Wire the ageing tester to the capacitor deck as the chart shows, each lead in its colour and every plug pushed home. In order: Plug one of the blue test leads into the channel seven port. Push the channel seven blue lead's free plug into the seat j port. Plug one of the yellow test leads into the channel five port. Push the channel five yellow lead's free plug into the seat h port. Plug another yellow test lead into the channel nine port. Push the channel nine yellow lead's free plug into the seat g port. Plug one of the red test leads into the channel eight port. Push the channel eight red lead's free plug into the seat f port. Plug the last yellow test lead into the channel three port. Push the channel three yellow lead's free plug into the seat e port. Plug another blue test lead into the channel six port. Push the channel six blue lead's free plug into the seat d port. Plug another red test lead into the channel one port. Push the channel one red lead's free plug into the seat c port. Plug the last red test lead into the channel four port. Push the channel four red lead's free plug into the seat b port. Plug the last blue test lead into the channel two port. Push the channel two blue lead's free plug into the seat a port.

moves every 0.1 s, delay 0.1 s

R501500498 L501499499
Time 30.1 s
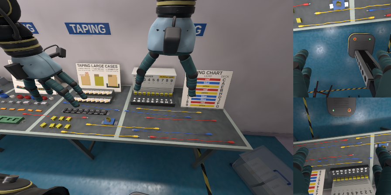C542 R510535302500600500402500519111t519434631i519566631m481566631r481434631e566494253 L430552309500600500598500481112t519566631i519434631m481434631r481566631e388512247

R501497499 L501497498
R501490499e500491501 L501490498e500491500
R501481499e500482501 L501481498e500482500
R501472498e499474500 L501472499e501473501
R501467498e499472500 L501467499e501470501
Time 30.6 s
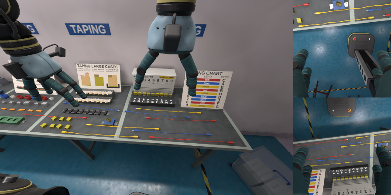C542 R510535302500600500402500519111t519434631i519566631m481566631r481434631e566493253 L430551309500600500598500481112t519566631i519434631m481434631r481566631e388511247

R501466498e498471500 L501466499e502469501
R501468498e499471500 L501467498e501470500
R501471499e500471500 L501470498e500471500
R501475499e501471501 L501474498e499472500
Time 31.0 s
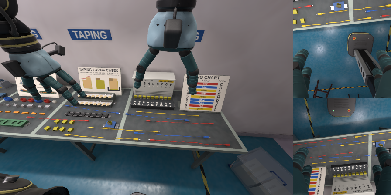C542 R510534302500600500402500519111t519434631i519566631m481566631r481434631e566493253 L430550309500600500598500481112t519566631i519434631m481434631r481566631e389511247

R501482498e502476501 L501482498e498478501
hold
hold
R501498499 L501498499
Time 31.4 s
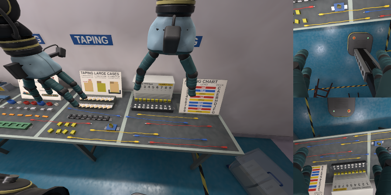C541 R510535302500600500402500519111t519434631i519566631m481566631r481434631e566494253 L430552309500600500598500481112t519566631i519434631m481434631r481566631e388512247

hold
hold
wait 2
R500499498500499502500
R496500498500495505500e503500500
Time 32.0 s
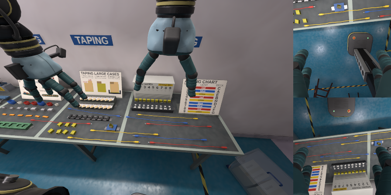C542 R510535302500600500402500519111t519434631i519566631m481566631r481434631e566495253 L430552309500600500598500481112t519566631i519434631m481434631r481566631e388512247

R489501497500490511500e506500499
R481501497500484518500e509501498
R472499496501478526500e514502498
R465494496503474534500e518503497
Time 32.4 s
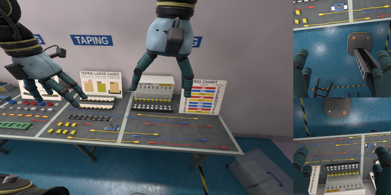C542 R506536302491600499401491510111t519434631i519566631m481566631r481434631e568495252 L430552309500600500598500481112t519566631i519434631m481434631r481566631e388512247

R460486497507472541500e523503496
R457476501513473548500e527505495
R458463507520476553500e531506494
R465451516528483556500e534509493
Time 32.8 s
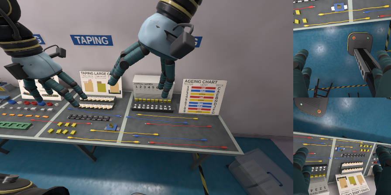C542 R491531302448585497418448476111t519434631i519566631m481566631r481434631e576496251 L430552309500600500598500481112t519566631i519434631m481434631r481566631e388513247

R478442528535493556500e537511492
R497438543540506553500e539513490
R520441557541521546500e539515489
R546454569540535535500e540517488
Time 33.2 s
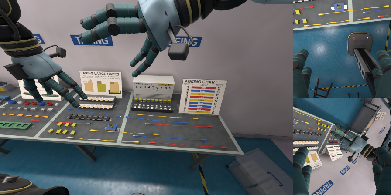C542 R482516309412546510456426449111t519434631i519566631m481566631r481434631e584498249 L430552309500600500598500481112t519566631i519434631m481434631r481566631e388513247

R571475576535546521500e540520488
R593499576527553507500e542525489
R610525568516555493500e543531491
R620545556506552483500e545540493
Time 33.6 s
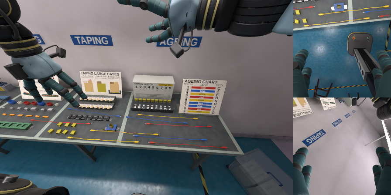C542 R499503333417505556454437438111t519434631i519566631m481566631r481434631e596504245 L430552309500600500598500481112t519566631i519434631m481434631r481566631e388513247

R624562541496545475500e546547493
R622577524487537469500e544553492
R615587507479528466500e539554489
R604592489473519466500e533552485
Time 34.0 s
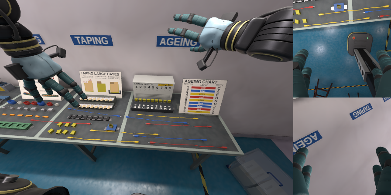C542 R538519350458516589417453469111t519434631i519566631m481566631r481434631e611518243 L430552309500600500598500481112t519566631i519434631m481434631r481566631e388513247

R590592474469510467500e527547481
R575587463467502471500e522543479
R561578456467496475500e516536480
R548567454470493479500e512531481
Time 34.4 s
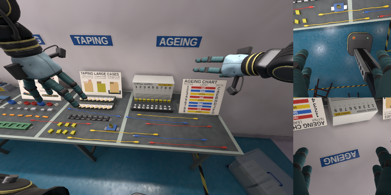C542 R568548345484551584402480494111t519434631i519566631m481566631r481434631e621534237 L430552309500600500598500481112t519566631i519434631m481434631r481566631e387513247

R536554456474491484500
R526542462478491488500
R518530470483492492500
R510518480489495495500
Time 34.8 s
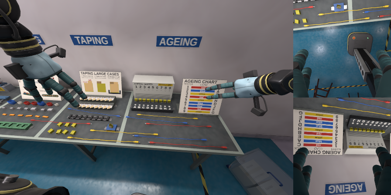C541 R583569330490577563401498487111t519434631i519566631m481566631r481434631e624543230 L430552309500600500598500481112t519566631i519434631m481434631r481566631e387513247

hold
R502503495497499499500
hold
hold
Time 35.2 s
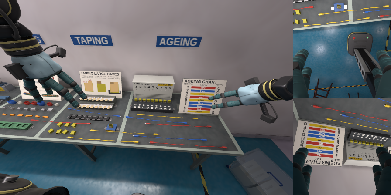C541 R585573327491582557401500484111t519434631i519566631m481566631r481434631e625544229 L430552309500600500598500481112t519566631i519434631m481434631r481566631e387512247

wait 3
R499499498
hold
R499499497
hold
hold
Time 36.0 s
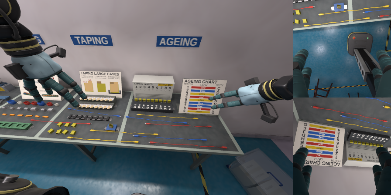C542 R585573326491582556401500484111t519434631i519566631m481566631r481434631e625544229 L430552309500600500598500481112t519566631i519434631m481434631r481566631e388512247

hold
hold
L501500499500500499500
L503501499500498495500
L509501500500496488500e495505497
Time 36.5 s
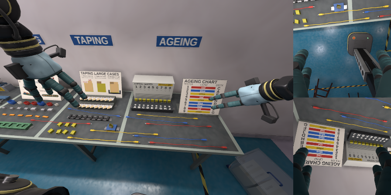C541 R585573326491582556401500484111t519434631i519566631m481566631r481434631e625544229 L430552309501600500598499481112t519566631i519434631m481434631r481566631e387513247

L516501502500493479500e492510494
L523499504500490469500e489515492
L531494507500486459500e485522491
L536485512498481450500e481529491
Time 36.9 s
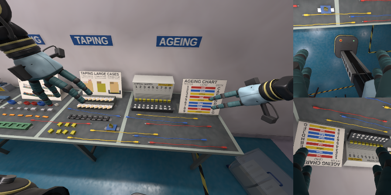C541 R585573326491582556401500484111t519434631i519566631m481566631r481434631e624544229 L437552311530596501595471491112t519566631i519434631m481434631r481566631e384517245

L539473519496477441500e480535493
L537458527492473433500e479541496
L529444537486470427500
L515434548479468422500
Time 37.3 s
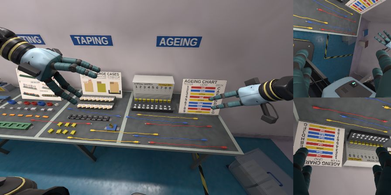C541 R585573326491582556401500484111t519434631i519566631m481566631r481434631e625544229 L449543317576564509563424513112t519566631i519434631m481434631r481566631e380525244

L498432560470467419500e484551512
L482441573460466418500e488551519
L469460585447468419500e492549526
L463487594433474420500e496543533
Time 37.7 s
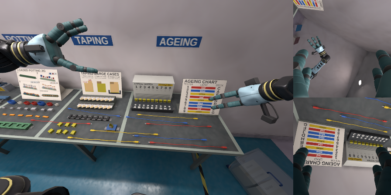C541 R585573326491582556401500484111t519434631i519566631m481566631r481434631e625544229 L450521337594492533476417549112t519566631i519434631m481434631r481566631e374540247

L463511594419483419500e500533534
L468534592410490419500e503523536
L477556587410488428500
L487573576416484444500
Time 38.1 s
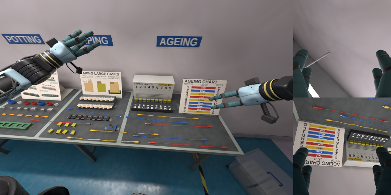C542 R585573326491582556401500484111t519434631i519566631m481566631r481434631e625544229 L437522367562468571432522569112t519566631i519434631m481434631r481566631e374552257

Re499500501 L496583560422481461500e513501542
Re499500501 L501585541427480472500e515494541
L504580521432479481500e517486538
L505573502437478488500e518483535
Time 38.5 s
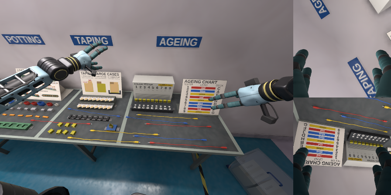C542 R585573326491582556401500484111t519434631i519566631m481566631r481434631e625545229 L435550387541516590451587507112t519566631i519434631m481434631r481566631e377554269

L503561487443478493500e518480531
L501549477450479497500e517480526
L498537472457480500500e516480522
L496526471463482503500e515482519
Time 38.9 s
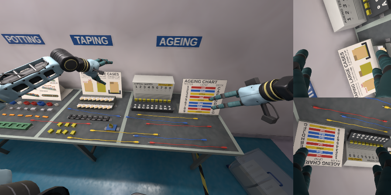C542 R585573326491582556401500484111t519434631i519566631m481566631r481434631e625544228 L436572383524568569466573440112t519566631i519434631m481434631r481566631e383547280

L494517472470484504500e514482516
L494511476476487504500e512485513
L495506481483490504500e509488509
R500499499 L497503487489493503500
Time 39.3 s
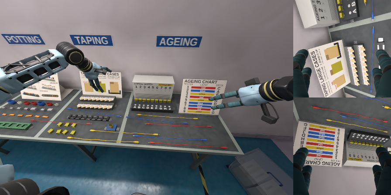C542 R585573326491582556401500484111t519434631i519566631m481566631r481434631e625544228 L434577375513585551474552419112t519566631i519434631m481434631r481566631e386544283

hold
hold
hold
hold
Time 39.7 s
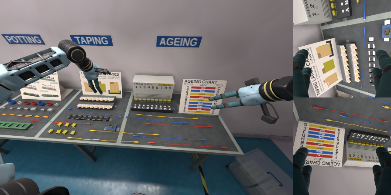C542 R585573326491582556401500484111t519434631i519566631m481566631r481434631e625544228 L433578373508589545477546414112t519566631i519434631m481434631r481566631e387542285

hold
hold
L500499498
L500498498
hold
hold
L500499498
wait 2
B501498501
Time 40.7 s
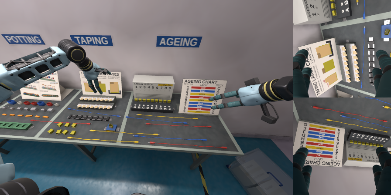C542 R585573326491582556401500484111t519434631i519566631m481566631r481434631e625544228 L433578373508589545477546414112t519566631i519434631m481434631r481566631e387542285

B504491503
B509478508
B514465513
B519454517
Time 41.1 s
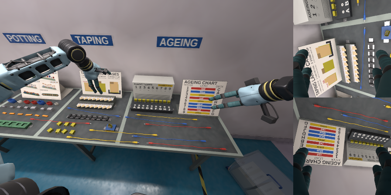C541 R586572326491582556401501484111t519434631i519566631m481566631r481434631e628545229 L434578373509589545477546414112t519566631i519434631m481434631r481566631e390542286

B522446520
L503499499 B524442521
B523444521
B521449519
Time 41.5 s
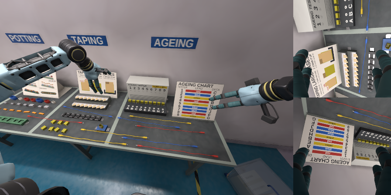C542 R585573326490582556401500484111t519434631i519566631m481566631r481434631e621544227 L433578373508589545477546414112t519566631i519434631m481434631r481566631e384542285

B517458516
B513469511
B507483506
hold
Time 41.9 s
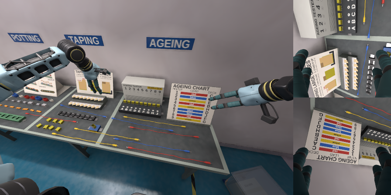C542 R584573326490582556401499484111t519434631i519566631m481566631r481434631e623544228 L432577373508589545477546414112t519566631i519434631m481434631r481566631e385542284

hold
hold
hold
hold
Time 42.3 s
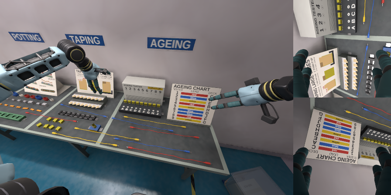C541 R585572326491582556401500484111t519434631i519566631m481566631r481434631e626544229 L433578373509589545477546414112t519566631i519434631m481434631r481566631e388542285

hold
hold
hold
hold
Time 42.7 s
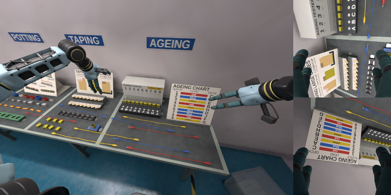C542 R585573326491582556401500484111t519434631i519566631m481566631r481434631e624544228 L433578373508589545477546414112t519566631i519434631m481434631r481566631e387542284

hold
hold
hold
Rt500506500i500494500m500494500r500506500 L500508499498500500500t500494500i500506500m500506500r500494500
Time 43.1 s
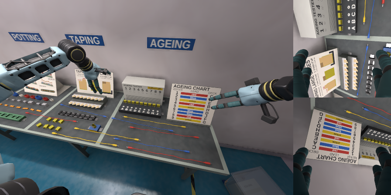C542 R585573326491582556401500484111t519434631i519566631m481566631r481434631e625544229 L433578373508589545477546414112t519566631i519434631m481434631r481566631e387542285

Rt500512500i500488500m500488500r500512500 L500519499496500501500t500488500i500512500m500512500r500488500
Rt500512500i500488500m500488500r500512500 L499537499493500501500t500488500i500512500m500512500r500488500
Rt500511500i500489500m500489500r500511500 L500552500490500502500t500489500i500511500m500511500r500489500
Rt500511500i500489500m500489500r500511500 L500564500487500502500t500489500i500511500m500511500r500489500
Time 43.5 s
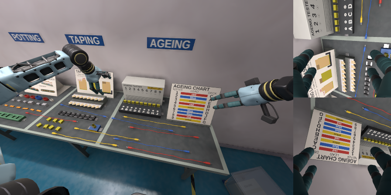C542 R585573326491582556401500484093t519446631i519555631m481555631r481445631e625544229 L433585373508591541477541412093t519554631i519445631m481445631r481555631e388543286

Rt500511500i500489500m500489500r500511500 L500570500486500503500t500489500i500511500m500511500r500489500e516511521
Rt500511500i500489500m500489500r500511500 L499573499485500503500t500489500i500511500m500511500r500489500e519512523
Rt500511500i500489500m500489500r500511500 L499573499486500503500t500489500i500511500m500511500r500489500e522514525
Rt500511500i500489500m500489500r500511500 L499574499486500503500t500489500i500511500m500511500r500489500
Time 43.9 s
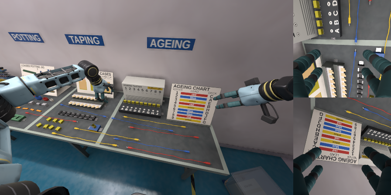C542 R585573326491582556401500484069t519458631i519543631m481543631r481456631e625544228 L433607373505597526476526407069t519542631i519456631m481456631r481544631e392546291

Rt500511500i500489500m500489500r500511500 L500574500486500503500t500490500i500511500m500511500r500489500
Rt500512500i500488500m500488500r500512500 L499573500486500503500t500495500i500505500m500505500r500495500
Rt500511500i500488500m500488500r500512500 L500568500487500503500t500497500i500505500m500505500r500495500
Rt500506500i500489500m500489500r500511500 L500557499489500502500t500496499i500505499m500505499r500495499
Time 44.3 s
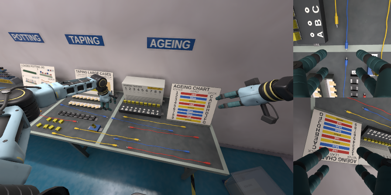C542 R585573326491582556401500484043t519472632i519531632m481531632r481469632e625544228 L433631373502600509475510404049t519531631i519466631m481466631r481534632e400553299

Rt500504499i500494499m500494499r500506499 L500543498492500502500t500490498i500515497m500515497r500485497
Rt500504499i500495499m500495499r500505499 L500526498t500496499i500506499m500506499r500494499
Rt500502500i500498500m500498500r500502500 Lt500502500i500499500m500499500r500501500
Ri500499500m500499500r500501500 L500504498500500500500
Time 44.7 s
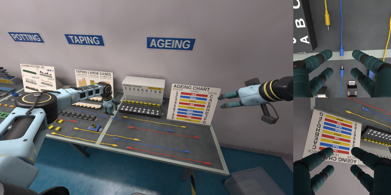C542 R585573326491582556401500484028t519478631i519523631m481523631r481477631e624544228 L433644373500600500475500403033t519525630i519476630m481476630r481524630e409561304

L500500499t500504501
hold
hold
hold
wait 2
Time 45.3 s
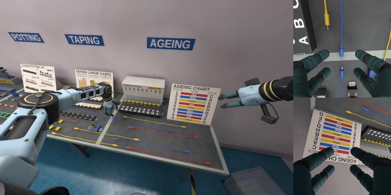C542 R585573326491582556401500484027t519478631i519522631m481522631r481478631e625544228 L433645373500600500475500403043t519530631i519470631m481470631r481530631e409562305

L501505499t500489500i500511500m500511500r500489500
L502513499t500492498i500511498m500511498r500489498e509505504
L505524498500499500500t500496500i500503500m500503500r500497500
L507533498t500496500i500504500m500504500r500496500
L506536498500499500500t500492498i500511497m500511497r500489497
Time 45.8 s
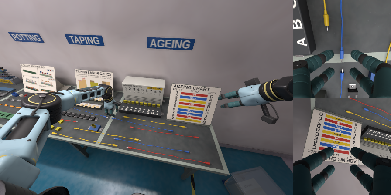C542 R585573326491582556401500484027t519478631i519522631m481522631r481478631e625544228 L434648373500600500475500403027t519522630i519479630m481479630r481521630e411563306

L505535499t500480492i500529488m500529488r500471488
L502531499t500497499i500503499m500503499r500496499
L501527498t500491497i500513495m500513495r500487495
L500522498t500510505i500486507m500487506r500513506
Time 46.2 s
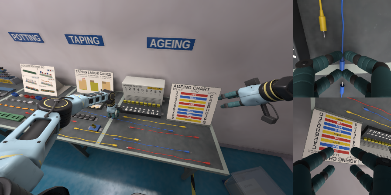C542 R585573326491582556401500484027t519478631i519522631m481522631r481478631e624544228 L435660373500600500476500403000t519509626i519495625m481494625r481506626e416570307

L500517498i500489505
hold
L500505499m500494502
hold
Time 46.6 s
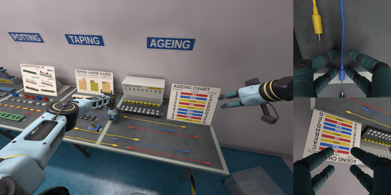C542 R585573326491582556401500484027t519478631i519522631m481522631r481478631e624544228 L435666373500600500476500403018t519518631i519484631m481483631r481516631e420574307

Lm500498500
Li500498500r500503500
Lt500502500m500498500
Lt500496500i500504500m500504500r500496500
Lr500496500
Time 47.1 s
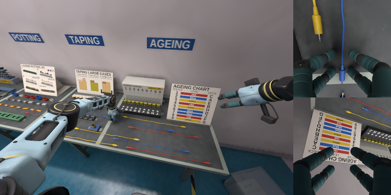C542 R585573326491582556401500484027t519478631i519522631m481522631r481478631e624544229 L435666373500600500476500403020t518518631i519482631m481481631r481518631e420575307

hold
Lt500496500i500504500m500504500r500496500
Lt500496500i500504500m500504500r500496500
Lt500496500i500504500m500504500
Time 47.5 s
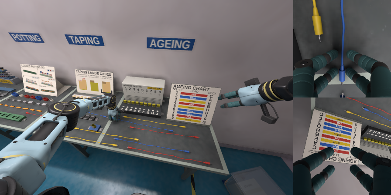C541 R585573326491582556401500484027t519478631i519522631m481522631r481478631e624544229 L435666373500600500476500403012t518514631i519486631m481485631r481514631e420575307

Lt500496500i500504500m500504500r500496500
Lt500496500i500504500m500502500r500501500
Lt500496500i500504500m500499500
Lt500496500i500504500
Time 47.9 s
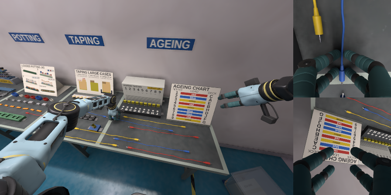C541 R585573326491582556401500484027t519478631i519522631m481522631r481478631e624544229 L435666373500600500476500403002t518509631i519491631m481487631r481513631e420575307

Lt500496500i500504500m500499500
Lt500496500i500505500
Lt500495500
Lt500494499i500501499
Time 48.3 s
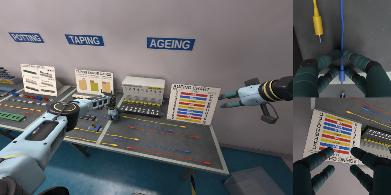C541 R585573326491582556401500484027t519478631i519522631m481522631r481478631e624544229 L435666373500600500476500403000t518507632i519492632m481486631r481513631e420575307

Lt500493499
Lt500496498i500506498m500503499r500497499
Lt500494497i500511496m500507498r500493498
hold
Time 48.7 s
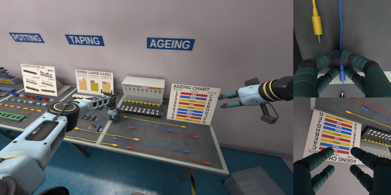C541 R585573326491582556401500484027t519478631i519522631m481522631r481478631e624544229 L435666373500600500476500403000t518505632i519490632m481487631r481513631e420575307

Lm500506498
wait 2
R496500501t500504499i500495499m500495499r500505499 L500495498
R493501502500499501500t500512496i500482494m500482494r500518494 L503486497
R489502504t500505498i500492498m500492498r500508498 L507475496501502501500e486478500
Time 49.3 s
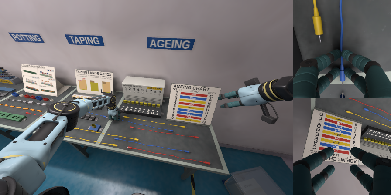C541 R585573326491582556401500484026t519479631i519522631m481522631r481478631e624544229 L435666373500600500476500403000t518506632i519491632m481489631r481511630e420575307

R485502505500498502500t500513495i500481492m500481492r500519492 L511466495504505502500
R480503506500498503500t500495502i500507503m500507503r500493503 L515465493507509503500
R476504508500497503500 L518468492511513504500
R472505511500497504500 L520472492513517504500
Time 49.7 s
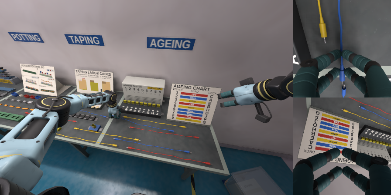C542 R580574328488582556402498482005t519488629i519509628m481509628r481491628e624543232 L439656372498600505470504405000t518506632i519491632m481489631r481511630e412564306

R469506513499496504500 L521475493515519504500
R467506514499496505500 L521477493515520504500
R466506514500496505500 L521478492515519505500
R466507513500496505500 L521478492515519505500
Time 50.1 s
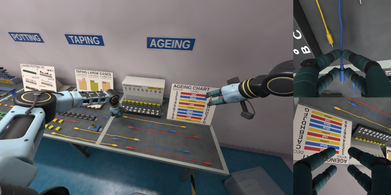C542 R571576332483582555403494479020t519482631i519518631m481518631r481482631e622541238 L445649370496598520454516413000t518506632i519491632m481489631r481511630e407559304

R467507513500496505500e489491525 L520478492515519505500e491485495
R466506513500496505500 L521478492516520505500
R466506513500497505500 L520478492516520505500
R466506514500497504500 L520479492515520505500
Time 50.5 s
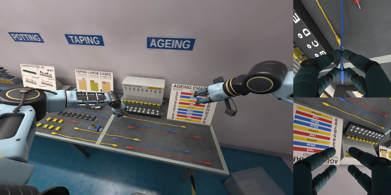C542 R560578337476581553404488475020t519482631i519518631m481518631r481482631e619538246 L451642369496593537435526428000t518506632i519491632m481489631r481511630e404554302

R466507514500496504500 L520479493515520505500
R467507514500496505500 L520480493515519505500
R467507513500496505500 L522480492516520504500
R467506513500496505500e484498524 L522480492516519504500e492505495
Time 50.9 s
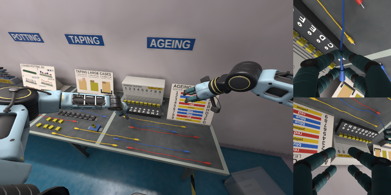C542 R550580341471581552406484471020t519482631i519518631m481518631r481482631e615537254 L458635367501585553420532449000t518506632i519491632m481489631r481511630e401552300

R467506513500496505500 L523481492516519505500
R466506513500496505500 L523482492516519505500
R466507514500496505500 L524483492516520505500
R467507514500496505500 L524484492516520505500
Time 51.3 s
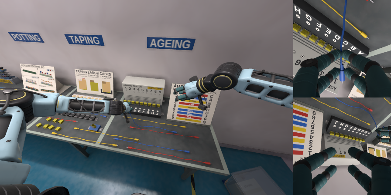C542 R539582346464579550408479467020t519482631i519518631m481518631r481482631e610536262 L465629365509575566410534473000t518506632i519491632m481489631r481511630e399553298

R467507513500497505500 L526485491516520505500
R470507512500497504500 L527486491516520505500
R472507511500498503500e481501519 L527487491516519504500
R474507510500498502500 L528488491516519504500
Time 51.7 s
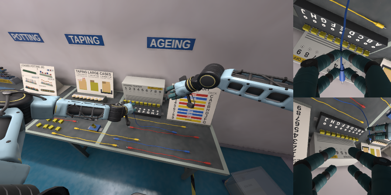C542 R528585351458578547410474464020t519482631i519518631m481518631r481482631e604538269 L474624363520564574405531499000t518506632i519491632m481489631r481511630e398554298

R476506509 L528488491516520505500
R478507508 L529489491516520505500
R479508507 L529489491516520505500
R479509507501500501500 L529489491516520505500
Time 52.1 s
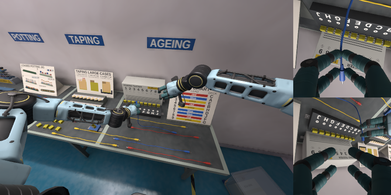C542 R520587354456577546412473462020t519482631i519518631m481518631r481482631e598538274 L483620361534552579406524524000t518506632i519491632m481489631r481511630e399555298

R479508507 L530489491516520505500e507503505
R480508506 L530489491516520505500e507501505
R482507505 L529489492515519505500e509501506
R485506504 L527490492514518504500e508502505
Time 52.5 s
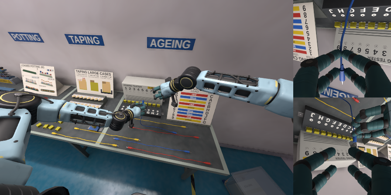C542 R514590357456577547412472462020t519482631i519518631m481518631r481482631e593539278 L492616358548541578413513547000t518506632i519491632m481489631r481511630e401556300

R489504503 L523491493513516504500
R493502501 L516493494509511502500
L509496496
hold
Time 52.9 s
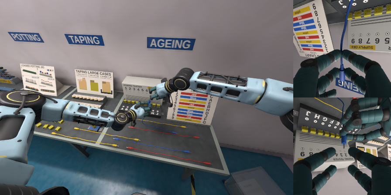C542 R509592359456577547412472462020t519482631i519518631m481518631r481482631e589540281 L501613356560532573423501564000t518506632i519491632m481489631r481511630e403557301

L502499499501501500500
hold
L500499499
hold
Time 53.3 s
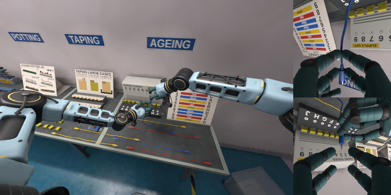C542 R509592359456576547412472462020t519482631i519518631m481518631r481482631e589540281 L501613356561531573424500565000t518506632i519491632m481489631r481511630e403557301

R499503500
R496508503499499499500
R493514506498499498500
R490519509
R490519509499500498500
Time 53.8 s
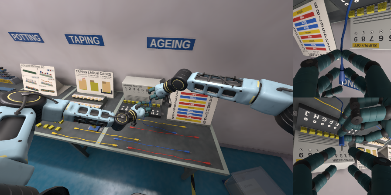C542 R508595360456578545412473462020t519482631i519518631m481518631r481482631e586542283 L501613356561531573424500565000t518506632i519491632m481489631r481511630e403557301

R491517508
R494512505
R496507502
R499503500
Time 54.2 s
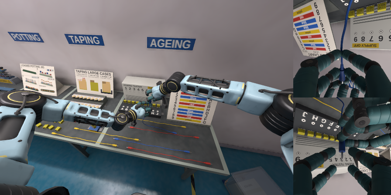C542 R505600363457579545411474462020t519482631i519518631m481518631r481482631e583545285 L501613356561531573424500565000t518506632i519491632m481489631r481511630e403557301

hold
hold
hold
Rt500504500i500495500m500495500r500505500
hold
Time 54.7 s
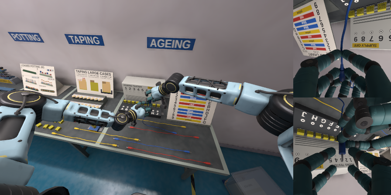C542 R505601363457578545411474462020t519482631i519518631m481518631r481482631e582545285 L501613356561531573424500565000t518506632i519491632m481489631r481511630e403557301

Rt500504500i500495500m500495500r500505500
Rt500504500i500495500m500495500r500505500
Rt500504500i500495500m500495500r500505500
Rt500504500i500495500m500495500r500505500
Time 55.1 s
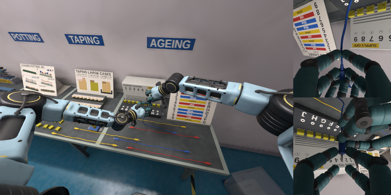C542 R505601363457578545411474462010t519487631i519513631m481512631r481488631e582545285 L501613356561531573424500565000t518506632i519491632m481489631r481511630e403557301

Rt500499500i500500499m500495500r500505500
Ri500500499m500495500r500505500
Rt500501500i500497499m500499500r500501500
Rt500507498i500489497m500493497r500507497
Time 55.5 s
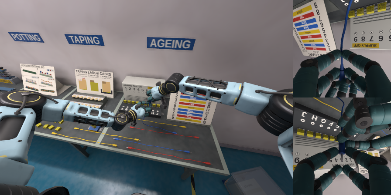C542 R505601363457578545411474462010t519486631i519513631m481507631r481493631e582545285 L501613356561531573424500565000t518506632i519491632m481489631r481511630e403557301

Rt500512496i500482493m500486493r500513493
Rt500514494i500478490m500482490r500518490
hold
hold
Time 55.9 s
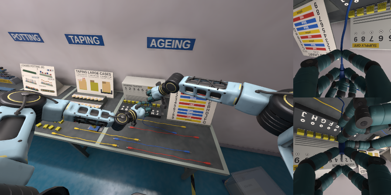C542 R505601363457578545411474462006t519488631i519510631m481505630r481494630e582545285 L501613356561531573424500565000t518506632i519491632m481489630r481511630e403557301

hold
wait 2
R502499499
hold
hold
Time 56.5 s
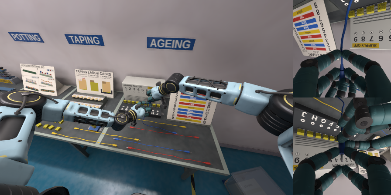C542 R505601363457578545411474462006t519488631i519510631m481505630r481494630e582545285 L501613356561531573424500565000t518506632i519491632m481489630r481511630e403557301

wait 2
Lt500496498i500508497m500504499r500497499
Lt500502499i500502498m500500499r500501500
Lt500509499i500494499m500495500r500505500
Lt500511500i500492500m500494501r500506501
Lt500510500i500491500m500494501
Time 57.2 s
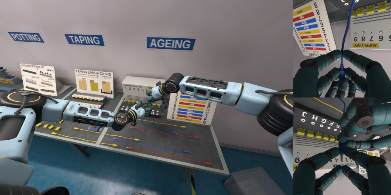C542 R505601363457578545411474462005t519488631i519510631m481505630r481494630e582545285 L501613356561531573424500565004t518511631i519490631m481487630r481513630e403557301

Lt500505500
Lt500501500i500498500m500499500
hold
hold
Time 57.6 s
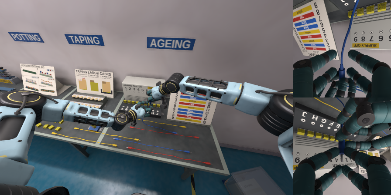C542 R505601363457578545411474462005t519488631i519510631m481505630r481494630e582545285 L501613356561531573424500565018t518518631i519483631m481483631r481517631e403557301

hold
L501500500
L503500501
L503501502
L503500501
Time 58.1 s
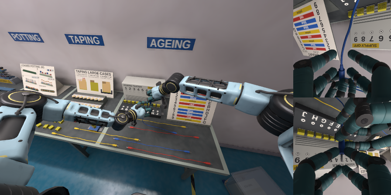C542 R505601363457578545411474462005t519488631i519510631m481505630r481494630e582545285 L502613357561531573424500565018t518517631i519483631m481483631r481517631e403557301

hold
hold
hold
Lt500495500i500506500m500505500r500494500
hold
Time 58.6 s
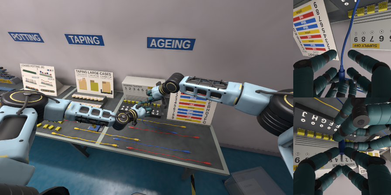C542 R505601363457578545411474462005t519488631i519510631m481505630r481494630e582545285 L502613357561531573424500565017t518517631i519483631m481483631r481517631e404558302

Lt500495500m500505500
Lt500495500i500506500m500505500r500494500
Lt500495500i500506500m500500499r500499500
Lt500495500i500506500m500500499r500499499
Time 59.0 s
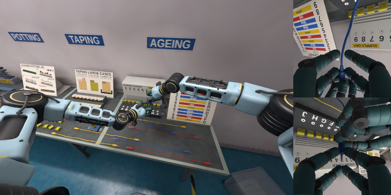C542 R505601363457578545411474462005t519488631i519510631m481505630r481494630e582545285 L502613357561531573424500565004t518511631i519490631m481487632r481512632e404558302

Lt500495500i500506500
Lt500494499i500507499
Lt500493499i500508499
Lt500495497i500507496m500503499r500495498
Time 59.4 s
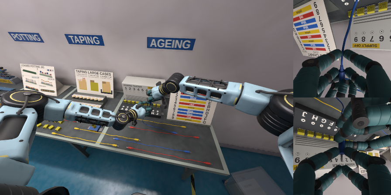C542 R505601363457578545411474462005t519488631i519510631m481505630r481494630e582545285 L502613357561531573424500565001t519509633i519492633m481486631r481513631e404558302

Ri500479489 Lt500490495i500514493m500510496r500488495
Lt500486493i500520489m500516494r500482493
Lt500485493i500521489m500517493r500482492
hold
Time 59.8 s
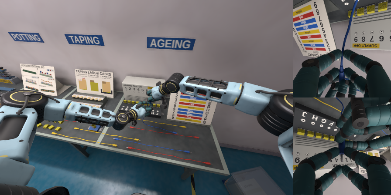C542 R505601363457578545411474462005t519488631i519510631m481505630r481494630e582545285 L502613357561531573424500565000t519509632i519492632m481488630r481511631e404558302

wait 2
Rt500507498i500489496m500492496r500509496
Rt500501500i500501500m500499500r500499500
Rt500498500i500502500m500502500r500498500
R500500498t500496500i500504500m500504500r500496500
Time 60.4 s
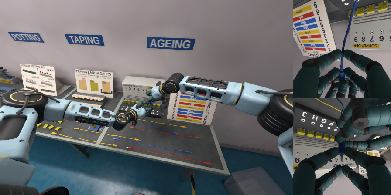C542 R505601363457578545411474462007t519488631i519511632m481506630r481494630e582545285 L502613357561531573424500565000t519509632i519492632m481488630r481511631e404558302

Rt500490499i500509499m500513500r500488500
Rt500489499i500510499
Rt500495500i500507500m500510501
Ri500502500m500506500r500495500
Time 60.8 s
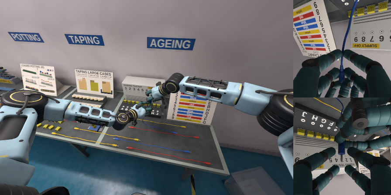C542 R505601363457578545411474462022t519480631i519518631m481515631r481485631e582545285 L502613357561531573424500565000t519509632i519492632m481488630r481511631e404558302

hold
Rr500498500
Rt500501500
hold
R503496497
R506490493500500501500e506492496
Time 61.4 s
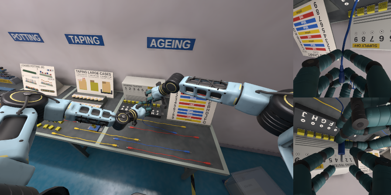C542 R505601363457578545411474462025t519479631i519520631m481521631r481479631e583545285 L502613357561531573424500565000t518509632i519492632m481488630r481511631e404558302

R512481488501500501500e515488491
R520474481502501502500e525485485
R531473476503502501500e534484478
R544480473503504499500e541485471
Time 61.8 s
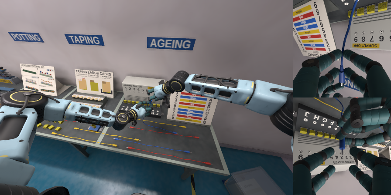C542 R510594359457577547411473462025t519479631i519520631m481521631r481479631e590540280 L502613357562531572424500565000t518509632i519492632m481488630r481511631e404558301

R555490471503505497500e544488466 L503496498
R560498469503507495500 L508489497
R560505467504508494500 L515478494500498501500
R557513464504509494500 L524465491499497501500
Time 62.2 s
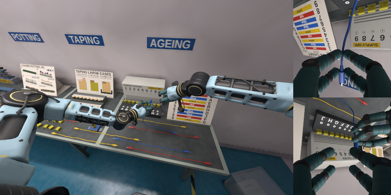C542 R525592351462576552409477466025t519479631i519520631m481521631r481479631e600537272 L503612357561531573424500565000t518509632i519492632m481488630r481511631e404557302

R551522460505509493500 L531454489499496501500e524470512
R545531457505510493500 L537447487499496500500e529465512
R539536455505510492500 L539443486500496500500e534462511
R536539455505511492500 L539442485500495501500
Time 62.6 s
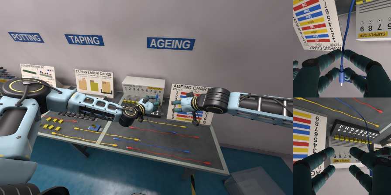C542 R541599340473575560404486475025t519479631i519520631m481521631r481479631e612539260 L512598354558532575421500561000t519509632i519492632m481488630r481511631e410549305

R534540454506511492500 L540442485500495501500
R533541454506511492500 L542445484499496501500
R529538464506510493500 L544448484499496500500
R523534482505508494500 L547452484499496500500e547471500
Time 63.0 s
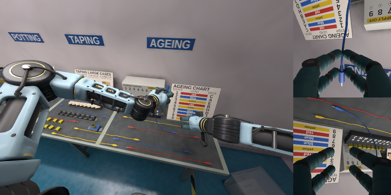C542 R553612326487573567401495486025t519479631i519520631m481521631r481479631e620547249 L525580350554533577418500557000t519509632i519492632m481488630r481511631e422537308

R515527501503506496500 L548456484e550473497
R507519515 L549459485500497500500e551475494
R501511517 L549460485500497500500
L548459484500497500500
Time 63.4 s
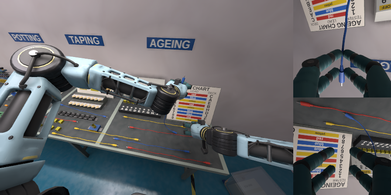C542 R558620326494571570400500492025t519479631i519520631m481521631r481479631e620552248 L541566346551534579416500554000t519508632i519492632m481488630r481511631e437528307

L543457484500497500500
L535456486
R499499499 L524455490
L515455494
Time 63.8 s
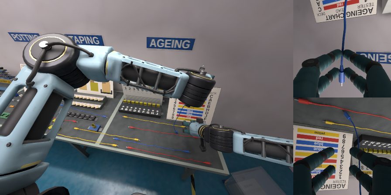C542 R558621328494571570400500492025t519479631i519520631m481521631r481479631e619552250 L555551341548534581414500551000t519508632i519492632m481488630r481511631e453522303

L507455497e507484489
L502455498500500500500
L500454498
L499454497
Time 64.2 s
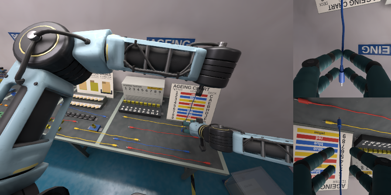C542 R558621328494571570400500492025t519479631i519520631m481521631r481479631e619552250 L558539341548535581414500551000t519508632i519492632m481488630r481511631e455518300

L499457498
L499462499
L498472499
L498483499
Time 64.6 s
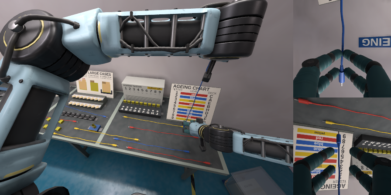C542 R558621328494571570400500492025t519479631i519520631m481521631r481479631e619552250 L558526341548535581414499551000t519508632i519492632m481488630r481511631e455514297

L498492499
hold
hold
hold
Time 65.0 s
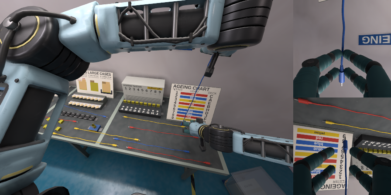C542 R558621328494571570400500492025t519479631i519520631m481521631r481479631e619552250 L558523341548535581414500551000t519508632i519492632m481488630r481511631e455513297

hold
hold
R497499500 L497499499
hold
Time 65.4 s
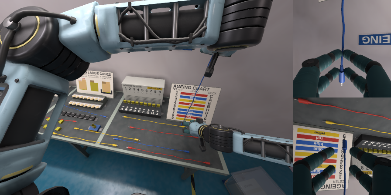C542 R558621328494571570400500492025t519479631i519520631m481521631r481479631e619552250 L558523341548535581414499551000t519508632i519492632m481488630r481511631e455513297

L497499499
hold
hold
hold
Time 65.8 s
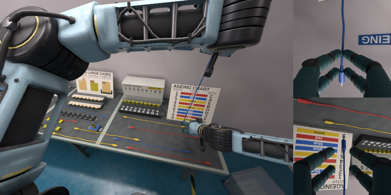C542 R557621328494571570400500492025t519479631i519520631m481521631r481479631e619552251 L557523341548535581414499551000t519508632i519492632m481488630r481511631e455513297

R498504503
R496510507
R494517514
R493521519
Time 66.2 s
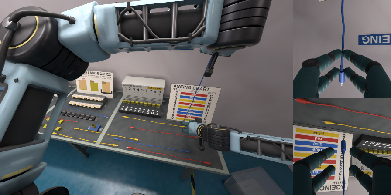C542 R557623331494571570400500492025t519479631i519520631m481521631r481479631e618553253 L557523341548535581414499551000t519508632i519492632m481488630r481511631e455513297

R494519523e486506524
R495514524501500500500e487503522 L498500499
R496507523
R496503519
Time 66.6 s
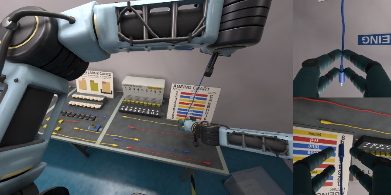C542 R556629337494571570400500492025t519479631i519520631m481521631r481479631e615554259 L557523341548535581414500551000t519508632i519492632m481488630r481511631e455514296

R497500512
R498499506
hold
hold
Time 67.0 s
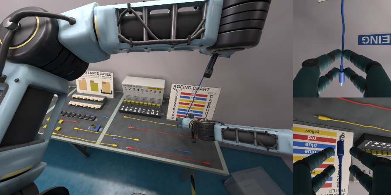C542 R555629341494571571400500492025t519479631i519520631m481521631r481479631e612555262 L557524341548535581414499551000t519508632i519492632m481488630r481511631e455514297

hold
R500500499t500505500i500495500m500496500r500504500
R502501500
Rt500505500i500495500m500496500r500504500
Rt500505500i500495500m500496500r500504500
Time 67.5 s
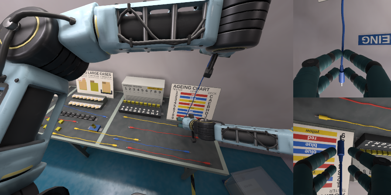C542 R555630342494570571400500492017t519483631i519517631m481518631r481482631e613555262 L557524341548535581414499551000t519508632i519492632m481488630r481511631e455514297

Rt500505500i500495500m500496500r500504500
Rt500505500i500495500m500496500r500504500
Rt500505500i500495500m500496500r500504500
Rt500500499i500500499m500496500r500504500
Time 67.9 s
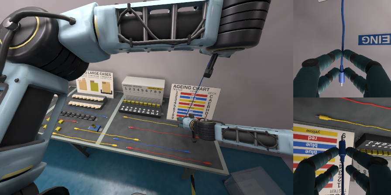C542 R556630342494570571400500492009t519488632i519513632m481513631r481487631e613555262 L557524341548535581414499551000t519508632i519492632m481488630r481511631e455514297

Rt500499499m500496500r500504500
Rm500496500r500504500
Rm500496500r500504500
Rm500496500r500504500
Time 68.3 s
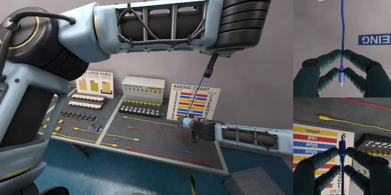C542 R556630342494570571400500492010t519487631i519514631m481509631r481491631e613555262 L557524341548535581414500551000t519508632i519492632m481488630r481511631e455514297

Rm500501500r500499500
Rt500508497i500487495m500488494r500512494
Rt500517492i500474487m500477486r500523486
Rt500522488i500467479m500469478r500531478
Ri500469480
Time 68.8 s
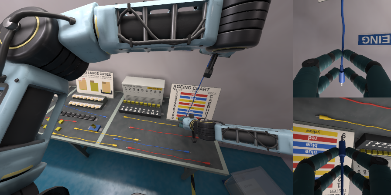C542 R556630342494570571400500492006t519489630i519511630m481506629r481494630e613555262 L557524341548535581414499551000t519508632i519492632m481488630r481511631e455514297

Ri500469480
Rt500519491i500471482m500473482r500527482 L497500499t500485493i500523488m500517492r500481491
R495499498500501499500t500516492i500474485m500476485r500524485 L491505500499500500500t500484492i500524487m500518491r500480490
R491498497t500514493i500477487m500479487r500521487 L483512501498500501500m500519491
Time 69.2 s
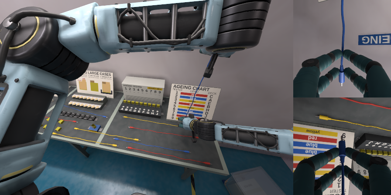C542 R556630342494570571400500492005t519490629i519511630m481505629r481495629e613555262 L557524341548535581414499551000t519508632i519492632m481488630r481511631e455514297

R483498496500503500500t500513494i500478488m500480488r500520488 L468517504495500502500e472504507
R476497495500504500500t500512495i500480490m500482490r500518490 L455519506493500504500e461505508
R468497493500506500500i500481490 L443516507491500505500e452506507
R462496492500507500500t500511495i500481491m500483491r500517491 L436511508490500506500e447507505
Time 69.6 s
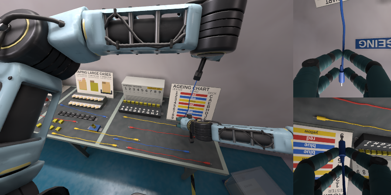C542 R552629341496571571400500495005t519489630i519511630m481505629r481495629e610555265 L550528342547538579414500551000t519508632i519492632m481488630r481510631e447514299

R458496490500508500500i500482491m500484491 L433506509489500506500e445508501
R455495490500508500500r500516491 L432502509489500506500
R454495490500508500500 L431503510489499507500
R454495490500508500500t500511496i500483492m500484492e460506530 L431506510489499507500
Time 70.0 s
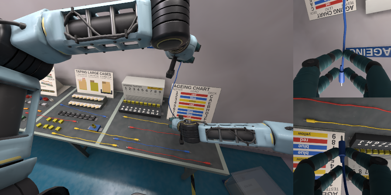C542 R540628338502571571400500503005t519489630i519511630m481505629r481495629e603557273 L530531345545549575414500551000t519508632i519492632m481488630r481510631e430516299

R455495490500508500500r500516492e458505528 L432509510489499507500
R456496490500508500500t500510496 L433511509489500506500
R460496490500507500500 L435512509489500506500
R466496491500506500500 L438512508490500506500
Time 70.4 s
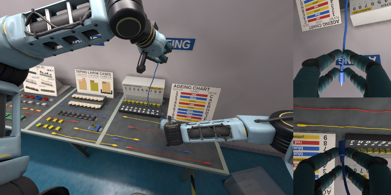C542 R525627335509571570401500513006t519489630i519511630m481505630r481495630e588559283 L506534348540562568414500551000t519508632i519492632m481488630r481510631e410523296

R474497493500505500500 L449510506491500505500e470513488
R481498495500504500500 L462508504493500505500
R489498496 L477504502
hold
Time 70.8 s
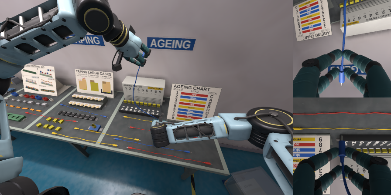C542 R517626334513571569402501518006t519489630i519511630m481505630r481495630e582561286 L491538351538569562414501551000t519508632i519492632m481488630r481510631e403527293

R499499498
hold
hold
hold
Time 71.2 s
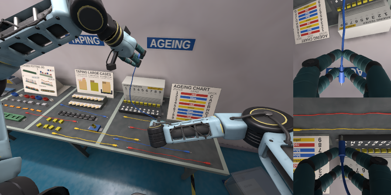C542 R515626333513571569402500519006t519489630i519511630m481505630r481495630e580561287 L488538351536571561414500551000t519508632i519492632m481488630r481510631e402527293

hold
R501500499
R502500499 L503499498
hold
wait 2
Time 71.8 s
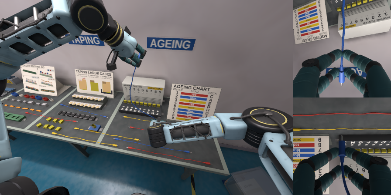C542 R516626333513571569402500519006t519489630i519511630m481505630r481495630e580562287 L489538351536571561414500551000t519508632i519492632m481488630r481510631e402527293

hold
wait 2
B501500500
hold
B503500500
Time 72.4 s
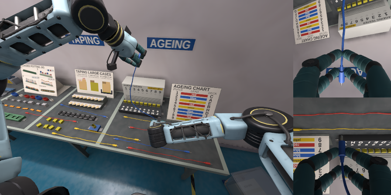C542 R516626334513571569402500519006t519489630i519511630m481505630r481495630e580562287 L489538351536571561414500551000t519508632i519492632m481488630r481510631e402527293

B504500500
B504500500
B505501500
R501499498 L501499498 B506501500
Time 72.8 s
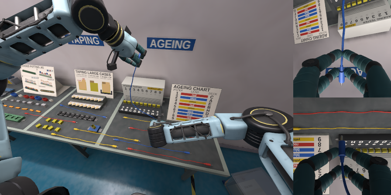C542 R516626333513571569402500519006t519489630i519511630m481505630r481495630e580561286 L489538351536571561414500551000t519508632i519492632m481488630r481510631e402527292

B506500500
B507500500
B508501500
B508501500
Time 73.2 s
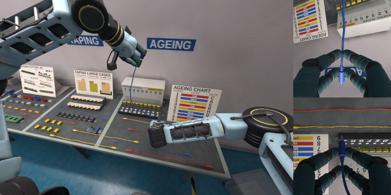C542 R516626333513571569402500519006t519489630i519511630m481505630r481495630e580562286 L489538351536571561414500551000t519508632i519492632m481488630r481510631e402527293

B509500500
B510500500
B510501500
B510501500
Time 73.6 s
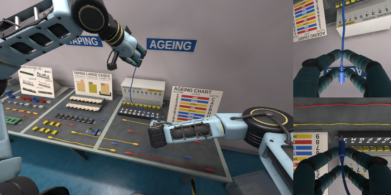C542 R516626333513571569402500519006t519489630i519511630m481505630r481495630e580561286 L489538351536571561414500551000t519508632i519492632m481488630r481510631e402527292

B510501501
B511500501
B511501500
B511501500
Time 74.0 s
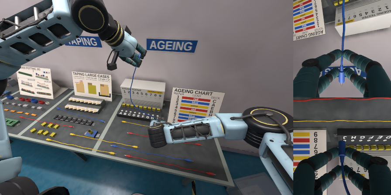C542 R516626333514571569402500519006t519489630i519511630m481505630r481495630e580561286 L489538351536571561414500551000t519508632i519492632m481488630r481510631e402527292

B511501500
B512500500
B511500500
B511501500
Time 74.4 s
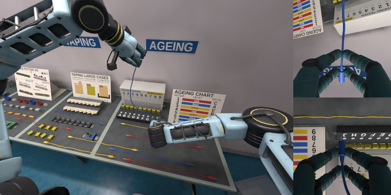C542 R516626333513571569402500519006t519489630i519511630m481505630r481495630e580561286 L489538351536571561414500551000t519508632i519492632m481488630r481510631e402527292

B511501500
B511501500
B510501500
B510501500
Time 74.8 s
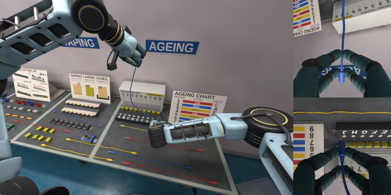C542 R516626333513571569402500519006t519489630i519511630m481505630r481495630e580561287 L489538351536571561414500551000t519508632i519492632m481488630r481510631e402527293

B510500500
B509500500
B508500500
B508501500
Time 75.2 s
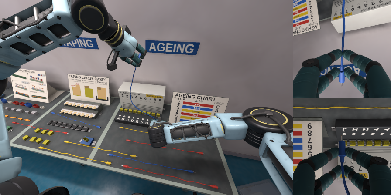C542 R516626333513571569402500519006t519489630i519511630m481505630r481495630e580561286 L489538351536571561414500551000t519508632i519492632m481488630r481510631e402527292

B508501501
B507501500
B506500500
B505500500
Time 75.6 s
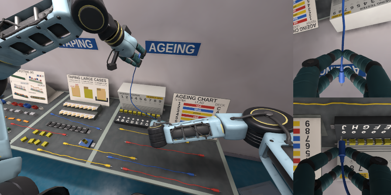C542 R516626333513571569402500519006t519489630i519511630m481505630r481495630e580561286 L489538351536571561414500551000t519508632i519492632m481488630r481510631e402527292

B505500500
B504500500
B503500500
hold
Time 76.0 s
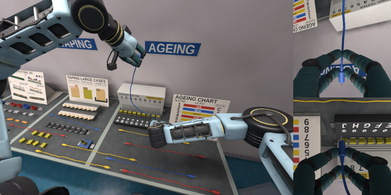C542 R516626333513571569402500519006t519489630i519511630m481505630r481495630e580561286 L489538351536571561414500551000t519508632i519492632m481488630r481510631e402527293

hold
B502500500
B510501500
B522502501
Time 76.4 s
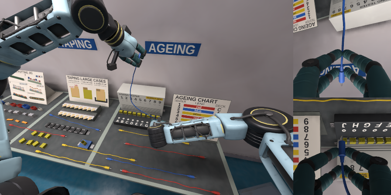C541 R516626334513571569402500519006t519489630i519511630m481505630r481495630e580562287 L489538351536571561414500551000t519508632i519492632m481488630r481510631e402527293

B531502501
B532502500
B525502500
B512501500
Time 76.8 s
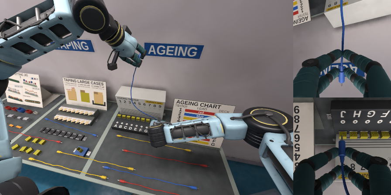C542 R516626333513571569402500519006t519489630i519511630m481505630r481495630e580561284 L489539352536571560414500551000t519508632i519492632m481488630r481510631e402527290

hold
hold
hold
hold
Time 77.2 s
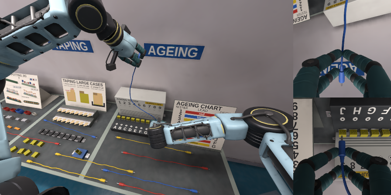C541 R516625333513570570402500519006t519489630i519511630m481505630r481495630e580561288 L489537350536570561414500551000t519508632i519492632m481488630r481510631e402527294

hold
hold
hold
hold
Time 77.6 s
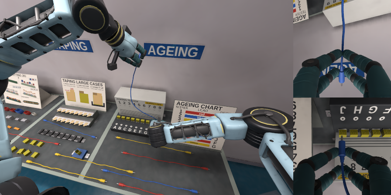C542 R516626333513571569402500519006t519489630i519511630m481505630r481495630e580561285 L489539351536571560414500551000t519508632i519492632m481488630r481510631e402527292

hold
hold
hold
hold
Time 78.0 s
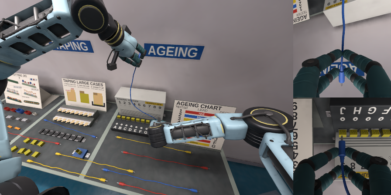C542 R516626334513571569402500519006t519489630i519511630m481505630r481495630e580562287 L489538351536571561414500551000t519508632i519492632m481488630r481510631e402527293

hold
hold
R502504504 L504506500504500498500
R504510512499500500500t500516492i500475486m500476485r500524485 L509514504508500495500t500478488i500532479m500527485r500472483
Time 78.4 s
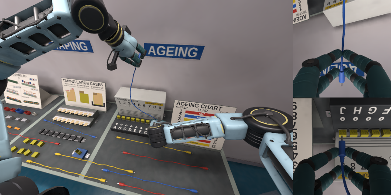C542 R516626333513571569402500519006t519489630i519511630m481505630r481495630e580561287 L489538351536571561414500551000t519508632i519492632m481488630r481510631e402527293

R506520522498500501500t500520489i500469480m500471479r500529479 L516526510514500492500t500474485i500537474m500533480r500466478
R507527528t500521489i500468480m500470479r500530479 L521534513518500490500t500474484i500538473m500533479r500466477
R507531525498500501500i500468479 L524540514520500488500
R506531518 L524541513521500488500t500476485i500535474
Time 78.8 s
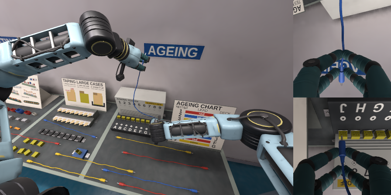C542 R517632340513572568402500519004t519490629i519511630m481505629r481495630e580564287 L493546355541558571414500550000t519505631i519495632m481489630r481510631e400531294

R504528509 L522537510519501489500
R502525503500499501500 L519529507516501490500
R501516500 L513519503511501493500
R500509499
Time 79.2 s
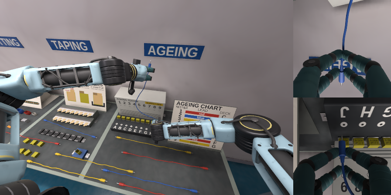C542 R518641344513573567402500519004t519490629i519511630m481505630r481495630e578569286 L500557359546538580413500550000t518505630i519494632m481489630r481510631e400539297

hold
hold
hold
hold
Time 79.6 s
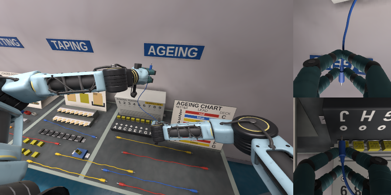C542 R518643344512573567402500518004t519490629i519511630m481505630r481495630e578570286 L501558360548534581414500551000t518505630i519494632m481489630r481510631e401542298

R501499499
hold
hold
hold
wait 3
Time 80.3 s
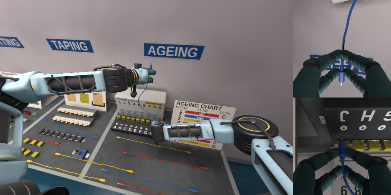C542 R518643344512573567402500518004t519490629i519511630m481505630r481495630e578570286 L501558360548534581414500551000t518505630i519495632m481489630r481510631e401542298

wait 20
R500502499
R499505499
R499507499501500501500
R499508500e495503501
hold
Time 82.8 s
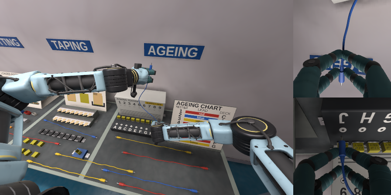C542 R518645344512573568402499518004t519490629i519511630m481505630r481495630e577571286 L501558360548534581414500551000t518505630i519495632m481489630r481510631e401542298

R500503499
hold
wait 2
R500503499t500524486i500463474m500466473r500534473
R500507499t500525485i500462472m500465471r500535471
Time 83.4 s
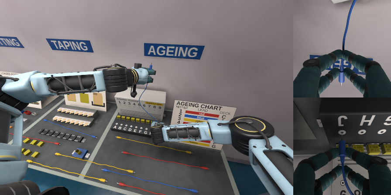C542 R518646344512572568402499518004t519490629i519511630m481505630r481495630e576571286 L501558360548534581414500551000t518505630i519495632m481489630r481510631e401542298

R500512499500500501500
R500515499
R500516499
R501517499
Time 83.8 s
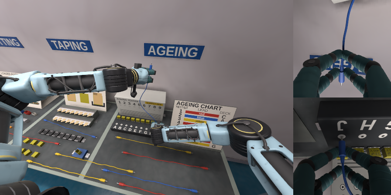C542 R518649345511573568402498518004t518490629i519510630m481505629r481495629e576573286 L501558360548534581414500551000t518505630i519495632m481489630r481510631e401542298

R501513499
R501511499
hold
R501506499
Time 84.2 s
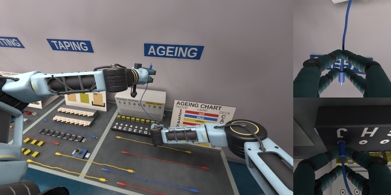C541 R517651345511572568402498518004t518490629i519510630m481505629r481495629e575575286 L501558360548534581414500551000t518505630i519495632m481489630r481510631e401542298

R501503499
R501501499
hold
R501501499
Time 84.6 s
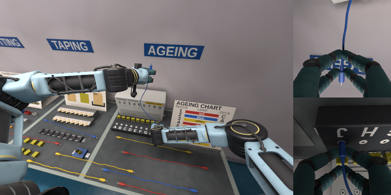C542 R518651345511573568402498518004t518490629i519510630m481505629r481495629e575575286 L501558360548534581414500551000t518505630i519495632m481489630r481510631e401542298

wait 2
R500500499t500513494i500478489m500480488r500520488
Rt499500500i500499500m500501500r500501500
Rt500498500i500502500m500502500r500498500
Rt500496500i500504500m500504500r500496500
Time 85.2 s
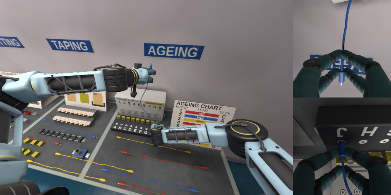C542 R517651345511573568402498518006t518489630i519512630m481506630r481494630e575575286 L501558360548534581414500551000t518505630i519495632m481489630r481510631e401542298

Rt501492500i500508500m500511500r500488500
R500499498t501490501i500510500m500511501r500488501
R499495490t501493501i500506500m500510501
R498490481t500498501m500506501r500494501
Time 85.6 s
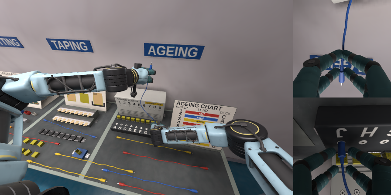C542 R517651344511573568402498518025t519479630i519520631m481517631r481483631e575575285 L501558360548534581414500551000t518505630i519495632m481489630r481510631e401542297

R496481468499500500500e509490500
R495473459498499500500m500502500r500498500e509485501 L501501499
R497462453496499500500 L501509500
R503456452495498499500m500501500 L501519502
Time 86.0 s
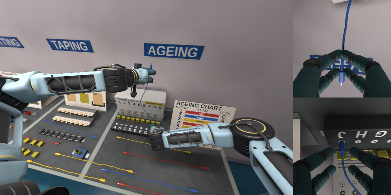C542 R516645335510573567402498518025t519480631i519521630m481520631r481480631e577573285 L501559360548534581414500551000t518505630i519495632m481489630r481510631e401542298

R522456463495499499500 L501533504e502512504
R542460478 L502546506e504517506
R558465491498500499500 L502555508
R567469498499499499500 L503559508500500501500
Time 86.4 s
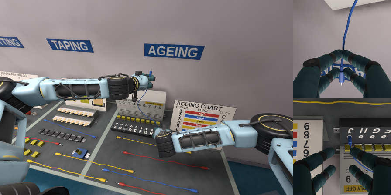C542 R523632324510576564401499516024t518480631i519521630m481520631r481480631e587565284 L501569362548534581414500550000t518505630i519495632m481489630r481510631e401545299

R570470501499497499500 L503560506499499501500
R571471502499495499500e560472444 L501559504497498502500
R571471502498492500500 L501557501495495503500
R570472502497489500500 L500556499493493503500
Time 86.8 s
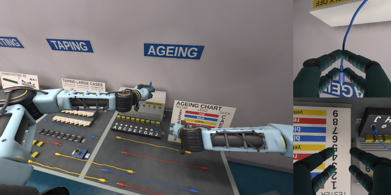C542 R544623324508577563401500512024t518480631i519521630m481520631r481480631e606556270 L502588364546536581413500549000t518505630i519495632m481489630r481510631e403554301

R570472502496487500500 L500555497492491504500
R570472503496485500500 L500554496491490504500e522518511
R568472503497485500500 L500549495488490505500e523512511
R564473503497486500500 L499544493484490506500e524506511
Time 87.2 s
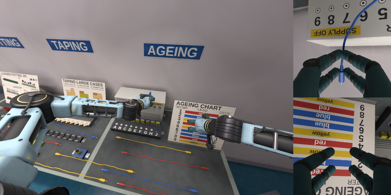C542 R566615326499580560400500498024t518480631i519521630m481520631r481480631e621551246 L501606364537545581409500541000t518505630i519495632m481489630r481510631e408560304

R553477502498488500500 L499534492481491507500
R540482502498491500500 L498526490478491507500
R524489501 L498518490477492507500
L498514489476493507500
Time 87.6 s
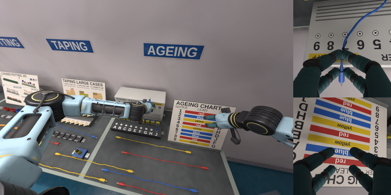C542 R583608327491582557401499485024t518480631i519521630m481520631r481480631e625552230 L501618362525563574405501531000t518504630i519495632m481489630r481510631e414561307

L498512490475493507500
L498512489475493507500
L498511490475494507500
L498511492475495507500
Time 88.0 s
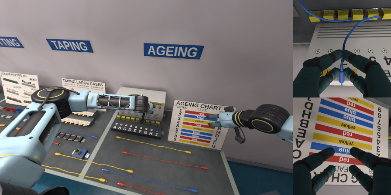C542 R585607327490582556401499484024t518480631i519521630m481520631r481480631e625552228 L500623358513584553403501523000t518504630i519495632m481489630r481510631e421559310

L498511494475496507500
L499510495474497506500
L498510497474498505500
L499510498474500505500
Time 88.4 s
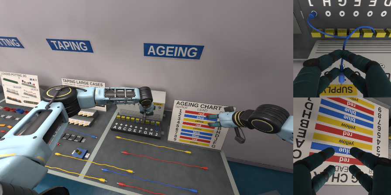C542 R585607327490582556401499484024t518480631i519521630m481520631r481480631e625552228 L500626356505595532402499519000t518504630i519495632m481489630r481510631e426559311

L499512499475500505500
L499514499477501504500
L499517500483500503500
L499519501e520510500
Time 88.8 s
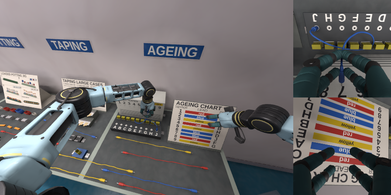C542 R585607326490582556401499484024t518480631i519521630m481520631r481480631e625552228 L499631356500600505402499519000t518504630i519495632m481489630r481510631e434562312

L499515501496500501500e514506500
hold
hold
hold
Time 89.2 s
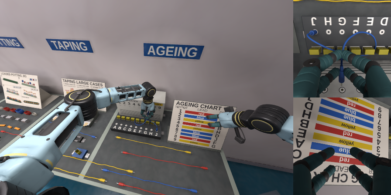C542 R585607326490582556401499484024t518480631i519521630m481520631r481480631e625552228 L500635356499600498402499520000t518504630i519495632m481489630r481510631e439565312

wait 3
R498499499 L498499499
R497499499 L497499499
hold
hold
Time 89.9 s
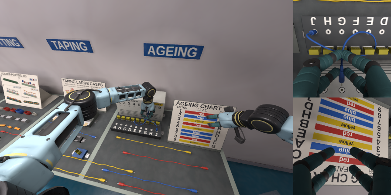C542 R584607326490582556401499484024t518480631i519521630m481520631r481480631e625552228 L499635356499600499402499520000t518504630i519495632m481489630r481510631e439565312

hold
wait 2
L500500503499500499500t500475484i500538469m500536475r500463473
L500499507498500499500t500474482i500540466m500538472r500461470
L501499510t500473482i500541465m500539471r500460469
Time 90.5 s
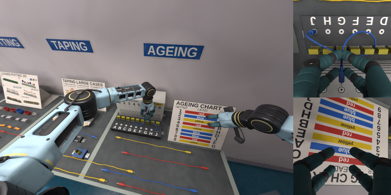C542 R584607326490582556401499484024t518480631i519521630m481520631r481480631e625552228 L499635357499600498402500520000t518504630i519495632m481489630r481509631e439565312

L501499512
L502499513
L502499515
L502499515
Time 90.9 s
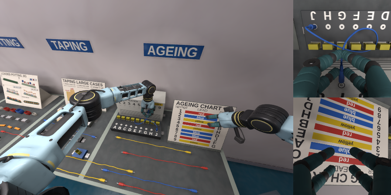C542 R584607327490582556401499484024t518480631i519521630m481520631r481480631e625552228 L500635360500600496402500520000t518504630i519495632m481489630r481509631e443565312

L501500515
L501500513
hold
L499500504
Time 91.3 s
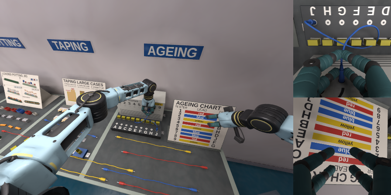C541 R584607327490582557401499484024t518480631i519521630m481520631r481480631e625552230 L501635365499600496402500520000t518504630i519495632m481489630r481509631e450566313

L499500500
hold
L499500500
hold
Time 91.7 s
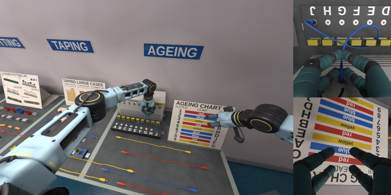C541 R584607327490582556401499484024t518480631i519521630m481520631r481480631e625552229 L501635363500600496402500520000t518504630i519495632m481489630r481509631e448566312

R499499499
L499500501
hold
Lt500477484i500538469m500536475r500464473
L499500500500500499500t500491494i500520486m500521489r500479488
Lt500509500i500496497m500500499r500501498
Lt500515501i500486499m500492500r500509500
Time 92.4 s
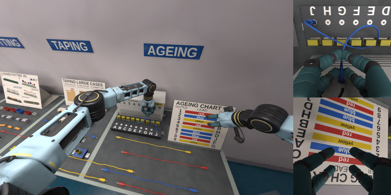C541 R584607327490582556401499484024t518480631i519521630m481520631r481480631e625552229 L501635363500600497402501520000t518505630i519495631m481488630r481510631e447566312

L498500500500500500500t500516502m500491501r500510501
Lt500510502m500492501r500510501
L498499498t500503501i500495501m500496501r500505501
Lm500499500r500501500
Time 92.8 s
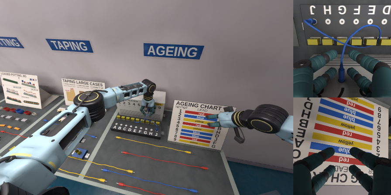C542 R584607326490582556401499484024t518480631i519521630m481520631r481480631e625552228 L500635363500600496402501520020t518520631i519483630m481481631r481518631e446566312

Lm500501500
hold
R501499499500503501500t500490500i500509500m500510500r500490500 L499498498
R505500498499509503500 L499495497r500499500
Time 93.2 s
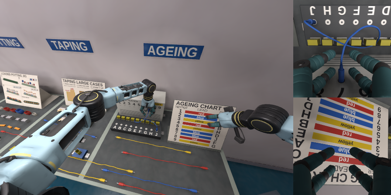C542 R584607327490582556401499484024t518480631i519521630m481520631r481480631e625552228 L500635363500600496402501520022t518519632i519481631m481480631r481520631e446566312

R509500497498515506500 L498491495
R513500496497520507500i500504500 L497486493
R515499496496522508500 L497481492
R515500496496523509500 L497477490502500499500
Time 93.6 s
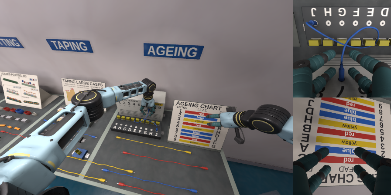C542 R588607326494583556400493500043t518470631i519529631m481530631r481470631e625552227 L500632362500600497402501520022t518519632i519481631m481481631r481519631e444564312

R515500497495524509500 L497473489504500499500e480483501
R515500497495524509500 L497468487507500499500
R515499497496524508500 L495465486508500498500
R515500496496524508500 L493464485510501498500
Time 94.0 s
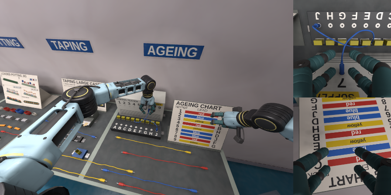C542 R593608325500585552405484526043t518470631i519529631m481530631r481470631e625552227 L500624359501600502402501520022t518519632i519481631m481481631r481519631e436559313

R515500496496524508500 L488466485510502497500
R515500496496524509500 L481470487511503497500
R515500497496524509500 L474476489511504496500
R515500497496524509500 L468482492511506496500
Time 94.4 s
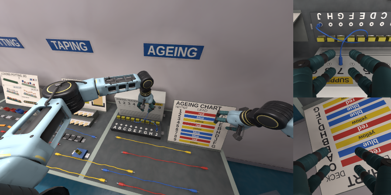C542 R598608324504587548415478548043t518470631i519529631m481530631r481470631e625552227 L497615355504599512402501521022t518519632i519481631m481481631r481519631e428555312

R516499497496524509500 L464488493511507496500
R516499496496524509500e498495506 L461491494510508496500
R516500496496524508500 L460493495510508496500
R516500496496524508500 L459494495510508496500e455498474
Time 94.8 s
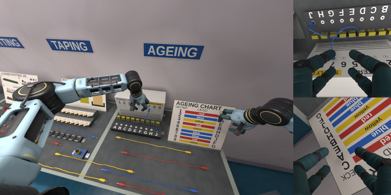C542 R603608323507590543433472569043t518470631i519529631m481530631r481470631e625552228 L487610353509597524404502528022t518519632i519481631m481481631r481519631e413553307

R516500497496523508500 L459494495510508497500
R516500497495523509500 L460494495510508497500
R516499497495524509500 L460494495510508496500
R516500497496524509500 L460495495510508496500
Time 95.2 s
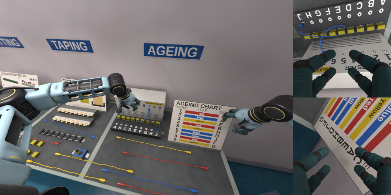C542 R609608322508593536459471587043t518470631i519529631m481530631r481470631e625551229 L473607352517592535408502538022t518519632i519481631m481481631r481519631e395553295

R516500496496524508500 L460495496511507496500
R516500496496524508500 L462495496510507497500
R517500496496524509500 L465494496509506497500
R517500497496524509500 L470495496508506497500
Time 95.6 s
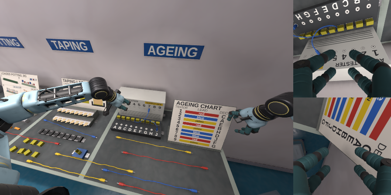C542 R615608321508595529487472595043t518470631i519529631m481530631r481470631e625551230 L461606352524587544411501546022t518519632i519481631m481481631r481519631e384555282

R517500497496523509500 L476496497506505498500
R516500497496522508500 L482497498505504498500
R512500497497517506500 L488498498
R507500498498511504500 L493499498
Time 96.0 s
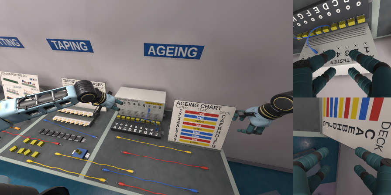C542 R619609321505597524510476597043t518470631i519529631m481530631r481470631e625550232 L454604351528583548414501550022t518519632i519481631m481481631r481519631e380555276

hold
hold
hold
hold
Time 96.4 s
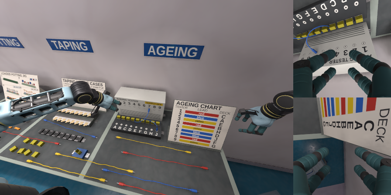C542 R621609320504598521520478595043t518470631i519529631m481530631r481470631e625550232 L453604351530582549414501551022t518519632i519481631m481481631r481519631e379556273

B499503500
B495511500
B491524500
B486536500
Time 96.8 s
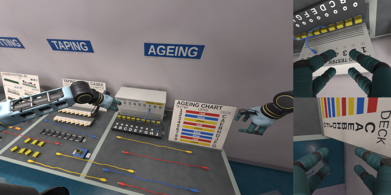C542 R621610320503598521521479595043t518470631i519529631m481530631r481470631e624550232 L452604351529582549414500551022t518519632i519481631m481481631r481519631e378555273

B482546501
B478554501
B477559501
B476561500
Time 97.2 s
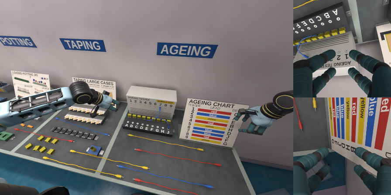C542 R621609320504598521520478595043t518470631i519529631m481530631r481470631e628550233 L452604351530582549414501551022t518519632i519481631m481481631r481519631e382556273

B477559500
B478555500
R501500499 B481548501
B485538501
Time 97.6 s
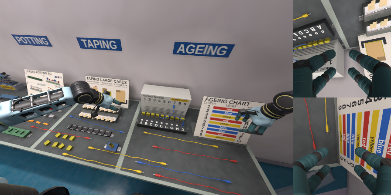C542 R622609320504598521520478595043t518470631i519529631m481530631r481470631e628550233 L453604351530582549414501551022t518519632i519481631m481481631r481519631e382556274

B490527500
R505502499500500500500 B494514500
hold
hold
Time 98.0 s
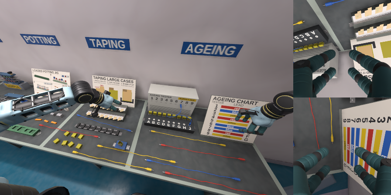C542 R622608321504598521520478595043t518470631i519529631m481530631r481470631e627550232 L454605351530582549414501551022t518519632i519481631m481481631r481519631e381556274

hold
hold
hold
hold
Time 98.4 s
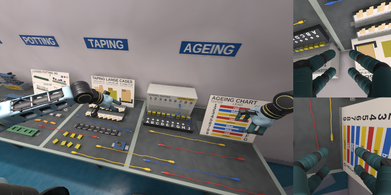C542 R621609320504598521520478595043t518470631i519529631m481530631r481470631e624550232 L452604351529582549414500551022t518519632i519481631m481481631r481519631e378556273

hold
hold
R501501499
R500507499499500500500
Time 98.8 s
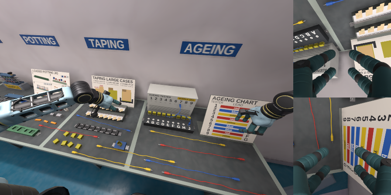C542 R621609320504598521520478595043t518470631i519529631m481530631r481470631e625550232 L453604351529582549414501551022t518519632i519481631m481481631r481519631e379556273

R499515499497500500500
R499530500495500501500
R500543500493500502500
R501554500491500502500
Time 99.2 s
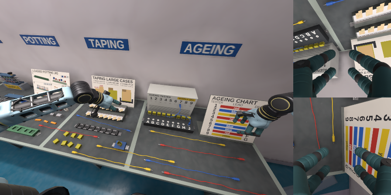C542 R621615321504598518520482596043t518470631i519529631m481530631r481470631e625551234 L453604351529582549414501551022t518519632i519481631m481481631r481519631e379556274

R501560500490500502500
R501561500490500502500
R500558500491500502500e489514535
R500548500493500501500e489512530
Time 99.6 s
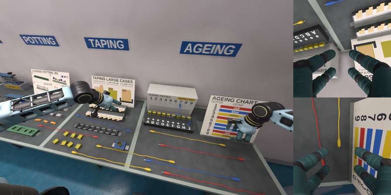C542 R622633321501600507521493598043t518470631i519529631m481530631r481470631e623554242 L453604351529582549414500551022t518519632i519481631m481481631r481519631e379556273

R500536499495500501500
R499521499497500500500
R500510499
hold
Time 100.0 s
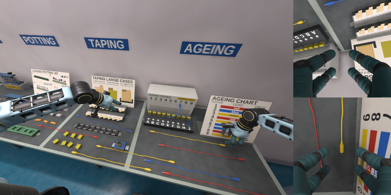C542 R622645320500600500521500598043t518470631i519529631m481530631r481470631e620558250 L453605351529582549414500551022t518519632i519481631m481481631r481519631e379556273

hold
hold
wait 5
R498507500t500511500i500490500m500489500r500511500
R495517501t500506499i500492499m500491498r500509498
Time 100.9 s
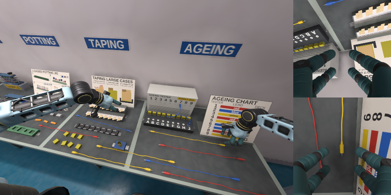C542 R622646321500600500521500598043t518470631i519529631m481530631r481470631e619558251 L453604351529582549414501551022t518519632i519481631m481481631r481519631e379556273

R491530502t500503500i500497500m500496500r500504500
R489539502t500504500i500496500m500495500r500505500
R491541501500500500500t500503501i500497501r500503501
R494539500
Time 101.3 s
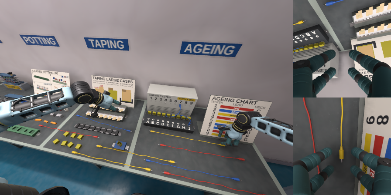C542 R619655322500600500521500598029t518477631i519523630m481522631r481478631e617563255 L453604351529582549414501551022t518519632i519481631m481481631r481519631e379556273

R497531500t500504499i500494499m500493499r500507499
R499523499t500514495i500480492m500480492r500520492
R499514499t500505498i500493498m500493498r500507498
Rt500498501i500503501m500504501r500496501
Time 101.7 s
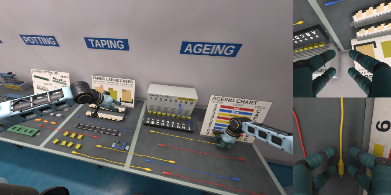C542 R619665322500600500521500598009t519486629i519512628m481511628r481489628e614568258 L453604351529582549414501551022t518519632i519481631m481481631r481519631e379556273

Ri500510504m500511504r500489504
Rm500512504r500488504
Rm500505502r500495502
Rm500503501
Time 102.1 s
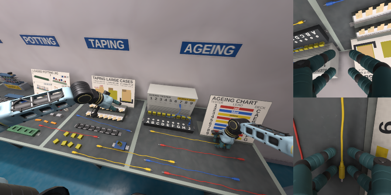C542 R618666322500600500521500598020t518482631i519518631m481518631r481482631e614568258 L453605351530582549414501551022t518519632i519481631m481481631r481519631e379556273

Rt500504500i500496500m500496500r500504500
hold
Rr500505500
Rt500504500i500496500m500495500r500504500
Rt500504500i500496500r500504500
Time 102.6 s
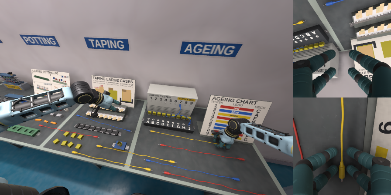C542 R618666322500600500521500598013t518485631i519515631m481515631r481484631e614568258 L453605351530582549414501551022t518519632i519481631m481481631r481519631e379556274

Rt500504500i500496500m500496500r500504500
Rt500504500i500496500m500496500r500504500
Rt500504500i500496500m500495500r500499500
Rt500504500i500496500m500501500r500499500
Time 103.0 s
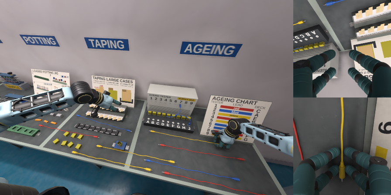C542 R619666322500600500521500598005t518489631i519511631m481512631r481487631e614568258 L453605351530582549414501551022t518519632i519481631m481481631r481519631e379556274

Rt500504500i500496500m500501500
Rt500504500i500496500
Rt500505500i500495500
Rt500505500i500494500
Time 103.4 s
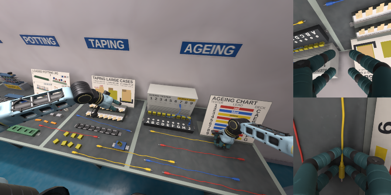C542 R618666322500600500521500598000t518493631i519509631m481513631r481486631e614568258 L453605351530582549414501551022t518519632i519481631m481481631r481519631e379556273

Rt500506499
Rt500505499i500492499
Rt500506497i500492496m500495498r500505498
Rt500508496i500489495m500492497r500508497
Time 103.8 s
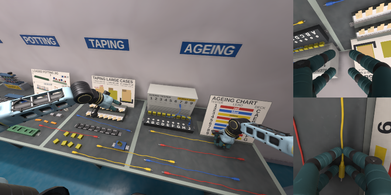C541 R619665322500600501521500598000t518493633i519508633m481513631r481486631e615568258 L453605351530582549414501551022t518519632i519481631m481481631r481519631e379556274

hold
Rr500506498
hold
hold
R499494498e501494501 L504499499t500499500
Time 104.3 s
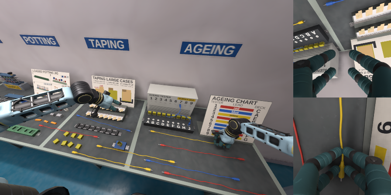C542 R619666322500600500521500598000t518494632i519508632m481511630r481489630e615568258 L453605351530582549414501551022t518519632i519481631m481481631r481519631e379556274

R496485499e503489499 L508498498500501499500
R492473500501498498500e506481496 L514496497
R487465501503495497500e508478492 L518494496499502498500
R483465501506490494500e509478489 L524493495499502498500
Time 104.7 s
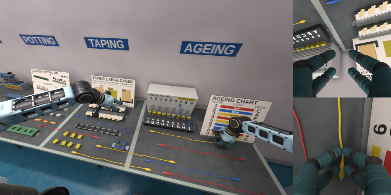C542 R616659322501600501519498598000t518494632i519508632m481511630r481489630e616563256 L456604350531582548415501552021t518518632i519481631m481481631r481519631e380555275

R480469502508486492500e509482486 L529492494498503497500
R479473502510482490500 L535491494498503497500
R478476502511481490500 L538490494498503496500
R478477503512480490500 L539490494498504496500
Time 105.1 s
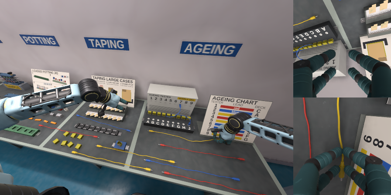C542 R610650324510599512501487599000t518494632i519508632m481511630r481489630e619557251 L466601349535582545416505554021t518518632i519481631m481481631r481519631e383555282

R478478502513480490500 L539490494498504496500
R478478502513480489500 L539490494498504496500
R478478502513479489500 L540490494498504496500
R478478502513480489500e506501487 L540489494498504496500
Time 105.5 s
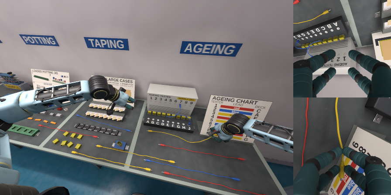C542 R605644325516595527480477595000t518494632i519508632m481511630r481489630e621555248 L477598348539582542418509557021t518518632i519481631m481481631r481519631e387554287

R479479502512480489500e505503486 L540490494498503496500e522494523
R479479502512480489500e504503488 L540490493498503496500
R479479502512480489500e503501489 L539490493499503496500
R478479503513479489500e503500490 L539490493499504496500
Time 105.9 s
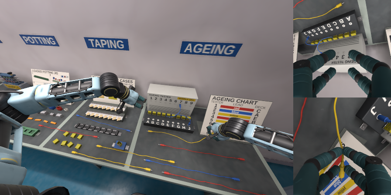C542 R598637326520588543457468584000t518494632i519508632m481511630r481489630e622556243 L490595346544581539421514560021t518518632i519481631m481481631r481519631e394553295

R478480503513480489500e503500491 L539489494499504496500
R477481503513480489500e502501492 L539489494498504495500
R477482503513480490500e502501493 L539490494498504495500
R476482503513480490500 L539490494498504496500
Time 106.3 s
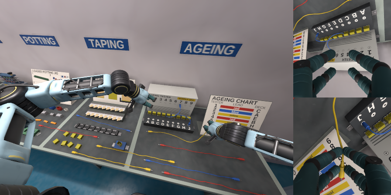C542 R590630328518577561433464565000t518494632i519508632m481511630r481489630e623556239 L505592344549580535425519563021t518518632i519481631m481481631r481519631e404551302

R475483503513479489500 L539490494498503496500
R474484503513480489500 L539489493498503496500
R473485503513480489500 L539490493498503496500
R473486504512480489500 L538491494498503496500
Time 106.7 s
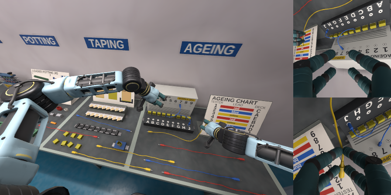C542 R583625329513567573419465546000t518494632i519508632m481511630r481489630e624556238 L516589343553579532427523565021t518518632i519481631m481481631r481519631e411551306

R472487504512479489500 L537493494499503496500
R471488505513479489500 L535495495499503497500
R470488505513479489500 L532499496e528498508
R470489505513480490500 L529502497500502498500
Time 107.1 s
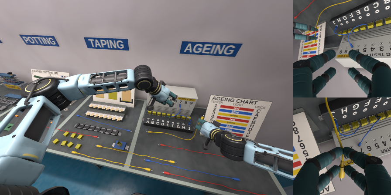C542 R574621331503556583407471522000t518494632i519508632m481511630r481489630e624557238 L528587341557577528430527567021t518518632i519481631m481481631r481519631e421551310

R470489505513480490500 L526505498500501498500
R469489505513480489500 L525506498
R469489505513480489500 L524508499
R470489505513479489500e497500510 L524508499
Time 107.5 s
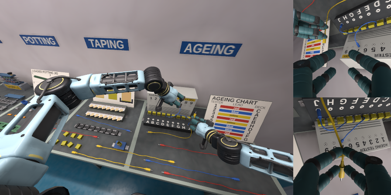C542 R565617333490545589402481498000t518494632i519508632m481511630r481489630e623559240 L537589341558577527432528567021t518518632i519481631m481481631r481519631e428551312

R470489505512479489500 L522508499
R472490505512481490500 L518507499
R475491504510483491500 L513505499
R482493502507488494500 L507503499
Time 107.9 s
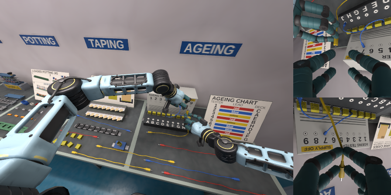C542 R555614335475535590403495475000t518494632i519508632m481511630r481489630e622559243 L544591341558577527432528567021t518518632i519481631m481481631r481519631e435552313

hold
hold
hold
hold
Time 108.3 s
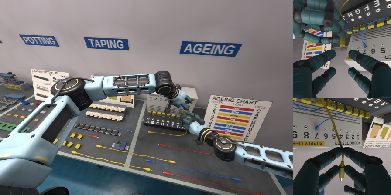C542 R552613336469532590406500467000t518494632i519508632m481511630r481489630e622559244 L545592341558577527432528567021t518518632i519481631m481481631r481519631e438552313

L503505501499500502500
L508512503498501504500
L513518504498501505500
L515520505498501505500
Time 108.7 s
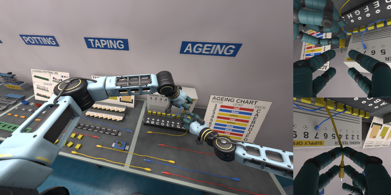C542 R552613336469532590406500467000t518494632i519508632m481511630r481489630e622559244 L547594342556578526431527567021t518518632i519481631m481481631r481519631e440553313

L514519505499501504500
L510516504
L506510502500500501500
hold
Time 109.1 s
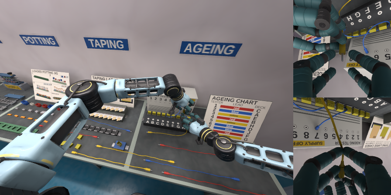C542 R552613336469532590406500467000t518494632i519508632m481511630r481489630e621559244 L551600344553581524431525568021t518518632i519481631m481481631r481519631e446555312

hold
L499500499
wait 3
L498500500t500495500i500504500m500503500r500496500
Lt500494500i500505500m500505500r500495500
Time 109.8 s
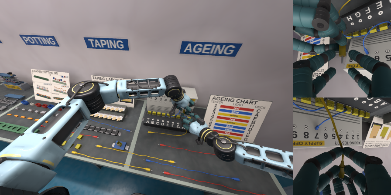C542 R552613336469532589406500467000t518494632i519508632m481511630r481489630e622559244 L552601344553581524431525567021t518518632i519481631m481481631r481519631e448556312

Lt500494500i500505500r500495500
Lt500494500i500505500m500505500r500495500
Lt500494500i500505500m500505500r500495500
Lt500499499i500501500m500505500r500495500
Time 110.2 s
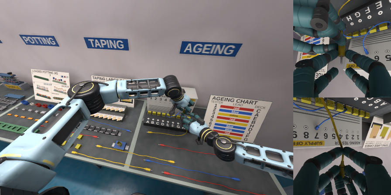C542 R552613336469532589406500467000t518494632i519508632m481511630r481489630e622559244 L552601344553581524431525567009t518512632i519486631m481486631r481513631e448556312

Lm500505500r500495500
Lm500505500r500495500
Lm500505500r500495500
Lm500505500r500495500
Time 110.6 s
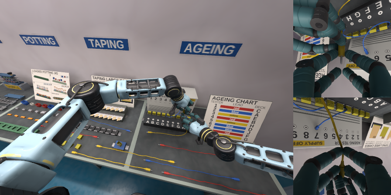C542 R552613336469532590406500467000t518494632i519508632m481511630r481489630e622559244 L552601344553581524431525567010t518512631i519486632m481492631r481508631e448556312

Lt500495498i500509497m500506497r500494497
Lt500490496i500516493m500512493r500487493
Lt500487494i500521490m500518489r500482489
hold
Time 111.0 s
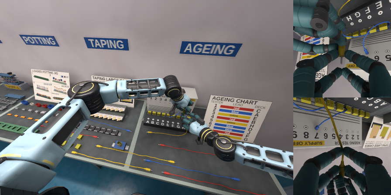C542 R552613336469532590406500467000t518494632i519508632m481511630r481489630e622559244 L552601344553581524431525567007t518511631i519488631m481494630r481505631e448556312

Lm500517491
hold
Rt500506498i500491496m500495499r500504499
Rt500499499i500498498m500500499r500501500
Rt500492499i500506498m500505500r500496500
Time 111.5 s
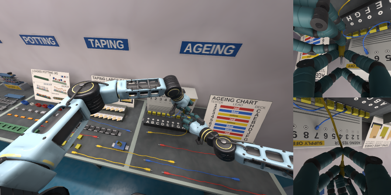C542 R552613336469532590406500467000t518494632i519508632m481511631r481488630e622559244 L552601344553581524431525567006t518510630i519488631m481494630r481505630e448556312

Rt500489499i500509498m500506500r500495500
Rt500489499i500510499m500506500r500494500
Rt500494500i500506500m500503501r500497501
Rt500498500
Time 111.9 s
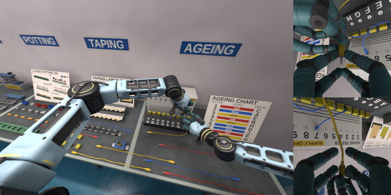C542 R552613336469532590406500467014t518485631i519515631m481516631r481484631e622559244 L552601344553581524431525567006t518510630i519488631m481494630r481505630e448556312

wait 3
R498500500
R498501502
R497501503
hold
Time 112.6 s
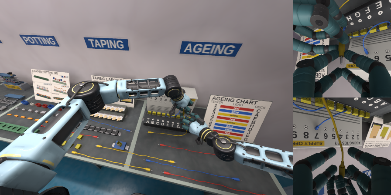C542 R552613336469532590406500467018t518482631i519517631m481517631r481483631e621559245 L552601344553581524431525567006t518510630i519488631m481494630r481505630e448556312

hold
hold
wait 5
Rt500505500i500496500m500494500r500506500
hold
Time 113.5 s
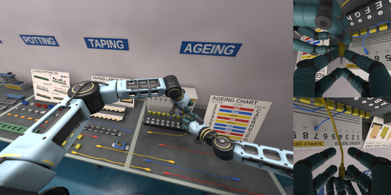C542 R551613337469532589406500467018t518482631i519517631m481517631r481483631e621559245 L552601344553581524431525567006t518510630i519488631m481494630r481505630e448556312

Ri500496500m500494500r500506500
Rt500505500i500496500m500494499r500506499
Rt500505500i500496500m500499499r500501499
Ri500496500
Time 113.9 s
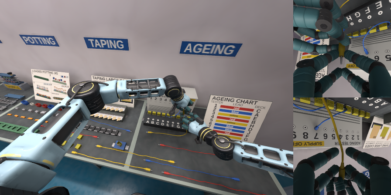C542 R552613337469532590406500467009t518488631i519513631m481512632r481487632e621559245 L552601344553581524431525567006t518510630i519488631m481494630r481505630e448556312

Rt500505500i500496500
Rt500505500i500496500
Rt500505500i500495500
Rt500506500
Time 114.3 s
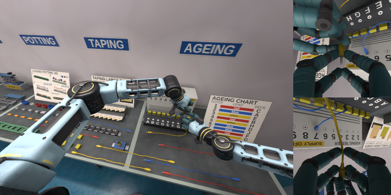C542 R551613337469532590406500467001t518493631i519510631m481513631r481487631e621559245 L552601344553581524431525567006t518510630i519488631m481494630r481505630e448556312

Rt500507499i500493499r500501500
Rt500505497i500493497m500495498r500505498
Rt500510495i500485494m500488496r500512496
Rt500514493i500479490m500482493r500518493
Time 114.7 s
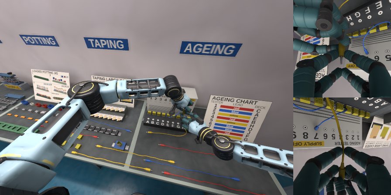C542 R551613337469532589406500467001t519494633i519511633m481513631r481487631e621559245 L552601344553581524431525567006t518510630i519488631m481494630r481505630e448556312

Rt500515493i500479490m500482493r500518492
Rr500518492
Rm500483492
hold
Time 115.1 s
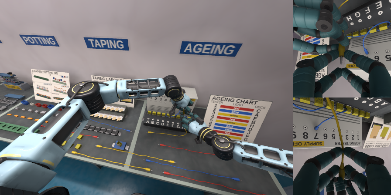C542 R551613337469532589406500467000t519493633i519510632m481511631r481488631e621559245 L552601344553581524431525567006t518510630i519488631m481494630r481505630e448556312

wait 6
Lt500494498i500510496m500509496r500491496
Lt500500501i500499500m500501500r500501500
Lt500502500i500498500m500498500r500502500
Lt500504500i500496500m500496500r500504500
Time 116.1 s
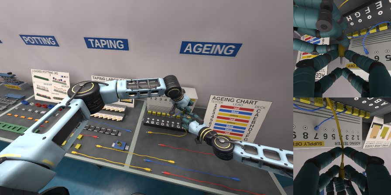C542 R552613337469532589406500467000t519493633i519510632m481511631r481488631e621559245 L552601344553581524431525567008t518511631i519486631m481494631r481507631e448556312

Lt500510500i500491500m500488500r500512500
Lt500510500i500491500m500488500r500512500
Lt500506500i500495500
Li500499500m500494500r500506500
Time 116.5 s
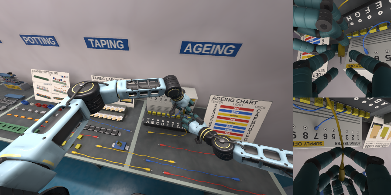C542 R551613337469532589406500467000t519493633i519510632m481511631r481488631e621559245 L552601344553581524431525567025t518520631i519479631m481484631r481516631e448556312

hold
hold
Li500501500
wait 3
L496496498500500499500
L491489496501500498500e490494501
L481480493502499496500e475489501
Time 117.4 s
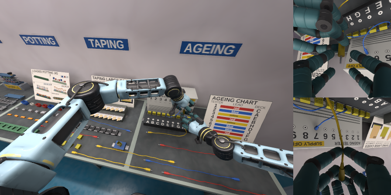C542 R551613337469532589406500467000t519493633i519510632m481511631r481488631e621559245 L551601344553581524431525567025t518521631i519479631m481479631r481521631e447555313

L470472489503498495500
R498499498 L456472488504497495500
L443479490505495498500
R496495499 L432490492506494501500
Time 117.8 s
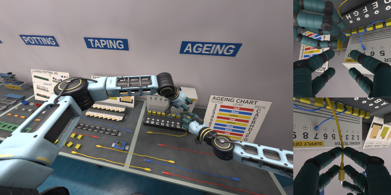C542 R551613337469532589406500467000t519493633i519510632m481511631r481488631e621559245 L542593341557577529430526567025t518521631i519479631m481479631r481521631e433551312

R492489500500501500500 L427499492507492503500
R484478501500502500500 L428510489507491504500
R476465501500503500500 L431520484508490505500e446504479
R469454502500504500500 L436532478508489506500e455508479
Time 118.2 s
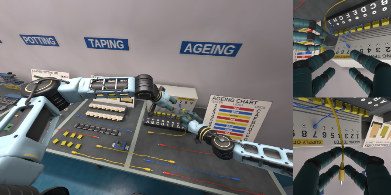C542 R550610337469532590405500468000t519493633i519510632m481511631r481488631e621558246 L523592340553576538425521563025t518521631i519479631m481479631r481521631e418551309

R463446503500504499500 L442540474509488506500
R461444503500504499500e479466534 L447546472509487506500
R460442502500505499500 L450548472509487506500
R459443502499505500500 L456546477509488506500
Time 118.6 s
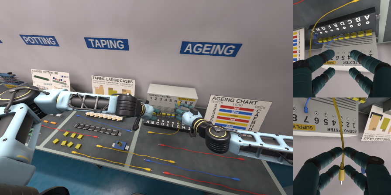C542 R540595339473532591404500472000t519493633i519510632m481511631r481488631e617551254 L504603333543574551417511555025t518521631i519479631m481479631r481521631e404555302

R457444503499504500500 L466542488508490505500
R455448504499504500500 L480534500506492503500
R453452505500504500500e459465531 L494523512
R451456505500504500500e455467530 L502514515
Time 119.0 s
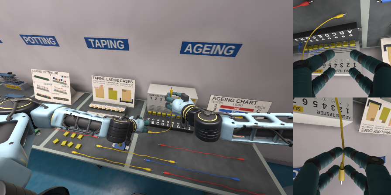C542 R527578340478533592403500477000t518493632i519510632m481511631r481488631e609539265 L492617329533571562411502545025t518521631i519479631m481479631r481521631e400562299

R450458505500503500500e452469526 L504506512
R450458505500503500500
R451457504500503500500
R457456503
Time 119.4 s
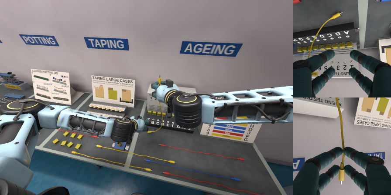C542 R511564342482533593402500481000t518493632i519510632m481511631r481488631e594529273 L492621333531571564410501543025t518521631i519479631m481479631r481521631e401564299

R465456502500502500500
R476456501
R486456500
R493456499500500500500e491483493
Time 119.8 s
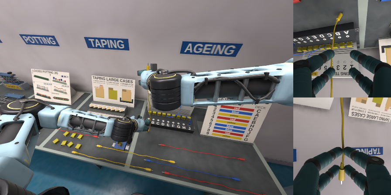C542 R499550344485534593401500484000t518493632i519510632m481511631r481488631e582522277 L493621333531571564410501543025t518521631i519479631m481479631r481521631e402564300

R497455499e495483491
R499455498e496484490
R500455498e497486491
R501458498
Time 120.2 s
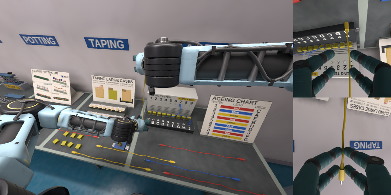C542 R497536344485534593401500484000t518493632i519510632m481511631r481488631e580517274 L493621333531571564410501543025t518521631i519479631m481479631r481521631e401564299

R501463498
R501473498
R501484498
hold
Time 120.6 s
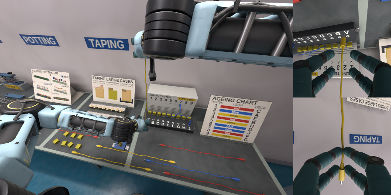C542 R497524344485534593401500484000t518493633i519510632m481511631r481488631e579513272 L493621333531571564410501543025t518521631i519479631m481479631r481521631e402564300

hold
hold
hold
hold
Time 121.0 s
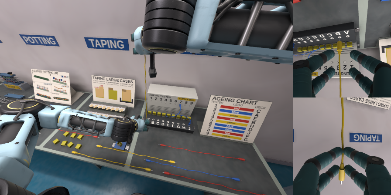C542 R497523344485534593401500484000t518493633i519510632m481511631r481488631e579513272 L493621333531571564410501543025t518521631i519479631m481479631r481521631e402564299

hold
R502499498 L501499498
L502500498
hold
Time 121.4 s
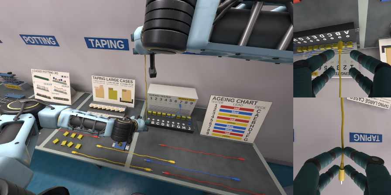C542 R497523344485534593401500484000t518493633i519510632m481511631r481488631e579513272 L493621333531571564410501543025t518521631i519479631m481479631r481521631e402564299

R502499498
hold
L501499499
hold
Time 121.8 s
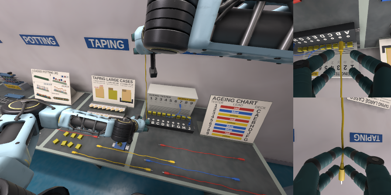C542 R498523344485534593401500484000t518493633i519510632m481511631r481488631e579513272 L493621333531571564410501543025t518521631i519479631m481479631r481521631e402564300

hold
L502504502500500501500
L504509505
L508516510
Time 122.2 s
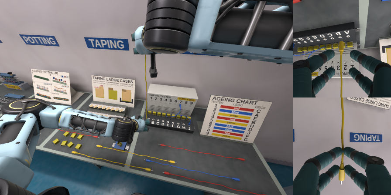C542 R498523344485534593401500484000t518493633i519510632m481511631r481488631e579513272 L493621333531571564410500543025t518521631i519479631m481479631r481521631e402564300

L511521514
L512520518
L512516520
L511509519e515501508
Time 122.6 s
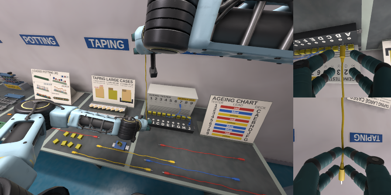C542 R498523344485534593401500484000t518493633i519510632m481511631r481488631e579513271 L496628338530571563410500543025t518521631i519479631m481479631r481521631e406567302

L509503517
L507500512
hold
hold
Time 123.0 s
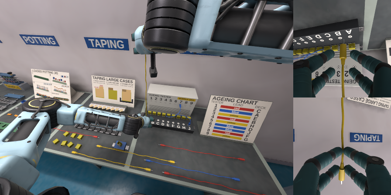C542 R498523344485534593401500484000t518493633i519510632m481511631r481488631e579513271 L499629344530571563410500543025t518521631i519479631m481479631r481521631e410567304

hold
hold
L499499499t500496500i500505500m500504500r500495500
hold
Lt500496500i500505500m500504500
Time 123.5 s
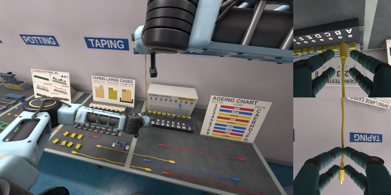C542 R498522344485534593401500484000t518493633i519510632m481511631r481488631e579513271 L499629344531571564410500543024t518520631i519480631m481480631r481520631e410567304

Lt500496500i500505500m500504500r500495500
Lt500496500i500505500m500504500r500495500
Ri500480490 Lt500496500i500505500m500504500r500495500
Lt500496500i500505500m500504500r500495500
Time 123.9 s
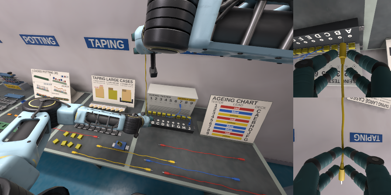C542 R498523344485534593401500484000t518493633i519510632m481511631r481488631e579513271 L499629344531571564410500543013t518515631i519486631m481485631r481514631e410567304

Lt500498500i500503500m500504500r500495500
Lt500501500i500500499m500504500r500495500
Li500500499m500504500r500495500
Lm500504500r500495500
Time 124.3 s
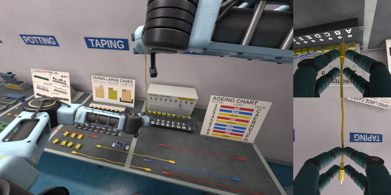C542 R498523344485534593401500484000t518493633i519510632m481511631r481488631e579513271 L499629344531571564410500543010t518514631i519487632m481490631r481508631e410567304

Lm500504500
Lm500499500r500499500
Lt500491496i500514494m500513494r500487493
Lt500482492i500526486m500525485r500475484
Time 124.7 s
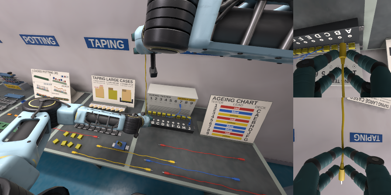C542 R498523344485534593401500484000t518493633i519510632m481511631r481488631e579513271 L499629344531571564410500543011t518515631i519487631m481491631r481506631e410567304

Lt500477487i500534478m500533477r500467475
Lt500478489i500532479r500469477
Lr500469477
R502501498t500516492i500478489m500482491r500519491 Lt500481490i500530481m500529480r500471479
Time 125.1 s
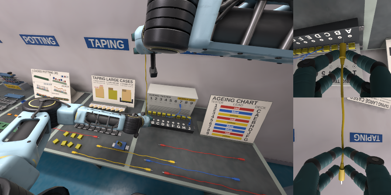C542 R498523344485534593401500484000t518493633i519510632m481511631r481488631e579513271 L499629344531571564410500543005t518511629i519490630m481494630r481503630e410567304

R509505497499500500500t500517491i500477488m500481490r500520490 L505498497501501500500t500484492i500527484m500526483r500474482
R518510495498500500500m500480490r500521490 L510496494t500485494i500524487m500523486r500477485
R534513491495500499500 L520493490500503500500t500487495i500523488m500521488r500478487
R548512488494500499500e541510484 L529490486500505500500i500521489m500520489r500480488
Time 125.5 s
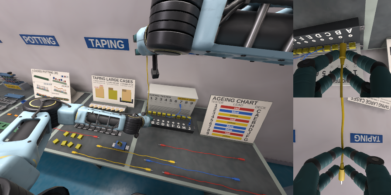C542 R500524343485535593401500484000t518493632i519509632m481511631r481488631e581514271 L500629344531571564410500544005t518512630i519490630m481493630r481503630e411567304

R560506485492500499500e548511476 L538487482500506501500t500488494m500519489
R567499484491500499500e550513470 L543484479500507500500t501488495i500519490m500519490r500481489
R570492483490500499500e548515467 L546483478500507500500m500518490
R571488483490501498500e544516465 L547483478500508500500i500519491r500482490
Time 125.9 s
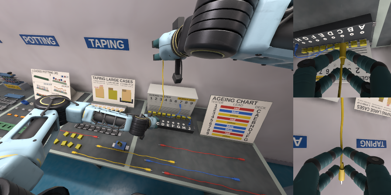C542 R518527339485542589401500483000t518493632i519509632m481511631r481488631e599518262 L512625338535571561413499550006t518512630i519490630m481493630r481504630e420566309

R571486484490501498500e539517465 L547484477500508500500
R570486484491501498500e535518465 L547483477500508500500t500489496i500518491m500517491
R570488484491500498500e531519466 L547483477500508499500
R570490483491500498500e527519468 L547483477500508499500
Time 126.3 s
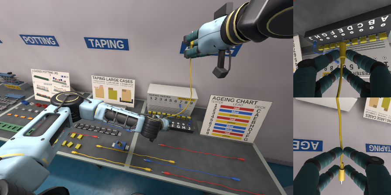C542 R538523335486551585401500484000t518494632i519510632m481511631r481488631e608522253 L525620332539571559417499556006t519512630i519490630m481493630r481504630e430566311

R571493483490500498500e523518469 L547483477500508499500r500483490
R570494484490500498500 L547483477500508500500
R570496484490500499500 L547483478500508500500
R569496484490500498500 L545483478500508500500
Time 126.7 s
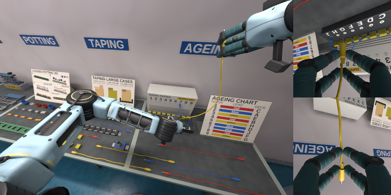C542 R560521330487559580401500484000t518494632i519510632m481511631r481488631e616528243 L540615326544571555422500563006t519512630i519490630m481493630r481504630e442564312

R567497484491501498500 L542484479500508499500
R562497485491501498500 L537485481501507499500
R551498487493501498500 L529489485501506499500
R538498490494500499500 L521491488
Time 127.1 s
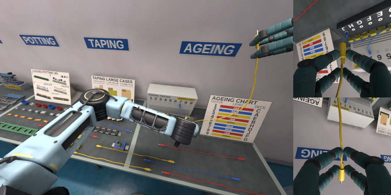C542 R584520325488568573401500484000t518494632i519510632m481511631r481488631e620534236 L556610319549571551428499570006t519512630i519490630m481493630r481504630e456563311

R522498494 L512494493500503499500
R510498497
hold
R499499499500501499500
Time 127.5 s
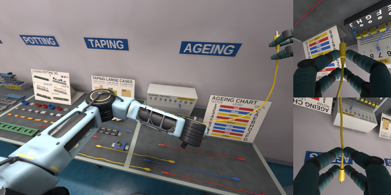C542 R592520323488571570401499483000t518494632i519510632m481511631r481488631e620535235 L560608317550571550430499572006t519512630i519490630m481493630r481504630e459562310

hold
hold
hold
hold
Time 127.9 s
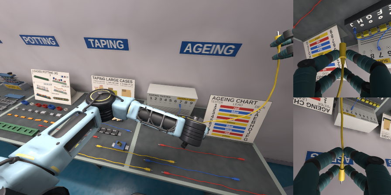C542 R592520323489571570401500484000t518494632i519510632m481511631r481488631e621535235 L560608316551571549431500572006t519512630i519490630m481493630r481504630e459562310

L498500499
R497499499 L497500499
R496499500 L496500500i501518491e501497500
Li501518491
R497499499 Li501518491
Li501518491
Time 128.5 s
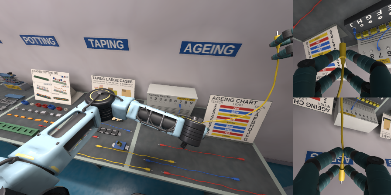C542 R592520323489571570401500484000t518494632i519510632m481511631r481488631e621535235 L560608317551570549431500572006t519512630i519490630m481493630r481504630e459562310

L499499499i502518491
Li502518491
Li502518491 B501500500
Li502518491 B508500500
Lt499489495i502518491 B519499500
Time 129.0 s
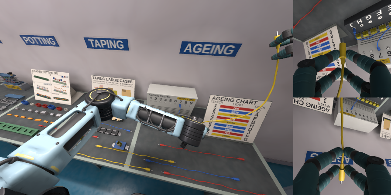C542 R592520323489571570401500484000t518494632i519510632m481511631r481488631e621535235 L560608317551570549431500572006t519512630i519490630m481493630r481504630e458562310

Li502518491 B532499500
Li502518491 B540498501
Li502518491 B542498501
Li502518491 B537499500
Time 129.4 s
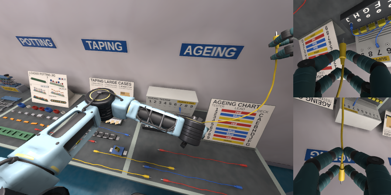C541 R592520324489571570401500484000t518494632i519510632m481511631r481488631e621535238 L560608317551570549431500572006t518512630i519490630m481493630r481504630e459562313

Li502518491 B526499500
Li502518491 B512500500
Li502518491
Li502518491
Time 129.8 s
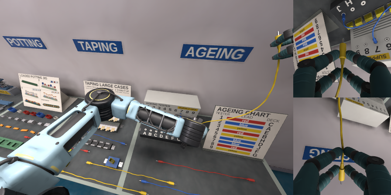C542 R592520322489571570401500484000t518494632i519510632m481511631r481488631e620534232 L559608315551571549431500572006t518512630i519490630m481493630r481504630e458561308

Li502518491
Li502518491
Li502518491
Li502518491
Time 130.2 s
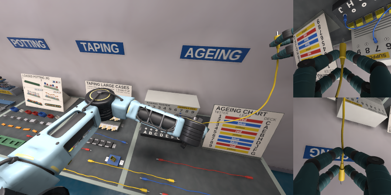C541 R592520324489571570401500484000t518494632i519510632m481511631r481488631e621535236 L560608317551570549431500572006t518512630i519490630m481493630r481504630e459562311

Li502518491
Li502518491
Li502518491
Li501518491
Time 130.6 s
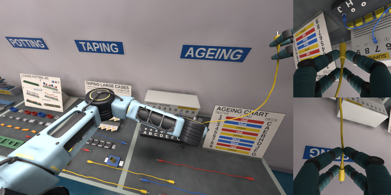C542 R592520323489571570401500484000t518494632i519510632m481511631r481488631e621535235 L560608316551570549431500572006t518512630i519490630m481493630r481504630e458562310

Li501518491
Li501518491
Li501518491
Li501518491
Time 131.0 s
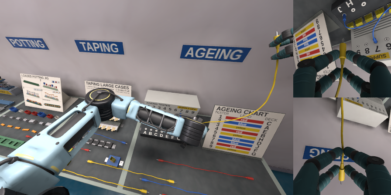C542 R592520323489571570401500484000t518494632i519510632m481511631r481488631e621535235 L560608317551571549431500572006t518512630i519490630m481493630r481504630e458562310

Lt501490496i501518491
R497501500501500500500t501521488i500470482m500474485r500527485 L499502500t501485493i501525486m500523486r500476485
R494507504503500500500t501526484i500463475m500467478r500534478 L500508505t500480490i501532479m500530479r500469478
R490516509505500501500t501527483i500463474m500466477r500535477 L501517511499500500500t500479489i501533478m500531478r500469477
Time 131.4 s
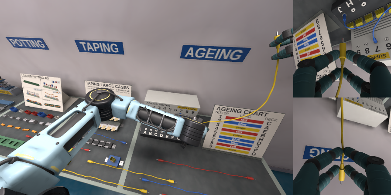C542 R592520323489571570401500484000t518494632i519510632m481510631r481488631e621535235 L560608317551570549431500572006t519512630i519490630m481493630r481504630e459562310

R484526515509500501500i500463474 L503529519i501532478
R480536521512500502500 L504540526498500500500i501532478
R475543525515500502500 L505548532
R473548528517500503500 L505551533498500499500
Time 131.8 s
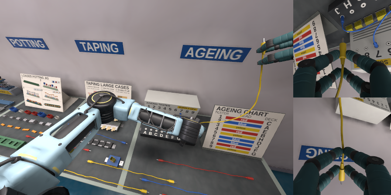C542 R587529329488563577401500485000t518494632i519509632m481510631r481489631e623540233 L561618323551571548430501572005t518512630i519490630m481494630r481503630e459567309

R471551529518499503500 L504549530
R470551528518499503500 L503544523499500499500
R471549527517499503500 L501538515
R473543523515499503500 L500533508
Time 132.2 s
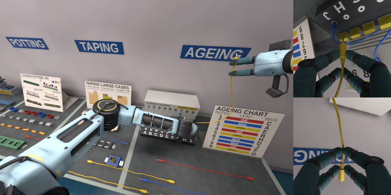C542 R580542338487550586401500485000t518494632i519509632m481510631r481489631e624546231 L563632332551572547430502572005t518512630i519490630m481494630r481503630e461573307

R477535518513498502500 L499528503500500500500e507511494
R483525512509498502500 L499522500
R489514506506499501500 L499513499t500480490i501531480m500530480r500471478
R494506502 Lt500486494i501523487m500522487r500478486
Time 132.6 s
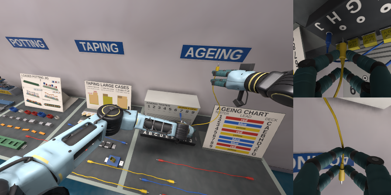C542 R573554345485536592401500484000t518494632i519509632m481510631r481489631e624549233 L564642334551572547430502572005t518512630i519490630m481494630r481503630e463577305

Lt500492497i501515493m500514493r500486492
Li501516493
Li501516493
Li501516493
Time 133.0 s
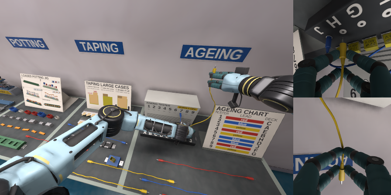C542 R572556346485534593401500484000t518494632i519509632m481510631r481489631e624550233 L564643334551572547430502572006t518512630i519490630m481493630r481504630e463578305

Li501516492
R499499499 Li502516492
R500499499 Li502516492
Li502516492
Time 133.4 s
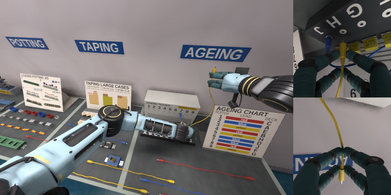C542 R572556346485534593401500484000t518494632i519509632m481510631r481489631e624550233 L564643334551572547430502572006t518512630i519490631m481493630r481504630e463578305

Li502516492
Li502516492
Li502516492
Li502516492
L498500499t500490496i502517491m500516492r500484491
L499503499501500500500t500488495i502520489m500518490r500481489
L499508499502500499500i502520489
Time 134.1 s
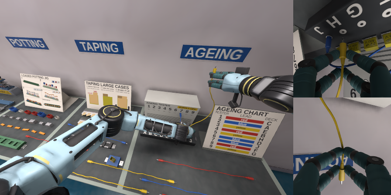C542 R573556346485534593401500484000t518494632i519509632m481510631r481489631e624550233 L564643334551572547430502572006t518512630i519490630m481493630r481504630e463578305

L500511499i502520490
L499512499t500487495i500519490m500519490
L499513498501500500500
L499515499
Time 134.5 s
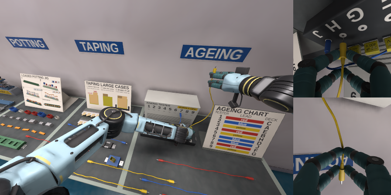C542 R573556346485534593401500484000t518494632i519509632m481510631r481489631e624550233 L564646334551571548430502572006t518512630i519490630m481493630r481504630e464580304

L499515499
L499516499t500485493i500523487m500522487r500477486
L499513499t500482491i500527484m500526483r500473482
Lt501479489i500531480m500530479r500470478
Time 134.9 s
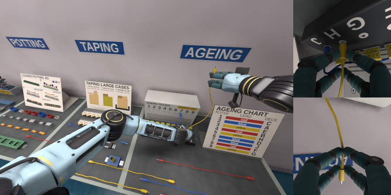C541 R573556346485534593401500484000t518494632i519509632m481510631r481489631e624550234 L564650334551571549430501572005t518512630i519490630m481494630r481504630e465582303

Lt501477487i500534477m500533476r500467474
Lt501475485i500537473m500535472r500464470
L499503500t501474484i500538471m500536470r500463468
L499501500
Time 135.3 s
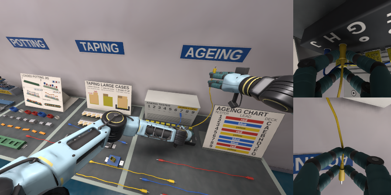C541 R573556346485534593401500484000t518494632i519509632m481510631r481489631e625550234 L564651334551571548430501572004t518511629i519490630m481494630r481504630e465583303

L499500500
L499500499
hold
hold
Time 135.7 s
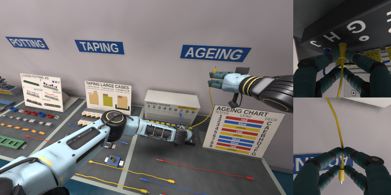C542 R573556346485534593401500484000t518494632i519509632m481510631r481489631e624550233 L564651334551571548430501572004t518511629i519490630m481494630r481504630e465583303

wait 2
L499500499
Lt500480489i500532479m500529479r500470477
L499500500t500494497i500512493m500509494r500491493
Lt500507501i500493500m500489501r500512500
Lt500509502i500489501m500485502r500517501
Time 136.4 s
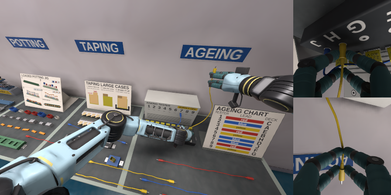C542 R573556346485534593401500484000t518494632i519509632m481510631r481489631e624550233 L564651334551571548430501572005t518512630i519490630m481494630r481504630e465583303

L498499499t500510502i500488501m500483502
L493496494t500506501m500483502r500510501
L487491487t500502500i500497500m500486501
L478483478t500499500m500488501
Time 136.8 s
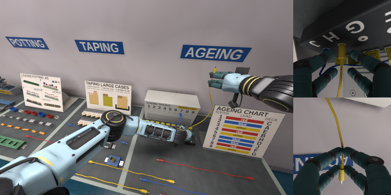C542 R573556346485534593401500484000t518494632i519509632m481510631r481489631e624550233 L563650333551571548430501572027t518522631i519479631m481481631r481520631e463582303

R497500499e499496502 L470474471499500502500i500501500
R491505501 L463465468497501504500m500495501
R483512503 L459459469496501505500m500498500e465472517
R473522507 L451460480496501505500m500506500
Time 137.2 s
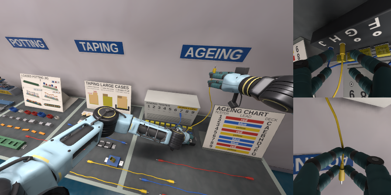C542 R572556346485534593401500484000t518494632i519509632m481510631r481489631e624550233 L555644326550572548430501572025t518521631i519479631m481472631r481521631e455580307

R465531510 L444465493497501504500m500507500
R458537513 L437471507m500507500
R455540513 L434476515
R453540513 L432478520
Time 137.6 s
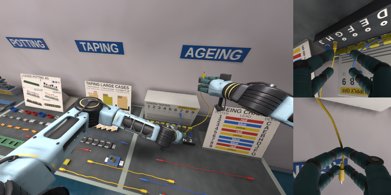C542 R563565349485534593401500484000t519496631i519507631m481510631r481489631e622551242 L539633322548576545431500573025t518520631i519479631m481477631r481521631e440571311

R453540512500500500500 L432479521e435475490
R454540512 L433480521500499501500
R456542511499501500500 L433480521499498501500
R462545509498503500500e473519539 L433480521498495501500
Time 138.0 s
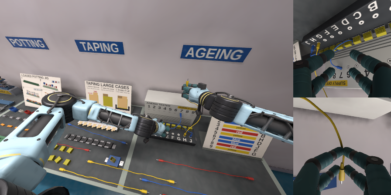C542 R549578354485534593401500484000t519496631i519507631m481510631r481489631e617555255 L519626329547576545431500573025t518520631i519479631m481479631r481521631e419564309

R470549506496505500500 L433480521498493502500
R481551502493507499500 L433480521498492502500
R490553499491508499500 L434480521498492502500
R496554497490509499500 L434480521498491502500
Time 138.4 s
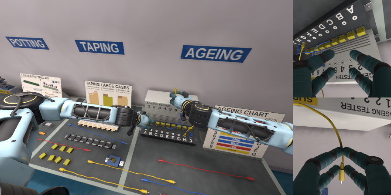C542 R539593357489538592401500488000t519496631i519508631m481510631r481489631e610562266 L498621336544577546427501569025t518520631i519479631m481479631r481521631e401558300

R498553496488510500500 L434480521498491502500
R498547494485510500500 L434480522498491502500
R498539492481510501500e483505515 L434480522498491502500
R497529491478509501500 L436480521498491502500
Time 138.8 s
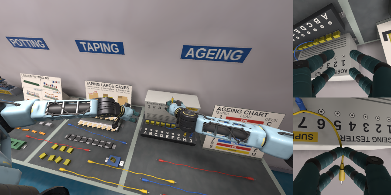C542 R538612356500551586400499500000t519496631i519508631m481510631r481489631e603569272 L475614344537580548420501561025t518520631i519479631m481479631r481521631e385555284

R497521490476508502500 L440481519498491502500
R498515489475508502500 L450484515498493502500
R498513489474507503500 L462488512499494502500
R498512489474507503500 L477493507
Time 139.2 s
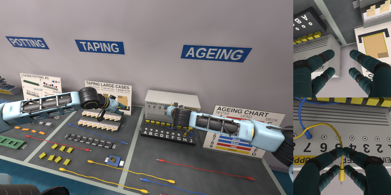C542 R537620353506571570400499510000t519497631i519507631m481510631r481489631e599567276 L457608350532581549415501553025t518520631i519479631m481479631r481521631e380555274

R498511490474506503500
R499510491474505503500t500523485
R499510493474503503500 L500498499500500500500
R499510495474502504500
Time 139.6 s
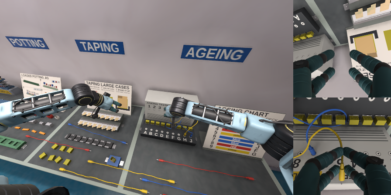C542 R537623350508586550401499516000t519497631i519507631m481510631r481489631e595566279 L452607351530582549414500551025t518520631i519479631m481479631r481521631e379555273

R500510496474501504500 L501499498
R501509498474500504500
R501509499474498505500
R501510500474498505500
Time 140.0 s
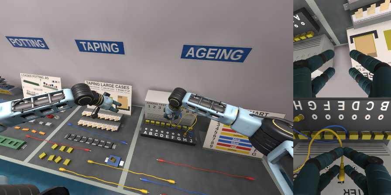C542 R537627348505597523402501518000t519497631i519507631m481510631r481489631e589567282 L452607351530582549414500552025t518520631i519479631m481479631r481521631e379555273

R501513500476498505500
R501516500483499504500
R501519501490499502500
R501515500
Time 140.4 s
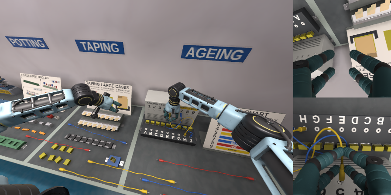C542 R537631348500600496401500516000t519497631i519507631m481510631r481489631e579569286 L452607351530582549414500552025t518520631i519479631m481479631r481521631e379555273

hold
hold
R501500499
hold
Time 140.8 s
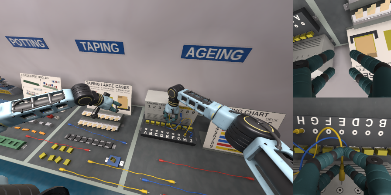C542 R537635348499600492401500515000t519497631i519507631m481510631r481489631e576570286 L452607351530582549414500552025t518520631i519479631m481479631r481521631e379555273

hold
hold
hold
R502499498 L503499498
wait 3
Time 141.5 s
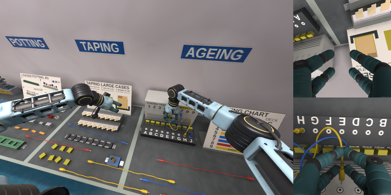C542 R537635349499600493401500515000t519497631i519507631m481510631r481489631e576570286 L453607351530582549414500552025t518520631i519479631m481479631r481521631e379555273

hold
R503500502
R505500507501501500500t500527482i500461469m500462471r500539471
R505500510t500527480i500460467m500460469r500540469
R504499511t500528480
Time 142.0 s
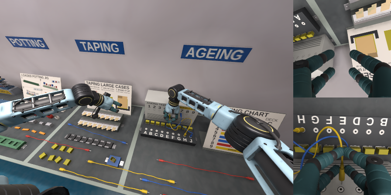C542 R538635349499600493401500516000t519497631i519507631m481510631r481489631e575570287 L453607351530582549414500552025t518520631i519479631m481479631r481521631e379555273

R504499513501500500500i500459466 L501499499
R504499514
R504499515
R505500515
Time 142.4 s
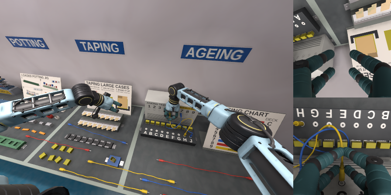C542 R539635354499600493401500516000t519497630i519507631m481510631r481489631e571570288 L453607351530582549414500552025t518520631i519479631m481479631r481521631e379555273

R504500513
R504501509
R503500503
R502500500
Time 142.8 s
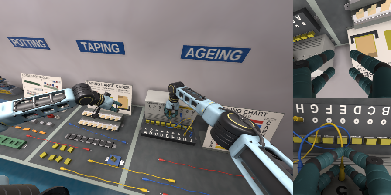C541 R539635358499600493401500516000t519497630i519507631m481510631r481489631e565570291 L453607352530582549414500552025t518520631i519479631m481479631r481521631e380555276

R502500499
hold
hold
hold
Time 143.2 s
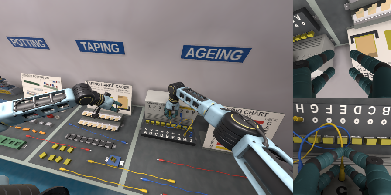C541 R539635356499600493401500516000t519497630i519507631m481510631r481489631e567570289 L453607352530582549414500552025t518520631i519479631m481479631r481521631e380555274

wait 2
Rt500524483i500463471m500464473r500537473
R501500499t500509493i500479486m500479487r500522487
R501500499500500500500t500491500i500503498m500500498r500500498
Rt500484501i500512500m500509500r500492500
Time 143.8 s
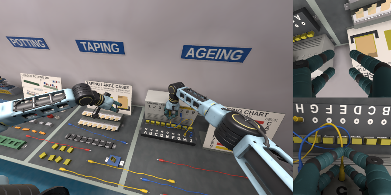C541 R539635356499600494401500516000t519497630i519507631m481510631r481489631e568570289 L453607352530582549414500552025t518520631i519479631m481479631r481521631e380555274

Rt500483502i500514501m500510501r500491501
R501499498t499485501i500511501m500509501r500491501
Rt500494500m500504500r500496500
Rt500501500i500501500m500501500r500499500
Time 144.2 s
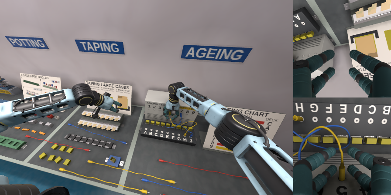C542 R539635356499600493401500516022t519480631i519518631m481519631r481481631e568570288 L453607351530582549414500552025t518520631i519479631m481479631r481521631e379555273

Rm500499500r500501500
hold
hold
hold
hold
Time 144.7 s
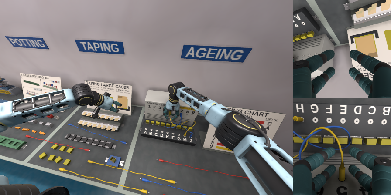C542 R539635355499600493401500516022t519481631i519519631m481519631r481480631e568570288 L453607351530582549414500552025t518520631i519479631m481479631r481521631e379555273

R501491495t500496500i500504500m500504500r500496500e505494500
R500482491e513490499 L501498498
R499467486504500499500r500497500
R497455481507500499500
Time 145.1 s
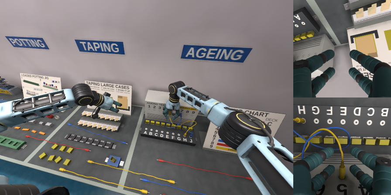C542 R539632354499600494401500516028t519478631i519522631m481522631r481478631e570569288 L453607351530582549414500552025t518520631i519479631m481479631r481521631e379555273

R496448477511503498500 L501497499
R494448476513507499500
R491458478511513500500 L500497499
R488470481508518501500
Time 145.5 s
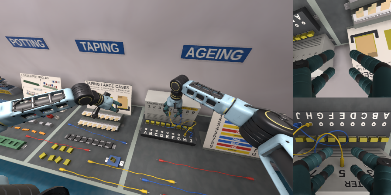C542 R537617348501600506402500520030t519477631i519523631m481523631r481477631e583563285 L453606351530582549414500552025t518520631i519479631m481479631r481521631e379555273

R487482484505522502500e506493498 L500498499
R486490487503524503500e501496500
R486495488503525504500e499498501
R486497489502526504500 L501498498
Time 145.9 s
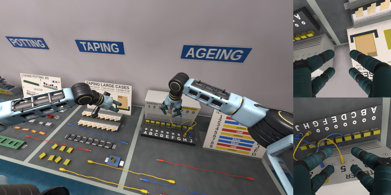C542 R533611344502599512409496542030t519477631i519523631m481523631r481477631e587560284 L453606351530582549414500552025t518520631i519479631m481479631r481521631e379555273

R486497489502526504500
R486497489502526504500 L500498498
R486498489502526504500 L500498499
R486498489502525505500 L500497499
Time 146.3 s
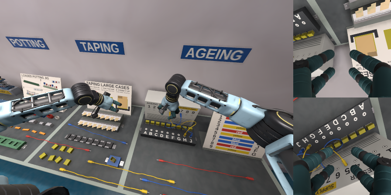C542 R528611341501599514425491566030t519477631i519523631m481523631r481477631e586561284 L452606351530582549414500552025t518520631i519479631m481479631r481521631e379555273

R486498489502525505500
R486498489502525504500 L501498499500500501500
R486498489502526504500 L501498499
R486498489502526504500 L501498499
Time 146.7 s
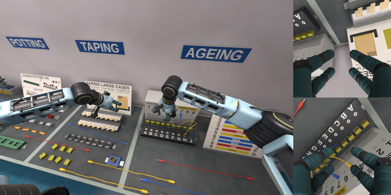C542 R523610338501599516447487584030t519477631i519523631m481523631r481477631e585562284 L452606351530582549414500552025t518520631i519479631m481479631r481521631e379554273

R486498489502526504500e495500502
R486498489502526504500 L501498498
R486498489502525504500 L501498498
R486498489502525504500 L500497499
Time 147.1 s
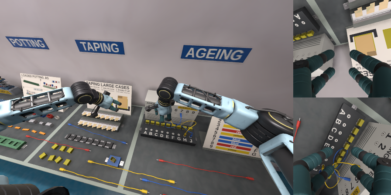C542 R518610335502598518473483595030t519477631i519523631m481523631r481477631e583562285 L452605351529582549414500552025t518520631i519479631m481479631r481521631e379554273

R486498489502525504500 L500497499500499500500
R485498489502526504500
R486498490502525504500
R488498491502522504500
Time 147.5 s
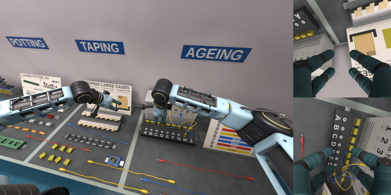C542 R514609332503598520501480598030t519477631i519523631m481523631r481477631e581563286 L452604351529582549414500551025t518520631i519479631m481479631r481521631e379554273

R492499493502515503500
R496499495
hold
R501499498500501500500
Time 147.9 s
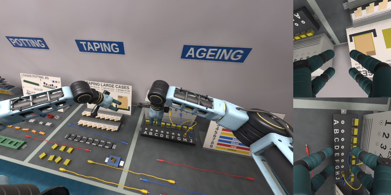C542 R511609330504598521518478596030t519477631i519523631m481523631r481477631e578564287 L452604351529582549414500551025t518520631i519479631m481479631r481521631e379554273

hold
hold
B497500500
B489501500
B476502500
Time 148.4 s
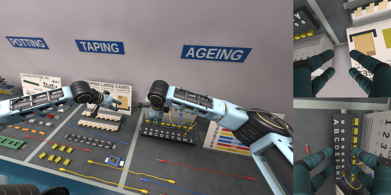C542 R511609330504598521519479596030t519477631i519523631m481523631r481477631e578564287 L452604351529582549414500551025t518520631i519479631m481479631r481521631e379554273

L500497495 B463503500
R499497493 B452503500
L499496494 B444504500
B438505500
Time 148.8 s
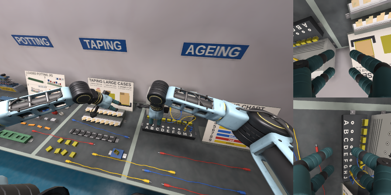C542 R511609329504598521518479596030t519477631i519523631m481523631r481477631e577563283 L452604350529582549414500551025t518520631i519479631m481479631r481521631e378554268

B435505500
B434505500
B436505500
B440505500
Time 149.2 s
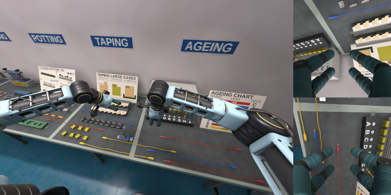C542 R511609330504598521518479596030t519477631i519523631m481523631r481477631e578564287 L452604351529582549414500551025t518520631i519479631m481479631r481521631e379554273

B447504500
B456503500
B468502500
B481502500
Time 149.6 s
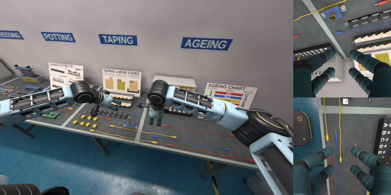C541 R511609331504598521518478596030t519477631i519523631m481523631r481477631e579564289 L452604352529582550414500551025t518520631i519479631m481479631r481521631e380554275

hold
hold
hold
hold
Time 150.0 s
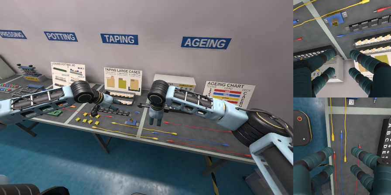C541 R511609331504598521518479596030t519477631i519523631m481523631r481477631e578564288 L452604352529582549414500551025t518520631i519479631m481479631r481521631e380554274

hold
hold
hold
hold
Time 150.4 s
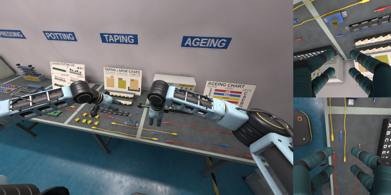C542 R511609330504598521518479596030t519477631i519523631m481523631r481477631e578564287 L452604351529582549414500551025t518520631i519479631m481479631r481521631e379554273

R501508500499500500500
R501516500497500501500
R501530499495500501500
R501543500493500502500
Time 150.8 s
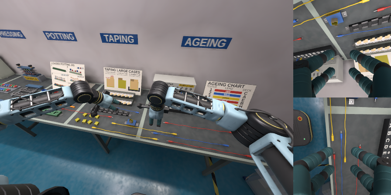C542 R511611330504598520518480596030t519477631i519523631m481523631r481477631e578565287 L452604351529582549414500551025t518520631i519479631m481479631r481521631e379554273

R501554501491500502500
R501561501490500502500
R501562501490500502500
R501559501491500502500e487523496
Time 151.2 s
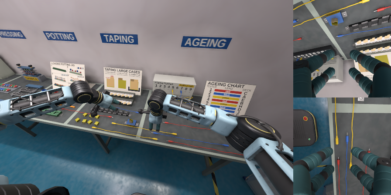C542 R511626331502599511519489598030t519477631i519523631m481523631r481477631e576572286 L452604352529582549414500551025t518520631i519479631m481479631r481521631e379554273

R501549500493500502500
R501536500495500502500
R501521499497500501500
R501510499
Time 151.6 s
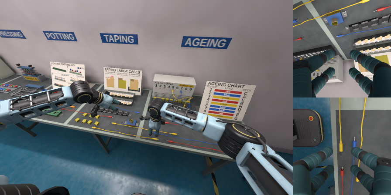C542 R511643331500600501519499598030t519477631i519523631m481523631r481477631e572579285 L452604351529582549414500551025t518520631i519479631m481479631r481521631e379554273

hold
hold
hold
R498508499t500504500i500496500m500496500r500504500
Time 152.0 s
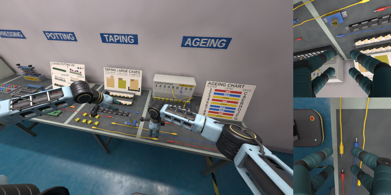C542 R511645331500600500519500598030t519477631i519523631m481523631r481477631e571580285 L452604351529582549414500551025t518520631i519479631m481479631r481521631e379554273

R496518500t500508498i500489497m500489497r500512497
R493531500t500503500i500496500m500496500r500503500
R492539501t500510497i500486496m500486496r500515495
R493541501t500498501i500502501m500502501r500497501
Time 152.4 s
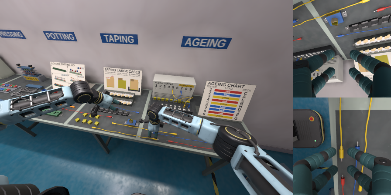C542 R509652332500600499519501598018t519482630i519517630m481517630r481484630e569582285 L452604351529582549414500551025t518520631i519479631m481479631r481521631e379554273

R496539500i500503501m500503501
R499532499
R500524498
R501514498
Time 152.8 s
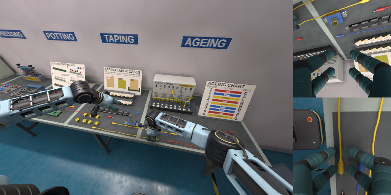C542 R508665332500600499519501598021t519481631i519518631m481518631r481482631e562588283 L452604351529582549414500551025t518520631i519479631m481479631r481521631e379554273

hold
hold
R501502499
hold
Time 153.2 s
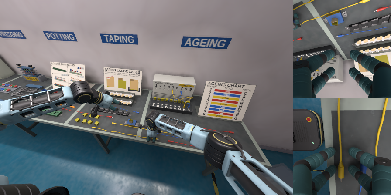C542 R508666332500600500519500598021t519481631i519519631m481519631r481482631e562588283 L452604352529582549414500551025t518520631i519479631m481479631r481521631e379554274

Rr500499500
Rt500505500i500496500m500496500r500504500 L501499499
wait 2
Rt500505500i500496500m500496500r500504500
Rt500505500i500496500m500496500r500504500
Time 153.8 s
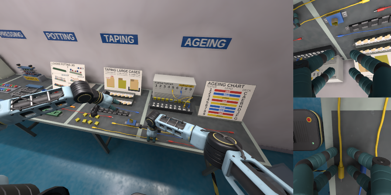C542 R508666333500600500519500598014t519485631i519515631m481515631r481485631e562588283 L452604352529582549414500551025t518520631i519479631m481479631r481521631e379554274

Rt500505500i500496500m500496500r500504500
Rt500505500i500496500m500496500r500504500
Rt500505500i500496500m500496500r500504500
R501502499t500505500i500496500m500501500r500499500
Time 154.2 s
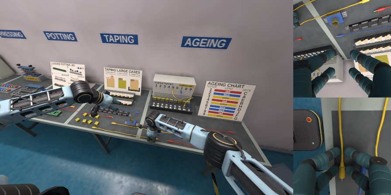C542 R508666333500600500519500598003t519491631i519510631m481512631r481487631e562588283 L452604352529582549414500551025t518520631i519479631m481479631r481521631e379554274

Rt500505500i500496500
Rt500505500i500496500
Rt500505500i500495500
Rt500506499i500497499
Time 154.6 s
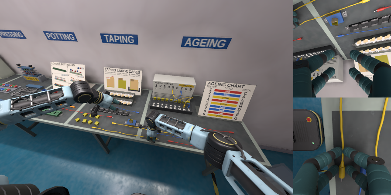C541 R508666333500600500519500598000t519494632i519509632m481513631r481486631e562588283 L452604352529582549414500551025t518520631i519479631m481479631r481521631e379554274

Rt500504498i500494498m500496499r500505499
Rt500507497i500491496m500492498r500508498
hold
Rr500506498
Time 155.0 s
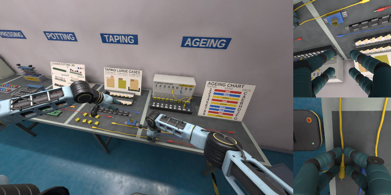C541 R508666333499600500519500598000t519494632i519509632m481511631r481488631e562588283 L452604352529582549414500551025t518520631i519479631m481479631r481521631e379554274

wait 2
R501495500 L502498499500501500500t500497499i500503499m500504499r500497499
R500486500501499499500 L504496500499502499500t500492497i500511497m500512496r500489497
R499474501502498498500e505486507 L506494500499504498500t500496499i500504499m500505498r500496499
R498465501503495497500 L508492499498506497500t500492498i500511497m500512496r500488497
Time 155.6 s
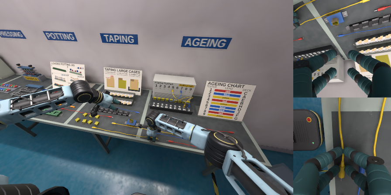C542 R507664332500600500518500598000t519494632i519509632m481511631r481488631e562588282 L453604352530582548415501552016t518516630i519484630m481485630r481516630e380554273

R497464501505491494500r500506498 L509490498498507497500t500504502i500496502m500495502r500504502
R496467501508487491500 L510489499497508496500
R495472502510484488500 L511489499497508496500
R495475502511482487500 L511488500497509496500
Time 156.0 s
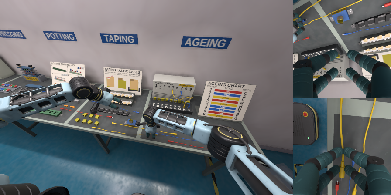C542 R506653333506600507508492599000t519494632i519509632m481511631r481489631e564582285 L455601352537582544419505558017t518518631i519484630m481484630r481516631e380554274

R495476502511482487500 L511488500497509496500
R495477501511481487500 L512488500497509496500
R494477501511482487500 L512488499497509496500
R495477501511481487500 L512488499498508496500
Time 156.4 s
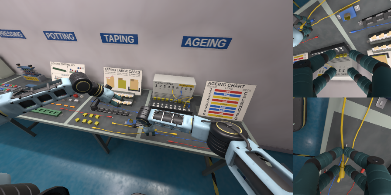C542 R505644335519595523483480596000t519494632i519509632m481511631r481489631e561576287 L459597352545582536426512566021t518519631i519482631m481481631r481518631e381553277

R495477501511482487500i500490496 L511488499498508496500
R495477501511481487500 L511488500497509496500
R495477501511482487500e494481504 L512488500497509496500
R495478502512481487500e494481504 L512488500497509496500
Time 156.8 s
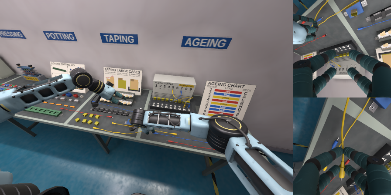C542 R503638336525589537464473589000t519494632i519509632m481511631r481489631e560572289 L462594352551581530432516572021t518519631i519482631m481481631r481518631e382552279

R495479502512482487500e495481503 L513488499497509496500
R495480502511481487500 L513489499497508495500
R495480502511482487500 L514489499497508495500
R495481502511482487500 L515490499497508496500
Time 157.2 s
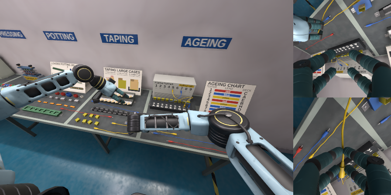C542 R501631337527580554442469576000t519494632i519509632m481511631r481489631e558567290 L466590352557579522440522577021t518519631i519482631m481481631r481518631e384551282

R495482502511482488500 L517492499498508496500
R495483502511481488500 L518494499498507497500
R495484502512481487500 L520497498498506497500
R494485503512481487500 L520499498499504498500
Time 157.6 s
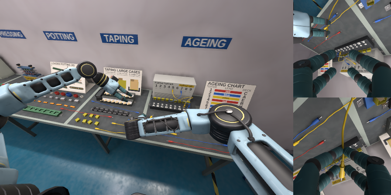C542 R500626339525569568424470558000t519495632i519509632m481511631r481489631e557562290 L471588352562577515448526581021t518519631i519482631m481481631r481518631e387551286

R494486503512482487500 L520501498
R494487503511482487500e495483501 L519503498500502499500
R494487503511482488500 L519505497
R494487504511481488500 L519505497e509496509
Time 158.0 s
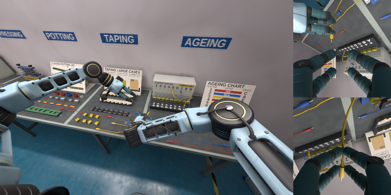C542 R497621340519556581411476538000t519495632i519509632m481511631r481489631e556557291 L477589352563577512451528583021t518519631i519482631m481481631r481518631e390551289

R494488504511481488500 L518506497e509496509
R494488504512481487500 L518505497e508497508
R494488504512482487500 L516505497
R494489504512482487500 L514505497
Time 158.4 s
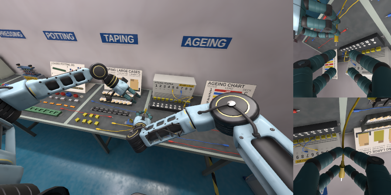C542 R495617342508544590402485516000t519495632i519509632m481511631r481489631e555552291 L483590351563576511452528583021t518519631i519482631m481481631r481518631e392550292

R495489504511482488500e505493500 L511504498
R495490503509484489500e509497500 L509503498
R498492502507489493500e508500500
R499496500504494496500e505501500
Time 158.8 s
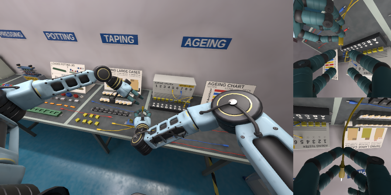C542 R492614344496533594400498496000t519495632i519509632m481511631r481489631e556549290 L486592351564576511452528583021t518519631i519482631m481481631r481518631e394550293

hold
hold
hold
hold
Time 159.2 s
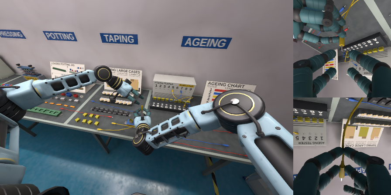C542 R492613344493531595400501492000t519495632i519509632m481511631r481489631e557549290 L487592351564576511452528583021t518519631i519482631m481481631r481518631e394550294

L506505499500500502500
L511511499499500504500
L516517500499500506500
L517520500498501506500
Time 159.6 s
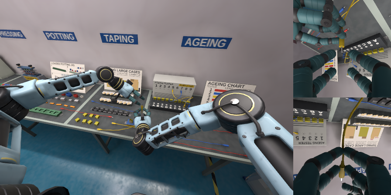C542 R492613344493531595400501493000t519495632i519509632m481511631r481489631e557549290 L489595351561578511451527583021t518519631i519482631m481481631r481518631e397550296

L516519500
L513517499
L509511499
hold
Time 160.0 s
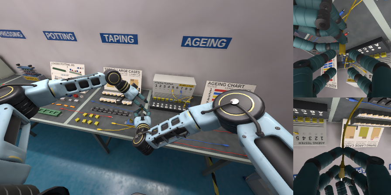C542 R492613344493531595400500493000t519495632i519509632m481511631r481489631e556549290 L493600351558581509451527583021t518519631i519482631m481481631r481518631e400551299

hold
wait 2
Lt500494500i500505500m500505500r500495500
hold
Lt500494500i500505500m500505500r500494500
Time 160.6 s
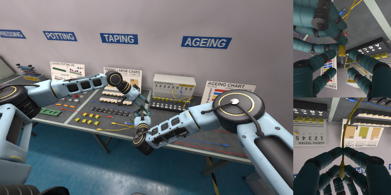C542 R492613344493531595400500493000t519494632i519509632m481511631r481489631e556549290 L493601352558581509451526583020t518518631i519482631m481482631r481518631e401551299

Lt500494500i500505500m500505500r500494500
Lt500494500i500505500m500505500r500494500
Lt500499500i500501500m500505500r500494500
Lt500500499m500505500r500494500
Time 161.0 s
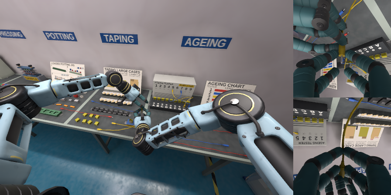C542 R492613344493531595400500493000t519494632i519509632m481511631r481489631e557549290 L493601352558581509451526583008t518511632i519487632m481489631r481510631e401551299

Lm500505500r500495500
Lm500505500
Lt500493498i500509497m500506497r500494497
Lt500488495i500516493m500512493r500487492
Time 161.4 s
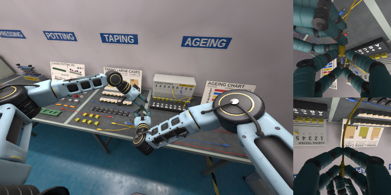C542 R492613344493531595400500493000t519494632i519509632m481511631r481489631e557549290 L493601352558581509451526583010t518512631i519486632m481493632r481506632e401551299

Lt500485493i500521490m500518489r500481488
Lt500486494
Lm500517491r500483490
hold
Li500521490
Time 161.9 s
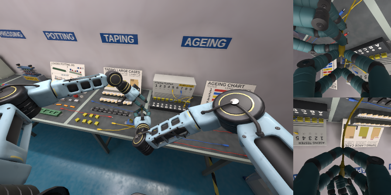C542 R492613344493531595400500493000t519494632i519509632m481511631r481489631e557549290 L493601352558581509451526583006t518510631i519488631m481494630r481504630e401551299

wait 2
Rt500506497i500491497
Rt500500498i500497498m500498499r500502499 Lt500491496i500516493m500512494r500488494
Rt500492499i500504499m500503500r500497500 Lt500495498i500510496m500506497r500493497
Rt500489499i500508499m500506500r500495500
Rt500489500i500509500m500506500r500495500 Lt500494498
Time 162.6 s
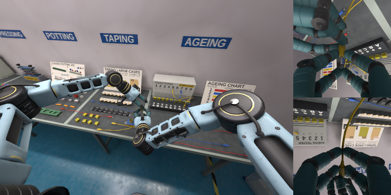C542 R492613344493531595400500493003t519491631i519510631m481512631r481487631e557549290 L493601352558581509451526583007t518511631i519488631m481493630r481505630e401551299

Rt500494500i500506500m500504500r500496500
Rt500498500r500498500
hold
hold
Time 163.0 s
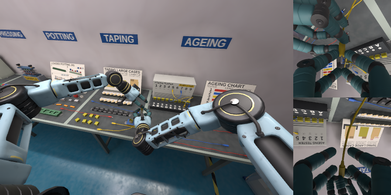C542 R492613344493531595400500493018t519483631i519517631m481517631r481483631e556549290 L493601351558581509451526583007t518511631i519488631m481493630r481505630e401551299

hold
R501499500
R501500502
R501501503
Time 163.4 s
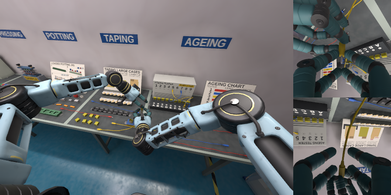C542 R492613344493531595400500493018t519483631i519517631m481517631r481483631e556549290 L493601352558581509451526583007t518511631i519488631m481493630r481505630e401551299

hold
hold
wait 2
Rt500505500i500495500m500495500r500505500
hold
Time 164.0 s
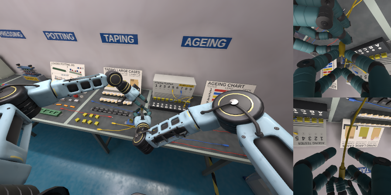C542 R492613345493531595400500493018t519483631i519517631m481517631r481483631e556550290 L493601351558581509451526583007t518511631i519488631m481493630r481505630e401551299

Rt500505500
Rt500505500i500495500m500495500r500505500
Rt500505500i500495500m500495500r500501500
Rt500505500i500495500m500500499r500500499
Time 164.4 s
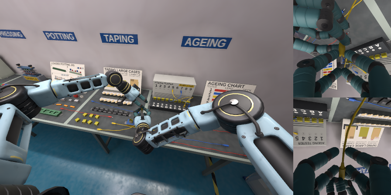C542 R492613345493531595400500493008t519488631i519512631m481513631r481487631e556550290 L493601352558581509451526583007t518511631i519488631m481493630r481505630e401551299

Rt500505500i500495500m500501500r500500499
Rt500505500i500495500
Rt500506500i500494500
Rt500507499i500493499
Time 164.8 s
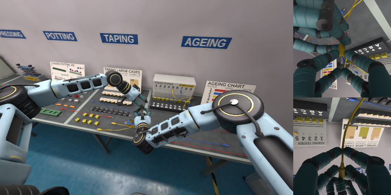C542 R492613345493531595400500493001t519492632i519510632m481513631r481486631e556550290 L493601351558581509451526583007t518511631i519488631m481493630r481505630e401551299

Rt500505497i500493497m500495498r500504499
Rt500510495i500486494m500488496r500511497
Rt500514493i500480490m500482493r500517494
Rt500515493i500479490m500482493r500517493
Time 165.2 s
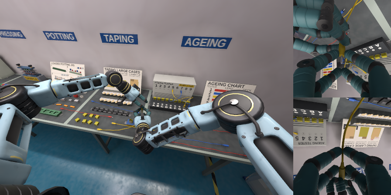C542 R492613345493531595400500493000t518492632i519509633m481512631r481487631e556550290 L493601351558581509451526583007t518511631i519488631m481493630r481505630e401551299

Rm500483492
hold
hold
Lt500496499i500506498m500504498r500496498
Lt500499500i500501500m500501500r500499500
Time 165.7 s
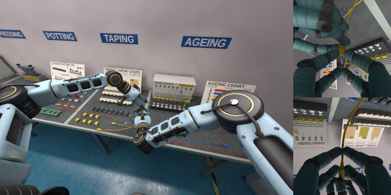C542 R492613345493531595400500493000t518493632i519509632m481511631r481488631e556550290 L493601351558581509451526583007t518511631i519488631m481493630r481505630e401551299

Lt500502500i500498500m500498500r500502500
Lt500504500i500496500m500496500r500504500
Lt500508500i500492500m500491500r500511500
Lt500510499i500490499m500489500r500513500
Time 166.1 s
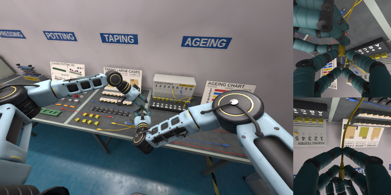C542 R492613345493531595400500493000t518493632i519509632m481511631r481488631e556550290 L493601351558581509451526583012t518514631i519485632m481490631r481507631e401551299

Lt500506499i500495499
Lr500507500
Li500501500
hold
hold
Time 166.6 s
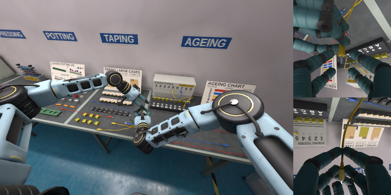C542 R492613345493531595400500493000t518493632i519509632m481511631r481488631e556550290 L493601351558581509451526583026t518521631i519479631m481480631r481520631e401551299

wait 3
L499496498
L494490497501499499500
L486482496502499497500
L474473495503498495500
L461471494504498495500
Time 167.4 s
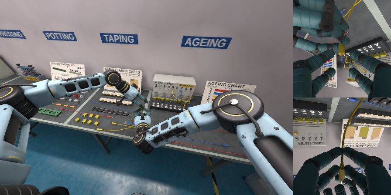C542 R492613345493531595400500493000t518493632i519509632m481511631r481488631e556550290 L492599351559580510450526583025t518521631i519479631m481480631r481520631e399551298

L447478494505498497500
R503497498 L437489493506497499500e463503457
R508492496500499500500 L432500491507496500500
R518484494 L435511484508495501500
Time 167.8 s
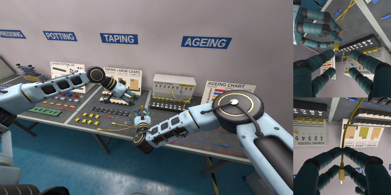C542 R492613345493531595400501493000t518493632i519509632m481511631r481488631e557550290 L477592350562577516449524583025t518521631i519479631m481480631r481520631e388551287

R529473490 L447526473510494502500
R540464487500499500500 L462539462511494503500
R547457485499498500500e550459483 L477548454512493503500
R551454484e555456476 L488551451512493503500
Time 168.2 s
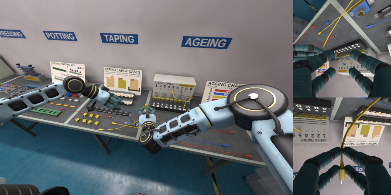C542 R501605342492531595400501491000t518493632i519509632m481511631r481488631e570540288 L458600342559575530443513581025t518521631i519479631m481480631r481520631e376556264

R552452484499498501500e557456468 L499551453512494502500
R552451484 L511545462511495502500
R551450484500498500500 L527533479
R541449486 L538522494
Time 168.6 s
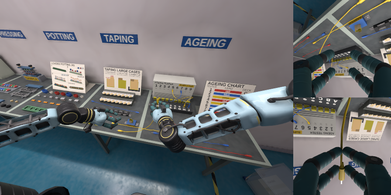C542 R515592339489532594401500489000t518493632i519509632m481511631r481488631e583530281 L456614331555572542437502578025t518521631i519479631m481480631r481520631e374557254

R519449489499498500500e529470461 L539512504
R493451494e503471477 L532507506501500500500
R467458499e479474497 L519503504
R450464501500499500500e463478509
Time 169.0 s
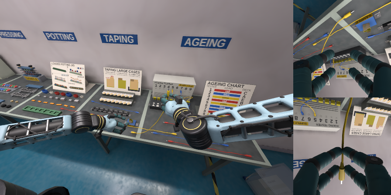C542 R523576335487533593401500487000t518493632i519508632m481511631r481488631e594520268 L466620330554571545437500577025t518521631i519479631m481480631r481520631e375558265

R442469503e455483515
R440471504500498500500e452486514
R441472504e452489512
R442472504e452491510
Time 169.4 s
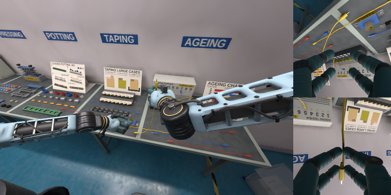C542 R507566336487534593401500486000t518493632i519508632m481511631r481488631e582514271 L469621331554571545436499577025t518521631i519479631m481480631r481520631e377559268

R442471504500498500500e453493508
R445469504e456494505
R453466503e465494500
R464462502500498501500e475494497
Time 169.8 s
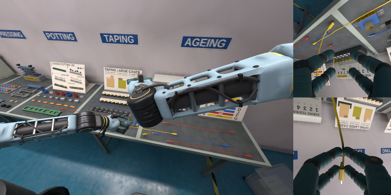C542 R488557338486534593401500485000t518493632i519509632m481511631r481488631e567511274 L469621331554571545436499577025t518521631i519479631m481480631r481520631e377559268

R477458500e486492494
R488456500e494491492
R496455499
R499454499
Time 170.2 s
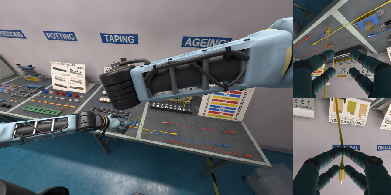C542 R479545339485535593401500484000t518493632i519509632m481511631r481488631e561508272 L469621331554571545437499577025t518521631i519479631m481480631r481520631e377559268

R500454498
R501456498
R501461498
R501470498
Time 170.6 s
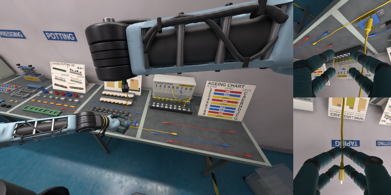C542 R478530339484535593401500483000t518493632i519509632m481511631r481488631e561506269 L469621331554571545437499577025t518521631i519479631m481480631r481520631e377559268

R501481499
hold
hold
hold
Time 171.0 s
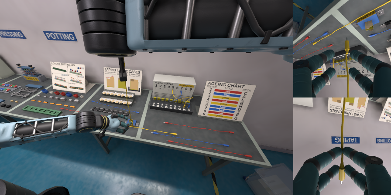C542 R478523339484534593401500483000t518493632i519509632m481511631r481488631e561505268 L469621331554571545436499577025t518521631i519479631m481480631r481520631e377559268

hold
hold
R502499498
hold
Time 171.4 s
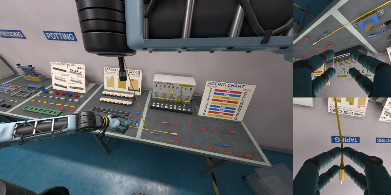C542 R478523339484534593401500483000t518493632i519509632m481511631r481488631e561505268 L469621331554571545437499577025t518521631i519479631m481480631r481520631e377559268

hold
L507504501
L514509504
L524516507
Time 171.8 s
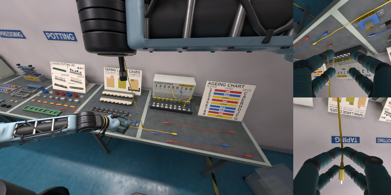C542 R478523339484534593401500483000t518493632i519509632m481511631r481488631e561505268 L470621331554571545436500577025t518521631i519479631m481480631r481520631e378559270

L531520510
L534519511e523507541
L533516513
L529509513500500500500
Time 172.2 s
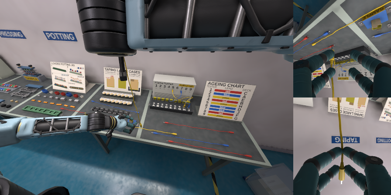C542 R478523339484534593401500483000t518493632i519509632m481511631r481488631e561505268 L479627334554571545437500577025t518521631i519479631m481480631r481520631e385562282

L523504513
L515501509
hold
hold
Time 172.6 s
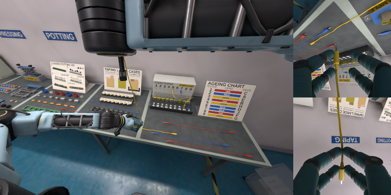C542 R478523339484534593401500483000t518493632i519509632m481511631r481488631e561505268 L485629338554571545437500577025t518521631i519479631m481480631r481520631e389563288

L502499499
hold
hold
hold
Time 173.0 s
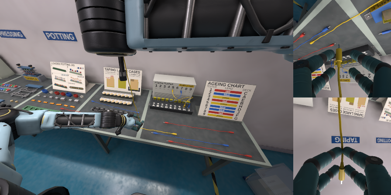C542 R478523339484534593401500483000t518493632i519509632m481511631r481488631e561505268 L486629339554571545437500577025t518521631i519479631m481480631r481520631e390563289

hold
hold
hold
hold
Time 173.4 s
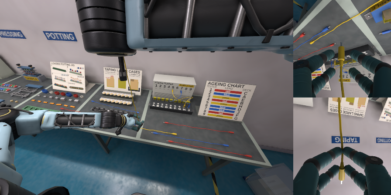C542 R478523339484534593401500483000t518493632i519509632m481511631r481488631e561505268 L486629339554571545437500577025t518521631i519479631m481480631r481520631e390563289

hold
hold
hold
hold
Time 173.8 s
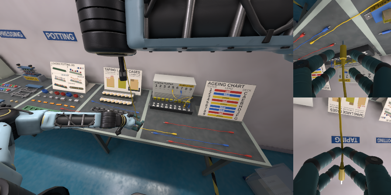C542 R478523339484534593401500483000t518493632i519509632m481511631r481488631e561505268 L486629339554571545437500577025t518521631i519479631m481480631r481520631e390563289

hold
hold
hold
hold
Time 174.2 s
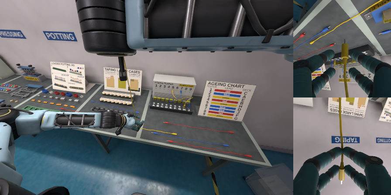C542 R478523339484534593401500483000t518493632i519509632m481511631r481488631e561505268 L486629339554571545437500577025t518521631i519479631m481480631r481520631e390563289

hold
hold
hold
hold
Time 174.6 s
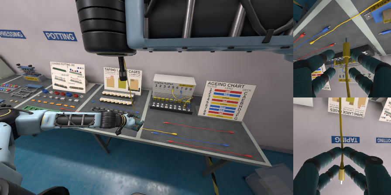C542 R478523339484534593401500483000t518493632i519509632m481511631r481488631e561505268 L486629339554571545437500577025t518521631i519479631m481480631r481520631e390563289

hold
hold
hold
hold
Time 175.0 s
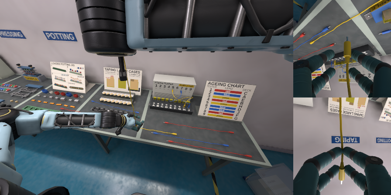C542 R478523339484534593401500483000t518493632i519509632m481511631r481488631e561505268 L486629339554571545437500577025t518521631i519479631m481480631r481520631e390563289

hold
hold
hold
hold
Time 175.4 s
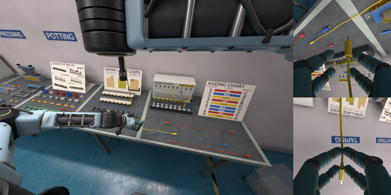C542 R478523339484534593401500483000t518493632i519508632m481511631r481488631e561505268 L486629339554571545437500577025t518521631i519479631m481480631r481520631e390563289

hold
hold
hold
hold
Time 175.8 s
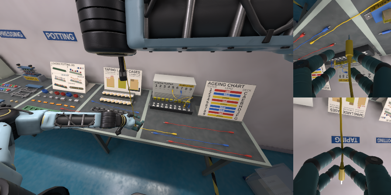C542 R478523339484534593401500483000t518493632i519508632m481511631r481488631e561505268 L486629339554571545437500577025t518521631i519479631m481480631r481520631e390563289

hold
hold
hold
L497499499
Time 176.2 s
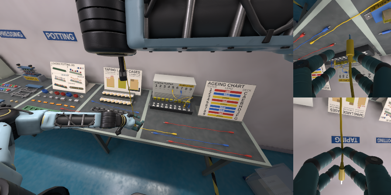C542 R478523339484534593401500483000t518493632i519508632m481511631r481488631e561505268 L486629339554571545437500577025t518521631i519479631m481480631r481520631e390563289

L493499499
L489500500
L488500500
hold
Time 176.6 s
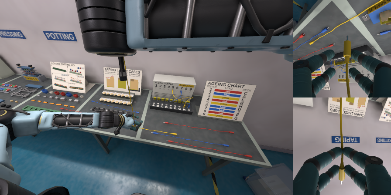C542 R478523339484534593401500483000t518493632i519508632m481511631r481488631e561505268 L483629339555571545437500577025t518521631i519479631m481480631r481520631e388562287

hold
hold
hold
L498499498
L496499498
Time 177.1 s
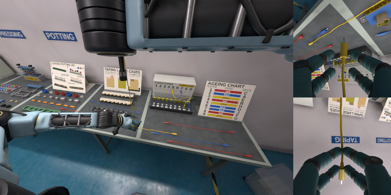C542 R478523339484534593401500483000t518493632i519508632m481511631r481488631e561505268 L482629339554571545437500577025t518521631i519479631m481480631r481520631e387562286

hold
hold
hold
hold
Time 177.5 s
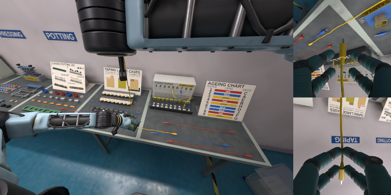C542 R478523339484534593401500483000t518493632i519508632m481511631r481488631e561505268 L481629339554571545437500577025t518521631i519479631m481480631r481520631e387562285

Lt500496500i500505500m500504500r500495500
L500499500
Li500505500
Lt500496500i500505500m500504500r500495500
Li500505500m500504500r500495500
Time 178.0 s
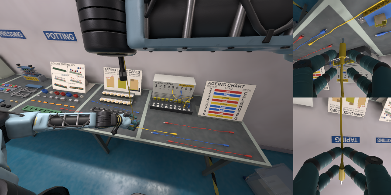C542 R478523339484534593401500483000t518493632i519508632m481511631r481488631e561505268 L481629339554571545437500577018t518517631i519483631m481483631r481516631e386562285

Lt500496500i500505500m500504500
Lt500496500i500505500m500504500r500495500
Li500505500m500504500r500495500
Lt500501500i500500499m500504500r500495500
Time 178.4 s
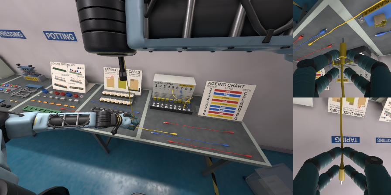C542 R478523339484534593401500483000t518493632i519508632m481511631r481488631e561505268 L481629339554571545437500577010t518514631i519488631m481487631r481511631e387562285

Li500500499m500504500r500495500
Lm500504500r500496500
Lm500504500r500497500
Lm500504500
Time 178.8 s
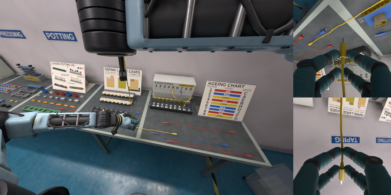C542 R478523339484534593401500483000t518493632i519508632m481511631r481488631e561505268 L481629339554571545437500577011t518515631i519488631m481491631r481506631e387562285

Lt500495498i500508497m500507497r500492496
Lt500486494i500521490m500520489r500479488
Lt500479489i500532481m500530479r500468478
Lt500478489i500532479m500532477r500467476
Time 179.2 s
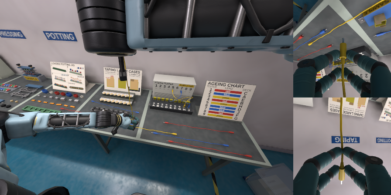C542 R478523339484534593401500483000t518493632i519508632m481511631r481488631e561505268 L481629339554571545437500577006t518512630i519490630m481494630r481504631e387562285

hold
R502501498t500516492i500478488m500482491r500518491 L502500498t500481491i500530481m500529480r500470479
R510505497499500500500t500517492i500477488m500481491r500519491e507499498 L506498497500499500500t500484493i500526484m500526483r500473482
R520510496498500500500 L512496495500498500500t500486494i500524486m500523485r500476484
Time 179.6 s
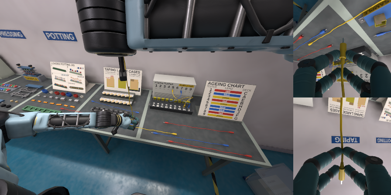C542 R478523339484534593401500483000t518493632i519508632m481511631r481488631e561505268 L481629339554571545437500577005t518512629i519490630m481494630r481504630e387562285

R537512494496500499500t500517491m500480490 L523493493500497500500t500487495i500522488m500522487r500478486
R552512492494500499500i500477487 L533491490500496500500t500488495i500521489m500520488r500479487
R564507490493501499500e556505488 L543488488500495500500i500520490m500519489r500480488
R571500489492501499500r500520490e559507482 L549486485500494500500t500488495i500519490
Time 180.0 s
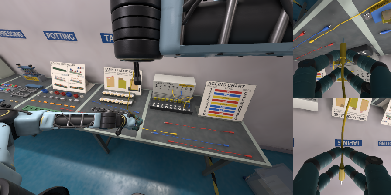C542 R492527337484539591401500483000t518493632i519508632m481510631r481488631e575505266 L490627337553571547433500575006t518513630i519490630m481494630r481504631e392564290

R573494489492501498500e559510477 L552484484501493499500t500489496m500518490r500481489
R574489489492501498500e558514474 L553484483501493499500
R574487489491500498500e555517472 L553484484501493499500
R574486489491500498500e551520471 L553484484500493500500i500518491r500482490
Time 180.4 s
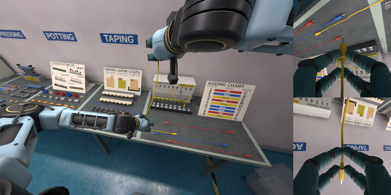C542 R514525334485547587401500483000t518493632i519509632m481511631r481488631e593509258 L505623333549571551428500569006t518513630i519490630m481494630r481504631e404567301

R575487489491500498500e546522470 L554484484500493500500
R575489489492501498500e542524470 L554484483500494500500
R575491489492501498500e537525470 L554484483500494500500m500517490
R574493489492501498500e533526472 L553484483500493499500
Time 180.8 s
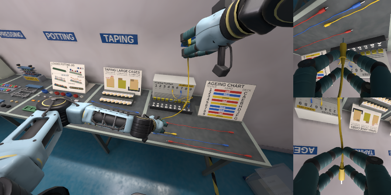C542 R535522332486554583401500483000t518493632i519509632m481511631r481488631e604514251 L520618329546571554424500565006t518513630i519490630m481494630r481504631e417568307

R574495489491501498500e528525473 L552484483500493499500
R573496490491501499500e524524475 L552484483501493499500
R573497490491501498500e520522476 L552484484501493500500
R573497490492500498500 L551485484501494500500
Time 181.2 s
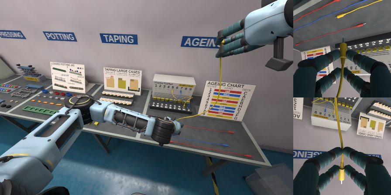C542 R561521328487562577401500484000t518493632i519509632m481511631r481488631e615524240 L539613323541571558418500558006t518513630i519490630m481493630r481504631e443569312

R571497490492500498500 L548485485500494500500
R567497490493500498500 L543487486500495499500
R554497491494501499500 L533489488500496499500
R540498493495501499500 L524492491500497499500
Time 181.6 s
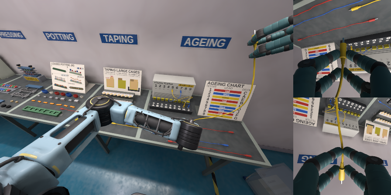C542 R580520326488568572401500484000t518493632i519509632m481511631r481488631e618529235 L552609320537571560415500553006t518513630i519490630m481493630r481504631e456569310

R523498496 L513495494
hold
R503499499
hold
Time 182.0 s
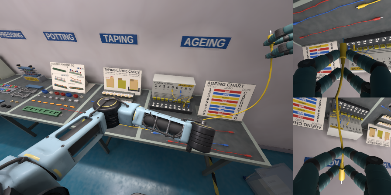C542 R589520325488570570401499484000t518494632i519509632m481511631r481488631e619531234 L557608318536571561414500551006t518513630i519490630m481493630r481504631e463568308

hold
hold
hold
R497499499 L498499500
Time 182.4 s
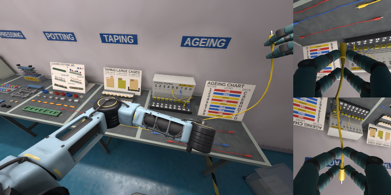C542 R589520325489571570401500484000t518494632i519509632m481511631r481488631e620531234 L557608318536571561414500551006t518513630i519490630m481493630r481504631e464568308

R496499499 L497499500
hold
hold
L498500499
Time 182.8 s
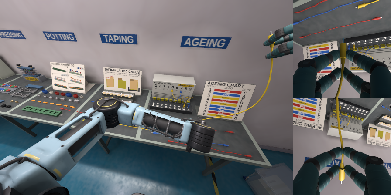C542 R589520325489571570401500484000t518494632i519509632m481511631r481488631e620531234 L557608318537571560414500551006t518513630i519490630m481493630r481504631e463568308

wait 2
B502500500
B508500500
B517500500
L499500502 B526500500
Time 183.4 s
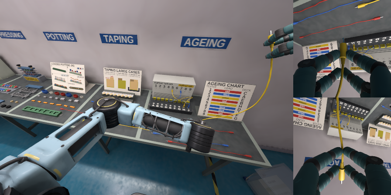C541 R589520325489570570401500484000t518494632i519509632m481511631r481488631e620531235 L557608319537571561414500551006t518513630i519490630m481493630r481504631e463569309

B535500501
B542501501
B548501500
B552500500
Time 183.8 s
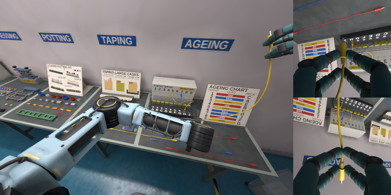C541 R589520325489571570401500484000t518494632i519509632m481511631r481488631e620531237 L556608319536571561414500551006t518513630i519490630m481493630r481504631e464569311

B554500501
B555500501
B555501500
B553501500
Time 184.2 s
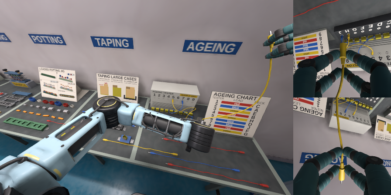C542 R589520325489571570401500484000t518493632i519509632m481511631r481488631e620531237 L557608319536571560414500551006t518513630i519490630m481493630r481504631e464568311

B550501501
B544500501
B537500500
B530500500
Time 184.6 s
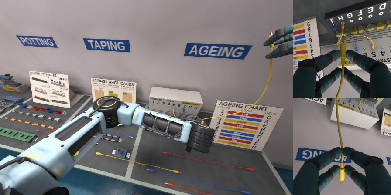C542 R588520324489571570401500484000t518493632i519509632m481511631r481488631e620531233 L556608318537571560414501551006t518513630i519490630m481493630r481504631e463568307

B522500500
B512500500
hold
hold
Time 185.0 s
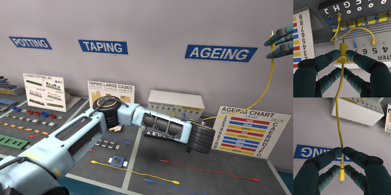C542 R588520324489571570401500484000t518493632i519509632m481511631r481488631e619531232 L556608318537571560414500551006t518513630i519490630m481493630r481504631e463568306

hold
hold
hold
R499500502
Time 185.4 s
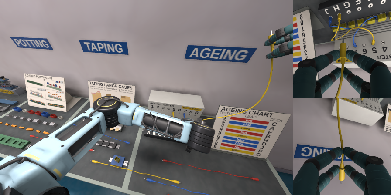C541 R589520325489570570401500484000t518493632i519509632m481511631r481488631e620531235 L557608319536571561414500551006t518513630i519490630m481493630r481504631e463569308

hold
hold
R497504500502500500500t500522488i500468480m500472484r500528484 L499505502t500484492i500526484m500526484r500474482
R496513505505500501500t500526484i500463474m500467478r500533478 L501513508t500480490i500531479m500531479r500469477
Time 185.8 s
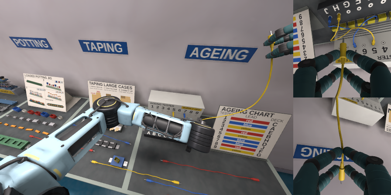C542 R589520325489571570401500484000t518493632i519509632m481511631r481488631e619531234 L556608318536571560414500551006t518513630i519490630m481493630r481504631e463568308

R494525512508500501500m500466478r500534478 L503527517t500479489i500532478m500531478r500468476
R493536518511500502500i500463473m500466477 L504538525
R491545522514500502500i500465474 L506548530499500499500m500531478
R489551525516500502500 L506552532
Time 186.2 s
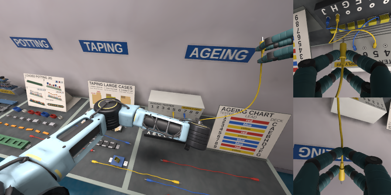C542 R587528329488564576401500485000t518496631i519506631m481510631r481489631e622538231 L558616324536571560414500551005t518512630i519491630m481494630r481503630e463573307

R488554525518500503500 L505551530
R487554526518499503500 L504547525
R487552524517499503500 L502540517
R488548522516499502500 L500535510
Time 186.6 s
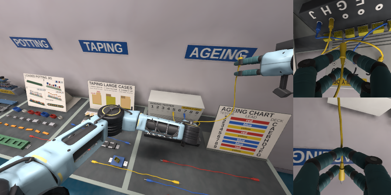C542 R584544338487549586401500485000t518496631i519506631m481510631r481489631e624546227 L560632334537571560414501551005t518512630i519491630m481494630r481503630e465579304

R490540517513499502500 L499530504
R492530512510499502500 L499525501
R494518507 L499517499e504505496
hold
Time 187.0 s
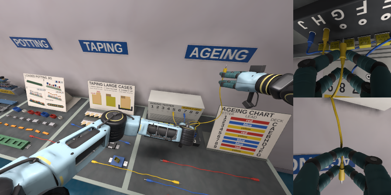C542 R582556344486537592401500484000t518496631i519506631m481510631r481489631e625549227 L560641336537571560414501551005t518512629i519491630m481494630r481503630e466583302

hold
hold
hold
hold
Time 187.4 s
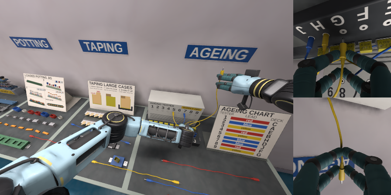C542 R581558345485535593401500484000t518496631i519506631m481510631r481489631e625550227 L560644335537571560414501551005t518512629i519491630m481494630r481503630e466583302

hold
hold
L498503498500500499500t500476487i500537472m500536472r500464470
L498507498t500475486i500538470m500537470r500463468
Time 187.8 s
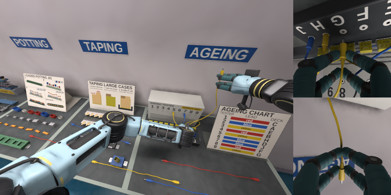C542 R581558345485535593401500484000t518496631i519506631m481510631r481489631e625550227 L560644335537571560414502551005t518512629i519491630m481494630r481503630e466583302

L498511498
L498512498500500499500
L498513498
L499514499
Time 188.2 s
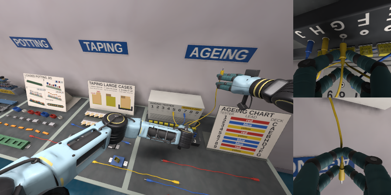C542 R581558345485535593401500484000t518496631i519506631m481510631r481489631e625550227 L560646335537571560414502551005t518512629i519491630m481494630r481503630e466584301

L499515499
L499515499
L498512500
hold
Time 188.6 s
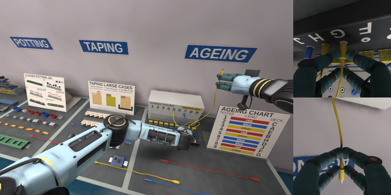C541 R581558345485535593401500484000t518496631i519506631m481510631r481489631e625550228 L561650335538570560414503551004t518512629i519491630m481494630r481503630e467586300

L499506500
hold
L499503500
L499500500
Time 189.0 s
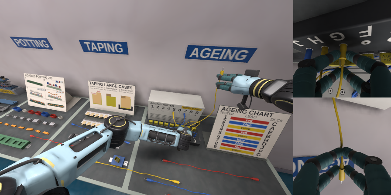C541 R581558345485535593401500484000t518496631i519506631m481510631r481489631e625550228 L561651336538571560414503551004t518512629i519491630m481494630r481503630e468587300

hold
hold
hold
hold
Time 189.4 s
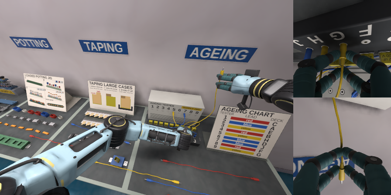C542 R581558345485535593401500484000t518496631i519506631m481510631r481489631e625550227 L561651335538571560414503551005t518512629i519491630m481494630r481503630e467586300

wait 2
L499500499t501477487i500535475m500535473r500466472
L499499499t501487494i500521488m500519487r500482487
Lt500502500i500499499m500496499r500506499
Lt500508502i500489501m500486501r500517501
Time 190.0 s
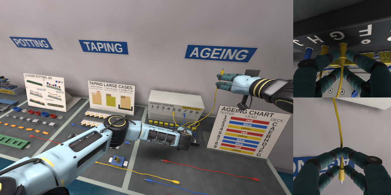C542 R581558345485535593401500484000t518496631i519506631m481510631r481489631e625550227 L560650335538571560414503551005t519512629i519491630m481494630r481504630e467586300

Lt500509501i500487501
L498499498500500500500t500509502i500487502
L494495493t500503501i500495501
L489491486m500497500
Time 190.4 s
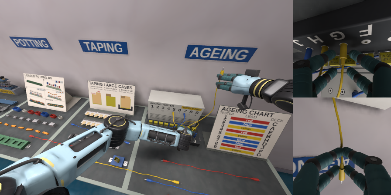C542 R581558345485535593401500484000t518496631i519506631m481510631r481489631e625550227 L560650335538571560414503551025t518521631i519480631m481482631r481518631e467586300

L483483475499500501500
R498501499 L477475466498501502500i500501500e479490513
R498508500 L472465461496501504500e477484515
R499517501 L467459462495502505500e475479517
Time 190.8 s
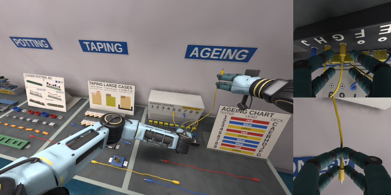C542 R581558345485535593401500484000t518496631i519506631m481510631r481489631e625550227 L556646329538571559414503551026t518521632i519479631m481480631r481520631e462585302

R499531503501500499500 L457460475496502505500e466479517
R499543505 L447464491497502504500
R499552506 L439471507498501503500
R498556507500501500500 L435476516
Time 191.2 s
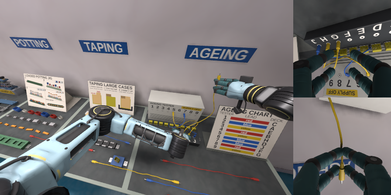C541 R581566346485534593401500484000t518496631i519506631m481510631r481489631e625552228 L544634320536575555416501553026t518521632i519479631m481479631r481520631e451579308

R498558505499502500500 L433479521
R498557504498503500500e499510514 L433480522
R498555501496504500500e498509516 L433480523
R498554500494506499500e497508519 L433481523499499501500
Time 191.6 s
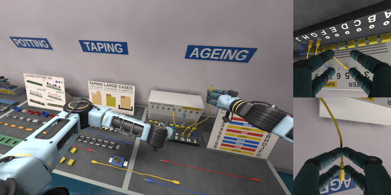C542 R582584348486535593401500485000t518496631i519506631m481510631r481489631e625555230 L524627325535576554416501554026t518521632i519479631m481479631r481520631e430574310

R498553498492508499500e496508521 L432481524
R498552498491509499500 L432481524498499502500
R497550496488510499500 L432480524498499502500
R497546495486510500500 L433480524498499502500
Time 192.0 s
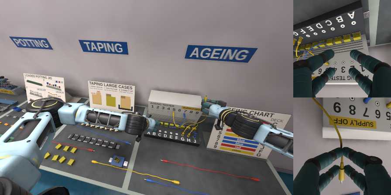C542 R582602349493542591400500493000t518496631i519506631m481510631r481489631e624558236 L504622333534577553416501554026t518521632i519479631m481479631r481520631e409567304

R497538493483510500500 L433480523498499502500
R498530492480509501500 L433480523498499502500
R497522491477508501500 L433480523497499502500
R497516490476507502500 L434480523
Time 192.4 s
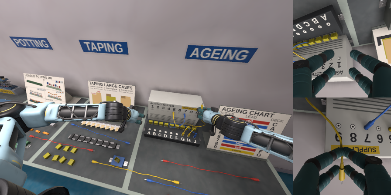C542 R581615347503556583400499504000t518496631i519506631m481510631r481489631e622559243 L483616341532579552415500553026t518521632i519479631m481479631r481520631e392561292

R496513490476507502500 L436481523498499502500
R497512490476507503500 L440482522498499501500
R498511491475506503500e489487524 L450485518498499501500e488495479
R498511491475505503500 L462488513e489495482
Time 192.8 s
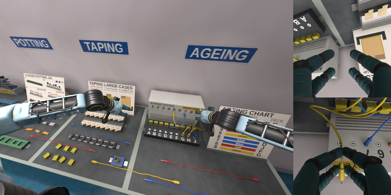C542 R581622344507577563401499513000t518496631i519506631m481510631r481489631e620555251 L460609349531581549415500552026t518521632i519479631m481479631r481520631e381557277

R498510493475504503500 L477492507499499501500e495497490
R499509494475503503500 Le497498496
R500509496475502503500
R500509498475501504500
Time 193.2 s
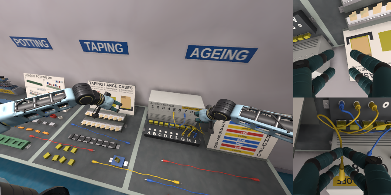C542 R581625341507590542401500517000t518496631i519506631m481510631r481489631e617553256 L453607352530582549414501552026t518521632i519479631m481479631r481520631e379556274

R500509499475500504500
R500509500475499505500
R500510501476499504500
R500512501478499504500
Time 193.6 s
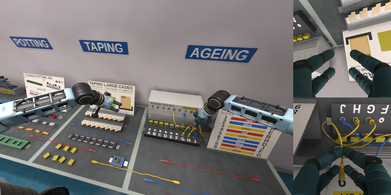C542 R581629340503599512402501517000t518496631i519506631m481510631r481489631e609554267 L453607352530582549414500551026t518521632i519479631m481479631r481520631e379556274

R500515502484499503500
R500517501
R500514500496500501500
hold
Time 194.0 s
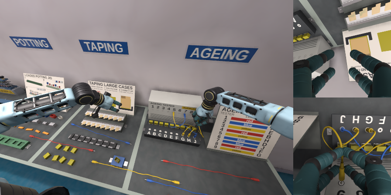C542 R581633341500600495401500516000t518496631i519506631m481510631r481489631e604557272 L453607351529582549414500551026t518521632i519479631m481479631r481520631e379556274

hold
hold
hold
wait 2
R502500499 L501500498
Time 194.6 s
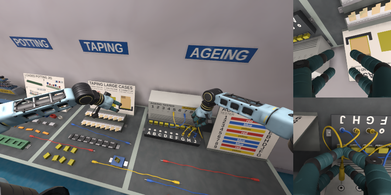C542 R581635341499600494401500517000t518496631i519506631m481510631r481489631e603558273 L453607352530582549414500552026t518521632i519479631m481479631r481520631e379556274

hold
hold
L501499499
hold
hold
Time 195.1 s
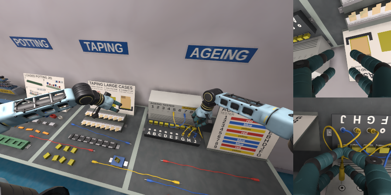C542 R581635341499600494401500517000t518496631i519506631m481510631r481489631e603558273 L453607351530582549414500552026t518521632i519479631m481479631r481520631e379556274

R500499499
hold
R500499501t501527482i500461468m500462471r500538472
R501499505499500500500t501528480i500460466m500461469r500539470
R501500509i500459466r500540470
R502500511499500501500
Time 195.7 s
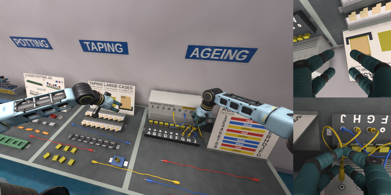C542 R581635343499600494401500517000t519497630i519506631m481510631r481489631e601559275 L453607352530582549414500551026t518521632i519479631m481479631r481520631e379556274

R502500512t500527481
R503499513
R503499514
R503499515
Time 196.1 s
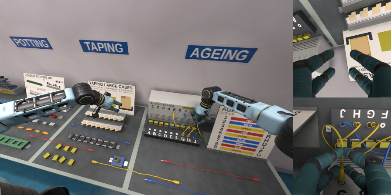C541 R582635347498600492401499517000t519497630i519506631m481510631r481489631e597560278 L453607352530582549414500551026t518521632i519479631m481479631r481520631e379556274

R503499514
R503499512501500499500
R502500506
R501499501
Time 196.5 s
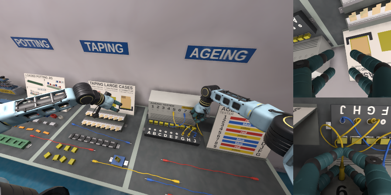C541 R583635349498600492401500516000t519497630i519506631m481510631r481489631e595561281 L453606352530582549414500552026t518521632i519479631m481479631r481520631e380556276

R501499500
R501499500
hold
L500500499
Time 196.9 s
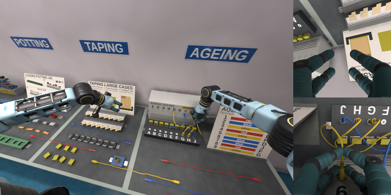C541 R582635348499600492401500516000t519497630i519506631m481510631r481489631e596561280 L453607352530582549414500552026t518521632i519479631m481479631r481520631e380556275

hold
hold
R500499500t500526482i500460467m500461471r500539471
Rt500516489i500471479m500471481r500529481
R500499499t500498498i500495494m500493495r500508495
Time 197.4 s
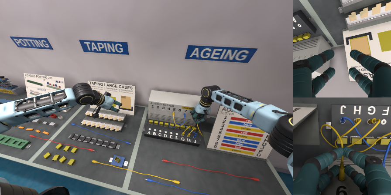C541 R582635348499600493401500516000t519497630i519506631m481510631r481489631e596561279 L453607352530582549414500551026t518521632i519479631m481479631r481520631e379556275

Rt500485501i500511499m500508500r500494500
Rt500484501i500514500m500510500r500492500
Rt500485502m500510501r500492501
Rt500494501m500506501
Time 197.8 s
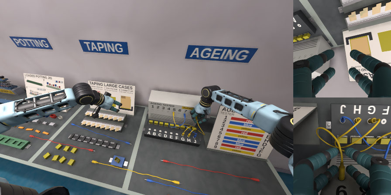C542 R582635348499600493401500517015t519483631i519515630m481516630r481484631e596560278 L453607352530582549414500551026t518521632i519479631m481479631r481520631e379556274

Rt500499500i500503500m500502500r500498500
Rm500499500
Rt500501500m500499500r500501500
Rt500501500
R500499498
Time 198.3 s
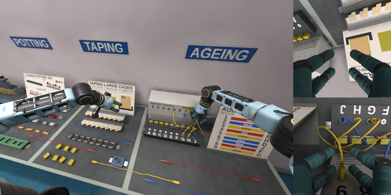C542 R582635347499600493401500517023t519481631i519520631m481519631r481481631e597560278 L453607351530582549414500551026t518521632i519479631m481479631r481520631e379556274

Ri500500501
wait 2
R500492495t500496500i500503500m500504500r500496500e502494500 L500497499
R499482492e507486495 L500496499
R498467486504500499500 L500494498
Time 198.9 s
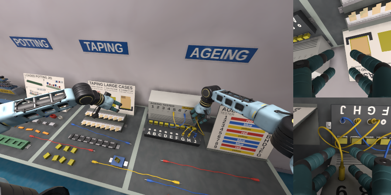C542 R582634347499600493401500516025t519479631i519521631m481520631r481480631e598558277 L453606351530582549414500552026t518521632i519479631m481479631r481520631e379556274

R498454481508500499500i500502500 L501492498
R500446477512503499500 L501491497
R504443476514507499500 L501489498
R510449479513513501500 L500487498
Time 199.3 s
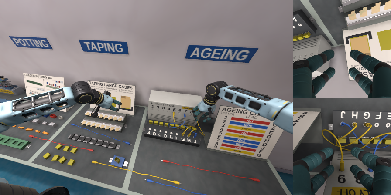C542 R582620342501600502402500518030t519477631i519523631m481523631r481477631e608550267 L453604351530582549414500552026t518521632i519479631m481479631r481520631e379556273

R515459482511518503500 L500485499
R519469486508521505500 L500484499
R522475489507523506500e516494473 L500482499
R523479490506524506500e513494476 L500480498501500500500
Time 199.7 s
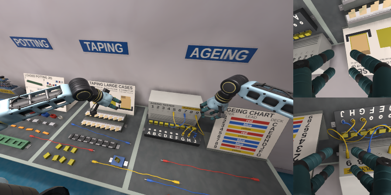C542 R585608337500599514406495533030t519477631i519523631m481523631r481477631e615547259 L453601351530582549414500551026t518521632i519479631m481479631r481520631e379555274

R524481490506525506500 L500479498
R524481490506525506500 L500478497
R524481490506525507500 L499477498
R524481491506525507500 L499477498
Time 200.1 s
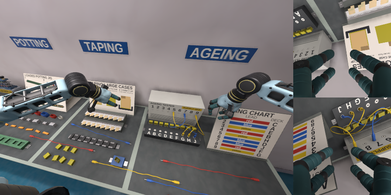C542 R593601334498598522420485558030t519477631i519523631m481523631r481477631e620546248 L453593351530582549414500552026t518521632i519479631m481479631r481520631e379554273

R523482491506525507500 L499478498
R523482491506525506500 L500478498
R523482490506524506500 L500478498
R523481490506524506500 L500478498
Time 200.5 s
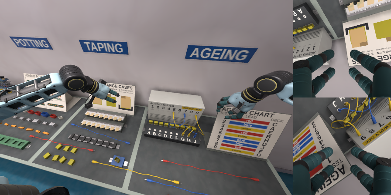C542 R600596332497596528438476575030t519477631i519523631m481523631r481477631e622547243 L452587351530582549414500551026t518521632i519479631m481479631r481520631e379553274

R524481491506524506500 L500479498
R523481491506525507500 L499481498
R523482491506525507500 L499483499
R523482491506525506500 L499485499
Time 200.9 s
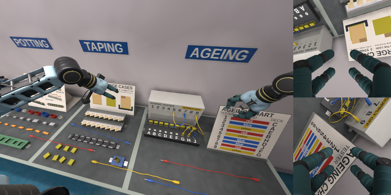C542 R608590330499593536465466587030t519477631i519523631m481523631r481477631e624548234 L452580351530582549414500552026t518521632i519479631m481479631r481520631e379552275

R523482490506525506500 L499486499
R523481490506525506500 L500489498
R522481490506525506500 L500491498
R521483491505523506500 L500493499
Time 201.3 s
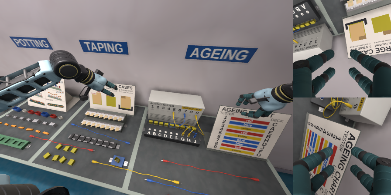C542 R616584327504591542492459591030t519477631i519523631m481523631r481477631e625549229 L452576351530582549414500552026t518521632i519479631m481479631r481520631e380551275

R519485492505521505500 L499494499
R513489495503514504500 L499496499
R507494497502508502500 L499497499
R502497498
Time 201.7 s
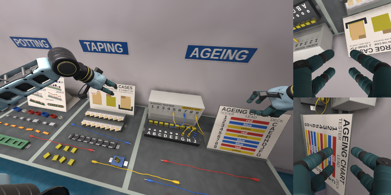C542 R621580325508589545513455588030t519477631i519523631m481523631r481477631e625549227 L452575351530582549414500552026t518521632i519479631m481479631r481520631e380551276

hold
hold
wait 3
R499499500
R498499500 L499500498
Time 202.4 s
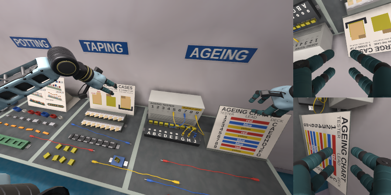C542 R622579325508589545515454588030t519477631i519523631m481523631r481477631e625549226 L452574351530582549414500552026t518521632i519479631m481479631r481520631e380551276

hold
hold
L499499499
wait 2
B497498500
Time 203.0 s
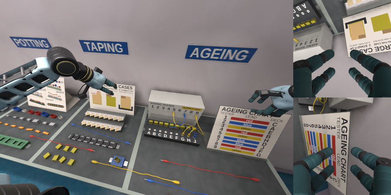C542 R622579325508589545515454588030t519477631i519523631m481523631r481477631e625549227 L452574350530582549414500551026t518521632i519479631m481479631r481520631e380551276

B488493500
B476487500
B464480499
B455474499
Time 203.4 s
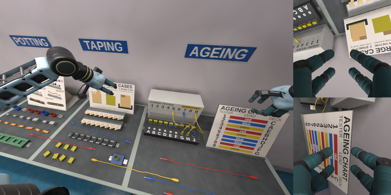C542 R622579324508589544515455588030t519477631i519523631m481523631r481477631e626549223 L452575349530582549414501552026t518521632i519479631m481479631r481520631e381551272

B448471499
B446470499
B447470499
B452472499
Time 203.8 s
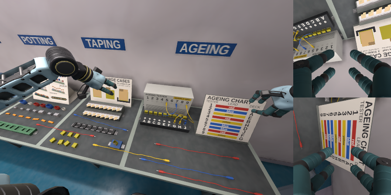C541 R622579325508589545515454587030t519477631i519523631m481523631r481477631e625549227 L452574350530582549414500552026t518521632i519479631m481479631r481520631e379551276

B459477499
B469483499
R498500501 B481489499
hold
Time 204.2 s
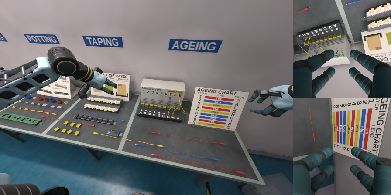C541 R622579326508589545515454587030t519477631i519523631m481523631r481477631e625549229 L452574351529582549414500552026t518521632i519479631m481479631r481520631e379551277

hold
hold
L499501501
hold
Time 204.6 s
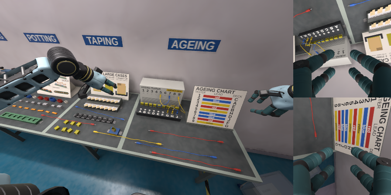C542 R622579326508589545515454588030t519477631i519523631m481523631r481477631e626549226 L452575351530582549414500551026t518521632i519479631m481479631r481520631e380551275

hold
hold
hold
hold
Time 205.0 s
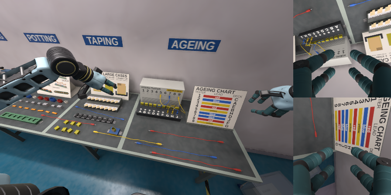C541 R622579325508589545515454587030t519477631i519523631m481523631r481477631e625549227 L452574350530582549414500552026t518521632i519479631m481479631r481520631e380551276

hold
hold
hold
hold
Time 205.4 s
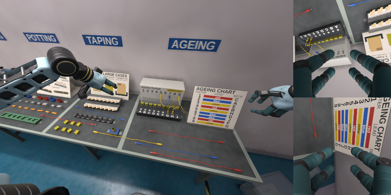C542 R622579325508589545515454588030t519477631i519523631m481523631r481477631e625549226 L452574350530582549414500552026t518521632i519479631m481479631r481520631e380551275

R500508499498500500500
R500519500496500501500
R500537500492500501500
R500551500490500502500
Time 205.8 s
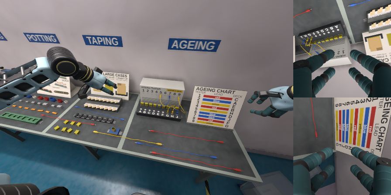C541 R622581326508590544515456588030t519477631i519523631m481523631r481477631e625550227 L452574351530582549414500552026t518521632i519479631m481479631r481520631e380551276

R500563499487500502500
R500569499486500503500
R500572499485500503500
R500572500486500503500e494506529
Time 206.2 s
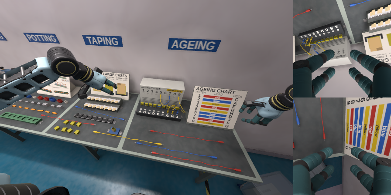C542 R622602326505595530516470594030t519477631i519523631m481523631r481477631e625552234 L452574350530582549414500552026t518521632i519479631m481479631r481520631e380551276

R500573499486500502500
R500572499486500502500
R501571499486500502500
R500567499486500502500
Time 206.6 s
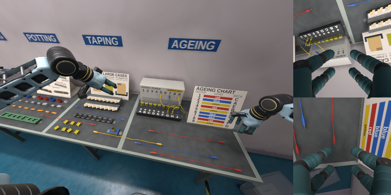C542 R622623325503599516517484597030t519477631i519523631m481523631r481477631e623554241 L452574350530582549414500551026t518521632i519479631m481479631r481520631e380551275

R500556499489500502500
R500542500492500501500
R500525499
R499512499498500500500
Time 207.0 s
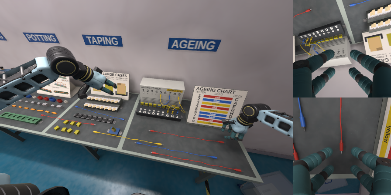C542 R622642325500600502517498598030t519477631i519523631m481523631r481477631e619560252 L452574350530582549414500551026t518521632i519479631m481479631r481520631e380551275

hold
hold
hold
hold
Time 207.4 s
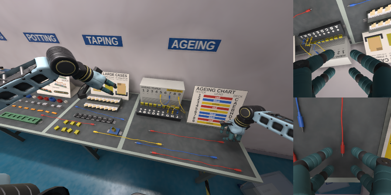C542 R622645325500600500517500599030t519477631i519523631m481523631r481477631e618561254 L452574350530582549414500552026t518521632i519479631m481479631r481520631e380551275

hold
R498508500t500504500i500496500m500496500r500504500
R495517501t500508498i500488497m500489497r500512497
R492530503t500504500i500496500m500496500r500503500
R490539504t500509497i500485495m500486495r500514495e487516517
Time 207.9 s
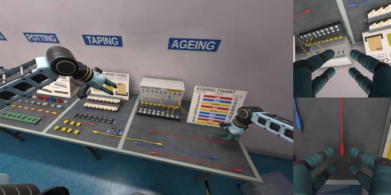C542 R621649326500600500517500598017t519483630i519516630m481517630r481484630e617563256 L452574350530582549414500552026t518521632i519479631m481479631r481520631e380551275

R491542503t500498501i500503501m500502501r500497501
R495539501t500498501m500503501
R497531499
R499523498
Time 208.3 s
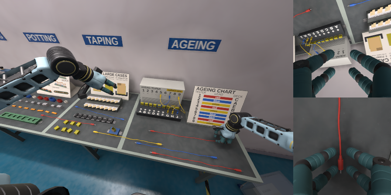C542 R619661327500600499517501598018t519482631i519516630m481516630r481483630e613568259 L452574350530582549414500552026t518521632i519479631m481479631r481520631e380551275

R500514498
hold
hold
hold
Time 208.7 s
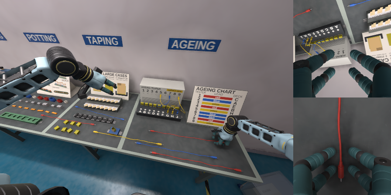C542 R619665327500600500517500598021t519481631i519519631m481519631r481481631e612571261 L452574350530582549414500552026t518521632i519479631m481479631r481520631e380551275

hold
Rt500505500i500495500m500496500r500504500
hold
Rr500504500
Rt500505500i500495500m500496500r500504500
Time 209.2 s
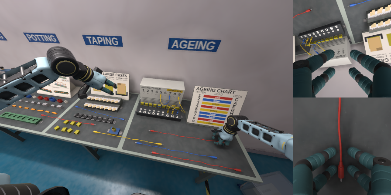C542 R619665327500600500517500599016t519484631i519516631m481516631r481483631e612571261 L452574350530582549414500552026t518521632i519479631m481479631r481520631e380551276

Rt500505500i500495500m500496500r500504500
Rt500505500m500496500r500504500
Rt500505500i500495500m500496500r500504500
Rt500505500i500495500m500501500r500499500
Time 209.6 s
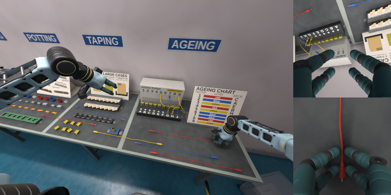C542 R619665327500600500517500599005t519489631i519511631m481513631r481487631e612571261 L452574350530582549414500552026t518521632i519479631m481479631r481520631e380551276

Rt500505500i500495500m500501500
Rt500505500i500495500
Rt500506500i500494500
R500502499t500507499i500493499
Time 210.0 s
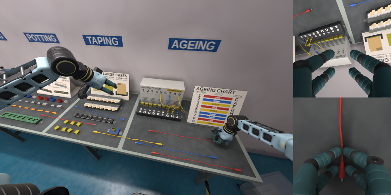C542 R619665327500600500517500599000t519493632i519508632m481513631r481486631e612571261 L452574351530582549414500552026t518521632i519479631m481479631r481520631e380551276

Rt500503499i500494499
Rt500507497i500491496m500494498r500506498
Rt500508496i500489495m500492498r500508498
hold
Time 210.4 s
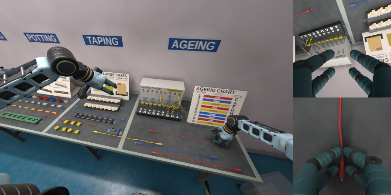C541 R619665327500600500517500598000t519493633i519508633m481512631r481488630e612571261 L452574351530582549414500552026t518521632i519479631m481479631r481520631e380551276

Rm500494498
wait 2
R498495500 L504500499500501500500t500497499i500504499m500502500r500497499
R496486500 L509501499t500492498i500511497m500509498r500490497
R492475501501498498500 L516502498499503499500t500496499i500505499m500503499r500496499
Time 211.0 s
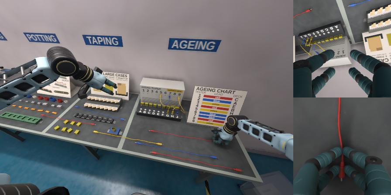C542 R619665327500600500517500599000t519493632i519508632m481511631r481489631e612570261 L453574350530582549415500552023t518520631i519480631m481480631r481519631e380551276

R487466500503496497500 L521502497499504498500t500493498i500510497m500510497r500490497
R483464501505491494500 L528503496498505497500t500503501i500496501m500497501r500504501
R479467501508487491500e511476487 L534504496498506497500
R477471502510484489500 L539506497497507496500r500506502
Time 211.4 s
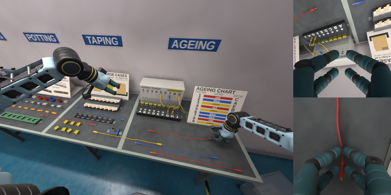C542 R616656327503600503513497599000t519493632i519508632m481511631r481489631e615565257 L458575350533582547416502555010t518514630i519488629m481487629r481512629e382550279

R476475502511482488500 L542506498497508496500
R476476502511482488500 L543506497497508496500
R476477502511481488500 L543506497498508496500
R476477501511481488500 L543506496498508496500
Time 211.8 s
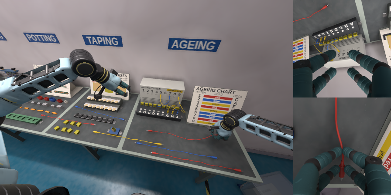C542 R609648328514598516494485599000t519493632i519508632m481511631r481489631e618559253 L471577349539582541421507561020t518518631i519482631m481482631r481518631e387550286

R477476501511481487500 L543506496498508496500e522498523
R477476501512481487500 L543506496497508496500
R477477502512482487500 L543506497497508496500
R477478502512482488500 L543506497497508496500
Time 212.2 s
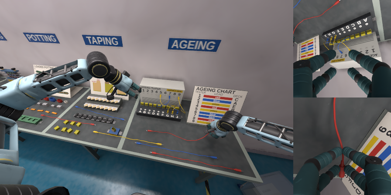C542 R602640330523592531471476593000t519493632i519508632m481511631r481489631e620557250 L485579349546582535427512567020t518518631i519482631m481482631r481518631e394550294

R476478502511482488500 L543506497498508496500
R476479502511481488500 L543506496498508496500
R475479502512481487500 L543505496498508496500
R474480502512481487500 L542505497498507496500
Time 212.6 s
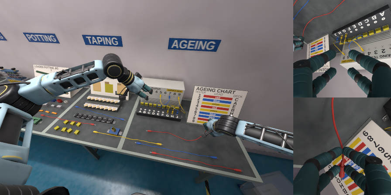C542 R594633331527584547450470581000t519494632i519508632m481511631r481489631e621556248 L499581348552581528434517573020t518518631i519482631m481482631r481518631e402551301

R473481502512481487500 L542506497497507496500e531503517
R473482503512481488500 L543506497497508496500e530503515
R472483503512481488500e498498505 L543506497498508495500
R471484503512481488500 L542506497498507496500
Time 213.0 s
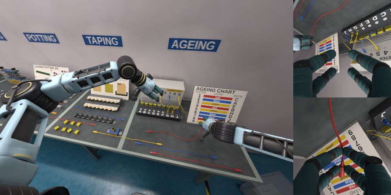C542 R586627332527573563430470565000t519494632i519508632m481511631r481489631e621556247 L513583347557580521441522578020t518518631i519482631m481482631r481518631e412552306

R470485503512481487500 L541506497498507496500
R469486503511482487500 L538507497498506497500
R468487503511482487500 L535507497499504497500
R468488504512481487500 L531507497500503498500
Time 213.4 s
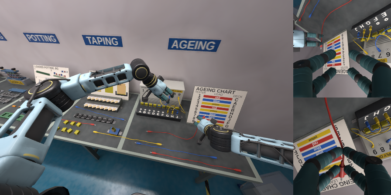C542 R577622334521561577415474545000t519494632i519508633m481511631r481489631e620556249 L526586346561578514448526581020t518518631i519482631m481482631r481518631e422553310

R468489504512481488500 L528508497
R467489504512481488500 L527509497500501499500
R467488504512481488500e496510507 L527509497
R467488504512481487500e495507509 L526509497
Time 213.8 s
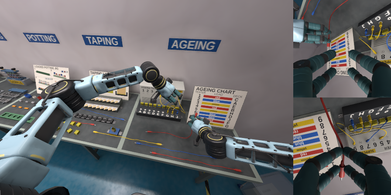C542 R567618336512548587404482523000t519494632i519508633m481511631r481489631e618557253 L536588346563577511451528583020t518518631i519482631m481482631r481518631e431555312

R467488504512481487500e495506509 L524509497
R470489504511483488500 L519507497
R474491503509485490500 L514506498
R482494501506490493500 L508503498
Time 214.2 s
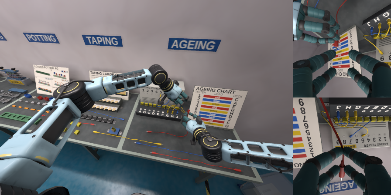C542 R555614338498535594400496500000t519494632i519508633m481511631r481489631e616559256 L545591345563577511451528583020t518518631i519482631m481482631r481518631e439556313

R489496500
R495498499502497499500
hold
hold
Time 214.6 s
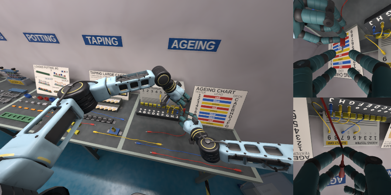C542 R552613338494531595400500493000t519494632i519508633m481511631r481489631e616559257 L547592345563577511451528583020t518518631i519482631m481482631r481518631e440556313

hold
hold
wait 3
L498499499
hold
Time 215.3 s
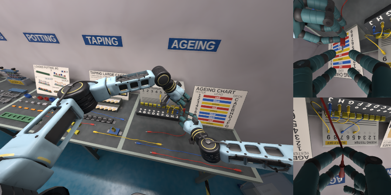C542 R552613338493531595400500492000t519494632i519508633m481511631r481489631e616560256 L547592345563577511451528583020t518518631i519482631m481482631r481518631e440556313

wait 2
L504506500500500501500
L508512501499501503500
L513519501499501504500
L515521501499501504500e525503499
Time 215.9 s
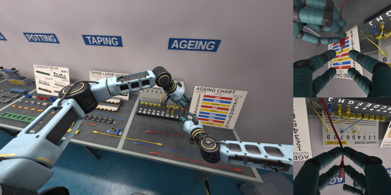C542 R552613338493531595400500492000t519494632i519508633m481511631r481489631e616560256 L548593345562577511451528583020t518518631i519482631m481482631r481518631e442557313

L514520501
L511516501
L507510500
hold
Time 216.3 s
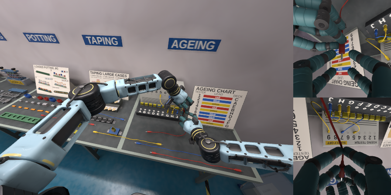C542 R552613338493531595400500492000t519494632i519508633m481511631r481489631e616560256 L552600346560580509451527583020t518518631i519482631m481482631r481518631e448558312

hold
hold
hold
Lt500495500i500504500m500504500r500495500
hold
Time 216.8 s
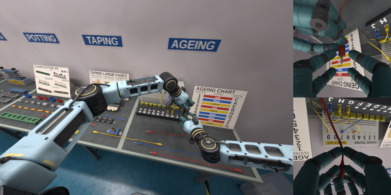C542 R552613338493531595400500492000t519494632i519508632m481511631r481489631e616560256 L554601346560580510451527583020t518518631i519482631m481482631r481518631e449559312

Lt500495500m500504500
Lt500495500i500504500m500504500r500495500
Lt500495500i500504500m500504500r500495500
Lt500495500i500504500m500504500
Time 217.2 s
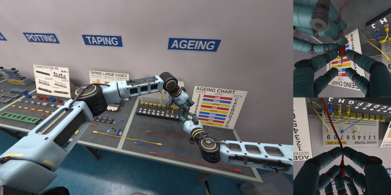C542 R552613338493531595400500492000t519494632i519508632m481511631r481489631e616560256 L554601346560580510451527583011t518513631i519486631m481486631r481513631e449559312

Lt500500499i500499500m500504500r500495500
Lm500504500r500495500
Lm500504500r500495500
Lm500504500
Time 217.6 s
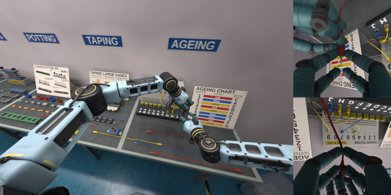C542 R552613338493531595400500492000t519494632i519508632m481511631r481489631e616560256 L554601346560580510451527583010t518512631i519485631m481490631r481508631e449559312

Lm500504500
Lt500498499i500504498m500503498r500496498
Lt500493498i500512496m500510495r500489495
Lt500489495i500518492m500516491r500482490
Lt500488495i500518492m500518491r500481490
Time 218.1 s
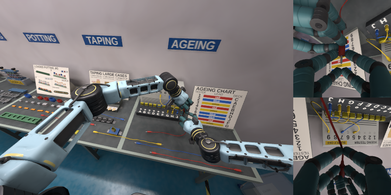C542 R552613338493531595400500492000t519494632i519508632m481511631r481489631e616560256 L554601346560580510451527583007t518511630i519487630m481493630r481505631e449559312

Lm500518491r500482490
L498499499
hold
hold
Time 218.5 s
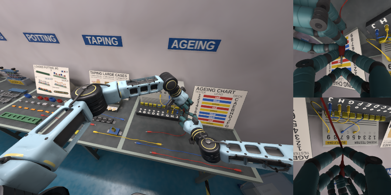C542 R552613338493531595400500492000t519494632i519508632m481511631r481489631e616560256 L554601346560580510451527583006t518510630i519488630m481493630r481504630e449559312

Rt500506497i500491496m500496498r500504498
Rt500499498i500498497m500500499r500500499
Rt500492499i500506498m500505500r500496500
Rt500490499i500509499m500506500r500494500
Rt500490500i500510500m500506501r500494501
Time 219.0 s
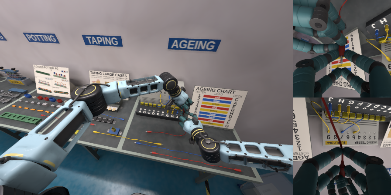C542 R552613338493531595400500492000t519492631i519508631m481512630r481488630e616560256 L553601346560580510451527583006t518510630i519488630m481493630r481504630e449559312

Rt500495500i500506500m500503500r500497500
Rm500501500r500499500
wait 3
R499500500
R499500502
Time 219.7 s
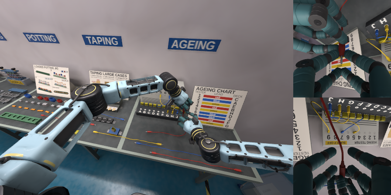C542 R552613338493531595400500492018t519483631i519517631m481517631r481483631e616560256 L553601346560580510451527583006t518510630i519488630m481493630r481504630e449559312

R498501503
hold
hold
R499499500
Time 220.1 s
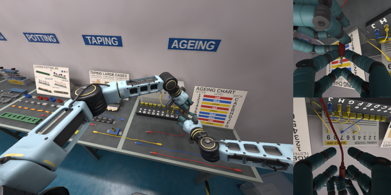C542 R552613339493531595400500492018t519483631i519517631m481517631r481483631e616560257 L553601346560580510451527583006t518510630i519488630m481493630r481504630e449559312

hold
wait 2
Rt500505500i500496500m500496500r500504500
hold
Rt500505500i500496500r500504500
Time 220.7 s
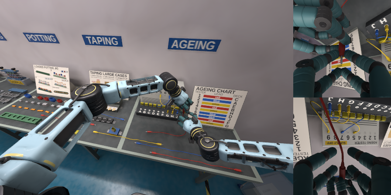C542 R552613339493531595400500492015t519485631i519516631m481516631r481484631e616560257 L553601346560580510451527583006t518510630i519488630m481493630r481504630e449559312

Rt500505500i500496500m500496500r500504500
Rt500505500i500496500m500496500r500504500
Rt500505500i500496500m500501500r500502500
Rt500505500i500496500m500501500r500499500
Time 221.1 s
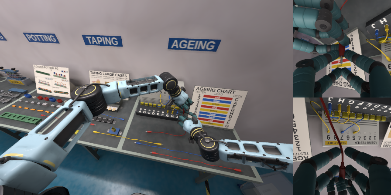C542 R552613339493531595400500492004t519491631i519511631m481513631r481487631e616560257 L553601346560580510451527583006t518510630i519488630m481493630r481504630e449559312

Rt500505500i500496500
Rt500506500i500495500
Rt500506500i500494500
Rt500503499i500495499
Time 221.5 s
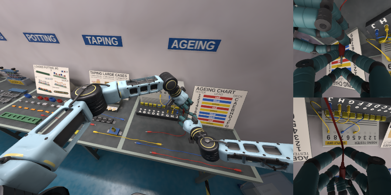C542 R552613339493531595400500492001t519494633i519511633m481514631r481486631e616560257 L553601346560580510451527583006t518510630i519488630m481493630r481504630e449559312

Rt500508496i500490496m500492498r500508498
Rt500512494i500484493m500486495r500514495
Rt500516492i500480490m500482492r500518492
hold
hold
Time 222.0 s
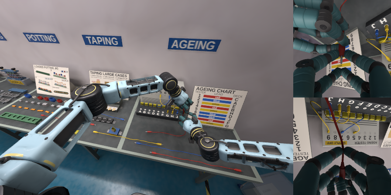C542 R552613339493531595400500492000t519494633i519510632m481512631r481489631e616560257 L553601346560580510451527583006t518510630i519488630m481493630r481504630e449559312

Lm500517491
Rm500484493 Lt500495498i500508497m500508496r500492496
Lt500501500i500499500m500499500r500501500
Lt500502500i500498500m500498500r500503500
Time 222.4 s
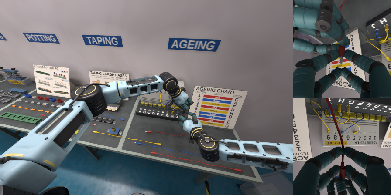C542 R552613339493531595400500492000t519494633i519510632m481512631r481489631e616560257 L553601346560580510451527583007t518511630i519487630m481493631r481505631e449559312

Lt500504500i500496500m500496500r500504500
Lt500510500i500491500m500489500r500514500
Li500490500m500489500
Lt500505500i500495500
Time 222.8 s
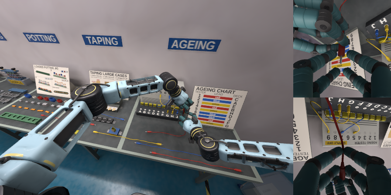C542 R552613339493531595400500492000t519494633i519510632m481512631r481489631e616560257 L553601346560580510451527583019t518517630i519482631m481487631r481512631e449559312

Li500499500m500495500r500506500
Lt500500501
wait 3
L496495498
L491489498501500499500
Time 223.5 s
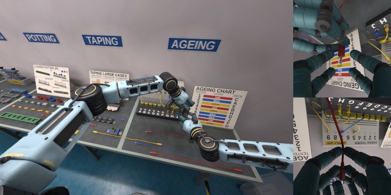C542 R552613339493531595400500492000t519494633i519510632m481512631r481489631e616560257 L553601346560580510451527583026t518521631i519479631m481480631r481521631e449559312

L483480496501499498500
L473473495502498496500
L460473494502496497500
L447479494504493498500
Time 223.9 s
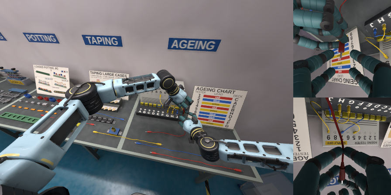C542 R552613339493531595400500492000t519494633i519510632m481512631r481489631e615560257 L549597345561579511450527583026t518521631i519479631m481480631r481521631e444557313

R495495499 L438487494505491500500e440491493
R491489499 L433495493506488501500e438491488
R483476500499499499500 L432503490506487502500e439493483
R475464501 L433512486507485503500
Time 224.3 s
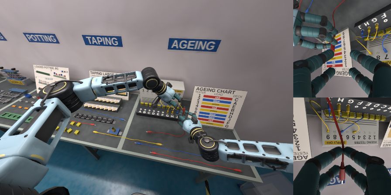C542 R551613339493531595400500492000t519494633i519510632m481512631r481489631e615560257 L532592344561577521443523579026t518521631i519479631m481480631r481521631e425555311

R468453502499498500500 L438522480507484504500
R463447502499498500500e485473520 L443530475508482504500
R460443502499497500500e482469521 L448537471508482504500
R459442502e479466522 L451540469508481504500
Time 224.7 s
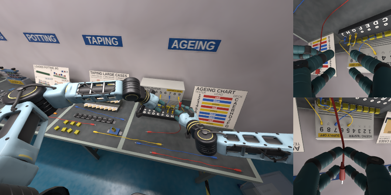C542 R543600340491532594400500491000t519494633i519510632m481512631r481489631e613554262 L512597340553576537430515570026t518521631i519479631m481480631r481521631e408554304

R458442502499497500500e476467521 L453542469508481504500
R456445502e472468522 L455542471509481504500
R455448503499497500500 L463539480508483504500
R452452503 L474534491507486503500
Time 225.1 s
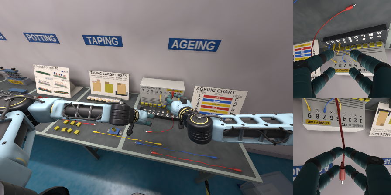C542 R528580342489533594401500488000t519494633i519510632m481512631r481489631e604541271 L495612330539573556415504553026t518521631i519479631m481480631r481521631e398562297

R451455504500498500500 L486526504505490502500
R450459504500498500500 L498518513
R450459505500498500500e458476518 L503510514
R451458504500498500500
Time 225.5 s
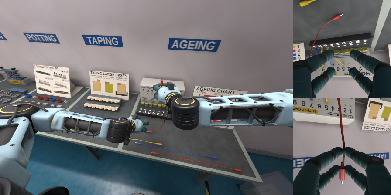C542 R514567343487534593401500486000t519494633i519510632m481512631r481489631e595535276 L491619331531571563410500544026t518521631i519479631m481480631r481521631e398566297

R457456503500498500500
R465456501
R476456500
R485455500
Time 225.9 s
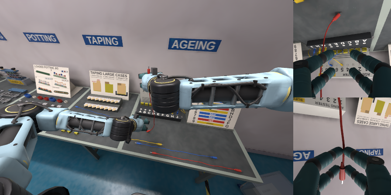C542 R500554345486534593401501485000t519494633i519510632m481512631r481489631e583528279 L491621334531571564410500543026t518521631i519479631m481480631r481521631e400566298

R493455500
R497455499e496483492
R500455498e497483491
R500455498e497484491
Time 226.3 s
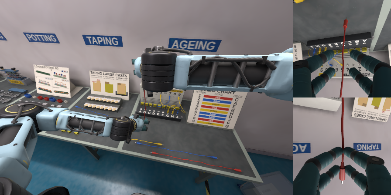C542 R496538346486534593401501484000t519494633i519510632m481512631r481489631e578521278 L491621334531571564410500543026t518521631i519479631m481480631r481521631e400566298

R501458498e497487492
R500463498 L501500499
R501473498
hold
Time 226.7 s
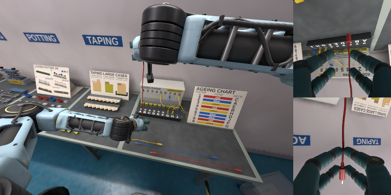C542 R496527346485535593401500484000t519494633i519510632m481512631r481489631e578517276 L491621334531571564410500544026t518521631i519479631m481480631r481521631e400566298

hold
hold
hold
hold
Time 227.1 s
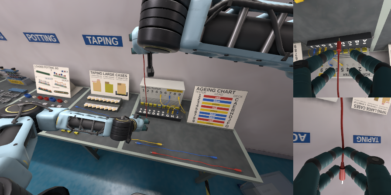C542 R496523345485534593401501484000t519494633i519510632m481512631r481489631e577516275 L491621334531571564410500544026t518521631i519479631m481480631r481521631e400566298

hold
hold
L502499498
R502500499
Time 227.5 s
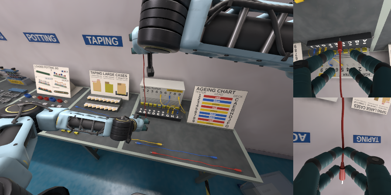C542 R496523345485534593401501484000t519494633i519510632m481512631r481489631e577516275 L491621334531571564410500544026t518521631i519479631m481480631r481521631e400566298

hold
hold
R501499498
L501500499
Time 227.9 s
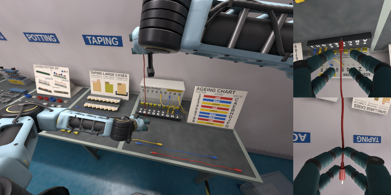C542 R496523346485534593401500484000t519494633i519510632m481512631r481489631e577516275 L492621334531571564410500544026t518521631i519479631m481480631r481521631e400566298

hold
hold
L503504502
L505510506
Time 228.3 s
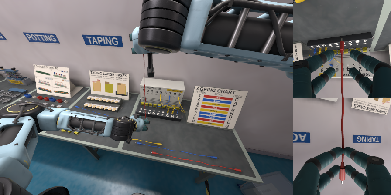C542 R496523345485534593401501484000t519494633i519510632m481512631r481489631e577516275 L492621334531571564410500544026t518521631i519479631m481480631r481521631e400566298

L508519512
L510524516500499500500
L511522520
L512517521
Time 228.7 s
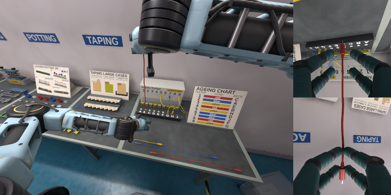C542 R496523345485534593401501484000t519494633i519510632m481512631r481489631e577516275 L494626338530571564410500543026t518521631i519479631m481480631r481521631e404570300

R501499498500499500500 L511510520
L510504517e513498508
L507501512e509497506
L504499506
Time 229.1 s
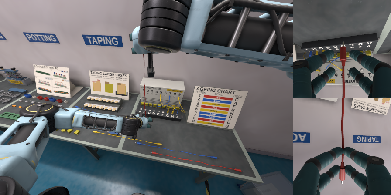C542 R496523345485534593401501484000t519494633i519510632m481512631r481489631e577516275 L497630344530571564410500543026t518521631i519479631m481480631r481521631e407571302

hold
hold
hold
L499499499t500494500i500504501m500504500r500495500
L498498500
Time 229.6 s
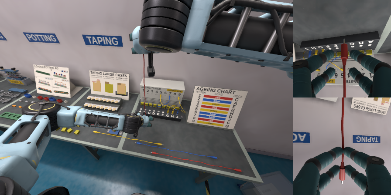C542 R496523345485534593401501483000t519494633i519510632m481512631r481489631e578516275 L498630345530571564410500543026t518521631i519479631m481480631r481521631e409570303

Lt500494500m500504500r500495500
Lt500494500i500505500m500504500r500495500
Lt500494500i500506500m500504500r500495500
Lt500494500i500506500m500504500r500495500
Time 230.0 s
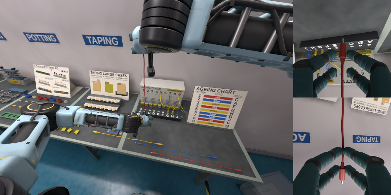C542 R496523345485534593401501483000t519494633i519510632m481512631r481489631e577516275 L497630346530571564410500543015t518514631i519483631m481484631r481516631e408569302

L500500499t500494500i500506500m500504500r500495500
Lt500499499i500501499m500504500r500495500
Lt500500499m500504500r500495500
Lm500504500r500495500
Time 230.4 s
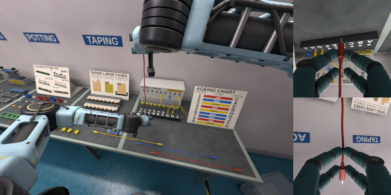C542 R496523345485534593401501483000t519494633i519510632m481512631r481489631e577516275 L497630346530571564410500543008t518510632i519485632m481488631r481510631e408569302

Lm500504500r500495500
Lm500504500
Li500501500m500502500r500498500
Lt500491496i500514494m500512494r500487493
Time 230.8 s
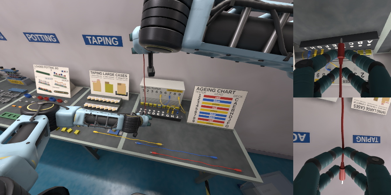C542 R496523345485534593401501483000t519494633i519510632m481512631r481489631e577516275 L497630346530571564410500543010t518511631i519485631m481492631r481506632e408569302

Lt500482491i500526486m500524485r500475484
Lt500476486i500535478m500533476r500467475
Lt500478487m500531478
hold
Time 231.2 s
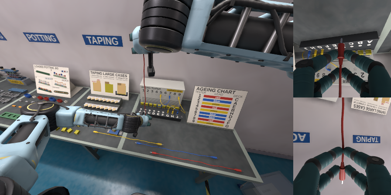C542 R496523345485534593401501483000t519494633i519510632m481512631r481489631e577516275 L497630346530571564410500543005t518509630i519487630m481494630r481504630e408569302

R505502497499500500500t500517491i500478488m500481491r500519491 L502498497t500482491i500530483m500527482r500473481
R512506496497500500500 L505495495500501500500t500484492i500527486m500524485r500475484
R525509493495500499500 L510491491t500486493i500525487m500522486r500477485
R539508490492501499500 L516486486500502500500t500487494i500523489m500521488r500479487
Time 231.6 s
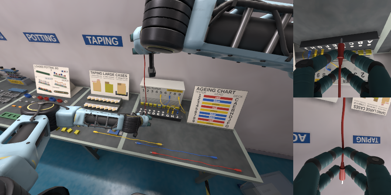C542 R497524345485535592401500483000t519494633i519510632m481511631r481489631e579517275 L498629345530571564410500543005t518508630i519487630m481494630r481504630e408569303

R552503486489501498500 L522482481501502500500i500522489m500519489r500480488
R561495484487501498500e543505477 L527477477501503500500t500488495i500521490r500481489
R566488483486500498500 L530474474500503500500m500518490
R568484482486500498500 L531472473500503500500i500520490r500482489
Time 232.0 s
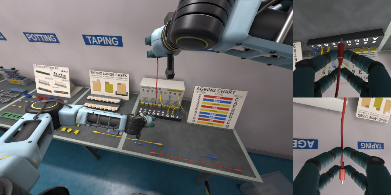C542 R513525341486546588401500484000t519494633i519510632m481511631r481489631e593519268 L504623340532570563411500545006t518509630i519487631m481493630r481504630e413568305

R568484482486500498500 L532472472500503500500t500488495i500520491
R568488483485500498500 L532472472500504500500t500489495m500517491r500482490
R566491484485500498500e528509475 L530474474
R564494484486500498500e524508476 L527476476500503500500
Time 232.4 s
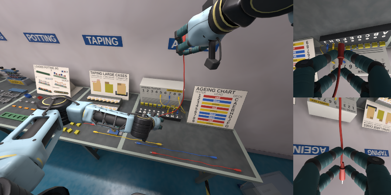C542 R532521337487557581401500484000t519494633i519510632m481511631r481489631e602522262 L513616332534571562412500548006t518509630i519487631m481493630r481504630e420567308

R555495485488500498500 L522480480500503500500
R544496488490501498500 L517484484
R529497491 L510490489
R515498495496501499500 L505494494
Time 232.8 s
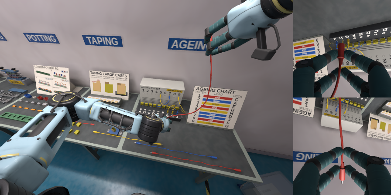C542 R552520332488569572401499484000t519494633i519510632m481511631r481489631e609525254 L521609325536571561414500551006t518509630i519487631m481493630r481504630e428565311

R505499497498500499500
hold
R499499499
hold
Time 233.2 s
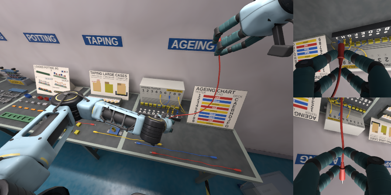C542 R555520331488571570401500484000t519494633i519510632m481511631r481489631e610525254 L523608324536571561414500551006t518509630i519487631m481493630r481504630e429565311

hold
L499500499
R498499499 L498500499
R497499499 L498500500
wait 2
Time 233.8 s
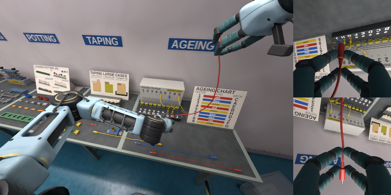C542 R554520331489571570401500484000t519494633i519510632m481511631r481489631e609525254 L522608325536571561414500551006t518509630i519487631m481493630r481504630e429565311

L499500499
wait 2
B503500500
B510500500
B521500500
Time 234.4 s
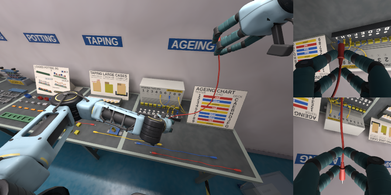C541 R554520331489571570401500484000t519494633i519510632m481511631r481489631e609525254 L522608325536571561414500551006t518509630i519487631m481493630r481504630e429565311

B532500500
B541500500
B547499500
B550499500
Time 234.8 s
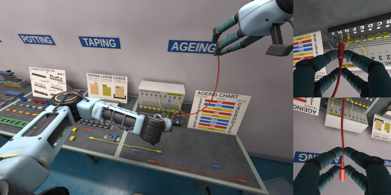C541 R554520332489571570401500484000t519494633i519510632m481511631r481489631e610525255 L522608325536571561414500551006t518509630i519487631m481493630r481504630e429565312

B550500500
B548500500
B543500500
B535500500
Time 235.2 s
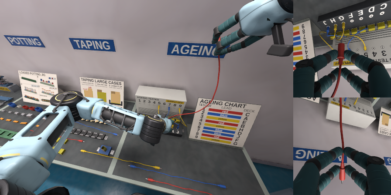C542 R554520331488571570401500484000t519494633i519510632m481511631r481489631e609525251 L522608324536571561414500551006t518509630i519487631m481493630r481504630e428565308

R499499497 B525500500
B514499500
hold
hold
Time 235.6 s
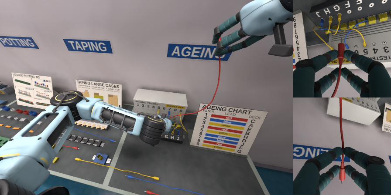C542 R554520330489571570401500484000t519494633i519510632m481511631r481489631e609525252 L522608323536571561414500551006t518509630i519487631m481493630r481504630e429565309

hold
hold
hold
hold
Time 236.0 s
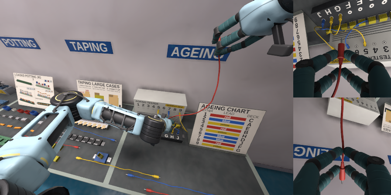C541 R554520331489571570401500484000t519494633i519510632m481511631r481489631e610525255 L522608325536571561414500551006t518509630i519487631m481493630r481504630e429565312

hold
hold
hold
hold
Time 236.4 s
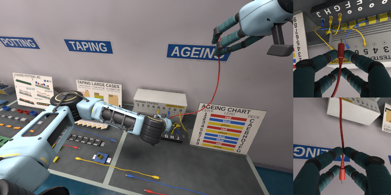C542 R554520331489571570401500484000t519494633i519510632m481511631r481489631e609525254 L522608325536571561414500551006t518509630i519487631m481493630r481504630e429565311

hold
hold
hold
hold
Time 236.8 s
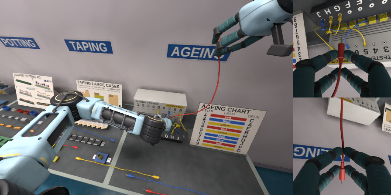C542 R554520331489571570401500484000t519494633i519510632m481511631r481489631e609525254 L522608325536571561414500551006t518509630i519487631m481493630r481504630e429565311

R498505501502500500500t500519489i500474485m500477488r500523488 L500506503t500487494i500523488m500520488r500479487
R496512505505500501500t500526484i500465477m500468480r500532480 L500514508t500480489i500533480m500529480r500470478
R494525512508500501500t500527483i500464475m500467478r500533478 L502527518499500500500t500479489i500534479m500531479r500469477
R492535517511500502500i500464475r500533478 L503537526498500499500t500479488i500534478m500531478
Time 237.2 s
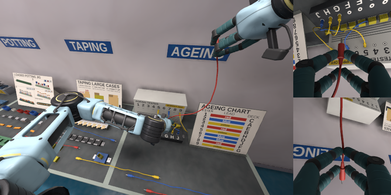C542 R554523333488568573401500484000t519494632i519509632m481511631r481490631e611527254 L523612327536571561414500551005t518509630i519487630m481494630r481504630e429567311

R490545522514500502500m500467478 L503547532r500469477
R489550524517500503500 L503551534498500499500
R488554525518499503500 L502551531
R487554525518499503500e508528501 L502546527499500499500
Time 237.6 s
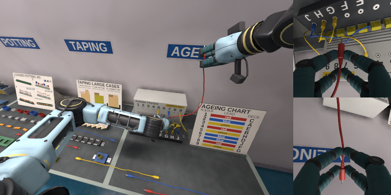C542 R551536340488557581401500485000t519495632i519509632m481511631r481490631e614533253 L524625336536572559414502551005t518509630i519487630m481494630r481504630e429571310

R487553524517499503500 L501541518
R488549522516499502500 L500536510e507513497
R489540517513499502500 L500530504
R491529512510499502500 L499525501
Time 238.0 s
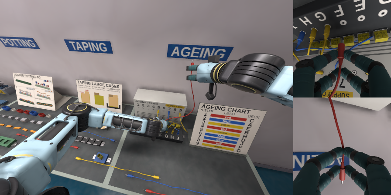C542 R547553349486539591401500484000t519495632i519509632m481511631r481490631e616544255 L525639342537572559414502551005t518509630i519487630m481494630r481504630e431578308

R494518506 L499516500
L499509499
hold
R499500499501500500500
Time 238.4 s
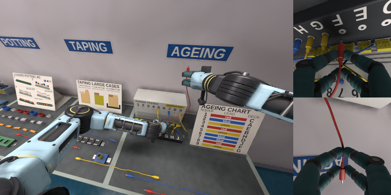C542 R546558351484535592401500484000t519495632i519509632m481511631r481490631e616547256 L525644343537572559414503551005t518509630i519487630m481494630r481504630e432580308

hold
hold
hold
L499503499t500475484i500538473m500535472r500465470
L498508499500501499500t500474484i500539472m500536471r500464469
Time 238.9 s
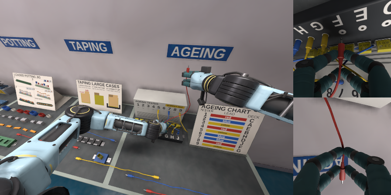C542 R546558351484534593401500484000t519495632i519509632m481511631r481490631e616547256 L525644343537572559414503551005t518509630i519487630m481494630r481504630e432580308

L498511499t500474483i500539471m500536470r500463468
L498513499
L499514499
L499515499
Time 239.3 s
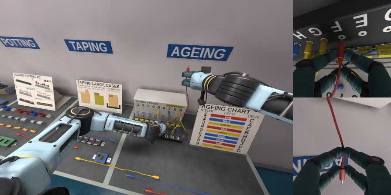C542 R546558351485534593401500484000t519495632i519509632m481511631r481490631e616547256 L524647343538572558414503552004t518508629i519487631m481494630r481503630e432581307

L499515499
L499515499
L499512499
hold
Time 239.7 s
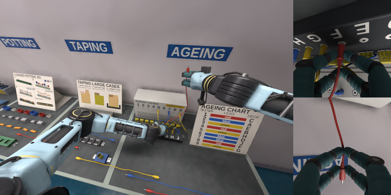C541 R546558352485534593401500484000t519495632i519509632m481511631r481490631e616547257 L525651343538572559414503552004t518508629i519487631m481494630r481503630e433584307

L499510500
L499506500
L499503500
L499501500
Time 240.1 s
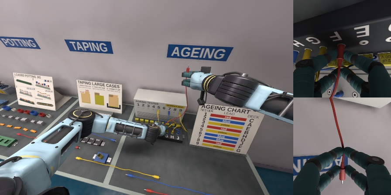C541 R546558352484534593401500484000t519495632i519509632m481511631r481490631e616547256 L525651343538572558415504552004t518508629i519487631m481494630r481503630e433584307

L499500500
hold
hold
hold
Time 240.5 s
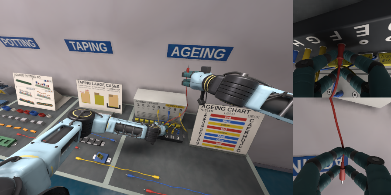C542 R546558351485534593401500484000t519495632i519509632m481511631r481490631e616547256 L525651343538572558415503552004t518508629i519487631m481494630r481503630e432584306

R499499499 L499500499t501478487i500537475m500533475r500467473
L499499499500500500500t500491495i500522488m500517489r500484488
Lt500507500i500501498m500494499r500508499
Lt500512502i500492500m500486501r500517501
Lt500513502i500491501m500486502r500519502
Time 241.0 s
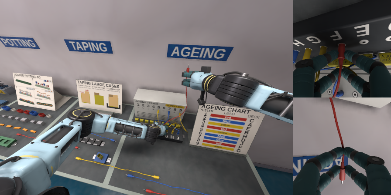C542 R546558351485534593401500484000t519495632i519509632m481511631r481490631e616547256 L525651343538572558415504552008t518512629i519487630m481492629r481506629e432584306

L498499498i500490501r500518502
L495496493t500503501i500496501r500513501
L490491486i500499500r500509500
L483483475499500501500i500501500
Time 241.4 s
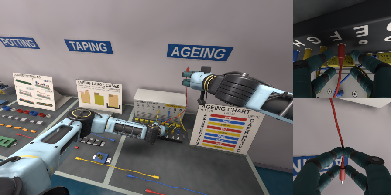C542 R546558351484534593401500484000t519495632i519509632m481511631r481490631e616547256 L524650342538572558415503552028t518522631i519478631m481480631r481524631e432584306

R499501499 L477474466498501502500r500502500
R499507500 L472465461497502504500r500496500e471480501
R499517501 L467458463497503505500r500493500e469473501
R499531504 L459457476497503505500
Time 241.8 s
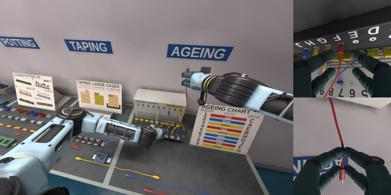C542 R546559352484534593401500483000t519495632i519509632m481511631r481490631e616547256 L517642332537574556415502553026t518521632i519479631m481480631r481526631e425581306

R499544506 L450460493498502504500
R499553507500501499500 L444465509
R499557508 L440468519
R499558506499502499500 L439470524499500501500
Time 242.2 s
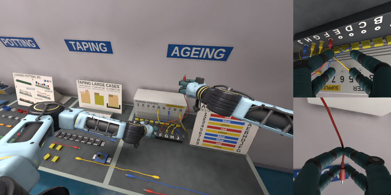C542 R546572354485534593401500484000t519496632i519509632m481511631r481490631e616553257 L502630330535576554416500555026t518521632i519479631m481480631r481521631e410571304

R499558505498502500500e493524509 L438470526
R499556502496504500500e491521511 L438470527498499502500
R499555500494506500500e490519512 L439470527497498502500
R499553498492508499500e488518514 L439470528497498502500
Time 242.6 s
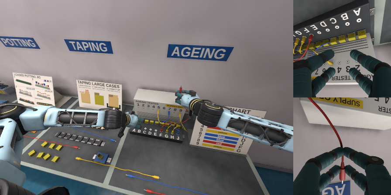C542 R546593356489537592401500488000t519497631i519508631m481511630r481490631e614562260 L480620339534578552416500554026t518521632i519479631m481480631r481521631e390561289

R499552497491509499500e486518515 L439471528496498502500
R499550496488510499500e485516516 L441472527497498502500
R499547495486510500500e484514516 L444473525497498502500
R498539493483510500500e485508516 L454477520498498502500
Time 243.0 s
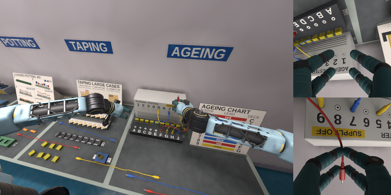C542 R546608355497546589400500497000t519497631i519508631m481511631r481490631e611566264 L463612347532581550415500553026t518521632i519479631m481480631r481521631e383557280

R499531492480509501500e486500516 L465482514
R499523490477508502500 L479489508499499501500
R498517490476507502500
R498513490476507502500
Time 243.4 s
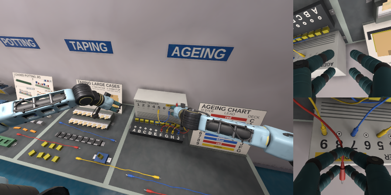C542 R546619353505567574400499507000t518498631i519508631m481511631r481490631e606567270 L452607352530582549414500552026t518521632i519479631m481480631r481521631e379555273

R498511490476507502500
R498510490475506503500
R498510491475506503500
R499509492475505503500
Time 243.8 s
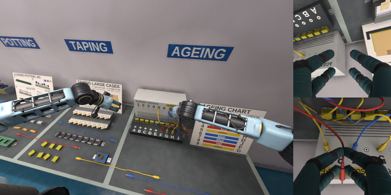C542 R545623350508582557401499514000t518498631i519508631m481511631r481490631e603566273 L452606352530582549414500551026t518521632i519479631m481480631r481521631e379555273

R499509494475503503500
R500509496475502504500
R501509498475501504500
R501509499475500504500
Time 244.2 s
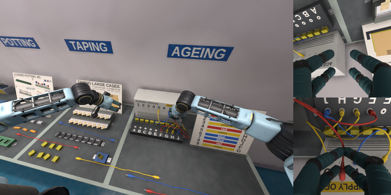C542 R545626348506595532402501518000t518498631i519508631m481511631r481490631e598565277 L452606352530582549414500551026t518521632i519479631m481480631r481521631e379555273

R501509500475499505500
R501510500476499505500
R502512500478499505500
R502515501484499503500
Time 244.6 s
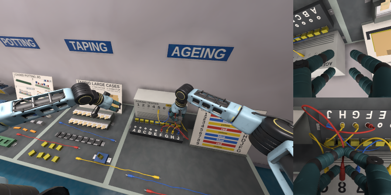C542 R545629348502600505401501517000t518498631i519508631m481511631r481490631e590566282 L452607352530582549414500551026t518521632i519479631m481480631r481521631e379555273

R502517501
R501514500
hold
hold
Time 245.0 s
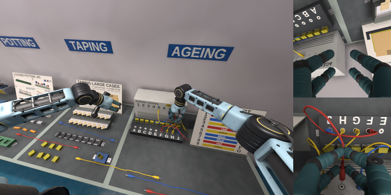C542 R546634348499600494401500516000t518498631i519508631m481511631r481490631e583569284 L452607352530582549414500551026t518521632i519479631m481480631r481521631e379555273

hold
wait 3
R502499499 L502499498
L503499498
R503499498
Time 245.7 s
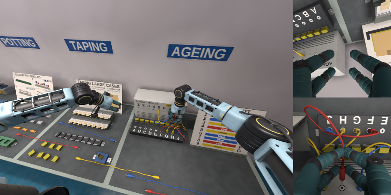C542 R546635348500600494401501516000t518498631i519508631m481511631r481490631e583569284 L452607352530582549414500551026t518521632i519479631m481480631r481521631e379555273

R502499498
hold
hold
R501500503499500501500t500525482i500462471m500463474r500536474
R501501507498501502500t500527481i500460468m500461471r500538471
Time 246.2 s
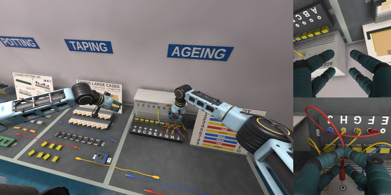C542 R546635348500600494401501516000t518498631i519508631m481511631r481490631e583569284 L452607352530582549414500551026t518521632i519479631m481480631r481521631e379555273

R502501510t500527480i500460467m500461470r500539470
R502500511
R503500513500500500500m500461470
R503499514
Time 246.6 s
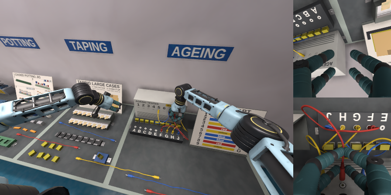C542 R546635351498600492401499517000t518498630i519508631m481511630r481490630e579569286 L452607352530582549414500551026t518521632i519479631m481480631r481521631e379555273

R504499515
R504500514
R504500512
hold
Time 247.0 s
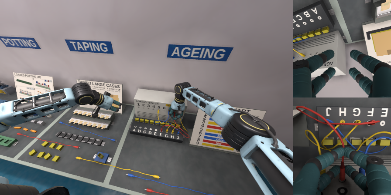C541 R547635356498600491401499517000t519498630i519508631m481511630r481490630e571569289 L453606352530582549414500551026t518521632i519479631m481480631r481521631e380555275

R502500503
R502500500
R502500499
hold
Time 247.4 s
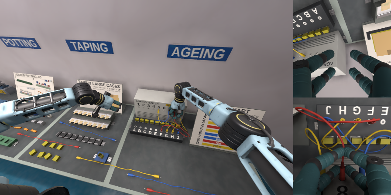C541 R547635356498600491401500517000t519498630i519508631m481511630r481490631e571569289 L453606353530582549414500552026t518521632i519479631m481480631r481521631e380556275

hold
hold
hold
hold
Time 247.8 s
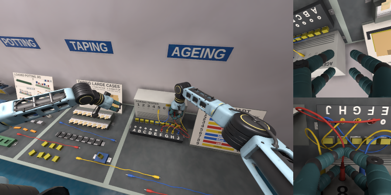C541 R547635355498600492401500517000t519498630i519508631m481511630r481490630e573569288 L453606352530582549414500551026t518521632i519479631m481480631r481521631e380555274

R501500500t500524483i500463471m500464474r500536474
R501500499500500501500t500509493i500479487m500479488r500521488
Rt500490500i500502498m500500499r500499499
Rt500483501i500512500m500508501r500491501
Rt500483501i500514501m500509501r500490501
Rt500489501m500508501r500490501
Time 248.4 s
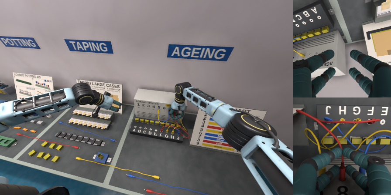C542 R547635355497600492401499517002t519490630i519509630m481513631r481487630e574569288 L453607352530582549414500551026t518521632i519479631m481480631r481521631e379555274

Rt500497500i500505500m500504500r500496500
Ri500501500m500501500
Rm500499500r500501500
Rr500501500
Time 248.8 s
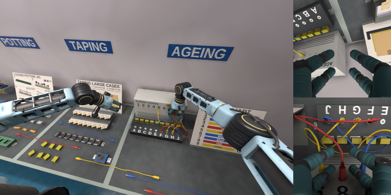C542 R547635355497600492401499517023t519480631i519520631m481520631r481480631e574569287 L452606352530582549414500551026t518521632i519479631m481480631r481521631e379555273

R501499497
hold
hold
hold
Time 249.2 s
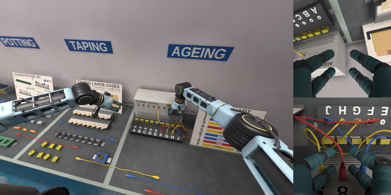C542 R547635354497600492401499517022t519481631i519519631m481519631r481481631e574569287 L453607352530582549414500551026t518521632i519479631m481480631r481521631e379555273

hold
R500495497e499495502 L497496500498494498500t500505499i500495500m500494500r500506500
R500491495 L493492502497488495500t500509499i500491500m500490500r500509500
R500485493 L489489503496483493500
R500480491 L487488504495480491500t500505500
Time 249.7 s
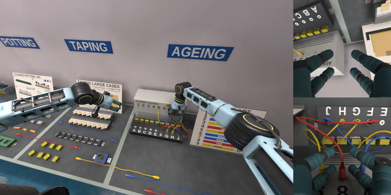C542 R547634354497600492401499517022t519481631i519519631m481519631r481481631e575568287 L452606352529582549412503547033t518525631i519476631m481476631r481525631e379555273

R499474489502500499500 L486487504495479490500
R499468487505500499500 L486486504495478490500
R498463484508500498500 L486486504495478490500
R499460482510500498500 L487487504495478491500
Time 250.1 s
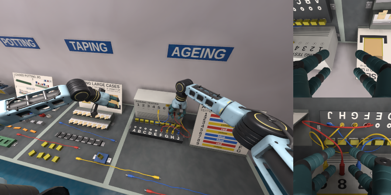C542 R546627352498600494401499517022t519481631i519519631m481519631r481481631e581565286 L447602354526582551405514526043t518530631i519470631m481470631r481530631e378555271

R503458481512499498500e534482485 L487486504495478490500
R508458481512498499500e534479483 L486486504495478490500
R516461481512496499500e535481480 L486486505495478490500
R522464481511495500500 L486487505495477491500
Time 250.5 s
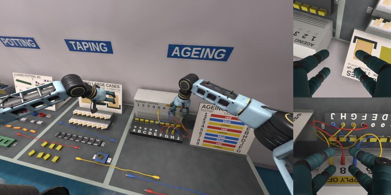C542 R547614347501600507401500516022t519481631i519519631m481519631r481481631e592560281 L443598355523582552403526502044t518530631i519470631m481470631r481530631e378555270

R528468482511494500500 L487487505495478491500
R531469482511494500500 L487486504495478491500e501496502
R533470483511493500500 L486486504495478490500e501495501
R533471482511493500500 L486486504495478490500e501495502
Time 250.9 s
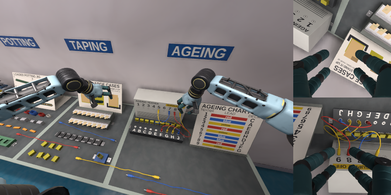C542 R554603342500598520401498510022t519481631i519519631m481519631r481481631e604555273 L438593358519583552409535477044t518530631i519470631m481470631r481530631e378554270

R533472482511493500500 L486487504495477490500e502496503
R533471482511493500500 L486487505495478490500
R533471483511493500500 L486486505495478490500
R533471483511493499500 L486487505495478490500
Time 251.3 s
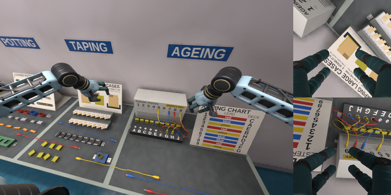C542 R564594337498595532400497502022t519481631i519519631m481519631r481481631e614553261 L433590359515584552422542454044t518530631i519470631m481470631r481530631e378553271

R533472483511493499500 L486486505495478490500
R533472483511493499500 L486486505495478491500
R533472483511493500500 L486487504494478491500
R532473484511493500500 L486487504495478491500
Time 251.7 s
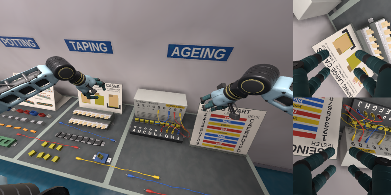C542 R574585332496590543400498494022t519481631i519519631m481519631r481481631e621552248 L428586361512586550441547434044t518530631i519470631m481470631r481530631e378552272

R528476485510494500500 L485486505495477490500
R524479487509495500500 L485486505495477490500
R518483490507496500500 L486487505495479491500
R514488492 L487489504496481492500
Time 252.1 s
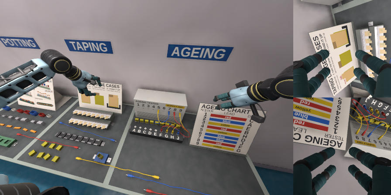C542 R583577328492584553401499487022t519481631i519519631m481519631r481481631e625552235 L423582363510588547464547419044t518530631i519470631m481470631r481530631e379551274

R508493495 L491492503497487494500
hold
R502498498501500500500
L500499499500499500500
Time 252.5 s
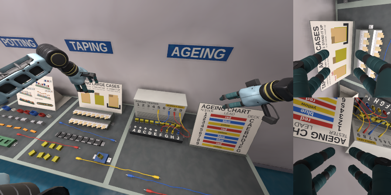C542 R587574326491582556401500484022t519481631i519519631m481519631r481481631e625552231 L420579365509589545482546413044t518530631i519470631m481470631r481530631e380551275

L500499498
hold
hold
hold
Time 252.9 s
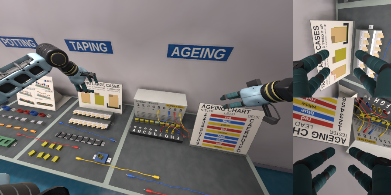C542 R587574326491582556401500484022t519481631i519519631m481519631r481481631e625552230 L420579365508589545483546413044t518530631i519470631m481470631r481530631e380551275

R499500499
R499500500 L499500499
R499500500
hold
hold
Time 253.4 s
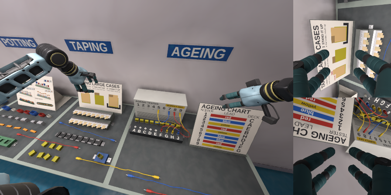C542 R587574327491582556401500484022t519481631i519519631m481519631r481481631e625552230 L420579365508589545483546413044t518530631i519470631m481470631r481530631e380551275

hold
B497500500
B489501500
B476503500
B464505500
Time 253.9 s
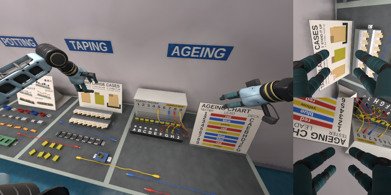C542 R587575326491582556401499484022t519481631i519519631m481519631r481481631e625552229 L420579364508589545483545413044t518530631i519470631m481470631r481530631e379551274

B453507500
B444508500
B438508500
L500500500 B435508500
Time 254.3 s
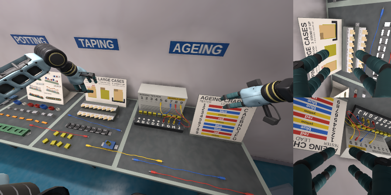C542 R587574326491582557401500484022t519481631i519519631m481519631r481481631e626552232 L420579364508589545483546413044t518530631i519470631m481470631r481530631e380551277

B434509500
B435509500
B440508500
B448507500
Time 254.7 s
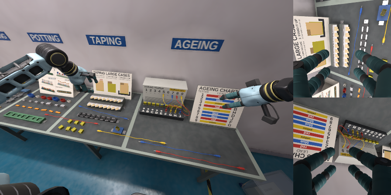C541 R587574327491582556401500484022t519481631i519519631m481519631r481481631e626552231 L420579365509589545483546413044t518530631i519470631m481470631r481530631e380551276

B457506500
B468504500
B481502500
hold
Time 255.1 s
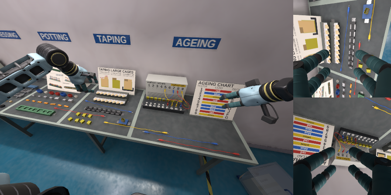C541 R587574327491582557401500484022t519481631i519519631m481519631r481481631e626552233 L420579365509589545483546413044t518530631i519470631m481470631r481530631e381551278

hold
hold
R500500500
hold
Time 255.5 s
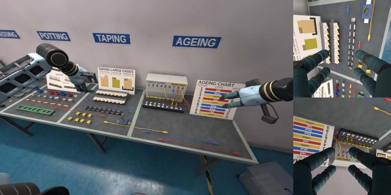C542 R587575327491582556401500484022t519481631i519519631m481519631r481481631e625552230 L420579365508589545483545413044t518530631i519470631m481470631r481530631e380551274

hold
hold
hold
hold
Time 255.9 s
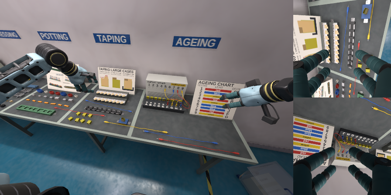C541 R587574327491582556401500484022t519481631i519519631m481519631r481481631e625552231 L420579365508589545483546413044t518530631i519470631m481470631r481530631e380551275

hold
hold
hold
L500508498498500500500
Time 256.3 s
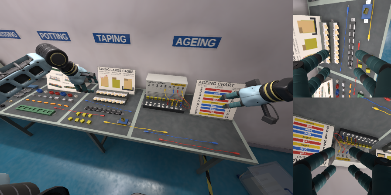C542 R587574326491582556401500484022t519481631i519519631m481519631r481481631e625552230 L420579365508589545483546413044t518530631i519470631m481470631r481530631e380551275

L500519499496500501500
L500537500492500502500
L500551501490500502500
L501563500487500502500
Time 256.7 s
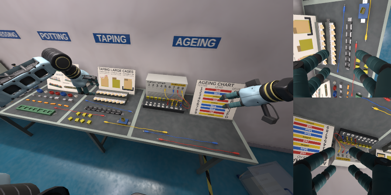C542 R587574327491582556401500484022t519481631i519519631m481519631r481481631e625552231 L420586365507591540482541410044t518530631i519470631m481470631r481530631e380551276

L500569500486500502500
L500572499486500503500
L500573500486500503500
L500573500486500503500e518512526
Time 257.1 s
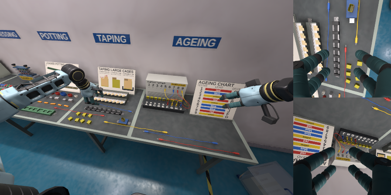C542 R587574327491582556401500484022t519481631i519519631m481519631r481481631e625552230 L420611365505597524481524405044t518530631i519470631m481470631r481530631e384556283

L501573500485500503500
L500571500486500503500
L500567500487500503500
L500556499489500503500
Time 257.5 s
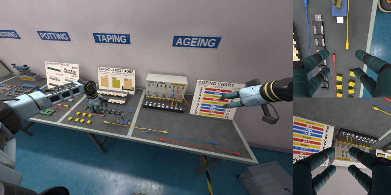C542 R587574326491582556401500484022t519481631i519519631m481519631r481481631e625552230 L420631365502600509481509402044t518530631i519470631m481470631r481530631e389559289

L500542499492500502500
L500525499
hold
hold
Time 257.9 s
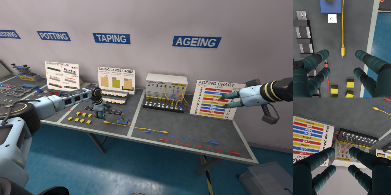C542 R587574326491582556401500484022t519481631i519519631m481519631r481481631e625552230 L420645365500600500481500402044t518530631i519470631m481470631r481530631e396565295

hold
hold
hold
L502505499t500489500i500511500m500511500r500489500
L504512498t500494499i500509498m500509498r500491498
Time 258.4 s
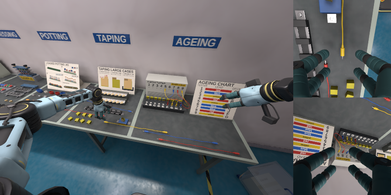C542 R587574326491582556401500484022t519481631i519519631m481519631r481481631e625552230 L420645365500600500481500402044t518530631i519470631m481470631r481530631e397565296

L507524497t500497500i500504500m500504500r500496500
L509532496t500496500i500505500m500505500r500496500
L508536496t500493499i500509498m500510498r500491498e514514508
L506535497500499500500t500484494i500523491m500524491r500477491
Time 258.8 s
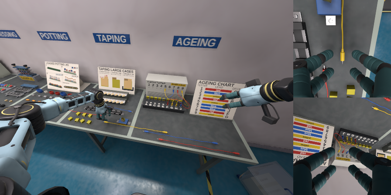C542 R587574326491582556401500484022t519481631i519519631m481519631r481481631e625552230 L422651364500600500481500402030t518524631i519477631m481477631r481523630e399568297

L504531498t500498499i500503499m500504499r500497499
L502527498t500492498i500512496m500512496r500488496
L500522498t500507504i500489505m500489505r500511505
L500516499
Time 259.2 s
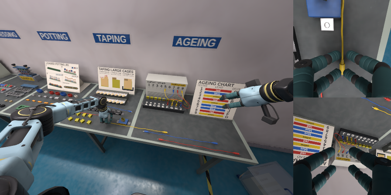C542 R587574326491582556401500484022t519481631i519519631m481519631r481481631e625552230 L423663364500600499482499402006t518513628i519491627m481491627r481509627e403573299

L499510499i500490504r500510504
hold
L500502499
Lm500497500
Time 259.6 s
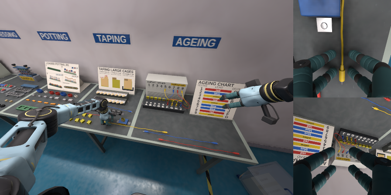C542 R587574326491582556401500484022t519481631i519519631m481519631r481481631e625552230 L423666364500600500482500402020t518518631i519482631m481483631r481518631e404574299

Li500498500
Lm500496500r500502500
Lt500496500i500504500m500504500r500496500
Li500504500m500504500
hold
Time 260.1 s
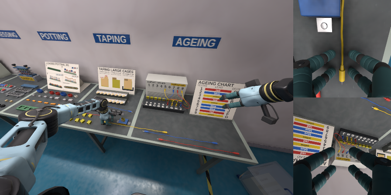C541 R587575327491582556401500484022t519481631i519519631m481519631r481481631e625552231 L423666364500600500482500402021t518518631i519481631m481481631r481518631e404575300

Lt500496500i500504500m500504500r500496500
Lt500496500i500504500m500504500r500496500
Lt500496500
Lt500496500i500504500m500504500r500496500
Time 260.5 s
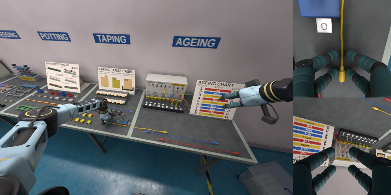C541 R587574327491582556401500484022t519481631i519519631m481519631r481481631e625552231 L423666364500600500482500402010t518513631i519487631m481486631r481513631e404575300

Lt500496500i500504500m500504500r500501500
Lt500496500i500504500m500499500
Lt500496500i500504500
Lt500496500i500504500
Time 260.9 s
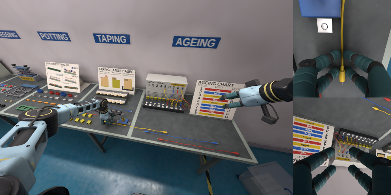C541 R587575327491582556401500484022t519481631i519519631m481519631r481481631e625552231 L423666364500600500482500402001t518509631i519491631m481488631r481513631e404575300

Lt500496500i500504500
Lt500495500i500505500
Lt500495500
Lt500494499i500506499
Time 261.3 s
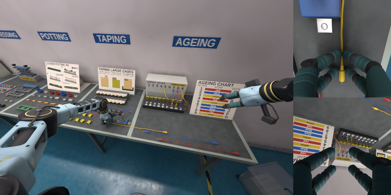C541 R587574327491582556401500484022t519481631i519519631m481519631r481481631e625552231 L423666364500600500482500402000t518507632i519492632m481486631r481513631e404575300

Lt500497499i500503499m500501500
Lt500493497i500509496m500506498r500494498
Li500510496m500507498r500493498
hold
Li500510496
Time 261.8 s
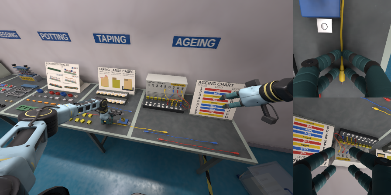C541 R587574327491582556401500484022t519481631i519519631m481519631r481481631e625552231 L423666364501600500482500402000t518507632i519492632m481488630r481511630e404575300

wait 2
R495500501500499500500t500501500i500499500r500501500 L501496499
R491501502500498501500 L503487499500501501500
R485502504500497502500 L508475498502503502500
R479503505499496502500 L512466496504505503500
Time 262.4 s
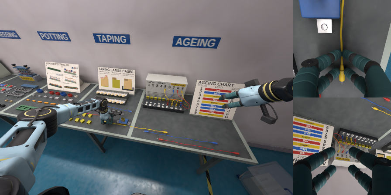C542 R586575327490582556401499484021t519481631i519519631m481519631r481481631e625552231 L424665364500600500481500402000t518507632i519492632m481488630r481511630e404574299

R473503506499495503500 L516465494508509504500
R467504508499494503500 L520467493511513505500
R463505511499493504500 L522471493513517507500e487482494
R460506512499492504500 L523474493514518507500
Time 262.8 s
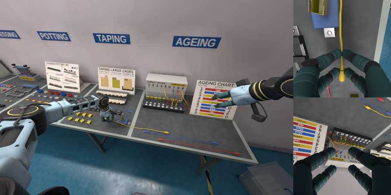C542 R578576329485582555402497479020t519482631i519518631m481519631r481482631e624552236 L428655363496600507473506404000t518507632i519492632m481488630r481511630e398568297

R459507513499492505500 L523477493515519507500
R459506512499492505500 L522477493515519507500
R459506512499492505500 L522477493515519508500
R458506511499492505500e489500527 L522477493515519508500
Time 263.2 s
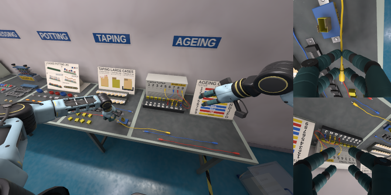C542 R566578333477582552405492471020t519482631i519518631m481519631r481482631e622553245 L435647361491597525453518413000t518507632i519492632m481489630r481511630e394563294

R459506512499492505500 L523477493515519507500
R459506512500492505500 L523477493515519507500
R459506512500492505500 L523477493515519507500
R459506512500492504500 L523477493515518508500
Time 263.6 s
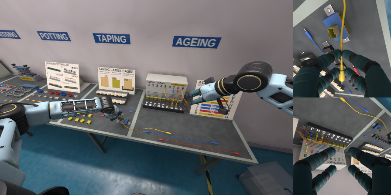C542 R551580338467581548409486462020t519482631i519518631m481519631r481482631e617554256 L443639360491589544433527431000t518507632i519492632m481489630r481511630e392561291

R459506512499492505500 L523478493515519508500
R459506512499492505500 L524479493515519508500
R459506512499492505500 L524481493515519507500
R459506512500492505500 L526482492516519507500
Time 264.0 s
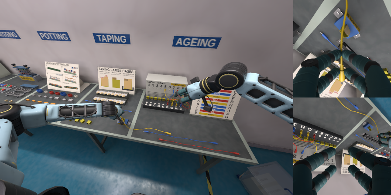C542 R539582342460581544413481455020t519482631i519518631m481519631r481482631e612555263 L449632359493581558419530449000t518507632i519492632m481489630r481511630e391561291

R459506512500492504500 L527483492516519507500
R459506512500492504500e475504525 L528483492516519507500
R459506512499492504500e474502524 L528484492515519507500
R460506512499493504500 L529485492515519507500e506499506
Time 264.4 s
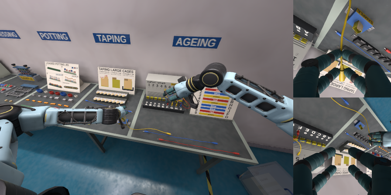C542 R524584347452579538419476447020t519482631i519518631m481519631r481482631e603557273 L459626357502568573408529475000t518506632i519492632m481489630r481511630e391562291

R464507510500494504500 L530486491515519507500e507499507
R467507509500496503500 L531487492516519508500e508501508
R471508508 L531488492516519508500
R473508507500498502500 L532488491516519508500
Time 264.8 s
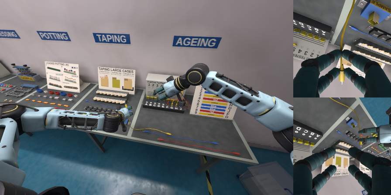C542 R512587350447577534423473442020t519482631i519518631m481519631r481482631e595558279 L469621355513556582403523499000t518506632i519492632m481489630r481511630e393562293

R474509507 L532488491515519507500
R474510507 L532488491515519507500
R475509507 L532489492515519507500
R477509506 L531489493515518507500
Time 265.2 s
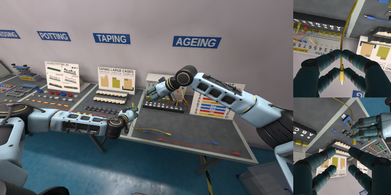C542 R505589353445577533425472441020t519482631i519518631m481519631r481482631e590559282 L478618353524545586403515520000t518506632i519492632m481489630r481511630e395563294

R481507504 L529489493514517507500
R486505503 L526490493513515506500e508500507
R491503501 L518493495509511504500e506499505
Le504499503
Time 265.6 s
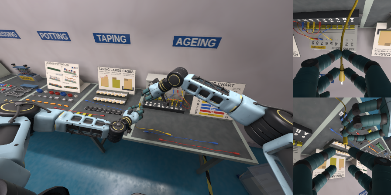C542 R498592355445577533425472441020t519482631i519518631m481519631r481482631e585560285 L487614351537534586408503539000t518506632i519492632m481489630r481511630e398564296

L504498498
hold
hold
hold
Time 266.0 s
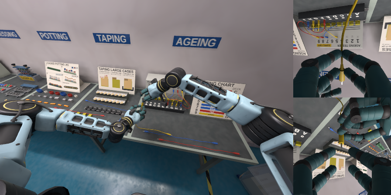C542 R497592355445577533425472441020t519482631i519518631m481519631r481482631e583560285 L490613350542531585410500544000t518506632i519492632m481489630r481511630e398563297

hold
hold
R502499498
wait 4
R497505500
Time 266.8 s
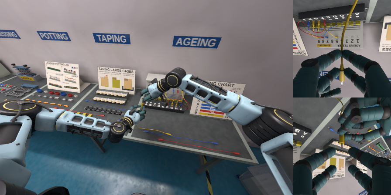C542 R497592355445577533425472441020t519482631i519518631m481519631r481482631e584560285 L490613350542531585410500544000t518506632i519492632m481489630r481511630e398563297

R494512502501500499500
R490518504
R489520505
R489518504
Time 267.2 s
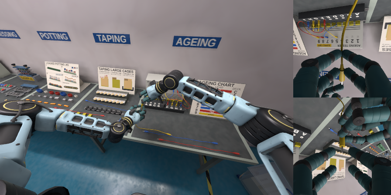C542 R495596356446577534424473441020t519482631i519518631m481519631r481482631e582561286 L490613350542531585410500544000t518506632i519492632m481489630r481511630e398563297

R491514504
R494509502
hold
hold
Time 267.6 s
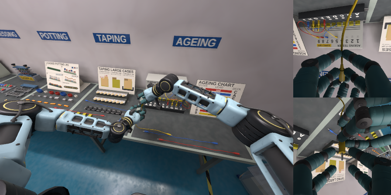C542 R492601358446577534424473440020t519482631i519518631m481519631r481482631e579564287 L490613350542531585410500544000t518506632i519492632m481489630r481511630e398563297

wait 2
Rt500505500i500496500m500494500r500505500
R500500498
Rt500505500i500496500r500505500
Rt500505500i500496500m500494500r500505500
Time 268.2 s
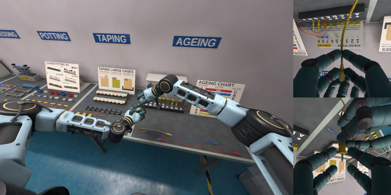C542 R492601358446577534424473441014t519486631i519516631m481515631r481485631e578564287 L490613350542531585410500544000t518506632i519492632m481489630r481511630e398563297

Rt500505500i500496500m500494500r500505500
Rt500505500i500496500m500494500r500505500
Rt500499500i500501500m500494500r500505500
Rm500495500r500505500
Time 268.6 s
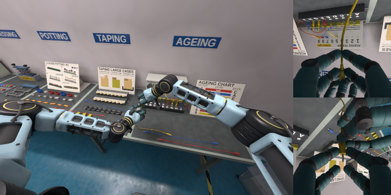C542 R492601358446577534424473440008t519489632i519514631m481509631r481490631e578564287 L490614350542531585410500544000t518506632i519492632m481489630r481511630e398563297

Rt500501499i500498499m500498499
Rt500508498i500491497m500493497r500507497
Rt500513495i500484493m500486492r500513492
Rt500515493i500479490m500481489r500518489
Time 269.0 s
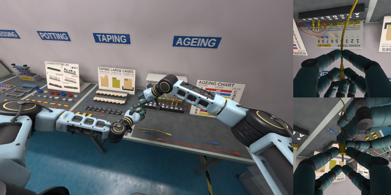C542 R492601358446577534424473441008t519489631i519513631m481507631r481493631e578564287 L490613350542531585410500544000t518506632i519492632m481489630r481511630e398563297

Rt500513494
Ri500480491r500516491
Rt500510496i500483493m500486493r500513493 Lt500493497
Rt500507498i500489496m500491496r500508497
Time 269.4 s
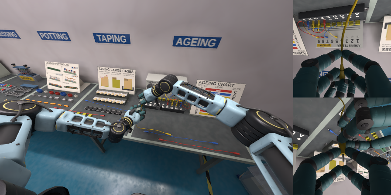C542 R492601358446577534424473440005t519491631i519512631m481505630r481494630e578564287 L490613350542531585410500544000t518506632i519492632m481489630r481511630e398563297

Rt500506498i500491497m500493497r500506497 Lt500495497i500508496r500496498
Lt500501499i500501498m500500499r500500499
Lt500508499i500494499m500496501r500504501
Lt500510500i500491500m500494501r500505501
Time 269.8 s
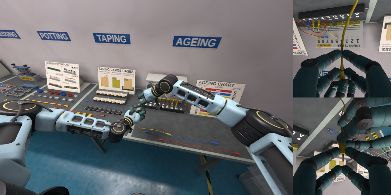C542 R492601358446577534424473440006t519490631i519513631m481505631r481493630e578564287 L490613350542531585410500544001t518508631i519491631m481488630r481513630e398563297

Lt500510500i500491500m500494501r500505501
Lt500505500i500494500m500496501
Li500498500
hold
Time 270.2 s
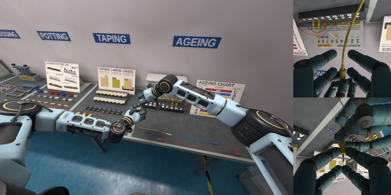C542 R492601358446577534424473441006t519490631i519513631m481505631r481493630e578564287 L490613350542531585410500544018t518517631i519483631m481482632r481517631e398563297

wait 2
L501500500
L502500502
L503500502
hold
L502500500
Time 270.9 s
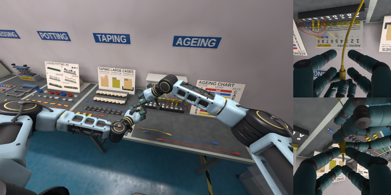C542 R492601358446577534424473441006t519490631i519513631m481505631r481493630e578564287 L490614351542531585410500544018t518517631i519483631m481482632r481517631e399563297

hold
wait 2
L500499498t500495500i500506500m500506500r500494500
hold
Lt500495500i500506500m500507500
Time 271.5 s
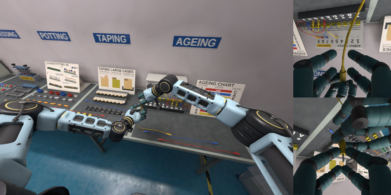C542 R492601358446577534424473441006t519490631i519513631m481505631r481493630e578564287 L490614351542531585410500544014t518515631i519485631m481484632r481515631e399563297

Lt500495500i500506500m500507500r500494500
Lt500495500i500506500m500502500r500499500
Lt500495500i500506500m500501499r500499499
Lt500494500i500506500
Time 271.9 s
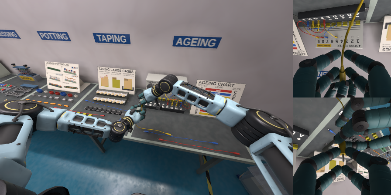C542 R492601358446577534424473441006t519490631i519513631m481505631r481493630e578564287 L490614351542531585410500544002t518510631i519491632m481488633r481513632e399563297

Lt500494499i500507499
Lt500492499i500508499
Lt500493496i500510495m500509497r500492497
Lt500489494i500516492m500515494r500485495
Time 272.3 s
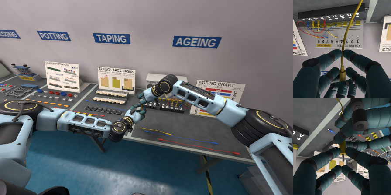C542 R492601358446577534424473441006t519490631i519513631m481505631r481493630e578564287 L490614351542531585410500544001t518509633i519492634m481488632r481514631e399563297

Lt500485492i500522488m500520491r500480492
hold
hold
hold
hold
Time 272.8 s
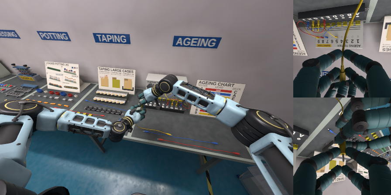C542 R492601358446577534424473441006t519490631i519513631m481505631r481493630e578564287 L490614351542531585410500544000t518509632i519493632m481490631r481512632e399563297

L501499498
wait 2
Rt500503499i500495498m500496498r500504498
Rt499500500i500500501m500501500r500501500
Rt500498500i500502500m500502500r500498500
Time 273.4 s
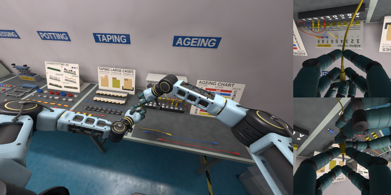C542 R492601358446577534424473441006t519490631i519513631m481505631r481493630e578564287 L490614351542531585410500544000t518509632i519493632m481490631r481512632e399563297

Rt500496500i500504500m500504500r500496500
Rt500489500i500510499m500512500r500489500
Ri500511499m500513500r500489500
Ri500506499r500490500
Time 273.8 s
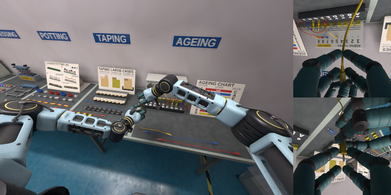C542 R492601358446577534424473441019t518483631i519519631m481512631r481487631e578564287 L490614351542531585410500544000t518509632i519493632m481490631r481512632e399563297

Rt500498500i500499500 L501499499
Ri500497500
hold
hold
hold
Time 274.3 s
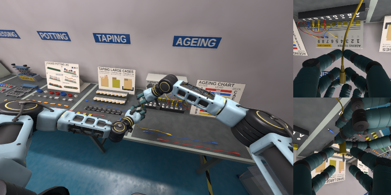C542 R492601358446577534424473441025t518479631i519521631m481520631r481479631e578564287 L490614351542531585410500544000t518509632i519493632m481490631r481512632e399563297

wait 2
R503496498
R507490496
R514481492500501500500
R523473487
R534473482501504500500e535487486
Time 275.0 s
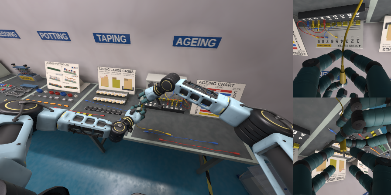C542 R494598356446577534424473441025t518479631i519521631m481520631r481479631e580563286 L490614351542531585410500544000t518509632i519493632m481490631r481512632e399563297

R547480476502507499500e545489479
R556489472504510497500e551490472 L504495497
R560497469504512496500 L508489496
R560504467505513495500 L515477494500501501500
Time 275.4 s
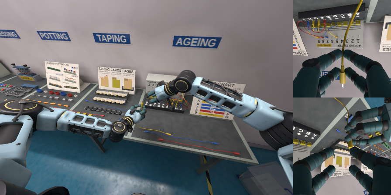C542 R508592350450576541419476446025t518479631i519521631m481520631r481479631e593559281 L491613351542531585410500544000t518509632i519493632m481490631r481512632e399563297

R557513463505515494500 L523465493e512484511
R551522460505516494500 L531454491500502500500e519477515
R545531457506517493500 L536447489499502500500e523475517
R539536456506518493500 L539443488499502500500e527471517
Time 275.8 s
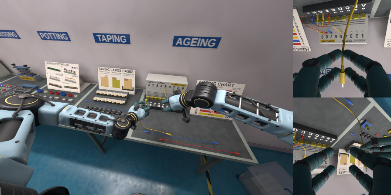C542 R526596339462576553410484459025t518479631i519521631m481520631r481479631e608559268 L498602349543531585411500545000t518509632i519493632m481490631r481512632e402559300

R536540454506518493500 L539441488499502501500
R534541455507519493500 L540442488500502500500
R533542457507519493500 L542444487500502500500
R529539467506517494500 L544448487500502500500
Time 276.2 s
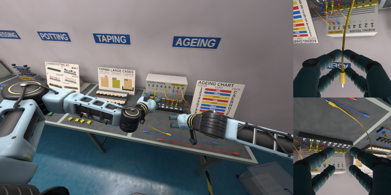C542 R539611324482573565402494479025t518479631i519521631m481520631r481479631e617565254 L512583346544533583412500547000t518509632i519493633m481490631r481512632e413549307

R523535482505514495500 L546452486500503500500e543473510
R516527499504510496500 L548456487
R508518512 L549458487500502500500
R502510515501503499500 L549459487499502500500
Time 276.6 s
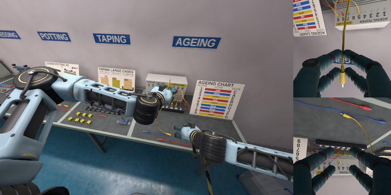C542 R546620322494571571400500492025t518479631i519521631m481520631r481479631e617570251 L527568342546533582413499549000t518509632i519493633m481490631r481512632e427540310

L548458486499502500500
L544457486
R499500500 L535456488500502500500e534477493
L525455491
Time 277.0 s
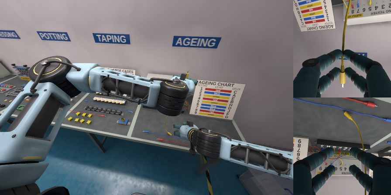C542 R546621324495571571400500493025t518479631i519521631m481520631r481479631e616571252 L540556339547534581413500550000t518509632i519493633m481490631r481512632e438536310

L515455494
L508455496
L503455498
L500454498
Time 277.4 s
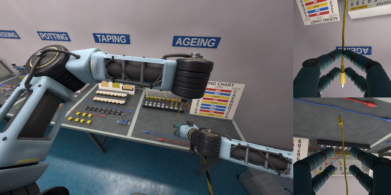C542 R546621325495570571400500493025t518479631i519521631m481520631r481479631e616571253 L546542337548534581414499551000t518509632i519493633m481490631r481512632e444528307

L499454498
L498457498
L498463498
L498472499
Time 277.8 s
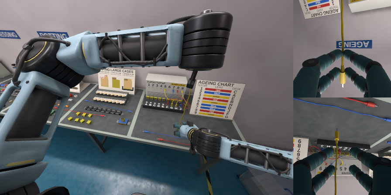C542 R546621325495570571400500493025t518479631i519521631m481520631r481479631e616571253 L546528337548534581414499551000t518509632i519493633m481490631r481512632e445524305

hold
L499492499
hold
hold
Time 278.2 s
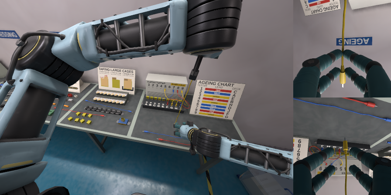C542 R546621325495571571400500493025t518479631i519521631m481520631r481479631e616571253 L546523337548534581414500551000t518509632i519493633m481490631r481512632e446521304

hold
hold
hold
R498499499 L497499499
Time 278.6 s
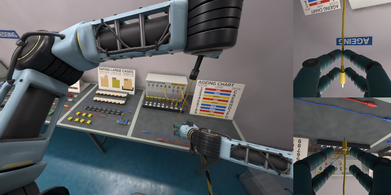C542 R546621325495571571400500493025t518479631i519521631m481520631r481479631e616571253 L546523337548534581414500551000t518509632i519493633m481490631r481512632e446521304

R497499500 L496500499
hold
hold
R498500499 L498499499
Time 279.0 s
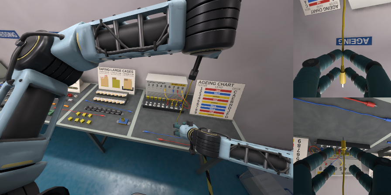C542 R545621325495571571400500493025t518479631i519521631m481520631r481479631e616571253 L546523337548534581414500551000t518509632i519493633m481490631r481512632e446521304

L498499499
hold
hold
R498504503
R497509508
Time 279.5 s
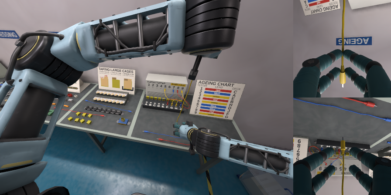C542 R545621325495570571400500493025t518479631i519521631m481520631r481479631e616571253 L546523337548534581414500551000t518509632i519493633m481490631r481512632e445521304

R496516516
R496521521500500499500
R496519525
R496514525
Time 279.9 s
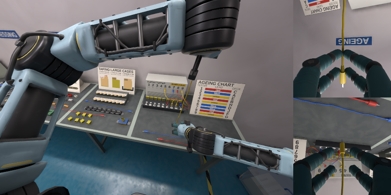C542 R545625329495571571400500493025t518479631i519521631m481520631r481479631e614573256 L546523337548534581414499551000t518509632i519493633m481490631r481512632e445521304

R496508523
R497503520e492498513
R498500514e495497509
hold
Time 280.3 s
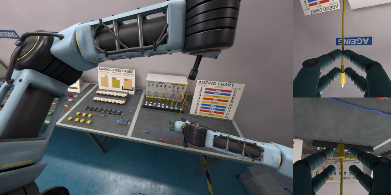C542 R544629337495571570400500493025t518479631i519521631m481520631r481479631e611575260 L546523337548534581414500551000t518509632i519493633m481490631r481512632e445521304

hold
hold
hold
R500499499t500506499i500495500m500496500r500504500
hold
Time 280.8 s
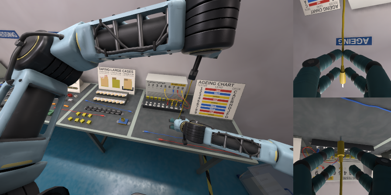C542 R544629339495571571400500493025t518479631i519521631m481520631r481479631e610574261 L546523337548534581414500551000t518509632i519493633m481490631r481512632e445521304

R501499499m500496500
Rt500504500i500495500m500496500r500504500
Rt500504500i500495500m500496500
Rm500496500r500504500
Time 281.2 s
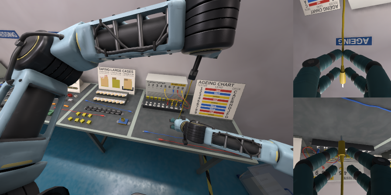C542 R544629339495571571400500493011t518486631i519514631m481515631r481484630e610574261 L546523337548534581414500551000t518509632i519493633m481490631r481512632e445521304

Rt500504500i500495500m500496500
Rt500499500i500501500m500496500r500504501
Rm500496500
Ri500500499m500496500r500504500
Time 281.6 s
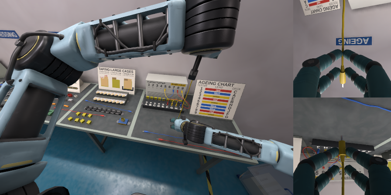C542 R544629339495571571400500493010t518487631i519514632m481511631r481488631e610574261 L546523337548534581414500551000t518509632i519493633m481490631r481512632e445521304

Rm500496500r500505500
Rm500496500r500505500
Rm500498500r500505500
Rt500504499i500495498m500495498r500505498
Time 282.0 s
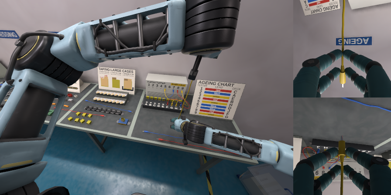C542 R544629339495571571400500493011t518486631i519513631m481507631r481492631e610574261 L546523337548534581414500551000t518509632i519493633m481490631r481512632e445521304

Rt500513495i500481492m500482491r500518490
Rt500521489i500470482m500471480r500529480
Rt500522488i500467479m500468477r500531477
hold
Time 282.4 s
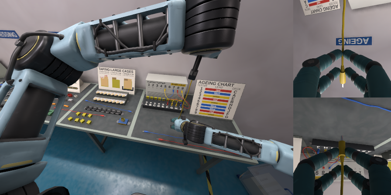C542 R544629339495571571400500493005t518489630i519511630m481505630r481495630e610574261 L546523337548534581414500551000t518509632i519493633m481490631r481512632e445521304

R498499499t500519490i500470481m500471480r500529480 L497500499t500484492i500523488m500520490r500480490
R494496497500502500500t500516492i500473484m500475483r500525483 L490503500498500501500t500483492i500524487m500521490r500479490e492499500
R489492494500505500500t500514494i500475487m500477486r500523486 L480506501496500502500
R481485490500510500500t500513494i500477488m500479487r500521487 L463505504492500504500r500478490
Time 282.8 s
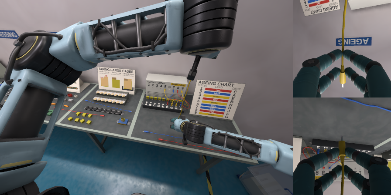C542 R543629338496571571400500494005t518489630i519511630m481505630r481495630e610574261 L544524337548535581414500551000t518509632i519493633m481490631r481512632e445521304

R474479487500514500500i500478489m500480488r500520488 L448501506490500506500
R468474484500517500500t500512495i500479490m500481489r500519489 L435494508487500508500
R465472483500519500500i500480490 L428489508486500508500
R464471482500520500500t500511495m500482490r500518490 L426487509485500509500
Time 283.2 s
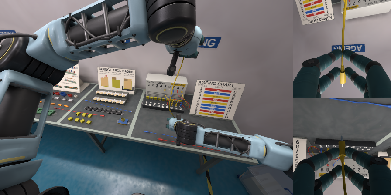C542 R536623335506571570400500508006t518489630i519511630m481505630r481495630e605575267 L529524339545546576414500551000t518509632i519493633m481490631r481512632e434523304

R464471481500521500500i500481490 L426489508485500509500e455505490
R465471482500521500500 L428491508485499509500e460504488
R467473482500519499500t500511496i500481491m500483491r500517491 L432493508486499508500e465504488
R472477486500516499500e455496524 L444495506488499507500
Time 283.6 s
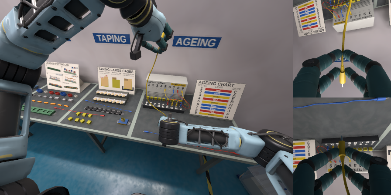C542 R525613329523571567405500533006t518489630i519511630m481505630r481495630e588577280 L504521342540563566414500551000t518508632i519493633m481490632r481512632e416525300

R479482488500512500500t500510496e466493517 L458497504491500506500
R488489493500508500500e479492511 L475498502494500504500
hold
hold
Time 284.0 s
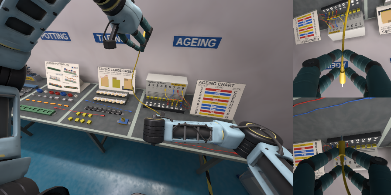C542 R520608326530571564409500542006t518489630i519511630m481505630r481495630e580576284 L493521344537570561414500551000t518508632i519493633m481490632r481512632e412526298

hold
hold
R500499498
Lm500522489
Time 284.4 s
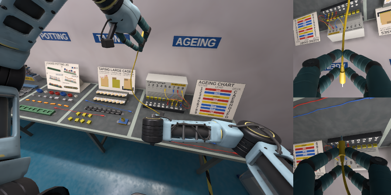C542 R519608326530571564410500543006t518489630i519511630m481505630r481495630e579575284 L492521344536571561414500551000t518508632i519493633m481490632r481512632e411526298

hold
L502499498
L503499498
hold
hold
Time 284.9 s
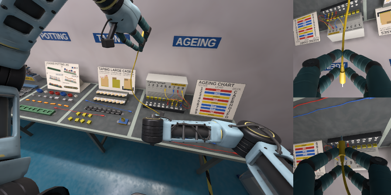C542 R519608326530571564410500543006t518489630i519511630m481505630r481495630e579575284 L493521344536571561414500551000t518508632i519493633m481490631r481512632e412526298

hold
hold
B502500500
B508500500
B516500500
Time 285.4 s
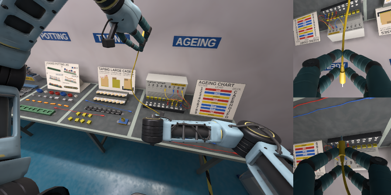C542 R520608326530571564410500543006t518489630i519511630m481505630r481495630e579575285 L493521344536571561414500551000t518508632i519493633m481490631r481512632e412525299

B525499500
B534499500
B541499500
B547499499
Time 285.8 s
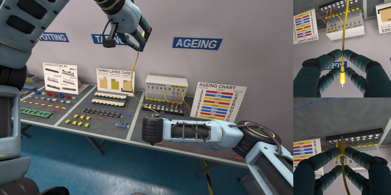C541 R520608327530571564410500543006t518489630i519511630m481505630r481495630e579575286 L493521345536571561414500551000t518508632i519493633m481490631r481512632e412526300

B551499499
B553499500
B554499500
B555498500
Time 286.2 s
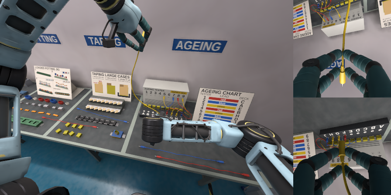C542 R520608326530571564410500543006t518489630i519511630m481505630r481495630e579575284 L493521344536571561414500551000t518508632i519493633m481490631r481512632e412525298

B553498500
B549499500
B544499499
B539499499
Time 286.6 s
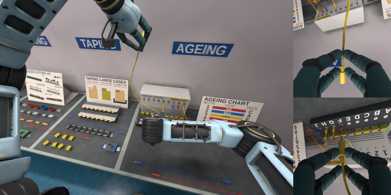C542 R519608325530571563410500543006t518489630i519511630m481505630r481495630e579575286 L493521344536571561414500551000t518508632i519493633m481490631r481512632e412525300

B532499500
B523500500
B514500500
hold
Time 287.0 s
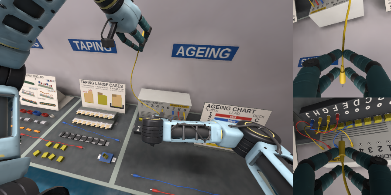C542 R519608325530571563410500543006t518489630i519511630m481505630r481495630e578575283 L493521343536571561414500551000t518508632i519493633m481490631r481512632e411525297

hold
hold
hold
hold
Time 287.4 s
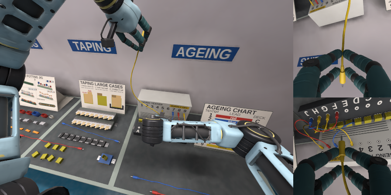C541 R519608326530571564410500543006t518489630i519511630m481505630r481495630e579575285 L493520344536571561414500551000t518508632i519493633m481490631r481512632e412525299

hold
hold
hold
hold
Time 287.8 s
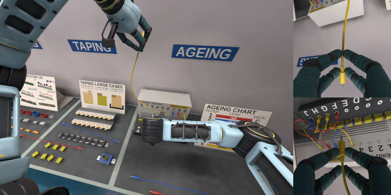C542 R519608326530571564410500543006t518489630i519511630m481505630r481495630e579575284 L493521344536571561414500551000t518508632i519493633m481490631r481512632e412525298

hold
hold
hold
hold
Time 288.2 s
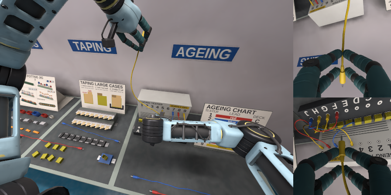C542 R519608326530571564410500543006t518489630i519511630m481505630r481495630e579575285 L493521344536571561414500551000t518508632i519493633m481490631r481512632e412525299

hold
R501506502t500513494i500478488m500480488r500520488 L502505500502500499500t500481490i500528484m500525486r500475486
R502514507t500520489i500468479m500471479r500530479 L505512503504500498500t500474484i500537474m500534477r500466477
R504527516500500501500i500467478m500469478r500531478 L508525508507500496500t500473484i500538473m500536476r500464476
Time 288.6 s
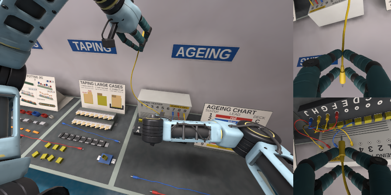C542 R519608326530571564410500543006t518489630i519511630m481505630r481495630e579575284 L493521344536571561414500551000t518508632i519493633m481490631r481512632e412526298

R506538524t500520489 L511535513510500494500
R507547530499500502500 L514545516512500493500
R508552532 L516550519514500491500
R507551529 L518554519515500491500
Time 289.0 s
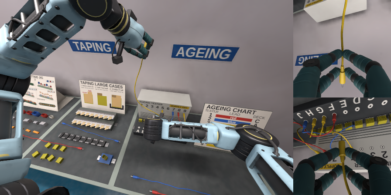C542 R521619333530571563410500543005t518490630i519511630m481505630r481495630e579578283 L496530348539563567414500551000t518506631i519495632m481490631r481511631e408532300

R506547524500499502500 L518555519516501491500i500536473
R504541516 L518553517515501491500e492532503
R503535509 L516549515514501492500
R502530503e496508497 L514540511511501493500
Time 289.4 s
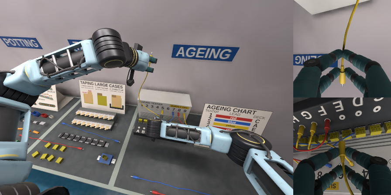C542 R523634342529572563410499543005t518490630i519511630m481505630r481495630e578583281 L501547355545547576414500550000t519506631i519494632m481490631r481511631e405543301

R501525500 L510529508509501495500
R501517499 L507517504
L503509501503500498500
hold
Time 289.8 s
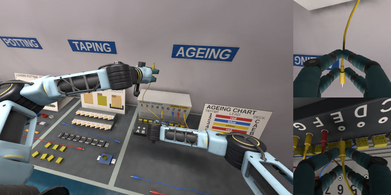C542 R523643343529572563410498543005t518490630i519511630m481505630r481495630e576586280 L505558359548535580414500551000t519505631i519494632m481490631r481511631e404549301

hold
hold
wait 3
R501499499
R502499499
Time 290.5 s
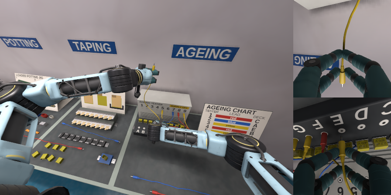C542 R523644343528572563410498543005t518490630i519511630m481505630r481495630e577586280 L505559359548534581414500551000t519505631i519494632m481490631r481511631e404550302

hold
hold
hold
R501504499500501501500t500523487i500464475m500466474r500534474
R501508500500501502500t500525485i500462472m500464471r500536471
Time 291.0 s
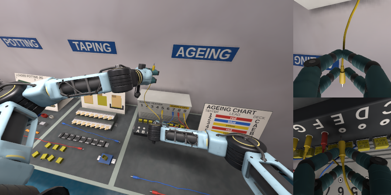C542 R523644343528572563410498543005t518490630i519511630m481505630r481495630e577586280 L505559359548534581414500551000t519505631i519494632m481490631r481511631e404550302

R500511500i500461471m500464470r500536469
R500512500500500502500
R500514499
R501515499
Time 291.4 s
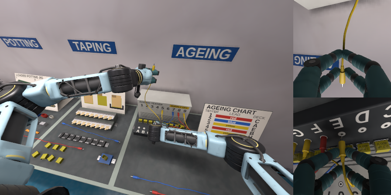C542 R523647343528573563410497544005t518490629i519511630m481504630r481495630e576588280 L505559359548534581414500551000t519505631i519494632m481490631r481511631e404550302

R501515499
R501515499
R501512499
hold
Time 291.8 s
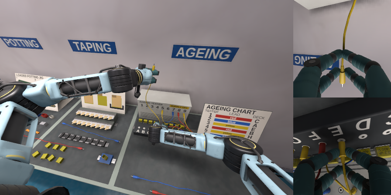C541 R523651344527573563410496543004t518490629i519511630m481504630r481495630e576590280 L505559360548534581414500551000t519505631i519494632m481490631r481511631e404551302

hold
hold
R502503500
R502501500
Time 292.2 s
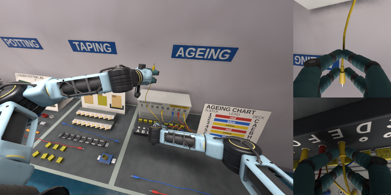C541 R523651344527573563410496543004t518490629i519511630m481504630r481495630e575590280 L505559360548534581414500551000t519505631i519495632m481490631r481511631e404551303

hold
hold
R501501499
hold
hold
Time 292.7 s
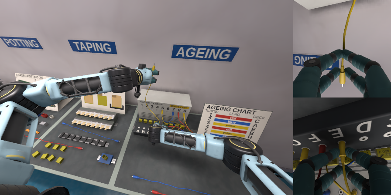C542 R523651344527573563410496543004t518490629i519511630m481504630r481495630e576589279 L505559360548534581414500551000t519505631i519495632m481490631r481511631e404550302

R501501499i500462471r500536470
R501500499t501517491i500470481m500474481r500526481
Rt501502498i500491495m500496495r500504495
Rt501491502i500507501m500514501r500487501
Rt500489502i500510501m500516502r500485502
R500499497t500489502i500511501r500486502
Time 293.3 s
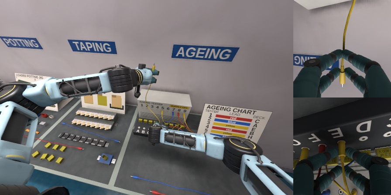C542 R523651343527573563410496543011t519486630i519513630m481509629r481491629e576589279 L505559359548534581414500551000t519505631i519495632m481490631r481511631e404550302

R497495491t500494501
R493490482t500499500i500503500r500494500
R489482470499500500500i500499500
R485473461498499500500i500499500r500498500e503495502 L501500499
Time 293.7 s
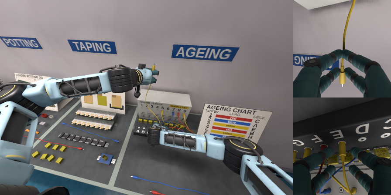C542 R521649339527573562410496543027t519478631i519522631m481520631r481479631e576590278 L505559359548534581414500551000t519505631i519495632m481490631r481511631e404550302

R486462455496497499500t500501500i500499500r500501500e505491504 L501507500
R493455455495496498500e510487504 L502517502
R514455466495497498500e525484499 L503532504
R538459480e541480492 L504544506
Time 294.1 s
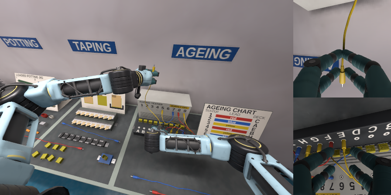C542 R518638327525575561408498540025t519479631i519521631m481521631r481479631e578587279 L505561360548534581414500551000t519505631i519495632m481490631r481511631e404551302

R557465493e554477483 L505551508
R567469499499499499500 L505556508
R571470502499495500500 L505556506499499501500
R571471502498490500500 L503557505498497502500
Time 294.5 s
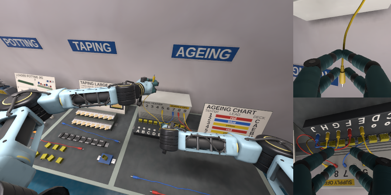C542 R534627324524577559408500539025t519479631i519521631m481521631r481480631e593581275 L506578363548534581414500551000t519505631i519495632m481490631r481511631e405558302

R571471502498484500500 L502555502496495502500
R571472502497479500500 L501554500494493503500
R570472502497476500500 L501552498493492504500
R569471503497475500500 L500552497492491504500e519517506
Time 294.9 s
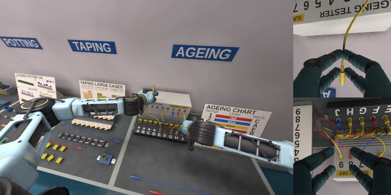C542 R556619325514579560402500522025t519479631i519521631m481521631r481480631e613571258 L507595364543539582411500546000t519505631i519495632m481490631r481511631e408566303

R567472503497475500500 L500550496490491505500
R564473503497476500500 L499546494487490505500
R553476503498480501500 L499538493483491506500
R541481502499485501500 L498530492481491507500
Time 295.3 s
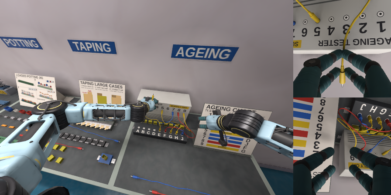C542 R577611326497582558400500495025t519479631i519521631m481521631r481480631e624561236 L507611364532550580407500537000t519505631i519495632m481490631r481511631e414571305

R524488501500491500500 L498521491479492507500
R512494500500495500500 L498516490477492507500
L498513489476493506500
L498511490476493506500
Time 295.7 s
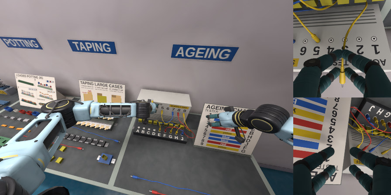C542 R585607327491582557401500484025t519479631i519521631m481521631r481480631e625558228 L506619361521569569404501528000t519505631i519495632m481490631r481511631e419572307

L498510490476494506500
L498510491476495507500
L498510493476496506500
L498510494476497506500e523495506
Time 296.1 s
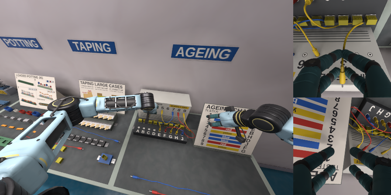C542 R586607327490582557401500484025t519479631i519521631m481521631r481480631e625558227 L505623358511586549402500522000t519505631i519495632m481490631r481511631e425570309

L499510496476498506500
R498499499 L499510497476499506500
L499509499476500505500
L499510500476500505500
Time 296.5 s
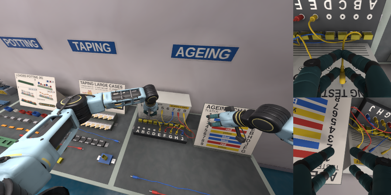C542 R585607327490582557401500484025t519479631i519521631m481521631r481480631e625558227 L505628356503598522402499520000t519504630i519495632m481490631r481511631e434569311

L499511500476500504500
L499513500478501504500
L500516501484501503500
L500518501
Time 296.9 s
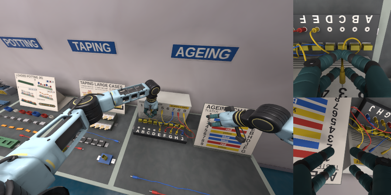C542 R585607327490582557401500484025t519479631i519521631m481521631r481480631e625558227 L505631356499600499402500520000t519504630i519495632m481490631r481511631e442570311

L499514501
hold
hold
hold
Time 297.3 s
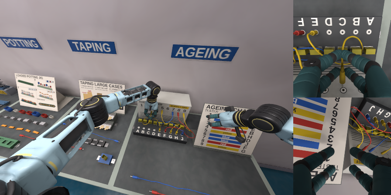C542 R585607327490582557401500484025t519479631i519521631m481521631r481480631e625558227 L505635356498600494402499521000t519504630i519495632m481490631r481511631e447572310

L499500499
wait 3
R497500499 L497499499
hold
hold
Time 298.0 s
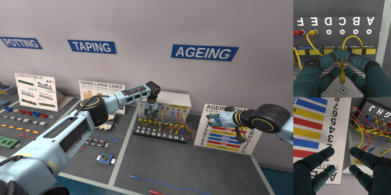C542 R585607327490582557401499484025t519479631i519521631m481521631r481480631e625558227 L505636356498600494402499521000t519504630i519495632m481490631r481511631e447572310

L499499499499500499500
hold
hold
hold
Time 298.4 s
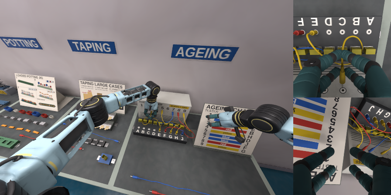C542 R585607327490582557401499484025t519479631i519521631m481521631r481480631e625558227 L505636356499600494402500521000t519504630i519495632m481490631r481511631e447572310

L499499503498499501500t500475483i500539468m500539471r500462472
L499498507497499501500t500474482i500541465m500541468r500459469
L501497512497499501500t500473481i500541464m500541467r500459468
L502498515498500500500
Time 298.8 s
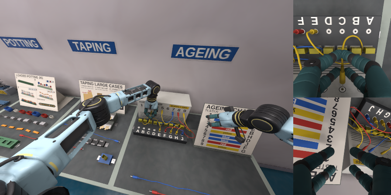C542 R585607327490582557401500484025t519479631i519521631m481521631r481480631e625558227 L505635359498600491402500520000t519503630i519495632m481490631r481511631e452571310

L503499516
L502499516
L501499512
hold
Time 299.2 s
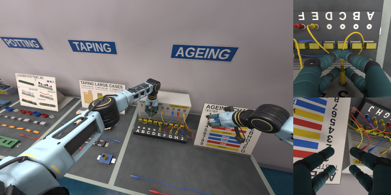C541 R585607328490582557401500484025t519479631i519521631m481521631r481480631e625558229 L506635364498599489402500520000t519503630i519495632m481490631r481511631e463570309

L499500503
L498499499
L498499498
hold
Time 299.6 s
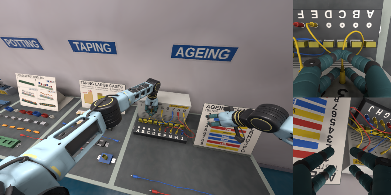C541 R585607328490582557401499484025t519479631i519521631m481521631r481480631e625558229 L506635363498599489402500520000t519503630i519495632m481490631r481511631e462570309

Lm500541467
hold
hold
hold
L499499499500500500500t500477484i500538468m500538471r500462472
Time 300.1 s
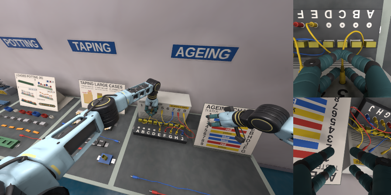C542 R585607327490582557401499484025t519479631i519521631m481521631r481480631e625558228 L506635362498599490402500520000t519503630i519495632m481490631r481511631e459570309

L498500499t500491494i500521485m500522487r500477487
Lt500509500i500496497m500500498r500499498
Lt500515501i500486499m500491500r500508500
Lt500516502m500490500r500509500
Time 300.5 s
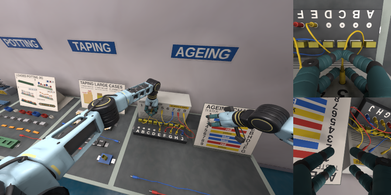C542 R585607327490582557401499484025t519479631i519521631m481521631r481480631e625558228 L506635362498599489402500520002t519510629i519492630m481488631r481513631e459570309

Lt500510502i500489501m500490500r500508500
Lt500503501m500496500r500504500
Lr500501500
Lm500501500r500499500
hold
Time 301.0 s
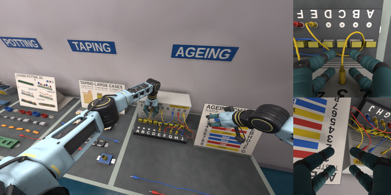C542 R585607327490582557401499484025t519479631i519521631m481521631r481480631e625558227 L506635362498599490402500520022t519519631i519481631m481480631r481520631e459570309

L498499497m500501500
hold
hold
hold
hold
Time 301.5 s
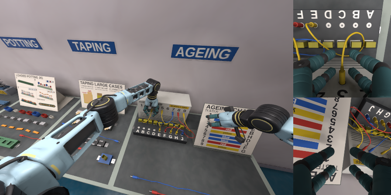C542 R585607327490582557401499484025t519479631i519521631m481521631r481480631e625558227 L506635362498599490402500520022t519519631i519481631m481481631r481519631e458570309

R505496498500506502500t500494500i500506500m500506500r500494500 L498495497
R510492496499511505500t500491500i500509500m500509500r500490500 L498490495
R516489495499517508500 L497484492
R519487494499520510500t500495500 L497478490501500500500
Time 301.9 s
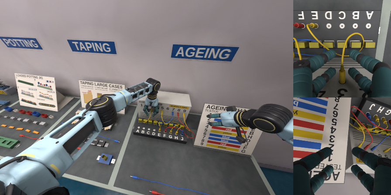C542 R587606326492582557401496490037t519473631i519526631m481526632r481474631e625558226 L506634361498599490402500520022t519519631i519481631m481481631r481519631e457570309

R521486494499522511500 L496472488504500499500e472490507
R521486494499522511500 L495466486506500499500
R521486494499522511500 L494461483509500498500
R521486494499522511500 L493457482510500498500
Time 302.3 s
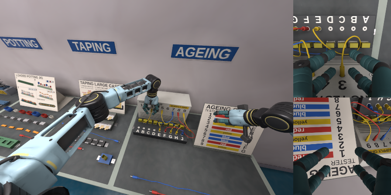C542 R594602325495582558402484514043t519470631i519530631m481529631r481470631e625557222 L505625358498600495402499520022t519519631i519481631m481481631r481519631e448567311

R521486494498522511500 L488457483512501497500
R521486494498522511500 L482458486512502496500
R521486494499523511500 L474462489512504496500
R521486494499523511500 L467465492511505496500
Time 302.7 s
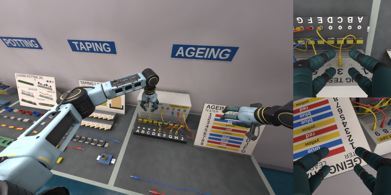C542 R601598323499582557411473537043t519470631i519530631m481530631r481470631e625556219 L502612354502600508402500521022t519519631i519481631m481481631r481519631e435563312

R521486495499523511500 L463468494510507496500
R521486495499522511500 L460471495510507496500
R522486494499522511500 L460471496510507496500e453491484
R522486494499522511500 L460472496510507496500e453490481
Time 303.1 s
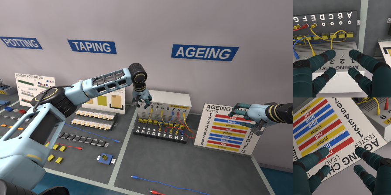C542 R608593322502583556427463558043t519470631i519530631m481530631r481470631e625555217 L491602352507598520404501528022t519519631i519481631m481481631r481519631e420560310

R521486494498522511500 L460471497511507496500
R521486494498522511500 L459472497511507496500
R521486494499522511500 L459472497510507496500
R522486495499522511500 L459472496510507496500
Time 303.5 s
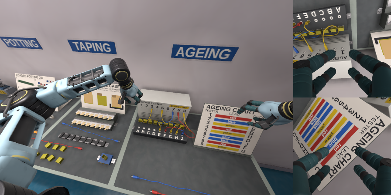C542 R616589320505585553448457574043t519470631i519530631m481530631r481470631e625554216 L479593352514594531407502535022t519519631i519481631m481481631r481519631e405558303

R521486494499522511500 L460472496510507496500
R522486494499523511500 L460472496511507496500
R522486494499523511500 L460473496511507496500
R522487494499522511500 L461474496510507497500
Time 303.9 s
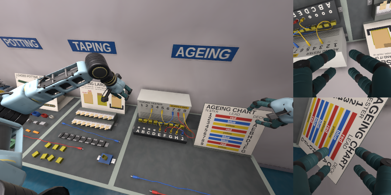C542 R623585319507586551473453584043t519470631i519530631m481530631r481470631e625554216 L466584351521589540410502543022t519519631i519481631m481481631r481519631e393556293

R522486495498522511500 L465476497509506497500
R521486495498522510500 L470479497508505497500
R520487495499521510500 L477484498506504498500
R519489495499519509500 L483488498505503498500
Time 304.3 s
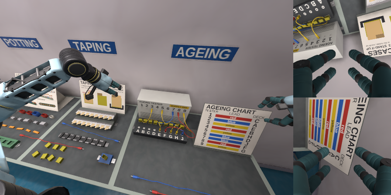C542 R630581317508588547500453588043t519470631i519530631m481530631r481470631e626554217 L456576351527584548413501549022t519519631i519481631m481481631r481519631e384555282

R513492496499513506500 L489493498
R507495497500508503500
R502498498500503501500
hold
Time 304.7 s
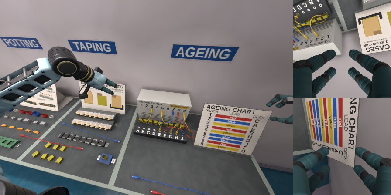C542 R634579316509589545516454587043t519470631i519530631m481530631r481470631e626553219 L453574351529582550414500551022t519519631i519481631m481481631r481519631e381554277

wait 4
L500500500
hold
hold
hold
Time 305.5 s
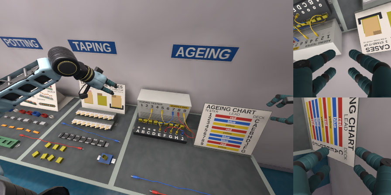C542 R634579316509589545516454587043t519470631i519530631m481530631r481470631e626553218 L453574351529582550414500551022t519519631i519481631m481481631r481519631e381554277

L500499499
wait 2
B497501500
B490504500
B479509500
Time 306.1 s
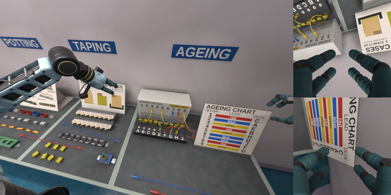C542 R634579316509589545516454587043t519470631i519530631m481530631r481470631e625553218 L453574351529582550414500551022t519519631i519481631m481481631r481519631e381554277

B467513500
B456517501
B448520501
B443523501
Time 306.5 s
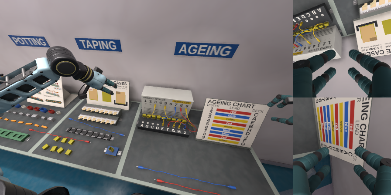C542 R634578315509589545516454587043t519470631i519530631m481530631r481470631e625553217 L452574350529582550414500551022t519519631i519481631m481481631r481519631e380554276

B439524500
B438525500
B439524501
B442523501
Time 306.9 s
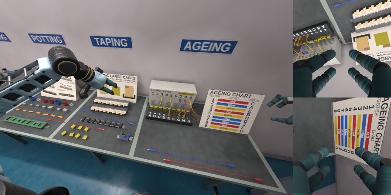C541 R634579316509589545516454587043t519470631i519530631m481530631r481470631e626553218 L453574351529582550414500551022t519519631i519481631m481481631r481519631e381554278

B447521501
B455518500
B465514500
B476509500
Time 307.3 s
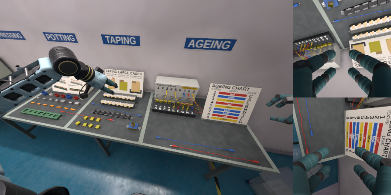C541 R635578317509588546516453587043t519470631i519530631m481530631r481470631e628554222 L453574351529581550414500551022t519519631i519481631m481481631r481519631e383554281

B487505500
hold
hold
hold
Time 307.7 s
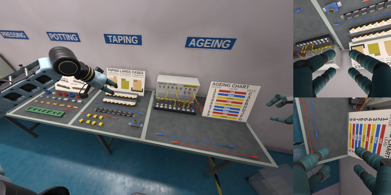C541 R634578317509589546516454587043t519470631i519530631m481530631r481470631e626554219 L453574351529582550414500551022t519519631i519481631m481481631r481519631e381554278

hold
hold
hold
hold
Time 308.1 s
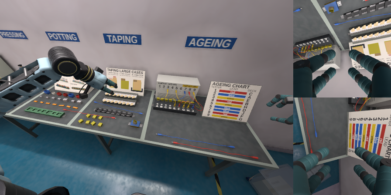C542 R634579316509589545516454587043t519470631i519530631m481530631r481470631e626553218 L453574351529582550414500551022t519519631i519481631m481481631r481519631e381554277

hold
R500501500 L500500500
R500508499498500500500
R499519499496500501500
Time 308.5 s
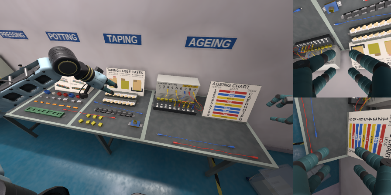C542 R634579316509589545516454587043t519470631i519530631m481530631r481470631e625553218 L453574351529582550414500551022t519519631i519481631m481481631r481519631e381554277

R499536500493500501500
R500551502490500502500
R501563502487500503500
R501569503486500503500
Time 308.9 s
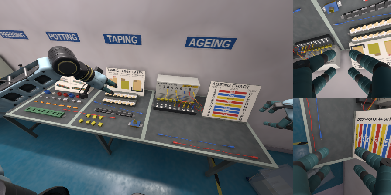C541 R635593317507593536517463591043t519470631i519530631m481530631r481470631e626555222 L453574351529582550414500551022t519519631i519481631m481481631r481519631e381554278

R500572502485500503500
R500573502485500502500
R500573502485500502500
R500573502485500502500
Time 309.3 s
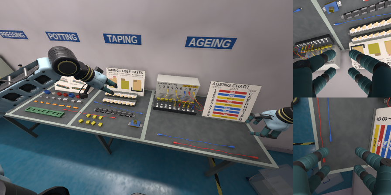C542 R635614318504597522518478596043t519470631i519530631m481530631r481470631e625558228 L453574351529582550414500551022t519519631i519481631m481481631r481519631e381554277

R500572502485500503500e490521538
R500568502486500502500e488520540
R500557501489500502500
R499542500492500501500
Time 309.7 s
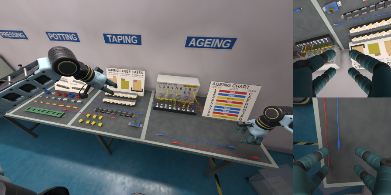C542 R635637318500600506518494598043t519470631i519530631m481530631r481470631e623565239 L453574351529582550414500551022t519519631i519481631m481481631r481519631e381554277

R499525499
hold
hold
hold
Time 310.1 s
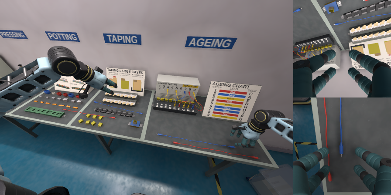C542 R635645318500600500518500598043t519470631i519530631m481530631r481470631e620569245 L453574351529582550414500551022t519519631i519481631m481481631r481519631e381554277

R500499500
hold
hold
R497508500t500511500i500489500m500494500r500511500
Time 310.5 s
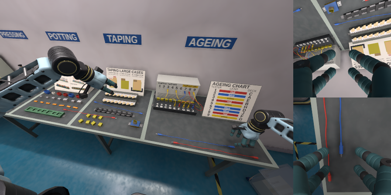C542 R635645318500600500518500598043t519470631i519530631m481530631r481470631e620569246 L453574351529582550414500551022t519519631i519481631m481481631r481519631e381554277

R495518500
R492531501t500505500i500495500
R491539501t500503500i500496500m500494500
R493541501i500499500m500498500r500501500
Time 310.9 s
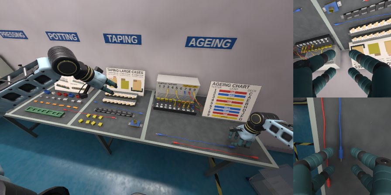C542 R634651319500600500519500598026t519479631i519521631m481524631r481480631e619571247 L453574351529582550414500551022t519519631i519481631m481481631r481519631e381554277

R495539499t500507498i500491497m500491497r500507498
R497532498t500501500i500499500m500498500r500501500
R498523498m500498500
R499514499500500499500t500498501i500502501
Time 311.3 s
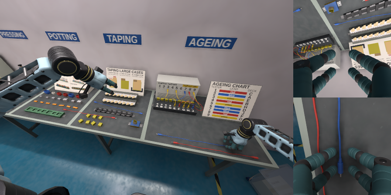C542 R632663319500600500518500598018t519482631i519517630m481519630r481483630e616576250 L453574351529582550414500551022t519519631i519481631m481481631r481519631e381554277

hold
R500502499
hold
Rm500499500
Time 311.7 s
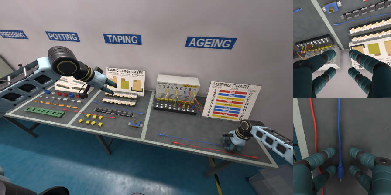C542 R632666319500600500518500598021t519481631i519519631m481520631r481482631e615578252 L453574351529582550414500551022t519519631i519481631m481481631r481519631e381554278

hold
Rt500505500i500496500m500495500r500504500
hold
Ri500496500m500495500
Rt500505500i500496500m500495500r500504500
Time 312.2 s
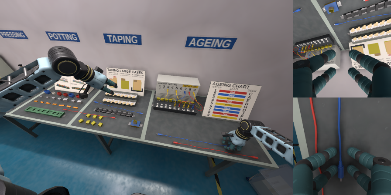C541 R632666319500600500518500598015t519484631i519516631m481516631r481484631e615578252 L453574351529582550414500551022t519519631i519481631m481481631r481519631e381554278

Rt500505500i500496500m500495500r500504500
Rt500505500i500496500m500495500r500504500
Rt500505500i500496500m500495500r500504500
Rt500505500i500496500m500500499r500499500
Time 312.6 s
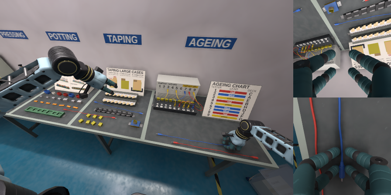C542 R632665319500600500518500598006t519489631i519512631m481512631r481487631e615578252 L453574351529582550414500551022t519519631i519481631m481481631r481519631e381554278

Rt500505500i500496500m500501500
Rt500505500i500496500
Rt500505500i500495500
Rt500506500
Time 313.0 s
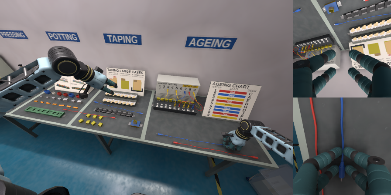C541 R632665319500600500518500598000t519493632i519509631m481513631r481486631e615578252 L453574351529582550414500551022t519519631i519481631m481481631r481519631e381554278

Rt500503499i500497499m500498500r500502500
Rt500506497i500491496m500492497r500508498
Rt500507496m500491497
Ri500490496
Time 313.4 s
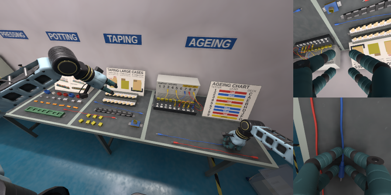C541 R632665319500600500518500598000t519494632i519509632m481511631r481488631e615578252 L453574351529582550414500551022t519519631i519481631m481481631r481519631e381554278

Rt500507497
hold
hold
R498494500 L504500499r500499500
R496485500500499500500 L509501498500501499500
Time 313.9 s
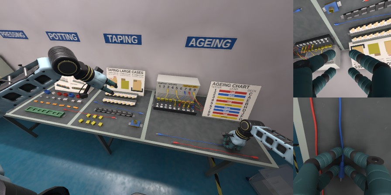C541 R632665319500600500518500598000t519494632i519509632m481511631r481488631e615578252 L453574351529582550414500551022t519519631i519481631m481481631r481519631e381554278

R491474501502497499500 L517502496
R487465500503495498500r500507497 L522502494499502498500
R483464500507490495500 L529503493498502497500
R480468501509486493500 L536504492498503497500
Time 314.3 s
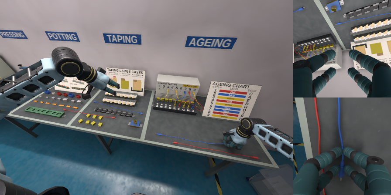C542 R630659319501600501516499599000t519494632i519509632m481510631r481488631e617575248 L457574350530582549414501551022t519519631i519481631m481481631r481518631e382554279

R479473501511482491500 L541505492498503497500
R478476502512481490500 L543505492498503496500
R478477502512480490500 L544505492498504496500
R478477502513480490500 L544505492498504496500
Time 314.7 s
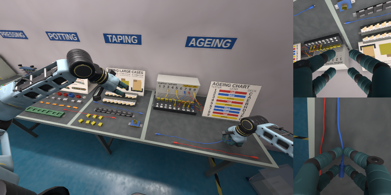C542 R624650320509599513498487599000t519494632i519509632m481510631r481488631e622570241 L469576348534582546416505554022t519519631i519481631m481481631r481518631e387556287

R478477501513480490500 L544505492498504496500e522500524
R478478501513480490500 L544505491498504496500e524501523
R478479501513480490500 L544505492499503496500
R479479501513480489500 L544506491498503496500
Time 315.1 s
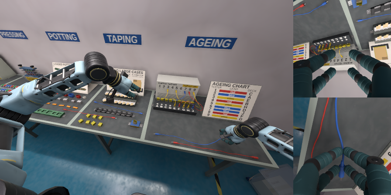C542 R617643322516594530475475593000t519494632i519509632m481510631r481489631e624567234 L483578346539581543419510557022t519519631i519481631m481481631r481518631e394556295

R479479501513480489500 L544506491498503496500
R478479502513480489500 L544505491498504496500
R478479502513480490500 L544505491498504496500
R477479502512480490500 L544505492499504496500
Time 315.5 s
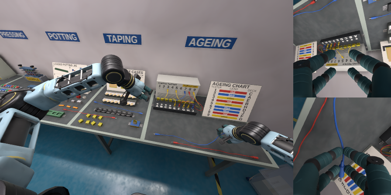C542 R610635323519586548449466579000t519494632i519509632m481511631r481489631e625564227 L499580343545581539421515560022t519519631i519481631m481481631r481518631e405558303

R477480502513480489500 L544505492499503496500
R476481502513480489500 L544505492499503496500
R475482502513480489500 L544505491498504496500
R475483502513480490500 L543505492498504496500
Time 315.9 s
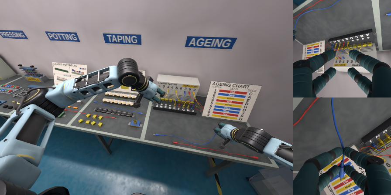C542 R604630324517577562432464564000t519494632i519509632m481511631r481489631e625563224 L512581341548580536424518562022t519519631i519481631m481481631r481518631e413559307

R474484503513480490500 L544505491498504496500e532503510
R473485503513480490500 L543505492498503495500e534501509
R472486503513480489500 L543506492499503495500
R471487503513480489500 L543506492499503496500
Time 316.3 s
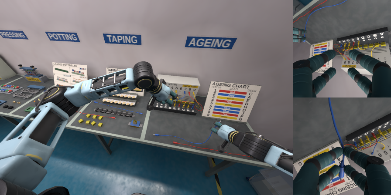C542 R596625326510566574416465542000t519494632i519509632m481511631r481489631e625562221 L526584339553579532427523565022t519519631i519481631m481481631r481518631e424560311

R470487503513480489500 L540506493499503496500
R470488503513480489500 L537506494
R469488504513480489500 L533507496499502498500
R469489504513480489500 L530508497
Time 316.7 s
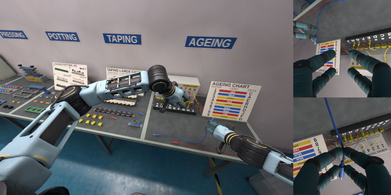C542 R587620327500554584406472518000t519495632i519509632m481511631r481489631e625562221 L540585337557577529430527567022t519519631i519481631m481481631r481518631e435561313

R469489504513480490500 L528509498
R469489504513480490500 L527509499
R469488504513480490500 L526510499
R470489504513480489500e499503510 L524509499
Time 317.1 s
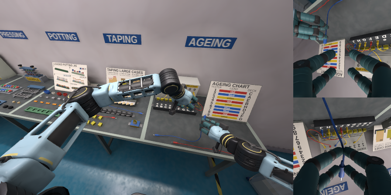C542 R577616329487543589402483494000t519495632i519509632m481511631r481489631e625564222 L550588336557577527431528567022t519519631i519481631m481481631r481518631e444562313

R472489504512481490500 L520508499
R475490504511483491500 L515506499
R482494502507488494500 L509503499
hold
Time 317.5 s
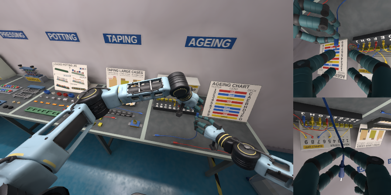C542 R568613331472533590404496472000t519495632i519509632m481511631r481489631e625565224 L557591336558577527431528567022t519519631i519481631m481481631r481518631e450563312

R495498500
hold
L499499499500500499500
hold
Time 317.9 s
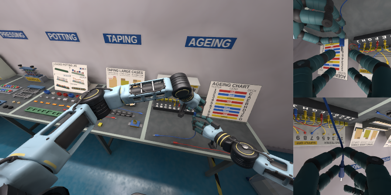C542 R565612331468531589406500466000t519495632i519509632m481511631r481489631e625565225 L559592336558577528431528567022t519519631i519481631m481481631r481518631e452563312

hold
L498500499
L500503500500500501500
L505509502499501503500
L510514504497501504500
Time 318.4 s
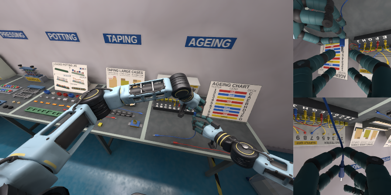C542 R565612331468531589406500466000t519494632i519509632m481511631r481489631e625565225 L559592336558577527431528567022t519519631i519481631m481481631r481518631e452563312

L513519506497501505500
L514520505497500504500
L512518504498500503500
L508513503
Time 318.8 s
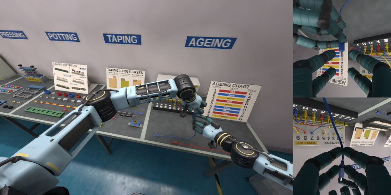C542 R565612331468531590406499466000t519494632i519509632m481511631r481489631e624565225 L563597338554580524431527567022t519519631i519481631m481481631r481518631e458564310

hold
hold
hold
L499500499
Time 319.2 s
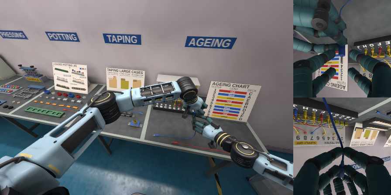C542 R565612331468531589406499466000t519494632i519509632m481511631r481489631e624565225 L565601339553581523430526567022t519519631i519481631m481481631r481518631e461565309

hold
Lt500494500i500505500m500505500r500495500
hold
Lt500494500r500495500
Lt500494500i500505500m500505500r500495500
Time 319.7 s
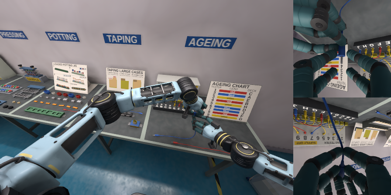C542 R565612331468531589406499466000t519494632i519509632m481511631r481489631e624565225 L565601339553581524430526567013t519514631i519485631m481484631r481515631e461565309

Lt500494500i500505500m500505500r500495500
Lt500498499i500505500m500505500r500495500
Lt500500499i500500499m500505500r500495500
Li500500499m500505500r500495500
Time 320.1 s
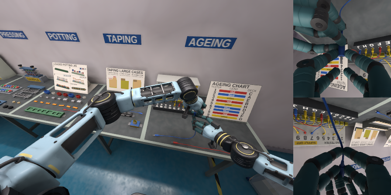C542 R565612331468531589406499466000t519494632i519509632m481511631r481488631e624565225 L565601339553581524430526567009t519512632i519487632m481489631r481510631e461565309

Lm500505500r500495500
Li500502500m500501500r500499500
Lt500494498i500509497m500507497r500493497
Lt500489495i500516493m500514492r500486492
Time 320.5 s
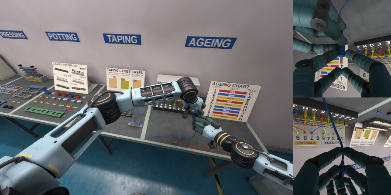C542 R565612331468531589406499466000t519494632i519509632m481511631r481489631e624565225 L565601339553581524430526567010t519512631i519486631m481492631r481507632e461565309

Lt500486494i500520491m500518490r500482490
Lr500483490
hold
hold
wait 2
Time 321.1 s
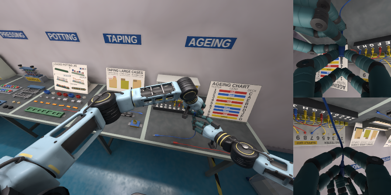C542 R565612331468531590406500466000t519494632i519509632m481511631r481489631e624565225 L565601339553581524430526567006t519510630i519488631m481494630r481505630e461565309

L498498499
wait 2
Rt500505498i500493497m500495498r500505498 Lt500490496i500517493m500514493r500486493
Rt500498499i500499498m500499499r500501499 Lt500494498i500511496m500508496r500492496
Rt500491499i500506499m500505500r500496500 Lt500495499i500509497m500507497r500494497
Rt500489499i500508499m500506500r500495500
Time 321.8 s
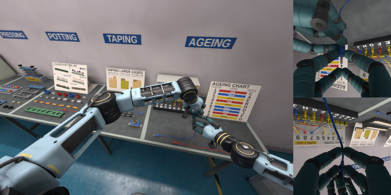C542 R565612331468531590406500466000t519494632i519509632m481511631r481488631e624565225 L565601339553581524430526567006t519510631i519488631m481494630r481505630e461565309

Rt500489500i500509500m500506500r500495500 L498499499t500494498m500507497
Rt500495500i500505500
hold
hold
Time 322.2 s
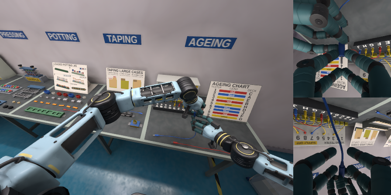C542 R565612331468531589406499466018t519483631i519517631m481518631r481483631e624565225 L565601339553581524430526567007t519511631i519487631m481494630r481506630e461565309

hold
hold
R498500500
R498501502m500499500
R497501503
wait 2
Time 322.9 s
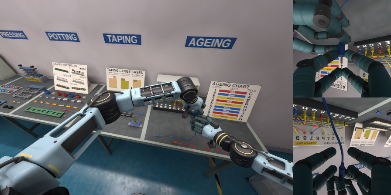C542 R565613332468531589406499466018t519483631i519517631m481517631r481483631e624566226 L565601339553581524430526567007t519511631i519487631m481494630r481506630e461565309

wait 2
Rt500504500i500496500m500496500r500504500
hold
Rt500504500i500496500m500496500
Rt500504500i500496500m500496500r500504500
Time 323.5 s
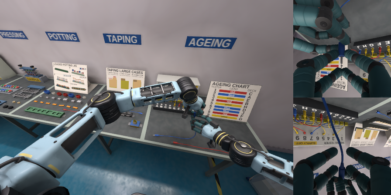C542 R565613332468531589406499466012t519486631i519514631m481514631r481485631e624566226 L565601339553581524430526567007t519511631i519487631m481494630r481506630e461565309

Rt500504500i500496500m500496500r500504500
Rt500504500i500496500m500496500r500502500
Rt500505500i500496500m500501500r500499500
Rt500504500i500496500
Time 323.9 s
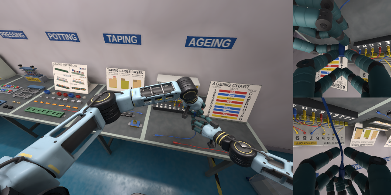C542 R565613332468531589406499466003t519491631i519510631m481512632r481486631e624566226 L565601339553581524430526567007t519511631i519487631m481494630r481506630e461565309

Rt500505500i500496500
Rt500505500i500495500
Rt500506500i500494500
Ri500493499
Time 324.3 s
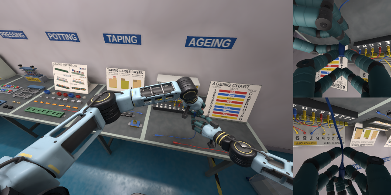C542 R565613332468531589406499466001t519493632i519509632m481513631r481486631e624566226 L565601339553581524430526567007t519511631i519487631m481494630r481506630e461565309

Rt500507497i500491496m500493498r500507498
Rt500512494i500484492m500486495r500514495
Rt500515492i500479489m500481492r500519492
hold
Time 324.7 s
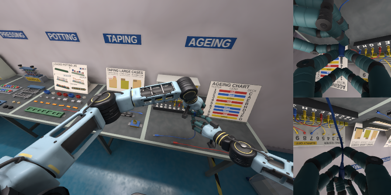C542 R565613332468531589406499466000t519493633i519509633m481511631r481488631e624566226 L565601339553581524430526567007t519511631i519487631m481494630r481506630e461565309

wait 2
Lt500497498i500505498m500504498r500496498
Lt500500501i500499500m500501500r500501500
Lt500502500i500498500m500498500r500502500
Lt500504500i500496500m500496500r500504500
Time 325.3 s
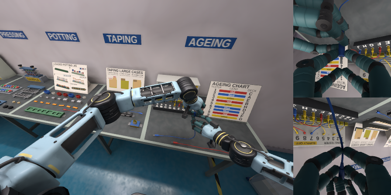C542 R565613332468531589406499466000t519493633i519509632m481510631r481488631e624566226 L565601339553581524430526567010t519512632i519486631m481493631r481507631e461565309

Lt500511499i500490500m500488500r500512500
Lt500509499m500488500r500512500
Lt500506500i500496500
hold
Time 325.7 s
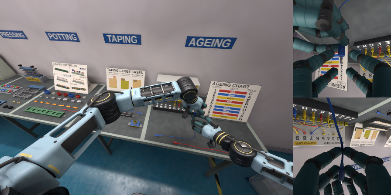C542 R565613332468531589406499466000t519493633i519509632m481510631r481488631e624566226 L565601339553581524430526567026t519521631i519478632m481483631r481517631e461565309

hold
Lr500501500
Lm500499500
hold
L496496498501500499500
L492490496502500498500
L484482493503500497500
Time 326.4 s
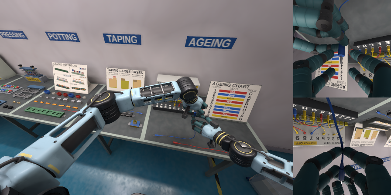C542 R565613332468531589406499466000t519493633i519509632m481510631r481488631e624566226 L564600339554581524430526567026t519521631i519479631m481480631r481520631e460565309

L475475490503499495500
L463474490504498496500e459494508
L450479491505496497500e449494507
R496495499 L440487492506495500500e444493505
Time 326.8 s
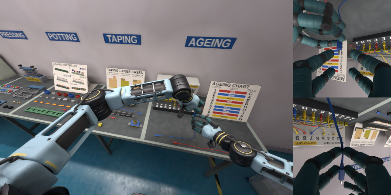C542 R565613332468531589406500466000t519493633i519509632m481510631r481488631e624566226 L557593337557577528431527567026t519521631i519479631m481480631r481520631e452564311

R492489500500501500500 L434495493506493502500e443496501
R484478501500502500500 L433503492506492504500
R475465502500503500500 L434511489506492504500
R468454502500504499500 L438521484507491505500
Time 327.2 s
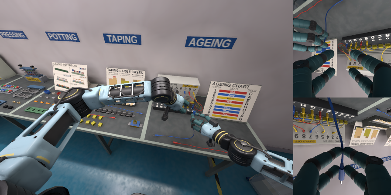C542 R562609333469531590405499468000t519493633i519509632m481510631r481488631e624565227 L537592335553576538425521563026t519521631i519479631m481480631r481520631e434562312

R462447502499504499500 L443530479507490505500
R459444502499505499500 L447536475508489505500
R458443503499504499500 L450540473508489505500
R457444503499504499500 L452542472508489506500
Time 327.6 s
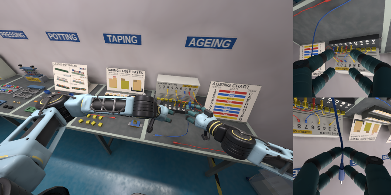C542 R551592334474532591404500472000t519493633i519509632m481510631r481488631e624564234 L519601329545574549418512556026t519521631i519479631m481479631r481520631e420566309

R456445502499504499500 L453543471508489506500
R453449502499504500500 L461540479508489505500
R451453502500504500500 L473536494507491504500
R449456503500504500500e465481562 L487528508
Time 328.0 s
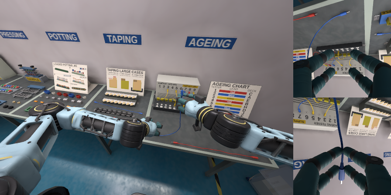C542 R538576335478533592403500477000t519493633i519509632m481510631r481488631e620561249 L505614322535572561412503547026t519521631i519479631m481479631r481520631e412572304

R449458504500504500500 L498520517502496502500
R449458505 L503511516
R450457505500503500500 L504505510
R455456503500503500500 Le502497502
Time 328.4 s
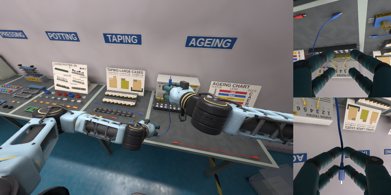C542 R522562337482534592402500481000t519493633i519509632m481510631r481488631e608554268 L504620326530571564410500543026t519521631i519479631m481479631r481520631e412575303

R463456501
R474456500
R484456500500501500500
R492456499
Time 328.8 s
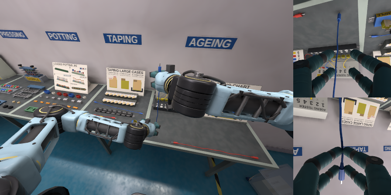C542 R511549338484534593401500483000t519493633i519509632m481510631r481488631e595546279 L505621327530571564410500543026t519521631i519479631m481479631r481520631e413575304

R496455499
R499455498
R499455498
R500458498
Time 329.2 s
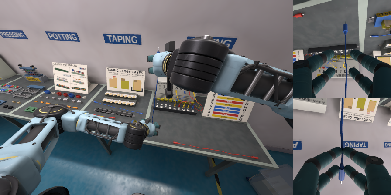C542 R509535338485534593401500484000t519493633i519509632m481510631r481488631e590540280 L505621327530571564410500543026t519521631i519479631m481479631r481520631e413575304

R500463498
R500472498
hold
hold
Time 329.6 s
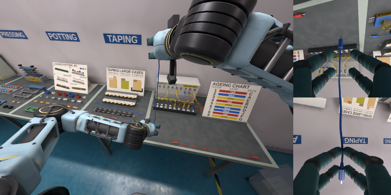C542 R509524338485534593401500484000t519493633i519509632m481510631r481488631e588534280 L505621327530571564410500543026t519521631i519479631m481479631r481520631e413575304

hold
hold
hold
hold
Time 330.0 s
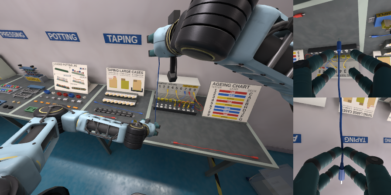C542 R509523338485534593401500484000t519493633i519509632m481510631r481488631e588533280 L505621327530571564410500543026t519521631i519479631m481479631r481520631e413575304

hold
R501499498 L501500499
hold
hold
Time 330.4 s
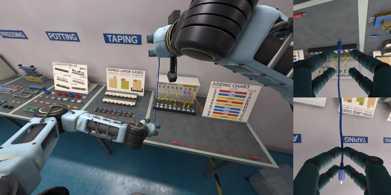C542 R509523338485534593401500484000t519493633i519509632m481510631r481488631e588533280 L505621327530571564410500543026t519521631i519479631m481479631r481520631e413575304

hold
hold
L503504501
L506510504
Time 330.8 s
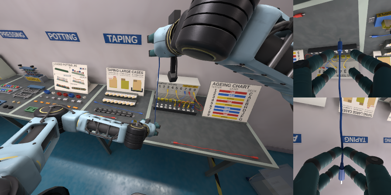C542 R509523338485534593401500484000t519493633i519509632m481510631r481488631e588533280 L505621327530571564410500543026t519521631i519479631m481479631r481520631e413575304

L509517509
R501500499 L512522513
L513520517
L513515519
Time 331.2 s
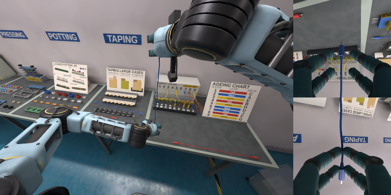C542 R510523338485534593401500484000t519493633i519509632m481510631r481488631e588534280 L508627331530571564410500543026t519521631i519479631m481479631r481520631e417578304

L512508519
L510503517
L506500511
hold
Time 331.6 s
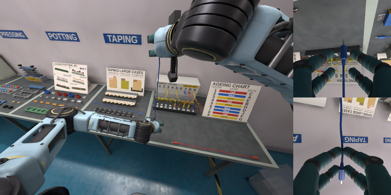C542 R510523338485534593401500484000t519493633i519509632m481510631r481488631e588534279 L511629337530571564410500543026t519521631i519479631m481479631r481520631e419578305

hold
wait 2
L499499500t500495500i500506500m500504501r500496501
L498500501
Lt500495500i500506500m500504500r500495500
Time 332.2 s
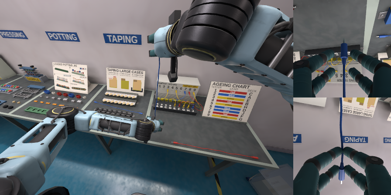C542 R510523338485534593401500484000t519493633i519509632m481510631r481488631e588534280 L512629338530571564410500543025t519520631i519479631m481480631r481520631e420578305

Lt500495500i500506500m500506500r500494500
Lt500495500i500506500m500506500r500494500
Lt500495500i500506500r500494500
Lt500495500i500506500m500506500r500494500
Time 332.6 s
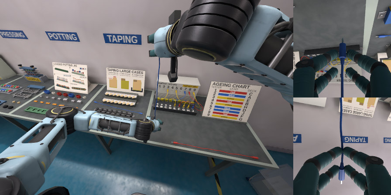C542 R510523338485534593401500484000t519493633i519509632m481510631r481488631e588534279 L511629338530571564410500543011t519514631i519487632m481486631r481514631e419578305

Lt499500500i500501500m500506500r500494500
Li500501499m500506500r500494500
Lt500498499i500504498r500497499
Lt500488495i500518492m500513493r500487493
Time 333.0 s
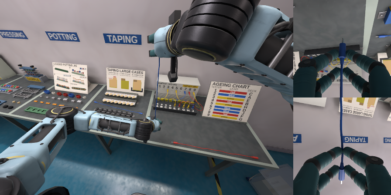C542 R510523338485534593401500484000t519493633i519509632m481510631r481488631e588534280 L511629338530571564410500543010t518513632i519487632m481492631r481507632e419578305

Lt500479490i500529484m500524484r500476484
Lt500474485i500537475m500532476r500468476
Lt500475486r500469477
Lm500530478
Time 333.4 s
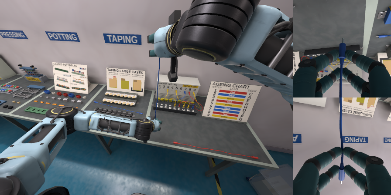C542 R510523338485534593401500484000t519493633i519509632m481510631r481488631e588534280 L511629338530571564410500543005t518510630i519489632m481495630r481504630e419578305

Lt500477488r500470478
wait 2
R508504497498500500500t500517491i500477488m500481491r500519491 L503497497500501500500t500480490i500533480m500526482r500474482
R517508496496500499500r500520491 L506493494t500482492i500530483m500523485r500476485
R532509493493500499500e526507487 L512489490500502500500t500483492i499528484m500521486r500478486
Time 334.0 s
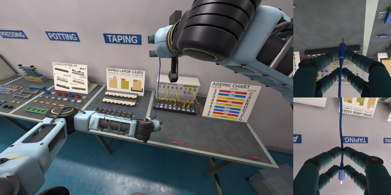C542 R511523338485535592401500484000t519493633i519509632m481510631r481488631e588534279 L512629338531571564410500543005t518510630i519489632m481495630r481504630e420578305

R545506491491500498500 L518485487t500484493i499527486m500520488r500480488
R557498489488500498500 L524480484501502500500t500485494i499525487m500519489r500481489
R564491488487500498500 L528476480501503500500i499525487m500518489r500482489
R567486488486500498500 L530473479500503500500t500486494i499524488m500518490r500482490e530492509
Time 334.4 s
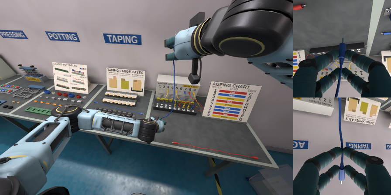C542 R527525335485546588401500484000t519493633i519509632m481510631r481488631e600537272 L518623333532570563411500545005t518511631i519489632m481494630r481505630e425577307

R568484488486500497500 L531472478500504500500i499524488m500517490r500483490e531490509
R568486488485500497500 L531472478i499524488
R567489488485500497500 L531472478500503500500i499523488m500517491
R565492489486500498500 L528475480500503500500t500487494i499523488r500484491
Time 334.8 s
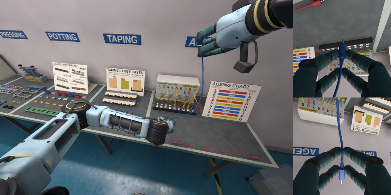C542 R546521332486558581401500483000t519493633i519509632m481510631r481488631e607537266 L527616328534571562412500548005t518511631i519489632m481494630r481505630e432575310

R560494489487500498500 L524478482500503500500i499523488
R549496491489500498500 L518483486i499523488
R536497493492500498500 L513487490
R521498495 L507492493500501499500
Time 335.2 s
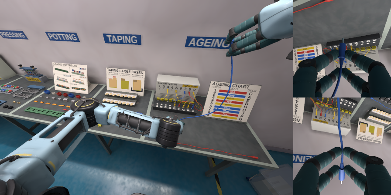C542 R565520329487569571402500483000t518493633i519509632m481510631r481488631e612538258 L535609322535571561414500551005t518511631i519489632m481494630r481505630e442573311

R510498497497501499500e502497495 Li499523488
R502499498 L500498498i499523488m500516491
Li499523488
Li499523488
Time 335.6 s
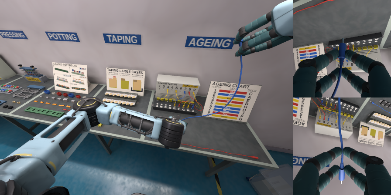C542 R568520328488571569401500483000t518493633i519509632m481510631r481488631e613537257 L536608321536571561414500551005t518511631i519489632m481494630r481505630e444572311

Li499523488
Li498523488
Li498523488
R497499499 L497500500i498523488
Li498523488
Li498523488
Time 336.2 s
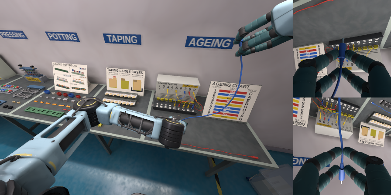C542 R568520328488571569401500483000t518493633i519509632m481510631r481488631e613537257 L536608321536571561414500551005t518511631i519489632m481494630r481505630e443572311

Li498523488
R498499499 Li498523488
Li498523488
Li498523488
Li498523488 B502500500
Li498523488 B508500500
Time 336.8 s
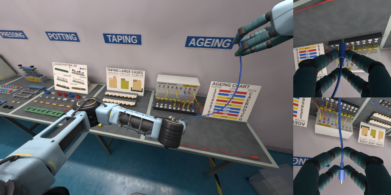C542 R568519329488571569401500483000t518493633i519509632m481510631r481488631e613537257 L536608322536571561414500551005t518511631i519489632m481494630r481505630e443572311

Li498523488 B517500500
Li498523488 B526500500
Li498523488 B533500500
Li498523488 B540500500
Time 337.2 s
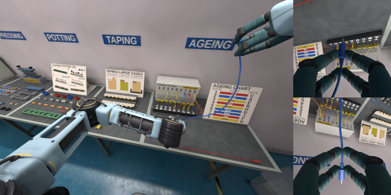C541 R568519329488571570401500484000t518493633i519509632m481510631r481488631e613537257 L536608322536570561414500551005t518511631i519489632m481494630r481505630e443572311

Lt501487494i498523488 B547499501
Li498523488 B551499501
Li498523488 B553499500
Li498523488 B555500500
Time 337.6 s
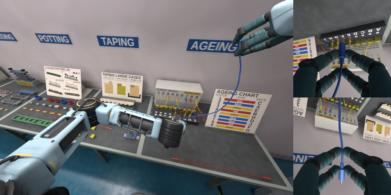C542 R568520329488571569401500483000t518493633i519509632m481510631r481488631e613537257 L536608322536571561414500551005t519511631i519489632m481494630r481505630e443572311

Li498523488 B555500500
Li498523488 B553500501
Li498523488 B549499501
Li498523488 B545499500
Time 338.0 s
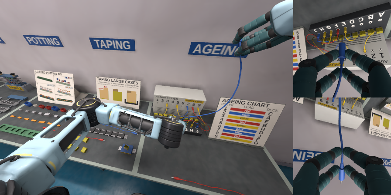C542 R568520328488571569401500483000t518493633i519509632m481510631r481488631e612537254 L536608321536571561414500551005t519511631i519489632m481494630r481505630e443572308

Li498523488 B539500500
Li498523488 B531500500
Li498523488 B523500500
Li498523488 B514500500
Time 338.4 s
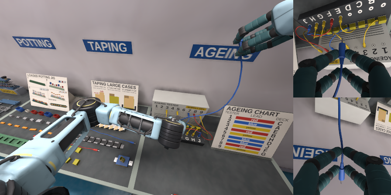C542 R568520328488571569401500483000t518493633i519509632m481510631r481488631e612537254 L536608321536571561414500551005t519511631i519489632m481494630r481505630e443572308

Li498523488 B506500500
Li498523488
Li498523488
Li498523488
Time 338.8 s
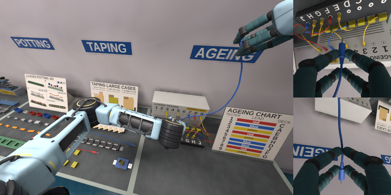C542 R568519328488571569401500483000t518493633i519509632m481510631r481488631e613537257 L536608321536570561414500551005t519511631i519489632m481494630r481505630e443572311

L499500501i498523488
Li498523488
Li498523488
Li498523488
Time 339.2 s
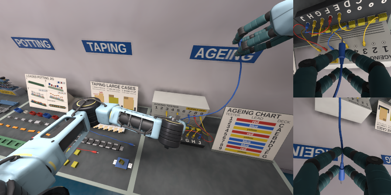C542 R568520329488571569401500483000t518493633i519509632m481510631r481488631e613537257 L536608322536571561414500551005t519511631i519489632m481494630r481505630e443572310

Li498523488
Li498523488
Li498523488
Li498523488
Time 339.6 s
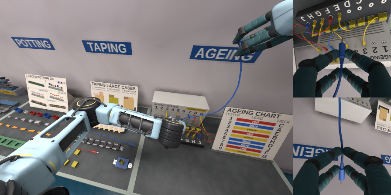C542 R568519328488571569401500483000t518493633i519509632m481510631r481488631e613537257 L536608321536570561414500551005t519511631i519489632m481494630r481505630e443572311

Li499523488
Li499523488
Li499523488
Li499523488
R498502500501500500500t500523486i500468480m500472484r500528484 L499503501t499481491i499532481m500525484r500476484
R497508503503500500500t500527483i500463474m500467478r500533478 L500509506t499477488i499537475m500530479r500471479
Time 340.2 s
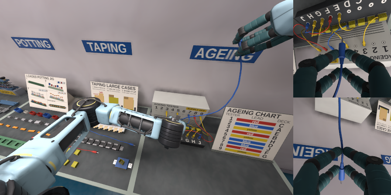C542 R568519329488571569401500483000t518493633i519509632m481510631r481488631e613537257 L536608321536571561414500551005t519511631i519489632m481494630r481505630e443572311

R495518508506500501500r500534478 L501520513t499477487i499537474m500530478r500470478
R493530514510500502500t500527483i500463474m500467478 L503532521i499537474
R491540519513500502500 L504542528499500499500i499537474
R489548522516500502500 L505550533
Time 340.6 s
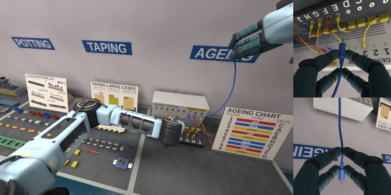C542 R567524331488567573401500484000t519493632i519508632m481510631r481489631e615541256 L537613325536571561414500551004t518510631i519489632m481494630r481504630e443574310

R488553524517500503500 L505551533
R487555525518500503500 L504549529
R487554524518500503500 L502544522
R488552522517499503500 L501538514
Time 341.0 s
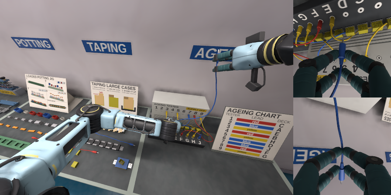C542 R564542341487551585401500485000t519493632i519508632m481510631r481489631e620554249 L539630336536571560414501551004t518510631i519489632m481494630r481504630e443581308

R489545519515499502500 L499533507
R490536514512499502500 L499528502
R492524509508499501500 L499521500i499537474
R495513504 L499512499499500500500i499537474e502502499
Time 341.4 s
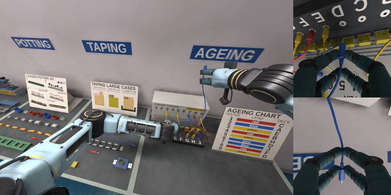C542 R561554347485538591401500484000t518493632i519508632m481510631r481489631e621560246 L539640339537571560414501551004t518510630i519489632m481494630r481504630e444585306

Re501500498 Li499537474
Li499537474
Lt501478488i499537474
Li498537474
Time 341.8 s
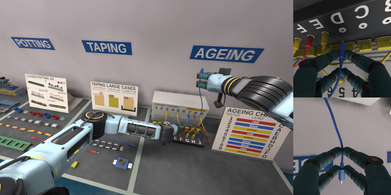C542 R560558348485534593401500484000t518493632i519508632m481510631r481489631e621561246 L540643339537571560414501551004t518510630i519489632m481494630r481504630e445585306

Li498537474
Lt500478488i498537474
Li498537474
Li499537474
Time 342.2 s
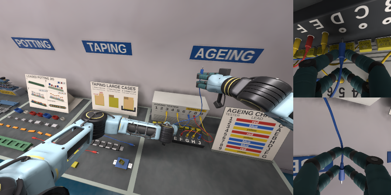C542 R561558348485534593401500484000t518493632i519508632m481510631r481489631e621561245 L540644339537571560414502551004t519510631i519489632m481494630r481504630e445585306

L498500499t499476486i499540470m500533475r500467475
L498504498499501498500t499473484i499543466m500535471r500465471
L497508498499501497500i499543465m500536471r500465470
L497511498i499543465
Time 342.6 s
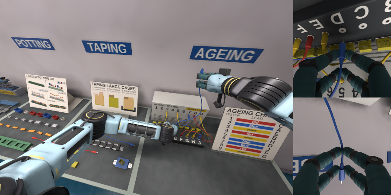C542 R560558348485534593401500484000t518493632i519508632m481510631r481489631e621561246 L539644339537571559414502551004t519510630i519489632m481495630r481504630e445586306

L498512498499500498500i499543464m500536470
L499514498i499543464
L499515499t500472482i500542466
L499515499
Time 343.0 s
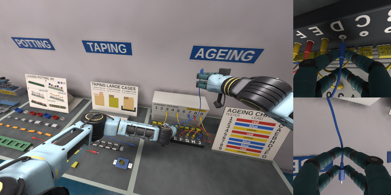C542 R560558348485534593401500484000t518493632i519508632m481510631r481489631e621561246 L539648339539571558414505551004t518510630i519489632m481495630r481504629e444588304

L499516499
L499513500
hold
L498510500
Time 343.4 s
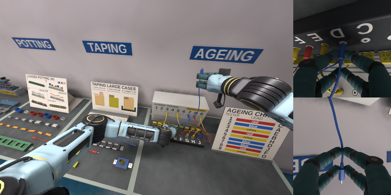C541 R561558348485534593401500484000t518493632i519508632m481510631r481489631e621561246 L540651339539571559414505551004t518509630i519489632m481495630r481504629e445589305

L499506500
L499503499
L499501500
L499500500
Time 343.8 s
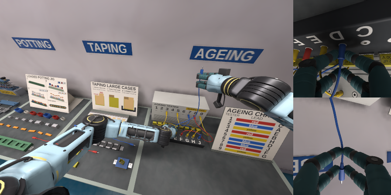C541 R561558348485534593401500484000t518493632i519508632m481510631r481489631e621562246 L540652339539571558414505551004t518509630i519489632m481495630r481504629e445590304

hold
hold
hold
Lt501475485i500540470m500533474r500467474
L499500499t501487493i500525485m500518488r500483488
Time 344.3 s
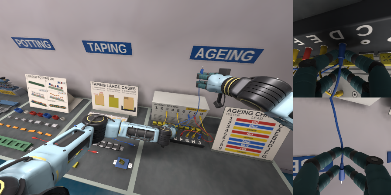C542 R561558348485534593401500484000t518493632i519508632m481510631r481489631e621561246 L539651339539571558414505551004t518509630i519489632m481495630r481504629e445589304

Lt500504500i500501497m500496499r500506499
Lt500511501i500491499m500485501r500516501
Lt500511502i500489500
L498499498t500510501i500489500m500488502r500512502
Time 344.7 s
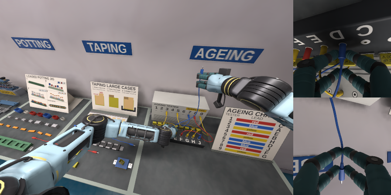C542 R561558348485534593401500484000t518493632i519508632m481510631r481489631e621561246 L539651339539571558414505551010t518513630i519487631m481491629r481508629e445589304

L494495492t500503500i500495500m500492501r500506501
L489490485i500499500m500495501
L482482474499501501500m500496501
R498501499 L476474466499502502500t500499500
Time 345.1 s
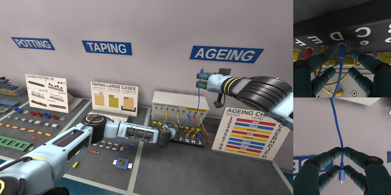C542 R560558348485534593401500484000t518493632i519508632m481510631r481489631e621561245 L538650336539571558414505551026t519521631i519479631m481479631r481520631e441589304

R498508500 L469464462498503504500m500501500e472483508
R498517502 L464458463497504506500
R499531504500501500500 L455458477497504507500
R499543505 L446463494
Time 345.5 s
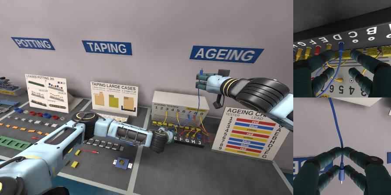C542 R560560348485534593401500483000t518493632i519508632m481510631r481489631e621562246 L530640327538573556416503554025t519521631i519479631m481478631r481520631e434585306

R499552506 L439468510
R498557506 L435472519
R498558506499502500500 L434474523
R499558504498503500500 L433475524500500501500
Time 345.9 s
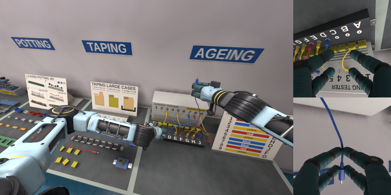C542 R561575351485534593401500484000t518493632i519508632m481510631r481489631e621567244 L512630327537576553417501556025t519521631i519479631m481479631r481520631e417577305

R499556502496505500500 L434475525499499501500
R498554500494506500500 L434475525498499502500
R498553498492508499500 L434475526497498502500
R498552497491509499500e489518512 L434475526497498502500
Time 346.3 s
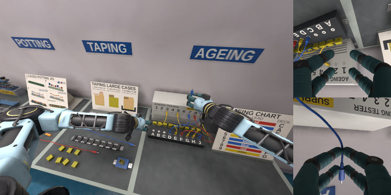C542 R561593352489537592401499488000t518493632i519508632m481510631r481489631e619575245 L492622335536577553417500555025t519521631i519479631m481479631r481520631e397568296

R498550496488510499500 L434475526497498502500
R498547495486510500500 L434475526497498502500
R498539494483510500500 L436475525497497502500
R498531492480509501500 L440476523
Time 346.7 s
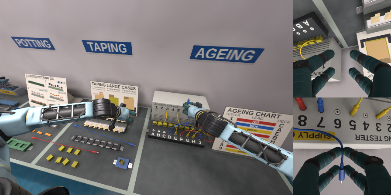C542 R561609351498548588400499498000t518493632i519508632m481510631r481489631e616580249 L471614343533580551416501554025t519521631i519479631m481479631r481520631e384561283

R498522491478508502500 L451480518498498502500
R498516490476507502500 L463485514
R497513490475507502500 L478491508499499501500
R497511490475506502500 L489495504
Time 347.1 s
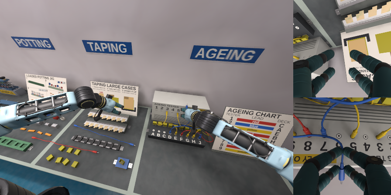C542 R560618349505566575400498508000t518493632i519508632m481510631r481489631e613581254 L454608350531581549415501552025t519521631i519479631m481479631r481520631e379558273

R498511490475506503500
R498510491475505503500
R498510493475504503500
R499509494475503503500
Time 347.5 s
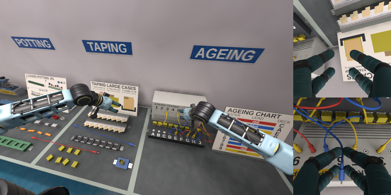C542 R560623346507584554401499515000t518493632i519508632m481510631r481489631e609580261 L451607351530582549414501552025t519521631i519479631m481479631r481520631e378557272

R499509496475502504500
R500509497475501504500
R500508499475500504500
R501508499476499504500
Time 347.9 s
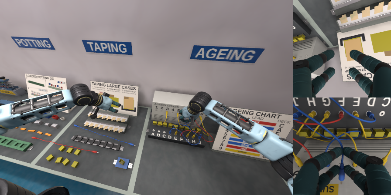C542 R559626344505596529402500518000t518494632i519508632m481510631r481489631e603579267 L451607351530582549414501552025t519521631i519479631m481479631r481520631e378557272

R501509500476499505500
R501511501478499504500
R501515501484499503500
R501517501491499502500
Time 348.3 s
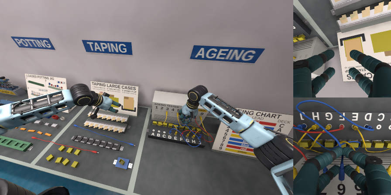C542 R559630344500600499401500517000t519495631i519506631m481510631r481489631e593578276 L451607351530582549414500552025t519521631i519479631m481479631r481520631e378557272

R501514500
hold
hold
hold
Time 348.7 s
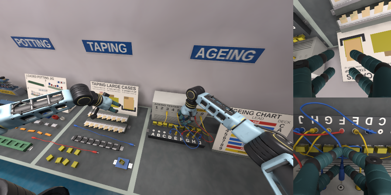C542 R560634344499600494401500516000t519495631i519506631m481510631r481489631e591579277 L451607351530582549414501552025t519521631i519479631m481479631r481520631e378557272

R500500499
hold
hold
hold
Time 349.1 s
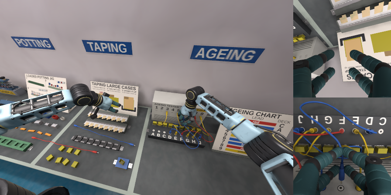C542 R559634344499600494401500516000t519495631i519506631m481510631r481489631e591579277 L451607351530582549414501552025t519521631i519479631m481479631r481520631e378557272

R502499498 L502499498
hold
hold
hold
R501500499
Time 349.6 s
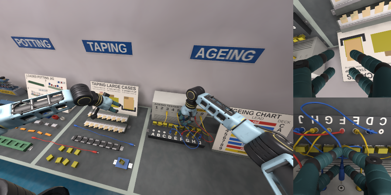C542 R560634344499600494401500516000t519495631i519506631m481510631r481489631e591579277 L452607351530582549414501552025t519521631i519479631m481479631r481520631e379557272

hold
hold
hold
hold
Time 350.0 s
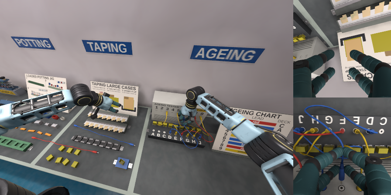C542 R560634344499600494401500516000t519496631i519506631m481510631r481489631e591579277 L452607351530582549414501552025t519521631i519479631m481479631r481520631e379557272

R501500502t500526483i500462471m500463474r500537474
R502500506501500499500t500528481i500460467m500461471r500539471
R503500510t500529480i500460466m500461470r500540470
R503500511
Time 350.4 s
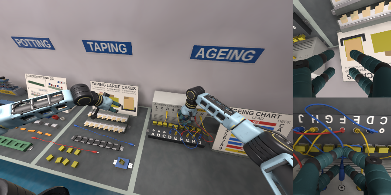C542 R560635345499600494401500516000t519496631i519506631m481510631r481489631e590579278 L452607351530582549414501552025t519521631i519479631m481479631r481520631e378557272

R503500513
R503500514
R504499514501500500500
R504499514
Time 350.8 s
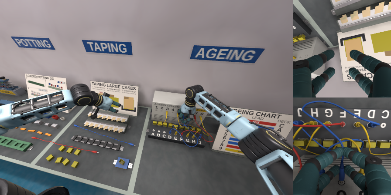C542 R561635349499600494401500516000t519496631i519506631m481510631r481489631e587578280 L452607351530582549414501552025t519521631i519479631m481479631r481520631e379557272

R504499512
R503500509
R502500503
R501499499
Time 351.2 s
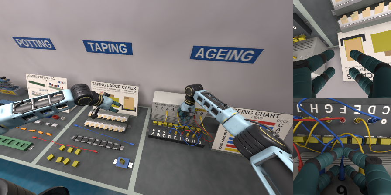C541 R562635353499600494401500516000t519496631i519506631m481510631r481489631e584577283 L452607352530582549414501552025t519521631i519479631m481479631r481520631e379557274

hold
R501499499
hold
hold
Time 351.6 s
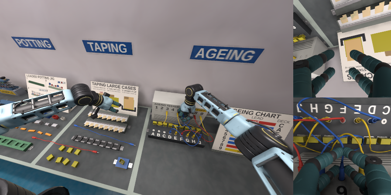C541 R561635351499600494401500516000t519496631i519506631m481510631r481489631e585577281 L452607351530582549414501552025t519521631i519479631m481479631r481520631e379557273

R501499500 L501499499
hold
Rt500525483i500463471m500464474r500537474
Rt500510493i500480487m500479488r500521488
R501500499t500492499i500504498m500501498r500500498
Rt500485500i500513499m500509500r500492500
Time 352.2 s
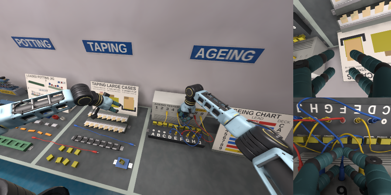C542 R561635351499600495401500516000t519495631i519506631m481510631r481488631e586577281 L452607351530582549414501552025t519521631i519479631m481479631r481520631e379557273

Rt500484501i500515501m500510501r500492501
Ri500514501m500510501r500492501
Rt500496501i500506501m500504501r500496501
Rt500501500i500501500r500499500
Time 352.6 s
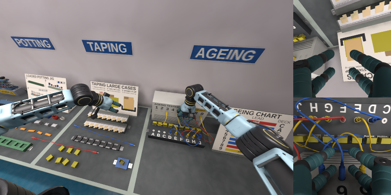C542 R561635351499600495401500516025t519479631i519520631m481520631r481480631e586577280 L452607351530582549414501552025t519521631i519479631m481479631r481520631e379557272

Rm500499500
Rr500501500
Rm500499500
R501499498
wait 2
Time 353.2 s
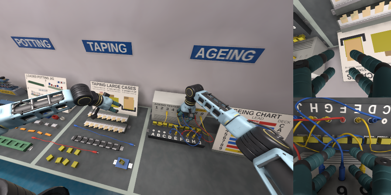C542 R561635351499600495401500516022t519481631i519520631m481519631r481481631e586578280 L452607351530582549414501552025t519521631i519479631m481479631r481520631e379557272

hold
hold
R501497498 L507499496499494498500t500509500i500491500m500491500r500510500
R500493496 L515500494497488497500
R500489494e505494500 L522500491495482495500t500508500e510499520
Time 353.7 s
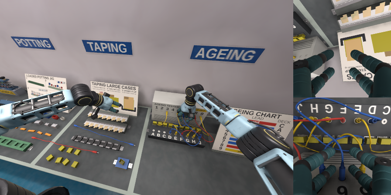C542 R561634350499600495401500516022t519481631i519520631m481519631r481481631e586578280 L453607350530582549413502549032t519524631i519476631m481476631r481524631e379557272

R500485493 L526500490493479494500
R500481492501500500500 L528499490493477494500
R499476490502500500500 L528500490493476493500
R498471488505500499500 L528500490493476493500
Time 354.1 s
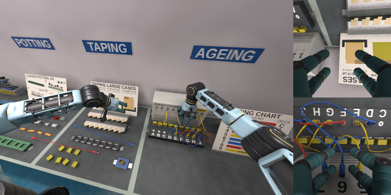C542 R561630349500600496401500516022t519481631i519520631m481519631r481481631e589576279 L460607348523584549404510528043t519530631i519470631m481470631r481530631e382557279

R498468486507500498500 L528500489493476493500
R499466485509500498500 L528499489493477493500
R500466484510499498500 L528500489493477493500
R504469484511498499500 L528500490493477493500
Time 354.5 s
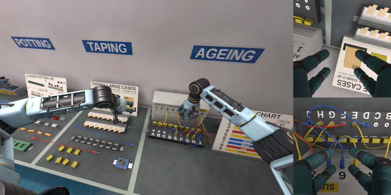C542 R560619344502600505401501516022t519481631i519520631m481519631r481481631e597574275 L470608344516586548402520498043t519530631i519470631m481470631r481530631e390558290

R507473484511497499500 L528500490493476493500e527500527
R512478484511496500500 L528500490493476493500
R515483484511495500500 L527500490493476493500
R518488484511494500500 L527500490493477493500
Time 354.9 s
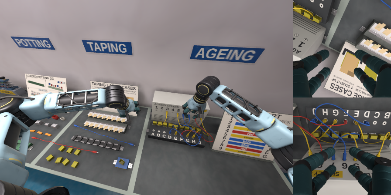C542 R563612341502599517401500513022t519481631i519520631m481519631r481481631e603573270 L477608342511589545407525474043t519530631i519470631m481470631r481530631e396558296

R519490484511493500500 L527500490493477493500
R520493484511492500500 L527500490493477494500
R521493484511492500500 L527500490493476493500
R521494484511493500500 L527500490493477493500
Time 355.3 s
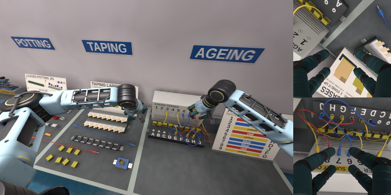C542 R568608336501596529400499505022t519481631i519520631m481519631r481481631e611572261 L486608339507591540419528449043t519530631i519470631m481470631r481530631e405559303

R521494485511493500500 L527500490493477493500
R520494485511493500500 L527500490493477493500
R520494485511492500500 L527500490493476493500
R521494485511492500500 L526500490493476493500e530501510
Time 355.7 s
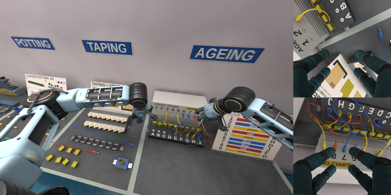C542 R575607332498591541400499497022t519481631i519520631m481519631r481481631e618571249 L494608336504594534437529428043t519530631i519470631m481470631r481530631e415561308

R521494485511492500500 L526500490493476493500e527503508
R520494485510493500500 L526500490493477493500e527503507
R518495486510494501500 L526500490493477493500
R514496489508495501500 L524501491493478493500
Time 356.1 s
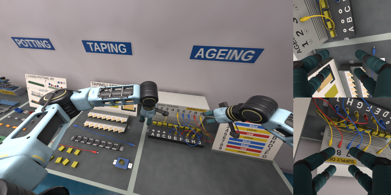C542 R582605328494586551401500489022t519481631i519520631m481519631r481481631e623567236 L503609333503596527460526412043t519530631i519470631m481470631r481530631e424562311

R510496492506496500500 L521500492494480494500
R505497495 L514500494496486496500
R502498497
hold
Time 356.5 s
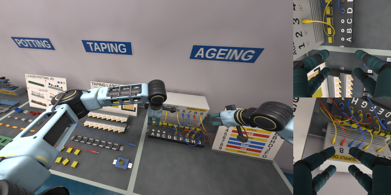C542 R585604326492582556401500485022t519481631i519520631m481519631r481481631e625563227 L509609331503598521481522404043t519530631i519470631m481470631r481530631e431563312

hold
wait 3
R498499499
R497499500 L498500500
hold
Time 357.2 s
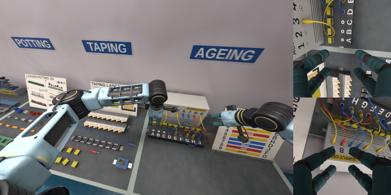C542 R585604326491582556401500485022t519481631i519520631m481519631r481481631e625563227 L510609331503598521482522404043t519530631i519470631m481470631r481530631e432564312

hold
L498499499
hold
hold
B498499500
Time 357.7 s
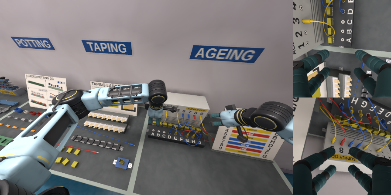C542 R585604326491582556401500485022t519481631i519520631m481519631r481481631e625563227 L509609331503598521482522404043t519530631i519470631m481470631r481530631e432564312

B491495500
B481489500
B471483499
B461478499
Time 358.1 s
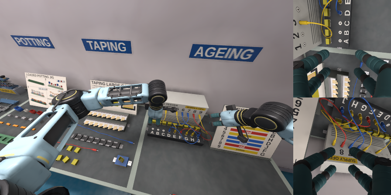C542 R585604325492583556401500485022t519481631i519520631m481519631r481481631e625562226 L510609330504598521482521404043t519530631i519470631m481470631r481530631e432563311

R502499495501500501500 B454473499
R501499497 B448469499
B444467499
B441466499
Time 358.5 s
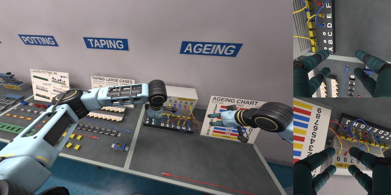C542 R585604326491582556401500485022t519481631i519520631m481519631r481481631e624562230 L509609331503598521482522404043t519530631i519470631m481470631r481530631e431564315

B441466499
B442467499
B446469499
L498500500500500499500 B451472499
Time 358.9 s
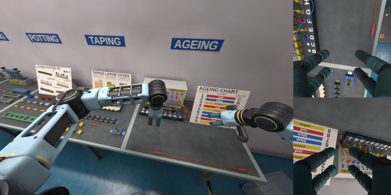C541 R585604326491582556401500485022t519481631i519520631m481519631r481481631e624563231 L509609331503598521482522404043t519530631i519470631m481470631r481530631e430564316

B458475500
B466480500
B475486500
B485492499
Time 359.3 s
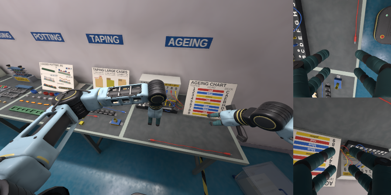C541 R584604327491582556401499485022t519481631i519520631m481519631r481481631e624563230 L509609332504598522482522404043t519530631i519470631m481470631r481530631e430564315

hold
hold
hold
hold
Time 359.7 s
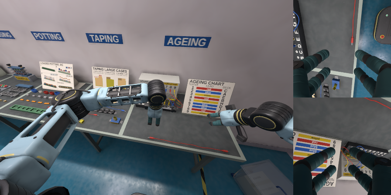C542 R585604326491582556401500485022t519481631i519520631m481519631r481481631e625563227 L509609331504598521482522404043t519530631i519470631m481470631r481530631e431564311

hold
hold
hold
hold
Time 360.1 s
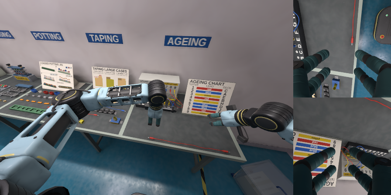C541 R585604326491582556401500485022t519481631i519520631m481519631r481481631e625563227 L509609331504598522482522404043t519530631i519470631m481470631r481530631e431564312

hold
hold
hold
hold
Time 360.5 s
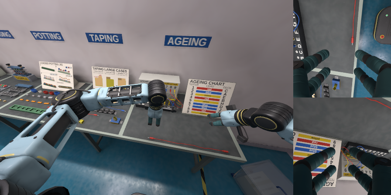C542 R585604326491582556401500485022t519481631i519520631m481519631r481481631e625563227 L509609331504598521482522404043t519530631i519470631m481470631r481530631e431564312

L499507499499500500500
L498516500497500500500
L498531500495500501500
L498543500493500501500
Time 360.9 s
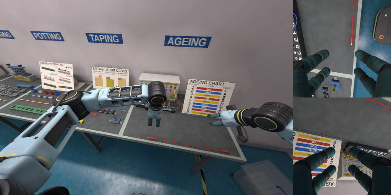C542 R585604326491582556401500485022t519481631i519520631m481519631r481481631e625563227 L509612331504598520482520404043t519530631i519470631m481470631r481530631e431565312

L498554500491500502500
L498559500490500502500
L498561500490500502500
L498557500490500501500e510522495
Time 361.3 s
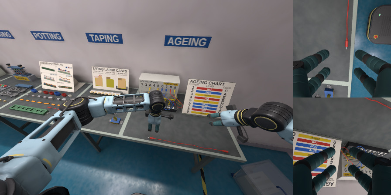C542 R585604326491582556401500485022t519481631i519520631m481519631r481481631e625563227 L509628331501600510482510402043t519530631i519470631m481470631r481530631e433572311

L498547500492500501500
L498535500494500500500
L498521499
L499510499
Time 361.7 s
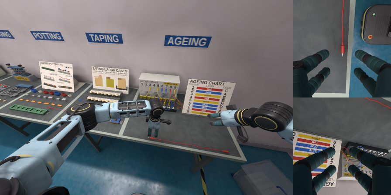C542 R585604326491582556401500485022t519481631i519520631m481519631r481481631e625563227 L509643331500600500482500402043t519530631i519470631m481470631r481530631e436578309

hold
hold
hold
L501506499t500494500i500506500m500506500r500494500
L504513498t500498500i500503500m500504500r500497500
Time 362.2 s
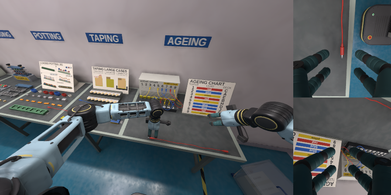C542 R585604326491582556401500485022t519481631i519520631m481519631r481481631e625563227 L509645331500600500482500402043t519530631i519470631m481470631r481530631e436579309

L508524497t500490498i500516497m500516496r500485497
L510532497t500495500i500505500m500506500r500495500
L510536498i500504500m500505500r500496500
L507535498501500500500t500497501i500501501m500501501r500498501
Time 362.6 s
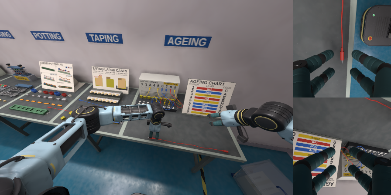C542 R585604326491582556401500485022t519481631i519520631m481519631r481481631e625563227 L512652331500600500482500402025t519522630i519480630m481481630r481521630e441583307

L503532498t500493498i500512497m500511497r500489497
L501528498t500498500i500502500m500501500r500498500
L499522499t500492497i500512496m500513496r500488496
L499517499t500502502i500495502m500495502r500504502
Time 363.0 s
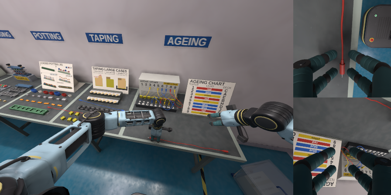C542 R585604326491582556401500485022t519481631i519520631m481519631r481481631e625563227 L513661331500600500482500402015t519517630i519485629m481486629r481515629e443586305

L499510499t500502501
hold
Lm500496501
Lt500503501
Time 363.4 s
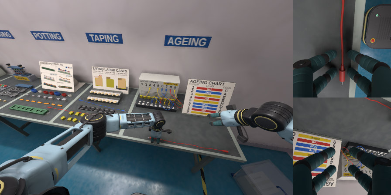C542 R585604326491582556401500485022t519481631i519520631m481519631r481481631e625563227 L513665331500600500482500402017t518517630i519483631m481483631r481517630e445588305

Lm500497501r500503501
Lt500503501i500497501m500496501r500504501
Lt500497501i500504501m500504501r500497501
hold
Lt500496500
Lt500494500i500506500m500506500r500495500
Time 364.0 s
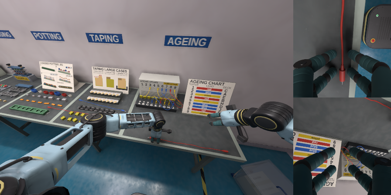C541 R585604326491582556401500485022t519481631i519520631m481519631r481481631e625563227 L514665331500600501481501402016t518516631i519484631m481484631r481516631e445588305

Lt500494500i500506500m500506500r500494500
Lt500495500i500506500m500506500
Lt500495500i500506500m500502500r500499500
Lt500495500i500506499m500501499
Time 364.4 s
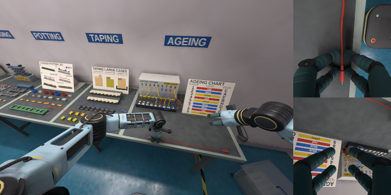C541 R585604326491582556401500485022t519481631i519520631m481519631r481481631e625563227 L514665331500600501482501402003t518509631i519491632m481487632r481512632e445588305

L498504499t500495500i500506499r500500499
Lt500494499i500507499
Lt500494499
Lt500497499i500504498m500502499r500498499
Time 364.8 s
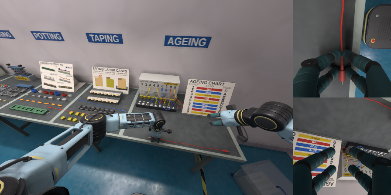C541 R585604326491582556401500485022t519481631i519520631m481519631r481481631e625563228 L514665331500600501482501402000t518507632i519492632m481487631r481513631e445588305

Lt500494497i500509496m500507498r500493498
Lt500493496i500510495m500509497r500492497
Rm500499500r500501500 Lt500493497m500508497
R497498500500499500500i500499500 L499497499i500510496
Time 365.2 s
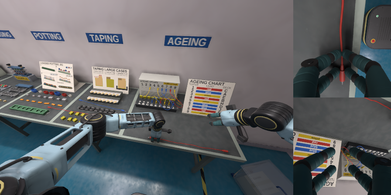C541 R585604326491582556401500485022t519481631i519520631m481519631r481481631e625563228 L514665331501600501482501402000t518507632i519492632m481489631r481512631e444588305

R495497501500498501500 L499489499
R493495502500497502500 L501478499501502502500e501487506
R490494502499496502500 L502467499503504503500
R488492502499495503500 L504464499506509505500
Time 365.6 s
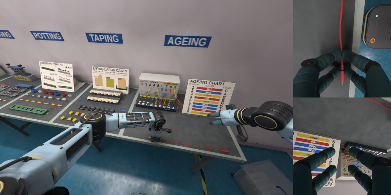C542 R584603326489582556401499483022t519481631i519519631m481518631r481482631e625563227 L514663331500600501481501402000t518507632i519492632m481489631r481512631e444587305

R485490502499493504500 L505467499509513506500
R483489504499492504500 L505472500512516507500
R481488505499491505500 L505475500514518508500
R481488505499491505500 L505476500515518508500
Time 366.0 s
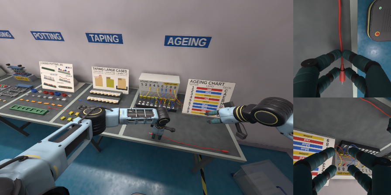C542 R580601327483582554403495477021t519481631i519519631m481518631r481482631e624564230 L515653331495599509470508405000t518507632i519492632m481489631r481512631e445581308

R480487505499491505500 L506476499515519508500
R480488505499491505500 L506476499515519507500
R480488505499490505500 L506477499515519507500
R480488505499490505500 L505477499515518508500
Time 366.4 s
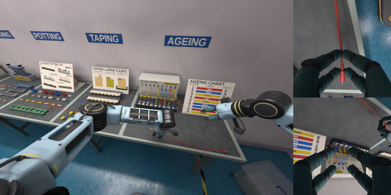C542 R574597329473582551406489467021t519481631i519519631m481518631r481482631e623565234 L517645332491596527450519416000t518507632i519492632m481489631r481512631e448577309

R480487505499490505500 L505477499515518508500
R480487505499491505500 L505477499515518508500e510482503
R480487505499491505500 L505478499515519508500e508482503
R480487505499491505500 L505478500515519508500e508480503
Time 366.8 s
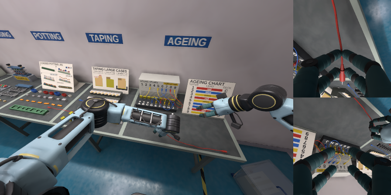C542 R567593331462581545412483457021t519481631i519519631m481518631r481482631e622567241 L519637332490588547430528434000t518507632i519492632m481489631r481512631e450570311

R480488505499491505500 L505479500515519508500
R479489506499491505500 L506481500515518508500
R478489506499491505500 L506482500515518507500
R478491506499492505500 L506482500515518507500
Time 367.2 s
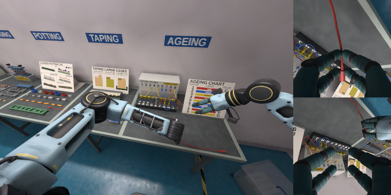C542 R562590333455579541417478449021t519481631i519519631m481518631r481482631e620568245 L521631333494580560417530452000t518507632i519492632m481489631r481512631e452566311

R477493506499493504500 L506483500515519507500
R478496505499494503500 L506484500515519508500
R478499505500496502500 L506484500515519508500
R480501505500497502500 L506486500515518508500
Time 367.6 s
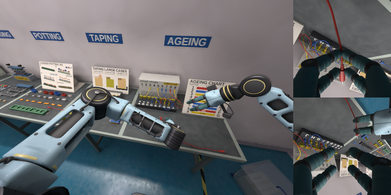C542 R555587335448578535422474443021t519481631i519519631m481518631r481482631e617570252 L524625333502568573408529475000t518506632i519492632m481489631r481512631e453561311

R480503505 L507486500515518508500
R480504505 L507487501515518507500
R480506505 L507488501515519507500e504484499
R480506504e493501511 L506488501515519507500
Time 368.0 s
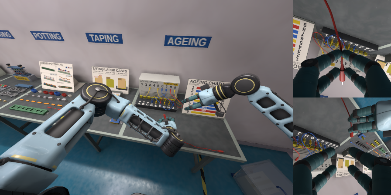C542 R548588337445577534424472441021t519481631i519519631m481518631r481482631e614572257 L527620334514554583402522502000t519506632i519492632m481489631r481512631e455556311

R481506504 L506489501515519508500
R483506503 L507488501515519508500
R485505503 L507489501515519508500
R487504503 L507489502514518507500
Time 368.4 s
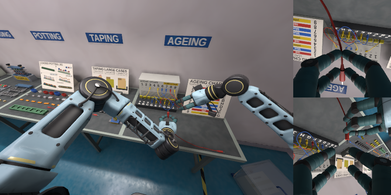C542 R543590339445577534424472441021t519481631i519519631m481518631r481482631e612572259 L529617335526544586403513522000t519506632i519492632m481489631r481512631e456551311

R489503502 L506490501513516506500
L504492501510512505500
L501495500
R497500499
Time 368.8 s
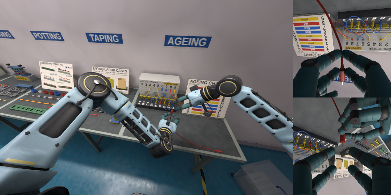C542 R540592340445577534424472441021t519481631i519519631m481518631r481482631e611573261 L532613335539533586409501541000t519506632i519492632m481489631r481512631e456547311

L499499499501501500500
hold
hold
hold
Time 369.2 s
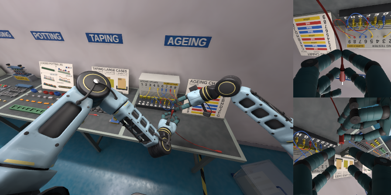C542 R539592340445577534424472441021t519481631i519519631m481518631r481482631e611573261 L532613335541532586410499543000t519506632i519492632m481489631r481512631e455547311

R496505501
R492512503
R489518505500499500500
R487520505
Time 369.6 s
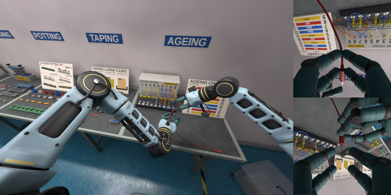C542 R538594341445577534424472441021t519481631i519519631m481518631r481482631e610573261 L532613335541532586410499543000t519506632i519492632m481489631r481512631e455547311

R487519505
R488515504
R492509503
hold
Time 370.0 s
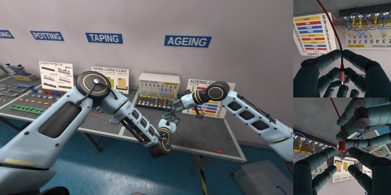C542 R535600342445577533425472440021t519481631i519519631m481518631r481482631e608576263 L532613335541532586410499543000t519506632i519492632m481489631r481512631e455547311

hold
R499500499
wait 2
R499500499t500505500i500495500m500495500r500505500
R499501498
Rt500505500m500495500r500505500
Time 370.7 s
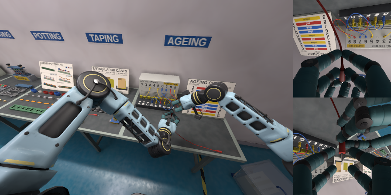C542 R534601343445577533425472440020t519482631i519518631m481518631r481482631e607576263 L532613335541532586410499543000t519506632i519492632m481489631r481512631e455547311

Rt500505500i500495500m500495500r500505500
Rt500505500i500495500m500495500r500505500
Rt500505500m500495500r500505500
Rt500500499i500501500m500495500r500505500
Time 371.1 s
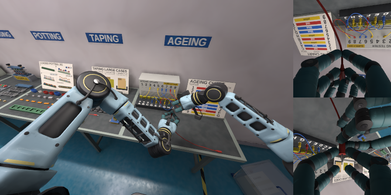C542 R534601343445577533425472440009t519488631i519513631m481512631r481488631e607577263 L532613335541532586410499543000t519506632i519492632m481489631r481512631e455547311

Rt500499500m500495500r500505500
Rt500502499i500497499m500499499r500501499
Rt500508498i500489496m500493496r500507496
Rt500513495i500482492m500486492r500514492
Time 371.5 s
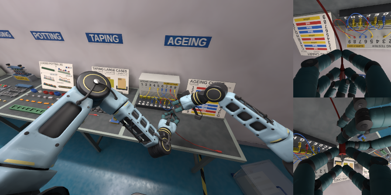C542 R534601343445577533425472440009t519488631i519513631m481507631r481493631e607577263 L532613335541532586410499543000t519506632i519492632m481489631r481512631e455547311

Rt500514494i500479490m500482490r500518490
Rr500516491
hold
hold
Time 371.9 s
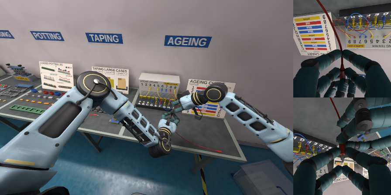C542 R534601342445577533425472440005t519490631i519511631m481505630r481495630e607577263 L532613335541532586410499543000t519506632i519492632m481489631r481512631e455547311

Lt500495498i500508497m500506498r500494498
Lt500501499i500502498m500501499r500498499
Lt500508499i500494499m500496500r500503500
Lt500510499i500491499m500494500r500505500
Lt500510500i500490499m500494500
Lt500505500i500494500
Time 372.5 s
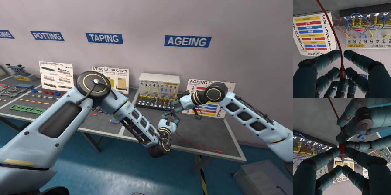C542 R534601343445577533425472440005t519490631i519511631m481505630r481495630e607577263 L532613335541532586410499543008t519512631i519488631m481487631r481514631e455547311

Li500498500m500498500
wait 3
L499499500
L500500502
L501500503
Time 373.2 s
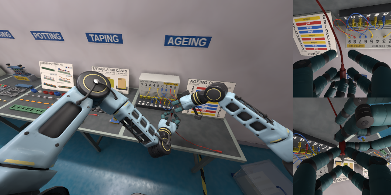C542 R534601343445577533425472440005t519490631i519511631m481505630r481495630e607577263 L532613336541532586410499543018t519517631i519483631m481483631r481517631e455547311

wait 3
R498499499
hold
Lt500496500i500505500m500504500r500495500
L498499499
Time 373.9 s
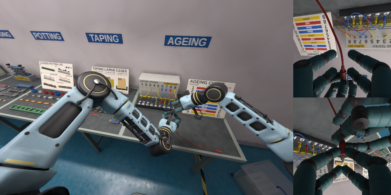C542 R534601343445577533425472440005t519490631i519511631m481505630r481495630e607577263 L533613336541532586410499543018t519517631i519483631m481483631r481517631e455547311

Lt500496500m500504500r500495500
L498499498t500496500i500505500m500505500r500498500
Lt500496500i500505500r500501500
Lt500496500i500505500m500505500r500501500
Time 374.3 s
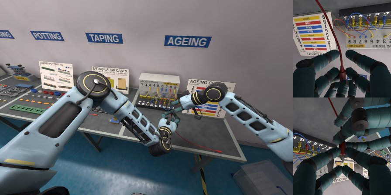C542 R534601343445577533425472440005t519490631i519511631m481505630r481495630e607577263 L533613336541532586410499543007t519512631i519488631m481488631r481514631e455547311

Lt500496500i500505500m500499500
Lt500496500i500505500m500499500
Lt500495500i500505500
Lt500494500i500506500
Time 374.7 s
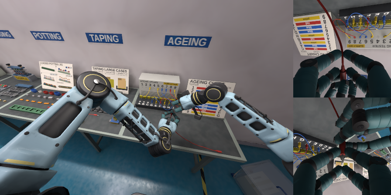C542 R534601343445577533425472440005t519490631i519511631m481505630r481495630e607577263 L533613336541532586410499543001t519509631i519492632m481488631r481515632e455547311

Lt500493499i500508499
Lt500495497i500508496m500505498r500494498
Lt500490495i500515493m500513496r500486496
Lt500485493i500521489m500518493r500481493
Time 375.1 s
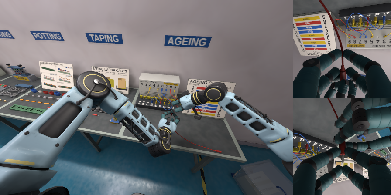C542 R534601343445577533425472440005t519490631i519511631m481505630r481495630e607577263 L533613336541532586410499543001t518509633i519492633m481488631r481515631e455547311

Lt500485493i500521489m500518492r500481492
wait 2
Rt500506497i500490496m500492496r500508496
Rt500501500i500501500m500499500r500499500
Rt500498500i500502500m500502500r500498500
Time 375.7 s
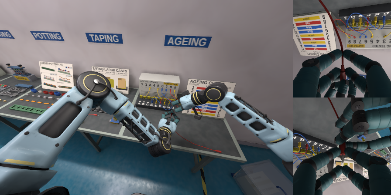C542 R534601343445577533425472440005t519490631i519512631m481506630r481495630e607577263 L533613336541532586410499543000t518509632i519492633m481490631r481513631e455547311

Rt500496500i500504500m500504500r500496500
Rt500490499i500509499m500512500r500489500
Rt500489500i500509500m500512501r500489501
Rt500493500i500505500m500510501r500490501
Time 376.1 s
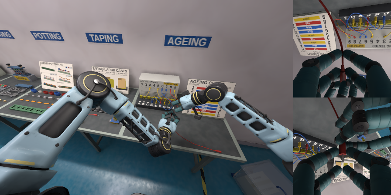C542 R534601343445577533425472440014t519486631i519516631m481510630r481490630e607577263 L533613336541532586410499543000t518509632i519492633m481490631r481513631e455547311

Rm500506501
hold
Rt500501500
Rr500499500
hold
R501496498
R505489496
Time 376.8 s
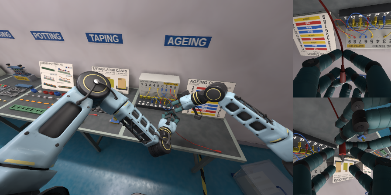C542 R534601343445577533425472440025t519480631i519521631m481520631r481480631e607577263 L533613336541532586410499543000t518509632i519492633m481490631r481513631e455547311

R513480491
R522472486500501499500
R534472481502502499500
R546479476503503498500
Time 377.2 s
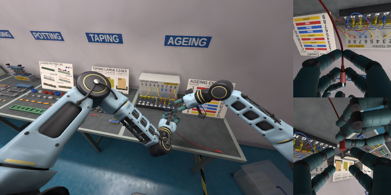C542 R538596341445577534425472440025t519480631i519521631m481520631r481480631e610575261 L533613336541532586410499543000t518509632i519492633m481490631r481513631e455547310

R555490472505503497500 L497495499
R560498468505503496500 L493488499
R556508463507504496500 L486476499500501500500e482479500
R548519458508505495500 L477463499500502500500e471468498
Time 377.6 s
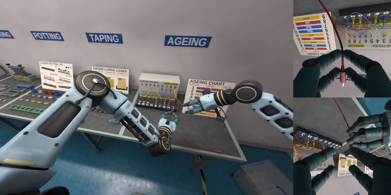C542 R556592332449576540422478442025t519480631i519521631m481520631r481480631e621570242 L532611336541532585410499543000t518509632i519492633m481490631r481513631e453545311

R536531453509506494500 L470451499500502500500e459459495
R525540450509506493500 L465443499500502500500e450456490
R517545448509506493500 L464438499500502500500e445455484
R513548448509506493500 L466436499500502500500e442457478
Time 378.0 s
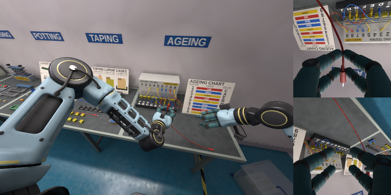C542 R567600320455574550417487446025t519480631i519521631m481520631r481480631e625562224 L524599336543532584411499545000t518509632i519492633m481490631r481513631e443535310

R508546457508505494500 L478437496500502500500e454461476
R500542473507504496500 L498440492500502500500e476466478
R493532492505502497500 L521448487500502500500e504471484
R489522507 L540458485e527477490
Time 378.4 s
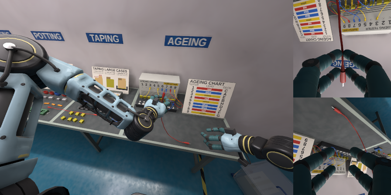C541 R572616307465571560413499451025t519480631i519521631m481520631r481480631e625550211 L518577335545533583412500548000t518509632i519492633m481490631r481513631e429520302

R490512513 L551467483499501500500e541483494
R493506510 L556471482e547487494
R496501504500501500500 L556472481500502499500e549490493
L556472479e548492491
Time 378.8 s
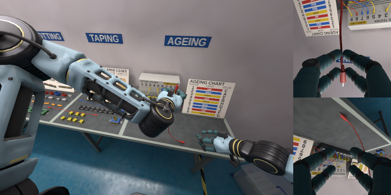C542 R568620310465571561413500451025t519480631i519521631m481520631r481480631e625556214 L531567331545534582413499548000t518509632i519492633m481490631r481513631e438515300

L555471479500502499500e547494489
R498499499 L555471480500502500500e546496487
L551468483e540496486
L543465486e532496486
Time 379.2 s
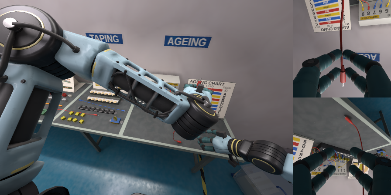C541 R568620310466571562413500451025t519480631i519521631m481520631r481480631e625556215 L549559325547534582413500550000t518509632i519492633m481490631r481513631e454513297

L532461489e521494487
L520458492500501499500e511492488
L510455495
L503454497
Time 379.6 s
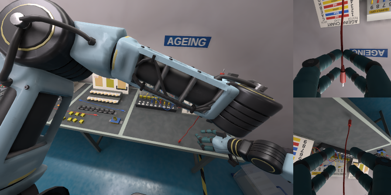C541 R568620310466571562413500451025t519480631i519521631m481520631r481480631e624556215 L562546321547534581414500550000t518509632i519492633m481490631r481513631e462510292

L500454498
L499454499
L499457499
L499462499
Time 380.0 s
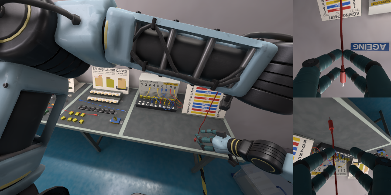C541 R568620310466571562413500451025t519480631i519521631m481520631r481480631e625556215 L563533321548534581414500551000t518509632i519492633m481490631r481513631e461508290

L498472499
L498483499
hold
hold
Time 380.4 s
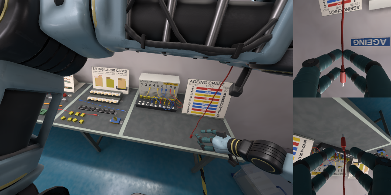C541 R568620310466571562413500451025t519480631i519521631m481520631r481480631e625556215 L563523321548534581414500551000t518509632i519492633m481490631r481513631e461507289

hold
hold
hold
hold
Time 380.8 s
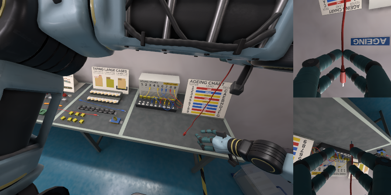C542 R568620310466571562413500451025t519480631i519521631m481520631r481480631e625556215 L563523321548534581414500551000t518509632i519492633m481490631r481513631e461507288

L498499498
hold
hold
hold
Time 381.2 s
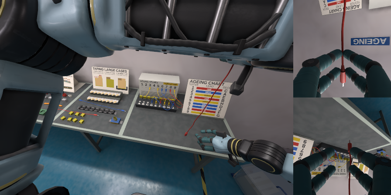C541 R568620310466571562413500451025t519480631i519521631m481520631r481480631e625556215 L563523321548534581414500551000t518509632i519492633m481490631r481513631e461507288

hold
hold
hold
hold
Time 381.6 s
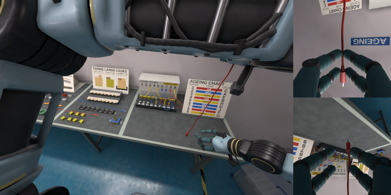C541 R568620310466571562413500451025t519480631i519521631m481520631r481480631e625556215 L563523321548534581414500551000t518509632i519492633m481490631r481513631e461507288

hold
hold
hold
hold
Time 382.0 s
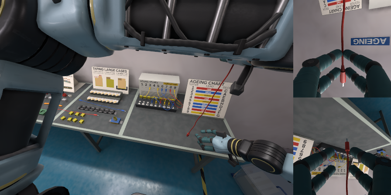C541 R568620310466571562413500451025t519480631i519521631m481520631r481480631e625556215 L563523321548534581414500551000t518509632i519492633m481490631r481513631e461507288

hold
hold
hold
hold
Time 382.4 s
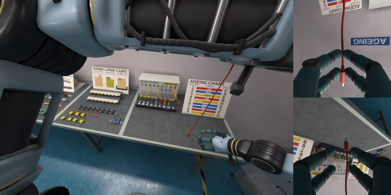C541 R568620310466571562413500451025t519480631i519521631m481520631r481480631e625556215 L563523321548534581414500551000t518509632i519492633m481490631r481513631e461507288

hold
hold
hold
hold
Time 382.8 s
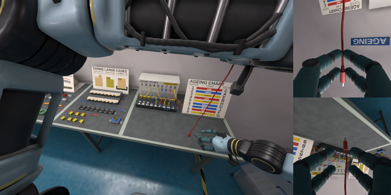C541 R568620310466571562413500451025t519480631i519521631m481520631r481480631e625556215 L563523321548534581414500551000t518509632i519492633m481490631r481513631e461507288

hold
hold
hold
hold
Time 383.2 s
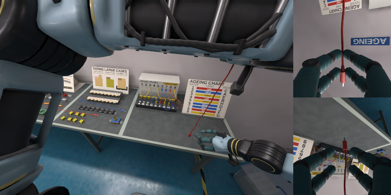C541 R568620310466571562413500451025t519480631i519521631m481520631r481480631e625556215 L563523321548534581414500551000t518509632i519492633m481490631r481513631e461507288

hold
hold
hold
R495504503
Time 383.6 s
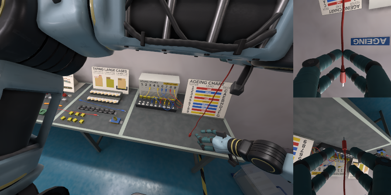C541 R568620310466571562413500451025t519480631i519521631m481520631r481480631e625556215 L563523321548534581414500551000t518509632i519492633m481490631r481513631e461507288

R491510507
R486517512
R483521516500499500500
R482519519
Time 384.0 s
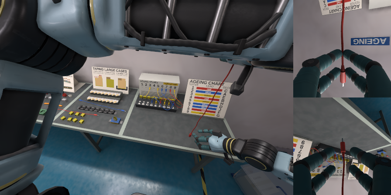C541 R566624313465571561413500451025t519480631i519521631m481520631r481480631e625560218 L563523321548534581414500551000t518509632i519492633m481490631r481513631e461507288

R482514521
R484508520
R486503518
R491500512
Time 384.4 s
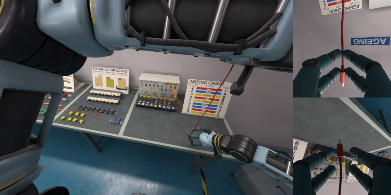C542 R560629320465571561413499450025t519480631i519521631m481520631r481480631e623572226 L563523321548534581414500551000t518509632i519492633m481490631r481513631e461507288

hold
hold
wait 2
R501500499
R503500500
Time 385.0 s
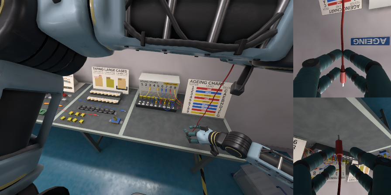C542 R559629322465571561413500451025t519480631i519521631m481520631r481480631e622574228 L563523321548534581414500551000t518509632i519492633m481490631r481513631e461507288

hold
hold
R500499499
R500499499
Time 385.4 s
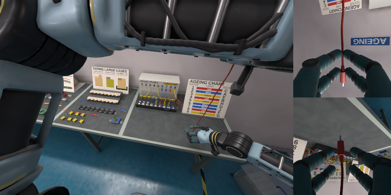C542 R560629322465571561413500450025t519480631i519521631m481520631r481480631e623573227 L563523321548534581414500551000t518509632i519492633m481490631r481513631e461507288

hold
hold
R500500498t500504500i500495500m500495500r500504500
R501500498
Rt500504500i500495500m500495500r500504500
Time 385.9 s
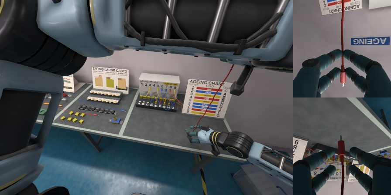C542 R560629322465571561413500451021t519481631i519519631m481518631r481481631e623573227 L563523321548534581414500551000t518509632i519492633m481490631r481513631e461507288

R500499498t500504500i500495500m500495500r500504500
Rt500504500i500495500m500495500r500504500
Rt500504500i500495500m500495500r500504500
Rt500504500i500495500m500495500r500504500
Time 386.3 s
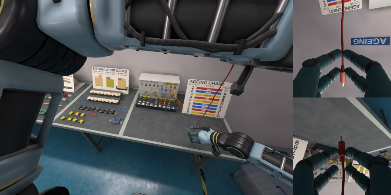C542 R561629322465571561413500451010t519487631i519513631m481512631r481486631e623572227 L563523321548534581414500551000t518509632i519492633m481490631r481513631e461507288

Rt500502500i500497500m500495500r500504500
Rt500499500i500500499m500495500r500504500
Ri500500499m500495500r500504500
Rr500504500
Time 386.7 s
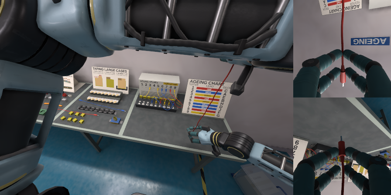C542 R561629321465571561413500451010t519487631i519513631m481507631r481490631e623572227 L563523321548534581414500551000t518509632i519492633m481490631r481513631e461507288

Rr500504500
Rr500502500
Rt500509497i500487495m500486493r500512494
Rt500518492i500474487m500474484r500524485
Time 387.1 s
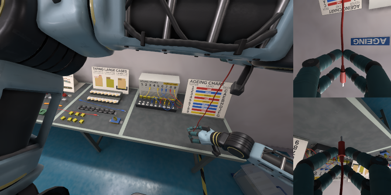C542 R561629322465571561413500451010t519486631i519513631m481506632r481492631e623572227 L563523321548534581414500551000t518509632i519492633m481490631r481513631e461507288

Rt500523487i500466478m500466474r500533476
Ri500468479m500467475r500532477
Ri500468479
Rt500519490i500470481m500470478r500529480 L497500499t500484492i500523488m500518491r500481491
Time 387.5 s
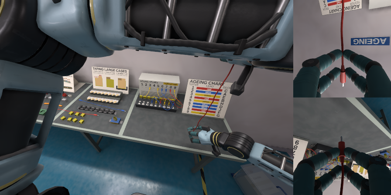C542 R561629322465571561413500451004t519490629i519510630m481503631r481494630e623572227 L563523321548534581414500551000t518509632i519492633m481490631r481513631e461507288

R494498500500501500500t500516492i500473484m500473481r500526483 L490504501499500501500t500483492i500524487m500519490r500479490e493498501
R489496501500503500500t500515493i500475486m500475484r500524485 L482509504498500501500m500520490
R479492503500506499500t500513494i500477487m500477485r500522487e496511513 L467511509497500502500
R470489504500509499500t500513495i500479489m500478487r500521488 L454510514495500503500
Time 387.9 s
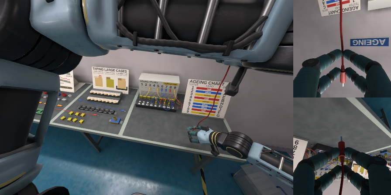C541 R559628322466571562412499452005t519489630i519510630m481504631r481494630e622573228 L560524322548535581414500551000t518509632i519492633m481490631r481513631e458506289

R460485507501512499500t500512495m500479487r500520489 L442504518494500504500
R453482508501514500500i500480490m500479488r500519489 L436497520493500504500
R450480509501515500500t500512495i500481490m500480488r500519490 L433490520493500504500e440507506
R448479509501516500500m500480489 L432485521492500504500e440508502
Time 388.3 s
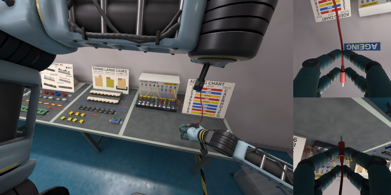C542 R546623324476571566406500465005t519489630i519510630m481504631r481493630e617584238 L541525328546542578414500551000t518509632i519492633m481490631r481513631e439508294

R448479509500516500500 L431482521492500505500e442510498
R448479509500516500500t500511495i500482491m500481489r500518490 L431481521492499505500e445513497
R448479509500516500500 L430482521493499505500e449515495
R447479509501516500500 L430483522493499504500e452516493
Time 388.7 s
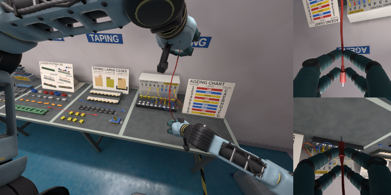C542 R532618328486571569402500480005t519489630i519510630m481504631r481493630e607593251 L522521334545550574414500551000t518509632i519492633m481490631r481513631e425510293

R447479508501516500500 L430485522493500504500
R447479508501516500500 L431488522493500505500
R448479508500516500500 L432490521492500505500
R448479508500516500500 L432492521492500505500
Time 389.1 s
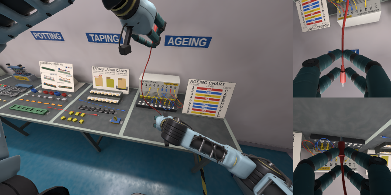C542 R514611331500571571400500500005t519489630i519510630m481504631r481493630e583598270 L498516342542558570414500552000t518509632i519492633m481490631r481513631e408517290

R449479508500515500500 L432492521492499505500e472516489
R449480507501515500500 L433492521493499505500e476513489
R453481506501514500500 L435492520494499505500e480511490
R458482505501513500500 L439492518494500504500e484510492
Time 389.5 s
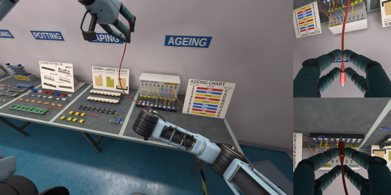C542 R500605334511571570401500515005t519489630i519510630m481504631r481493630e566596277 L479514348539565565414500551000t518508632i519492633m481490631r481513631e401521288

R467486504501510500500 L449494515495500504500
R476489503500507500500 L462495511496500503500
R486493502 L478497507
hold
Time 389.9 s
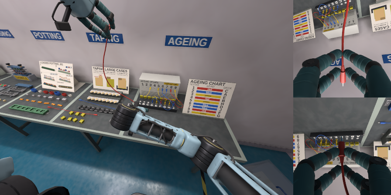C542 R490601336519571568403501526005t519489630i519510630m481504631r481493630e550591280 L463513353537570561414500552000t518508632i519492633m481490631r481513631e397524285

L498499500499499501500
hold
hold
L500499498
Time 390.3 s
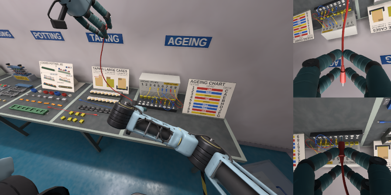C542 R489600336519571568404501527005t519489630i519510630m481504631r481493630e547590281 L461513354536571561414500551000t518508632i519492633m481490631r481513631e397524285

hold
hold
R502499498 L503498498
hold
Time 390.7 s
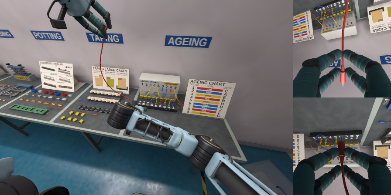C542 R489601336519571568404501526005t519489630i519510630m481504631r481493630e547590281 L461513354536571561414500551000t518508632i519492633m481490631r481513631e397524285

hold
hold
L502499498
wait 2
B501500500
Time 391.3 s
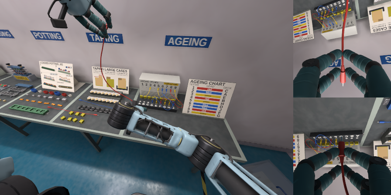C542 R489600336519571568404501526005t519489630i519510630m481504631r481493630e548590281 L462512354536571561414500551000t518508632i519492633m481490631r481513631e397524286

B507500500
B515501500
R502501501 B525501500
B533501500
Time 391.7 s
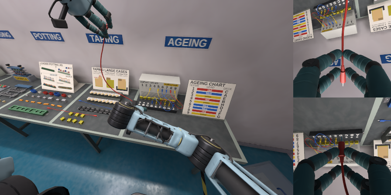C541 R489600337519570568404501526005t519489630i519510630m481504631r481493630e548590281 L462512355536571561414500551000t518508632i519492633m481490631r481513631e397524286

B540501500
B546502499
B551502499
B554502500
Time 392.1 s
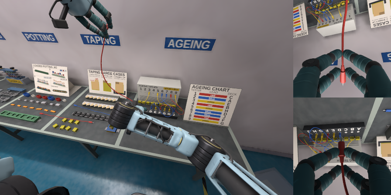C542 R489601336519571568404501526005t519489630i519510630m481504631r481493630e547590278 L462512355536571561414500551000t518508632i519492633m481490631r481513631e397524283

B555502500
B555502499
B554502499
L501499497 B550502500
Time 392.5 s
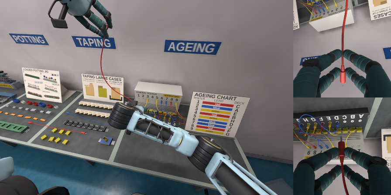C542 R489601336519571568404501526005t519489630i519510630m481504631r481493630e548590280 L462512354536571561414500551000t518508632i519492633m481490631r481513631e397524285

B545501500
B538501500
B530501500
B522501500
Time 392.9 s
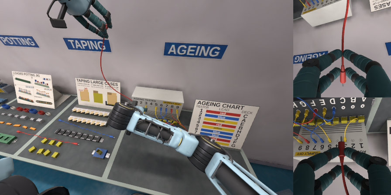C542 R489601335519571568404501526005t519489630i519510630m481504631r481493630e547590279 L462513353536571560414500551000t518509632i519492633m481490631r481513631e396524284

B513501500
hold
hold
hold
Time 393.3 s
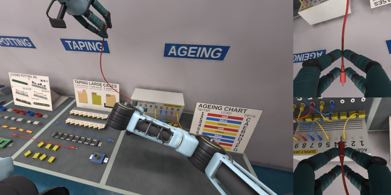C542 R489601335519571568404501526005t519489630i519510630m481504631r481493630e547590280 L462512353536571561414500551000t518509632i519492633m481490631r481513631e397524284

hold
hold
hold
hold
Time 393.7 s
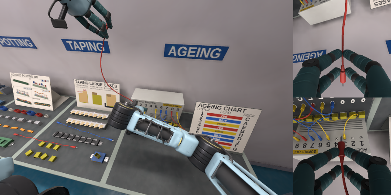C542 R489601336519571568404501526005t519489630i519510630m481504631r481493630e548590281 L462512354536571561414500551000t518509632i519492633m481490631r481513631e397524286

hold
hold
hold
hold
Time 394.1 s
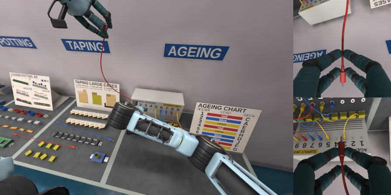C542 R489601336519571568404501526005t519489630i519510630m481504631r481493630e548590281 L462512354536571561414500551000t518509632i519492633m481490631r481513631e397524286

hold
hold
hold
R502507501t500516493i500473484m500473482r500526484 L503506499502500499500t500477487i500532479m500528483r500471483
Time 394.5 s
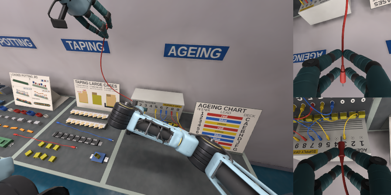C542 R489601336519571568404501526005t519489630i519510630m481504631r481493630e548590280 L462512354536571561414500551000t518509632i519492633m481490631r481513631e397524285

R502517505t500520489i500468478m500468476r500531478 L506515501504500498500t500473484i500537473m500533478r500465478
R504534511501500501500i500467478r500532478 L510530505507500496500t500473483i500538472m500534477r500465477
R505547516t500521489m500468475 L513543509510500494500
R507558520 L515554512513500492500
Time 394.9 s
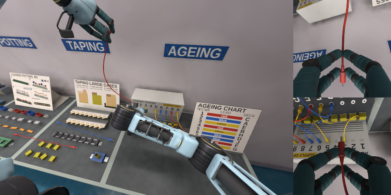C542 R490607338519570568404500527004t519489630i519510630m481503631r481494630e548592280 L463518356537567564414500551000t518508632i519493632m481491631r481512631e395527285

R507563522501500501500 L517560513514500491500
R507562521 L519563513515500491500
R506558518501500502500 L519564512515500491500e483529489
R505550512 L520562511515501491500e487528492
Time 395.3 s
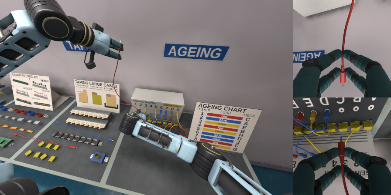C542 R492629346519570569404500527004t519489630i519510630m481503631r481494630e550597276 L469539362542551575413500549000t518508632i519493632m481491631r481512631e387540282

R504541506 L519558510514501492500e491523495
R503534502 L516549507512501493500
R502527500 L512537505509501495500
R501518499 L508523501
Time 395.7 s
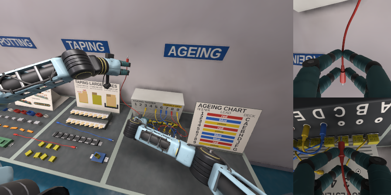C542 R492640348518570569404498527004t519489630i519510630m481503631r481494630e550600274 L474554365546538580413500550000t518508632i519493632m481491631r481512631e385545281

hold
hold
L501500499
R501500499
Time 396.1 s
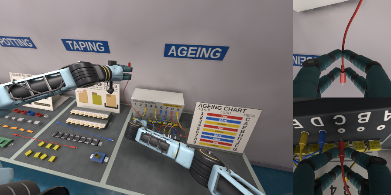C542 R492643348518570569404498527004t519489630i519510630m481503631r481494630e550601273 L475558365547534581414500550000t518508632i519493632m481491631r481512631e384548281

hold
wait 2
R500503499
R500507499500499500500
R500510499
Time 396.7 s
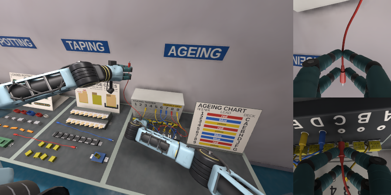C542 R492644348518570569404498527004t519489630i519510630m481503631r481494630e549601273 L475558366547534581414500550000t518508632i519493632m481491631r481512631e384548281

R501510499
R501509499
R501509499
hold
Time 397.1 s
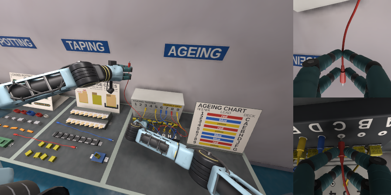C542 R492647349517570569403498526004t519489630i519510630m481503631r481494630e549601272 L475558366547534581414500550000t518508632i519493632m481491631r481512631e384548281

hold
hold
hold
hold
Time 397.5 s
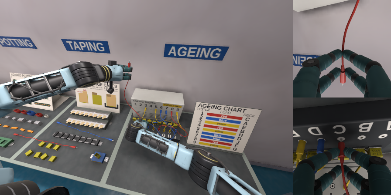C541 R492648349517570569403498526004t518489630i519510630m481503631r481494630e549602273 L475558366547534581414500550000t518508632i519493632m481491631r481512631e384548282

hold
R501504499t500524486i500465475m500465471r500535473
R501507499t500526485i500463472m500463468r500537470
R502511500t500526484i500462471m500462467r500537469 L501499498
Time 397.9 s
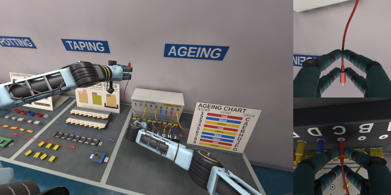C542 R492649349517570569403498526004t518489630i519510630m481503631r481494630e548602272 L475558366547534581414500550000t518508632i519493632m481491631r481512631e384548281

R502514501
R503514501
hold
hold
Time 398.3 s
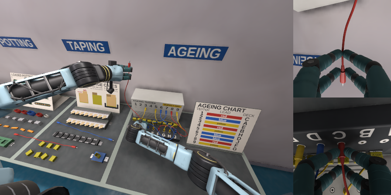C541 R492651350517570569403498526004t518490629i519510630m481503631r481494630e548602273 L475558366547534581414500550000t518508632i519493632m481491631r481512631e384548282

R502507501
R502504502500500500500
R502501502
hold
R502501501
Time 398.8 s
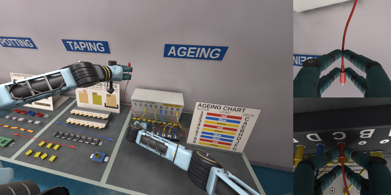C541 R492651350517570569403498526004t518490629i519510630m481503631r481494630e548602273 L475558366547534581414500550000t518508632i519493632m481491631r481512631e384548282

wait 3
Rt501524486i500464473m500463469r500536471
R501501500500500500500t500512495i500480490m500480488r500520489
R501500499t500499500i500501500m500501500r500499500
Rt500498500i500502500m500502500r500498500
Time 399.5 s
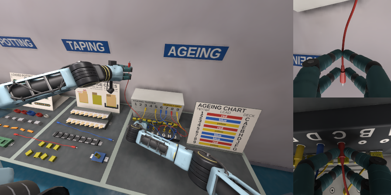C541 R492651349517570569403498526004t518489629i519510630m481503631r481494630e548602272 L475558366547534581414500550000t518508632i519493632m481491631r481512631e384548282

R501500499t500496500i500504500m500504500r500496500
Rt500491501i500509500m500514500r500489500
R501499498t501489501i500510500m500514500r500489500
R499495491t501493501i500507500
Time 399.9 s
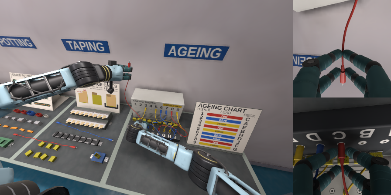C542 R492651349517570569403498526017t518482630i519516630m481511631r481487631e548602272 L475558366547534581414500550000t518508632i519493632m481491631r481512631e384548281

R497491483t501499501i500503501
R495483471499499500500m500503500
R492476462498499500500e509504498 L501501498
R492466455495499500500r500499500 L502508500
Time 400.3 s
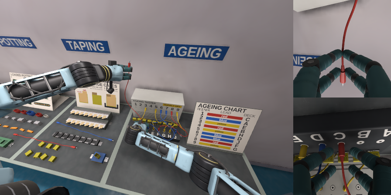C542 R491648343516571569403498525026t519479631i519521631m481520631r481480631e551604271 L475558365547534581414500550000t518508632i519493632m481491631r481512631e384548281

R494457454493499500500 L502519501
R504449461493499500500 L503534504
R516444471494499500500 L504546506
R527442482 L505555508
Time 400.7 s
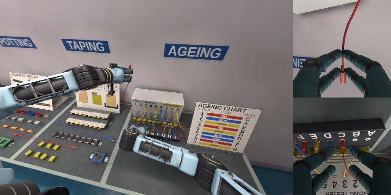C542 R489636331515574565403499524025t519479631i519521631m481521631r481480631e553604271 L475563366547534581414500550000t518508632i519493632m481491631r481512631e385549282

R536441490 L505559508
R540441494 L504560506499499500500
R541441496e526481514 L503560504497497501500
R541441496e537459526 L502558501495495502500
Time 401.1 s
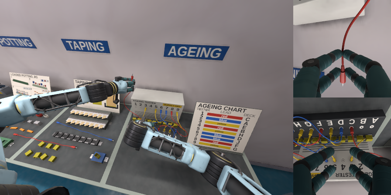C542 R500616326514577563403499523025t519479631i519521631m481521631r481480631e562600274 L476583370547535581413500550000t518508632i519493632m481491631r481512631e386556285

R542440496e546438532 L502556499493493503500
R543440496e550427530 L502555497492491504500
R544442496499500499500e549429519 L502554496490490505500e517511518
R549448497499498499500e554435505 L502549494487490506500e518507518
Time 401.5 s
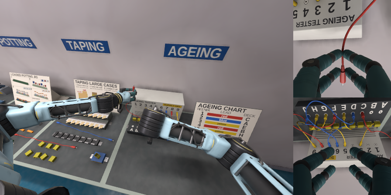C542 R511600326514576563403499523025t519479631i519521631m481521631r481480631e573587281 L477599370541541582410501544000t518508632i519493632m481491631r481512631e389560288

R555456498498496500500e562441490 L501542492484490507500e519501518
R563468499498493500500e572448472 L500533490481490507500
R568477500497491500500e573464458 L500525490478491507500
R571484501497489500500e568479447 L500518489476492507500
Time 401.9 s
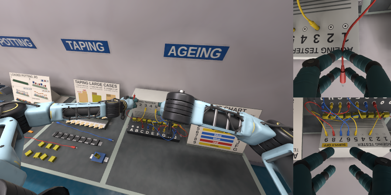C542 R527586325512577563402500519025t519479631i519521631m481521631r481480631e592568280 L476614368529556578406501534000t518507632i519493632m481491631r481512631e395561294

R572487501497488500500e560490440 L500514489475493507500t500476486i500536473
R572489502497488500500 L500512489475493507500t500477486
R571490502497488500500 L499511490475494507500
R571489502497488500500 L499511491475494507500
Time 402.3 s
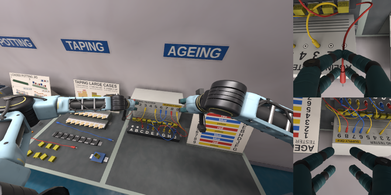C542 R551581326503579561400500504025t519479631i519521631m481521631r481480631e616562257 L475621365517578560403502525000t519505630i519495632m481491631r481512631e400558299

R571490502498488500500 L499511492474495507500
R569490502498488500500 L500511494474497507500
R564490502498489500500 L501511495474498506500
R553491502499491500500 L501510497474500506500
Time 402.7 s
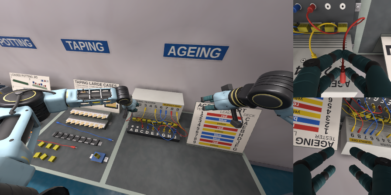C542 R573578327494581558400500491025t519479631i519521631m481521631r481480631e623559239 L475625362507593537402500519000t519505630i519495632m481491631r481512631e407557304

R540493501499493500500 L501511498474500505500
R523496500 L500512500474501505500
R511498499 L501513500476501504500
R503499499 L501517501483501503500
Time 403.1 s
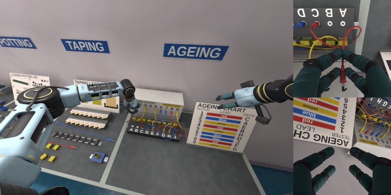C542 R585576328490582557401499483025t519479631i519521631m481521631r481480631e624558233 L475628361502599513402500519000t519505630i519495632m481491631r481512631e415558308

L501519501490501502500
L500515501
hold
hold
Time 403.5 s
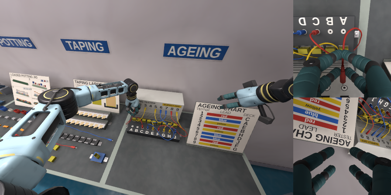C542 R586576328490582556401499483025t519479631i519521631m481521631r481480631e625558233 L475634361499600496402500521000t519505630i519495632m481491631r481512631e423562310

hold
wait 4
R498499499 L498500499
hold
hold
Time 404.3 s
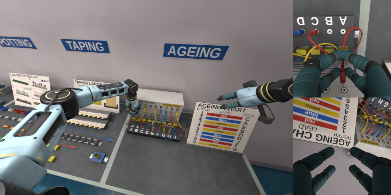C542 R586576328490582556401499483025t519479631i519521631m481521631r481480631e625558233 L475635362499600497402500521000t519505630i519495632m481491631r481512631e423562310

hold
hold
L499499504500499500500t500474483i500540467m500538471r500460471
L500499508t500473481i500541465m500539469r500459469
L501499513m500540469
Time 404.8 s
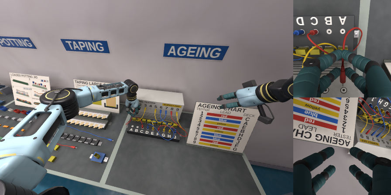C542 R586576328490582556401499483025t519479631i519521631m481521631r481480631e625558233 L475635363499600497402500520000t519504630i519495632m481491631r481512631e424562310

R499500499 L502499516i500541464
L502499518501500499500
L502499518
L502499514
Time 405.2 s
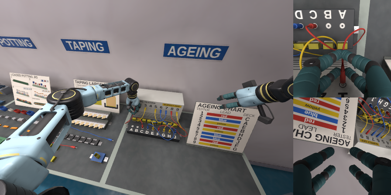C542 R586576328490582557401499483025t519479631i519521631m481521631r481480631e625558233 L476635367499600496402500520000t519504630i519495632m481491631r481512631e428563312

hold
L500500504e503496502
L499500500
hold
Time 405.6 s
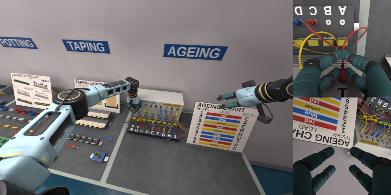C541 R586576329490582557401499483025t519479631i519521631m481521631r481480631e625558235 L476635370500600496402500520000t519504629i519495632m481491631r481512631e431563313

L499500500
hold
hold
hold
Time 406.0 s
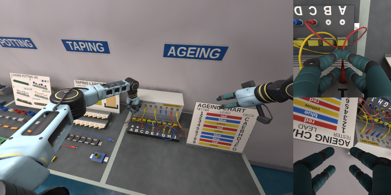C541 R586577328490582557401499483025t519479631i519521631m481521631r481480631e625558234 L476635368500600497402500520000t519504629i519495632m481491631r481512631e429563312

hold
L499499500500500500500t500477485i500538469m500536473r500462473
Lt500491494i500520486m500521487r500478487
Lt500509500i500496497m500499498r500499498
Lt500515501i500486499m500490500r500507500
L499499499t499516502m500489501r500508500
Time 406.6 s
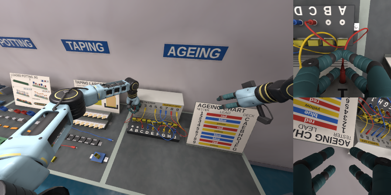C542 R586577328490582556401499483025t519479631i519521631m481521631r481480631e625558233 L476635368500600497402500520000t519507629i519494630m481489630r481513631e429563312

Lm500490501r500508501
Lt500504501i500495501m500496501r500504500
Lt500499500r500501500
R497501499500503501500t500491500i500509500m500509500r500490501 L499498498m500501500r500499500
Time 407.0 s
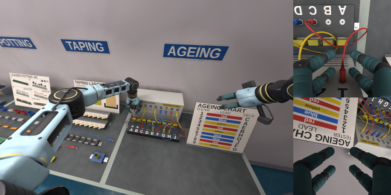C542 R586577328490582556401499483025t519479631i519521631m481521631r481480631e625558233 L476635368500600497402500520023t518521631i519481631m481480631r481520631e429562311

R495505499499509503500 L499496497
R493509499497515505500 L499492496
R491511498496520507500r500496500 L498488494
R490513498496522508500 L498483492
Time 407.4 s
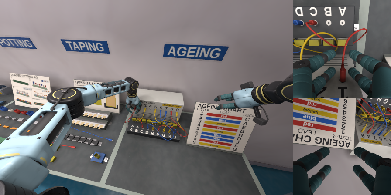C542 R585579328493583556400496493041t519471631i519529631m481529631r481471632e624559234 L476634367500600497402500520022t518519631i519481631m481480631r481519631e428562311

R489513498496523509500 L497479491501500499500
R489513498496523509500 L497474490503500499500
R489513498496524509500 L497471488506500499500
R489514498496524509500 L497468487508500499500
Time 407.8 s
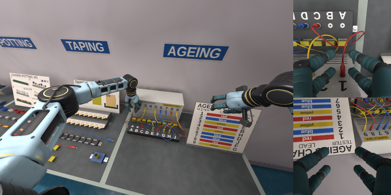C542 R582583328498585553403486519043t519470631i519530631m481530631r481470631e624560237 L475627365500600499402501520022t518519631i519481631m481480631r481519631e424559310

R490514498496524508500 L496467485509500498500
R490514498496523508500 L494468486510501497500e474483490
R490514498496523509500 L492471486510502497500
R490514499496524509500 L489475487510504497500
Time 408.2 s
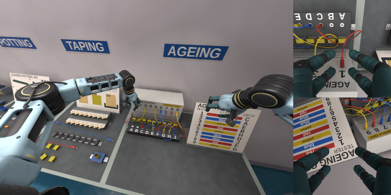C542 R579587327504587549413479544043t519470631i519530631m481530631r481470631e622562242 L474617361502599510402500520022t518519631i519481631m481480631r481519631e415554308

R490514498495524509500 L487480487510505497500
R490514498495524509500 L485484488510506496500
R490513498496523509500 L484488490510506496500
R490513498496523509500 L483490490510507496500
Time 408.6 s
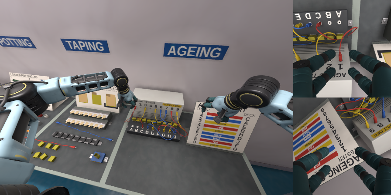C542 R576592327507590542432473568043t519470631i519530631m481530631r481470631e620565248 L470609358508597522404501527022t518519631i519481631m481480631r481519631e403550301

R490513499496523508500 L482492490510507496500
R491514499496524508500 L482493491510508496500
R490514499496524508500e492504514 L482494491510508496500
R491514498496524509500e493504511 L482494491510508496500
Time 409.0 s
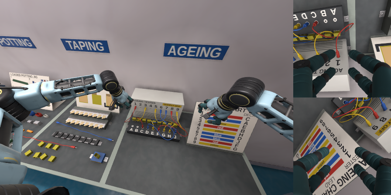C542 R573596327509592537452471583043t519470631i519530631m481530631r481470631e618567251 L465607355513594531406502534022t518519631i519481631m481480631r481519631e396551296

R491514498496524509500e493506510 L482494491510507496500
R491514498496523509500 L482494491510507496500
R491514498496523509500 L482494491510507497500
R491514498496523509500 L482494491509508497500
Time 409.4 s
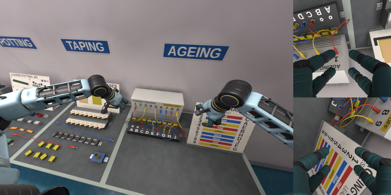C542 R570602327508595530481472594043t519470631i519530631m481530631r481470631e615570256 L459606353521589541409502542022t518519631i519481631m481480631r481519631e386553285

R491514498496524509500 L482494492509507497500
R492514498496523509500 L484495492508507496500
R492513499496522508500 L487496493508505497500
R494510499497517507500 L491497495506504498500
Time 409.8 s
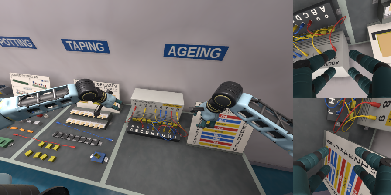C542 R568606326506597524505475597043t519470631i519530631m481530631r481470631e614572257 L454604351527584547413501549022t518519631i519481631m481480631r481519631e381554278

R496506499498511504500
L498498498
hold
hold
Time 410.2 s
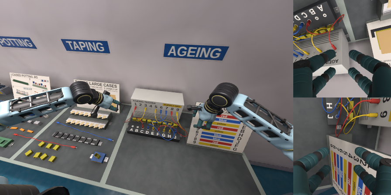C542 R566608326504598521518478596043t519470631i519530631m481530631r481470631e613574258 L453604351529582550414500551022t518519631i519481631m481480631r481519631e379555273

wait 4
R501499498 L501500499
hold
hold
R501500499
hold
hold
hold
B499503500
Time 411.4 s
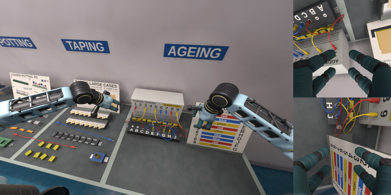C542 R567608326504598521518478596043t519470631i519530631m481530631r481470631e613574258 L453604351529582550414500551022t518519631i519481631m481480631r481519631e379555273

B498507500
B497513500
B496519500
B494524500
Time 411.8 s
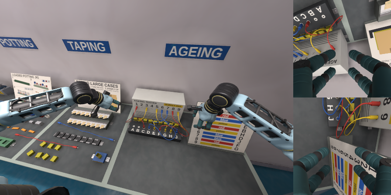C542 R566608326504598521519478596043t519470631i519530631m481530631r481470631e611574258 L452604350529582550414500551022t518519631i519481631m481480631r481519631e378555273

L497500499 B493529500
B492534500
B491539500
B489544500
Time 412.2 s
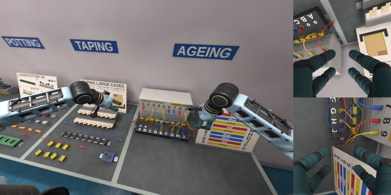C542 R566608326504598521518478596043t519470631i519530631m481530631r481470631e614574258 L453604350529582550414500551022t518519631i519481631m481480631r481519631e380555273

B488548501
B488552501
B487556500
B486559500
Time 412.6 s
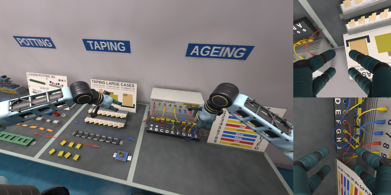C542 R567608326504598521518478596043t519470631i519530631m481530631r481470631e615574258 L453604350529582550414500551022t518519631i519481631m481480631r481519631e381555273

R499499499 B485562500
B485564501
B484566500
B484568500
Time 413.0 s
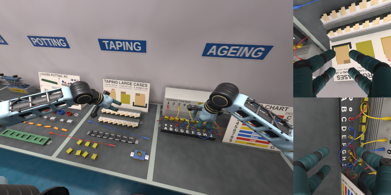C542 R567608326504598521518478596043t519470631i519530631m481530631r481470631e616574258 L453604350529582550414500551022t518519631i519481631m481480631r481519631e382555273

B484569500
B483570501
B483570501
B483571500
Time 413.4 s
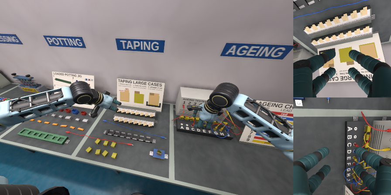C542 R567608326504598521518478596043t519470631i519530631m481530631r481470631e616574258 L453604350529582550414500551022t518519631i519481631m481480631r481519631e383555273

B484570500
B484569500
B484567501
B484566500
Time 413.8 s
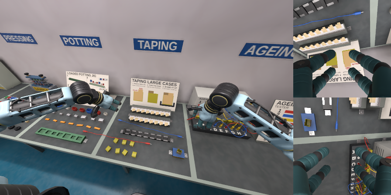C542 R567608326505598521518478596043t519470631i519530631m481530631r481470631e613574258 L453604350529582550414500551022t518519631i519481631m481480631r481519631e379555273

B485563500
B485560500
B486557501
B487554501
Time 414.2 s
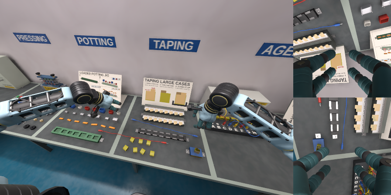C542 R567608326505598521518478596043t519470631i519530631m481530631r481470631e616574258 L453604350529582550414500551022t518519631i519481631m481480631r481519631e382555273

B488551500
B489547500
B490542500
B491537500
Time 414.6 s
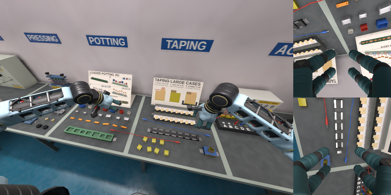C542 R567608326505598521518478596043t519470631i519530631m481530631r481470631e613574258 L453604350529582550414500551022t518519631i519481631m481480631r481519631e380555273

B492532500
L502499498500500500500 B494527500
B495522500
L502499499 B496516500
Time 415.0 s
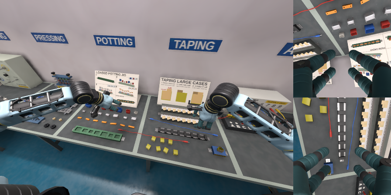C542 R567608326505598521518478596043t519470631i519530631m481530631r481470631e615574258 L453604351529582550414500551022t518519631i519481631m481480631r481519631e381555273

B497511500
hold
hold
hold
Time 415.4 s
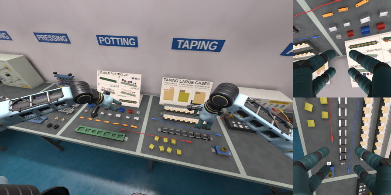C542 R567608326505598521518478596043t519470631i519530631m481530631r481470631e613574258 L453604350530582549414500551022t518519631i519481631m481480631r481519631e380555273

hold
hold
hold
R499507499499500500500
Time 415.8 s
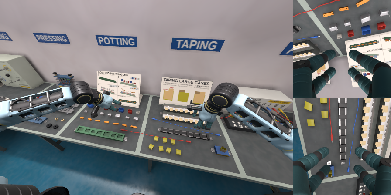C542 R567608326504598521518478596043t519470631i519530631m481530631r481470631e613574258 L453604350529582549414500551022t518519631i519481631m481480631r481519631e379555273

R500516499497500501500
R501531499495500501500
R501543499493500502500
R500554499491500502500
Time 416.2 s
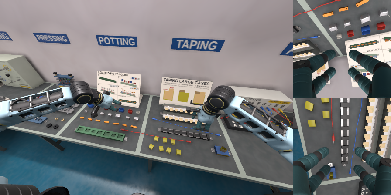C542 R567614326504598518519482597043t519470631i519530631m481530631r481470631e612576258 L453604350529582549414500551022t518519631i519481631m481480631r481519631e379555273

R499560499490500502500
R500561499490500502500
R500558498491500502500
R500547498493500502500
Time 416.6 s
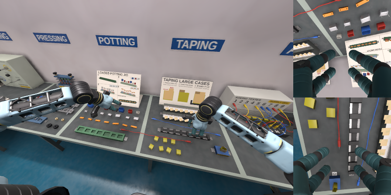C542 R567633326501600506519493598043t519470631i519530631m481530631r481470631e609582259 L453604350529582549414500551022t518519631i519481631m481480631r481519631e379555273

R500536498495500501500
R500521499
R500510499499500500500
hold
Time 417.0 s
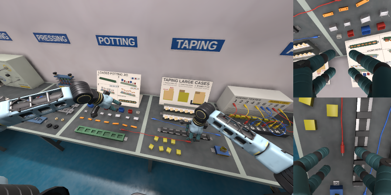C542 R566644326500600500519500598043t519470631i519530631m481530631r481470631e606586260 L453604350529582549414500551022t518519631i519481631m481480631r481519631e379555273

hold
hold
R499506499t500506500i500494500m500494500r500507500
R497513500t500511500m500490500r500511500
R495524502t500505500m500495500r500506500
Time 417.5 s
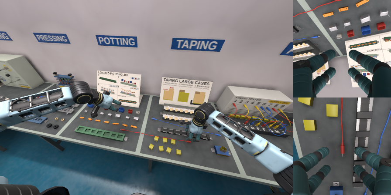C542 R566645326500600500519500598038t519473631i519528631m481528631r481472631e605587260 L453604350529582549414500551022t518519631i519481631m481480631r481519631e379555273

R493532503499499500500t500506500i500494500m500494500r500506500
R494536503t500501499i500498499m500498499r500502499e488510506
R495535502t500508498i500490497m500489497r500511497
R497531500t500501500i500498500m500498500r500502500
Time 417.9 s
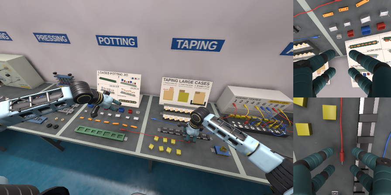C542 R564655327500600499518501598026t519480631i519522631m481521631r481479631e601590262 L453604350529582549414500551022t518519631i519481631m481480631r481519631e379555273

R498527499t500507498i500488497m500489497r500512497
R500522499t500498501i500501501m500502501r500497501
R500517499
R500510499
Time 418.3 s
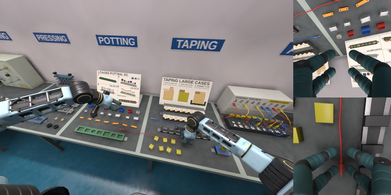C542 R563664327500600499518501598015t519484630i519515630m481515630r481486630e599593262 L453603350529582549414500551022t518519631i519481631m481480631r481519631e379555273

Rm500503501
hold
Rm500502501
R501502499i500502501
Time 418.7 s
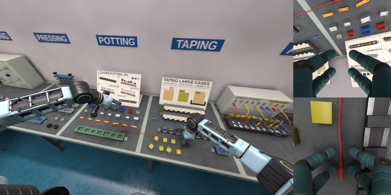C542 R564665328500600500518500598020t519482631i519518631m481517631r481482631e599593262 L453604351529582549414500551022t518519631i519481631m481480631r481519631e379555273

Rm500503501
Rt500504500i500497500m500496500r500504500
Ri500496500
hold
Rt500504500i500496500m500496500r500504500
Rt500504500i500496500m500496500r500504500
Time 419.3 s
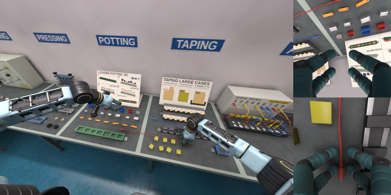C542 R564665328500600500518500598013t519485631i519515631m481514631r481485631e599593262 L453604351529582549414500551022t518519631i519481631m481480631r481519631e379555273

Rt500504500r500504500
Rt500504500i500496500m500496500r500504500
Rt500504500i500496500m500501500r500499500
Rt500504500
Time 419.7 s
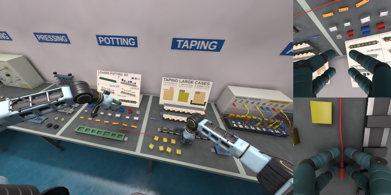C542 R564665328500600499518500598004t519490631i519511631m481512631r481487631e599593262 L453604351529582549414500551022t518519631i519481631m481480631r481519631e379555273

Rt500504500i500496500r500499500
Rt500504500i500496500
Rt500504500
Rt500505500i500495500
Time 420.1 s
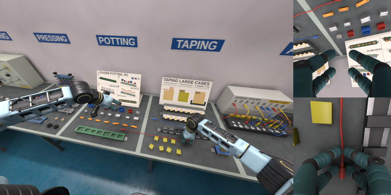C541 R564665328500600500518500598000t519493631i519509631m481513631r481486631e599593262 L453604351529582549414500551022t518519631i519481631m481480631r481519631e379555273

Rt500506500
Rt500506499i500494499
Rt500504498i500496498m500498499r500502499
Rt500507497i500490496m500493498r500508498
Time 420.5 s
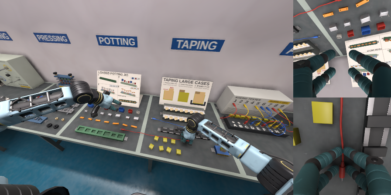C541 R564665328500600500518500598000t519494633i519509632m481513631r481486631e599593263 L453603351529582550414500551022t518519631i519481631m481480631r481519631e379555274

hold
Ri500490496
hold
hold
R500496499 L503498499500501500500m500501500r500499500
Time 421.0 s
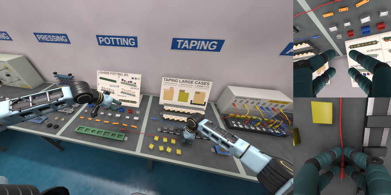C541 R564665328500600499518501598000t519494632i519509632m481511630r481489631e599593262 L453604351529582549414500551022t518519631i519481631m481480631r481519631e379555274

R498487499 L506497499
R496475500502499498500t500507497r500505498 L510496498499503499500
R493465500504496497500 L513494496499504498500
R489464500507492494500 L516492495498505497500
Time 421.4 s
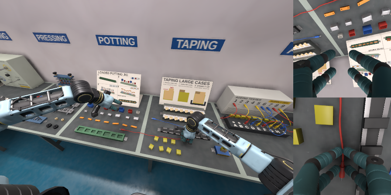C542 R563661327501600500518500598000t519494632i519509632m481512630r481489631e600592262 L455603350531582548415501552022t518519631i519481631m481481631r481518631e379554273

R487467500508487491500 L520491495498506497500
R486472500510484489500 L524490496498507497500
R486475501510482488500 L527489496497508496500
R486477500511482487500 L529488495497509496500
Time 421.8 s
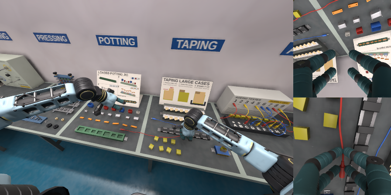C542 R559650328510599510503489599000t519494632i519509632m481512630r481489631e601589263 L461600349536582544418505558022t518519631i519481631m481481631r481518631e381554277

R486477500511482487500 L530487494497509495500
R485477500511481487500e499490508 L531487493497509496500
R485477500511481487500 L531487493497509495500
R485477500511481487500 L531487494497510496500
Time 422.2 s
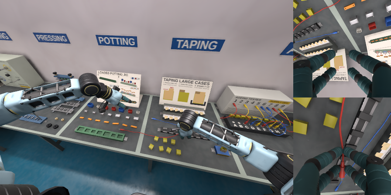C542 R554643329520595525481478596000t519494632i519509632m481512630r481489631e601587264 L471597347544582537425511565022t518519631i519481631m481481631r481518631e384553281

R486477500511482488500 L531488495497510495500
R486478500511482488500 L531488495497510495500
R486478500511482488500 L531487494497509495500e516494518
R486479500512481487500 L531487494497509496500
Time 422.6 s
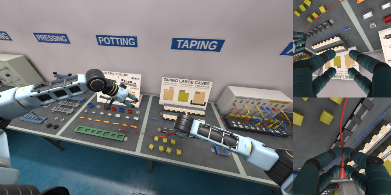C542 R550636330526587541459471587000t519494632i519509632m481512630r481489631e601584266 L480593346552580529433517572022t518519631i519481631m481481631r481518631e388552287

R485479500512481487500 L531487494497509496500
R485481500511481487500 L531488494497509496500
R484481501511481487500 L531488494497509495500
R484482501511482487500 L530490494497509496500
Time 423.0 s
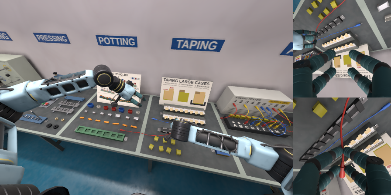C542 R545629331527577557438469572000t519494632i519509632m481512630r481489631e600582268 L490589344557579521441522578022t518519631i519481631m481481631r481518631e393550292

R483483501512482487500 L529492495498508496500
R483484501512482488500 L527495495498506497500
R482485501511481488500 L525498496499504497500
R482486501511481487500 L523500496499503498500e515498511
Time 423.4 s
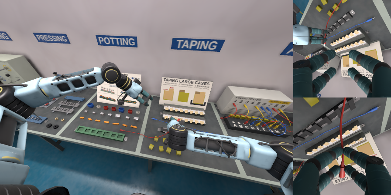C542 R540624332524566572421471554000t519494632i519509632m481512630r481489631e599580270 L499587343562577514449527582022t518519631i519481631m481481631r481518631e398550297

R481487501511481487500e497491507 L523503496
R481488501512481487500e497490507 L522505497
R481488502512481488500 L522506497
R481488502512481488500 L521507497
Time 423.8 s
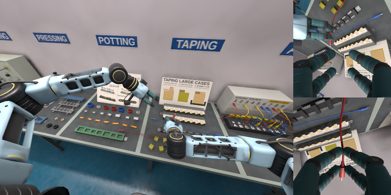C542 R533619333515551584407479530000t519494632i519509632m481512630r481489631e598577273 L508588342563577512451528582022t518519631i519481631m481481631r481518631e404549302

R481488502511481487500 L520507497
R480488502511481487500t500507497 L519506497
R480488502511481487500 L517506497
R482489502511482488500 L514505498
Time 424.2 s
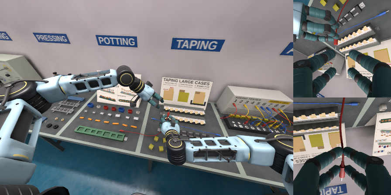C542 R527615334505541591401489510000t519494632i519509632m481512630r481489631e598575274 L513590342563577512451528582022t518519631i519481631m481481631r481518631e408550304

R484490501510484490500 L510504498
R489493500507489493500 L506502499
hold
hold
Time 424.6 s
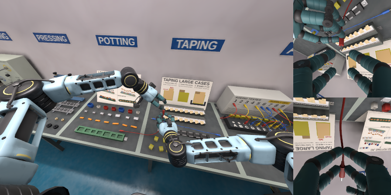C542 R522612335494532595400499494000t519494632i519509632m481512630r481489631e598573275 L516591342563577512451528582022t518519631i519481631m481481631r481518631e411550305

R499499499
L500499498
hold
hold
hold
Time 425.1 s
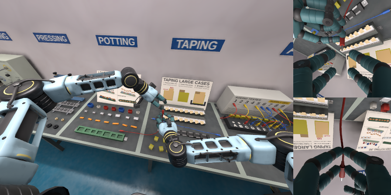C542 R521612335493531595400500493000t519494632i519509632m481512630r481489631e598573275 L516591342563577512451528582022t518519631i519481631m481481631r481518631e411550305

L505506499500501501500
L510512500499501503500
L514519500498501504500
L516521500498501504500
L515520500499500503500
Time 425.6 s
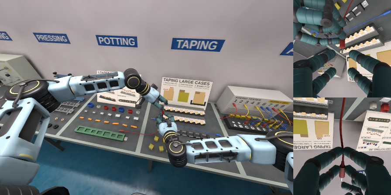C542 R522612335493531595400500493000t519494632i519509632m481512630r481489631e598573275 L519594342562578510451528583022t518519631i519481631m481481631r481518631e414551307

L512516500
L508511499500500501500
L504505499
hold
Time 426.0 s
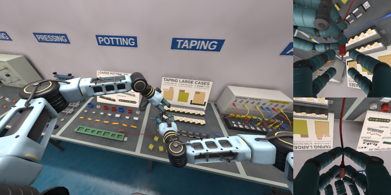C542 R521612335493531595400500493000t519494632i519509632m481512630r481489631e598573275 L522600342559580509450527582022t518519631i519481631m481481631r481518631e418553309

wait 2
L500499500t500498500i500503500m500503500r500497500
Lt500495500i500505500m500505500r500495500
Li500505500m500505500r500495500
Lt500495500i500505500m500505500r500495500
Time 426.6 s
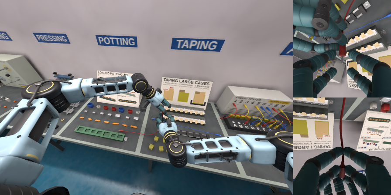C542 R521612335493531595400500493000t519494632i519509632m481512630r481489631e598573275 L523601342559580509451527582018t518517631i519483631m481483631r481516631e419553309

Lt500495500i500505500m500505500r500495500
L499500499t500495500i500505500m500505500r500495500
Lt501500500i500501500m500505500r500495500
Lt500501500m500505500r500495500
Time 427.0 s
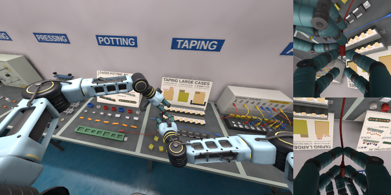C542 R521612335493531595400500493000t519494632i519509632m481512630r481489631e598573275 L523601343559580509450527582009t518512631i519487632m481489631r481511631e419553309

Lm500505500r500495500
Lt500495498i500507497m500504498r500496498
L500499499t500490496i500514494m500510494r500490494
Lt500486494i500520490m500517490r500484490
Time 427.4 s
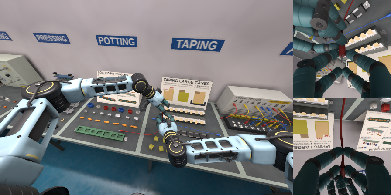C542 R521612335493531595400500493000t519494632i519509632m481512631r481489631e598573275 L523601343559580509451527582009t519513631i519487631m481493632r481507631e419553309

Lt500487494i500521490m500517490r500483490
Lm500516491r500484491
Lt500488495
hold
Rt500505497i500491496m500495498r500504498
Rt500499498i500498498m500499499r500500499
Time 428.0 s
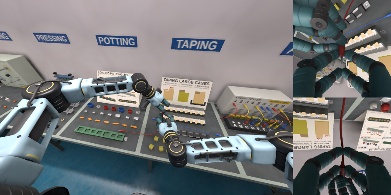C542 R521612335493531595400500493000t519494632i519509632m481512631r481489631e598573275 L523601343559580509450527582006t519511630i519489631m481494630r481505630e419553309

Rt500491499i500505499m500504500r500495500
Rt500490499i500508499m500505500r500494500
Rt500490500i500509500m500506501r500494501
Rt500495500i500506500m500503501r500497501
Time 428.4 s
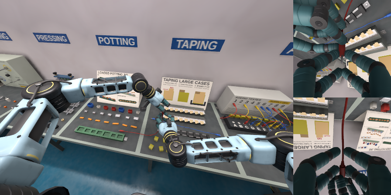C542 R521612335493531595400500493008t519488631i519512631m481514630r481486630e598573275 L523601343559580509450527582006t519511630i519489631m481494630r481505630e419553309

hold
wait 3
R500500500
R499501502
R499501503
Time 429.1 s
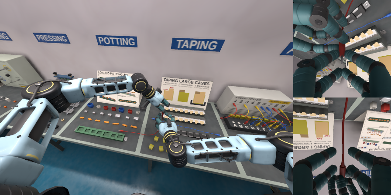C542 R522612335493531595400500493018t519483631i519518631m481517631r481483631e598573275 L523601343559580509450527582006t519511630i519489631m481494630r481505630e419553309

hold
hold
hold
hold
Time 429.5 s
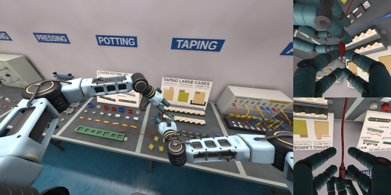C542 R521613336493531595400500493018t519483631i519518631m481517631r481483631e597573275 L523601343559580509450527582006t519511630i519489631m481494630r481505630e419553309

Rt500505500i500495500m500494500r500506500
hold
Ri500495500m500494500r500506500
Rt500505500i500495500m500494500r500506500
Rt500505500i500495500m500499499r500501499
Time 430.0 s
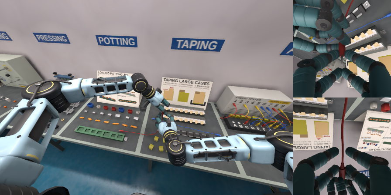C542 R521613336493531595400500493008t519488631i519512631m481513632r481487632e597573275 L523601343559580509450527582006t519511630i519489631m481494630r481505630e419553309

Rt500505500i500495500
Rt500505500i500495500
Rt500505500i500495500
Rt500506500i500494500
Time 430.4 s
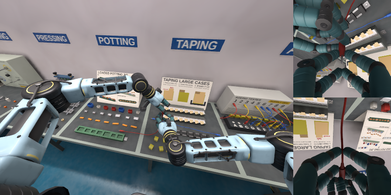C542 R521613336493531595400500493001t519492632i519509632m481513631r481487631e597573275 L523601343559580509450527582006t519511630i519489631m481494630r481505630e419553309

Rt500507499i500493499r500501500
Rt500506498i500493497m500495499r500505499
Rt500510495i500485493m500488496r500512496
Rt500514492i500479489m500482492r500518492
Rt500515492i500478489m500482492r500518492
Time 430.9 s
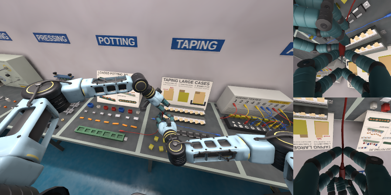C542 R521613336493531595400500493000t519493633i519509633m481512631r481488631e597573275 L523601343559580509450527582006t519511630i519489631m481494630r481505630e419553309

hold
hold
Lt500494498i500511496m500508496r500492496
Lt501500500i500499500m500499500r500499500
Lt500502500i500498500m500498500r500502500
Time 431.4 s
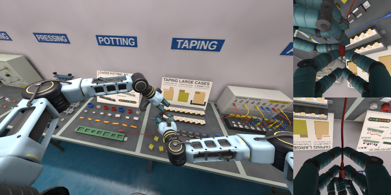C542 R521613336493531595400500493000t519493632i519509632m481511631r481489631e597573275 L523601343559580509450527582007t519511631i519488631m481494630r481506630e419553309

Lt500504500i500496500m500496500r500504500
Lt499510500i500492499m500489500r500512500
Li500491500m500489501r500512501
Lt500505500i500495500m500490501r500510501
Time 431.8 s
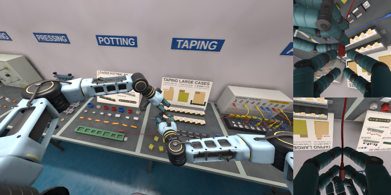C542 R521613336493531595400500493000t519493632i519509632m481511631r481489631e597573275 L523601343559580509450527582019t519518631i519483631m481488630r481512630e419553309

Lr500506501
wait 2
Lm500499500
Lr500501500
L497496498
L492489497501499498500e492495497
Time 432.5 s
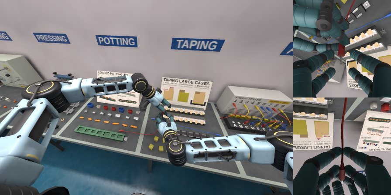C542 R521613336493531595400500493000t519493632i519509632m481511631r481489631e597573275 L523601343559580509450527582025t519521631i519479631m481480631r481520631e419553309

L483480496502499497500e480493492
L472473494503499496500e468492486
L458473494504498496500e458492479
L444480494505497498500
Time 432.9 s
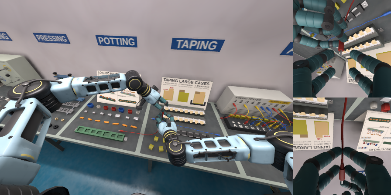C542 R521613336493531595400500493000t519493632i519509632m481511631r481489631e597573275 L517595342562578512450527582025t519521631i519479631m481480631r481520631e414551307

R501495499 L434490493506497499500
R503487498500499500500e505490499 L429499492507497501500
R506474498e510483497 L430509490508496502500
R509459497500498500500e515474494 L433519486509495502500
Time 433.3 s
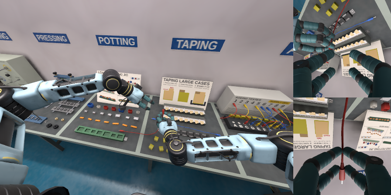C542 R522609336492531595400500492000t519493632i519509632m481511631r481489631e599570274 L495592340562576521447521582025t519521631i519479631m481480631r481521631e393551292

R512447496500497500500e520468489 L438531482509494502500
R514438495499497500500e523465485 L444540479510494503500
R512434495499497500500e520462485 L448546477510494503500
R506431496499497500500e514462488 L450548475511494503500
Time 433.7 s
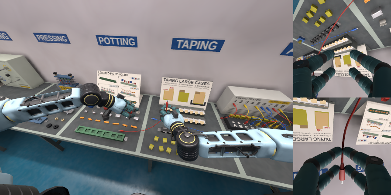C542 R525595335490532594401500489000t519493632i519509632m481511631r481489631e604563272 L478601336559574532442512580025t519521631i519479631m481480631r481521631e382555279

R493436498500497500500e501465499 L459546480510495502500
R476444502500497499500 L473542489509495502500
R461454505 L490534500506497502500
R451464508 L505524509
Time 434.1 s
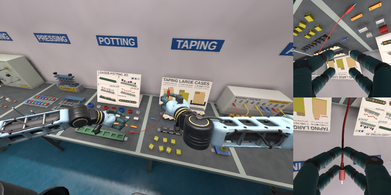C541 R523575336487533594401500486000t519493632i519509632m481511631r481489631e606552271 L465615332556571543437502578025t519521631i519479631m481480631r481521631e375558264

R446470508500499500500 L512514511
R443472508e446483531
R442473506500498501500e446482525 L506501502501499500500
R442472505e445483521
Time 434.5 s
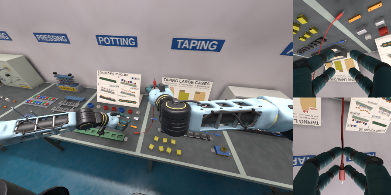C542 R505566338487533593401501485000t519493632i519509632m481511631r481489631e591546281 L468621334555571545436500577025t519521631i519479631m481480631r481521631e377559268

R442472505500498500500
R443471506500498500500
R449469507
R459465505
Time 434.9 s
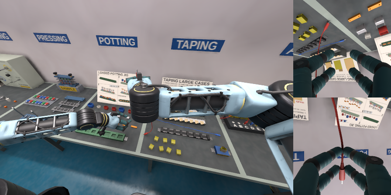C542 R485556341485534593401501484000t519493632i519509632m481511631r481489631e570540288 L468621334554570546436500577025t519521631i519479631m481480631r481521631e378559269

R471461503
R482458501
R491457499
R497455499
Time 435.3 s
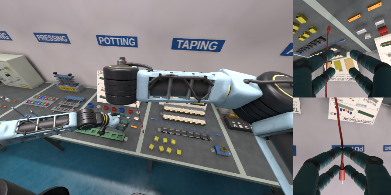C542 R477543342485534593401501484000t519493632i519509632m481511631r481489631e561535288 L468621334554570546436500577025t519521631i519479631m481480631r481521631e378559269

R500455499e495481493
R501455499500499501500e495480492
R501458498
R501463498
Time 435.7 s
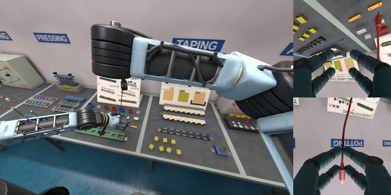C542 R476531343484534593401500483000t519493632i519509632m481511631r481489631e560530286 L468620334554570546436500577025t519521631i519479631m481480631r481521631e378559269

R501472497
R501483498501500500500
hold
hold
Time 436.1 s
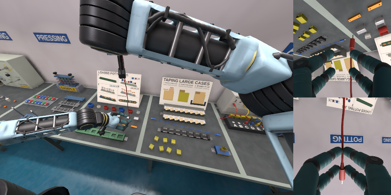C542 R476522343484534593401500483000t519493632i519509632m481511631r481489631e559526284 L468620334554570546436500577025t519521631i519479631m481480631r481521631e378559269

hold
hold
hold
hold
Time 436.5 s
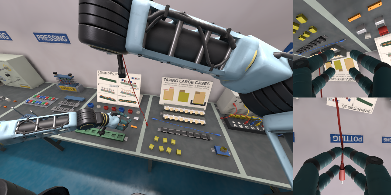C542 R476522342484534593402500483000t519493632i519509632m481511631r481489631e558525284 L468620334554570546436500577025t519521631i519479631m481480631r481521631e378559269

R502500498
hold
hold
R502499498
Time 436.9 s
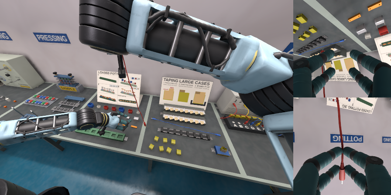C542 R477522342484534593402500483000t519493632i519509632m481511631r481489631e559526284 L468620334554570546436500577025t519521631i519479631m481480631r481521631e378559269

hold
hold
hold
hold
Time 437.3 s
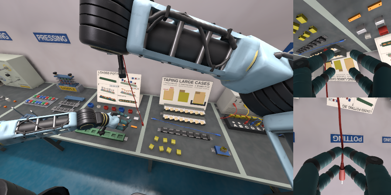C542 R477522342484534593402500483000t519493632i519509632m481511631r481489631e559526284 L468620334554570546436500577025t519521631i519479631m481480631r481521631e378559269

hold
hold
hold
hold
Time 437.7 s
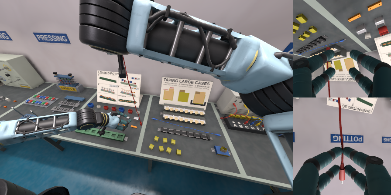C542 R477522342484534593401500483000t519493632i519509632m481511631r481489631e559525284 L468620334554570546436500577025t519521631i519479631m481480631r481521631e378559269

hold
hold
hold
hold
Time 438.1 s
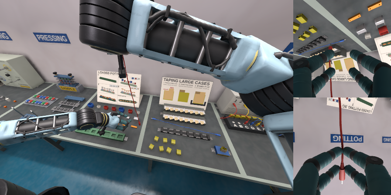C542 R477522342484534593401500483000t519493632i519509632m481511631r481489631e559525284 L468620334554570546436500577025t519521631i519479631m481480631r481521631e378559269

hold
hold
hold
hold
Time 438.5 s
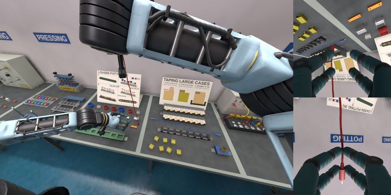C542 R477522342484534593401500483000t519493632i519508632m481511631r481489631e559525284 L468620334554570546436500577025t519521631i519479631m481480631r481521631e378559269

hold
hold
hold
hold
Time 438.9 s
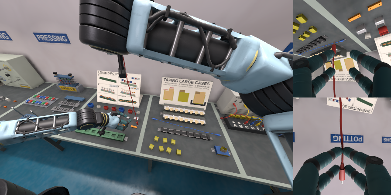C542 R477522342484534593402500483000t519493632i519508632m481511631r481489631e559525284 L468620334554570546436500577025t519521631i519479631m481480631r481521631e378559269

hold
hold
hold
hold
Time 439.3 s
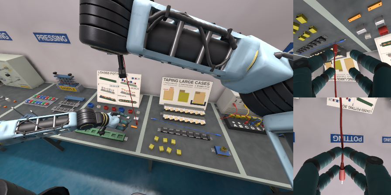C542 R477522342484534593402500483000t519493632i519508632m481511631r481489631e559525284 L468620334554570546436500577025t519521631i519479631m481480631r481521631e378559269

hold
hold
hold
hold
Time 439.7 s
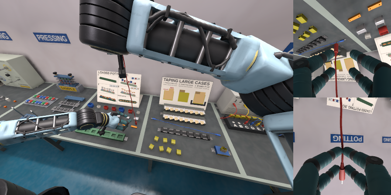C542 R477522342484534593401500483000t519493632i519508632m481511631r481489631e559525284 L468620334554570546436500577025t519521631i519479631m481480631r481521631e378559269

hold
Ri500480490
hold
hold
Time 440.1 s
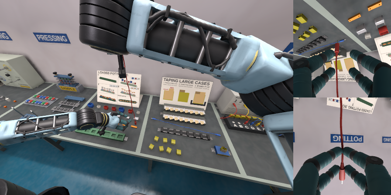C542 R477522342484534593402500483000t519493632i519508632m481511631r481489631e559525284 L468620334554570546436500577025t519521631i519479631m481480631r481521631e378559269

hold
hold
hold
hold
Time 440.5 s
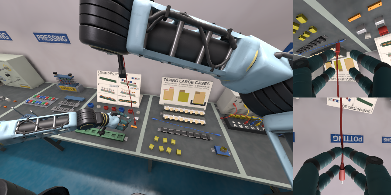C542 R477522342484534593402500483000t519493632i519508632m481511631r481489631e559525284 L468620334554570546436500577025t519521631i519479631m481480631r481521631e378559269

hold
hold
hold
hold
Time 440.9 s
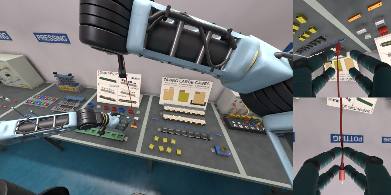C542 R477522342484534593401500483000t519493632i519508632m481511631r481489631e559525284 L468620334554570546436500577025t519521631i519479631m481480631r481521631e378559269

hold
hold
hold
hold
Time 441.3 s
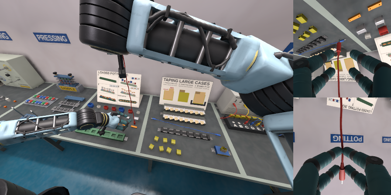C542 R477522342484534593402500483000t519493632i519508632m481511631r481489631e559525284 L468620334554570546436500577025t519521631i519479631m481480631r481521631e378559269

hold
hold
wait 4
L505504501
L510510503
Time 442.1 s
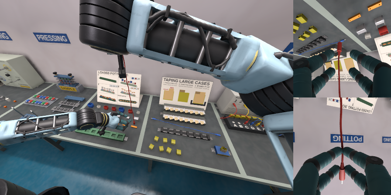C542 R477522342484534593402500483000t519493632i519508632m481511631r481489631e559525284 L468620334554570546436500577025t519521631i519479631m481480631r481521631e378559269

L517517506
L523521508499501500500
L525520510
L525515512
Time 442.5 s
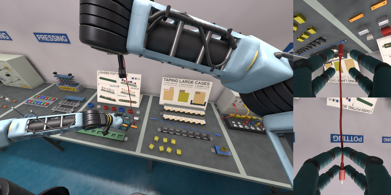C542 R477522342484534593401500483000t519493632i519508632m481511631r481489631e559526284 L472625336555571545436500577025t519521631i519479631m481480631r481521631e380561275

L522509512
L519503511
L513500508
hold
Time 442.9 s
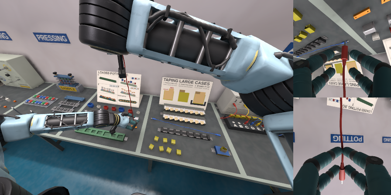C542 R477522342484534593401500483000t519493632i519508632m481511631r481489631e559525284 L479629340555571544437501577025t519521631i519479631m481480631r481521631e385563283

hold
hold
hold
hold
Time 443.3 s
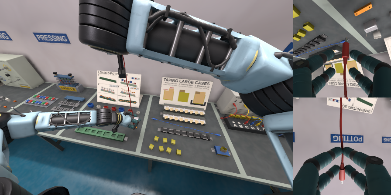C542 R477522342484534593401500483000t519493632i519508632m481511631r481489631e559525284 L481629342555571544437501577025t519521631i519479631m481480631r481521631e387563285

hold
hold
hold
hold
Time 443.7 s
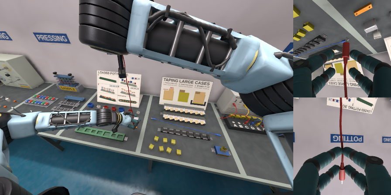C542 R477522342484534593402500483000t519493632i519508632m481511631r481489631e559525284 L481629342555571544437501577025t519521631i519479631m481480631r481521631e387563285

hold
hold
hold
hold
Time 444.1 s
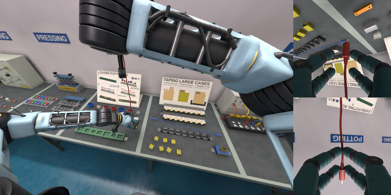C542 R477522342484534593401500483000t519493632i519508632m481511631r481489631e559525284 L481629342555571544437501577025t519521631i519479631m481480631r481521631e387563285

hold
hold
hold
L497500500
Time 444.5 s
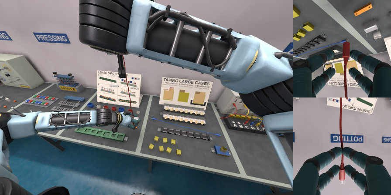C542 R477522342484534593402500483000t519493632i519508632m481511631r481489631e559525284 L481629342555571544437501577025t519521631i519479631m481480631r481521631e387563285

L495500501
L494500501
hold
hold
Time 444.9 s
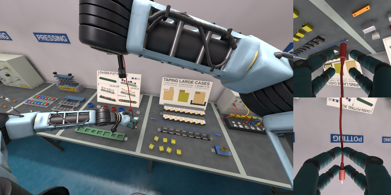C542 R477522342484534593402500483000t519493632i519508632m481511631r481489631e559525284 L479629342555571544437501577025t519521631i519479631m481480631r481521631e386563284

hold
hold
hold
hold
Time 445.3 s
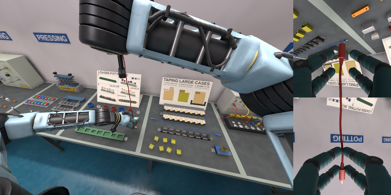C542 R477522342484534593402500483000t519493632i519508632m481511631r481489631e559525284 L479629342555571544437501577025t519521631i519479631m481480631r481521631e386563284

L502499498
hold
hold
hold
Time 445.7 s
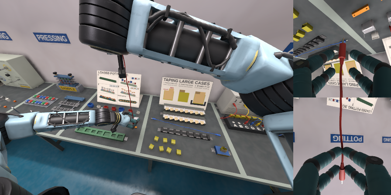C542 R477522342484534593401500483000t519493632i519508632m481511631r481489631e559525284 L479629342555571544437501577025t519521631i519479631m481480631r481521631e386563284

hold
hold
hold
hold
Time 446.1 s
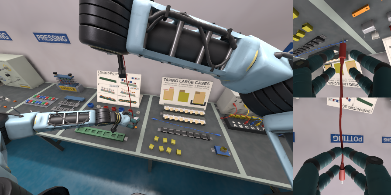C542 R477522342484534593402500483000t519493632i519508632m481511631r481489631e559525284 L479629342555571544437501577025t519521631i519479631m481480631r481521631e386563284

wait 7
Lt500496500i500505500m500505500r500495500
hold
Lt500496500i500505500m500505500r500495500
Lt500495500i500505500m500505500r500495500
Li500505500m500505500r500495500
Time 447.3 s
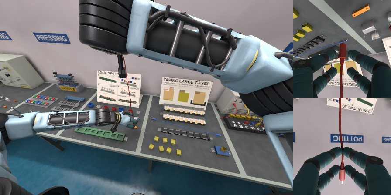C542 R477522342484534593402500483000t519493632i519508632m481511631r481489631e559525284 L479629342555571544437501577017t519517631i519483631m481484631r481516631e386563284

Lt500496500i500505500m500505500r500495500
Lt500495500i500505500m500505500r500495500
Lt499500500i500501500m500505500r500495500
Lt500501500m500505500r500495500
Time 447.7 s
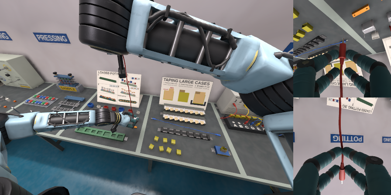C542 R477522342484534593402500483000t519493632i519508632m481511631r481489631e559525284 L479629342555571544437501577009t519513631i519487632m481489631r481511631e386563284

Lm500505500r500495500
Lt500494498i500509497m500506497r500494497
Lt500485494i500522490m500518490r500482490
Lt500477488i500533480m500529480r500471480
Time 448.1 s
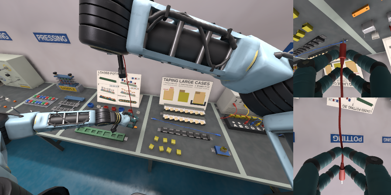C542 R477522342484534593402500483000t519493632i519508632m481511631r481489631e559525284 L479629342555571544437501577008t518513631i519488631m481494631r481506631e386563284

Lt500476487i500535477m500530478r500469478
Lm500530478r500470478
Lt500478488
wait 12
R508506501t500516492i500480489m500481491r500519491 L508499497501499500500t500480490i500532479m500528481r500472481
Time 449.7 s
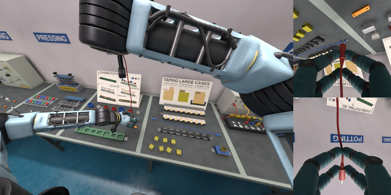C542 R477522342484534593401500483000t519493632i519507632m481511631r481489631e559525284 L479629342555571544437501577005t518511630i519490631m481495630r481505630e386563284

R518513505i500479489m500480491r500520491 L517499495501497500500t500482491i500529482m500524484r500475484
R532519511m500480490r500520490 L533498491500495501500t500484492i500527484m500522486r500478486e518509521
R545521516 L546497489500493501500t500485494i500525486m500520488r500479488e528511530
R555517520 L557496487500492500500t500486494i500524487m500519489r500481489
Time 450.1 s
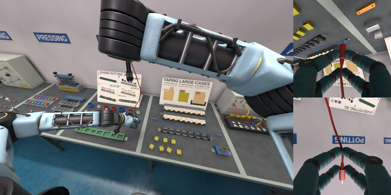C542 R484527345484533593402500483000t519493632i519507631m481511631r481489631e567529285 L487629341552571547433500575005t518511630i519490631m481495630r481505630e391566289

R561514522499501500500 L563495485501491500500i500523487m500518489r500482489
R562512523 L566495483501491499500t500487494i500522488m500517490r500482490
R562512524 L567494483501490499500r500483490
R563514524 L567495483501490499500i500521489m500517491
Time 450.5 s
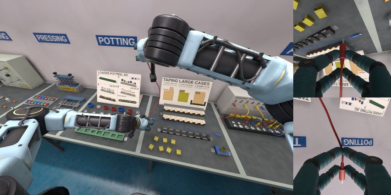C542 R503532353484534593401500483000t519493632i519507631m481511631r481489631e582535283 L506628336548571552426500568005t518511631i519490631m481495630r481505630e406572301

R564517524e546520482 L567495483501490500500e573518526
R564519524500501500500e543520480 L567495483501490500500t500487495m500516491r500484491e576515520
R564519523e539519479 L567495482500491500500e577512514
R561518522e534518479 L564495483500491500500t500488495i500520489
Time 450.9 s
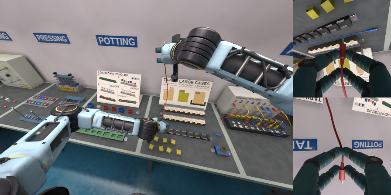C542 R523537361485534593401500483000t518493632i519507631m481511631r481489631e596542277 L527627332541571557419499559006t518512631i519490631m481495630r481505630e429578308

R557517521 L559495484500492500500
R546514517r500520490 L548496487501493500500
R535511513 L536496490501495499500
R520506507t500517492i500479489 L521497493
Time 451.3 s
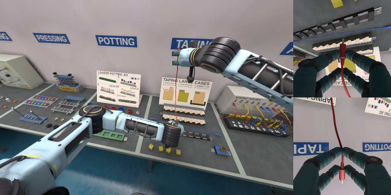C542 R537542367485534593401500484000t518493632i519506631m481511631r481489631e602546272 L542626328537571560415499553006t518512631i519490631m481495630r481505630e445580308

R508503503
hold
L499500499500500500500
hold
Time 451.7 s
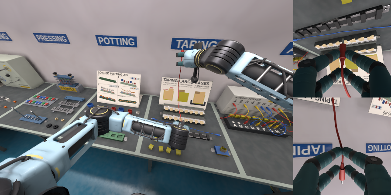C542 R541543369485534593401500484000t518494632i519506631m481511631r481489631e605547270 L547625327536570561414500551006t518512631i519490631m481495630r481505630e452580307

hold
hold
hold
L498499499
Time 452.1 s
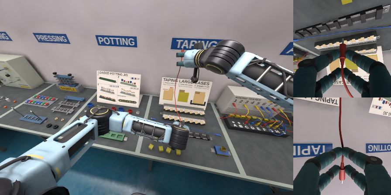C542 R541543369485534593401500484000t518494632i519506631m481511631r481489631e605547270 L547625327536571561414499551006t518512631i519490631m481495630r481505630e452580307

R496499499 L497499500
L496499500
hold
R497499499
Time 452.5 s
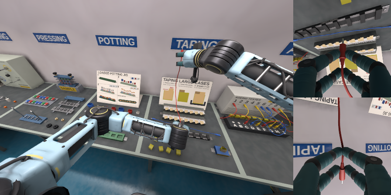C542 R541543369485534593401500484000t518494632i519506631m481511631r481489631e605547270 L546625327536571561414499551006t518512631i519490631m481495630r481505630e452580307

R498499499
hold
hold
B501498500
B502494500
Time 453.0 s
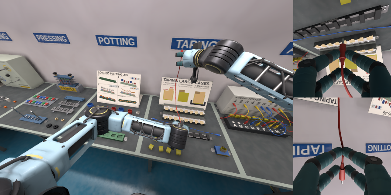C542 R541543369485534593401500484000t518494632i519506631m481511631r481489631e605547271 L546625327536571561414499551006t518512631i519490631m481495630r481505630e451580307

B505487500
B508479500
B511471500
B514464500
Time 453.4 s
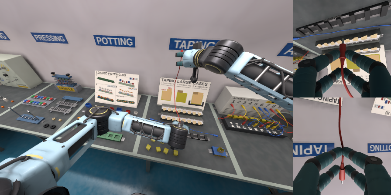C542 R541543369485534593401500484000t518494632i519506631m481511631r481489631e604547271 L547625328536570561414500551006t518512631i519490631m481495630r481505630e451580307

B516459500
B518453501
B520448501
B522444500
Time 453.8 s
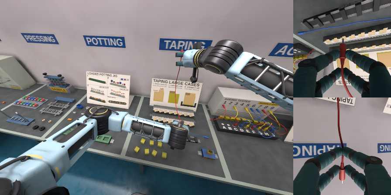C542 R541543369485534593401500484000t518494632i519506631m481511631r481489631e602547270 L546625327536571561414499551006t518512631i519490631m481495630r481505630e449580307

B523440500
B524437500
B525435501
B526434500
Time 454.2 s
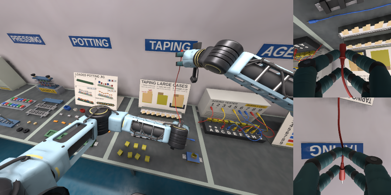C542 R541543369485534593401500484000t518494632i519506631m481511631r481489631e601547270 L546625327536571561414499551006t518512631i519490631m481495630r481505630e448580307

Lt500487494i499519490 B526434500
B525434500
B524436501
B524438501
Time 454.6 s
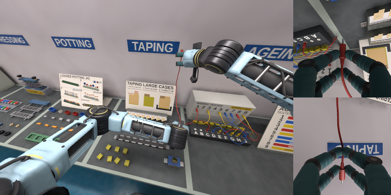C542 R540543369485534593401500484000t518494632i519506631m481511631r481489631e604547270 L546625327536571561414499551006t518511631i519489631m481495630r481505630e451580307

B523441500
B521445500
B519450500
B518455501
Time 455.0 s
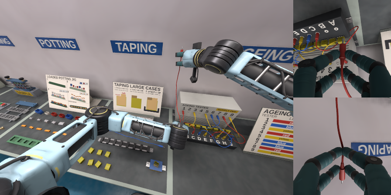C542 R540543369485534593401500484000t518494632i519506631m481511631r481489631e601547270 L546625327536571561414499551006t518511631i519489631m481495630r481505630e448580307

B516460501
B513467500
B510474500
B507481500
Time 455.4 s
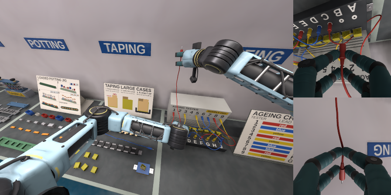C542 R540543369485534593401500484000t518494632i519506631m481511631r481489631e603547271 L545625327536571561414499551006t518511631i519489631m481495630r481505630e450580307

B504488500
hold
hold
hold
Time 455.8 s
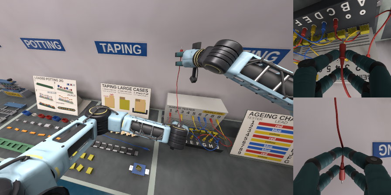C542 R540543369485534593401500484000t518494632i519506631m481511631r481489631e603547271 L545625327536571561414499551006t518511631i519489631m481495630r481505630e450580307

hold
hold
hold
hold
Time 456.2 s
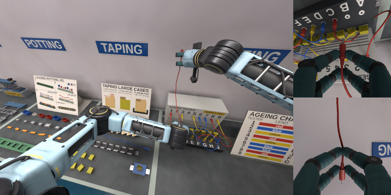C542 R541543369485534593401500484000t518494632i519506631m481511631r481489631e605547271 L546625327536571561414499551006t518511631i519489631m481495630r481505630e451580307

hold
hold
hold
hold
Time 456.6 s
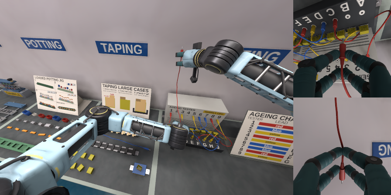C542 R541543369485534593401500484000t518494632i519506631m481511631r481489631e605547271 L546625327536571561414499551006t518511631i519489631m481495630r481505630e451580307

R505502494t500518490i500475485m500476487r500524487 L499504503t500485493i499524487m500519488r500481488
R511506487t500524485i500466476m500467479r500533479 L498509506500500499500t500478488i499533479m500529480r500471480
R521511477t500525484i500465475m500466478r500534478 L497516512500500498500i499534478m500530479r500470479
R530516468m500466477r500534477 L497522516500500497500t500478488i499534477
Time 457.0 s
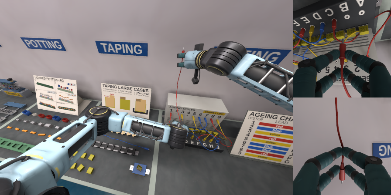C542 R543544367485534593401500484000t518495632i519506631m481511631r481489631e606548269 L546627328536571561414500551005t518511630i519490631m481495630r481505630e451581307

R538520461 L497525516500499497500i499534477
R542522457 L497526512500499497500
R543523457 L498525507
R540522459 L498524503
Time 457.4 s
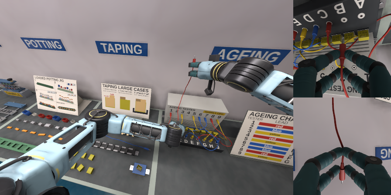C542 R554551355485534593401500484000t518495631i519506631m481511631r481489631e616552257 L545635333538570561414502550005t518511630i519490631m481495630r481505630e449584306

R533518466 L498522501
R524514474 L498519500
R514509484 L498512500
hold
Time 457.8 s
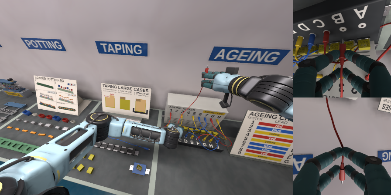C542 R565557345485534593401500484000t518495631i519506631m481511631r481489631e623555238 L545642335538569561414503550005t518511630i519490631m481495630r481505630e449588305

hold
hold
L499500499
hold
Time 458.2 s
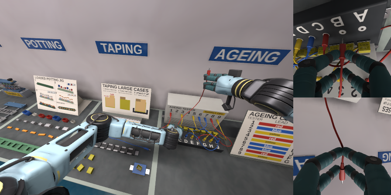C542 R566557344485534593401500484000t518495631i519506631m481511631r481489631e624555237 L545643334538569561414503550005t518511630i519490631m481495630r481505630e449588304

hold
L499503499500501500500
L500507500500501499500
L500511500
L500511500500501499500
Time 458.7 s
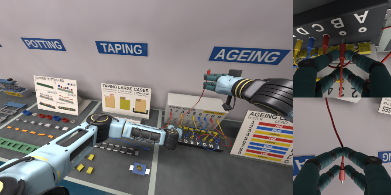C542 R566557344485534593401500484000t518495631i519506631m481511631r481489631e624555237 L545644335539569561414503551005t518511630i519490631m481495630r481505630e449589304

L499511499
L499510499
hold
L499504499
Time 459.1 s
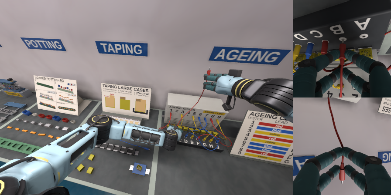C542 R566557344485534593401500484000t518495631i519506631m481511631r481489631e624555237 L545648335540569561414504552005t518511630i519490631m481495630r481505630e450590303

hold
hold
hold
hold
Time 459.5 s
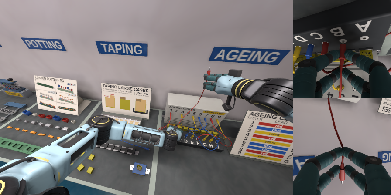C541 R566557344485534593401500484000t518495631i519506631m481511631r481489631e624555237 L546648335540569561414504552005t518511630i519490631m481495630r481505630e450590303

L499505500t500474484i500539471m500534472r500466472
L499509500t500473484i500540470m500535471r500465471
L500512500t500473483i500540469r500464470
L499514500
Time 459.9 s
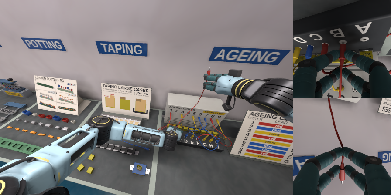C541 R566557344485534593401500484000t518495631i519506631m481511631r481489631e624555237 L546649335540569561414504552004t518510630i519490631m481495629r481505630e450591303

L499513500
hold
R500500501
hold
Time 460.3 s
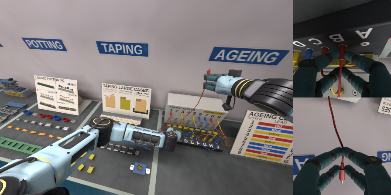C541 R567557345485534593401500484000t518495631i519506631m481511631r481489631e624555238 L546651335540569561415504552004t517510629i519490631m481495629r481505630e451592303

L500504501
L500501501
L500500501
Le501497502
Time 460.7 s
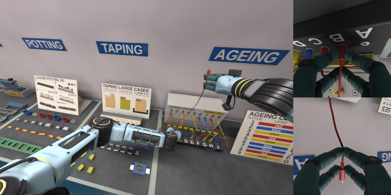C541 R566557344485534593401500484000t518495631i519506631m481511631r481489631e624555238 L546651335540569560415504552004t517510629i519490631m481495629r481505630e451591303

hold
hold
hold
hold
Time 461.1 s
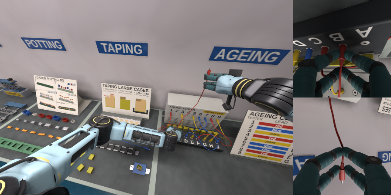C541 R566557344485534593401500484000t518495631i519506631m481511631r481489631e624555237 L546650335540569560415504552004t518510629i519490631m481495629r481505630e451590303

L499500500t501476486i500537473m500532475r500468475
L499500499500500500500t501489494i500521487m500515489r500484489
Lt501505500i500499498m500493499r500507499
Lt501510501i500490500m500484501r500516501
Lt500511502i500488501m500482503r500515502
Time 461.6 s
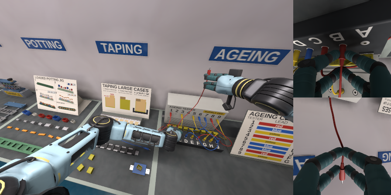C542 R566557344485534593401500484000t518495631i519506631m481511631r481489631e624555237 L546650335540569560415504552006t518512629i519489630m481494629r481506629e451590303

L498498498t500509502i500489501m500482503
L495495492t500503501i500495501m500485502
L490491485i500499500m500488501
L484483474499501501500t500498500i500501500m500491501
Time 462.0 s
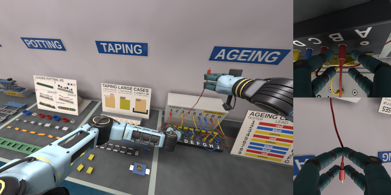C542 R566557344485534593401500484000t518495631i519506631m481511631r481489631e624554237 L545650334540569560414504552028t519522631i519478631m481479630r481520631e450590303

R499501499 L477475466498501503500m500494501
R499508500 L472465462496502505500m500501501
R499519502 L466459464495503507500m500506500
R499534505 L457459477495503507500m500507500e466476511
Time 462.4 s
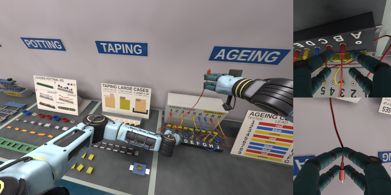C542 R566557344485534593401500484000t518495631i519506631m481511631r481489631e624555237 L539643325539571558415503553025t519520631i519479631m481472632r481520631e444589304

R500547507 L447463492496502506500m500506499
R500556509 L440469508
R500560509e499515503 L436474517
R500560507499502499500 L434477522m500501500
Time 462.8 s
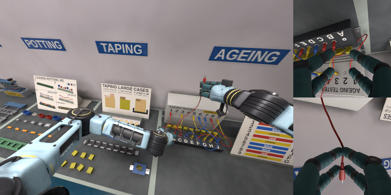C542 R567570347485534593401500484000t518495631i519506631m481511631r481489631e624558237 L525632320536576554417501555025t519520631i519479631m481478631r481521631e430581307

R500559505498503499500 L434477524
R499558502495505499500 L434478525
R499557500493507499500 L434478525499499501500
R498556498491509499500 L434478525498499502500
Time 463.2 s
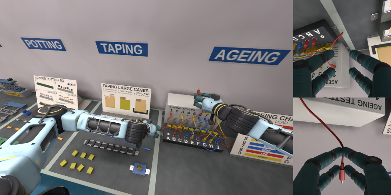C542 R567592349488537592401500487000t518495631i519506631m481511631r481489631e622566240 L502624329536577553417500555025t519520631i519479631m481479631r481521631e404572300

R498555497489510499500 L434477525498498502500
R498550495486511500500 L434478525497498502500
R497544494483511500500 L435477525497498502500
R497535492480510501500 L435477525
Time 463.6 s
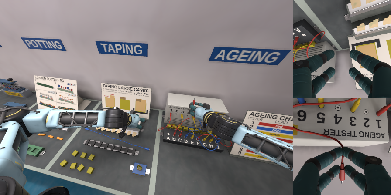C542 R568608349497546589400500496000t518495631i519506631m481511631r481489631e621570244 L484618336534578552416500554025t519520631i519479631m481479631r481521631e392565291

R497527491477509501500e492498522 L435477525498498502500
R497519489476508502500 L437478524498498502500
R497515489475507502500 L441480522498498502500
R497513489474507503500 L452483518
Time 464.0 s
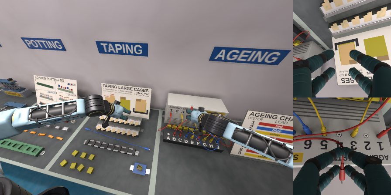C542 R567618346505565576400499507000t518495631i519506631m481511631r481489631e618571250 L464611344531580550415500553025t519520631i519479631m481479631r481521631e381559277

R497512490474507503500 L464487514498499501500
R498511491474506503500 L478492508
R499511492474505503500
R500511494473503503500 L496498501
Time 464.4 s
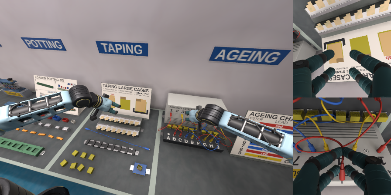C542 R566623342507585551401499516000t518495631i519506631m481511631r481489631e614569259 L451607349530582549415500552025t519520631i519479631m481479631r481521631e378557270

R500510496473502504500
R500509498473501504500
R500509499474500504500
R500511500475499505500
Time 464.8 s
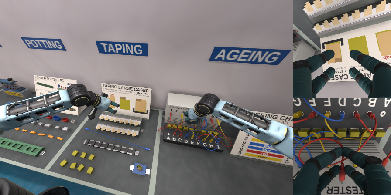C542 R566627341505596527402500518000t518495631i519506631m481511631r481489631e610569264 L450606349530582549414500552025t519520631i519479631m481479631r481521631e378557270

R500512501476499505500
R501516501482499504500
R501518502
R501515501
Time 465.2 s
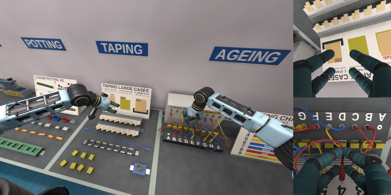C542 R566631341500600499401500517000t518495631i519506631m481511631r481489631e601571273 L450606349530582549414500552025t519520631i519479631m481479631r481521631e378557270

R501509500499500500500
hold
hold
hold
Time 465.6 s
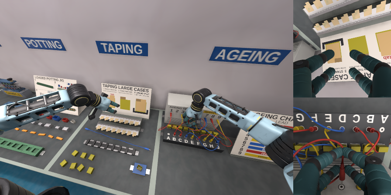C542 R566635341499600497401500517000t518495631i519506631m481511631r481489631e600572273 L450606349530582549414500552025t519520631i519479631m481479631r481521631e378557270

hold
hold
R501499499 L501499498
R502499499 L502499498
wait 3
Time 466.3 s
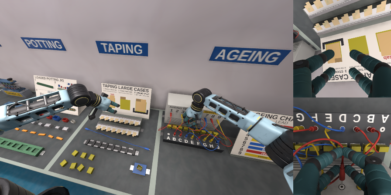C542 R567635341499600497401500517000t518495631i519506631m481511631r481489631e600572273 L450606349530582549414500552025t519520631i519479631m481479631r481521631e378557270

R501500498
hold
R501500499t500526482i500463471m500463474r500537474
R501500502t500528480i500461467m500460470r500540470
R501501506t500529479i500460466m500460469r500540469
R502501509
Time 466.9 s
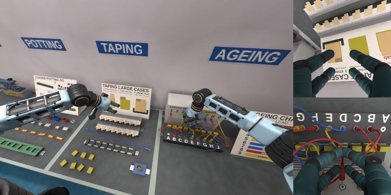C542 R567635342499600497401500517000t518496631i519505631m481511631r481490631e600572274 L450606349530582549414500552025t519520631i519479631m481479631r481521631e378557270

R503501511
R503500512
R503499513
R504499514500501500500
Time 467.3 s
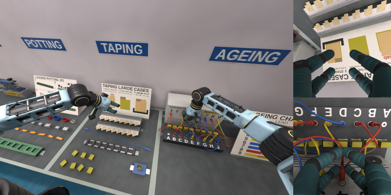C542 R568635346499600497401500517000t518496631i519505631m481511631r481490631e596572277 L450606349530582549414500552025t519520631i519479631m481479631r481521631e378557270

R504500515
hold
hold
R502500504
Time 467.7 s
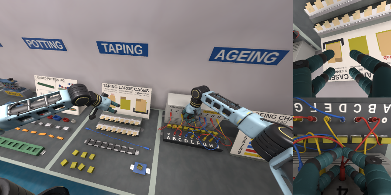C541 R568635349499600496401500517000t518496631i519505631m481511631r481490631e594572280 L450606350530582549414500552025t519520631i519479631m481479631r481521631e378557272

R502501501e504496499
R501501500
hold
hold
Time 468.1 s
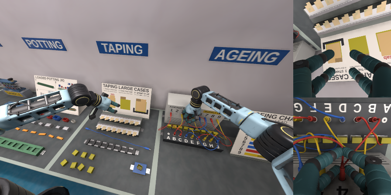C541 R568635348499600496402500517000t518496631i519505631m481511631r481490631e594571279 L450606350530582549414500552025t519520631i519479631m481479631r481521631e378557272

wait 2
R501500500t500526482i500463470m500462472r500538472
R501500499t500513491i500478485m500476486r500523486
Rt500494498i500502497m500498497r500502497
Rt500486500i500514500m500508500r500492500
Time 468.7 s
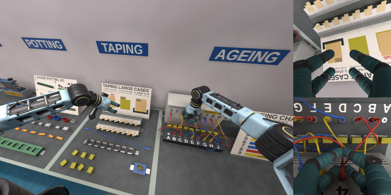C541 R568635348499600497402500518000t518495631i519505631m481511631r481490631e595570278 L450606350530582549414500552025t519520631i519479631m481479631r481521631e378557271

Rt500485501i500516501m500509501r500491501
Ri500517502m500509501r500491501
Rt500496501i500507501m500505501r500495501
R500499497i500501500m500501500r500499500
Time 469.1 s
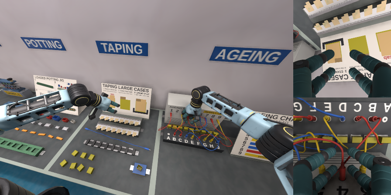C542 R568635347499600497402500518021t518481631i519519631m481518631r481482631e595570277 L450606349530582549414500552025t519520631i519479631m481479631r481521631e378557270

Rt500501500i500498500
hold
R500496497t500497500i500503500m500503500r500497500
R500488494 L501499499
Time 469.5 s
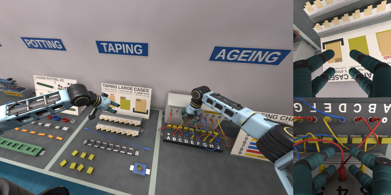C542 R568635347499600497402500518023t518480631i519520631m481520631r481480631e595570277 L450606349530582549414500552025t519520631i519479631m481479631r481521631e378557270

R499476490502500499500t500497500i500503500
R498463484505500499500r500498500 L501498499
R496453481509501498500
R494448478512504498500 L502498499
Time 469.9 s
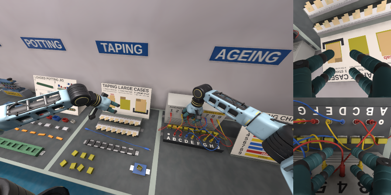C542 R567629345500600499402500518029t518477632i519523631m481523631r481478631e599568275 L450606349530582549414500552025t519520631i519479631m481479631r481521631e378557270

R490452480512508499500
R486463484510514500500
R482475489507519502500 L501498500
R480486492504523503500
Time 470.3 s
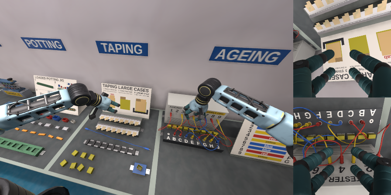C542 R565614340502599512403499525029t518477631i519523631m481523631r481477631e606564270 L451606349530582549414500552025t519520631i519479631m481479631r481521631e378557271

R479492495502524504500e495498505
R479496496502525505500e493499507
R479497496502525505500 L501498499
R479498496502525505500 L501498499501499500500
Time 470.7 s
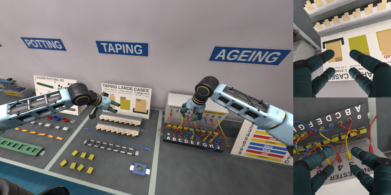C542 R558611338502599515413495548029t518477631i519523631m481523631r481477631e606563270 L451606350530582549414500552025t519520631i519479631m481479631r481521631e378557271

R479498496502525505500 L502498500
R479498496501525504500 L502498500
R479498496501525504500 L502498500
R479498497502524504500 L501498500
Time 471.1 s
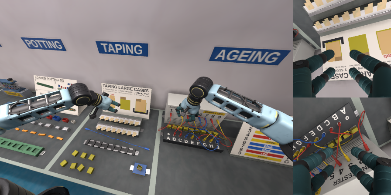C542 R551610337502599517432489573029t518477631i519523631m481523631r481477631e602565273 L451605350529582550414500551025t519520631i519479631m481479631r481521631e378557271

R479498497502524505500 L501498500
R479498496502524505500
R479498496502525505500 L502498499
R479498496502525504500 L502498499
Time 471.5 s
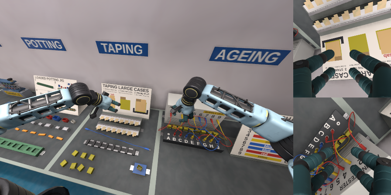C542 R545610336502598518451485586029t518477631i519523631m481523631r481477631e600565275 L451605350529582550414500551025t519520631i519479631m481479631r481521631e378557271

R479498497502525504500e488500509
R479498497502525505500 L501498500
R479498497502525505500
R480498496502525505500 L501498500
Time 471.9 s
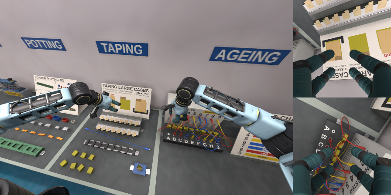C542 R538609336503598519478482596029t518477631i519523631m481523631r481477631e596566278 L452605350529582550414500551025t519520631i519479631m481479631r481521631e378557272

R479499496502525504500 L501498499
R480499496502525504500 L501498499
R480498496502524504500 L501498499
R481498497502523504500 L502498499
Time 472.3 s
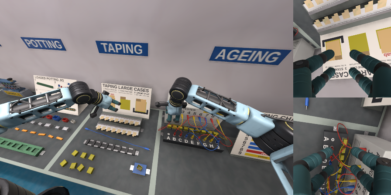C542 R530609335504598520509479597029t518477631i519523631m481523631r481477631e590567281 L452604351529582550414500551025t519520631i519479631m481479631r481521631e379557272

R485498497501518504500
hold
L501499499
hold
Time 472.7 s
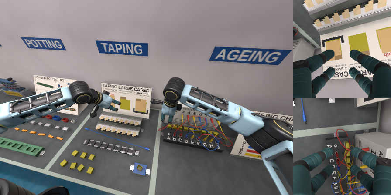C542 R526608335504598521527479594029t518477631i519523631m481523631r481477631e588568283 L452604351529582550414500551025t519520631i519479631m481479631r481521631e379557272

hold
hold
B497503500
B489511500
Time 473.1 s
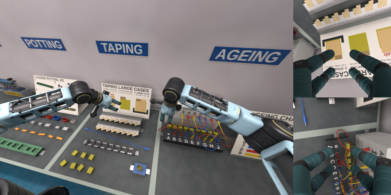C542 R525608335504598521528479594029t518477631i519523631m481523631r481477631e587568283 L452604351529582550414500551025t519520631i519479631m481479631r481521631e379557272

B478522499
B468532499
R493497495501501499500 B462538500
B460540500
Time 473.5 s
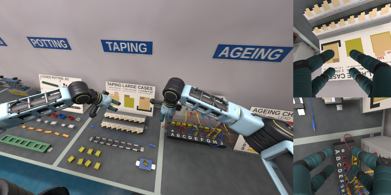C542 R525608334503598521528479594029t518477631i519523631m481523631r481477631e588568283 L451604350529582550414500551025t519520631i519479631m481479631r481521631e379557272

B463538499
B470531499
B480520500
hold
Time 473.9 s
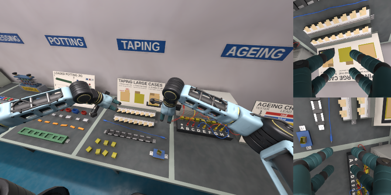C541 R526608335505598521529478593029t518477631i519523631m481523631r481477631e591568285 L453604352530581550414500551025t519520631i519479631m481479631r481521631e382557275

hold
hold
R501500499
hold
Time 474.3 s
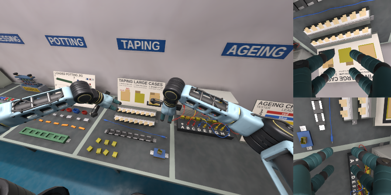C542 R525609335504598521529479593029t518477631i519523631m481523631r481477631e586568282 L452604351529582549414500551025t519520631i519479631m481479631r481521631e378557273

hold
hold
hold
hold
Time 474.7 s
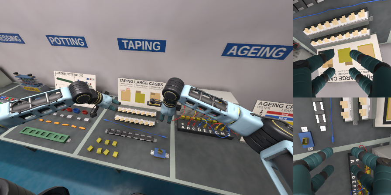C542 R525608335504598521529478593029t518477631i519523631m481523631r481477631e588568283 L452604351530582550414500551025t519520631i519479631m481479631r481521631e379557273

hold
hold
hold
R500507498499500500500
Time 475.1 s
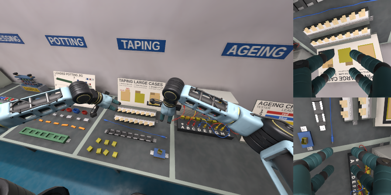C542 R525608334504598521529479593029t518477631i519523631m481523631r481477631e587568283 L452604351529582550414500551025t519520631i519479631m481479631r481521631e379557272

R501516499497500501500
R502531500495500501500
R502543500493500502500
R501554500491500502500
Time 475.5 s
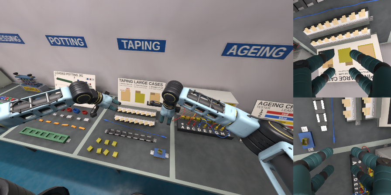C542 R525616335504599516529483594029t518477631i519523631m481523631r481477631e586571282 L452604351529582550414500551025t519520631i519479631m481479631r481521631e379557272

R500559500490500502500
R500560499490500502500
R501557499491500502500
R501548499493500502500e488516499
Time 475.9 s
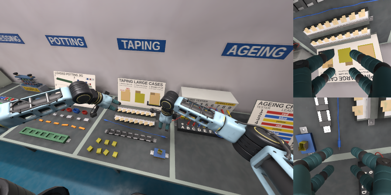C542 R525633335502600506530493595029t518477631i519523631m481523631r481477631e583577282 L452604351529582550414500551025t519520631i519479631m481479631r481521631e379557272

R501536499495499502500
R501521499497499501500
hold
hold
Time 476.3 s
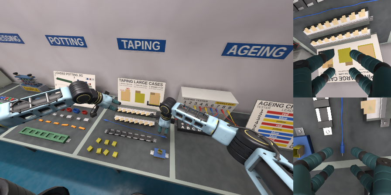C542 R525644335500600500529500596029t518477631i519523631m481523631r481477631e580582281 L452604351529582550414500551025t519520631i519479631m481479631r481521631e379557272

hold
hold
R499508500t500502500i500499500m500499500r500501500
R496518502500501501500t500508498i500489497m500488497r500512497
R494531503t500504500i500496500m500496500r500504500
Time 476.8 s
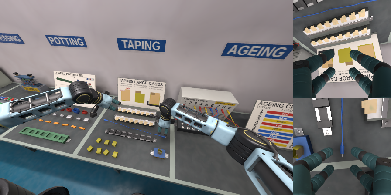C542 R525646335500600500529500596028t518478631i519523631m481523631r481477631e580582281 L452604351529582550414500551025t519520631i519479631m481479631r481521631e379557272

R492540504t500510497i500485495m500484495r500516495
R494542503501501500500t500499501i500502501m500502501r500498501
R496539501
R499532499
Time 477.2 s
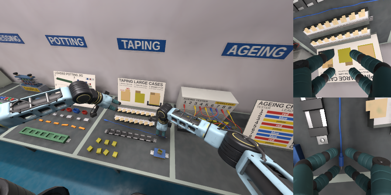C542 R523658336500600499530501595013t518485630i519514629m481513629r481487629e574586281 L452604351529582550414500551025t519520631i519479631m481479631r481521631e379557272

R501524499
R501514499
R501507499
hold
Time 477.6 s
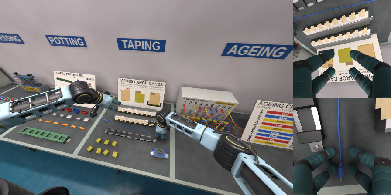C542 R522665337500600500530500595021t518482631i519519631m481518631r481482631e571590280 L452604351529582550414500551025t519520631i519479631m481479631r481521631e379557272

Rm500501500
Rt500499500
Rr500499500
Rt500505500i500496500m500496500r500505500
Rr500504500
Ri500496500
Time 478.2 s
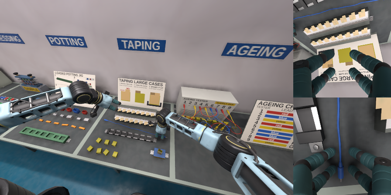C542 R522665337500600500530500595020t518482631i519519631m481518631r481482631e571590280 L452604351529582550414500551025t519520631i519479631m481479631r481521631e379557273

Rt500505500i500496500m500495500r500505500
Rt500505500i500496500
Rt500505500i500496500m500496500r500504500
Rt500505500i500496500m500496500r500504500
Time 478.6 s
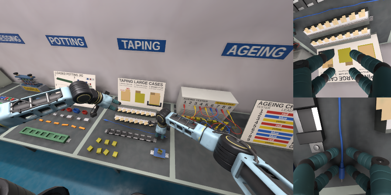C542 R522665337500600500530500595009t518488631i519514631m481514631r481487631e571590281 L452604351529582550414500551025t519520631i519479631m481479631r481521631e379557273

Rt500505500i500496500m500498500r500499500
Rt500505500i500496500m500501500
Rt500505500i500496500m500501500
Rt500505500i500495500
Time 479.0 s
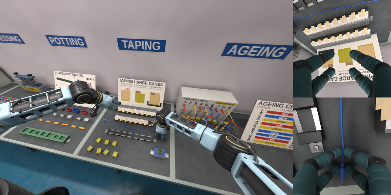C542 R522665337500600500530500595000t518494631i519510631m481513631r481487631e571590280 L452604351529582550414500551025t519520631i519479631m481479631r481521631e379557273

Rt500506500i500494500
Rt500504499i500498499m500499500
Rt500506497i500492496m500493498r500506498
Rt500508496i500490495m500491497r500509497
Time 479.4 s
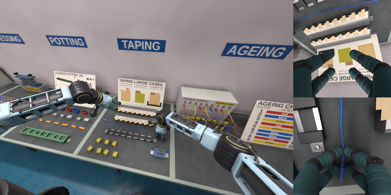C541 R522665337499600501530500595000t518495633i519510633m481513631r481486631e571590281 L452604351529582550414500551025t519520631i519479631m481479631r481521631e379557273

hold
Rr500507498
hold
hold
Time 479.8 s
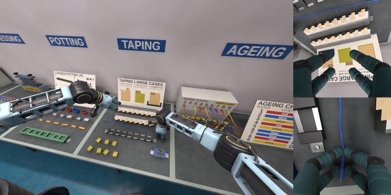C541 R522665337499600500530500595000t518495632i519510632m481511631r481488630e571590281 L452604351529582550414500551025t519520631i519479631m481479631r481521631e379557273

R500495500 L501497499t500497499i500504499m500504499r500496499
R498485500 L500495499t500492498i500511497m500511497r500489497
R495473501500499499500 L499492499500500499500t500496499i500505499m500505499r500495499
R492462500501497498500e502483508 L498489498t500492497i500511496m500511496r500489496
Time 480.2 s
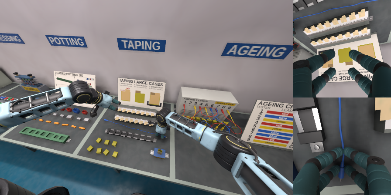C542 R522664337500600500530500595000t518495632i519510632m481511631r481489631e571589280 L452603351529582550414500551019t519518631i519482630m481482630r481518630e379557272

R488457500505492495500e500479510 L496485498499499498500t500504501i500496502m500496502r500505502
R484456500508487493500 L496482498499499498500i500495502m500495502r500505502
R482458501511482492500 L495480499499499498500
R482461501511480491500 L494477498499499497500
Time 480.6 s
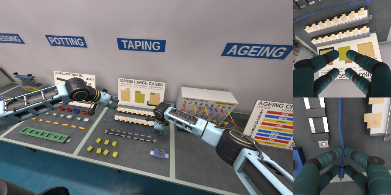C542 R518650338505600506521493598000t518495632i519510632m481511631r481489631e572583284 L451599351531581549414502550017t519517631i519484630m481484631r481516630e378556271

R482462501512479490500 L493475498499498497500
R482463501512479490500 L493472498498498497500
R481463500513479490500 L493472498498498497500
R481463501513479491500 L493471498498499497500
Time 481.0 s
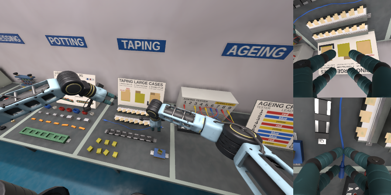C542 R513639338511598519500481598000t518495632i519510632m481511631r481489631e570578286 L449592351532581549413505549021t519519631i519482631m481482631r481518631e378555269

R482463501513479491500 L492471499499499497500
R482464501513479491500e491477508 L492471499499499497500
R482464501513479490500 L492471498499498497500
R483463501513479490500 L492471498498498497500
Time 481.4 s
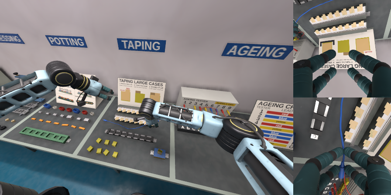C542 R507628340514592536475468592000t518495632i519510632m481511631r481489631e569572288 L446583351534581547413509548021t519519631i519482631m481482631r481518631e377554268

R483463501513479490500 L493471498498498496500
R483463500513479491500 L493471498
R483464501513479491500 L493472498499499496500
R483465501513479491500 L493471498499499497500
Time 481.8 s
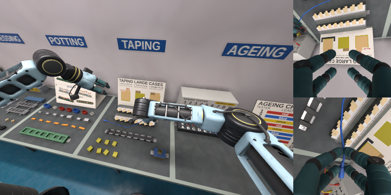C542 R501616341514584552451460578000t518495632i519510632m481511631r481489631e567565290 L443574350537581547412514546021t519519631i519482631m481482631r481518631e377553268

R482466501513480490500 L493471498499498497500
R481468501513480490500 L493471498498498497500
R480469501512479491500 L492471498498498497500
R479471502513479491500e494480501 L492471499498499496500
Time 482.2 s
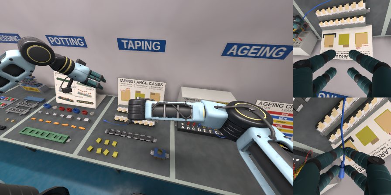C542 R495605342509575566431457559000t518495632i519510632m481511631r481489631e565558290 L441565350539580546412517544021t519519631i519482631m481482631r481518631e378552269

R479473502513479491500e495480500 L493471498499499496500e503495505
R479474502513479491500 L493471498499498497500
R478476502513479491500 L494472498499498497500
R477477502513479491500 L495473498499498497500
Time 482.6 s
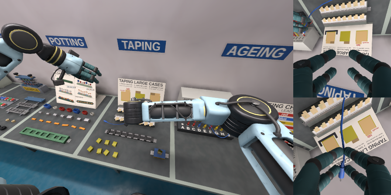C542 R487595343498563577415459532000t518495632i519510632m481511631r481489631e563551290 L438555350541579545412522542021t519519631i519482631m481482631r481518631e379550271

R476479503513479491500 L500477499499499497500
R475479503513479491500 L505481499499499497500
R475480503513479491500 L512489500499499498500
R475481503513479490500 L516496501
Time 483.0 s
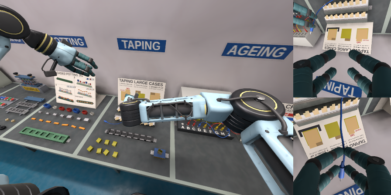C542 R479588345486553584406465506000t518496632i519510632m481511631r481489631e562547290 L438548350543578544412526540021t519519631i519482631m481482631r481518631e380549274

R475481503513478490500 L519502501
R475480503513478491500e496487498 L519505500
R475481503513478491500e496487498 L519506500
R475481503514478491500e496487498 L518506500
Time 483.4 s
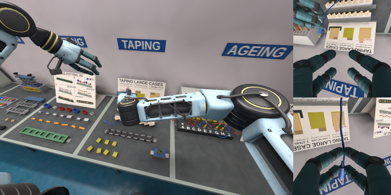C542 R471583346473545585405475483000t518496632i519510632m481511631r481489631e561544290 L442548351544578544412527540021t519519631i519482631m481482631r481518631e381548276

R475481504513479491500 L516506500
R475480504513479491500 L514505500
R477482504512480492500 L512504499
R480483503511482493500 L510503499
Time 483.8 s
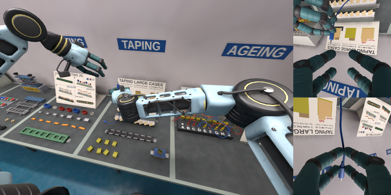C542 R461576348456535582411491456000t518496632i519510632m481511631r481489631e559540289 L448551351544578544412526539021t519519631i519482631m481482631r481518631e382549278

R487489501508488495500
hold
R498497498502497499500
hold
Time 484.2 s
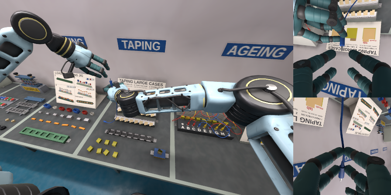C542 R457573349448532579417500445000t518496632i519510632m481511631r481489631e559539289 L449552352544578544412527540021t519519631i519482631m481482631r481518631e382549278

hold
hold
R501499499 L505505502498501502500
L508512506496501504500
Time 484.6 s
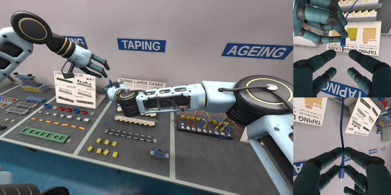C542 R456573349447531579417501444000t518496632i519510632m481511631r481489631e559538289 L449552352544578544412527540021t519519631i519482631m481482631r481518631e382549278

L512518510495501506500
L513521512495501507500
L512520510
L510517507
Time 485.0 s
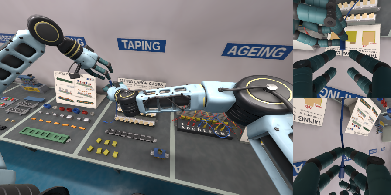C542 R456573349447532579417500444000t518496632i519510632m481511631r481489631e559538289 L452556354540582540411524540021t519519631i519482631m481482631r481518631e385548283

L507511503
hold
L502501499500500500500
hold
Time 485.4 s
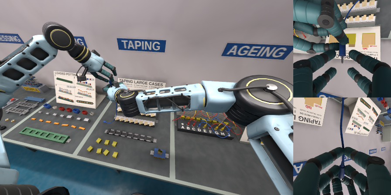C542 R456573349447531579417500444000t518496632i519510632m481511631r481489631e559538288 L454561356538584539411522539021t519519631i519482631m481482631r481518631e387549285

L501499499
hold
hold
Lt500496500i500505500m500505500r500495500
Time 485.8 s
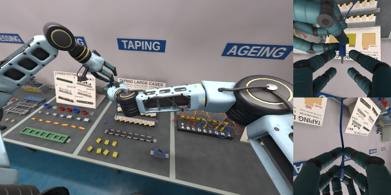C542 R456573349447531579417500444000t518496632i519510632m481511631r481489631e559538288 L454561357538584538411523540021t519519631i519482631m481482631r481518631e387549285

Lt500495500
Li500505500m500505500r500495500
Lt500495500i500505500m500505500r500495500
Lt500495500i500505500m500505500r500495500
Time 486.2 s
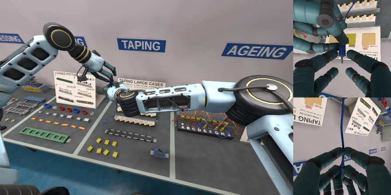C542 R456573349447531579417500444000t518496632i519510632m481511631r481489631e559538289 L454561357538584538411523540012t519514631i519486631m481486631r481514631e387549285

Lt500495500i500505500m500505500r500495500
Lt500501500i500500499m500505500r500495500
Li500500499m500505500r500495500
Lt500496499i500506498m500503499r500498499
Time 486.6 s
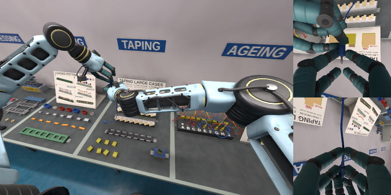C542 R456573349447532579417500444000t518496632i519510632m481511631r481488631e559538289 L454561357538584538411523540009t519512632i519487632m481491631r481509631e387549285

Lt500490497i500513496m500509496r500491496
Lt500486494i500520491m500515491r500485491
Lt500486493i500522489m500517490r500483490
Lt500486494i500522489r500483491
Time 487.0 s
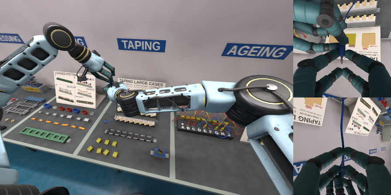C542 R456573349447531579417500444000t518496632i519510632m481511631r481488631e559538289 L454561357538584538411523540006t519511631i519488632m481495630r481506630e387549285

hold
hold
hold
hold
L502499498
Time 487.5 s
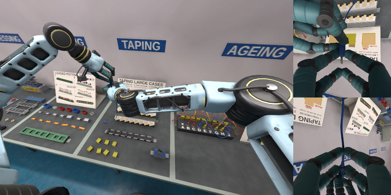C542 R456573349447531579417500444000t518496632i519510632m481511631r481488631e559538289 L454561357538584538411523540006t519511631i519488631m481495630r481505630e387549285

hold
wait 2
Rt500505497i500491497m500494498r500506498
Rt500499499i500497498m500499499r500502499
Rt500491499i500504499m500504500r500497500
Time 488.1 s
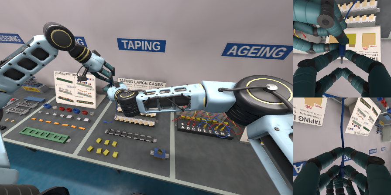C542 R456573349447531579417500444000t518496632i519510632m481511631r481488631e559538289 L454561357538584538411522540006t519511631i519488631m481495630r481505630e387549285

Rt500488499i500508499m500506500r500495500
Rt500488500i500509500m500506501r500495500
Rt500494500i500506500r500496500
Ri500502500m500502500r500498500
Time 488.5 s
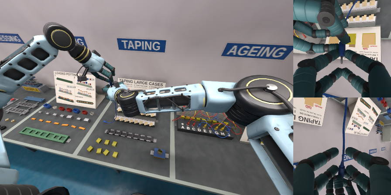C542 R456573349447531579417500444016t518484631i519516631m481516631r481484631e559538289 L454561357538584538411523540006t519511631i519488631m481495630r481505630e387549285

hold
hold
hold
R501500499
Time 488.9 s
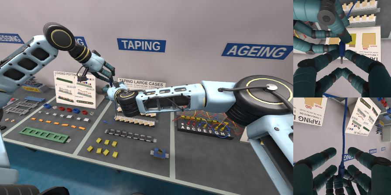C542 R456573349447531579417500444018t518483631i519517631m481517631r481483631e559538289 L454561357538584538411523540006t519511631i519488631m481495630r481505630e387549285

R500500501
R499500502
R499500501
hold
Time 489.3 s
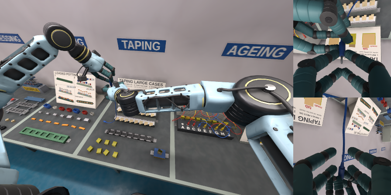C542 R456573350447532579417500444018t518483631i519517631m481517631r481483631e558539289 L454561357538584538411523539006t519511631i519488631m481495630r481505630e387549285

hold
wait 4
R502499498
hold
hold
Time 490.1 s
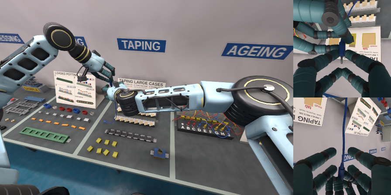C542 R456573350447531579417500444018t518483631i519517631m481517631r481483631e558539289 L454561357538584538411523540006t519511631i519488631m481495630r481505630e387549285

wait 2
Rt500505500i500495500m500495500r500505500
hold
Rt500505500
Rt500505500i500495500m500495500r500505500
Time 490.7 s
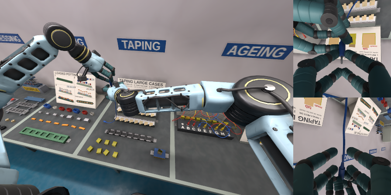C542 R456573350447531579417500444012t518486631i519514631m481515631r481485631e558539289 L454561357538584538411523540006t519511631i519488631m481495630r481505630e387549285

Rt500505500i500495500m500495500r500501500
Rt500505500m500499500
Rt500505500i500495500m500501500
Rt500505500i500495500r500501499
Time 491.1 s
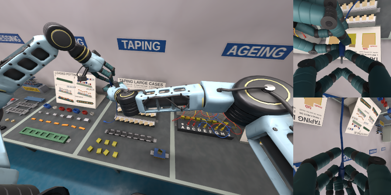C542 R456573350447531579417500444001t518492631i519510631m481512632r481486632e558539289 L454561357538584538411523540006t519511631i519488631m481495630r481505630e387549285

Rt500506500i500494500
Rt500507499i500493499
Rt500505497i500493497m500494498r500506498
Rt500510495i500485493m500487495r500513496
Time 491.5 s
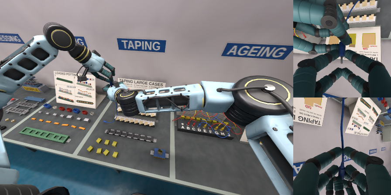C542 R456573350447531579417500444000t518493633i519510633m481513631r481486631e558539289 L454561357538584538411523540006t519511631i519488631m481495630r481505630e387549285

Rt500514493i500479490m500482493r500518493
Ri500479489m500482492r500518492
Rt500515493
hold
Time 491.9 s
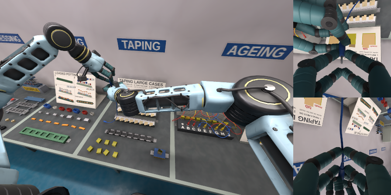C542 R456573350447532579417500444000t518493633i519509632m481511631r481488631e558539289 L454561357538584538411523540006t519511631i519488631m481495630r481505630e387549285

Ri500480490
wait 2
Lt500488495m500515492r500485492
Lt500494498i500511496m500507497r500492497
Lt500501500i500499500m500499500r500501500
Lt500502500i500497500m500498500r500502500
Lt500504500i500496500m500496500r500504500
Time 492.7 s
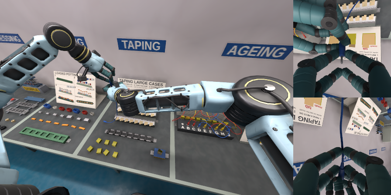C542 R456573350447532579417500444000t518493632i519509632m481511631r481488631e558539289 L454561357538584538411523539007t519511631i519488632m481494630r481506630e387549285

Lt500510499i500490499m500488500r500512500
hold
Lt500505500i500495500m500490501r500510501
Li500499500
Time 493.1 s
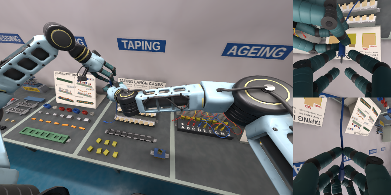C542 R456573350447532579417500444000t518493632i519509632m481511631r481488631e558539289 L454561357538584538411523539023t519520631i519480631m481485630r481515631e387549285

hold
Lm500498500r500502500
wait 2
L499495496501500499500
L495489493502500498500
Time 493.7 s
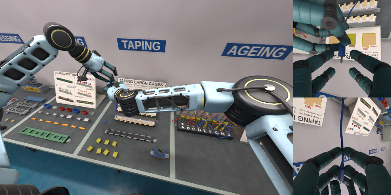C542 R456573350447531579417500444000t518493632i519509632m481511631r481488631e558539289 L454561357538584538411523540025t519521631i519479631m481480631r481521631e387549285

L488480487504500496500
L480471483505499495500
L467472482506501495500
L453479485507504497500
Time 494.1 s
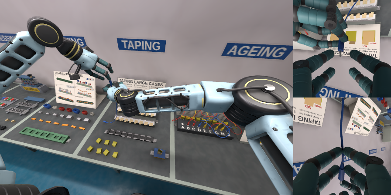C542 R456573350447531579417500444000t518493632i519509632m481511631r481488631e558539289 L449554353542580543412525540025t519521631i519479631m481479631r481521631e383549279

R506498497 L441490489507507499500
R514497495500502500500 L435498493507509501500
R528494491500503500500 L442514492507510503500
R543491486500505500500e535488493 L455531489507511504500
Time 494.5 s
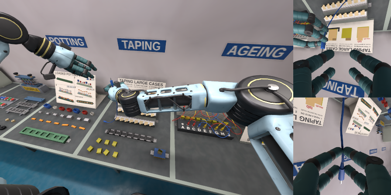C542 R458573349447531579417501444000t518493632i519509632m481511631r481488631e560539289 L432552350546576545415523548025t519521631i519479631m481479631r481521631e378551270

R556488482500506500500e545485489 L474548486507511504500
R565486480499508500500e551484484 L491559484507510503500e491509457
R568486479499508500500e554485480 L502564483506509503500
R569486479499509500500 L507566483506509503500
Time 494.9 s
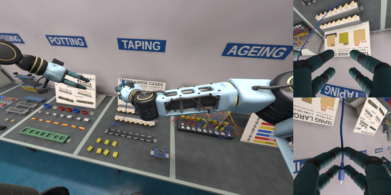C542 R475569344453532582413500450000t518493632i519509632m481511631r481488631e573534286 L423566347549575545421515560025t519521631i519479631m481479631r481521631e374553256

R569486478499509500500 L508567483506509503500
R569486478499509500500 L509568483506509502500
R569486478499508500500e553493462 L509568483506509502500
R567485479500509500500e550494459 L510567482506509502500
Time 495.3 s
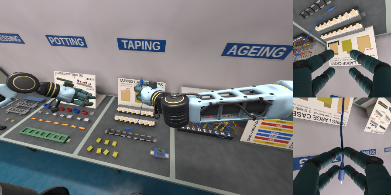C542 R497564338460532586409500458000t518494632i519509632m481511631r481488631e590531278 L426588342551573545427509568025t519521631i519479631m481479631r481521631e373554246

R546484485499509500500 L512566483506508503500
R513483495499511499500 L516564484505508503500
R479484505499510499500 L523555488504507503500
R454486512499509499500 L532543492503505502500
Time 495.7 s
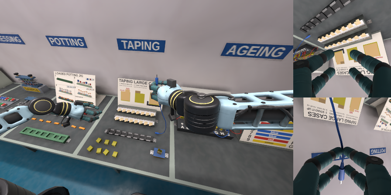C541 R508559335470533590405500468000t518494632i519509632m481511631r481488631e597527271 L430611338554571545434502575025t519521631i519479631m481479631r481521631e372554244

R441488516500508500500e433484532 L540529497502503501500
R437489516500507500500e428488529 L548517499
R437489515500507500500e426491523 L552508500
R438489514500506500500e426496517 L554504500
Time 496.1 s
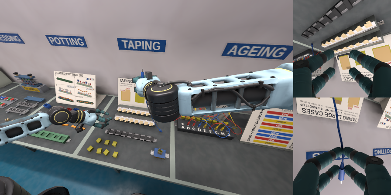C542 R492556340477534591403500476000t518494632i519509632m481511631r481488631e583523278 L442619337554571545436500577025t519521631i519479631m481479631r481521631e373555249

R441485513500505501500e431498511 L549502501
R447478512500504501500 L540502501
R458469509500503501500 L528500501
R472462506500502500500 L517500499
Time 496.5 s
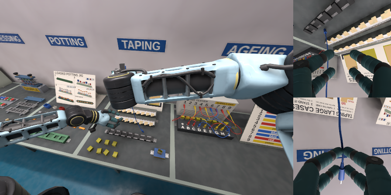C542 R474551345483535592402500482000t518494632i519509632m481511631r481488631e560522282 L457620338554571545436500577025t519521631i519479631m481479631r481521631e375557261

R485457502
R494455500 L504499498
R499453498
R501453498
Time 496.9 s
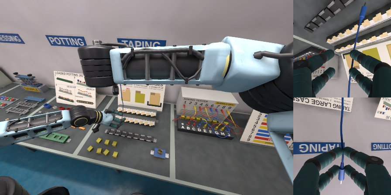C542 R468538346485535592401500484000t518494632i519509632m481511631r481488631e552519281 L460620338554571545436500577025t519521631i519479631m481479631r481521631e376558264

R501457499e495487490
R501462499
R501472498
hold
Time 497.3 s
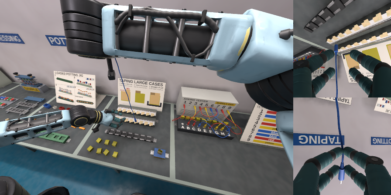C542 R468524346484535592401500483000t518494632i519509632m481511631r481488631e551515277 L460620338554571545436500577025t519521631i519479631m481479631r481521631e376558264

R502492498
hold
hold
hold
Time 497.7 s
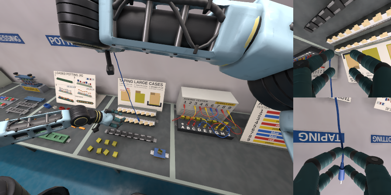C542 R468522346484535592401500483000t518494632i519509632m481511631r481488631e551514277 L459620338554571545436500577025t519521631i519479631m481479631r481521631e376558264

hold
hold
hold
hold
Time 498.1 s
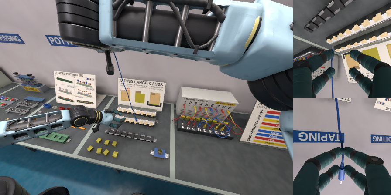C542 R468522346484535593401500483000t518494632i519509632m481511631r481488631e551514277 L459620338554571545436500577025t519521631i519479631m481479631r481521631e376558264

hold
hold
hold
hold
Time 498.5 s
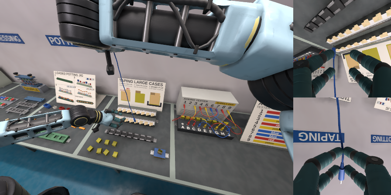C542 R468522346484535593401500483000t518494632i519509632m481511631r481488631e551514277 L459620338554571545436500577025t519521631i519479631m481479631r481521631e376558264

hold
hold
hold
hold
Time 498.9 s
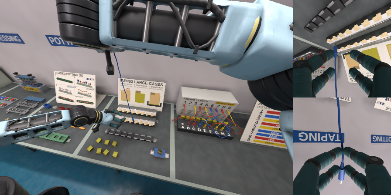C542 R468522346484535593401500483000t518494632i519509633m481511631r481488631e551514277 L459620338554571545436500577025t519521631i519479631m481479631r481521631e376558264

hold
hold
hold
hold
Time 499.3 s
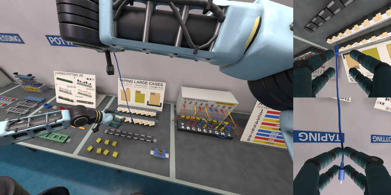C542 R468522346484535593401500483000t518494632i519509633m481511631r481488631e551514277 L459620338554571545436500577025t519521631i519479631m481479631r481521631e376558264

hold
hold
hold
hold
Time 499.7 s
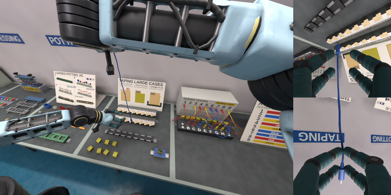C542 R468522346484535593401500483000t518494632i519509633m481511631r481488631e551514277 L459620338554571545436500577025t519521631i519479631m481479631r481521631e376558264

hold
hold
hold
hold
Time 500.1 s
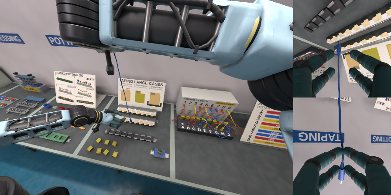C542 R468522346484535593401500483000t518494632i519509633m481511631r481488631e551514277 L459620338554571545436500577025t519521631i519479631m481479631r481521631e376558264

hold
hold
hold
hold
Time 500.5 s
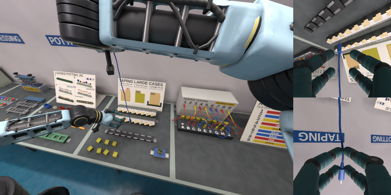C542 R468522346484535593401500483000t518494632i519510633m481511631r481488631e551514277 L459620338554571545436500577025t519521631i519479631m481479631r481521631e376558264

hold
hold
hold
hold
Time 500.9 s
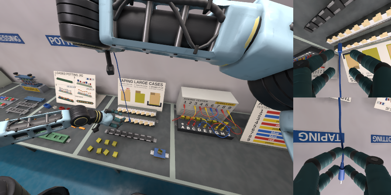C542 R468522346484535593401500483000t518494632i519510633m481511631r481488631e551514277 L459620338554571545436500577025t519521631i519479631m481479631r481521631e376558264

hold
hold
hold
hold
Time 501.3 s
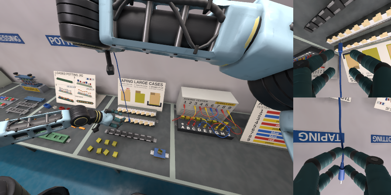C542 R468522346484535593401500483000t518494632i519510633m481511631r481488631e551514277 L459620338554571545436500577025t519521631i519479631m481479631r481521631e376558264

hold
hold
hold
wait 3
L502500499
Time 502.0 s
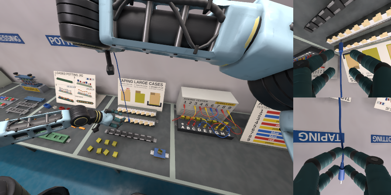C542 R468522346484535593401500483000t518494632i519510633m481511631r481488631e551514277 L459620338554571545436500577025t519521631i519479631m481479631r481521631e376558264

L505504501
L510510504
L517517508
L523521512
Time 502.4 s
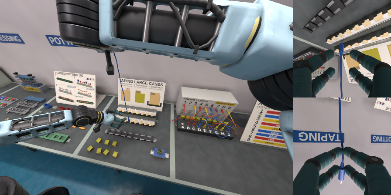C542 R468522346484535593401500483000t518494632i519510633m481511631r481488631e551514277 L461622339554571545436500577025t519521631i519479631m481479631r481521631e376559265

L525520514501500500500
L525516515e515508531
L523510514
L520504513
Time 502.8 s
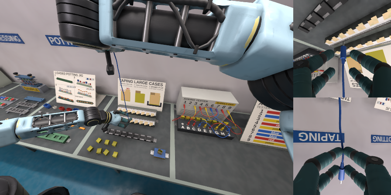C542 R468522346484535593401500483000t518494632i519510633m481511631r481488631e551514276 L469629344555571545437500577025t519521631i519479631m481479631r481521631e382563277

hold
L507499504500500500500
hold
hold
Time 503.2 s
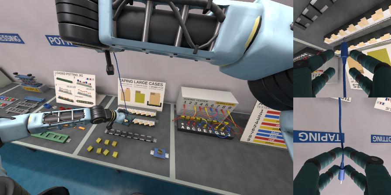C542 R468522346484535593401500483000t518494632i519509633m481511631r481488631e550514276 L472629346555571545437500577025t519521631i519479631m481479631r481521631e384563280

hold
hold
hold
hold
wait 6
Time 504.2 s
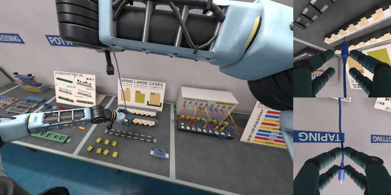C542 R468522346484535593401500483000t518494632i519509633m481511631r481488631e551514277 L472629347555571545437500577025t519521631i519479631m481479631r481521631e384563280

hold
L498500499
L496500499
L496500499
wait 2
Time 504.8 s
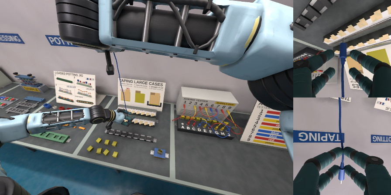C542 R468522346484535593401500483000t518494632i519509633m481511631r481488631e551514277 L471629347555571545437500577025t519521631i519479631m481479631r481521631e383563280

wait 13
L500499498t500495500i500505500m500505500r500495500
hold
Lt500495500i500505500r500495500
L500499499t500495500i500506500m500505500r500495500
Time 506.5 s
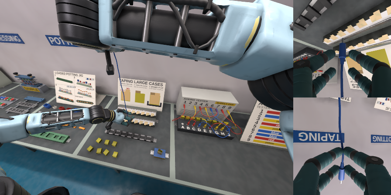C542 R468522346484535593401500483000t518494632i519509633m481511631r481488631e551514277 L471629347555571545437500577018t519517631i519483631m481483631r481517631e383563279

Lt500495500i500505500m500505500r500495500
Lt500495500i500505500m500505500r500495500
Lt500495500i500506500m500505500r500495500
Lt500500499i500501500m500505500r500495500
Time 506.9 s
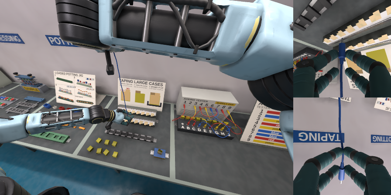C542 R468522346484535593401500483000t518494632i519509633m481511631r481488631e551514277 L471629347555571545437500577010t519512631i519486632m481487631r481513631e383563279

Lm500505500r500495500
Lm500505500r500495500
Lt500499500i500504499m500501500r500499500
Lt500490497i500517493m500512494r500488494
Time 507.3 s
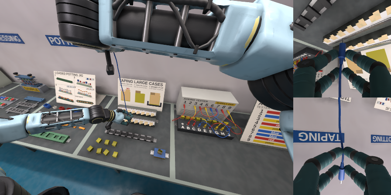C542 R468522346484535593401500483000t518494632i519509633m481511631r481488631e551514277 L471629347555571545437500577010t519513631i519486632m481493631r481507631e383563279

Lt500481491i500529484m500524484r500476484
Lt500476487i500536477m500532477r500468477
Lt500477487i500535477m500530478r500470478
hold
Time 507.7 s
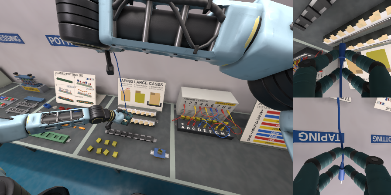C542 R468522346484535593401500483000t518494632i519509633m481511631r481488631e551514277 L471629347555571545437500577005t519510630i519489631m481495630r481505630e383563279

hold
hold
R510505497t501515492i500478488m500481491r500519491 L507498496t500480489i500533479m500528481r500472481
R520511495499500500500t501516492i500477488m500480491r500520491 L513496494500499500500t500482491i500530482m500525484r500475484
R538514492497500500500i500476487m500480490 L525493491500497500500t500484492i500527484m500522486r500478486
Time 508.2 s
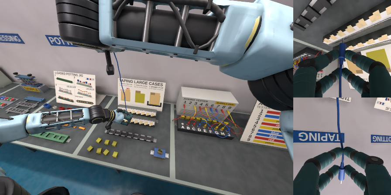C542 R469523346484534593401500483000t518494632i519509632m481511631r481488631e553514277 L471629346555571545437500577005t519510630i519489631m481495630r481505630e384563280

R552513490495500499500r500520490 L535491487500496500500t500485493i500526486m500520488r500479488
R564507488493501499500e558501495 L545489485501495500500t500486494i500524487m500519489r500481489
R570502487492501499500e561502490 L551487482501495500500t500487494i500523488m500518490
R573495486492501499500e562503484 L553486481501494500500r500482490
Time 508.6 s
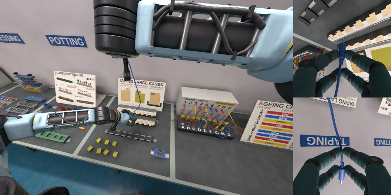C542 R485527343484539591401500483000t518494632i519509632m481511631r481488631e570515276 L482626343553571547433500575005t519511630i519489631m481495630r481505630e388566286

R573491485492500498500e561506481 L554485480500494500500t500487494i500522488m500517490r500483490
R574488485492500498500e559508477 L555486480500493499500i500522489m500517491
R574487485492500498500e556510474 L555485481500494499500
R575488486492501498500e553513471 L556486480500494499500t500488495i500521489m500516491r500483491
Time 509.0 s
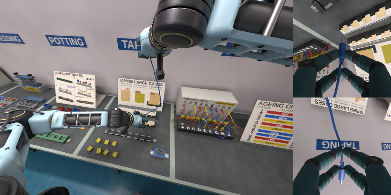C542 R504525340485546588401500483000t518494632i519509632m481511631r481489631e585516272 L496623338550571550429500571006t519511630i519489631m481495630r481505630e396569294

R575488486492501498500e549515470 L556485480501494500500r500484491
R575490486492501498500e546517468 L555486480501494500500
R575491486492500499500e542519467 L555485480501494500500
R574494485493500499500e538520466 L554485480500494500500
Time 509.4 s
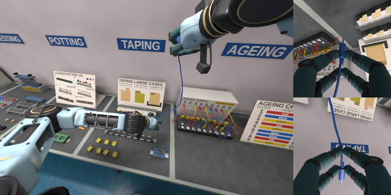C542 R527522336486553584401500484000t518494632i519509632m481511631r481489631e601521262 L513619332546571553425500566006t519511630i519489631m481495630r481505630e412573304

R574495485493500499500e534521467 L555485480500494500500
R573496486493500498500e529520468 L554486480500494500500
R573497486492501498500e525519469 L554486480500494499500
R573497486492501498500e521518471 L553486480500494499500
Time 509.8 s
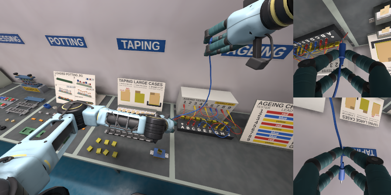C542 R551521331486559579401500483000t518494632i519509633m481511631r481489631e612527251 L531614327542571556420500560006t519511630i519489631m481495630r481505630e432575309

R572497486492501498500e517516473 L553486480500494499500
R570497486493500499500e514514476 L550487481501494500500
R566497487493500499500e511513480 L545488483501495500500
R554498489494500499500e507508485 L535490486501496500500
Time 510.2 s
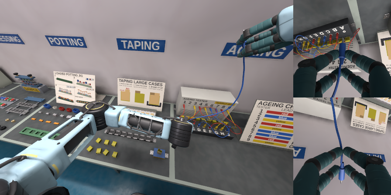C542 R574520327487566574401500484000t518494632i519509633m481511631r481489631e618533242 L548610321538571559416500555006t519511630i519489631m481495630r481505630e453575309

R540498491 L525492490500497499500
R523498495 L513495494
R510498497499501499500 L505497497
hold
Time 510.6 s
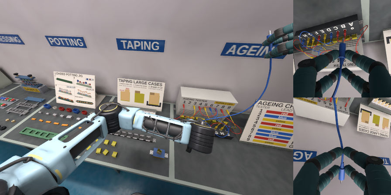C542 R589520325487570571401499483000t518494632i519509633m481511631r481489631e620535238 L557608318536571561414499551006t519511630i519489631m481495630r481505630e464574306

hold
hold
hold
hold
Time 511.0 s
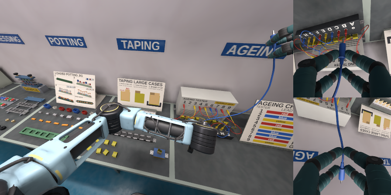C542 R590520324488570570401500484000t518494632i519509632m481511631r481489631e620535238 L558607318536571561414500551006t519511630i519489631m481495630r481505630e465574306

R496499499 L497500500
hold
hold
hold
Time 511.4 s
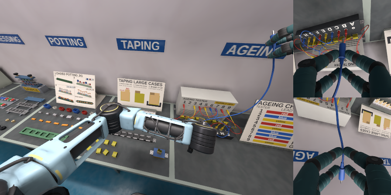C542 R590520324488570570401500484000t518494632i519509632m481511631r481489631e620535238 L558608318536571561414500551006t519511630i519489631m481495630r481505630e464574306

hold
hold
B502500500
B510500500
B522499500
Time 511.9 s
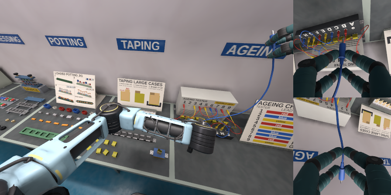C541 R590520324488570570401500484000t518494632i519509632m481511631r481489631e620535238 L558608318536571561414500551006t519511630i519489631m481495630r481505630e464574306

B534499500
B540499500
R500502506 B540499499
B534498499
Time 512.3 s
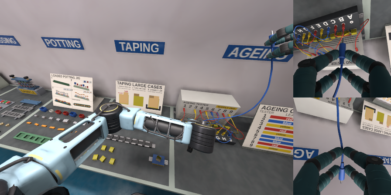C542 R590520325488570570401500484000t518494632i519509632m481511631r481489631e621535240 L558608318536571561414500551006t519511630i519489631m481495630r481505630e465574308

B523499500
hold
hold
hold
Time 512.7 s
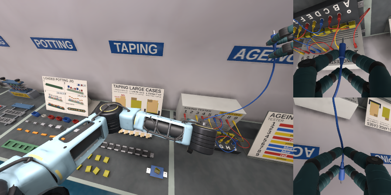C542 R589520323488570570401499484000t518494632i519509632m481511631r481489631e620535235 L557608316536571561414500551006t519511630i519489631m481495630r481505630e464574304

hold
hold
hold
hold
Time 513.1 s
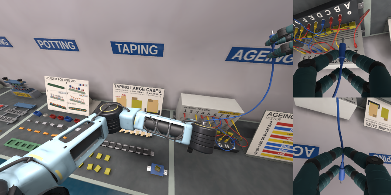C541 R589520325488570570401500484000t518494632i519509632m481511631r481489631e620535239 L558608318536570561414500551006t519511630i519489631m481495630r481505630e465574307

L498498497
hold
hold
hold
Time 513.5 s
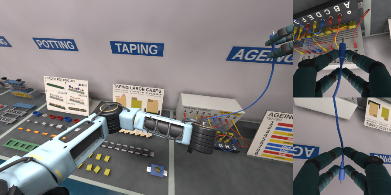C542 R589520324488570570401500484000t518494632i519509632m481511631r481489631e620535238 L557608318536571561414500551006t519511630i519489631m481495630r481505630e464574306

hold
hold
hold
R496504500502500500500t500518490i500473485m500476488r500524488 L499505502t500485493i500524487m500519488r500480488
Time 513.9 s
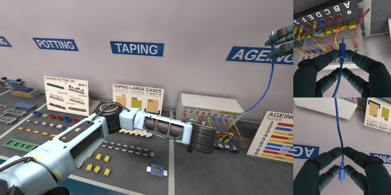C542 R589520325488570570401500484000t518494632i519509632m481511631r481489631e620535238 L558608318536571561414500551006t519511630i519489631m481495630r481505630e464574306

R495512505504500501500t500525484i500464475m500467478r500533479 L500513508500500499500t500478488i500534478m500529480r500471480
R492524512508500501500t501526483i500463473m500466477r500534477 L501527518499500499500i500535477m500530479r500470479
R490535519511500502500 L503538526499500498500
R488543523514500502500m500465477 L504547532498500498500t500478488
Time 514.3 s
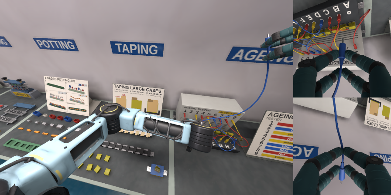C541 R589523326488568573401500484000t518494632i519508632m481511631r481489631e621537237 L558611320537571561414501551005t519510630i519489631m481495630r481505630e464576306

R486549526516500502500i500465475r500534478 L504551534
R485552526517500502500 L503550531498500498500
R483554526518499503500 L502546527499500498500
R484552525517499503500 L501540518
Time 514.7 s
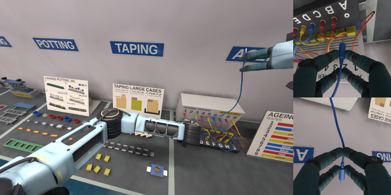C542 R585537335487555583401500485000t518496631i519507631m481511631r481489631e624545231 L560626331537571559414503551005t519510630i519489631m481495630r481505630e463581304

R484548523516499503500 L500535511
R487539518513499502500 L499530504
R489529513510499502500 L498526501500500499500
R492517507506499501500 L498517499
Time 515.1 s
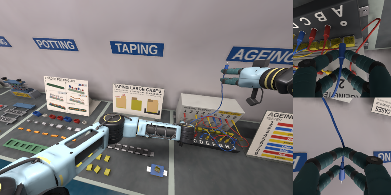C542 R580553344485538591401500484000t518496631i519507631m481511631r481489631e625552229 L560640336538571559414504551005t519510630i519489631m481495630r481505630e464587301

hold
hold
hold
hold
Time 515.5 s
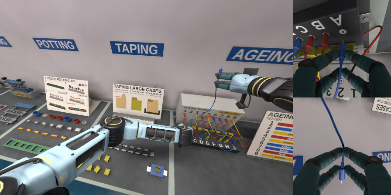C542 R579557345485535593401500484000t518496631i519507631m481511631r481489631e625552229 L560643336539571559414505551005t519510630i519489631m481495630r481505630e464588300

hold
hold
hold
R498499500
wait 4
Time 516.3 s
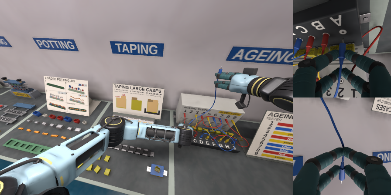C542 R579557346484535593401500484000t518496631i519507631m481511631r481489631e625552229 L560643336539571559414505551005t519510630i519489631m481495630r481505630e464588300

hold
Rt500523485
Lt500477487i500537473m500532476r500468476
L499503499t500474484i500541468m500535471r500465471
L499507499500500499500
L499511499500501498500t500473483r500464470
L499512499
L499513499e503503497
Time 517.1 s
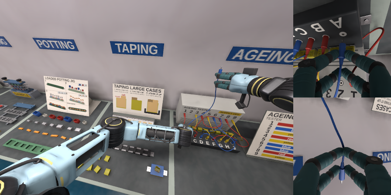C542 R579557346484535593401500484000t518496631i519507631m481511631r481489631e625552229 L560645336539571559414506551004t519510630i519489631m481495630r481505630e464588300

L499514499e505502497
L499514500
L499515500
L499512500
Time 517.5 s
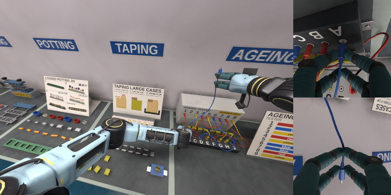C541 R579557346484534593401500484000t518496631i519507631m481511631r481489631e625552230 L561649336540570559414506551004t518509629i519489631m481495630r481505630e465589299

hold
L499510501
L499506500
L499504500
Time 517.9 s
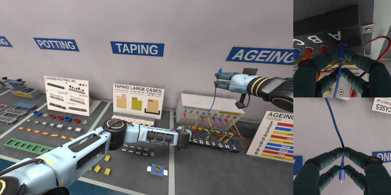C541 R580557346484534593401500484000t518496631i519507631m481511631r481489631e625552230 L561651336540570559414506551004t518509629i519489631m481495630r481505630e466590299

L499501500
R500500500 L499500500
hold
hold
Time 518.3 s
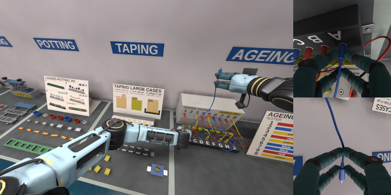C541 R580557346484535593401500484000t518496631i519507631m481511631r481489631e625552230 L561650336540571558414506551004t518509629i519489631m481495630r481505630e466590299

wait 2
Lt500475484r500465471
L499500499t500482490i500532479m500526481r500474481
L499499499500500500500t500498498i500510494m500504496r500496496
Lt501509501i500493499m500486501r500514501
Lt501511502i500490500m500485502r500515502
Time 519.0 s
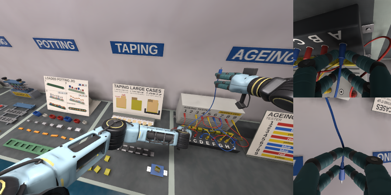C542 R579557346484535593401500484000t518496631i519507631m481511631r481489631e625552229 L561650336540571558414506551006t518511629i519489631m481494629r481506629e465590299

L498499499t500511502i500489500m500486502r500514502
L494495493t500506501i500493500
L489491486t500501500i500498500
L482483475500501501500
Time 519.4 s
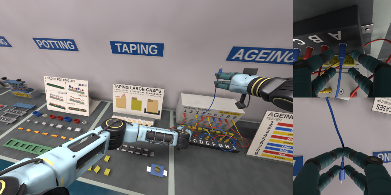C542 R579557346484535593401500484000t518496631i519507631m481511631r481489631e625552229 L560650335540571558414506551027t519522631i519479631m481480631r481520631e464590299

R498500499 L476475467499502503500
R496507500 L471465462498504506500t500499500
R494516502 L466459463497505508500
R492531505 L456460475497505508500
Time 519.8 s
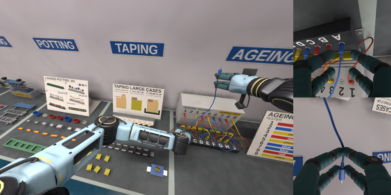C542 R579558346484534593401500483000t518496631i519507631m481511631r481489631e625552229 L553642325539572556416504554025t519521631i519479631m481479631r481521631e457589302

R490543507 L446464491e454479517
R488551509e500509512 L438471506498502504500
R486555509e498510514 L434476516
R486556508500501499500 L433479520
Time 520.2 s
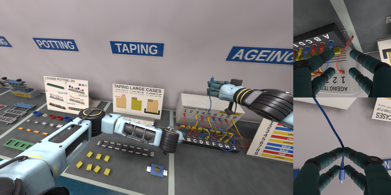C542 R576573349484534593401500484000t518497631i519507631m481511631r481489631e624556233 L534630323537576553418501557025t519521631i519479631m481479631r481521631e438581308

R488556506499502499500 L433480522
R490555504497504499500 L433480522
R493554501494506499500 L433480522500499501500
R495553499492508499500 L433480523499498501500
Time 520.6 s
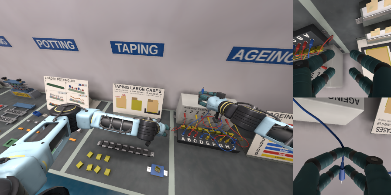C542 R573591351488537592401500487000t518497631i519507631m481511631r481489631e623560238 L513624330537577553418500557025t519521631i519479631m481479631r481521631e417575306

R496552498491509499500 L433480523498498502500
R498551497489510500500 L432480523498498502500
R498548496487510500500 L432480523498498502500
R498541494484510500500e492505521 L433481522498497502500
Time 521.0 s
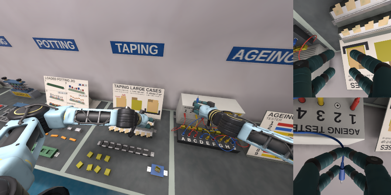C542 R573606351496545589400500495000t518497631i519507631m481511631r481489631e622564242 L495619336535578552417500556025t519521631i519479631m481479631r481521631e403570299

R497533492481509500500 L433480522498497501500
R497524491478508501500 L434480522498497501500
R497518490476507502500 L434480522498497502500
R497514490476507502500 L436481522498497502500
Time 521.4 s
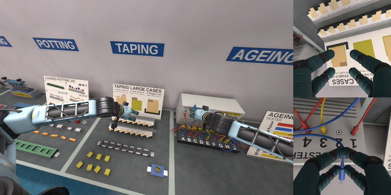C542 R573617348504562578400499505000t518497630i519507631m481511631r481489631e620566248 L474613344533580551415500553025t519521631i519479631m481479631r481521631e388563287

R497512490475507502500 L440482521498498502500
R497511490475506502500 L450485517498498501500
R498510491475506503500 L462488512
R499510493475504503500 L477492507
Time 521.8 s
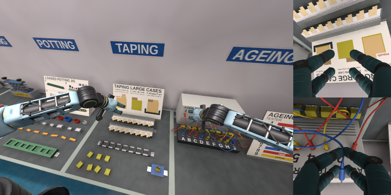C542 R572622345507583555401500514000t518497630i519507631m481511631r481489631e616563256 L455607350530582550414500551025t519521631i519479631m481479631r481521631e380558274

R499510494475503503500
R500510496475502503500
R500509497475501503500e481497526
R500508499475499504500e479496527
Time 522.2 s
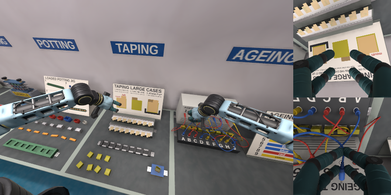C542 R572626343506594534401500517000t518497630i519507631m481511631r481489631e613563261 L452606351530582550414500551025t519521631i519479631m481479631r481521631e379558273

R500508500475498504500e475499529
R501510501476498504500
R501512501478498504500
R501516501484498503500
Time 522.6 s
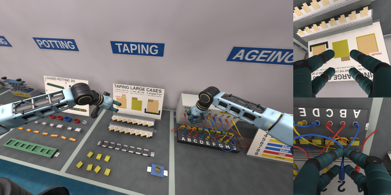C542 R572630343501600504401501515000t518497631i519507631m481511631r481489631e604563272 L452606351530582550414500551025t519521631i519479631m481479631r481521631e379558273

R501518501
R501514501
hold
hold
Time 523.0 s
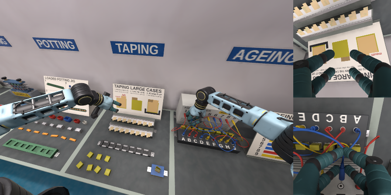C542 R572634343499600496401500513000t518497630i519507631m481511631r481489631e600565275 L452606351530582550414500551025t519521631i519479631m481479631r481521631e379558272

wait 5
R501500498 L501499498
hold
hold
hold
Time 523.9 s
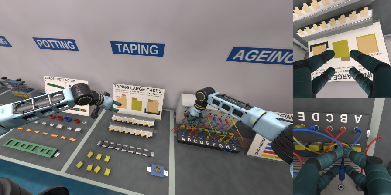C542 R573635343500600496401500513000t518497630i519507631m481511631r481489631e600565275 L452606351530582550414500551025t519521631i519479631m481479631r481521631e379558273

R502500502499501500500t501525483i500462471m500462473r500537474
R502500506t501527481i500460467m500460469r500539470
R503500510r500540470
R503500511499500500500i500459466
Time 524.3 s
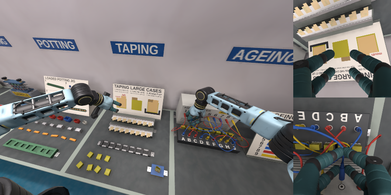C542 R573635345499600495401500514000t518497630i519507631m481510631r481490631e598566276 L452606351530582550414500551025t519521631i519479631m481479631r481521631e379558273

R503500513m500459468
R503499514
R504499515
R504500514t500528480 L501500500
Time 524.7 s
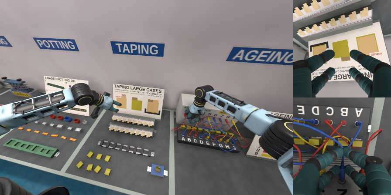C541 R574635349499600494401500514000t518497630i519507631m481511631r481490631e595566279 L452606351530582550414500551025t519521631i519479631m481479631r481521631e379558273

R504500512
hold
R502500503
R502500500
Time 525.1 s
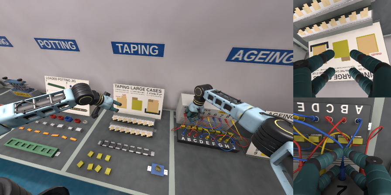C541 R574635352500600494401500514000t518497630i519507631m481511631r481490631e592567283 L452606352530581550414500551025t519521631i519479631m481479631r481521631e380558275

hold
R501500500
hold
hold
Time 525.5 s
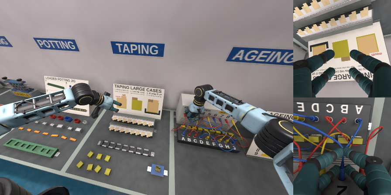C541 R574635350500600494401500514000t518497630i519507631m481511631r481490631e593567281 L452607352530582550414500551025t519521631i519479631m481479631r481521631e379558274

hold
R501500500t501527481i500460467m500460469r500539470
R501499499500500500500t501518488i500469478m500469479r500530480
Rt501500497i500492494m500489494r500510495
Rt500486500i500510499m500506499r500493500
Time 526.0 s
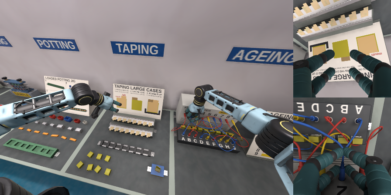C542 R574635350500600494401500514000t518496630i519507631m481511631r481490631e593566280 L452606352530582550414500551025t519521631i519479631m481479631r481521631e379558273

Rt500484501i500514500m500509500r500491500
Rt500485501i500515500m500509500r500490500
Rt500492501i500509501r500494501
Rt500499500i500503500m500502500r500498500
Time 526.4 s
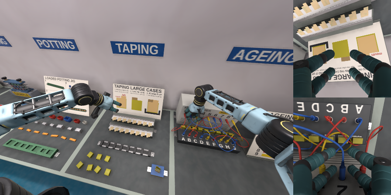C542 R574635350500600494401500514022t518480631i519519631m481519631r481481631e593566279 L452606351530582550414500551025t519521631i519479631m481479631r481521631e379558273

Ri500499500
Rm500499500r500501500
R500500498
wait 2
R501499498
hold
R501499498
hold
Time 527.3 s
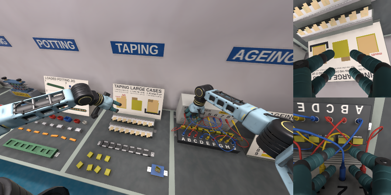C542 R574635349500600494401500514022t518481631i519519631m481520631r481481631e594566279 L452606351530582550414500551025t519521631i519479631m481479631r481521631e379558273

R500495497t500496500i500504500m500504500r500496500
R499488494
R499476489502500500500m500503500
R498462484505500499500e525479484
R499450478510500498500
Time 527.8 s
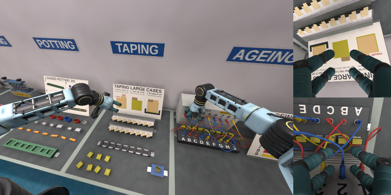C542 R574632348500600494401501514029t518477631i519523631m481523631r481478631e596565278 L452607351530582549414500551025t519521631i519479631m481479631r481521631e379558273

R501441473514499498500
R509439466516497498500
R519443460517495499500
R530449456517493500500
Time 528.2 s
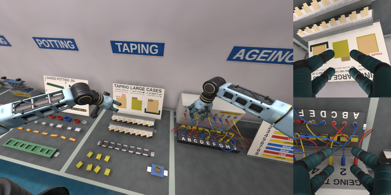C542 R575612340503599511401501512030t518477631i519523631m481523631r481477631e612555264 L452606351530582550414500551025t519521631i519479631m481479631r481521631e379558273

R537455453517491501500
R541458452516490501500
R543459451516490501500
R543459451516490501500
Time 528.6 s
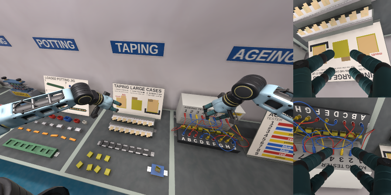C542 R584599328500596528400499504030t518477631i519523631m481523631r481477631e621553246 L452606351530582550414500551025t519521631i519479631m481479631r481521631e379558273

R543460452516490500500
R542461453516490500500
R541462454515490500500
R536466459513491500500
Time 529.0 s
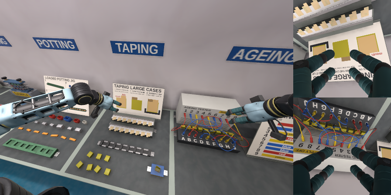C542 R597586314496589545400499493030t518477631i519523631m481523631r481477631e626553220 L452606352530582550414500551025t519521631i519479631m481479631r481521631e379558273

R529472467511493500500
R520481477508495500500
hold
hold
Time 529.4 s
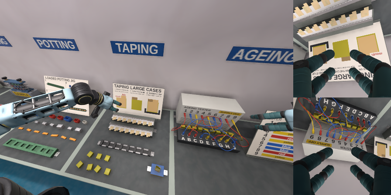C541 R607577304492583555401500485030t518477631i519523631m481523631r481477631e622555201 L452606352530582550414500551025t519521631i519479631m481479631r481521631e379558274

R501498498
hold
hold
hold
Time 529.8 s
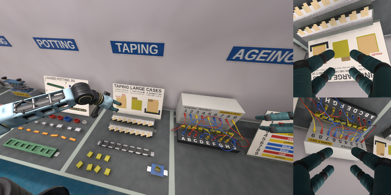C542 R608576302491582557401500484030t518477631i519523631m481523631r481477631e622556199 L452606352530582550414500551025t519521631i519479631m481479631r481521631e379558273

hold
hold
hold
hold
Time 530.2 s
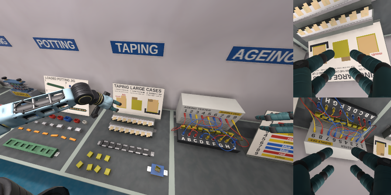C541 R608576302491582557401500484030t518477631i519523631m481523631r481477631e622556199 L452606352530582550414500551025t519521631i519479631m481479631r481521631e379558274

hold
hold
hold
hold
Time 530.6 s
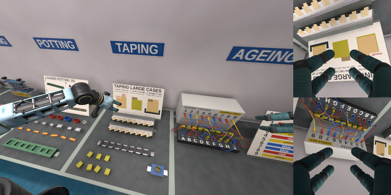C541 R608576302491582557401500484030t518477631i519523631m481523631r481477631e622556199 L452606352530582550414500551025t519521631i519479631m481479631r481521631e379558274

done
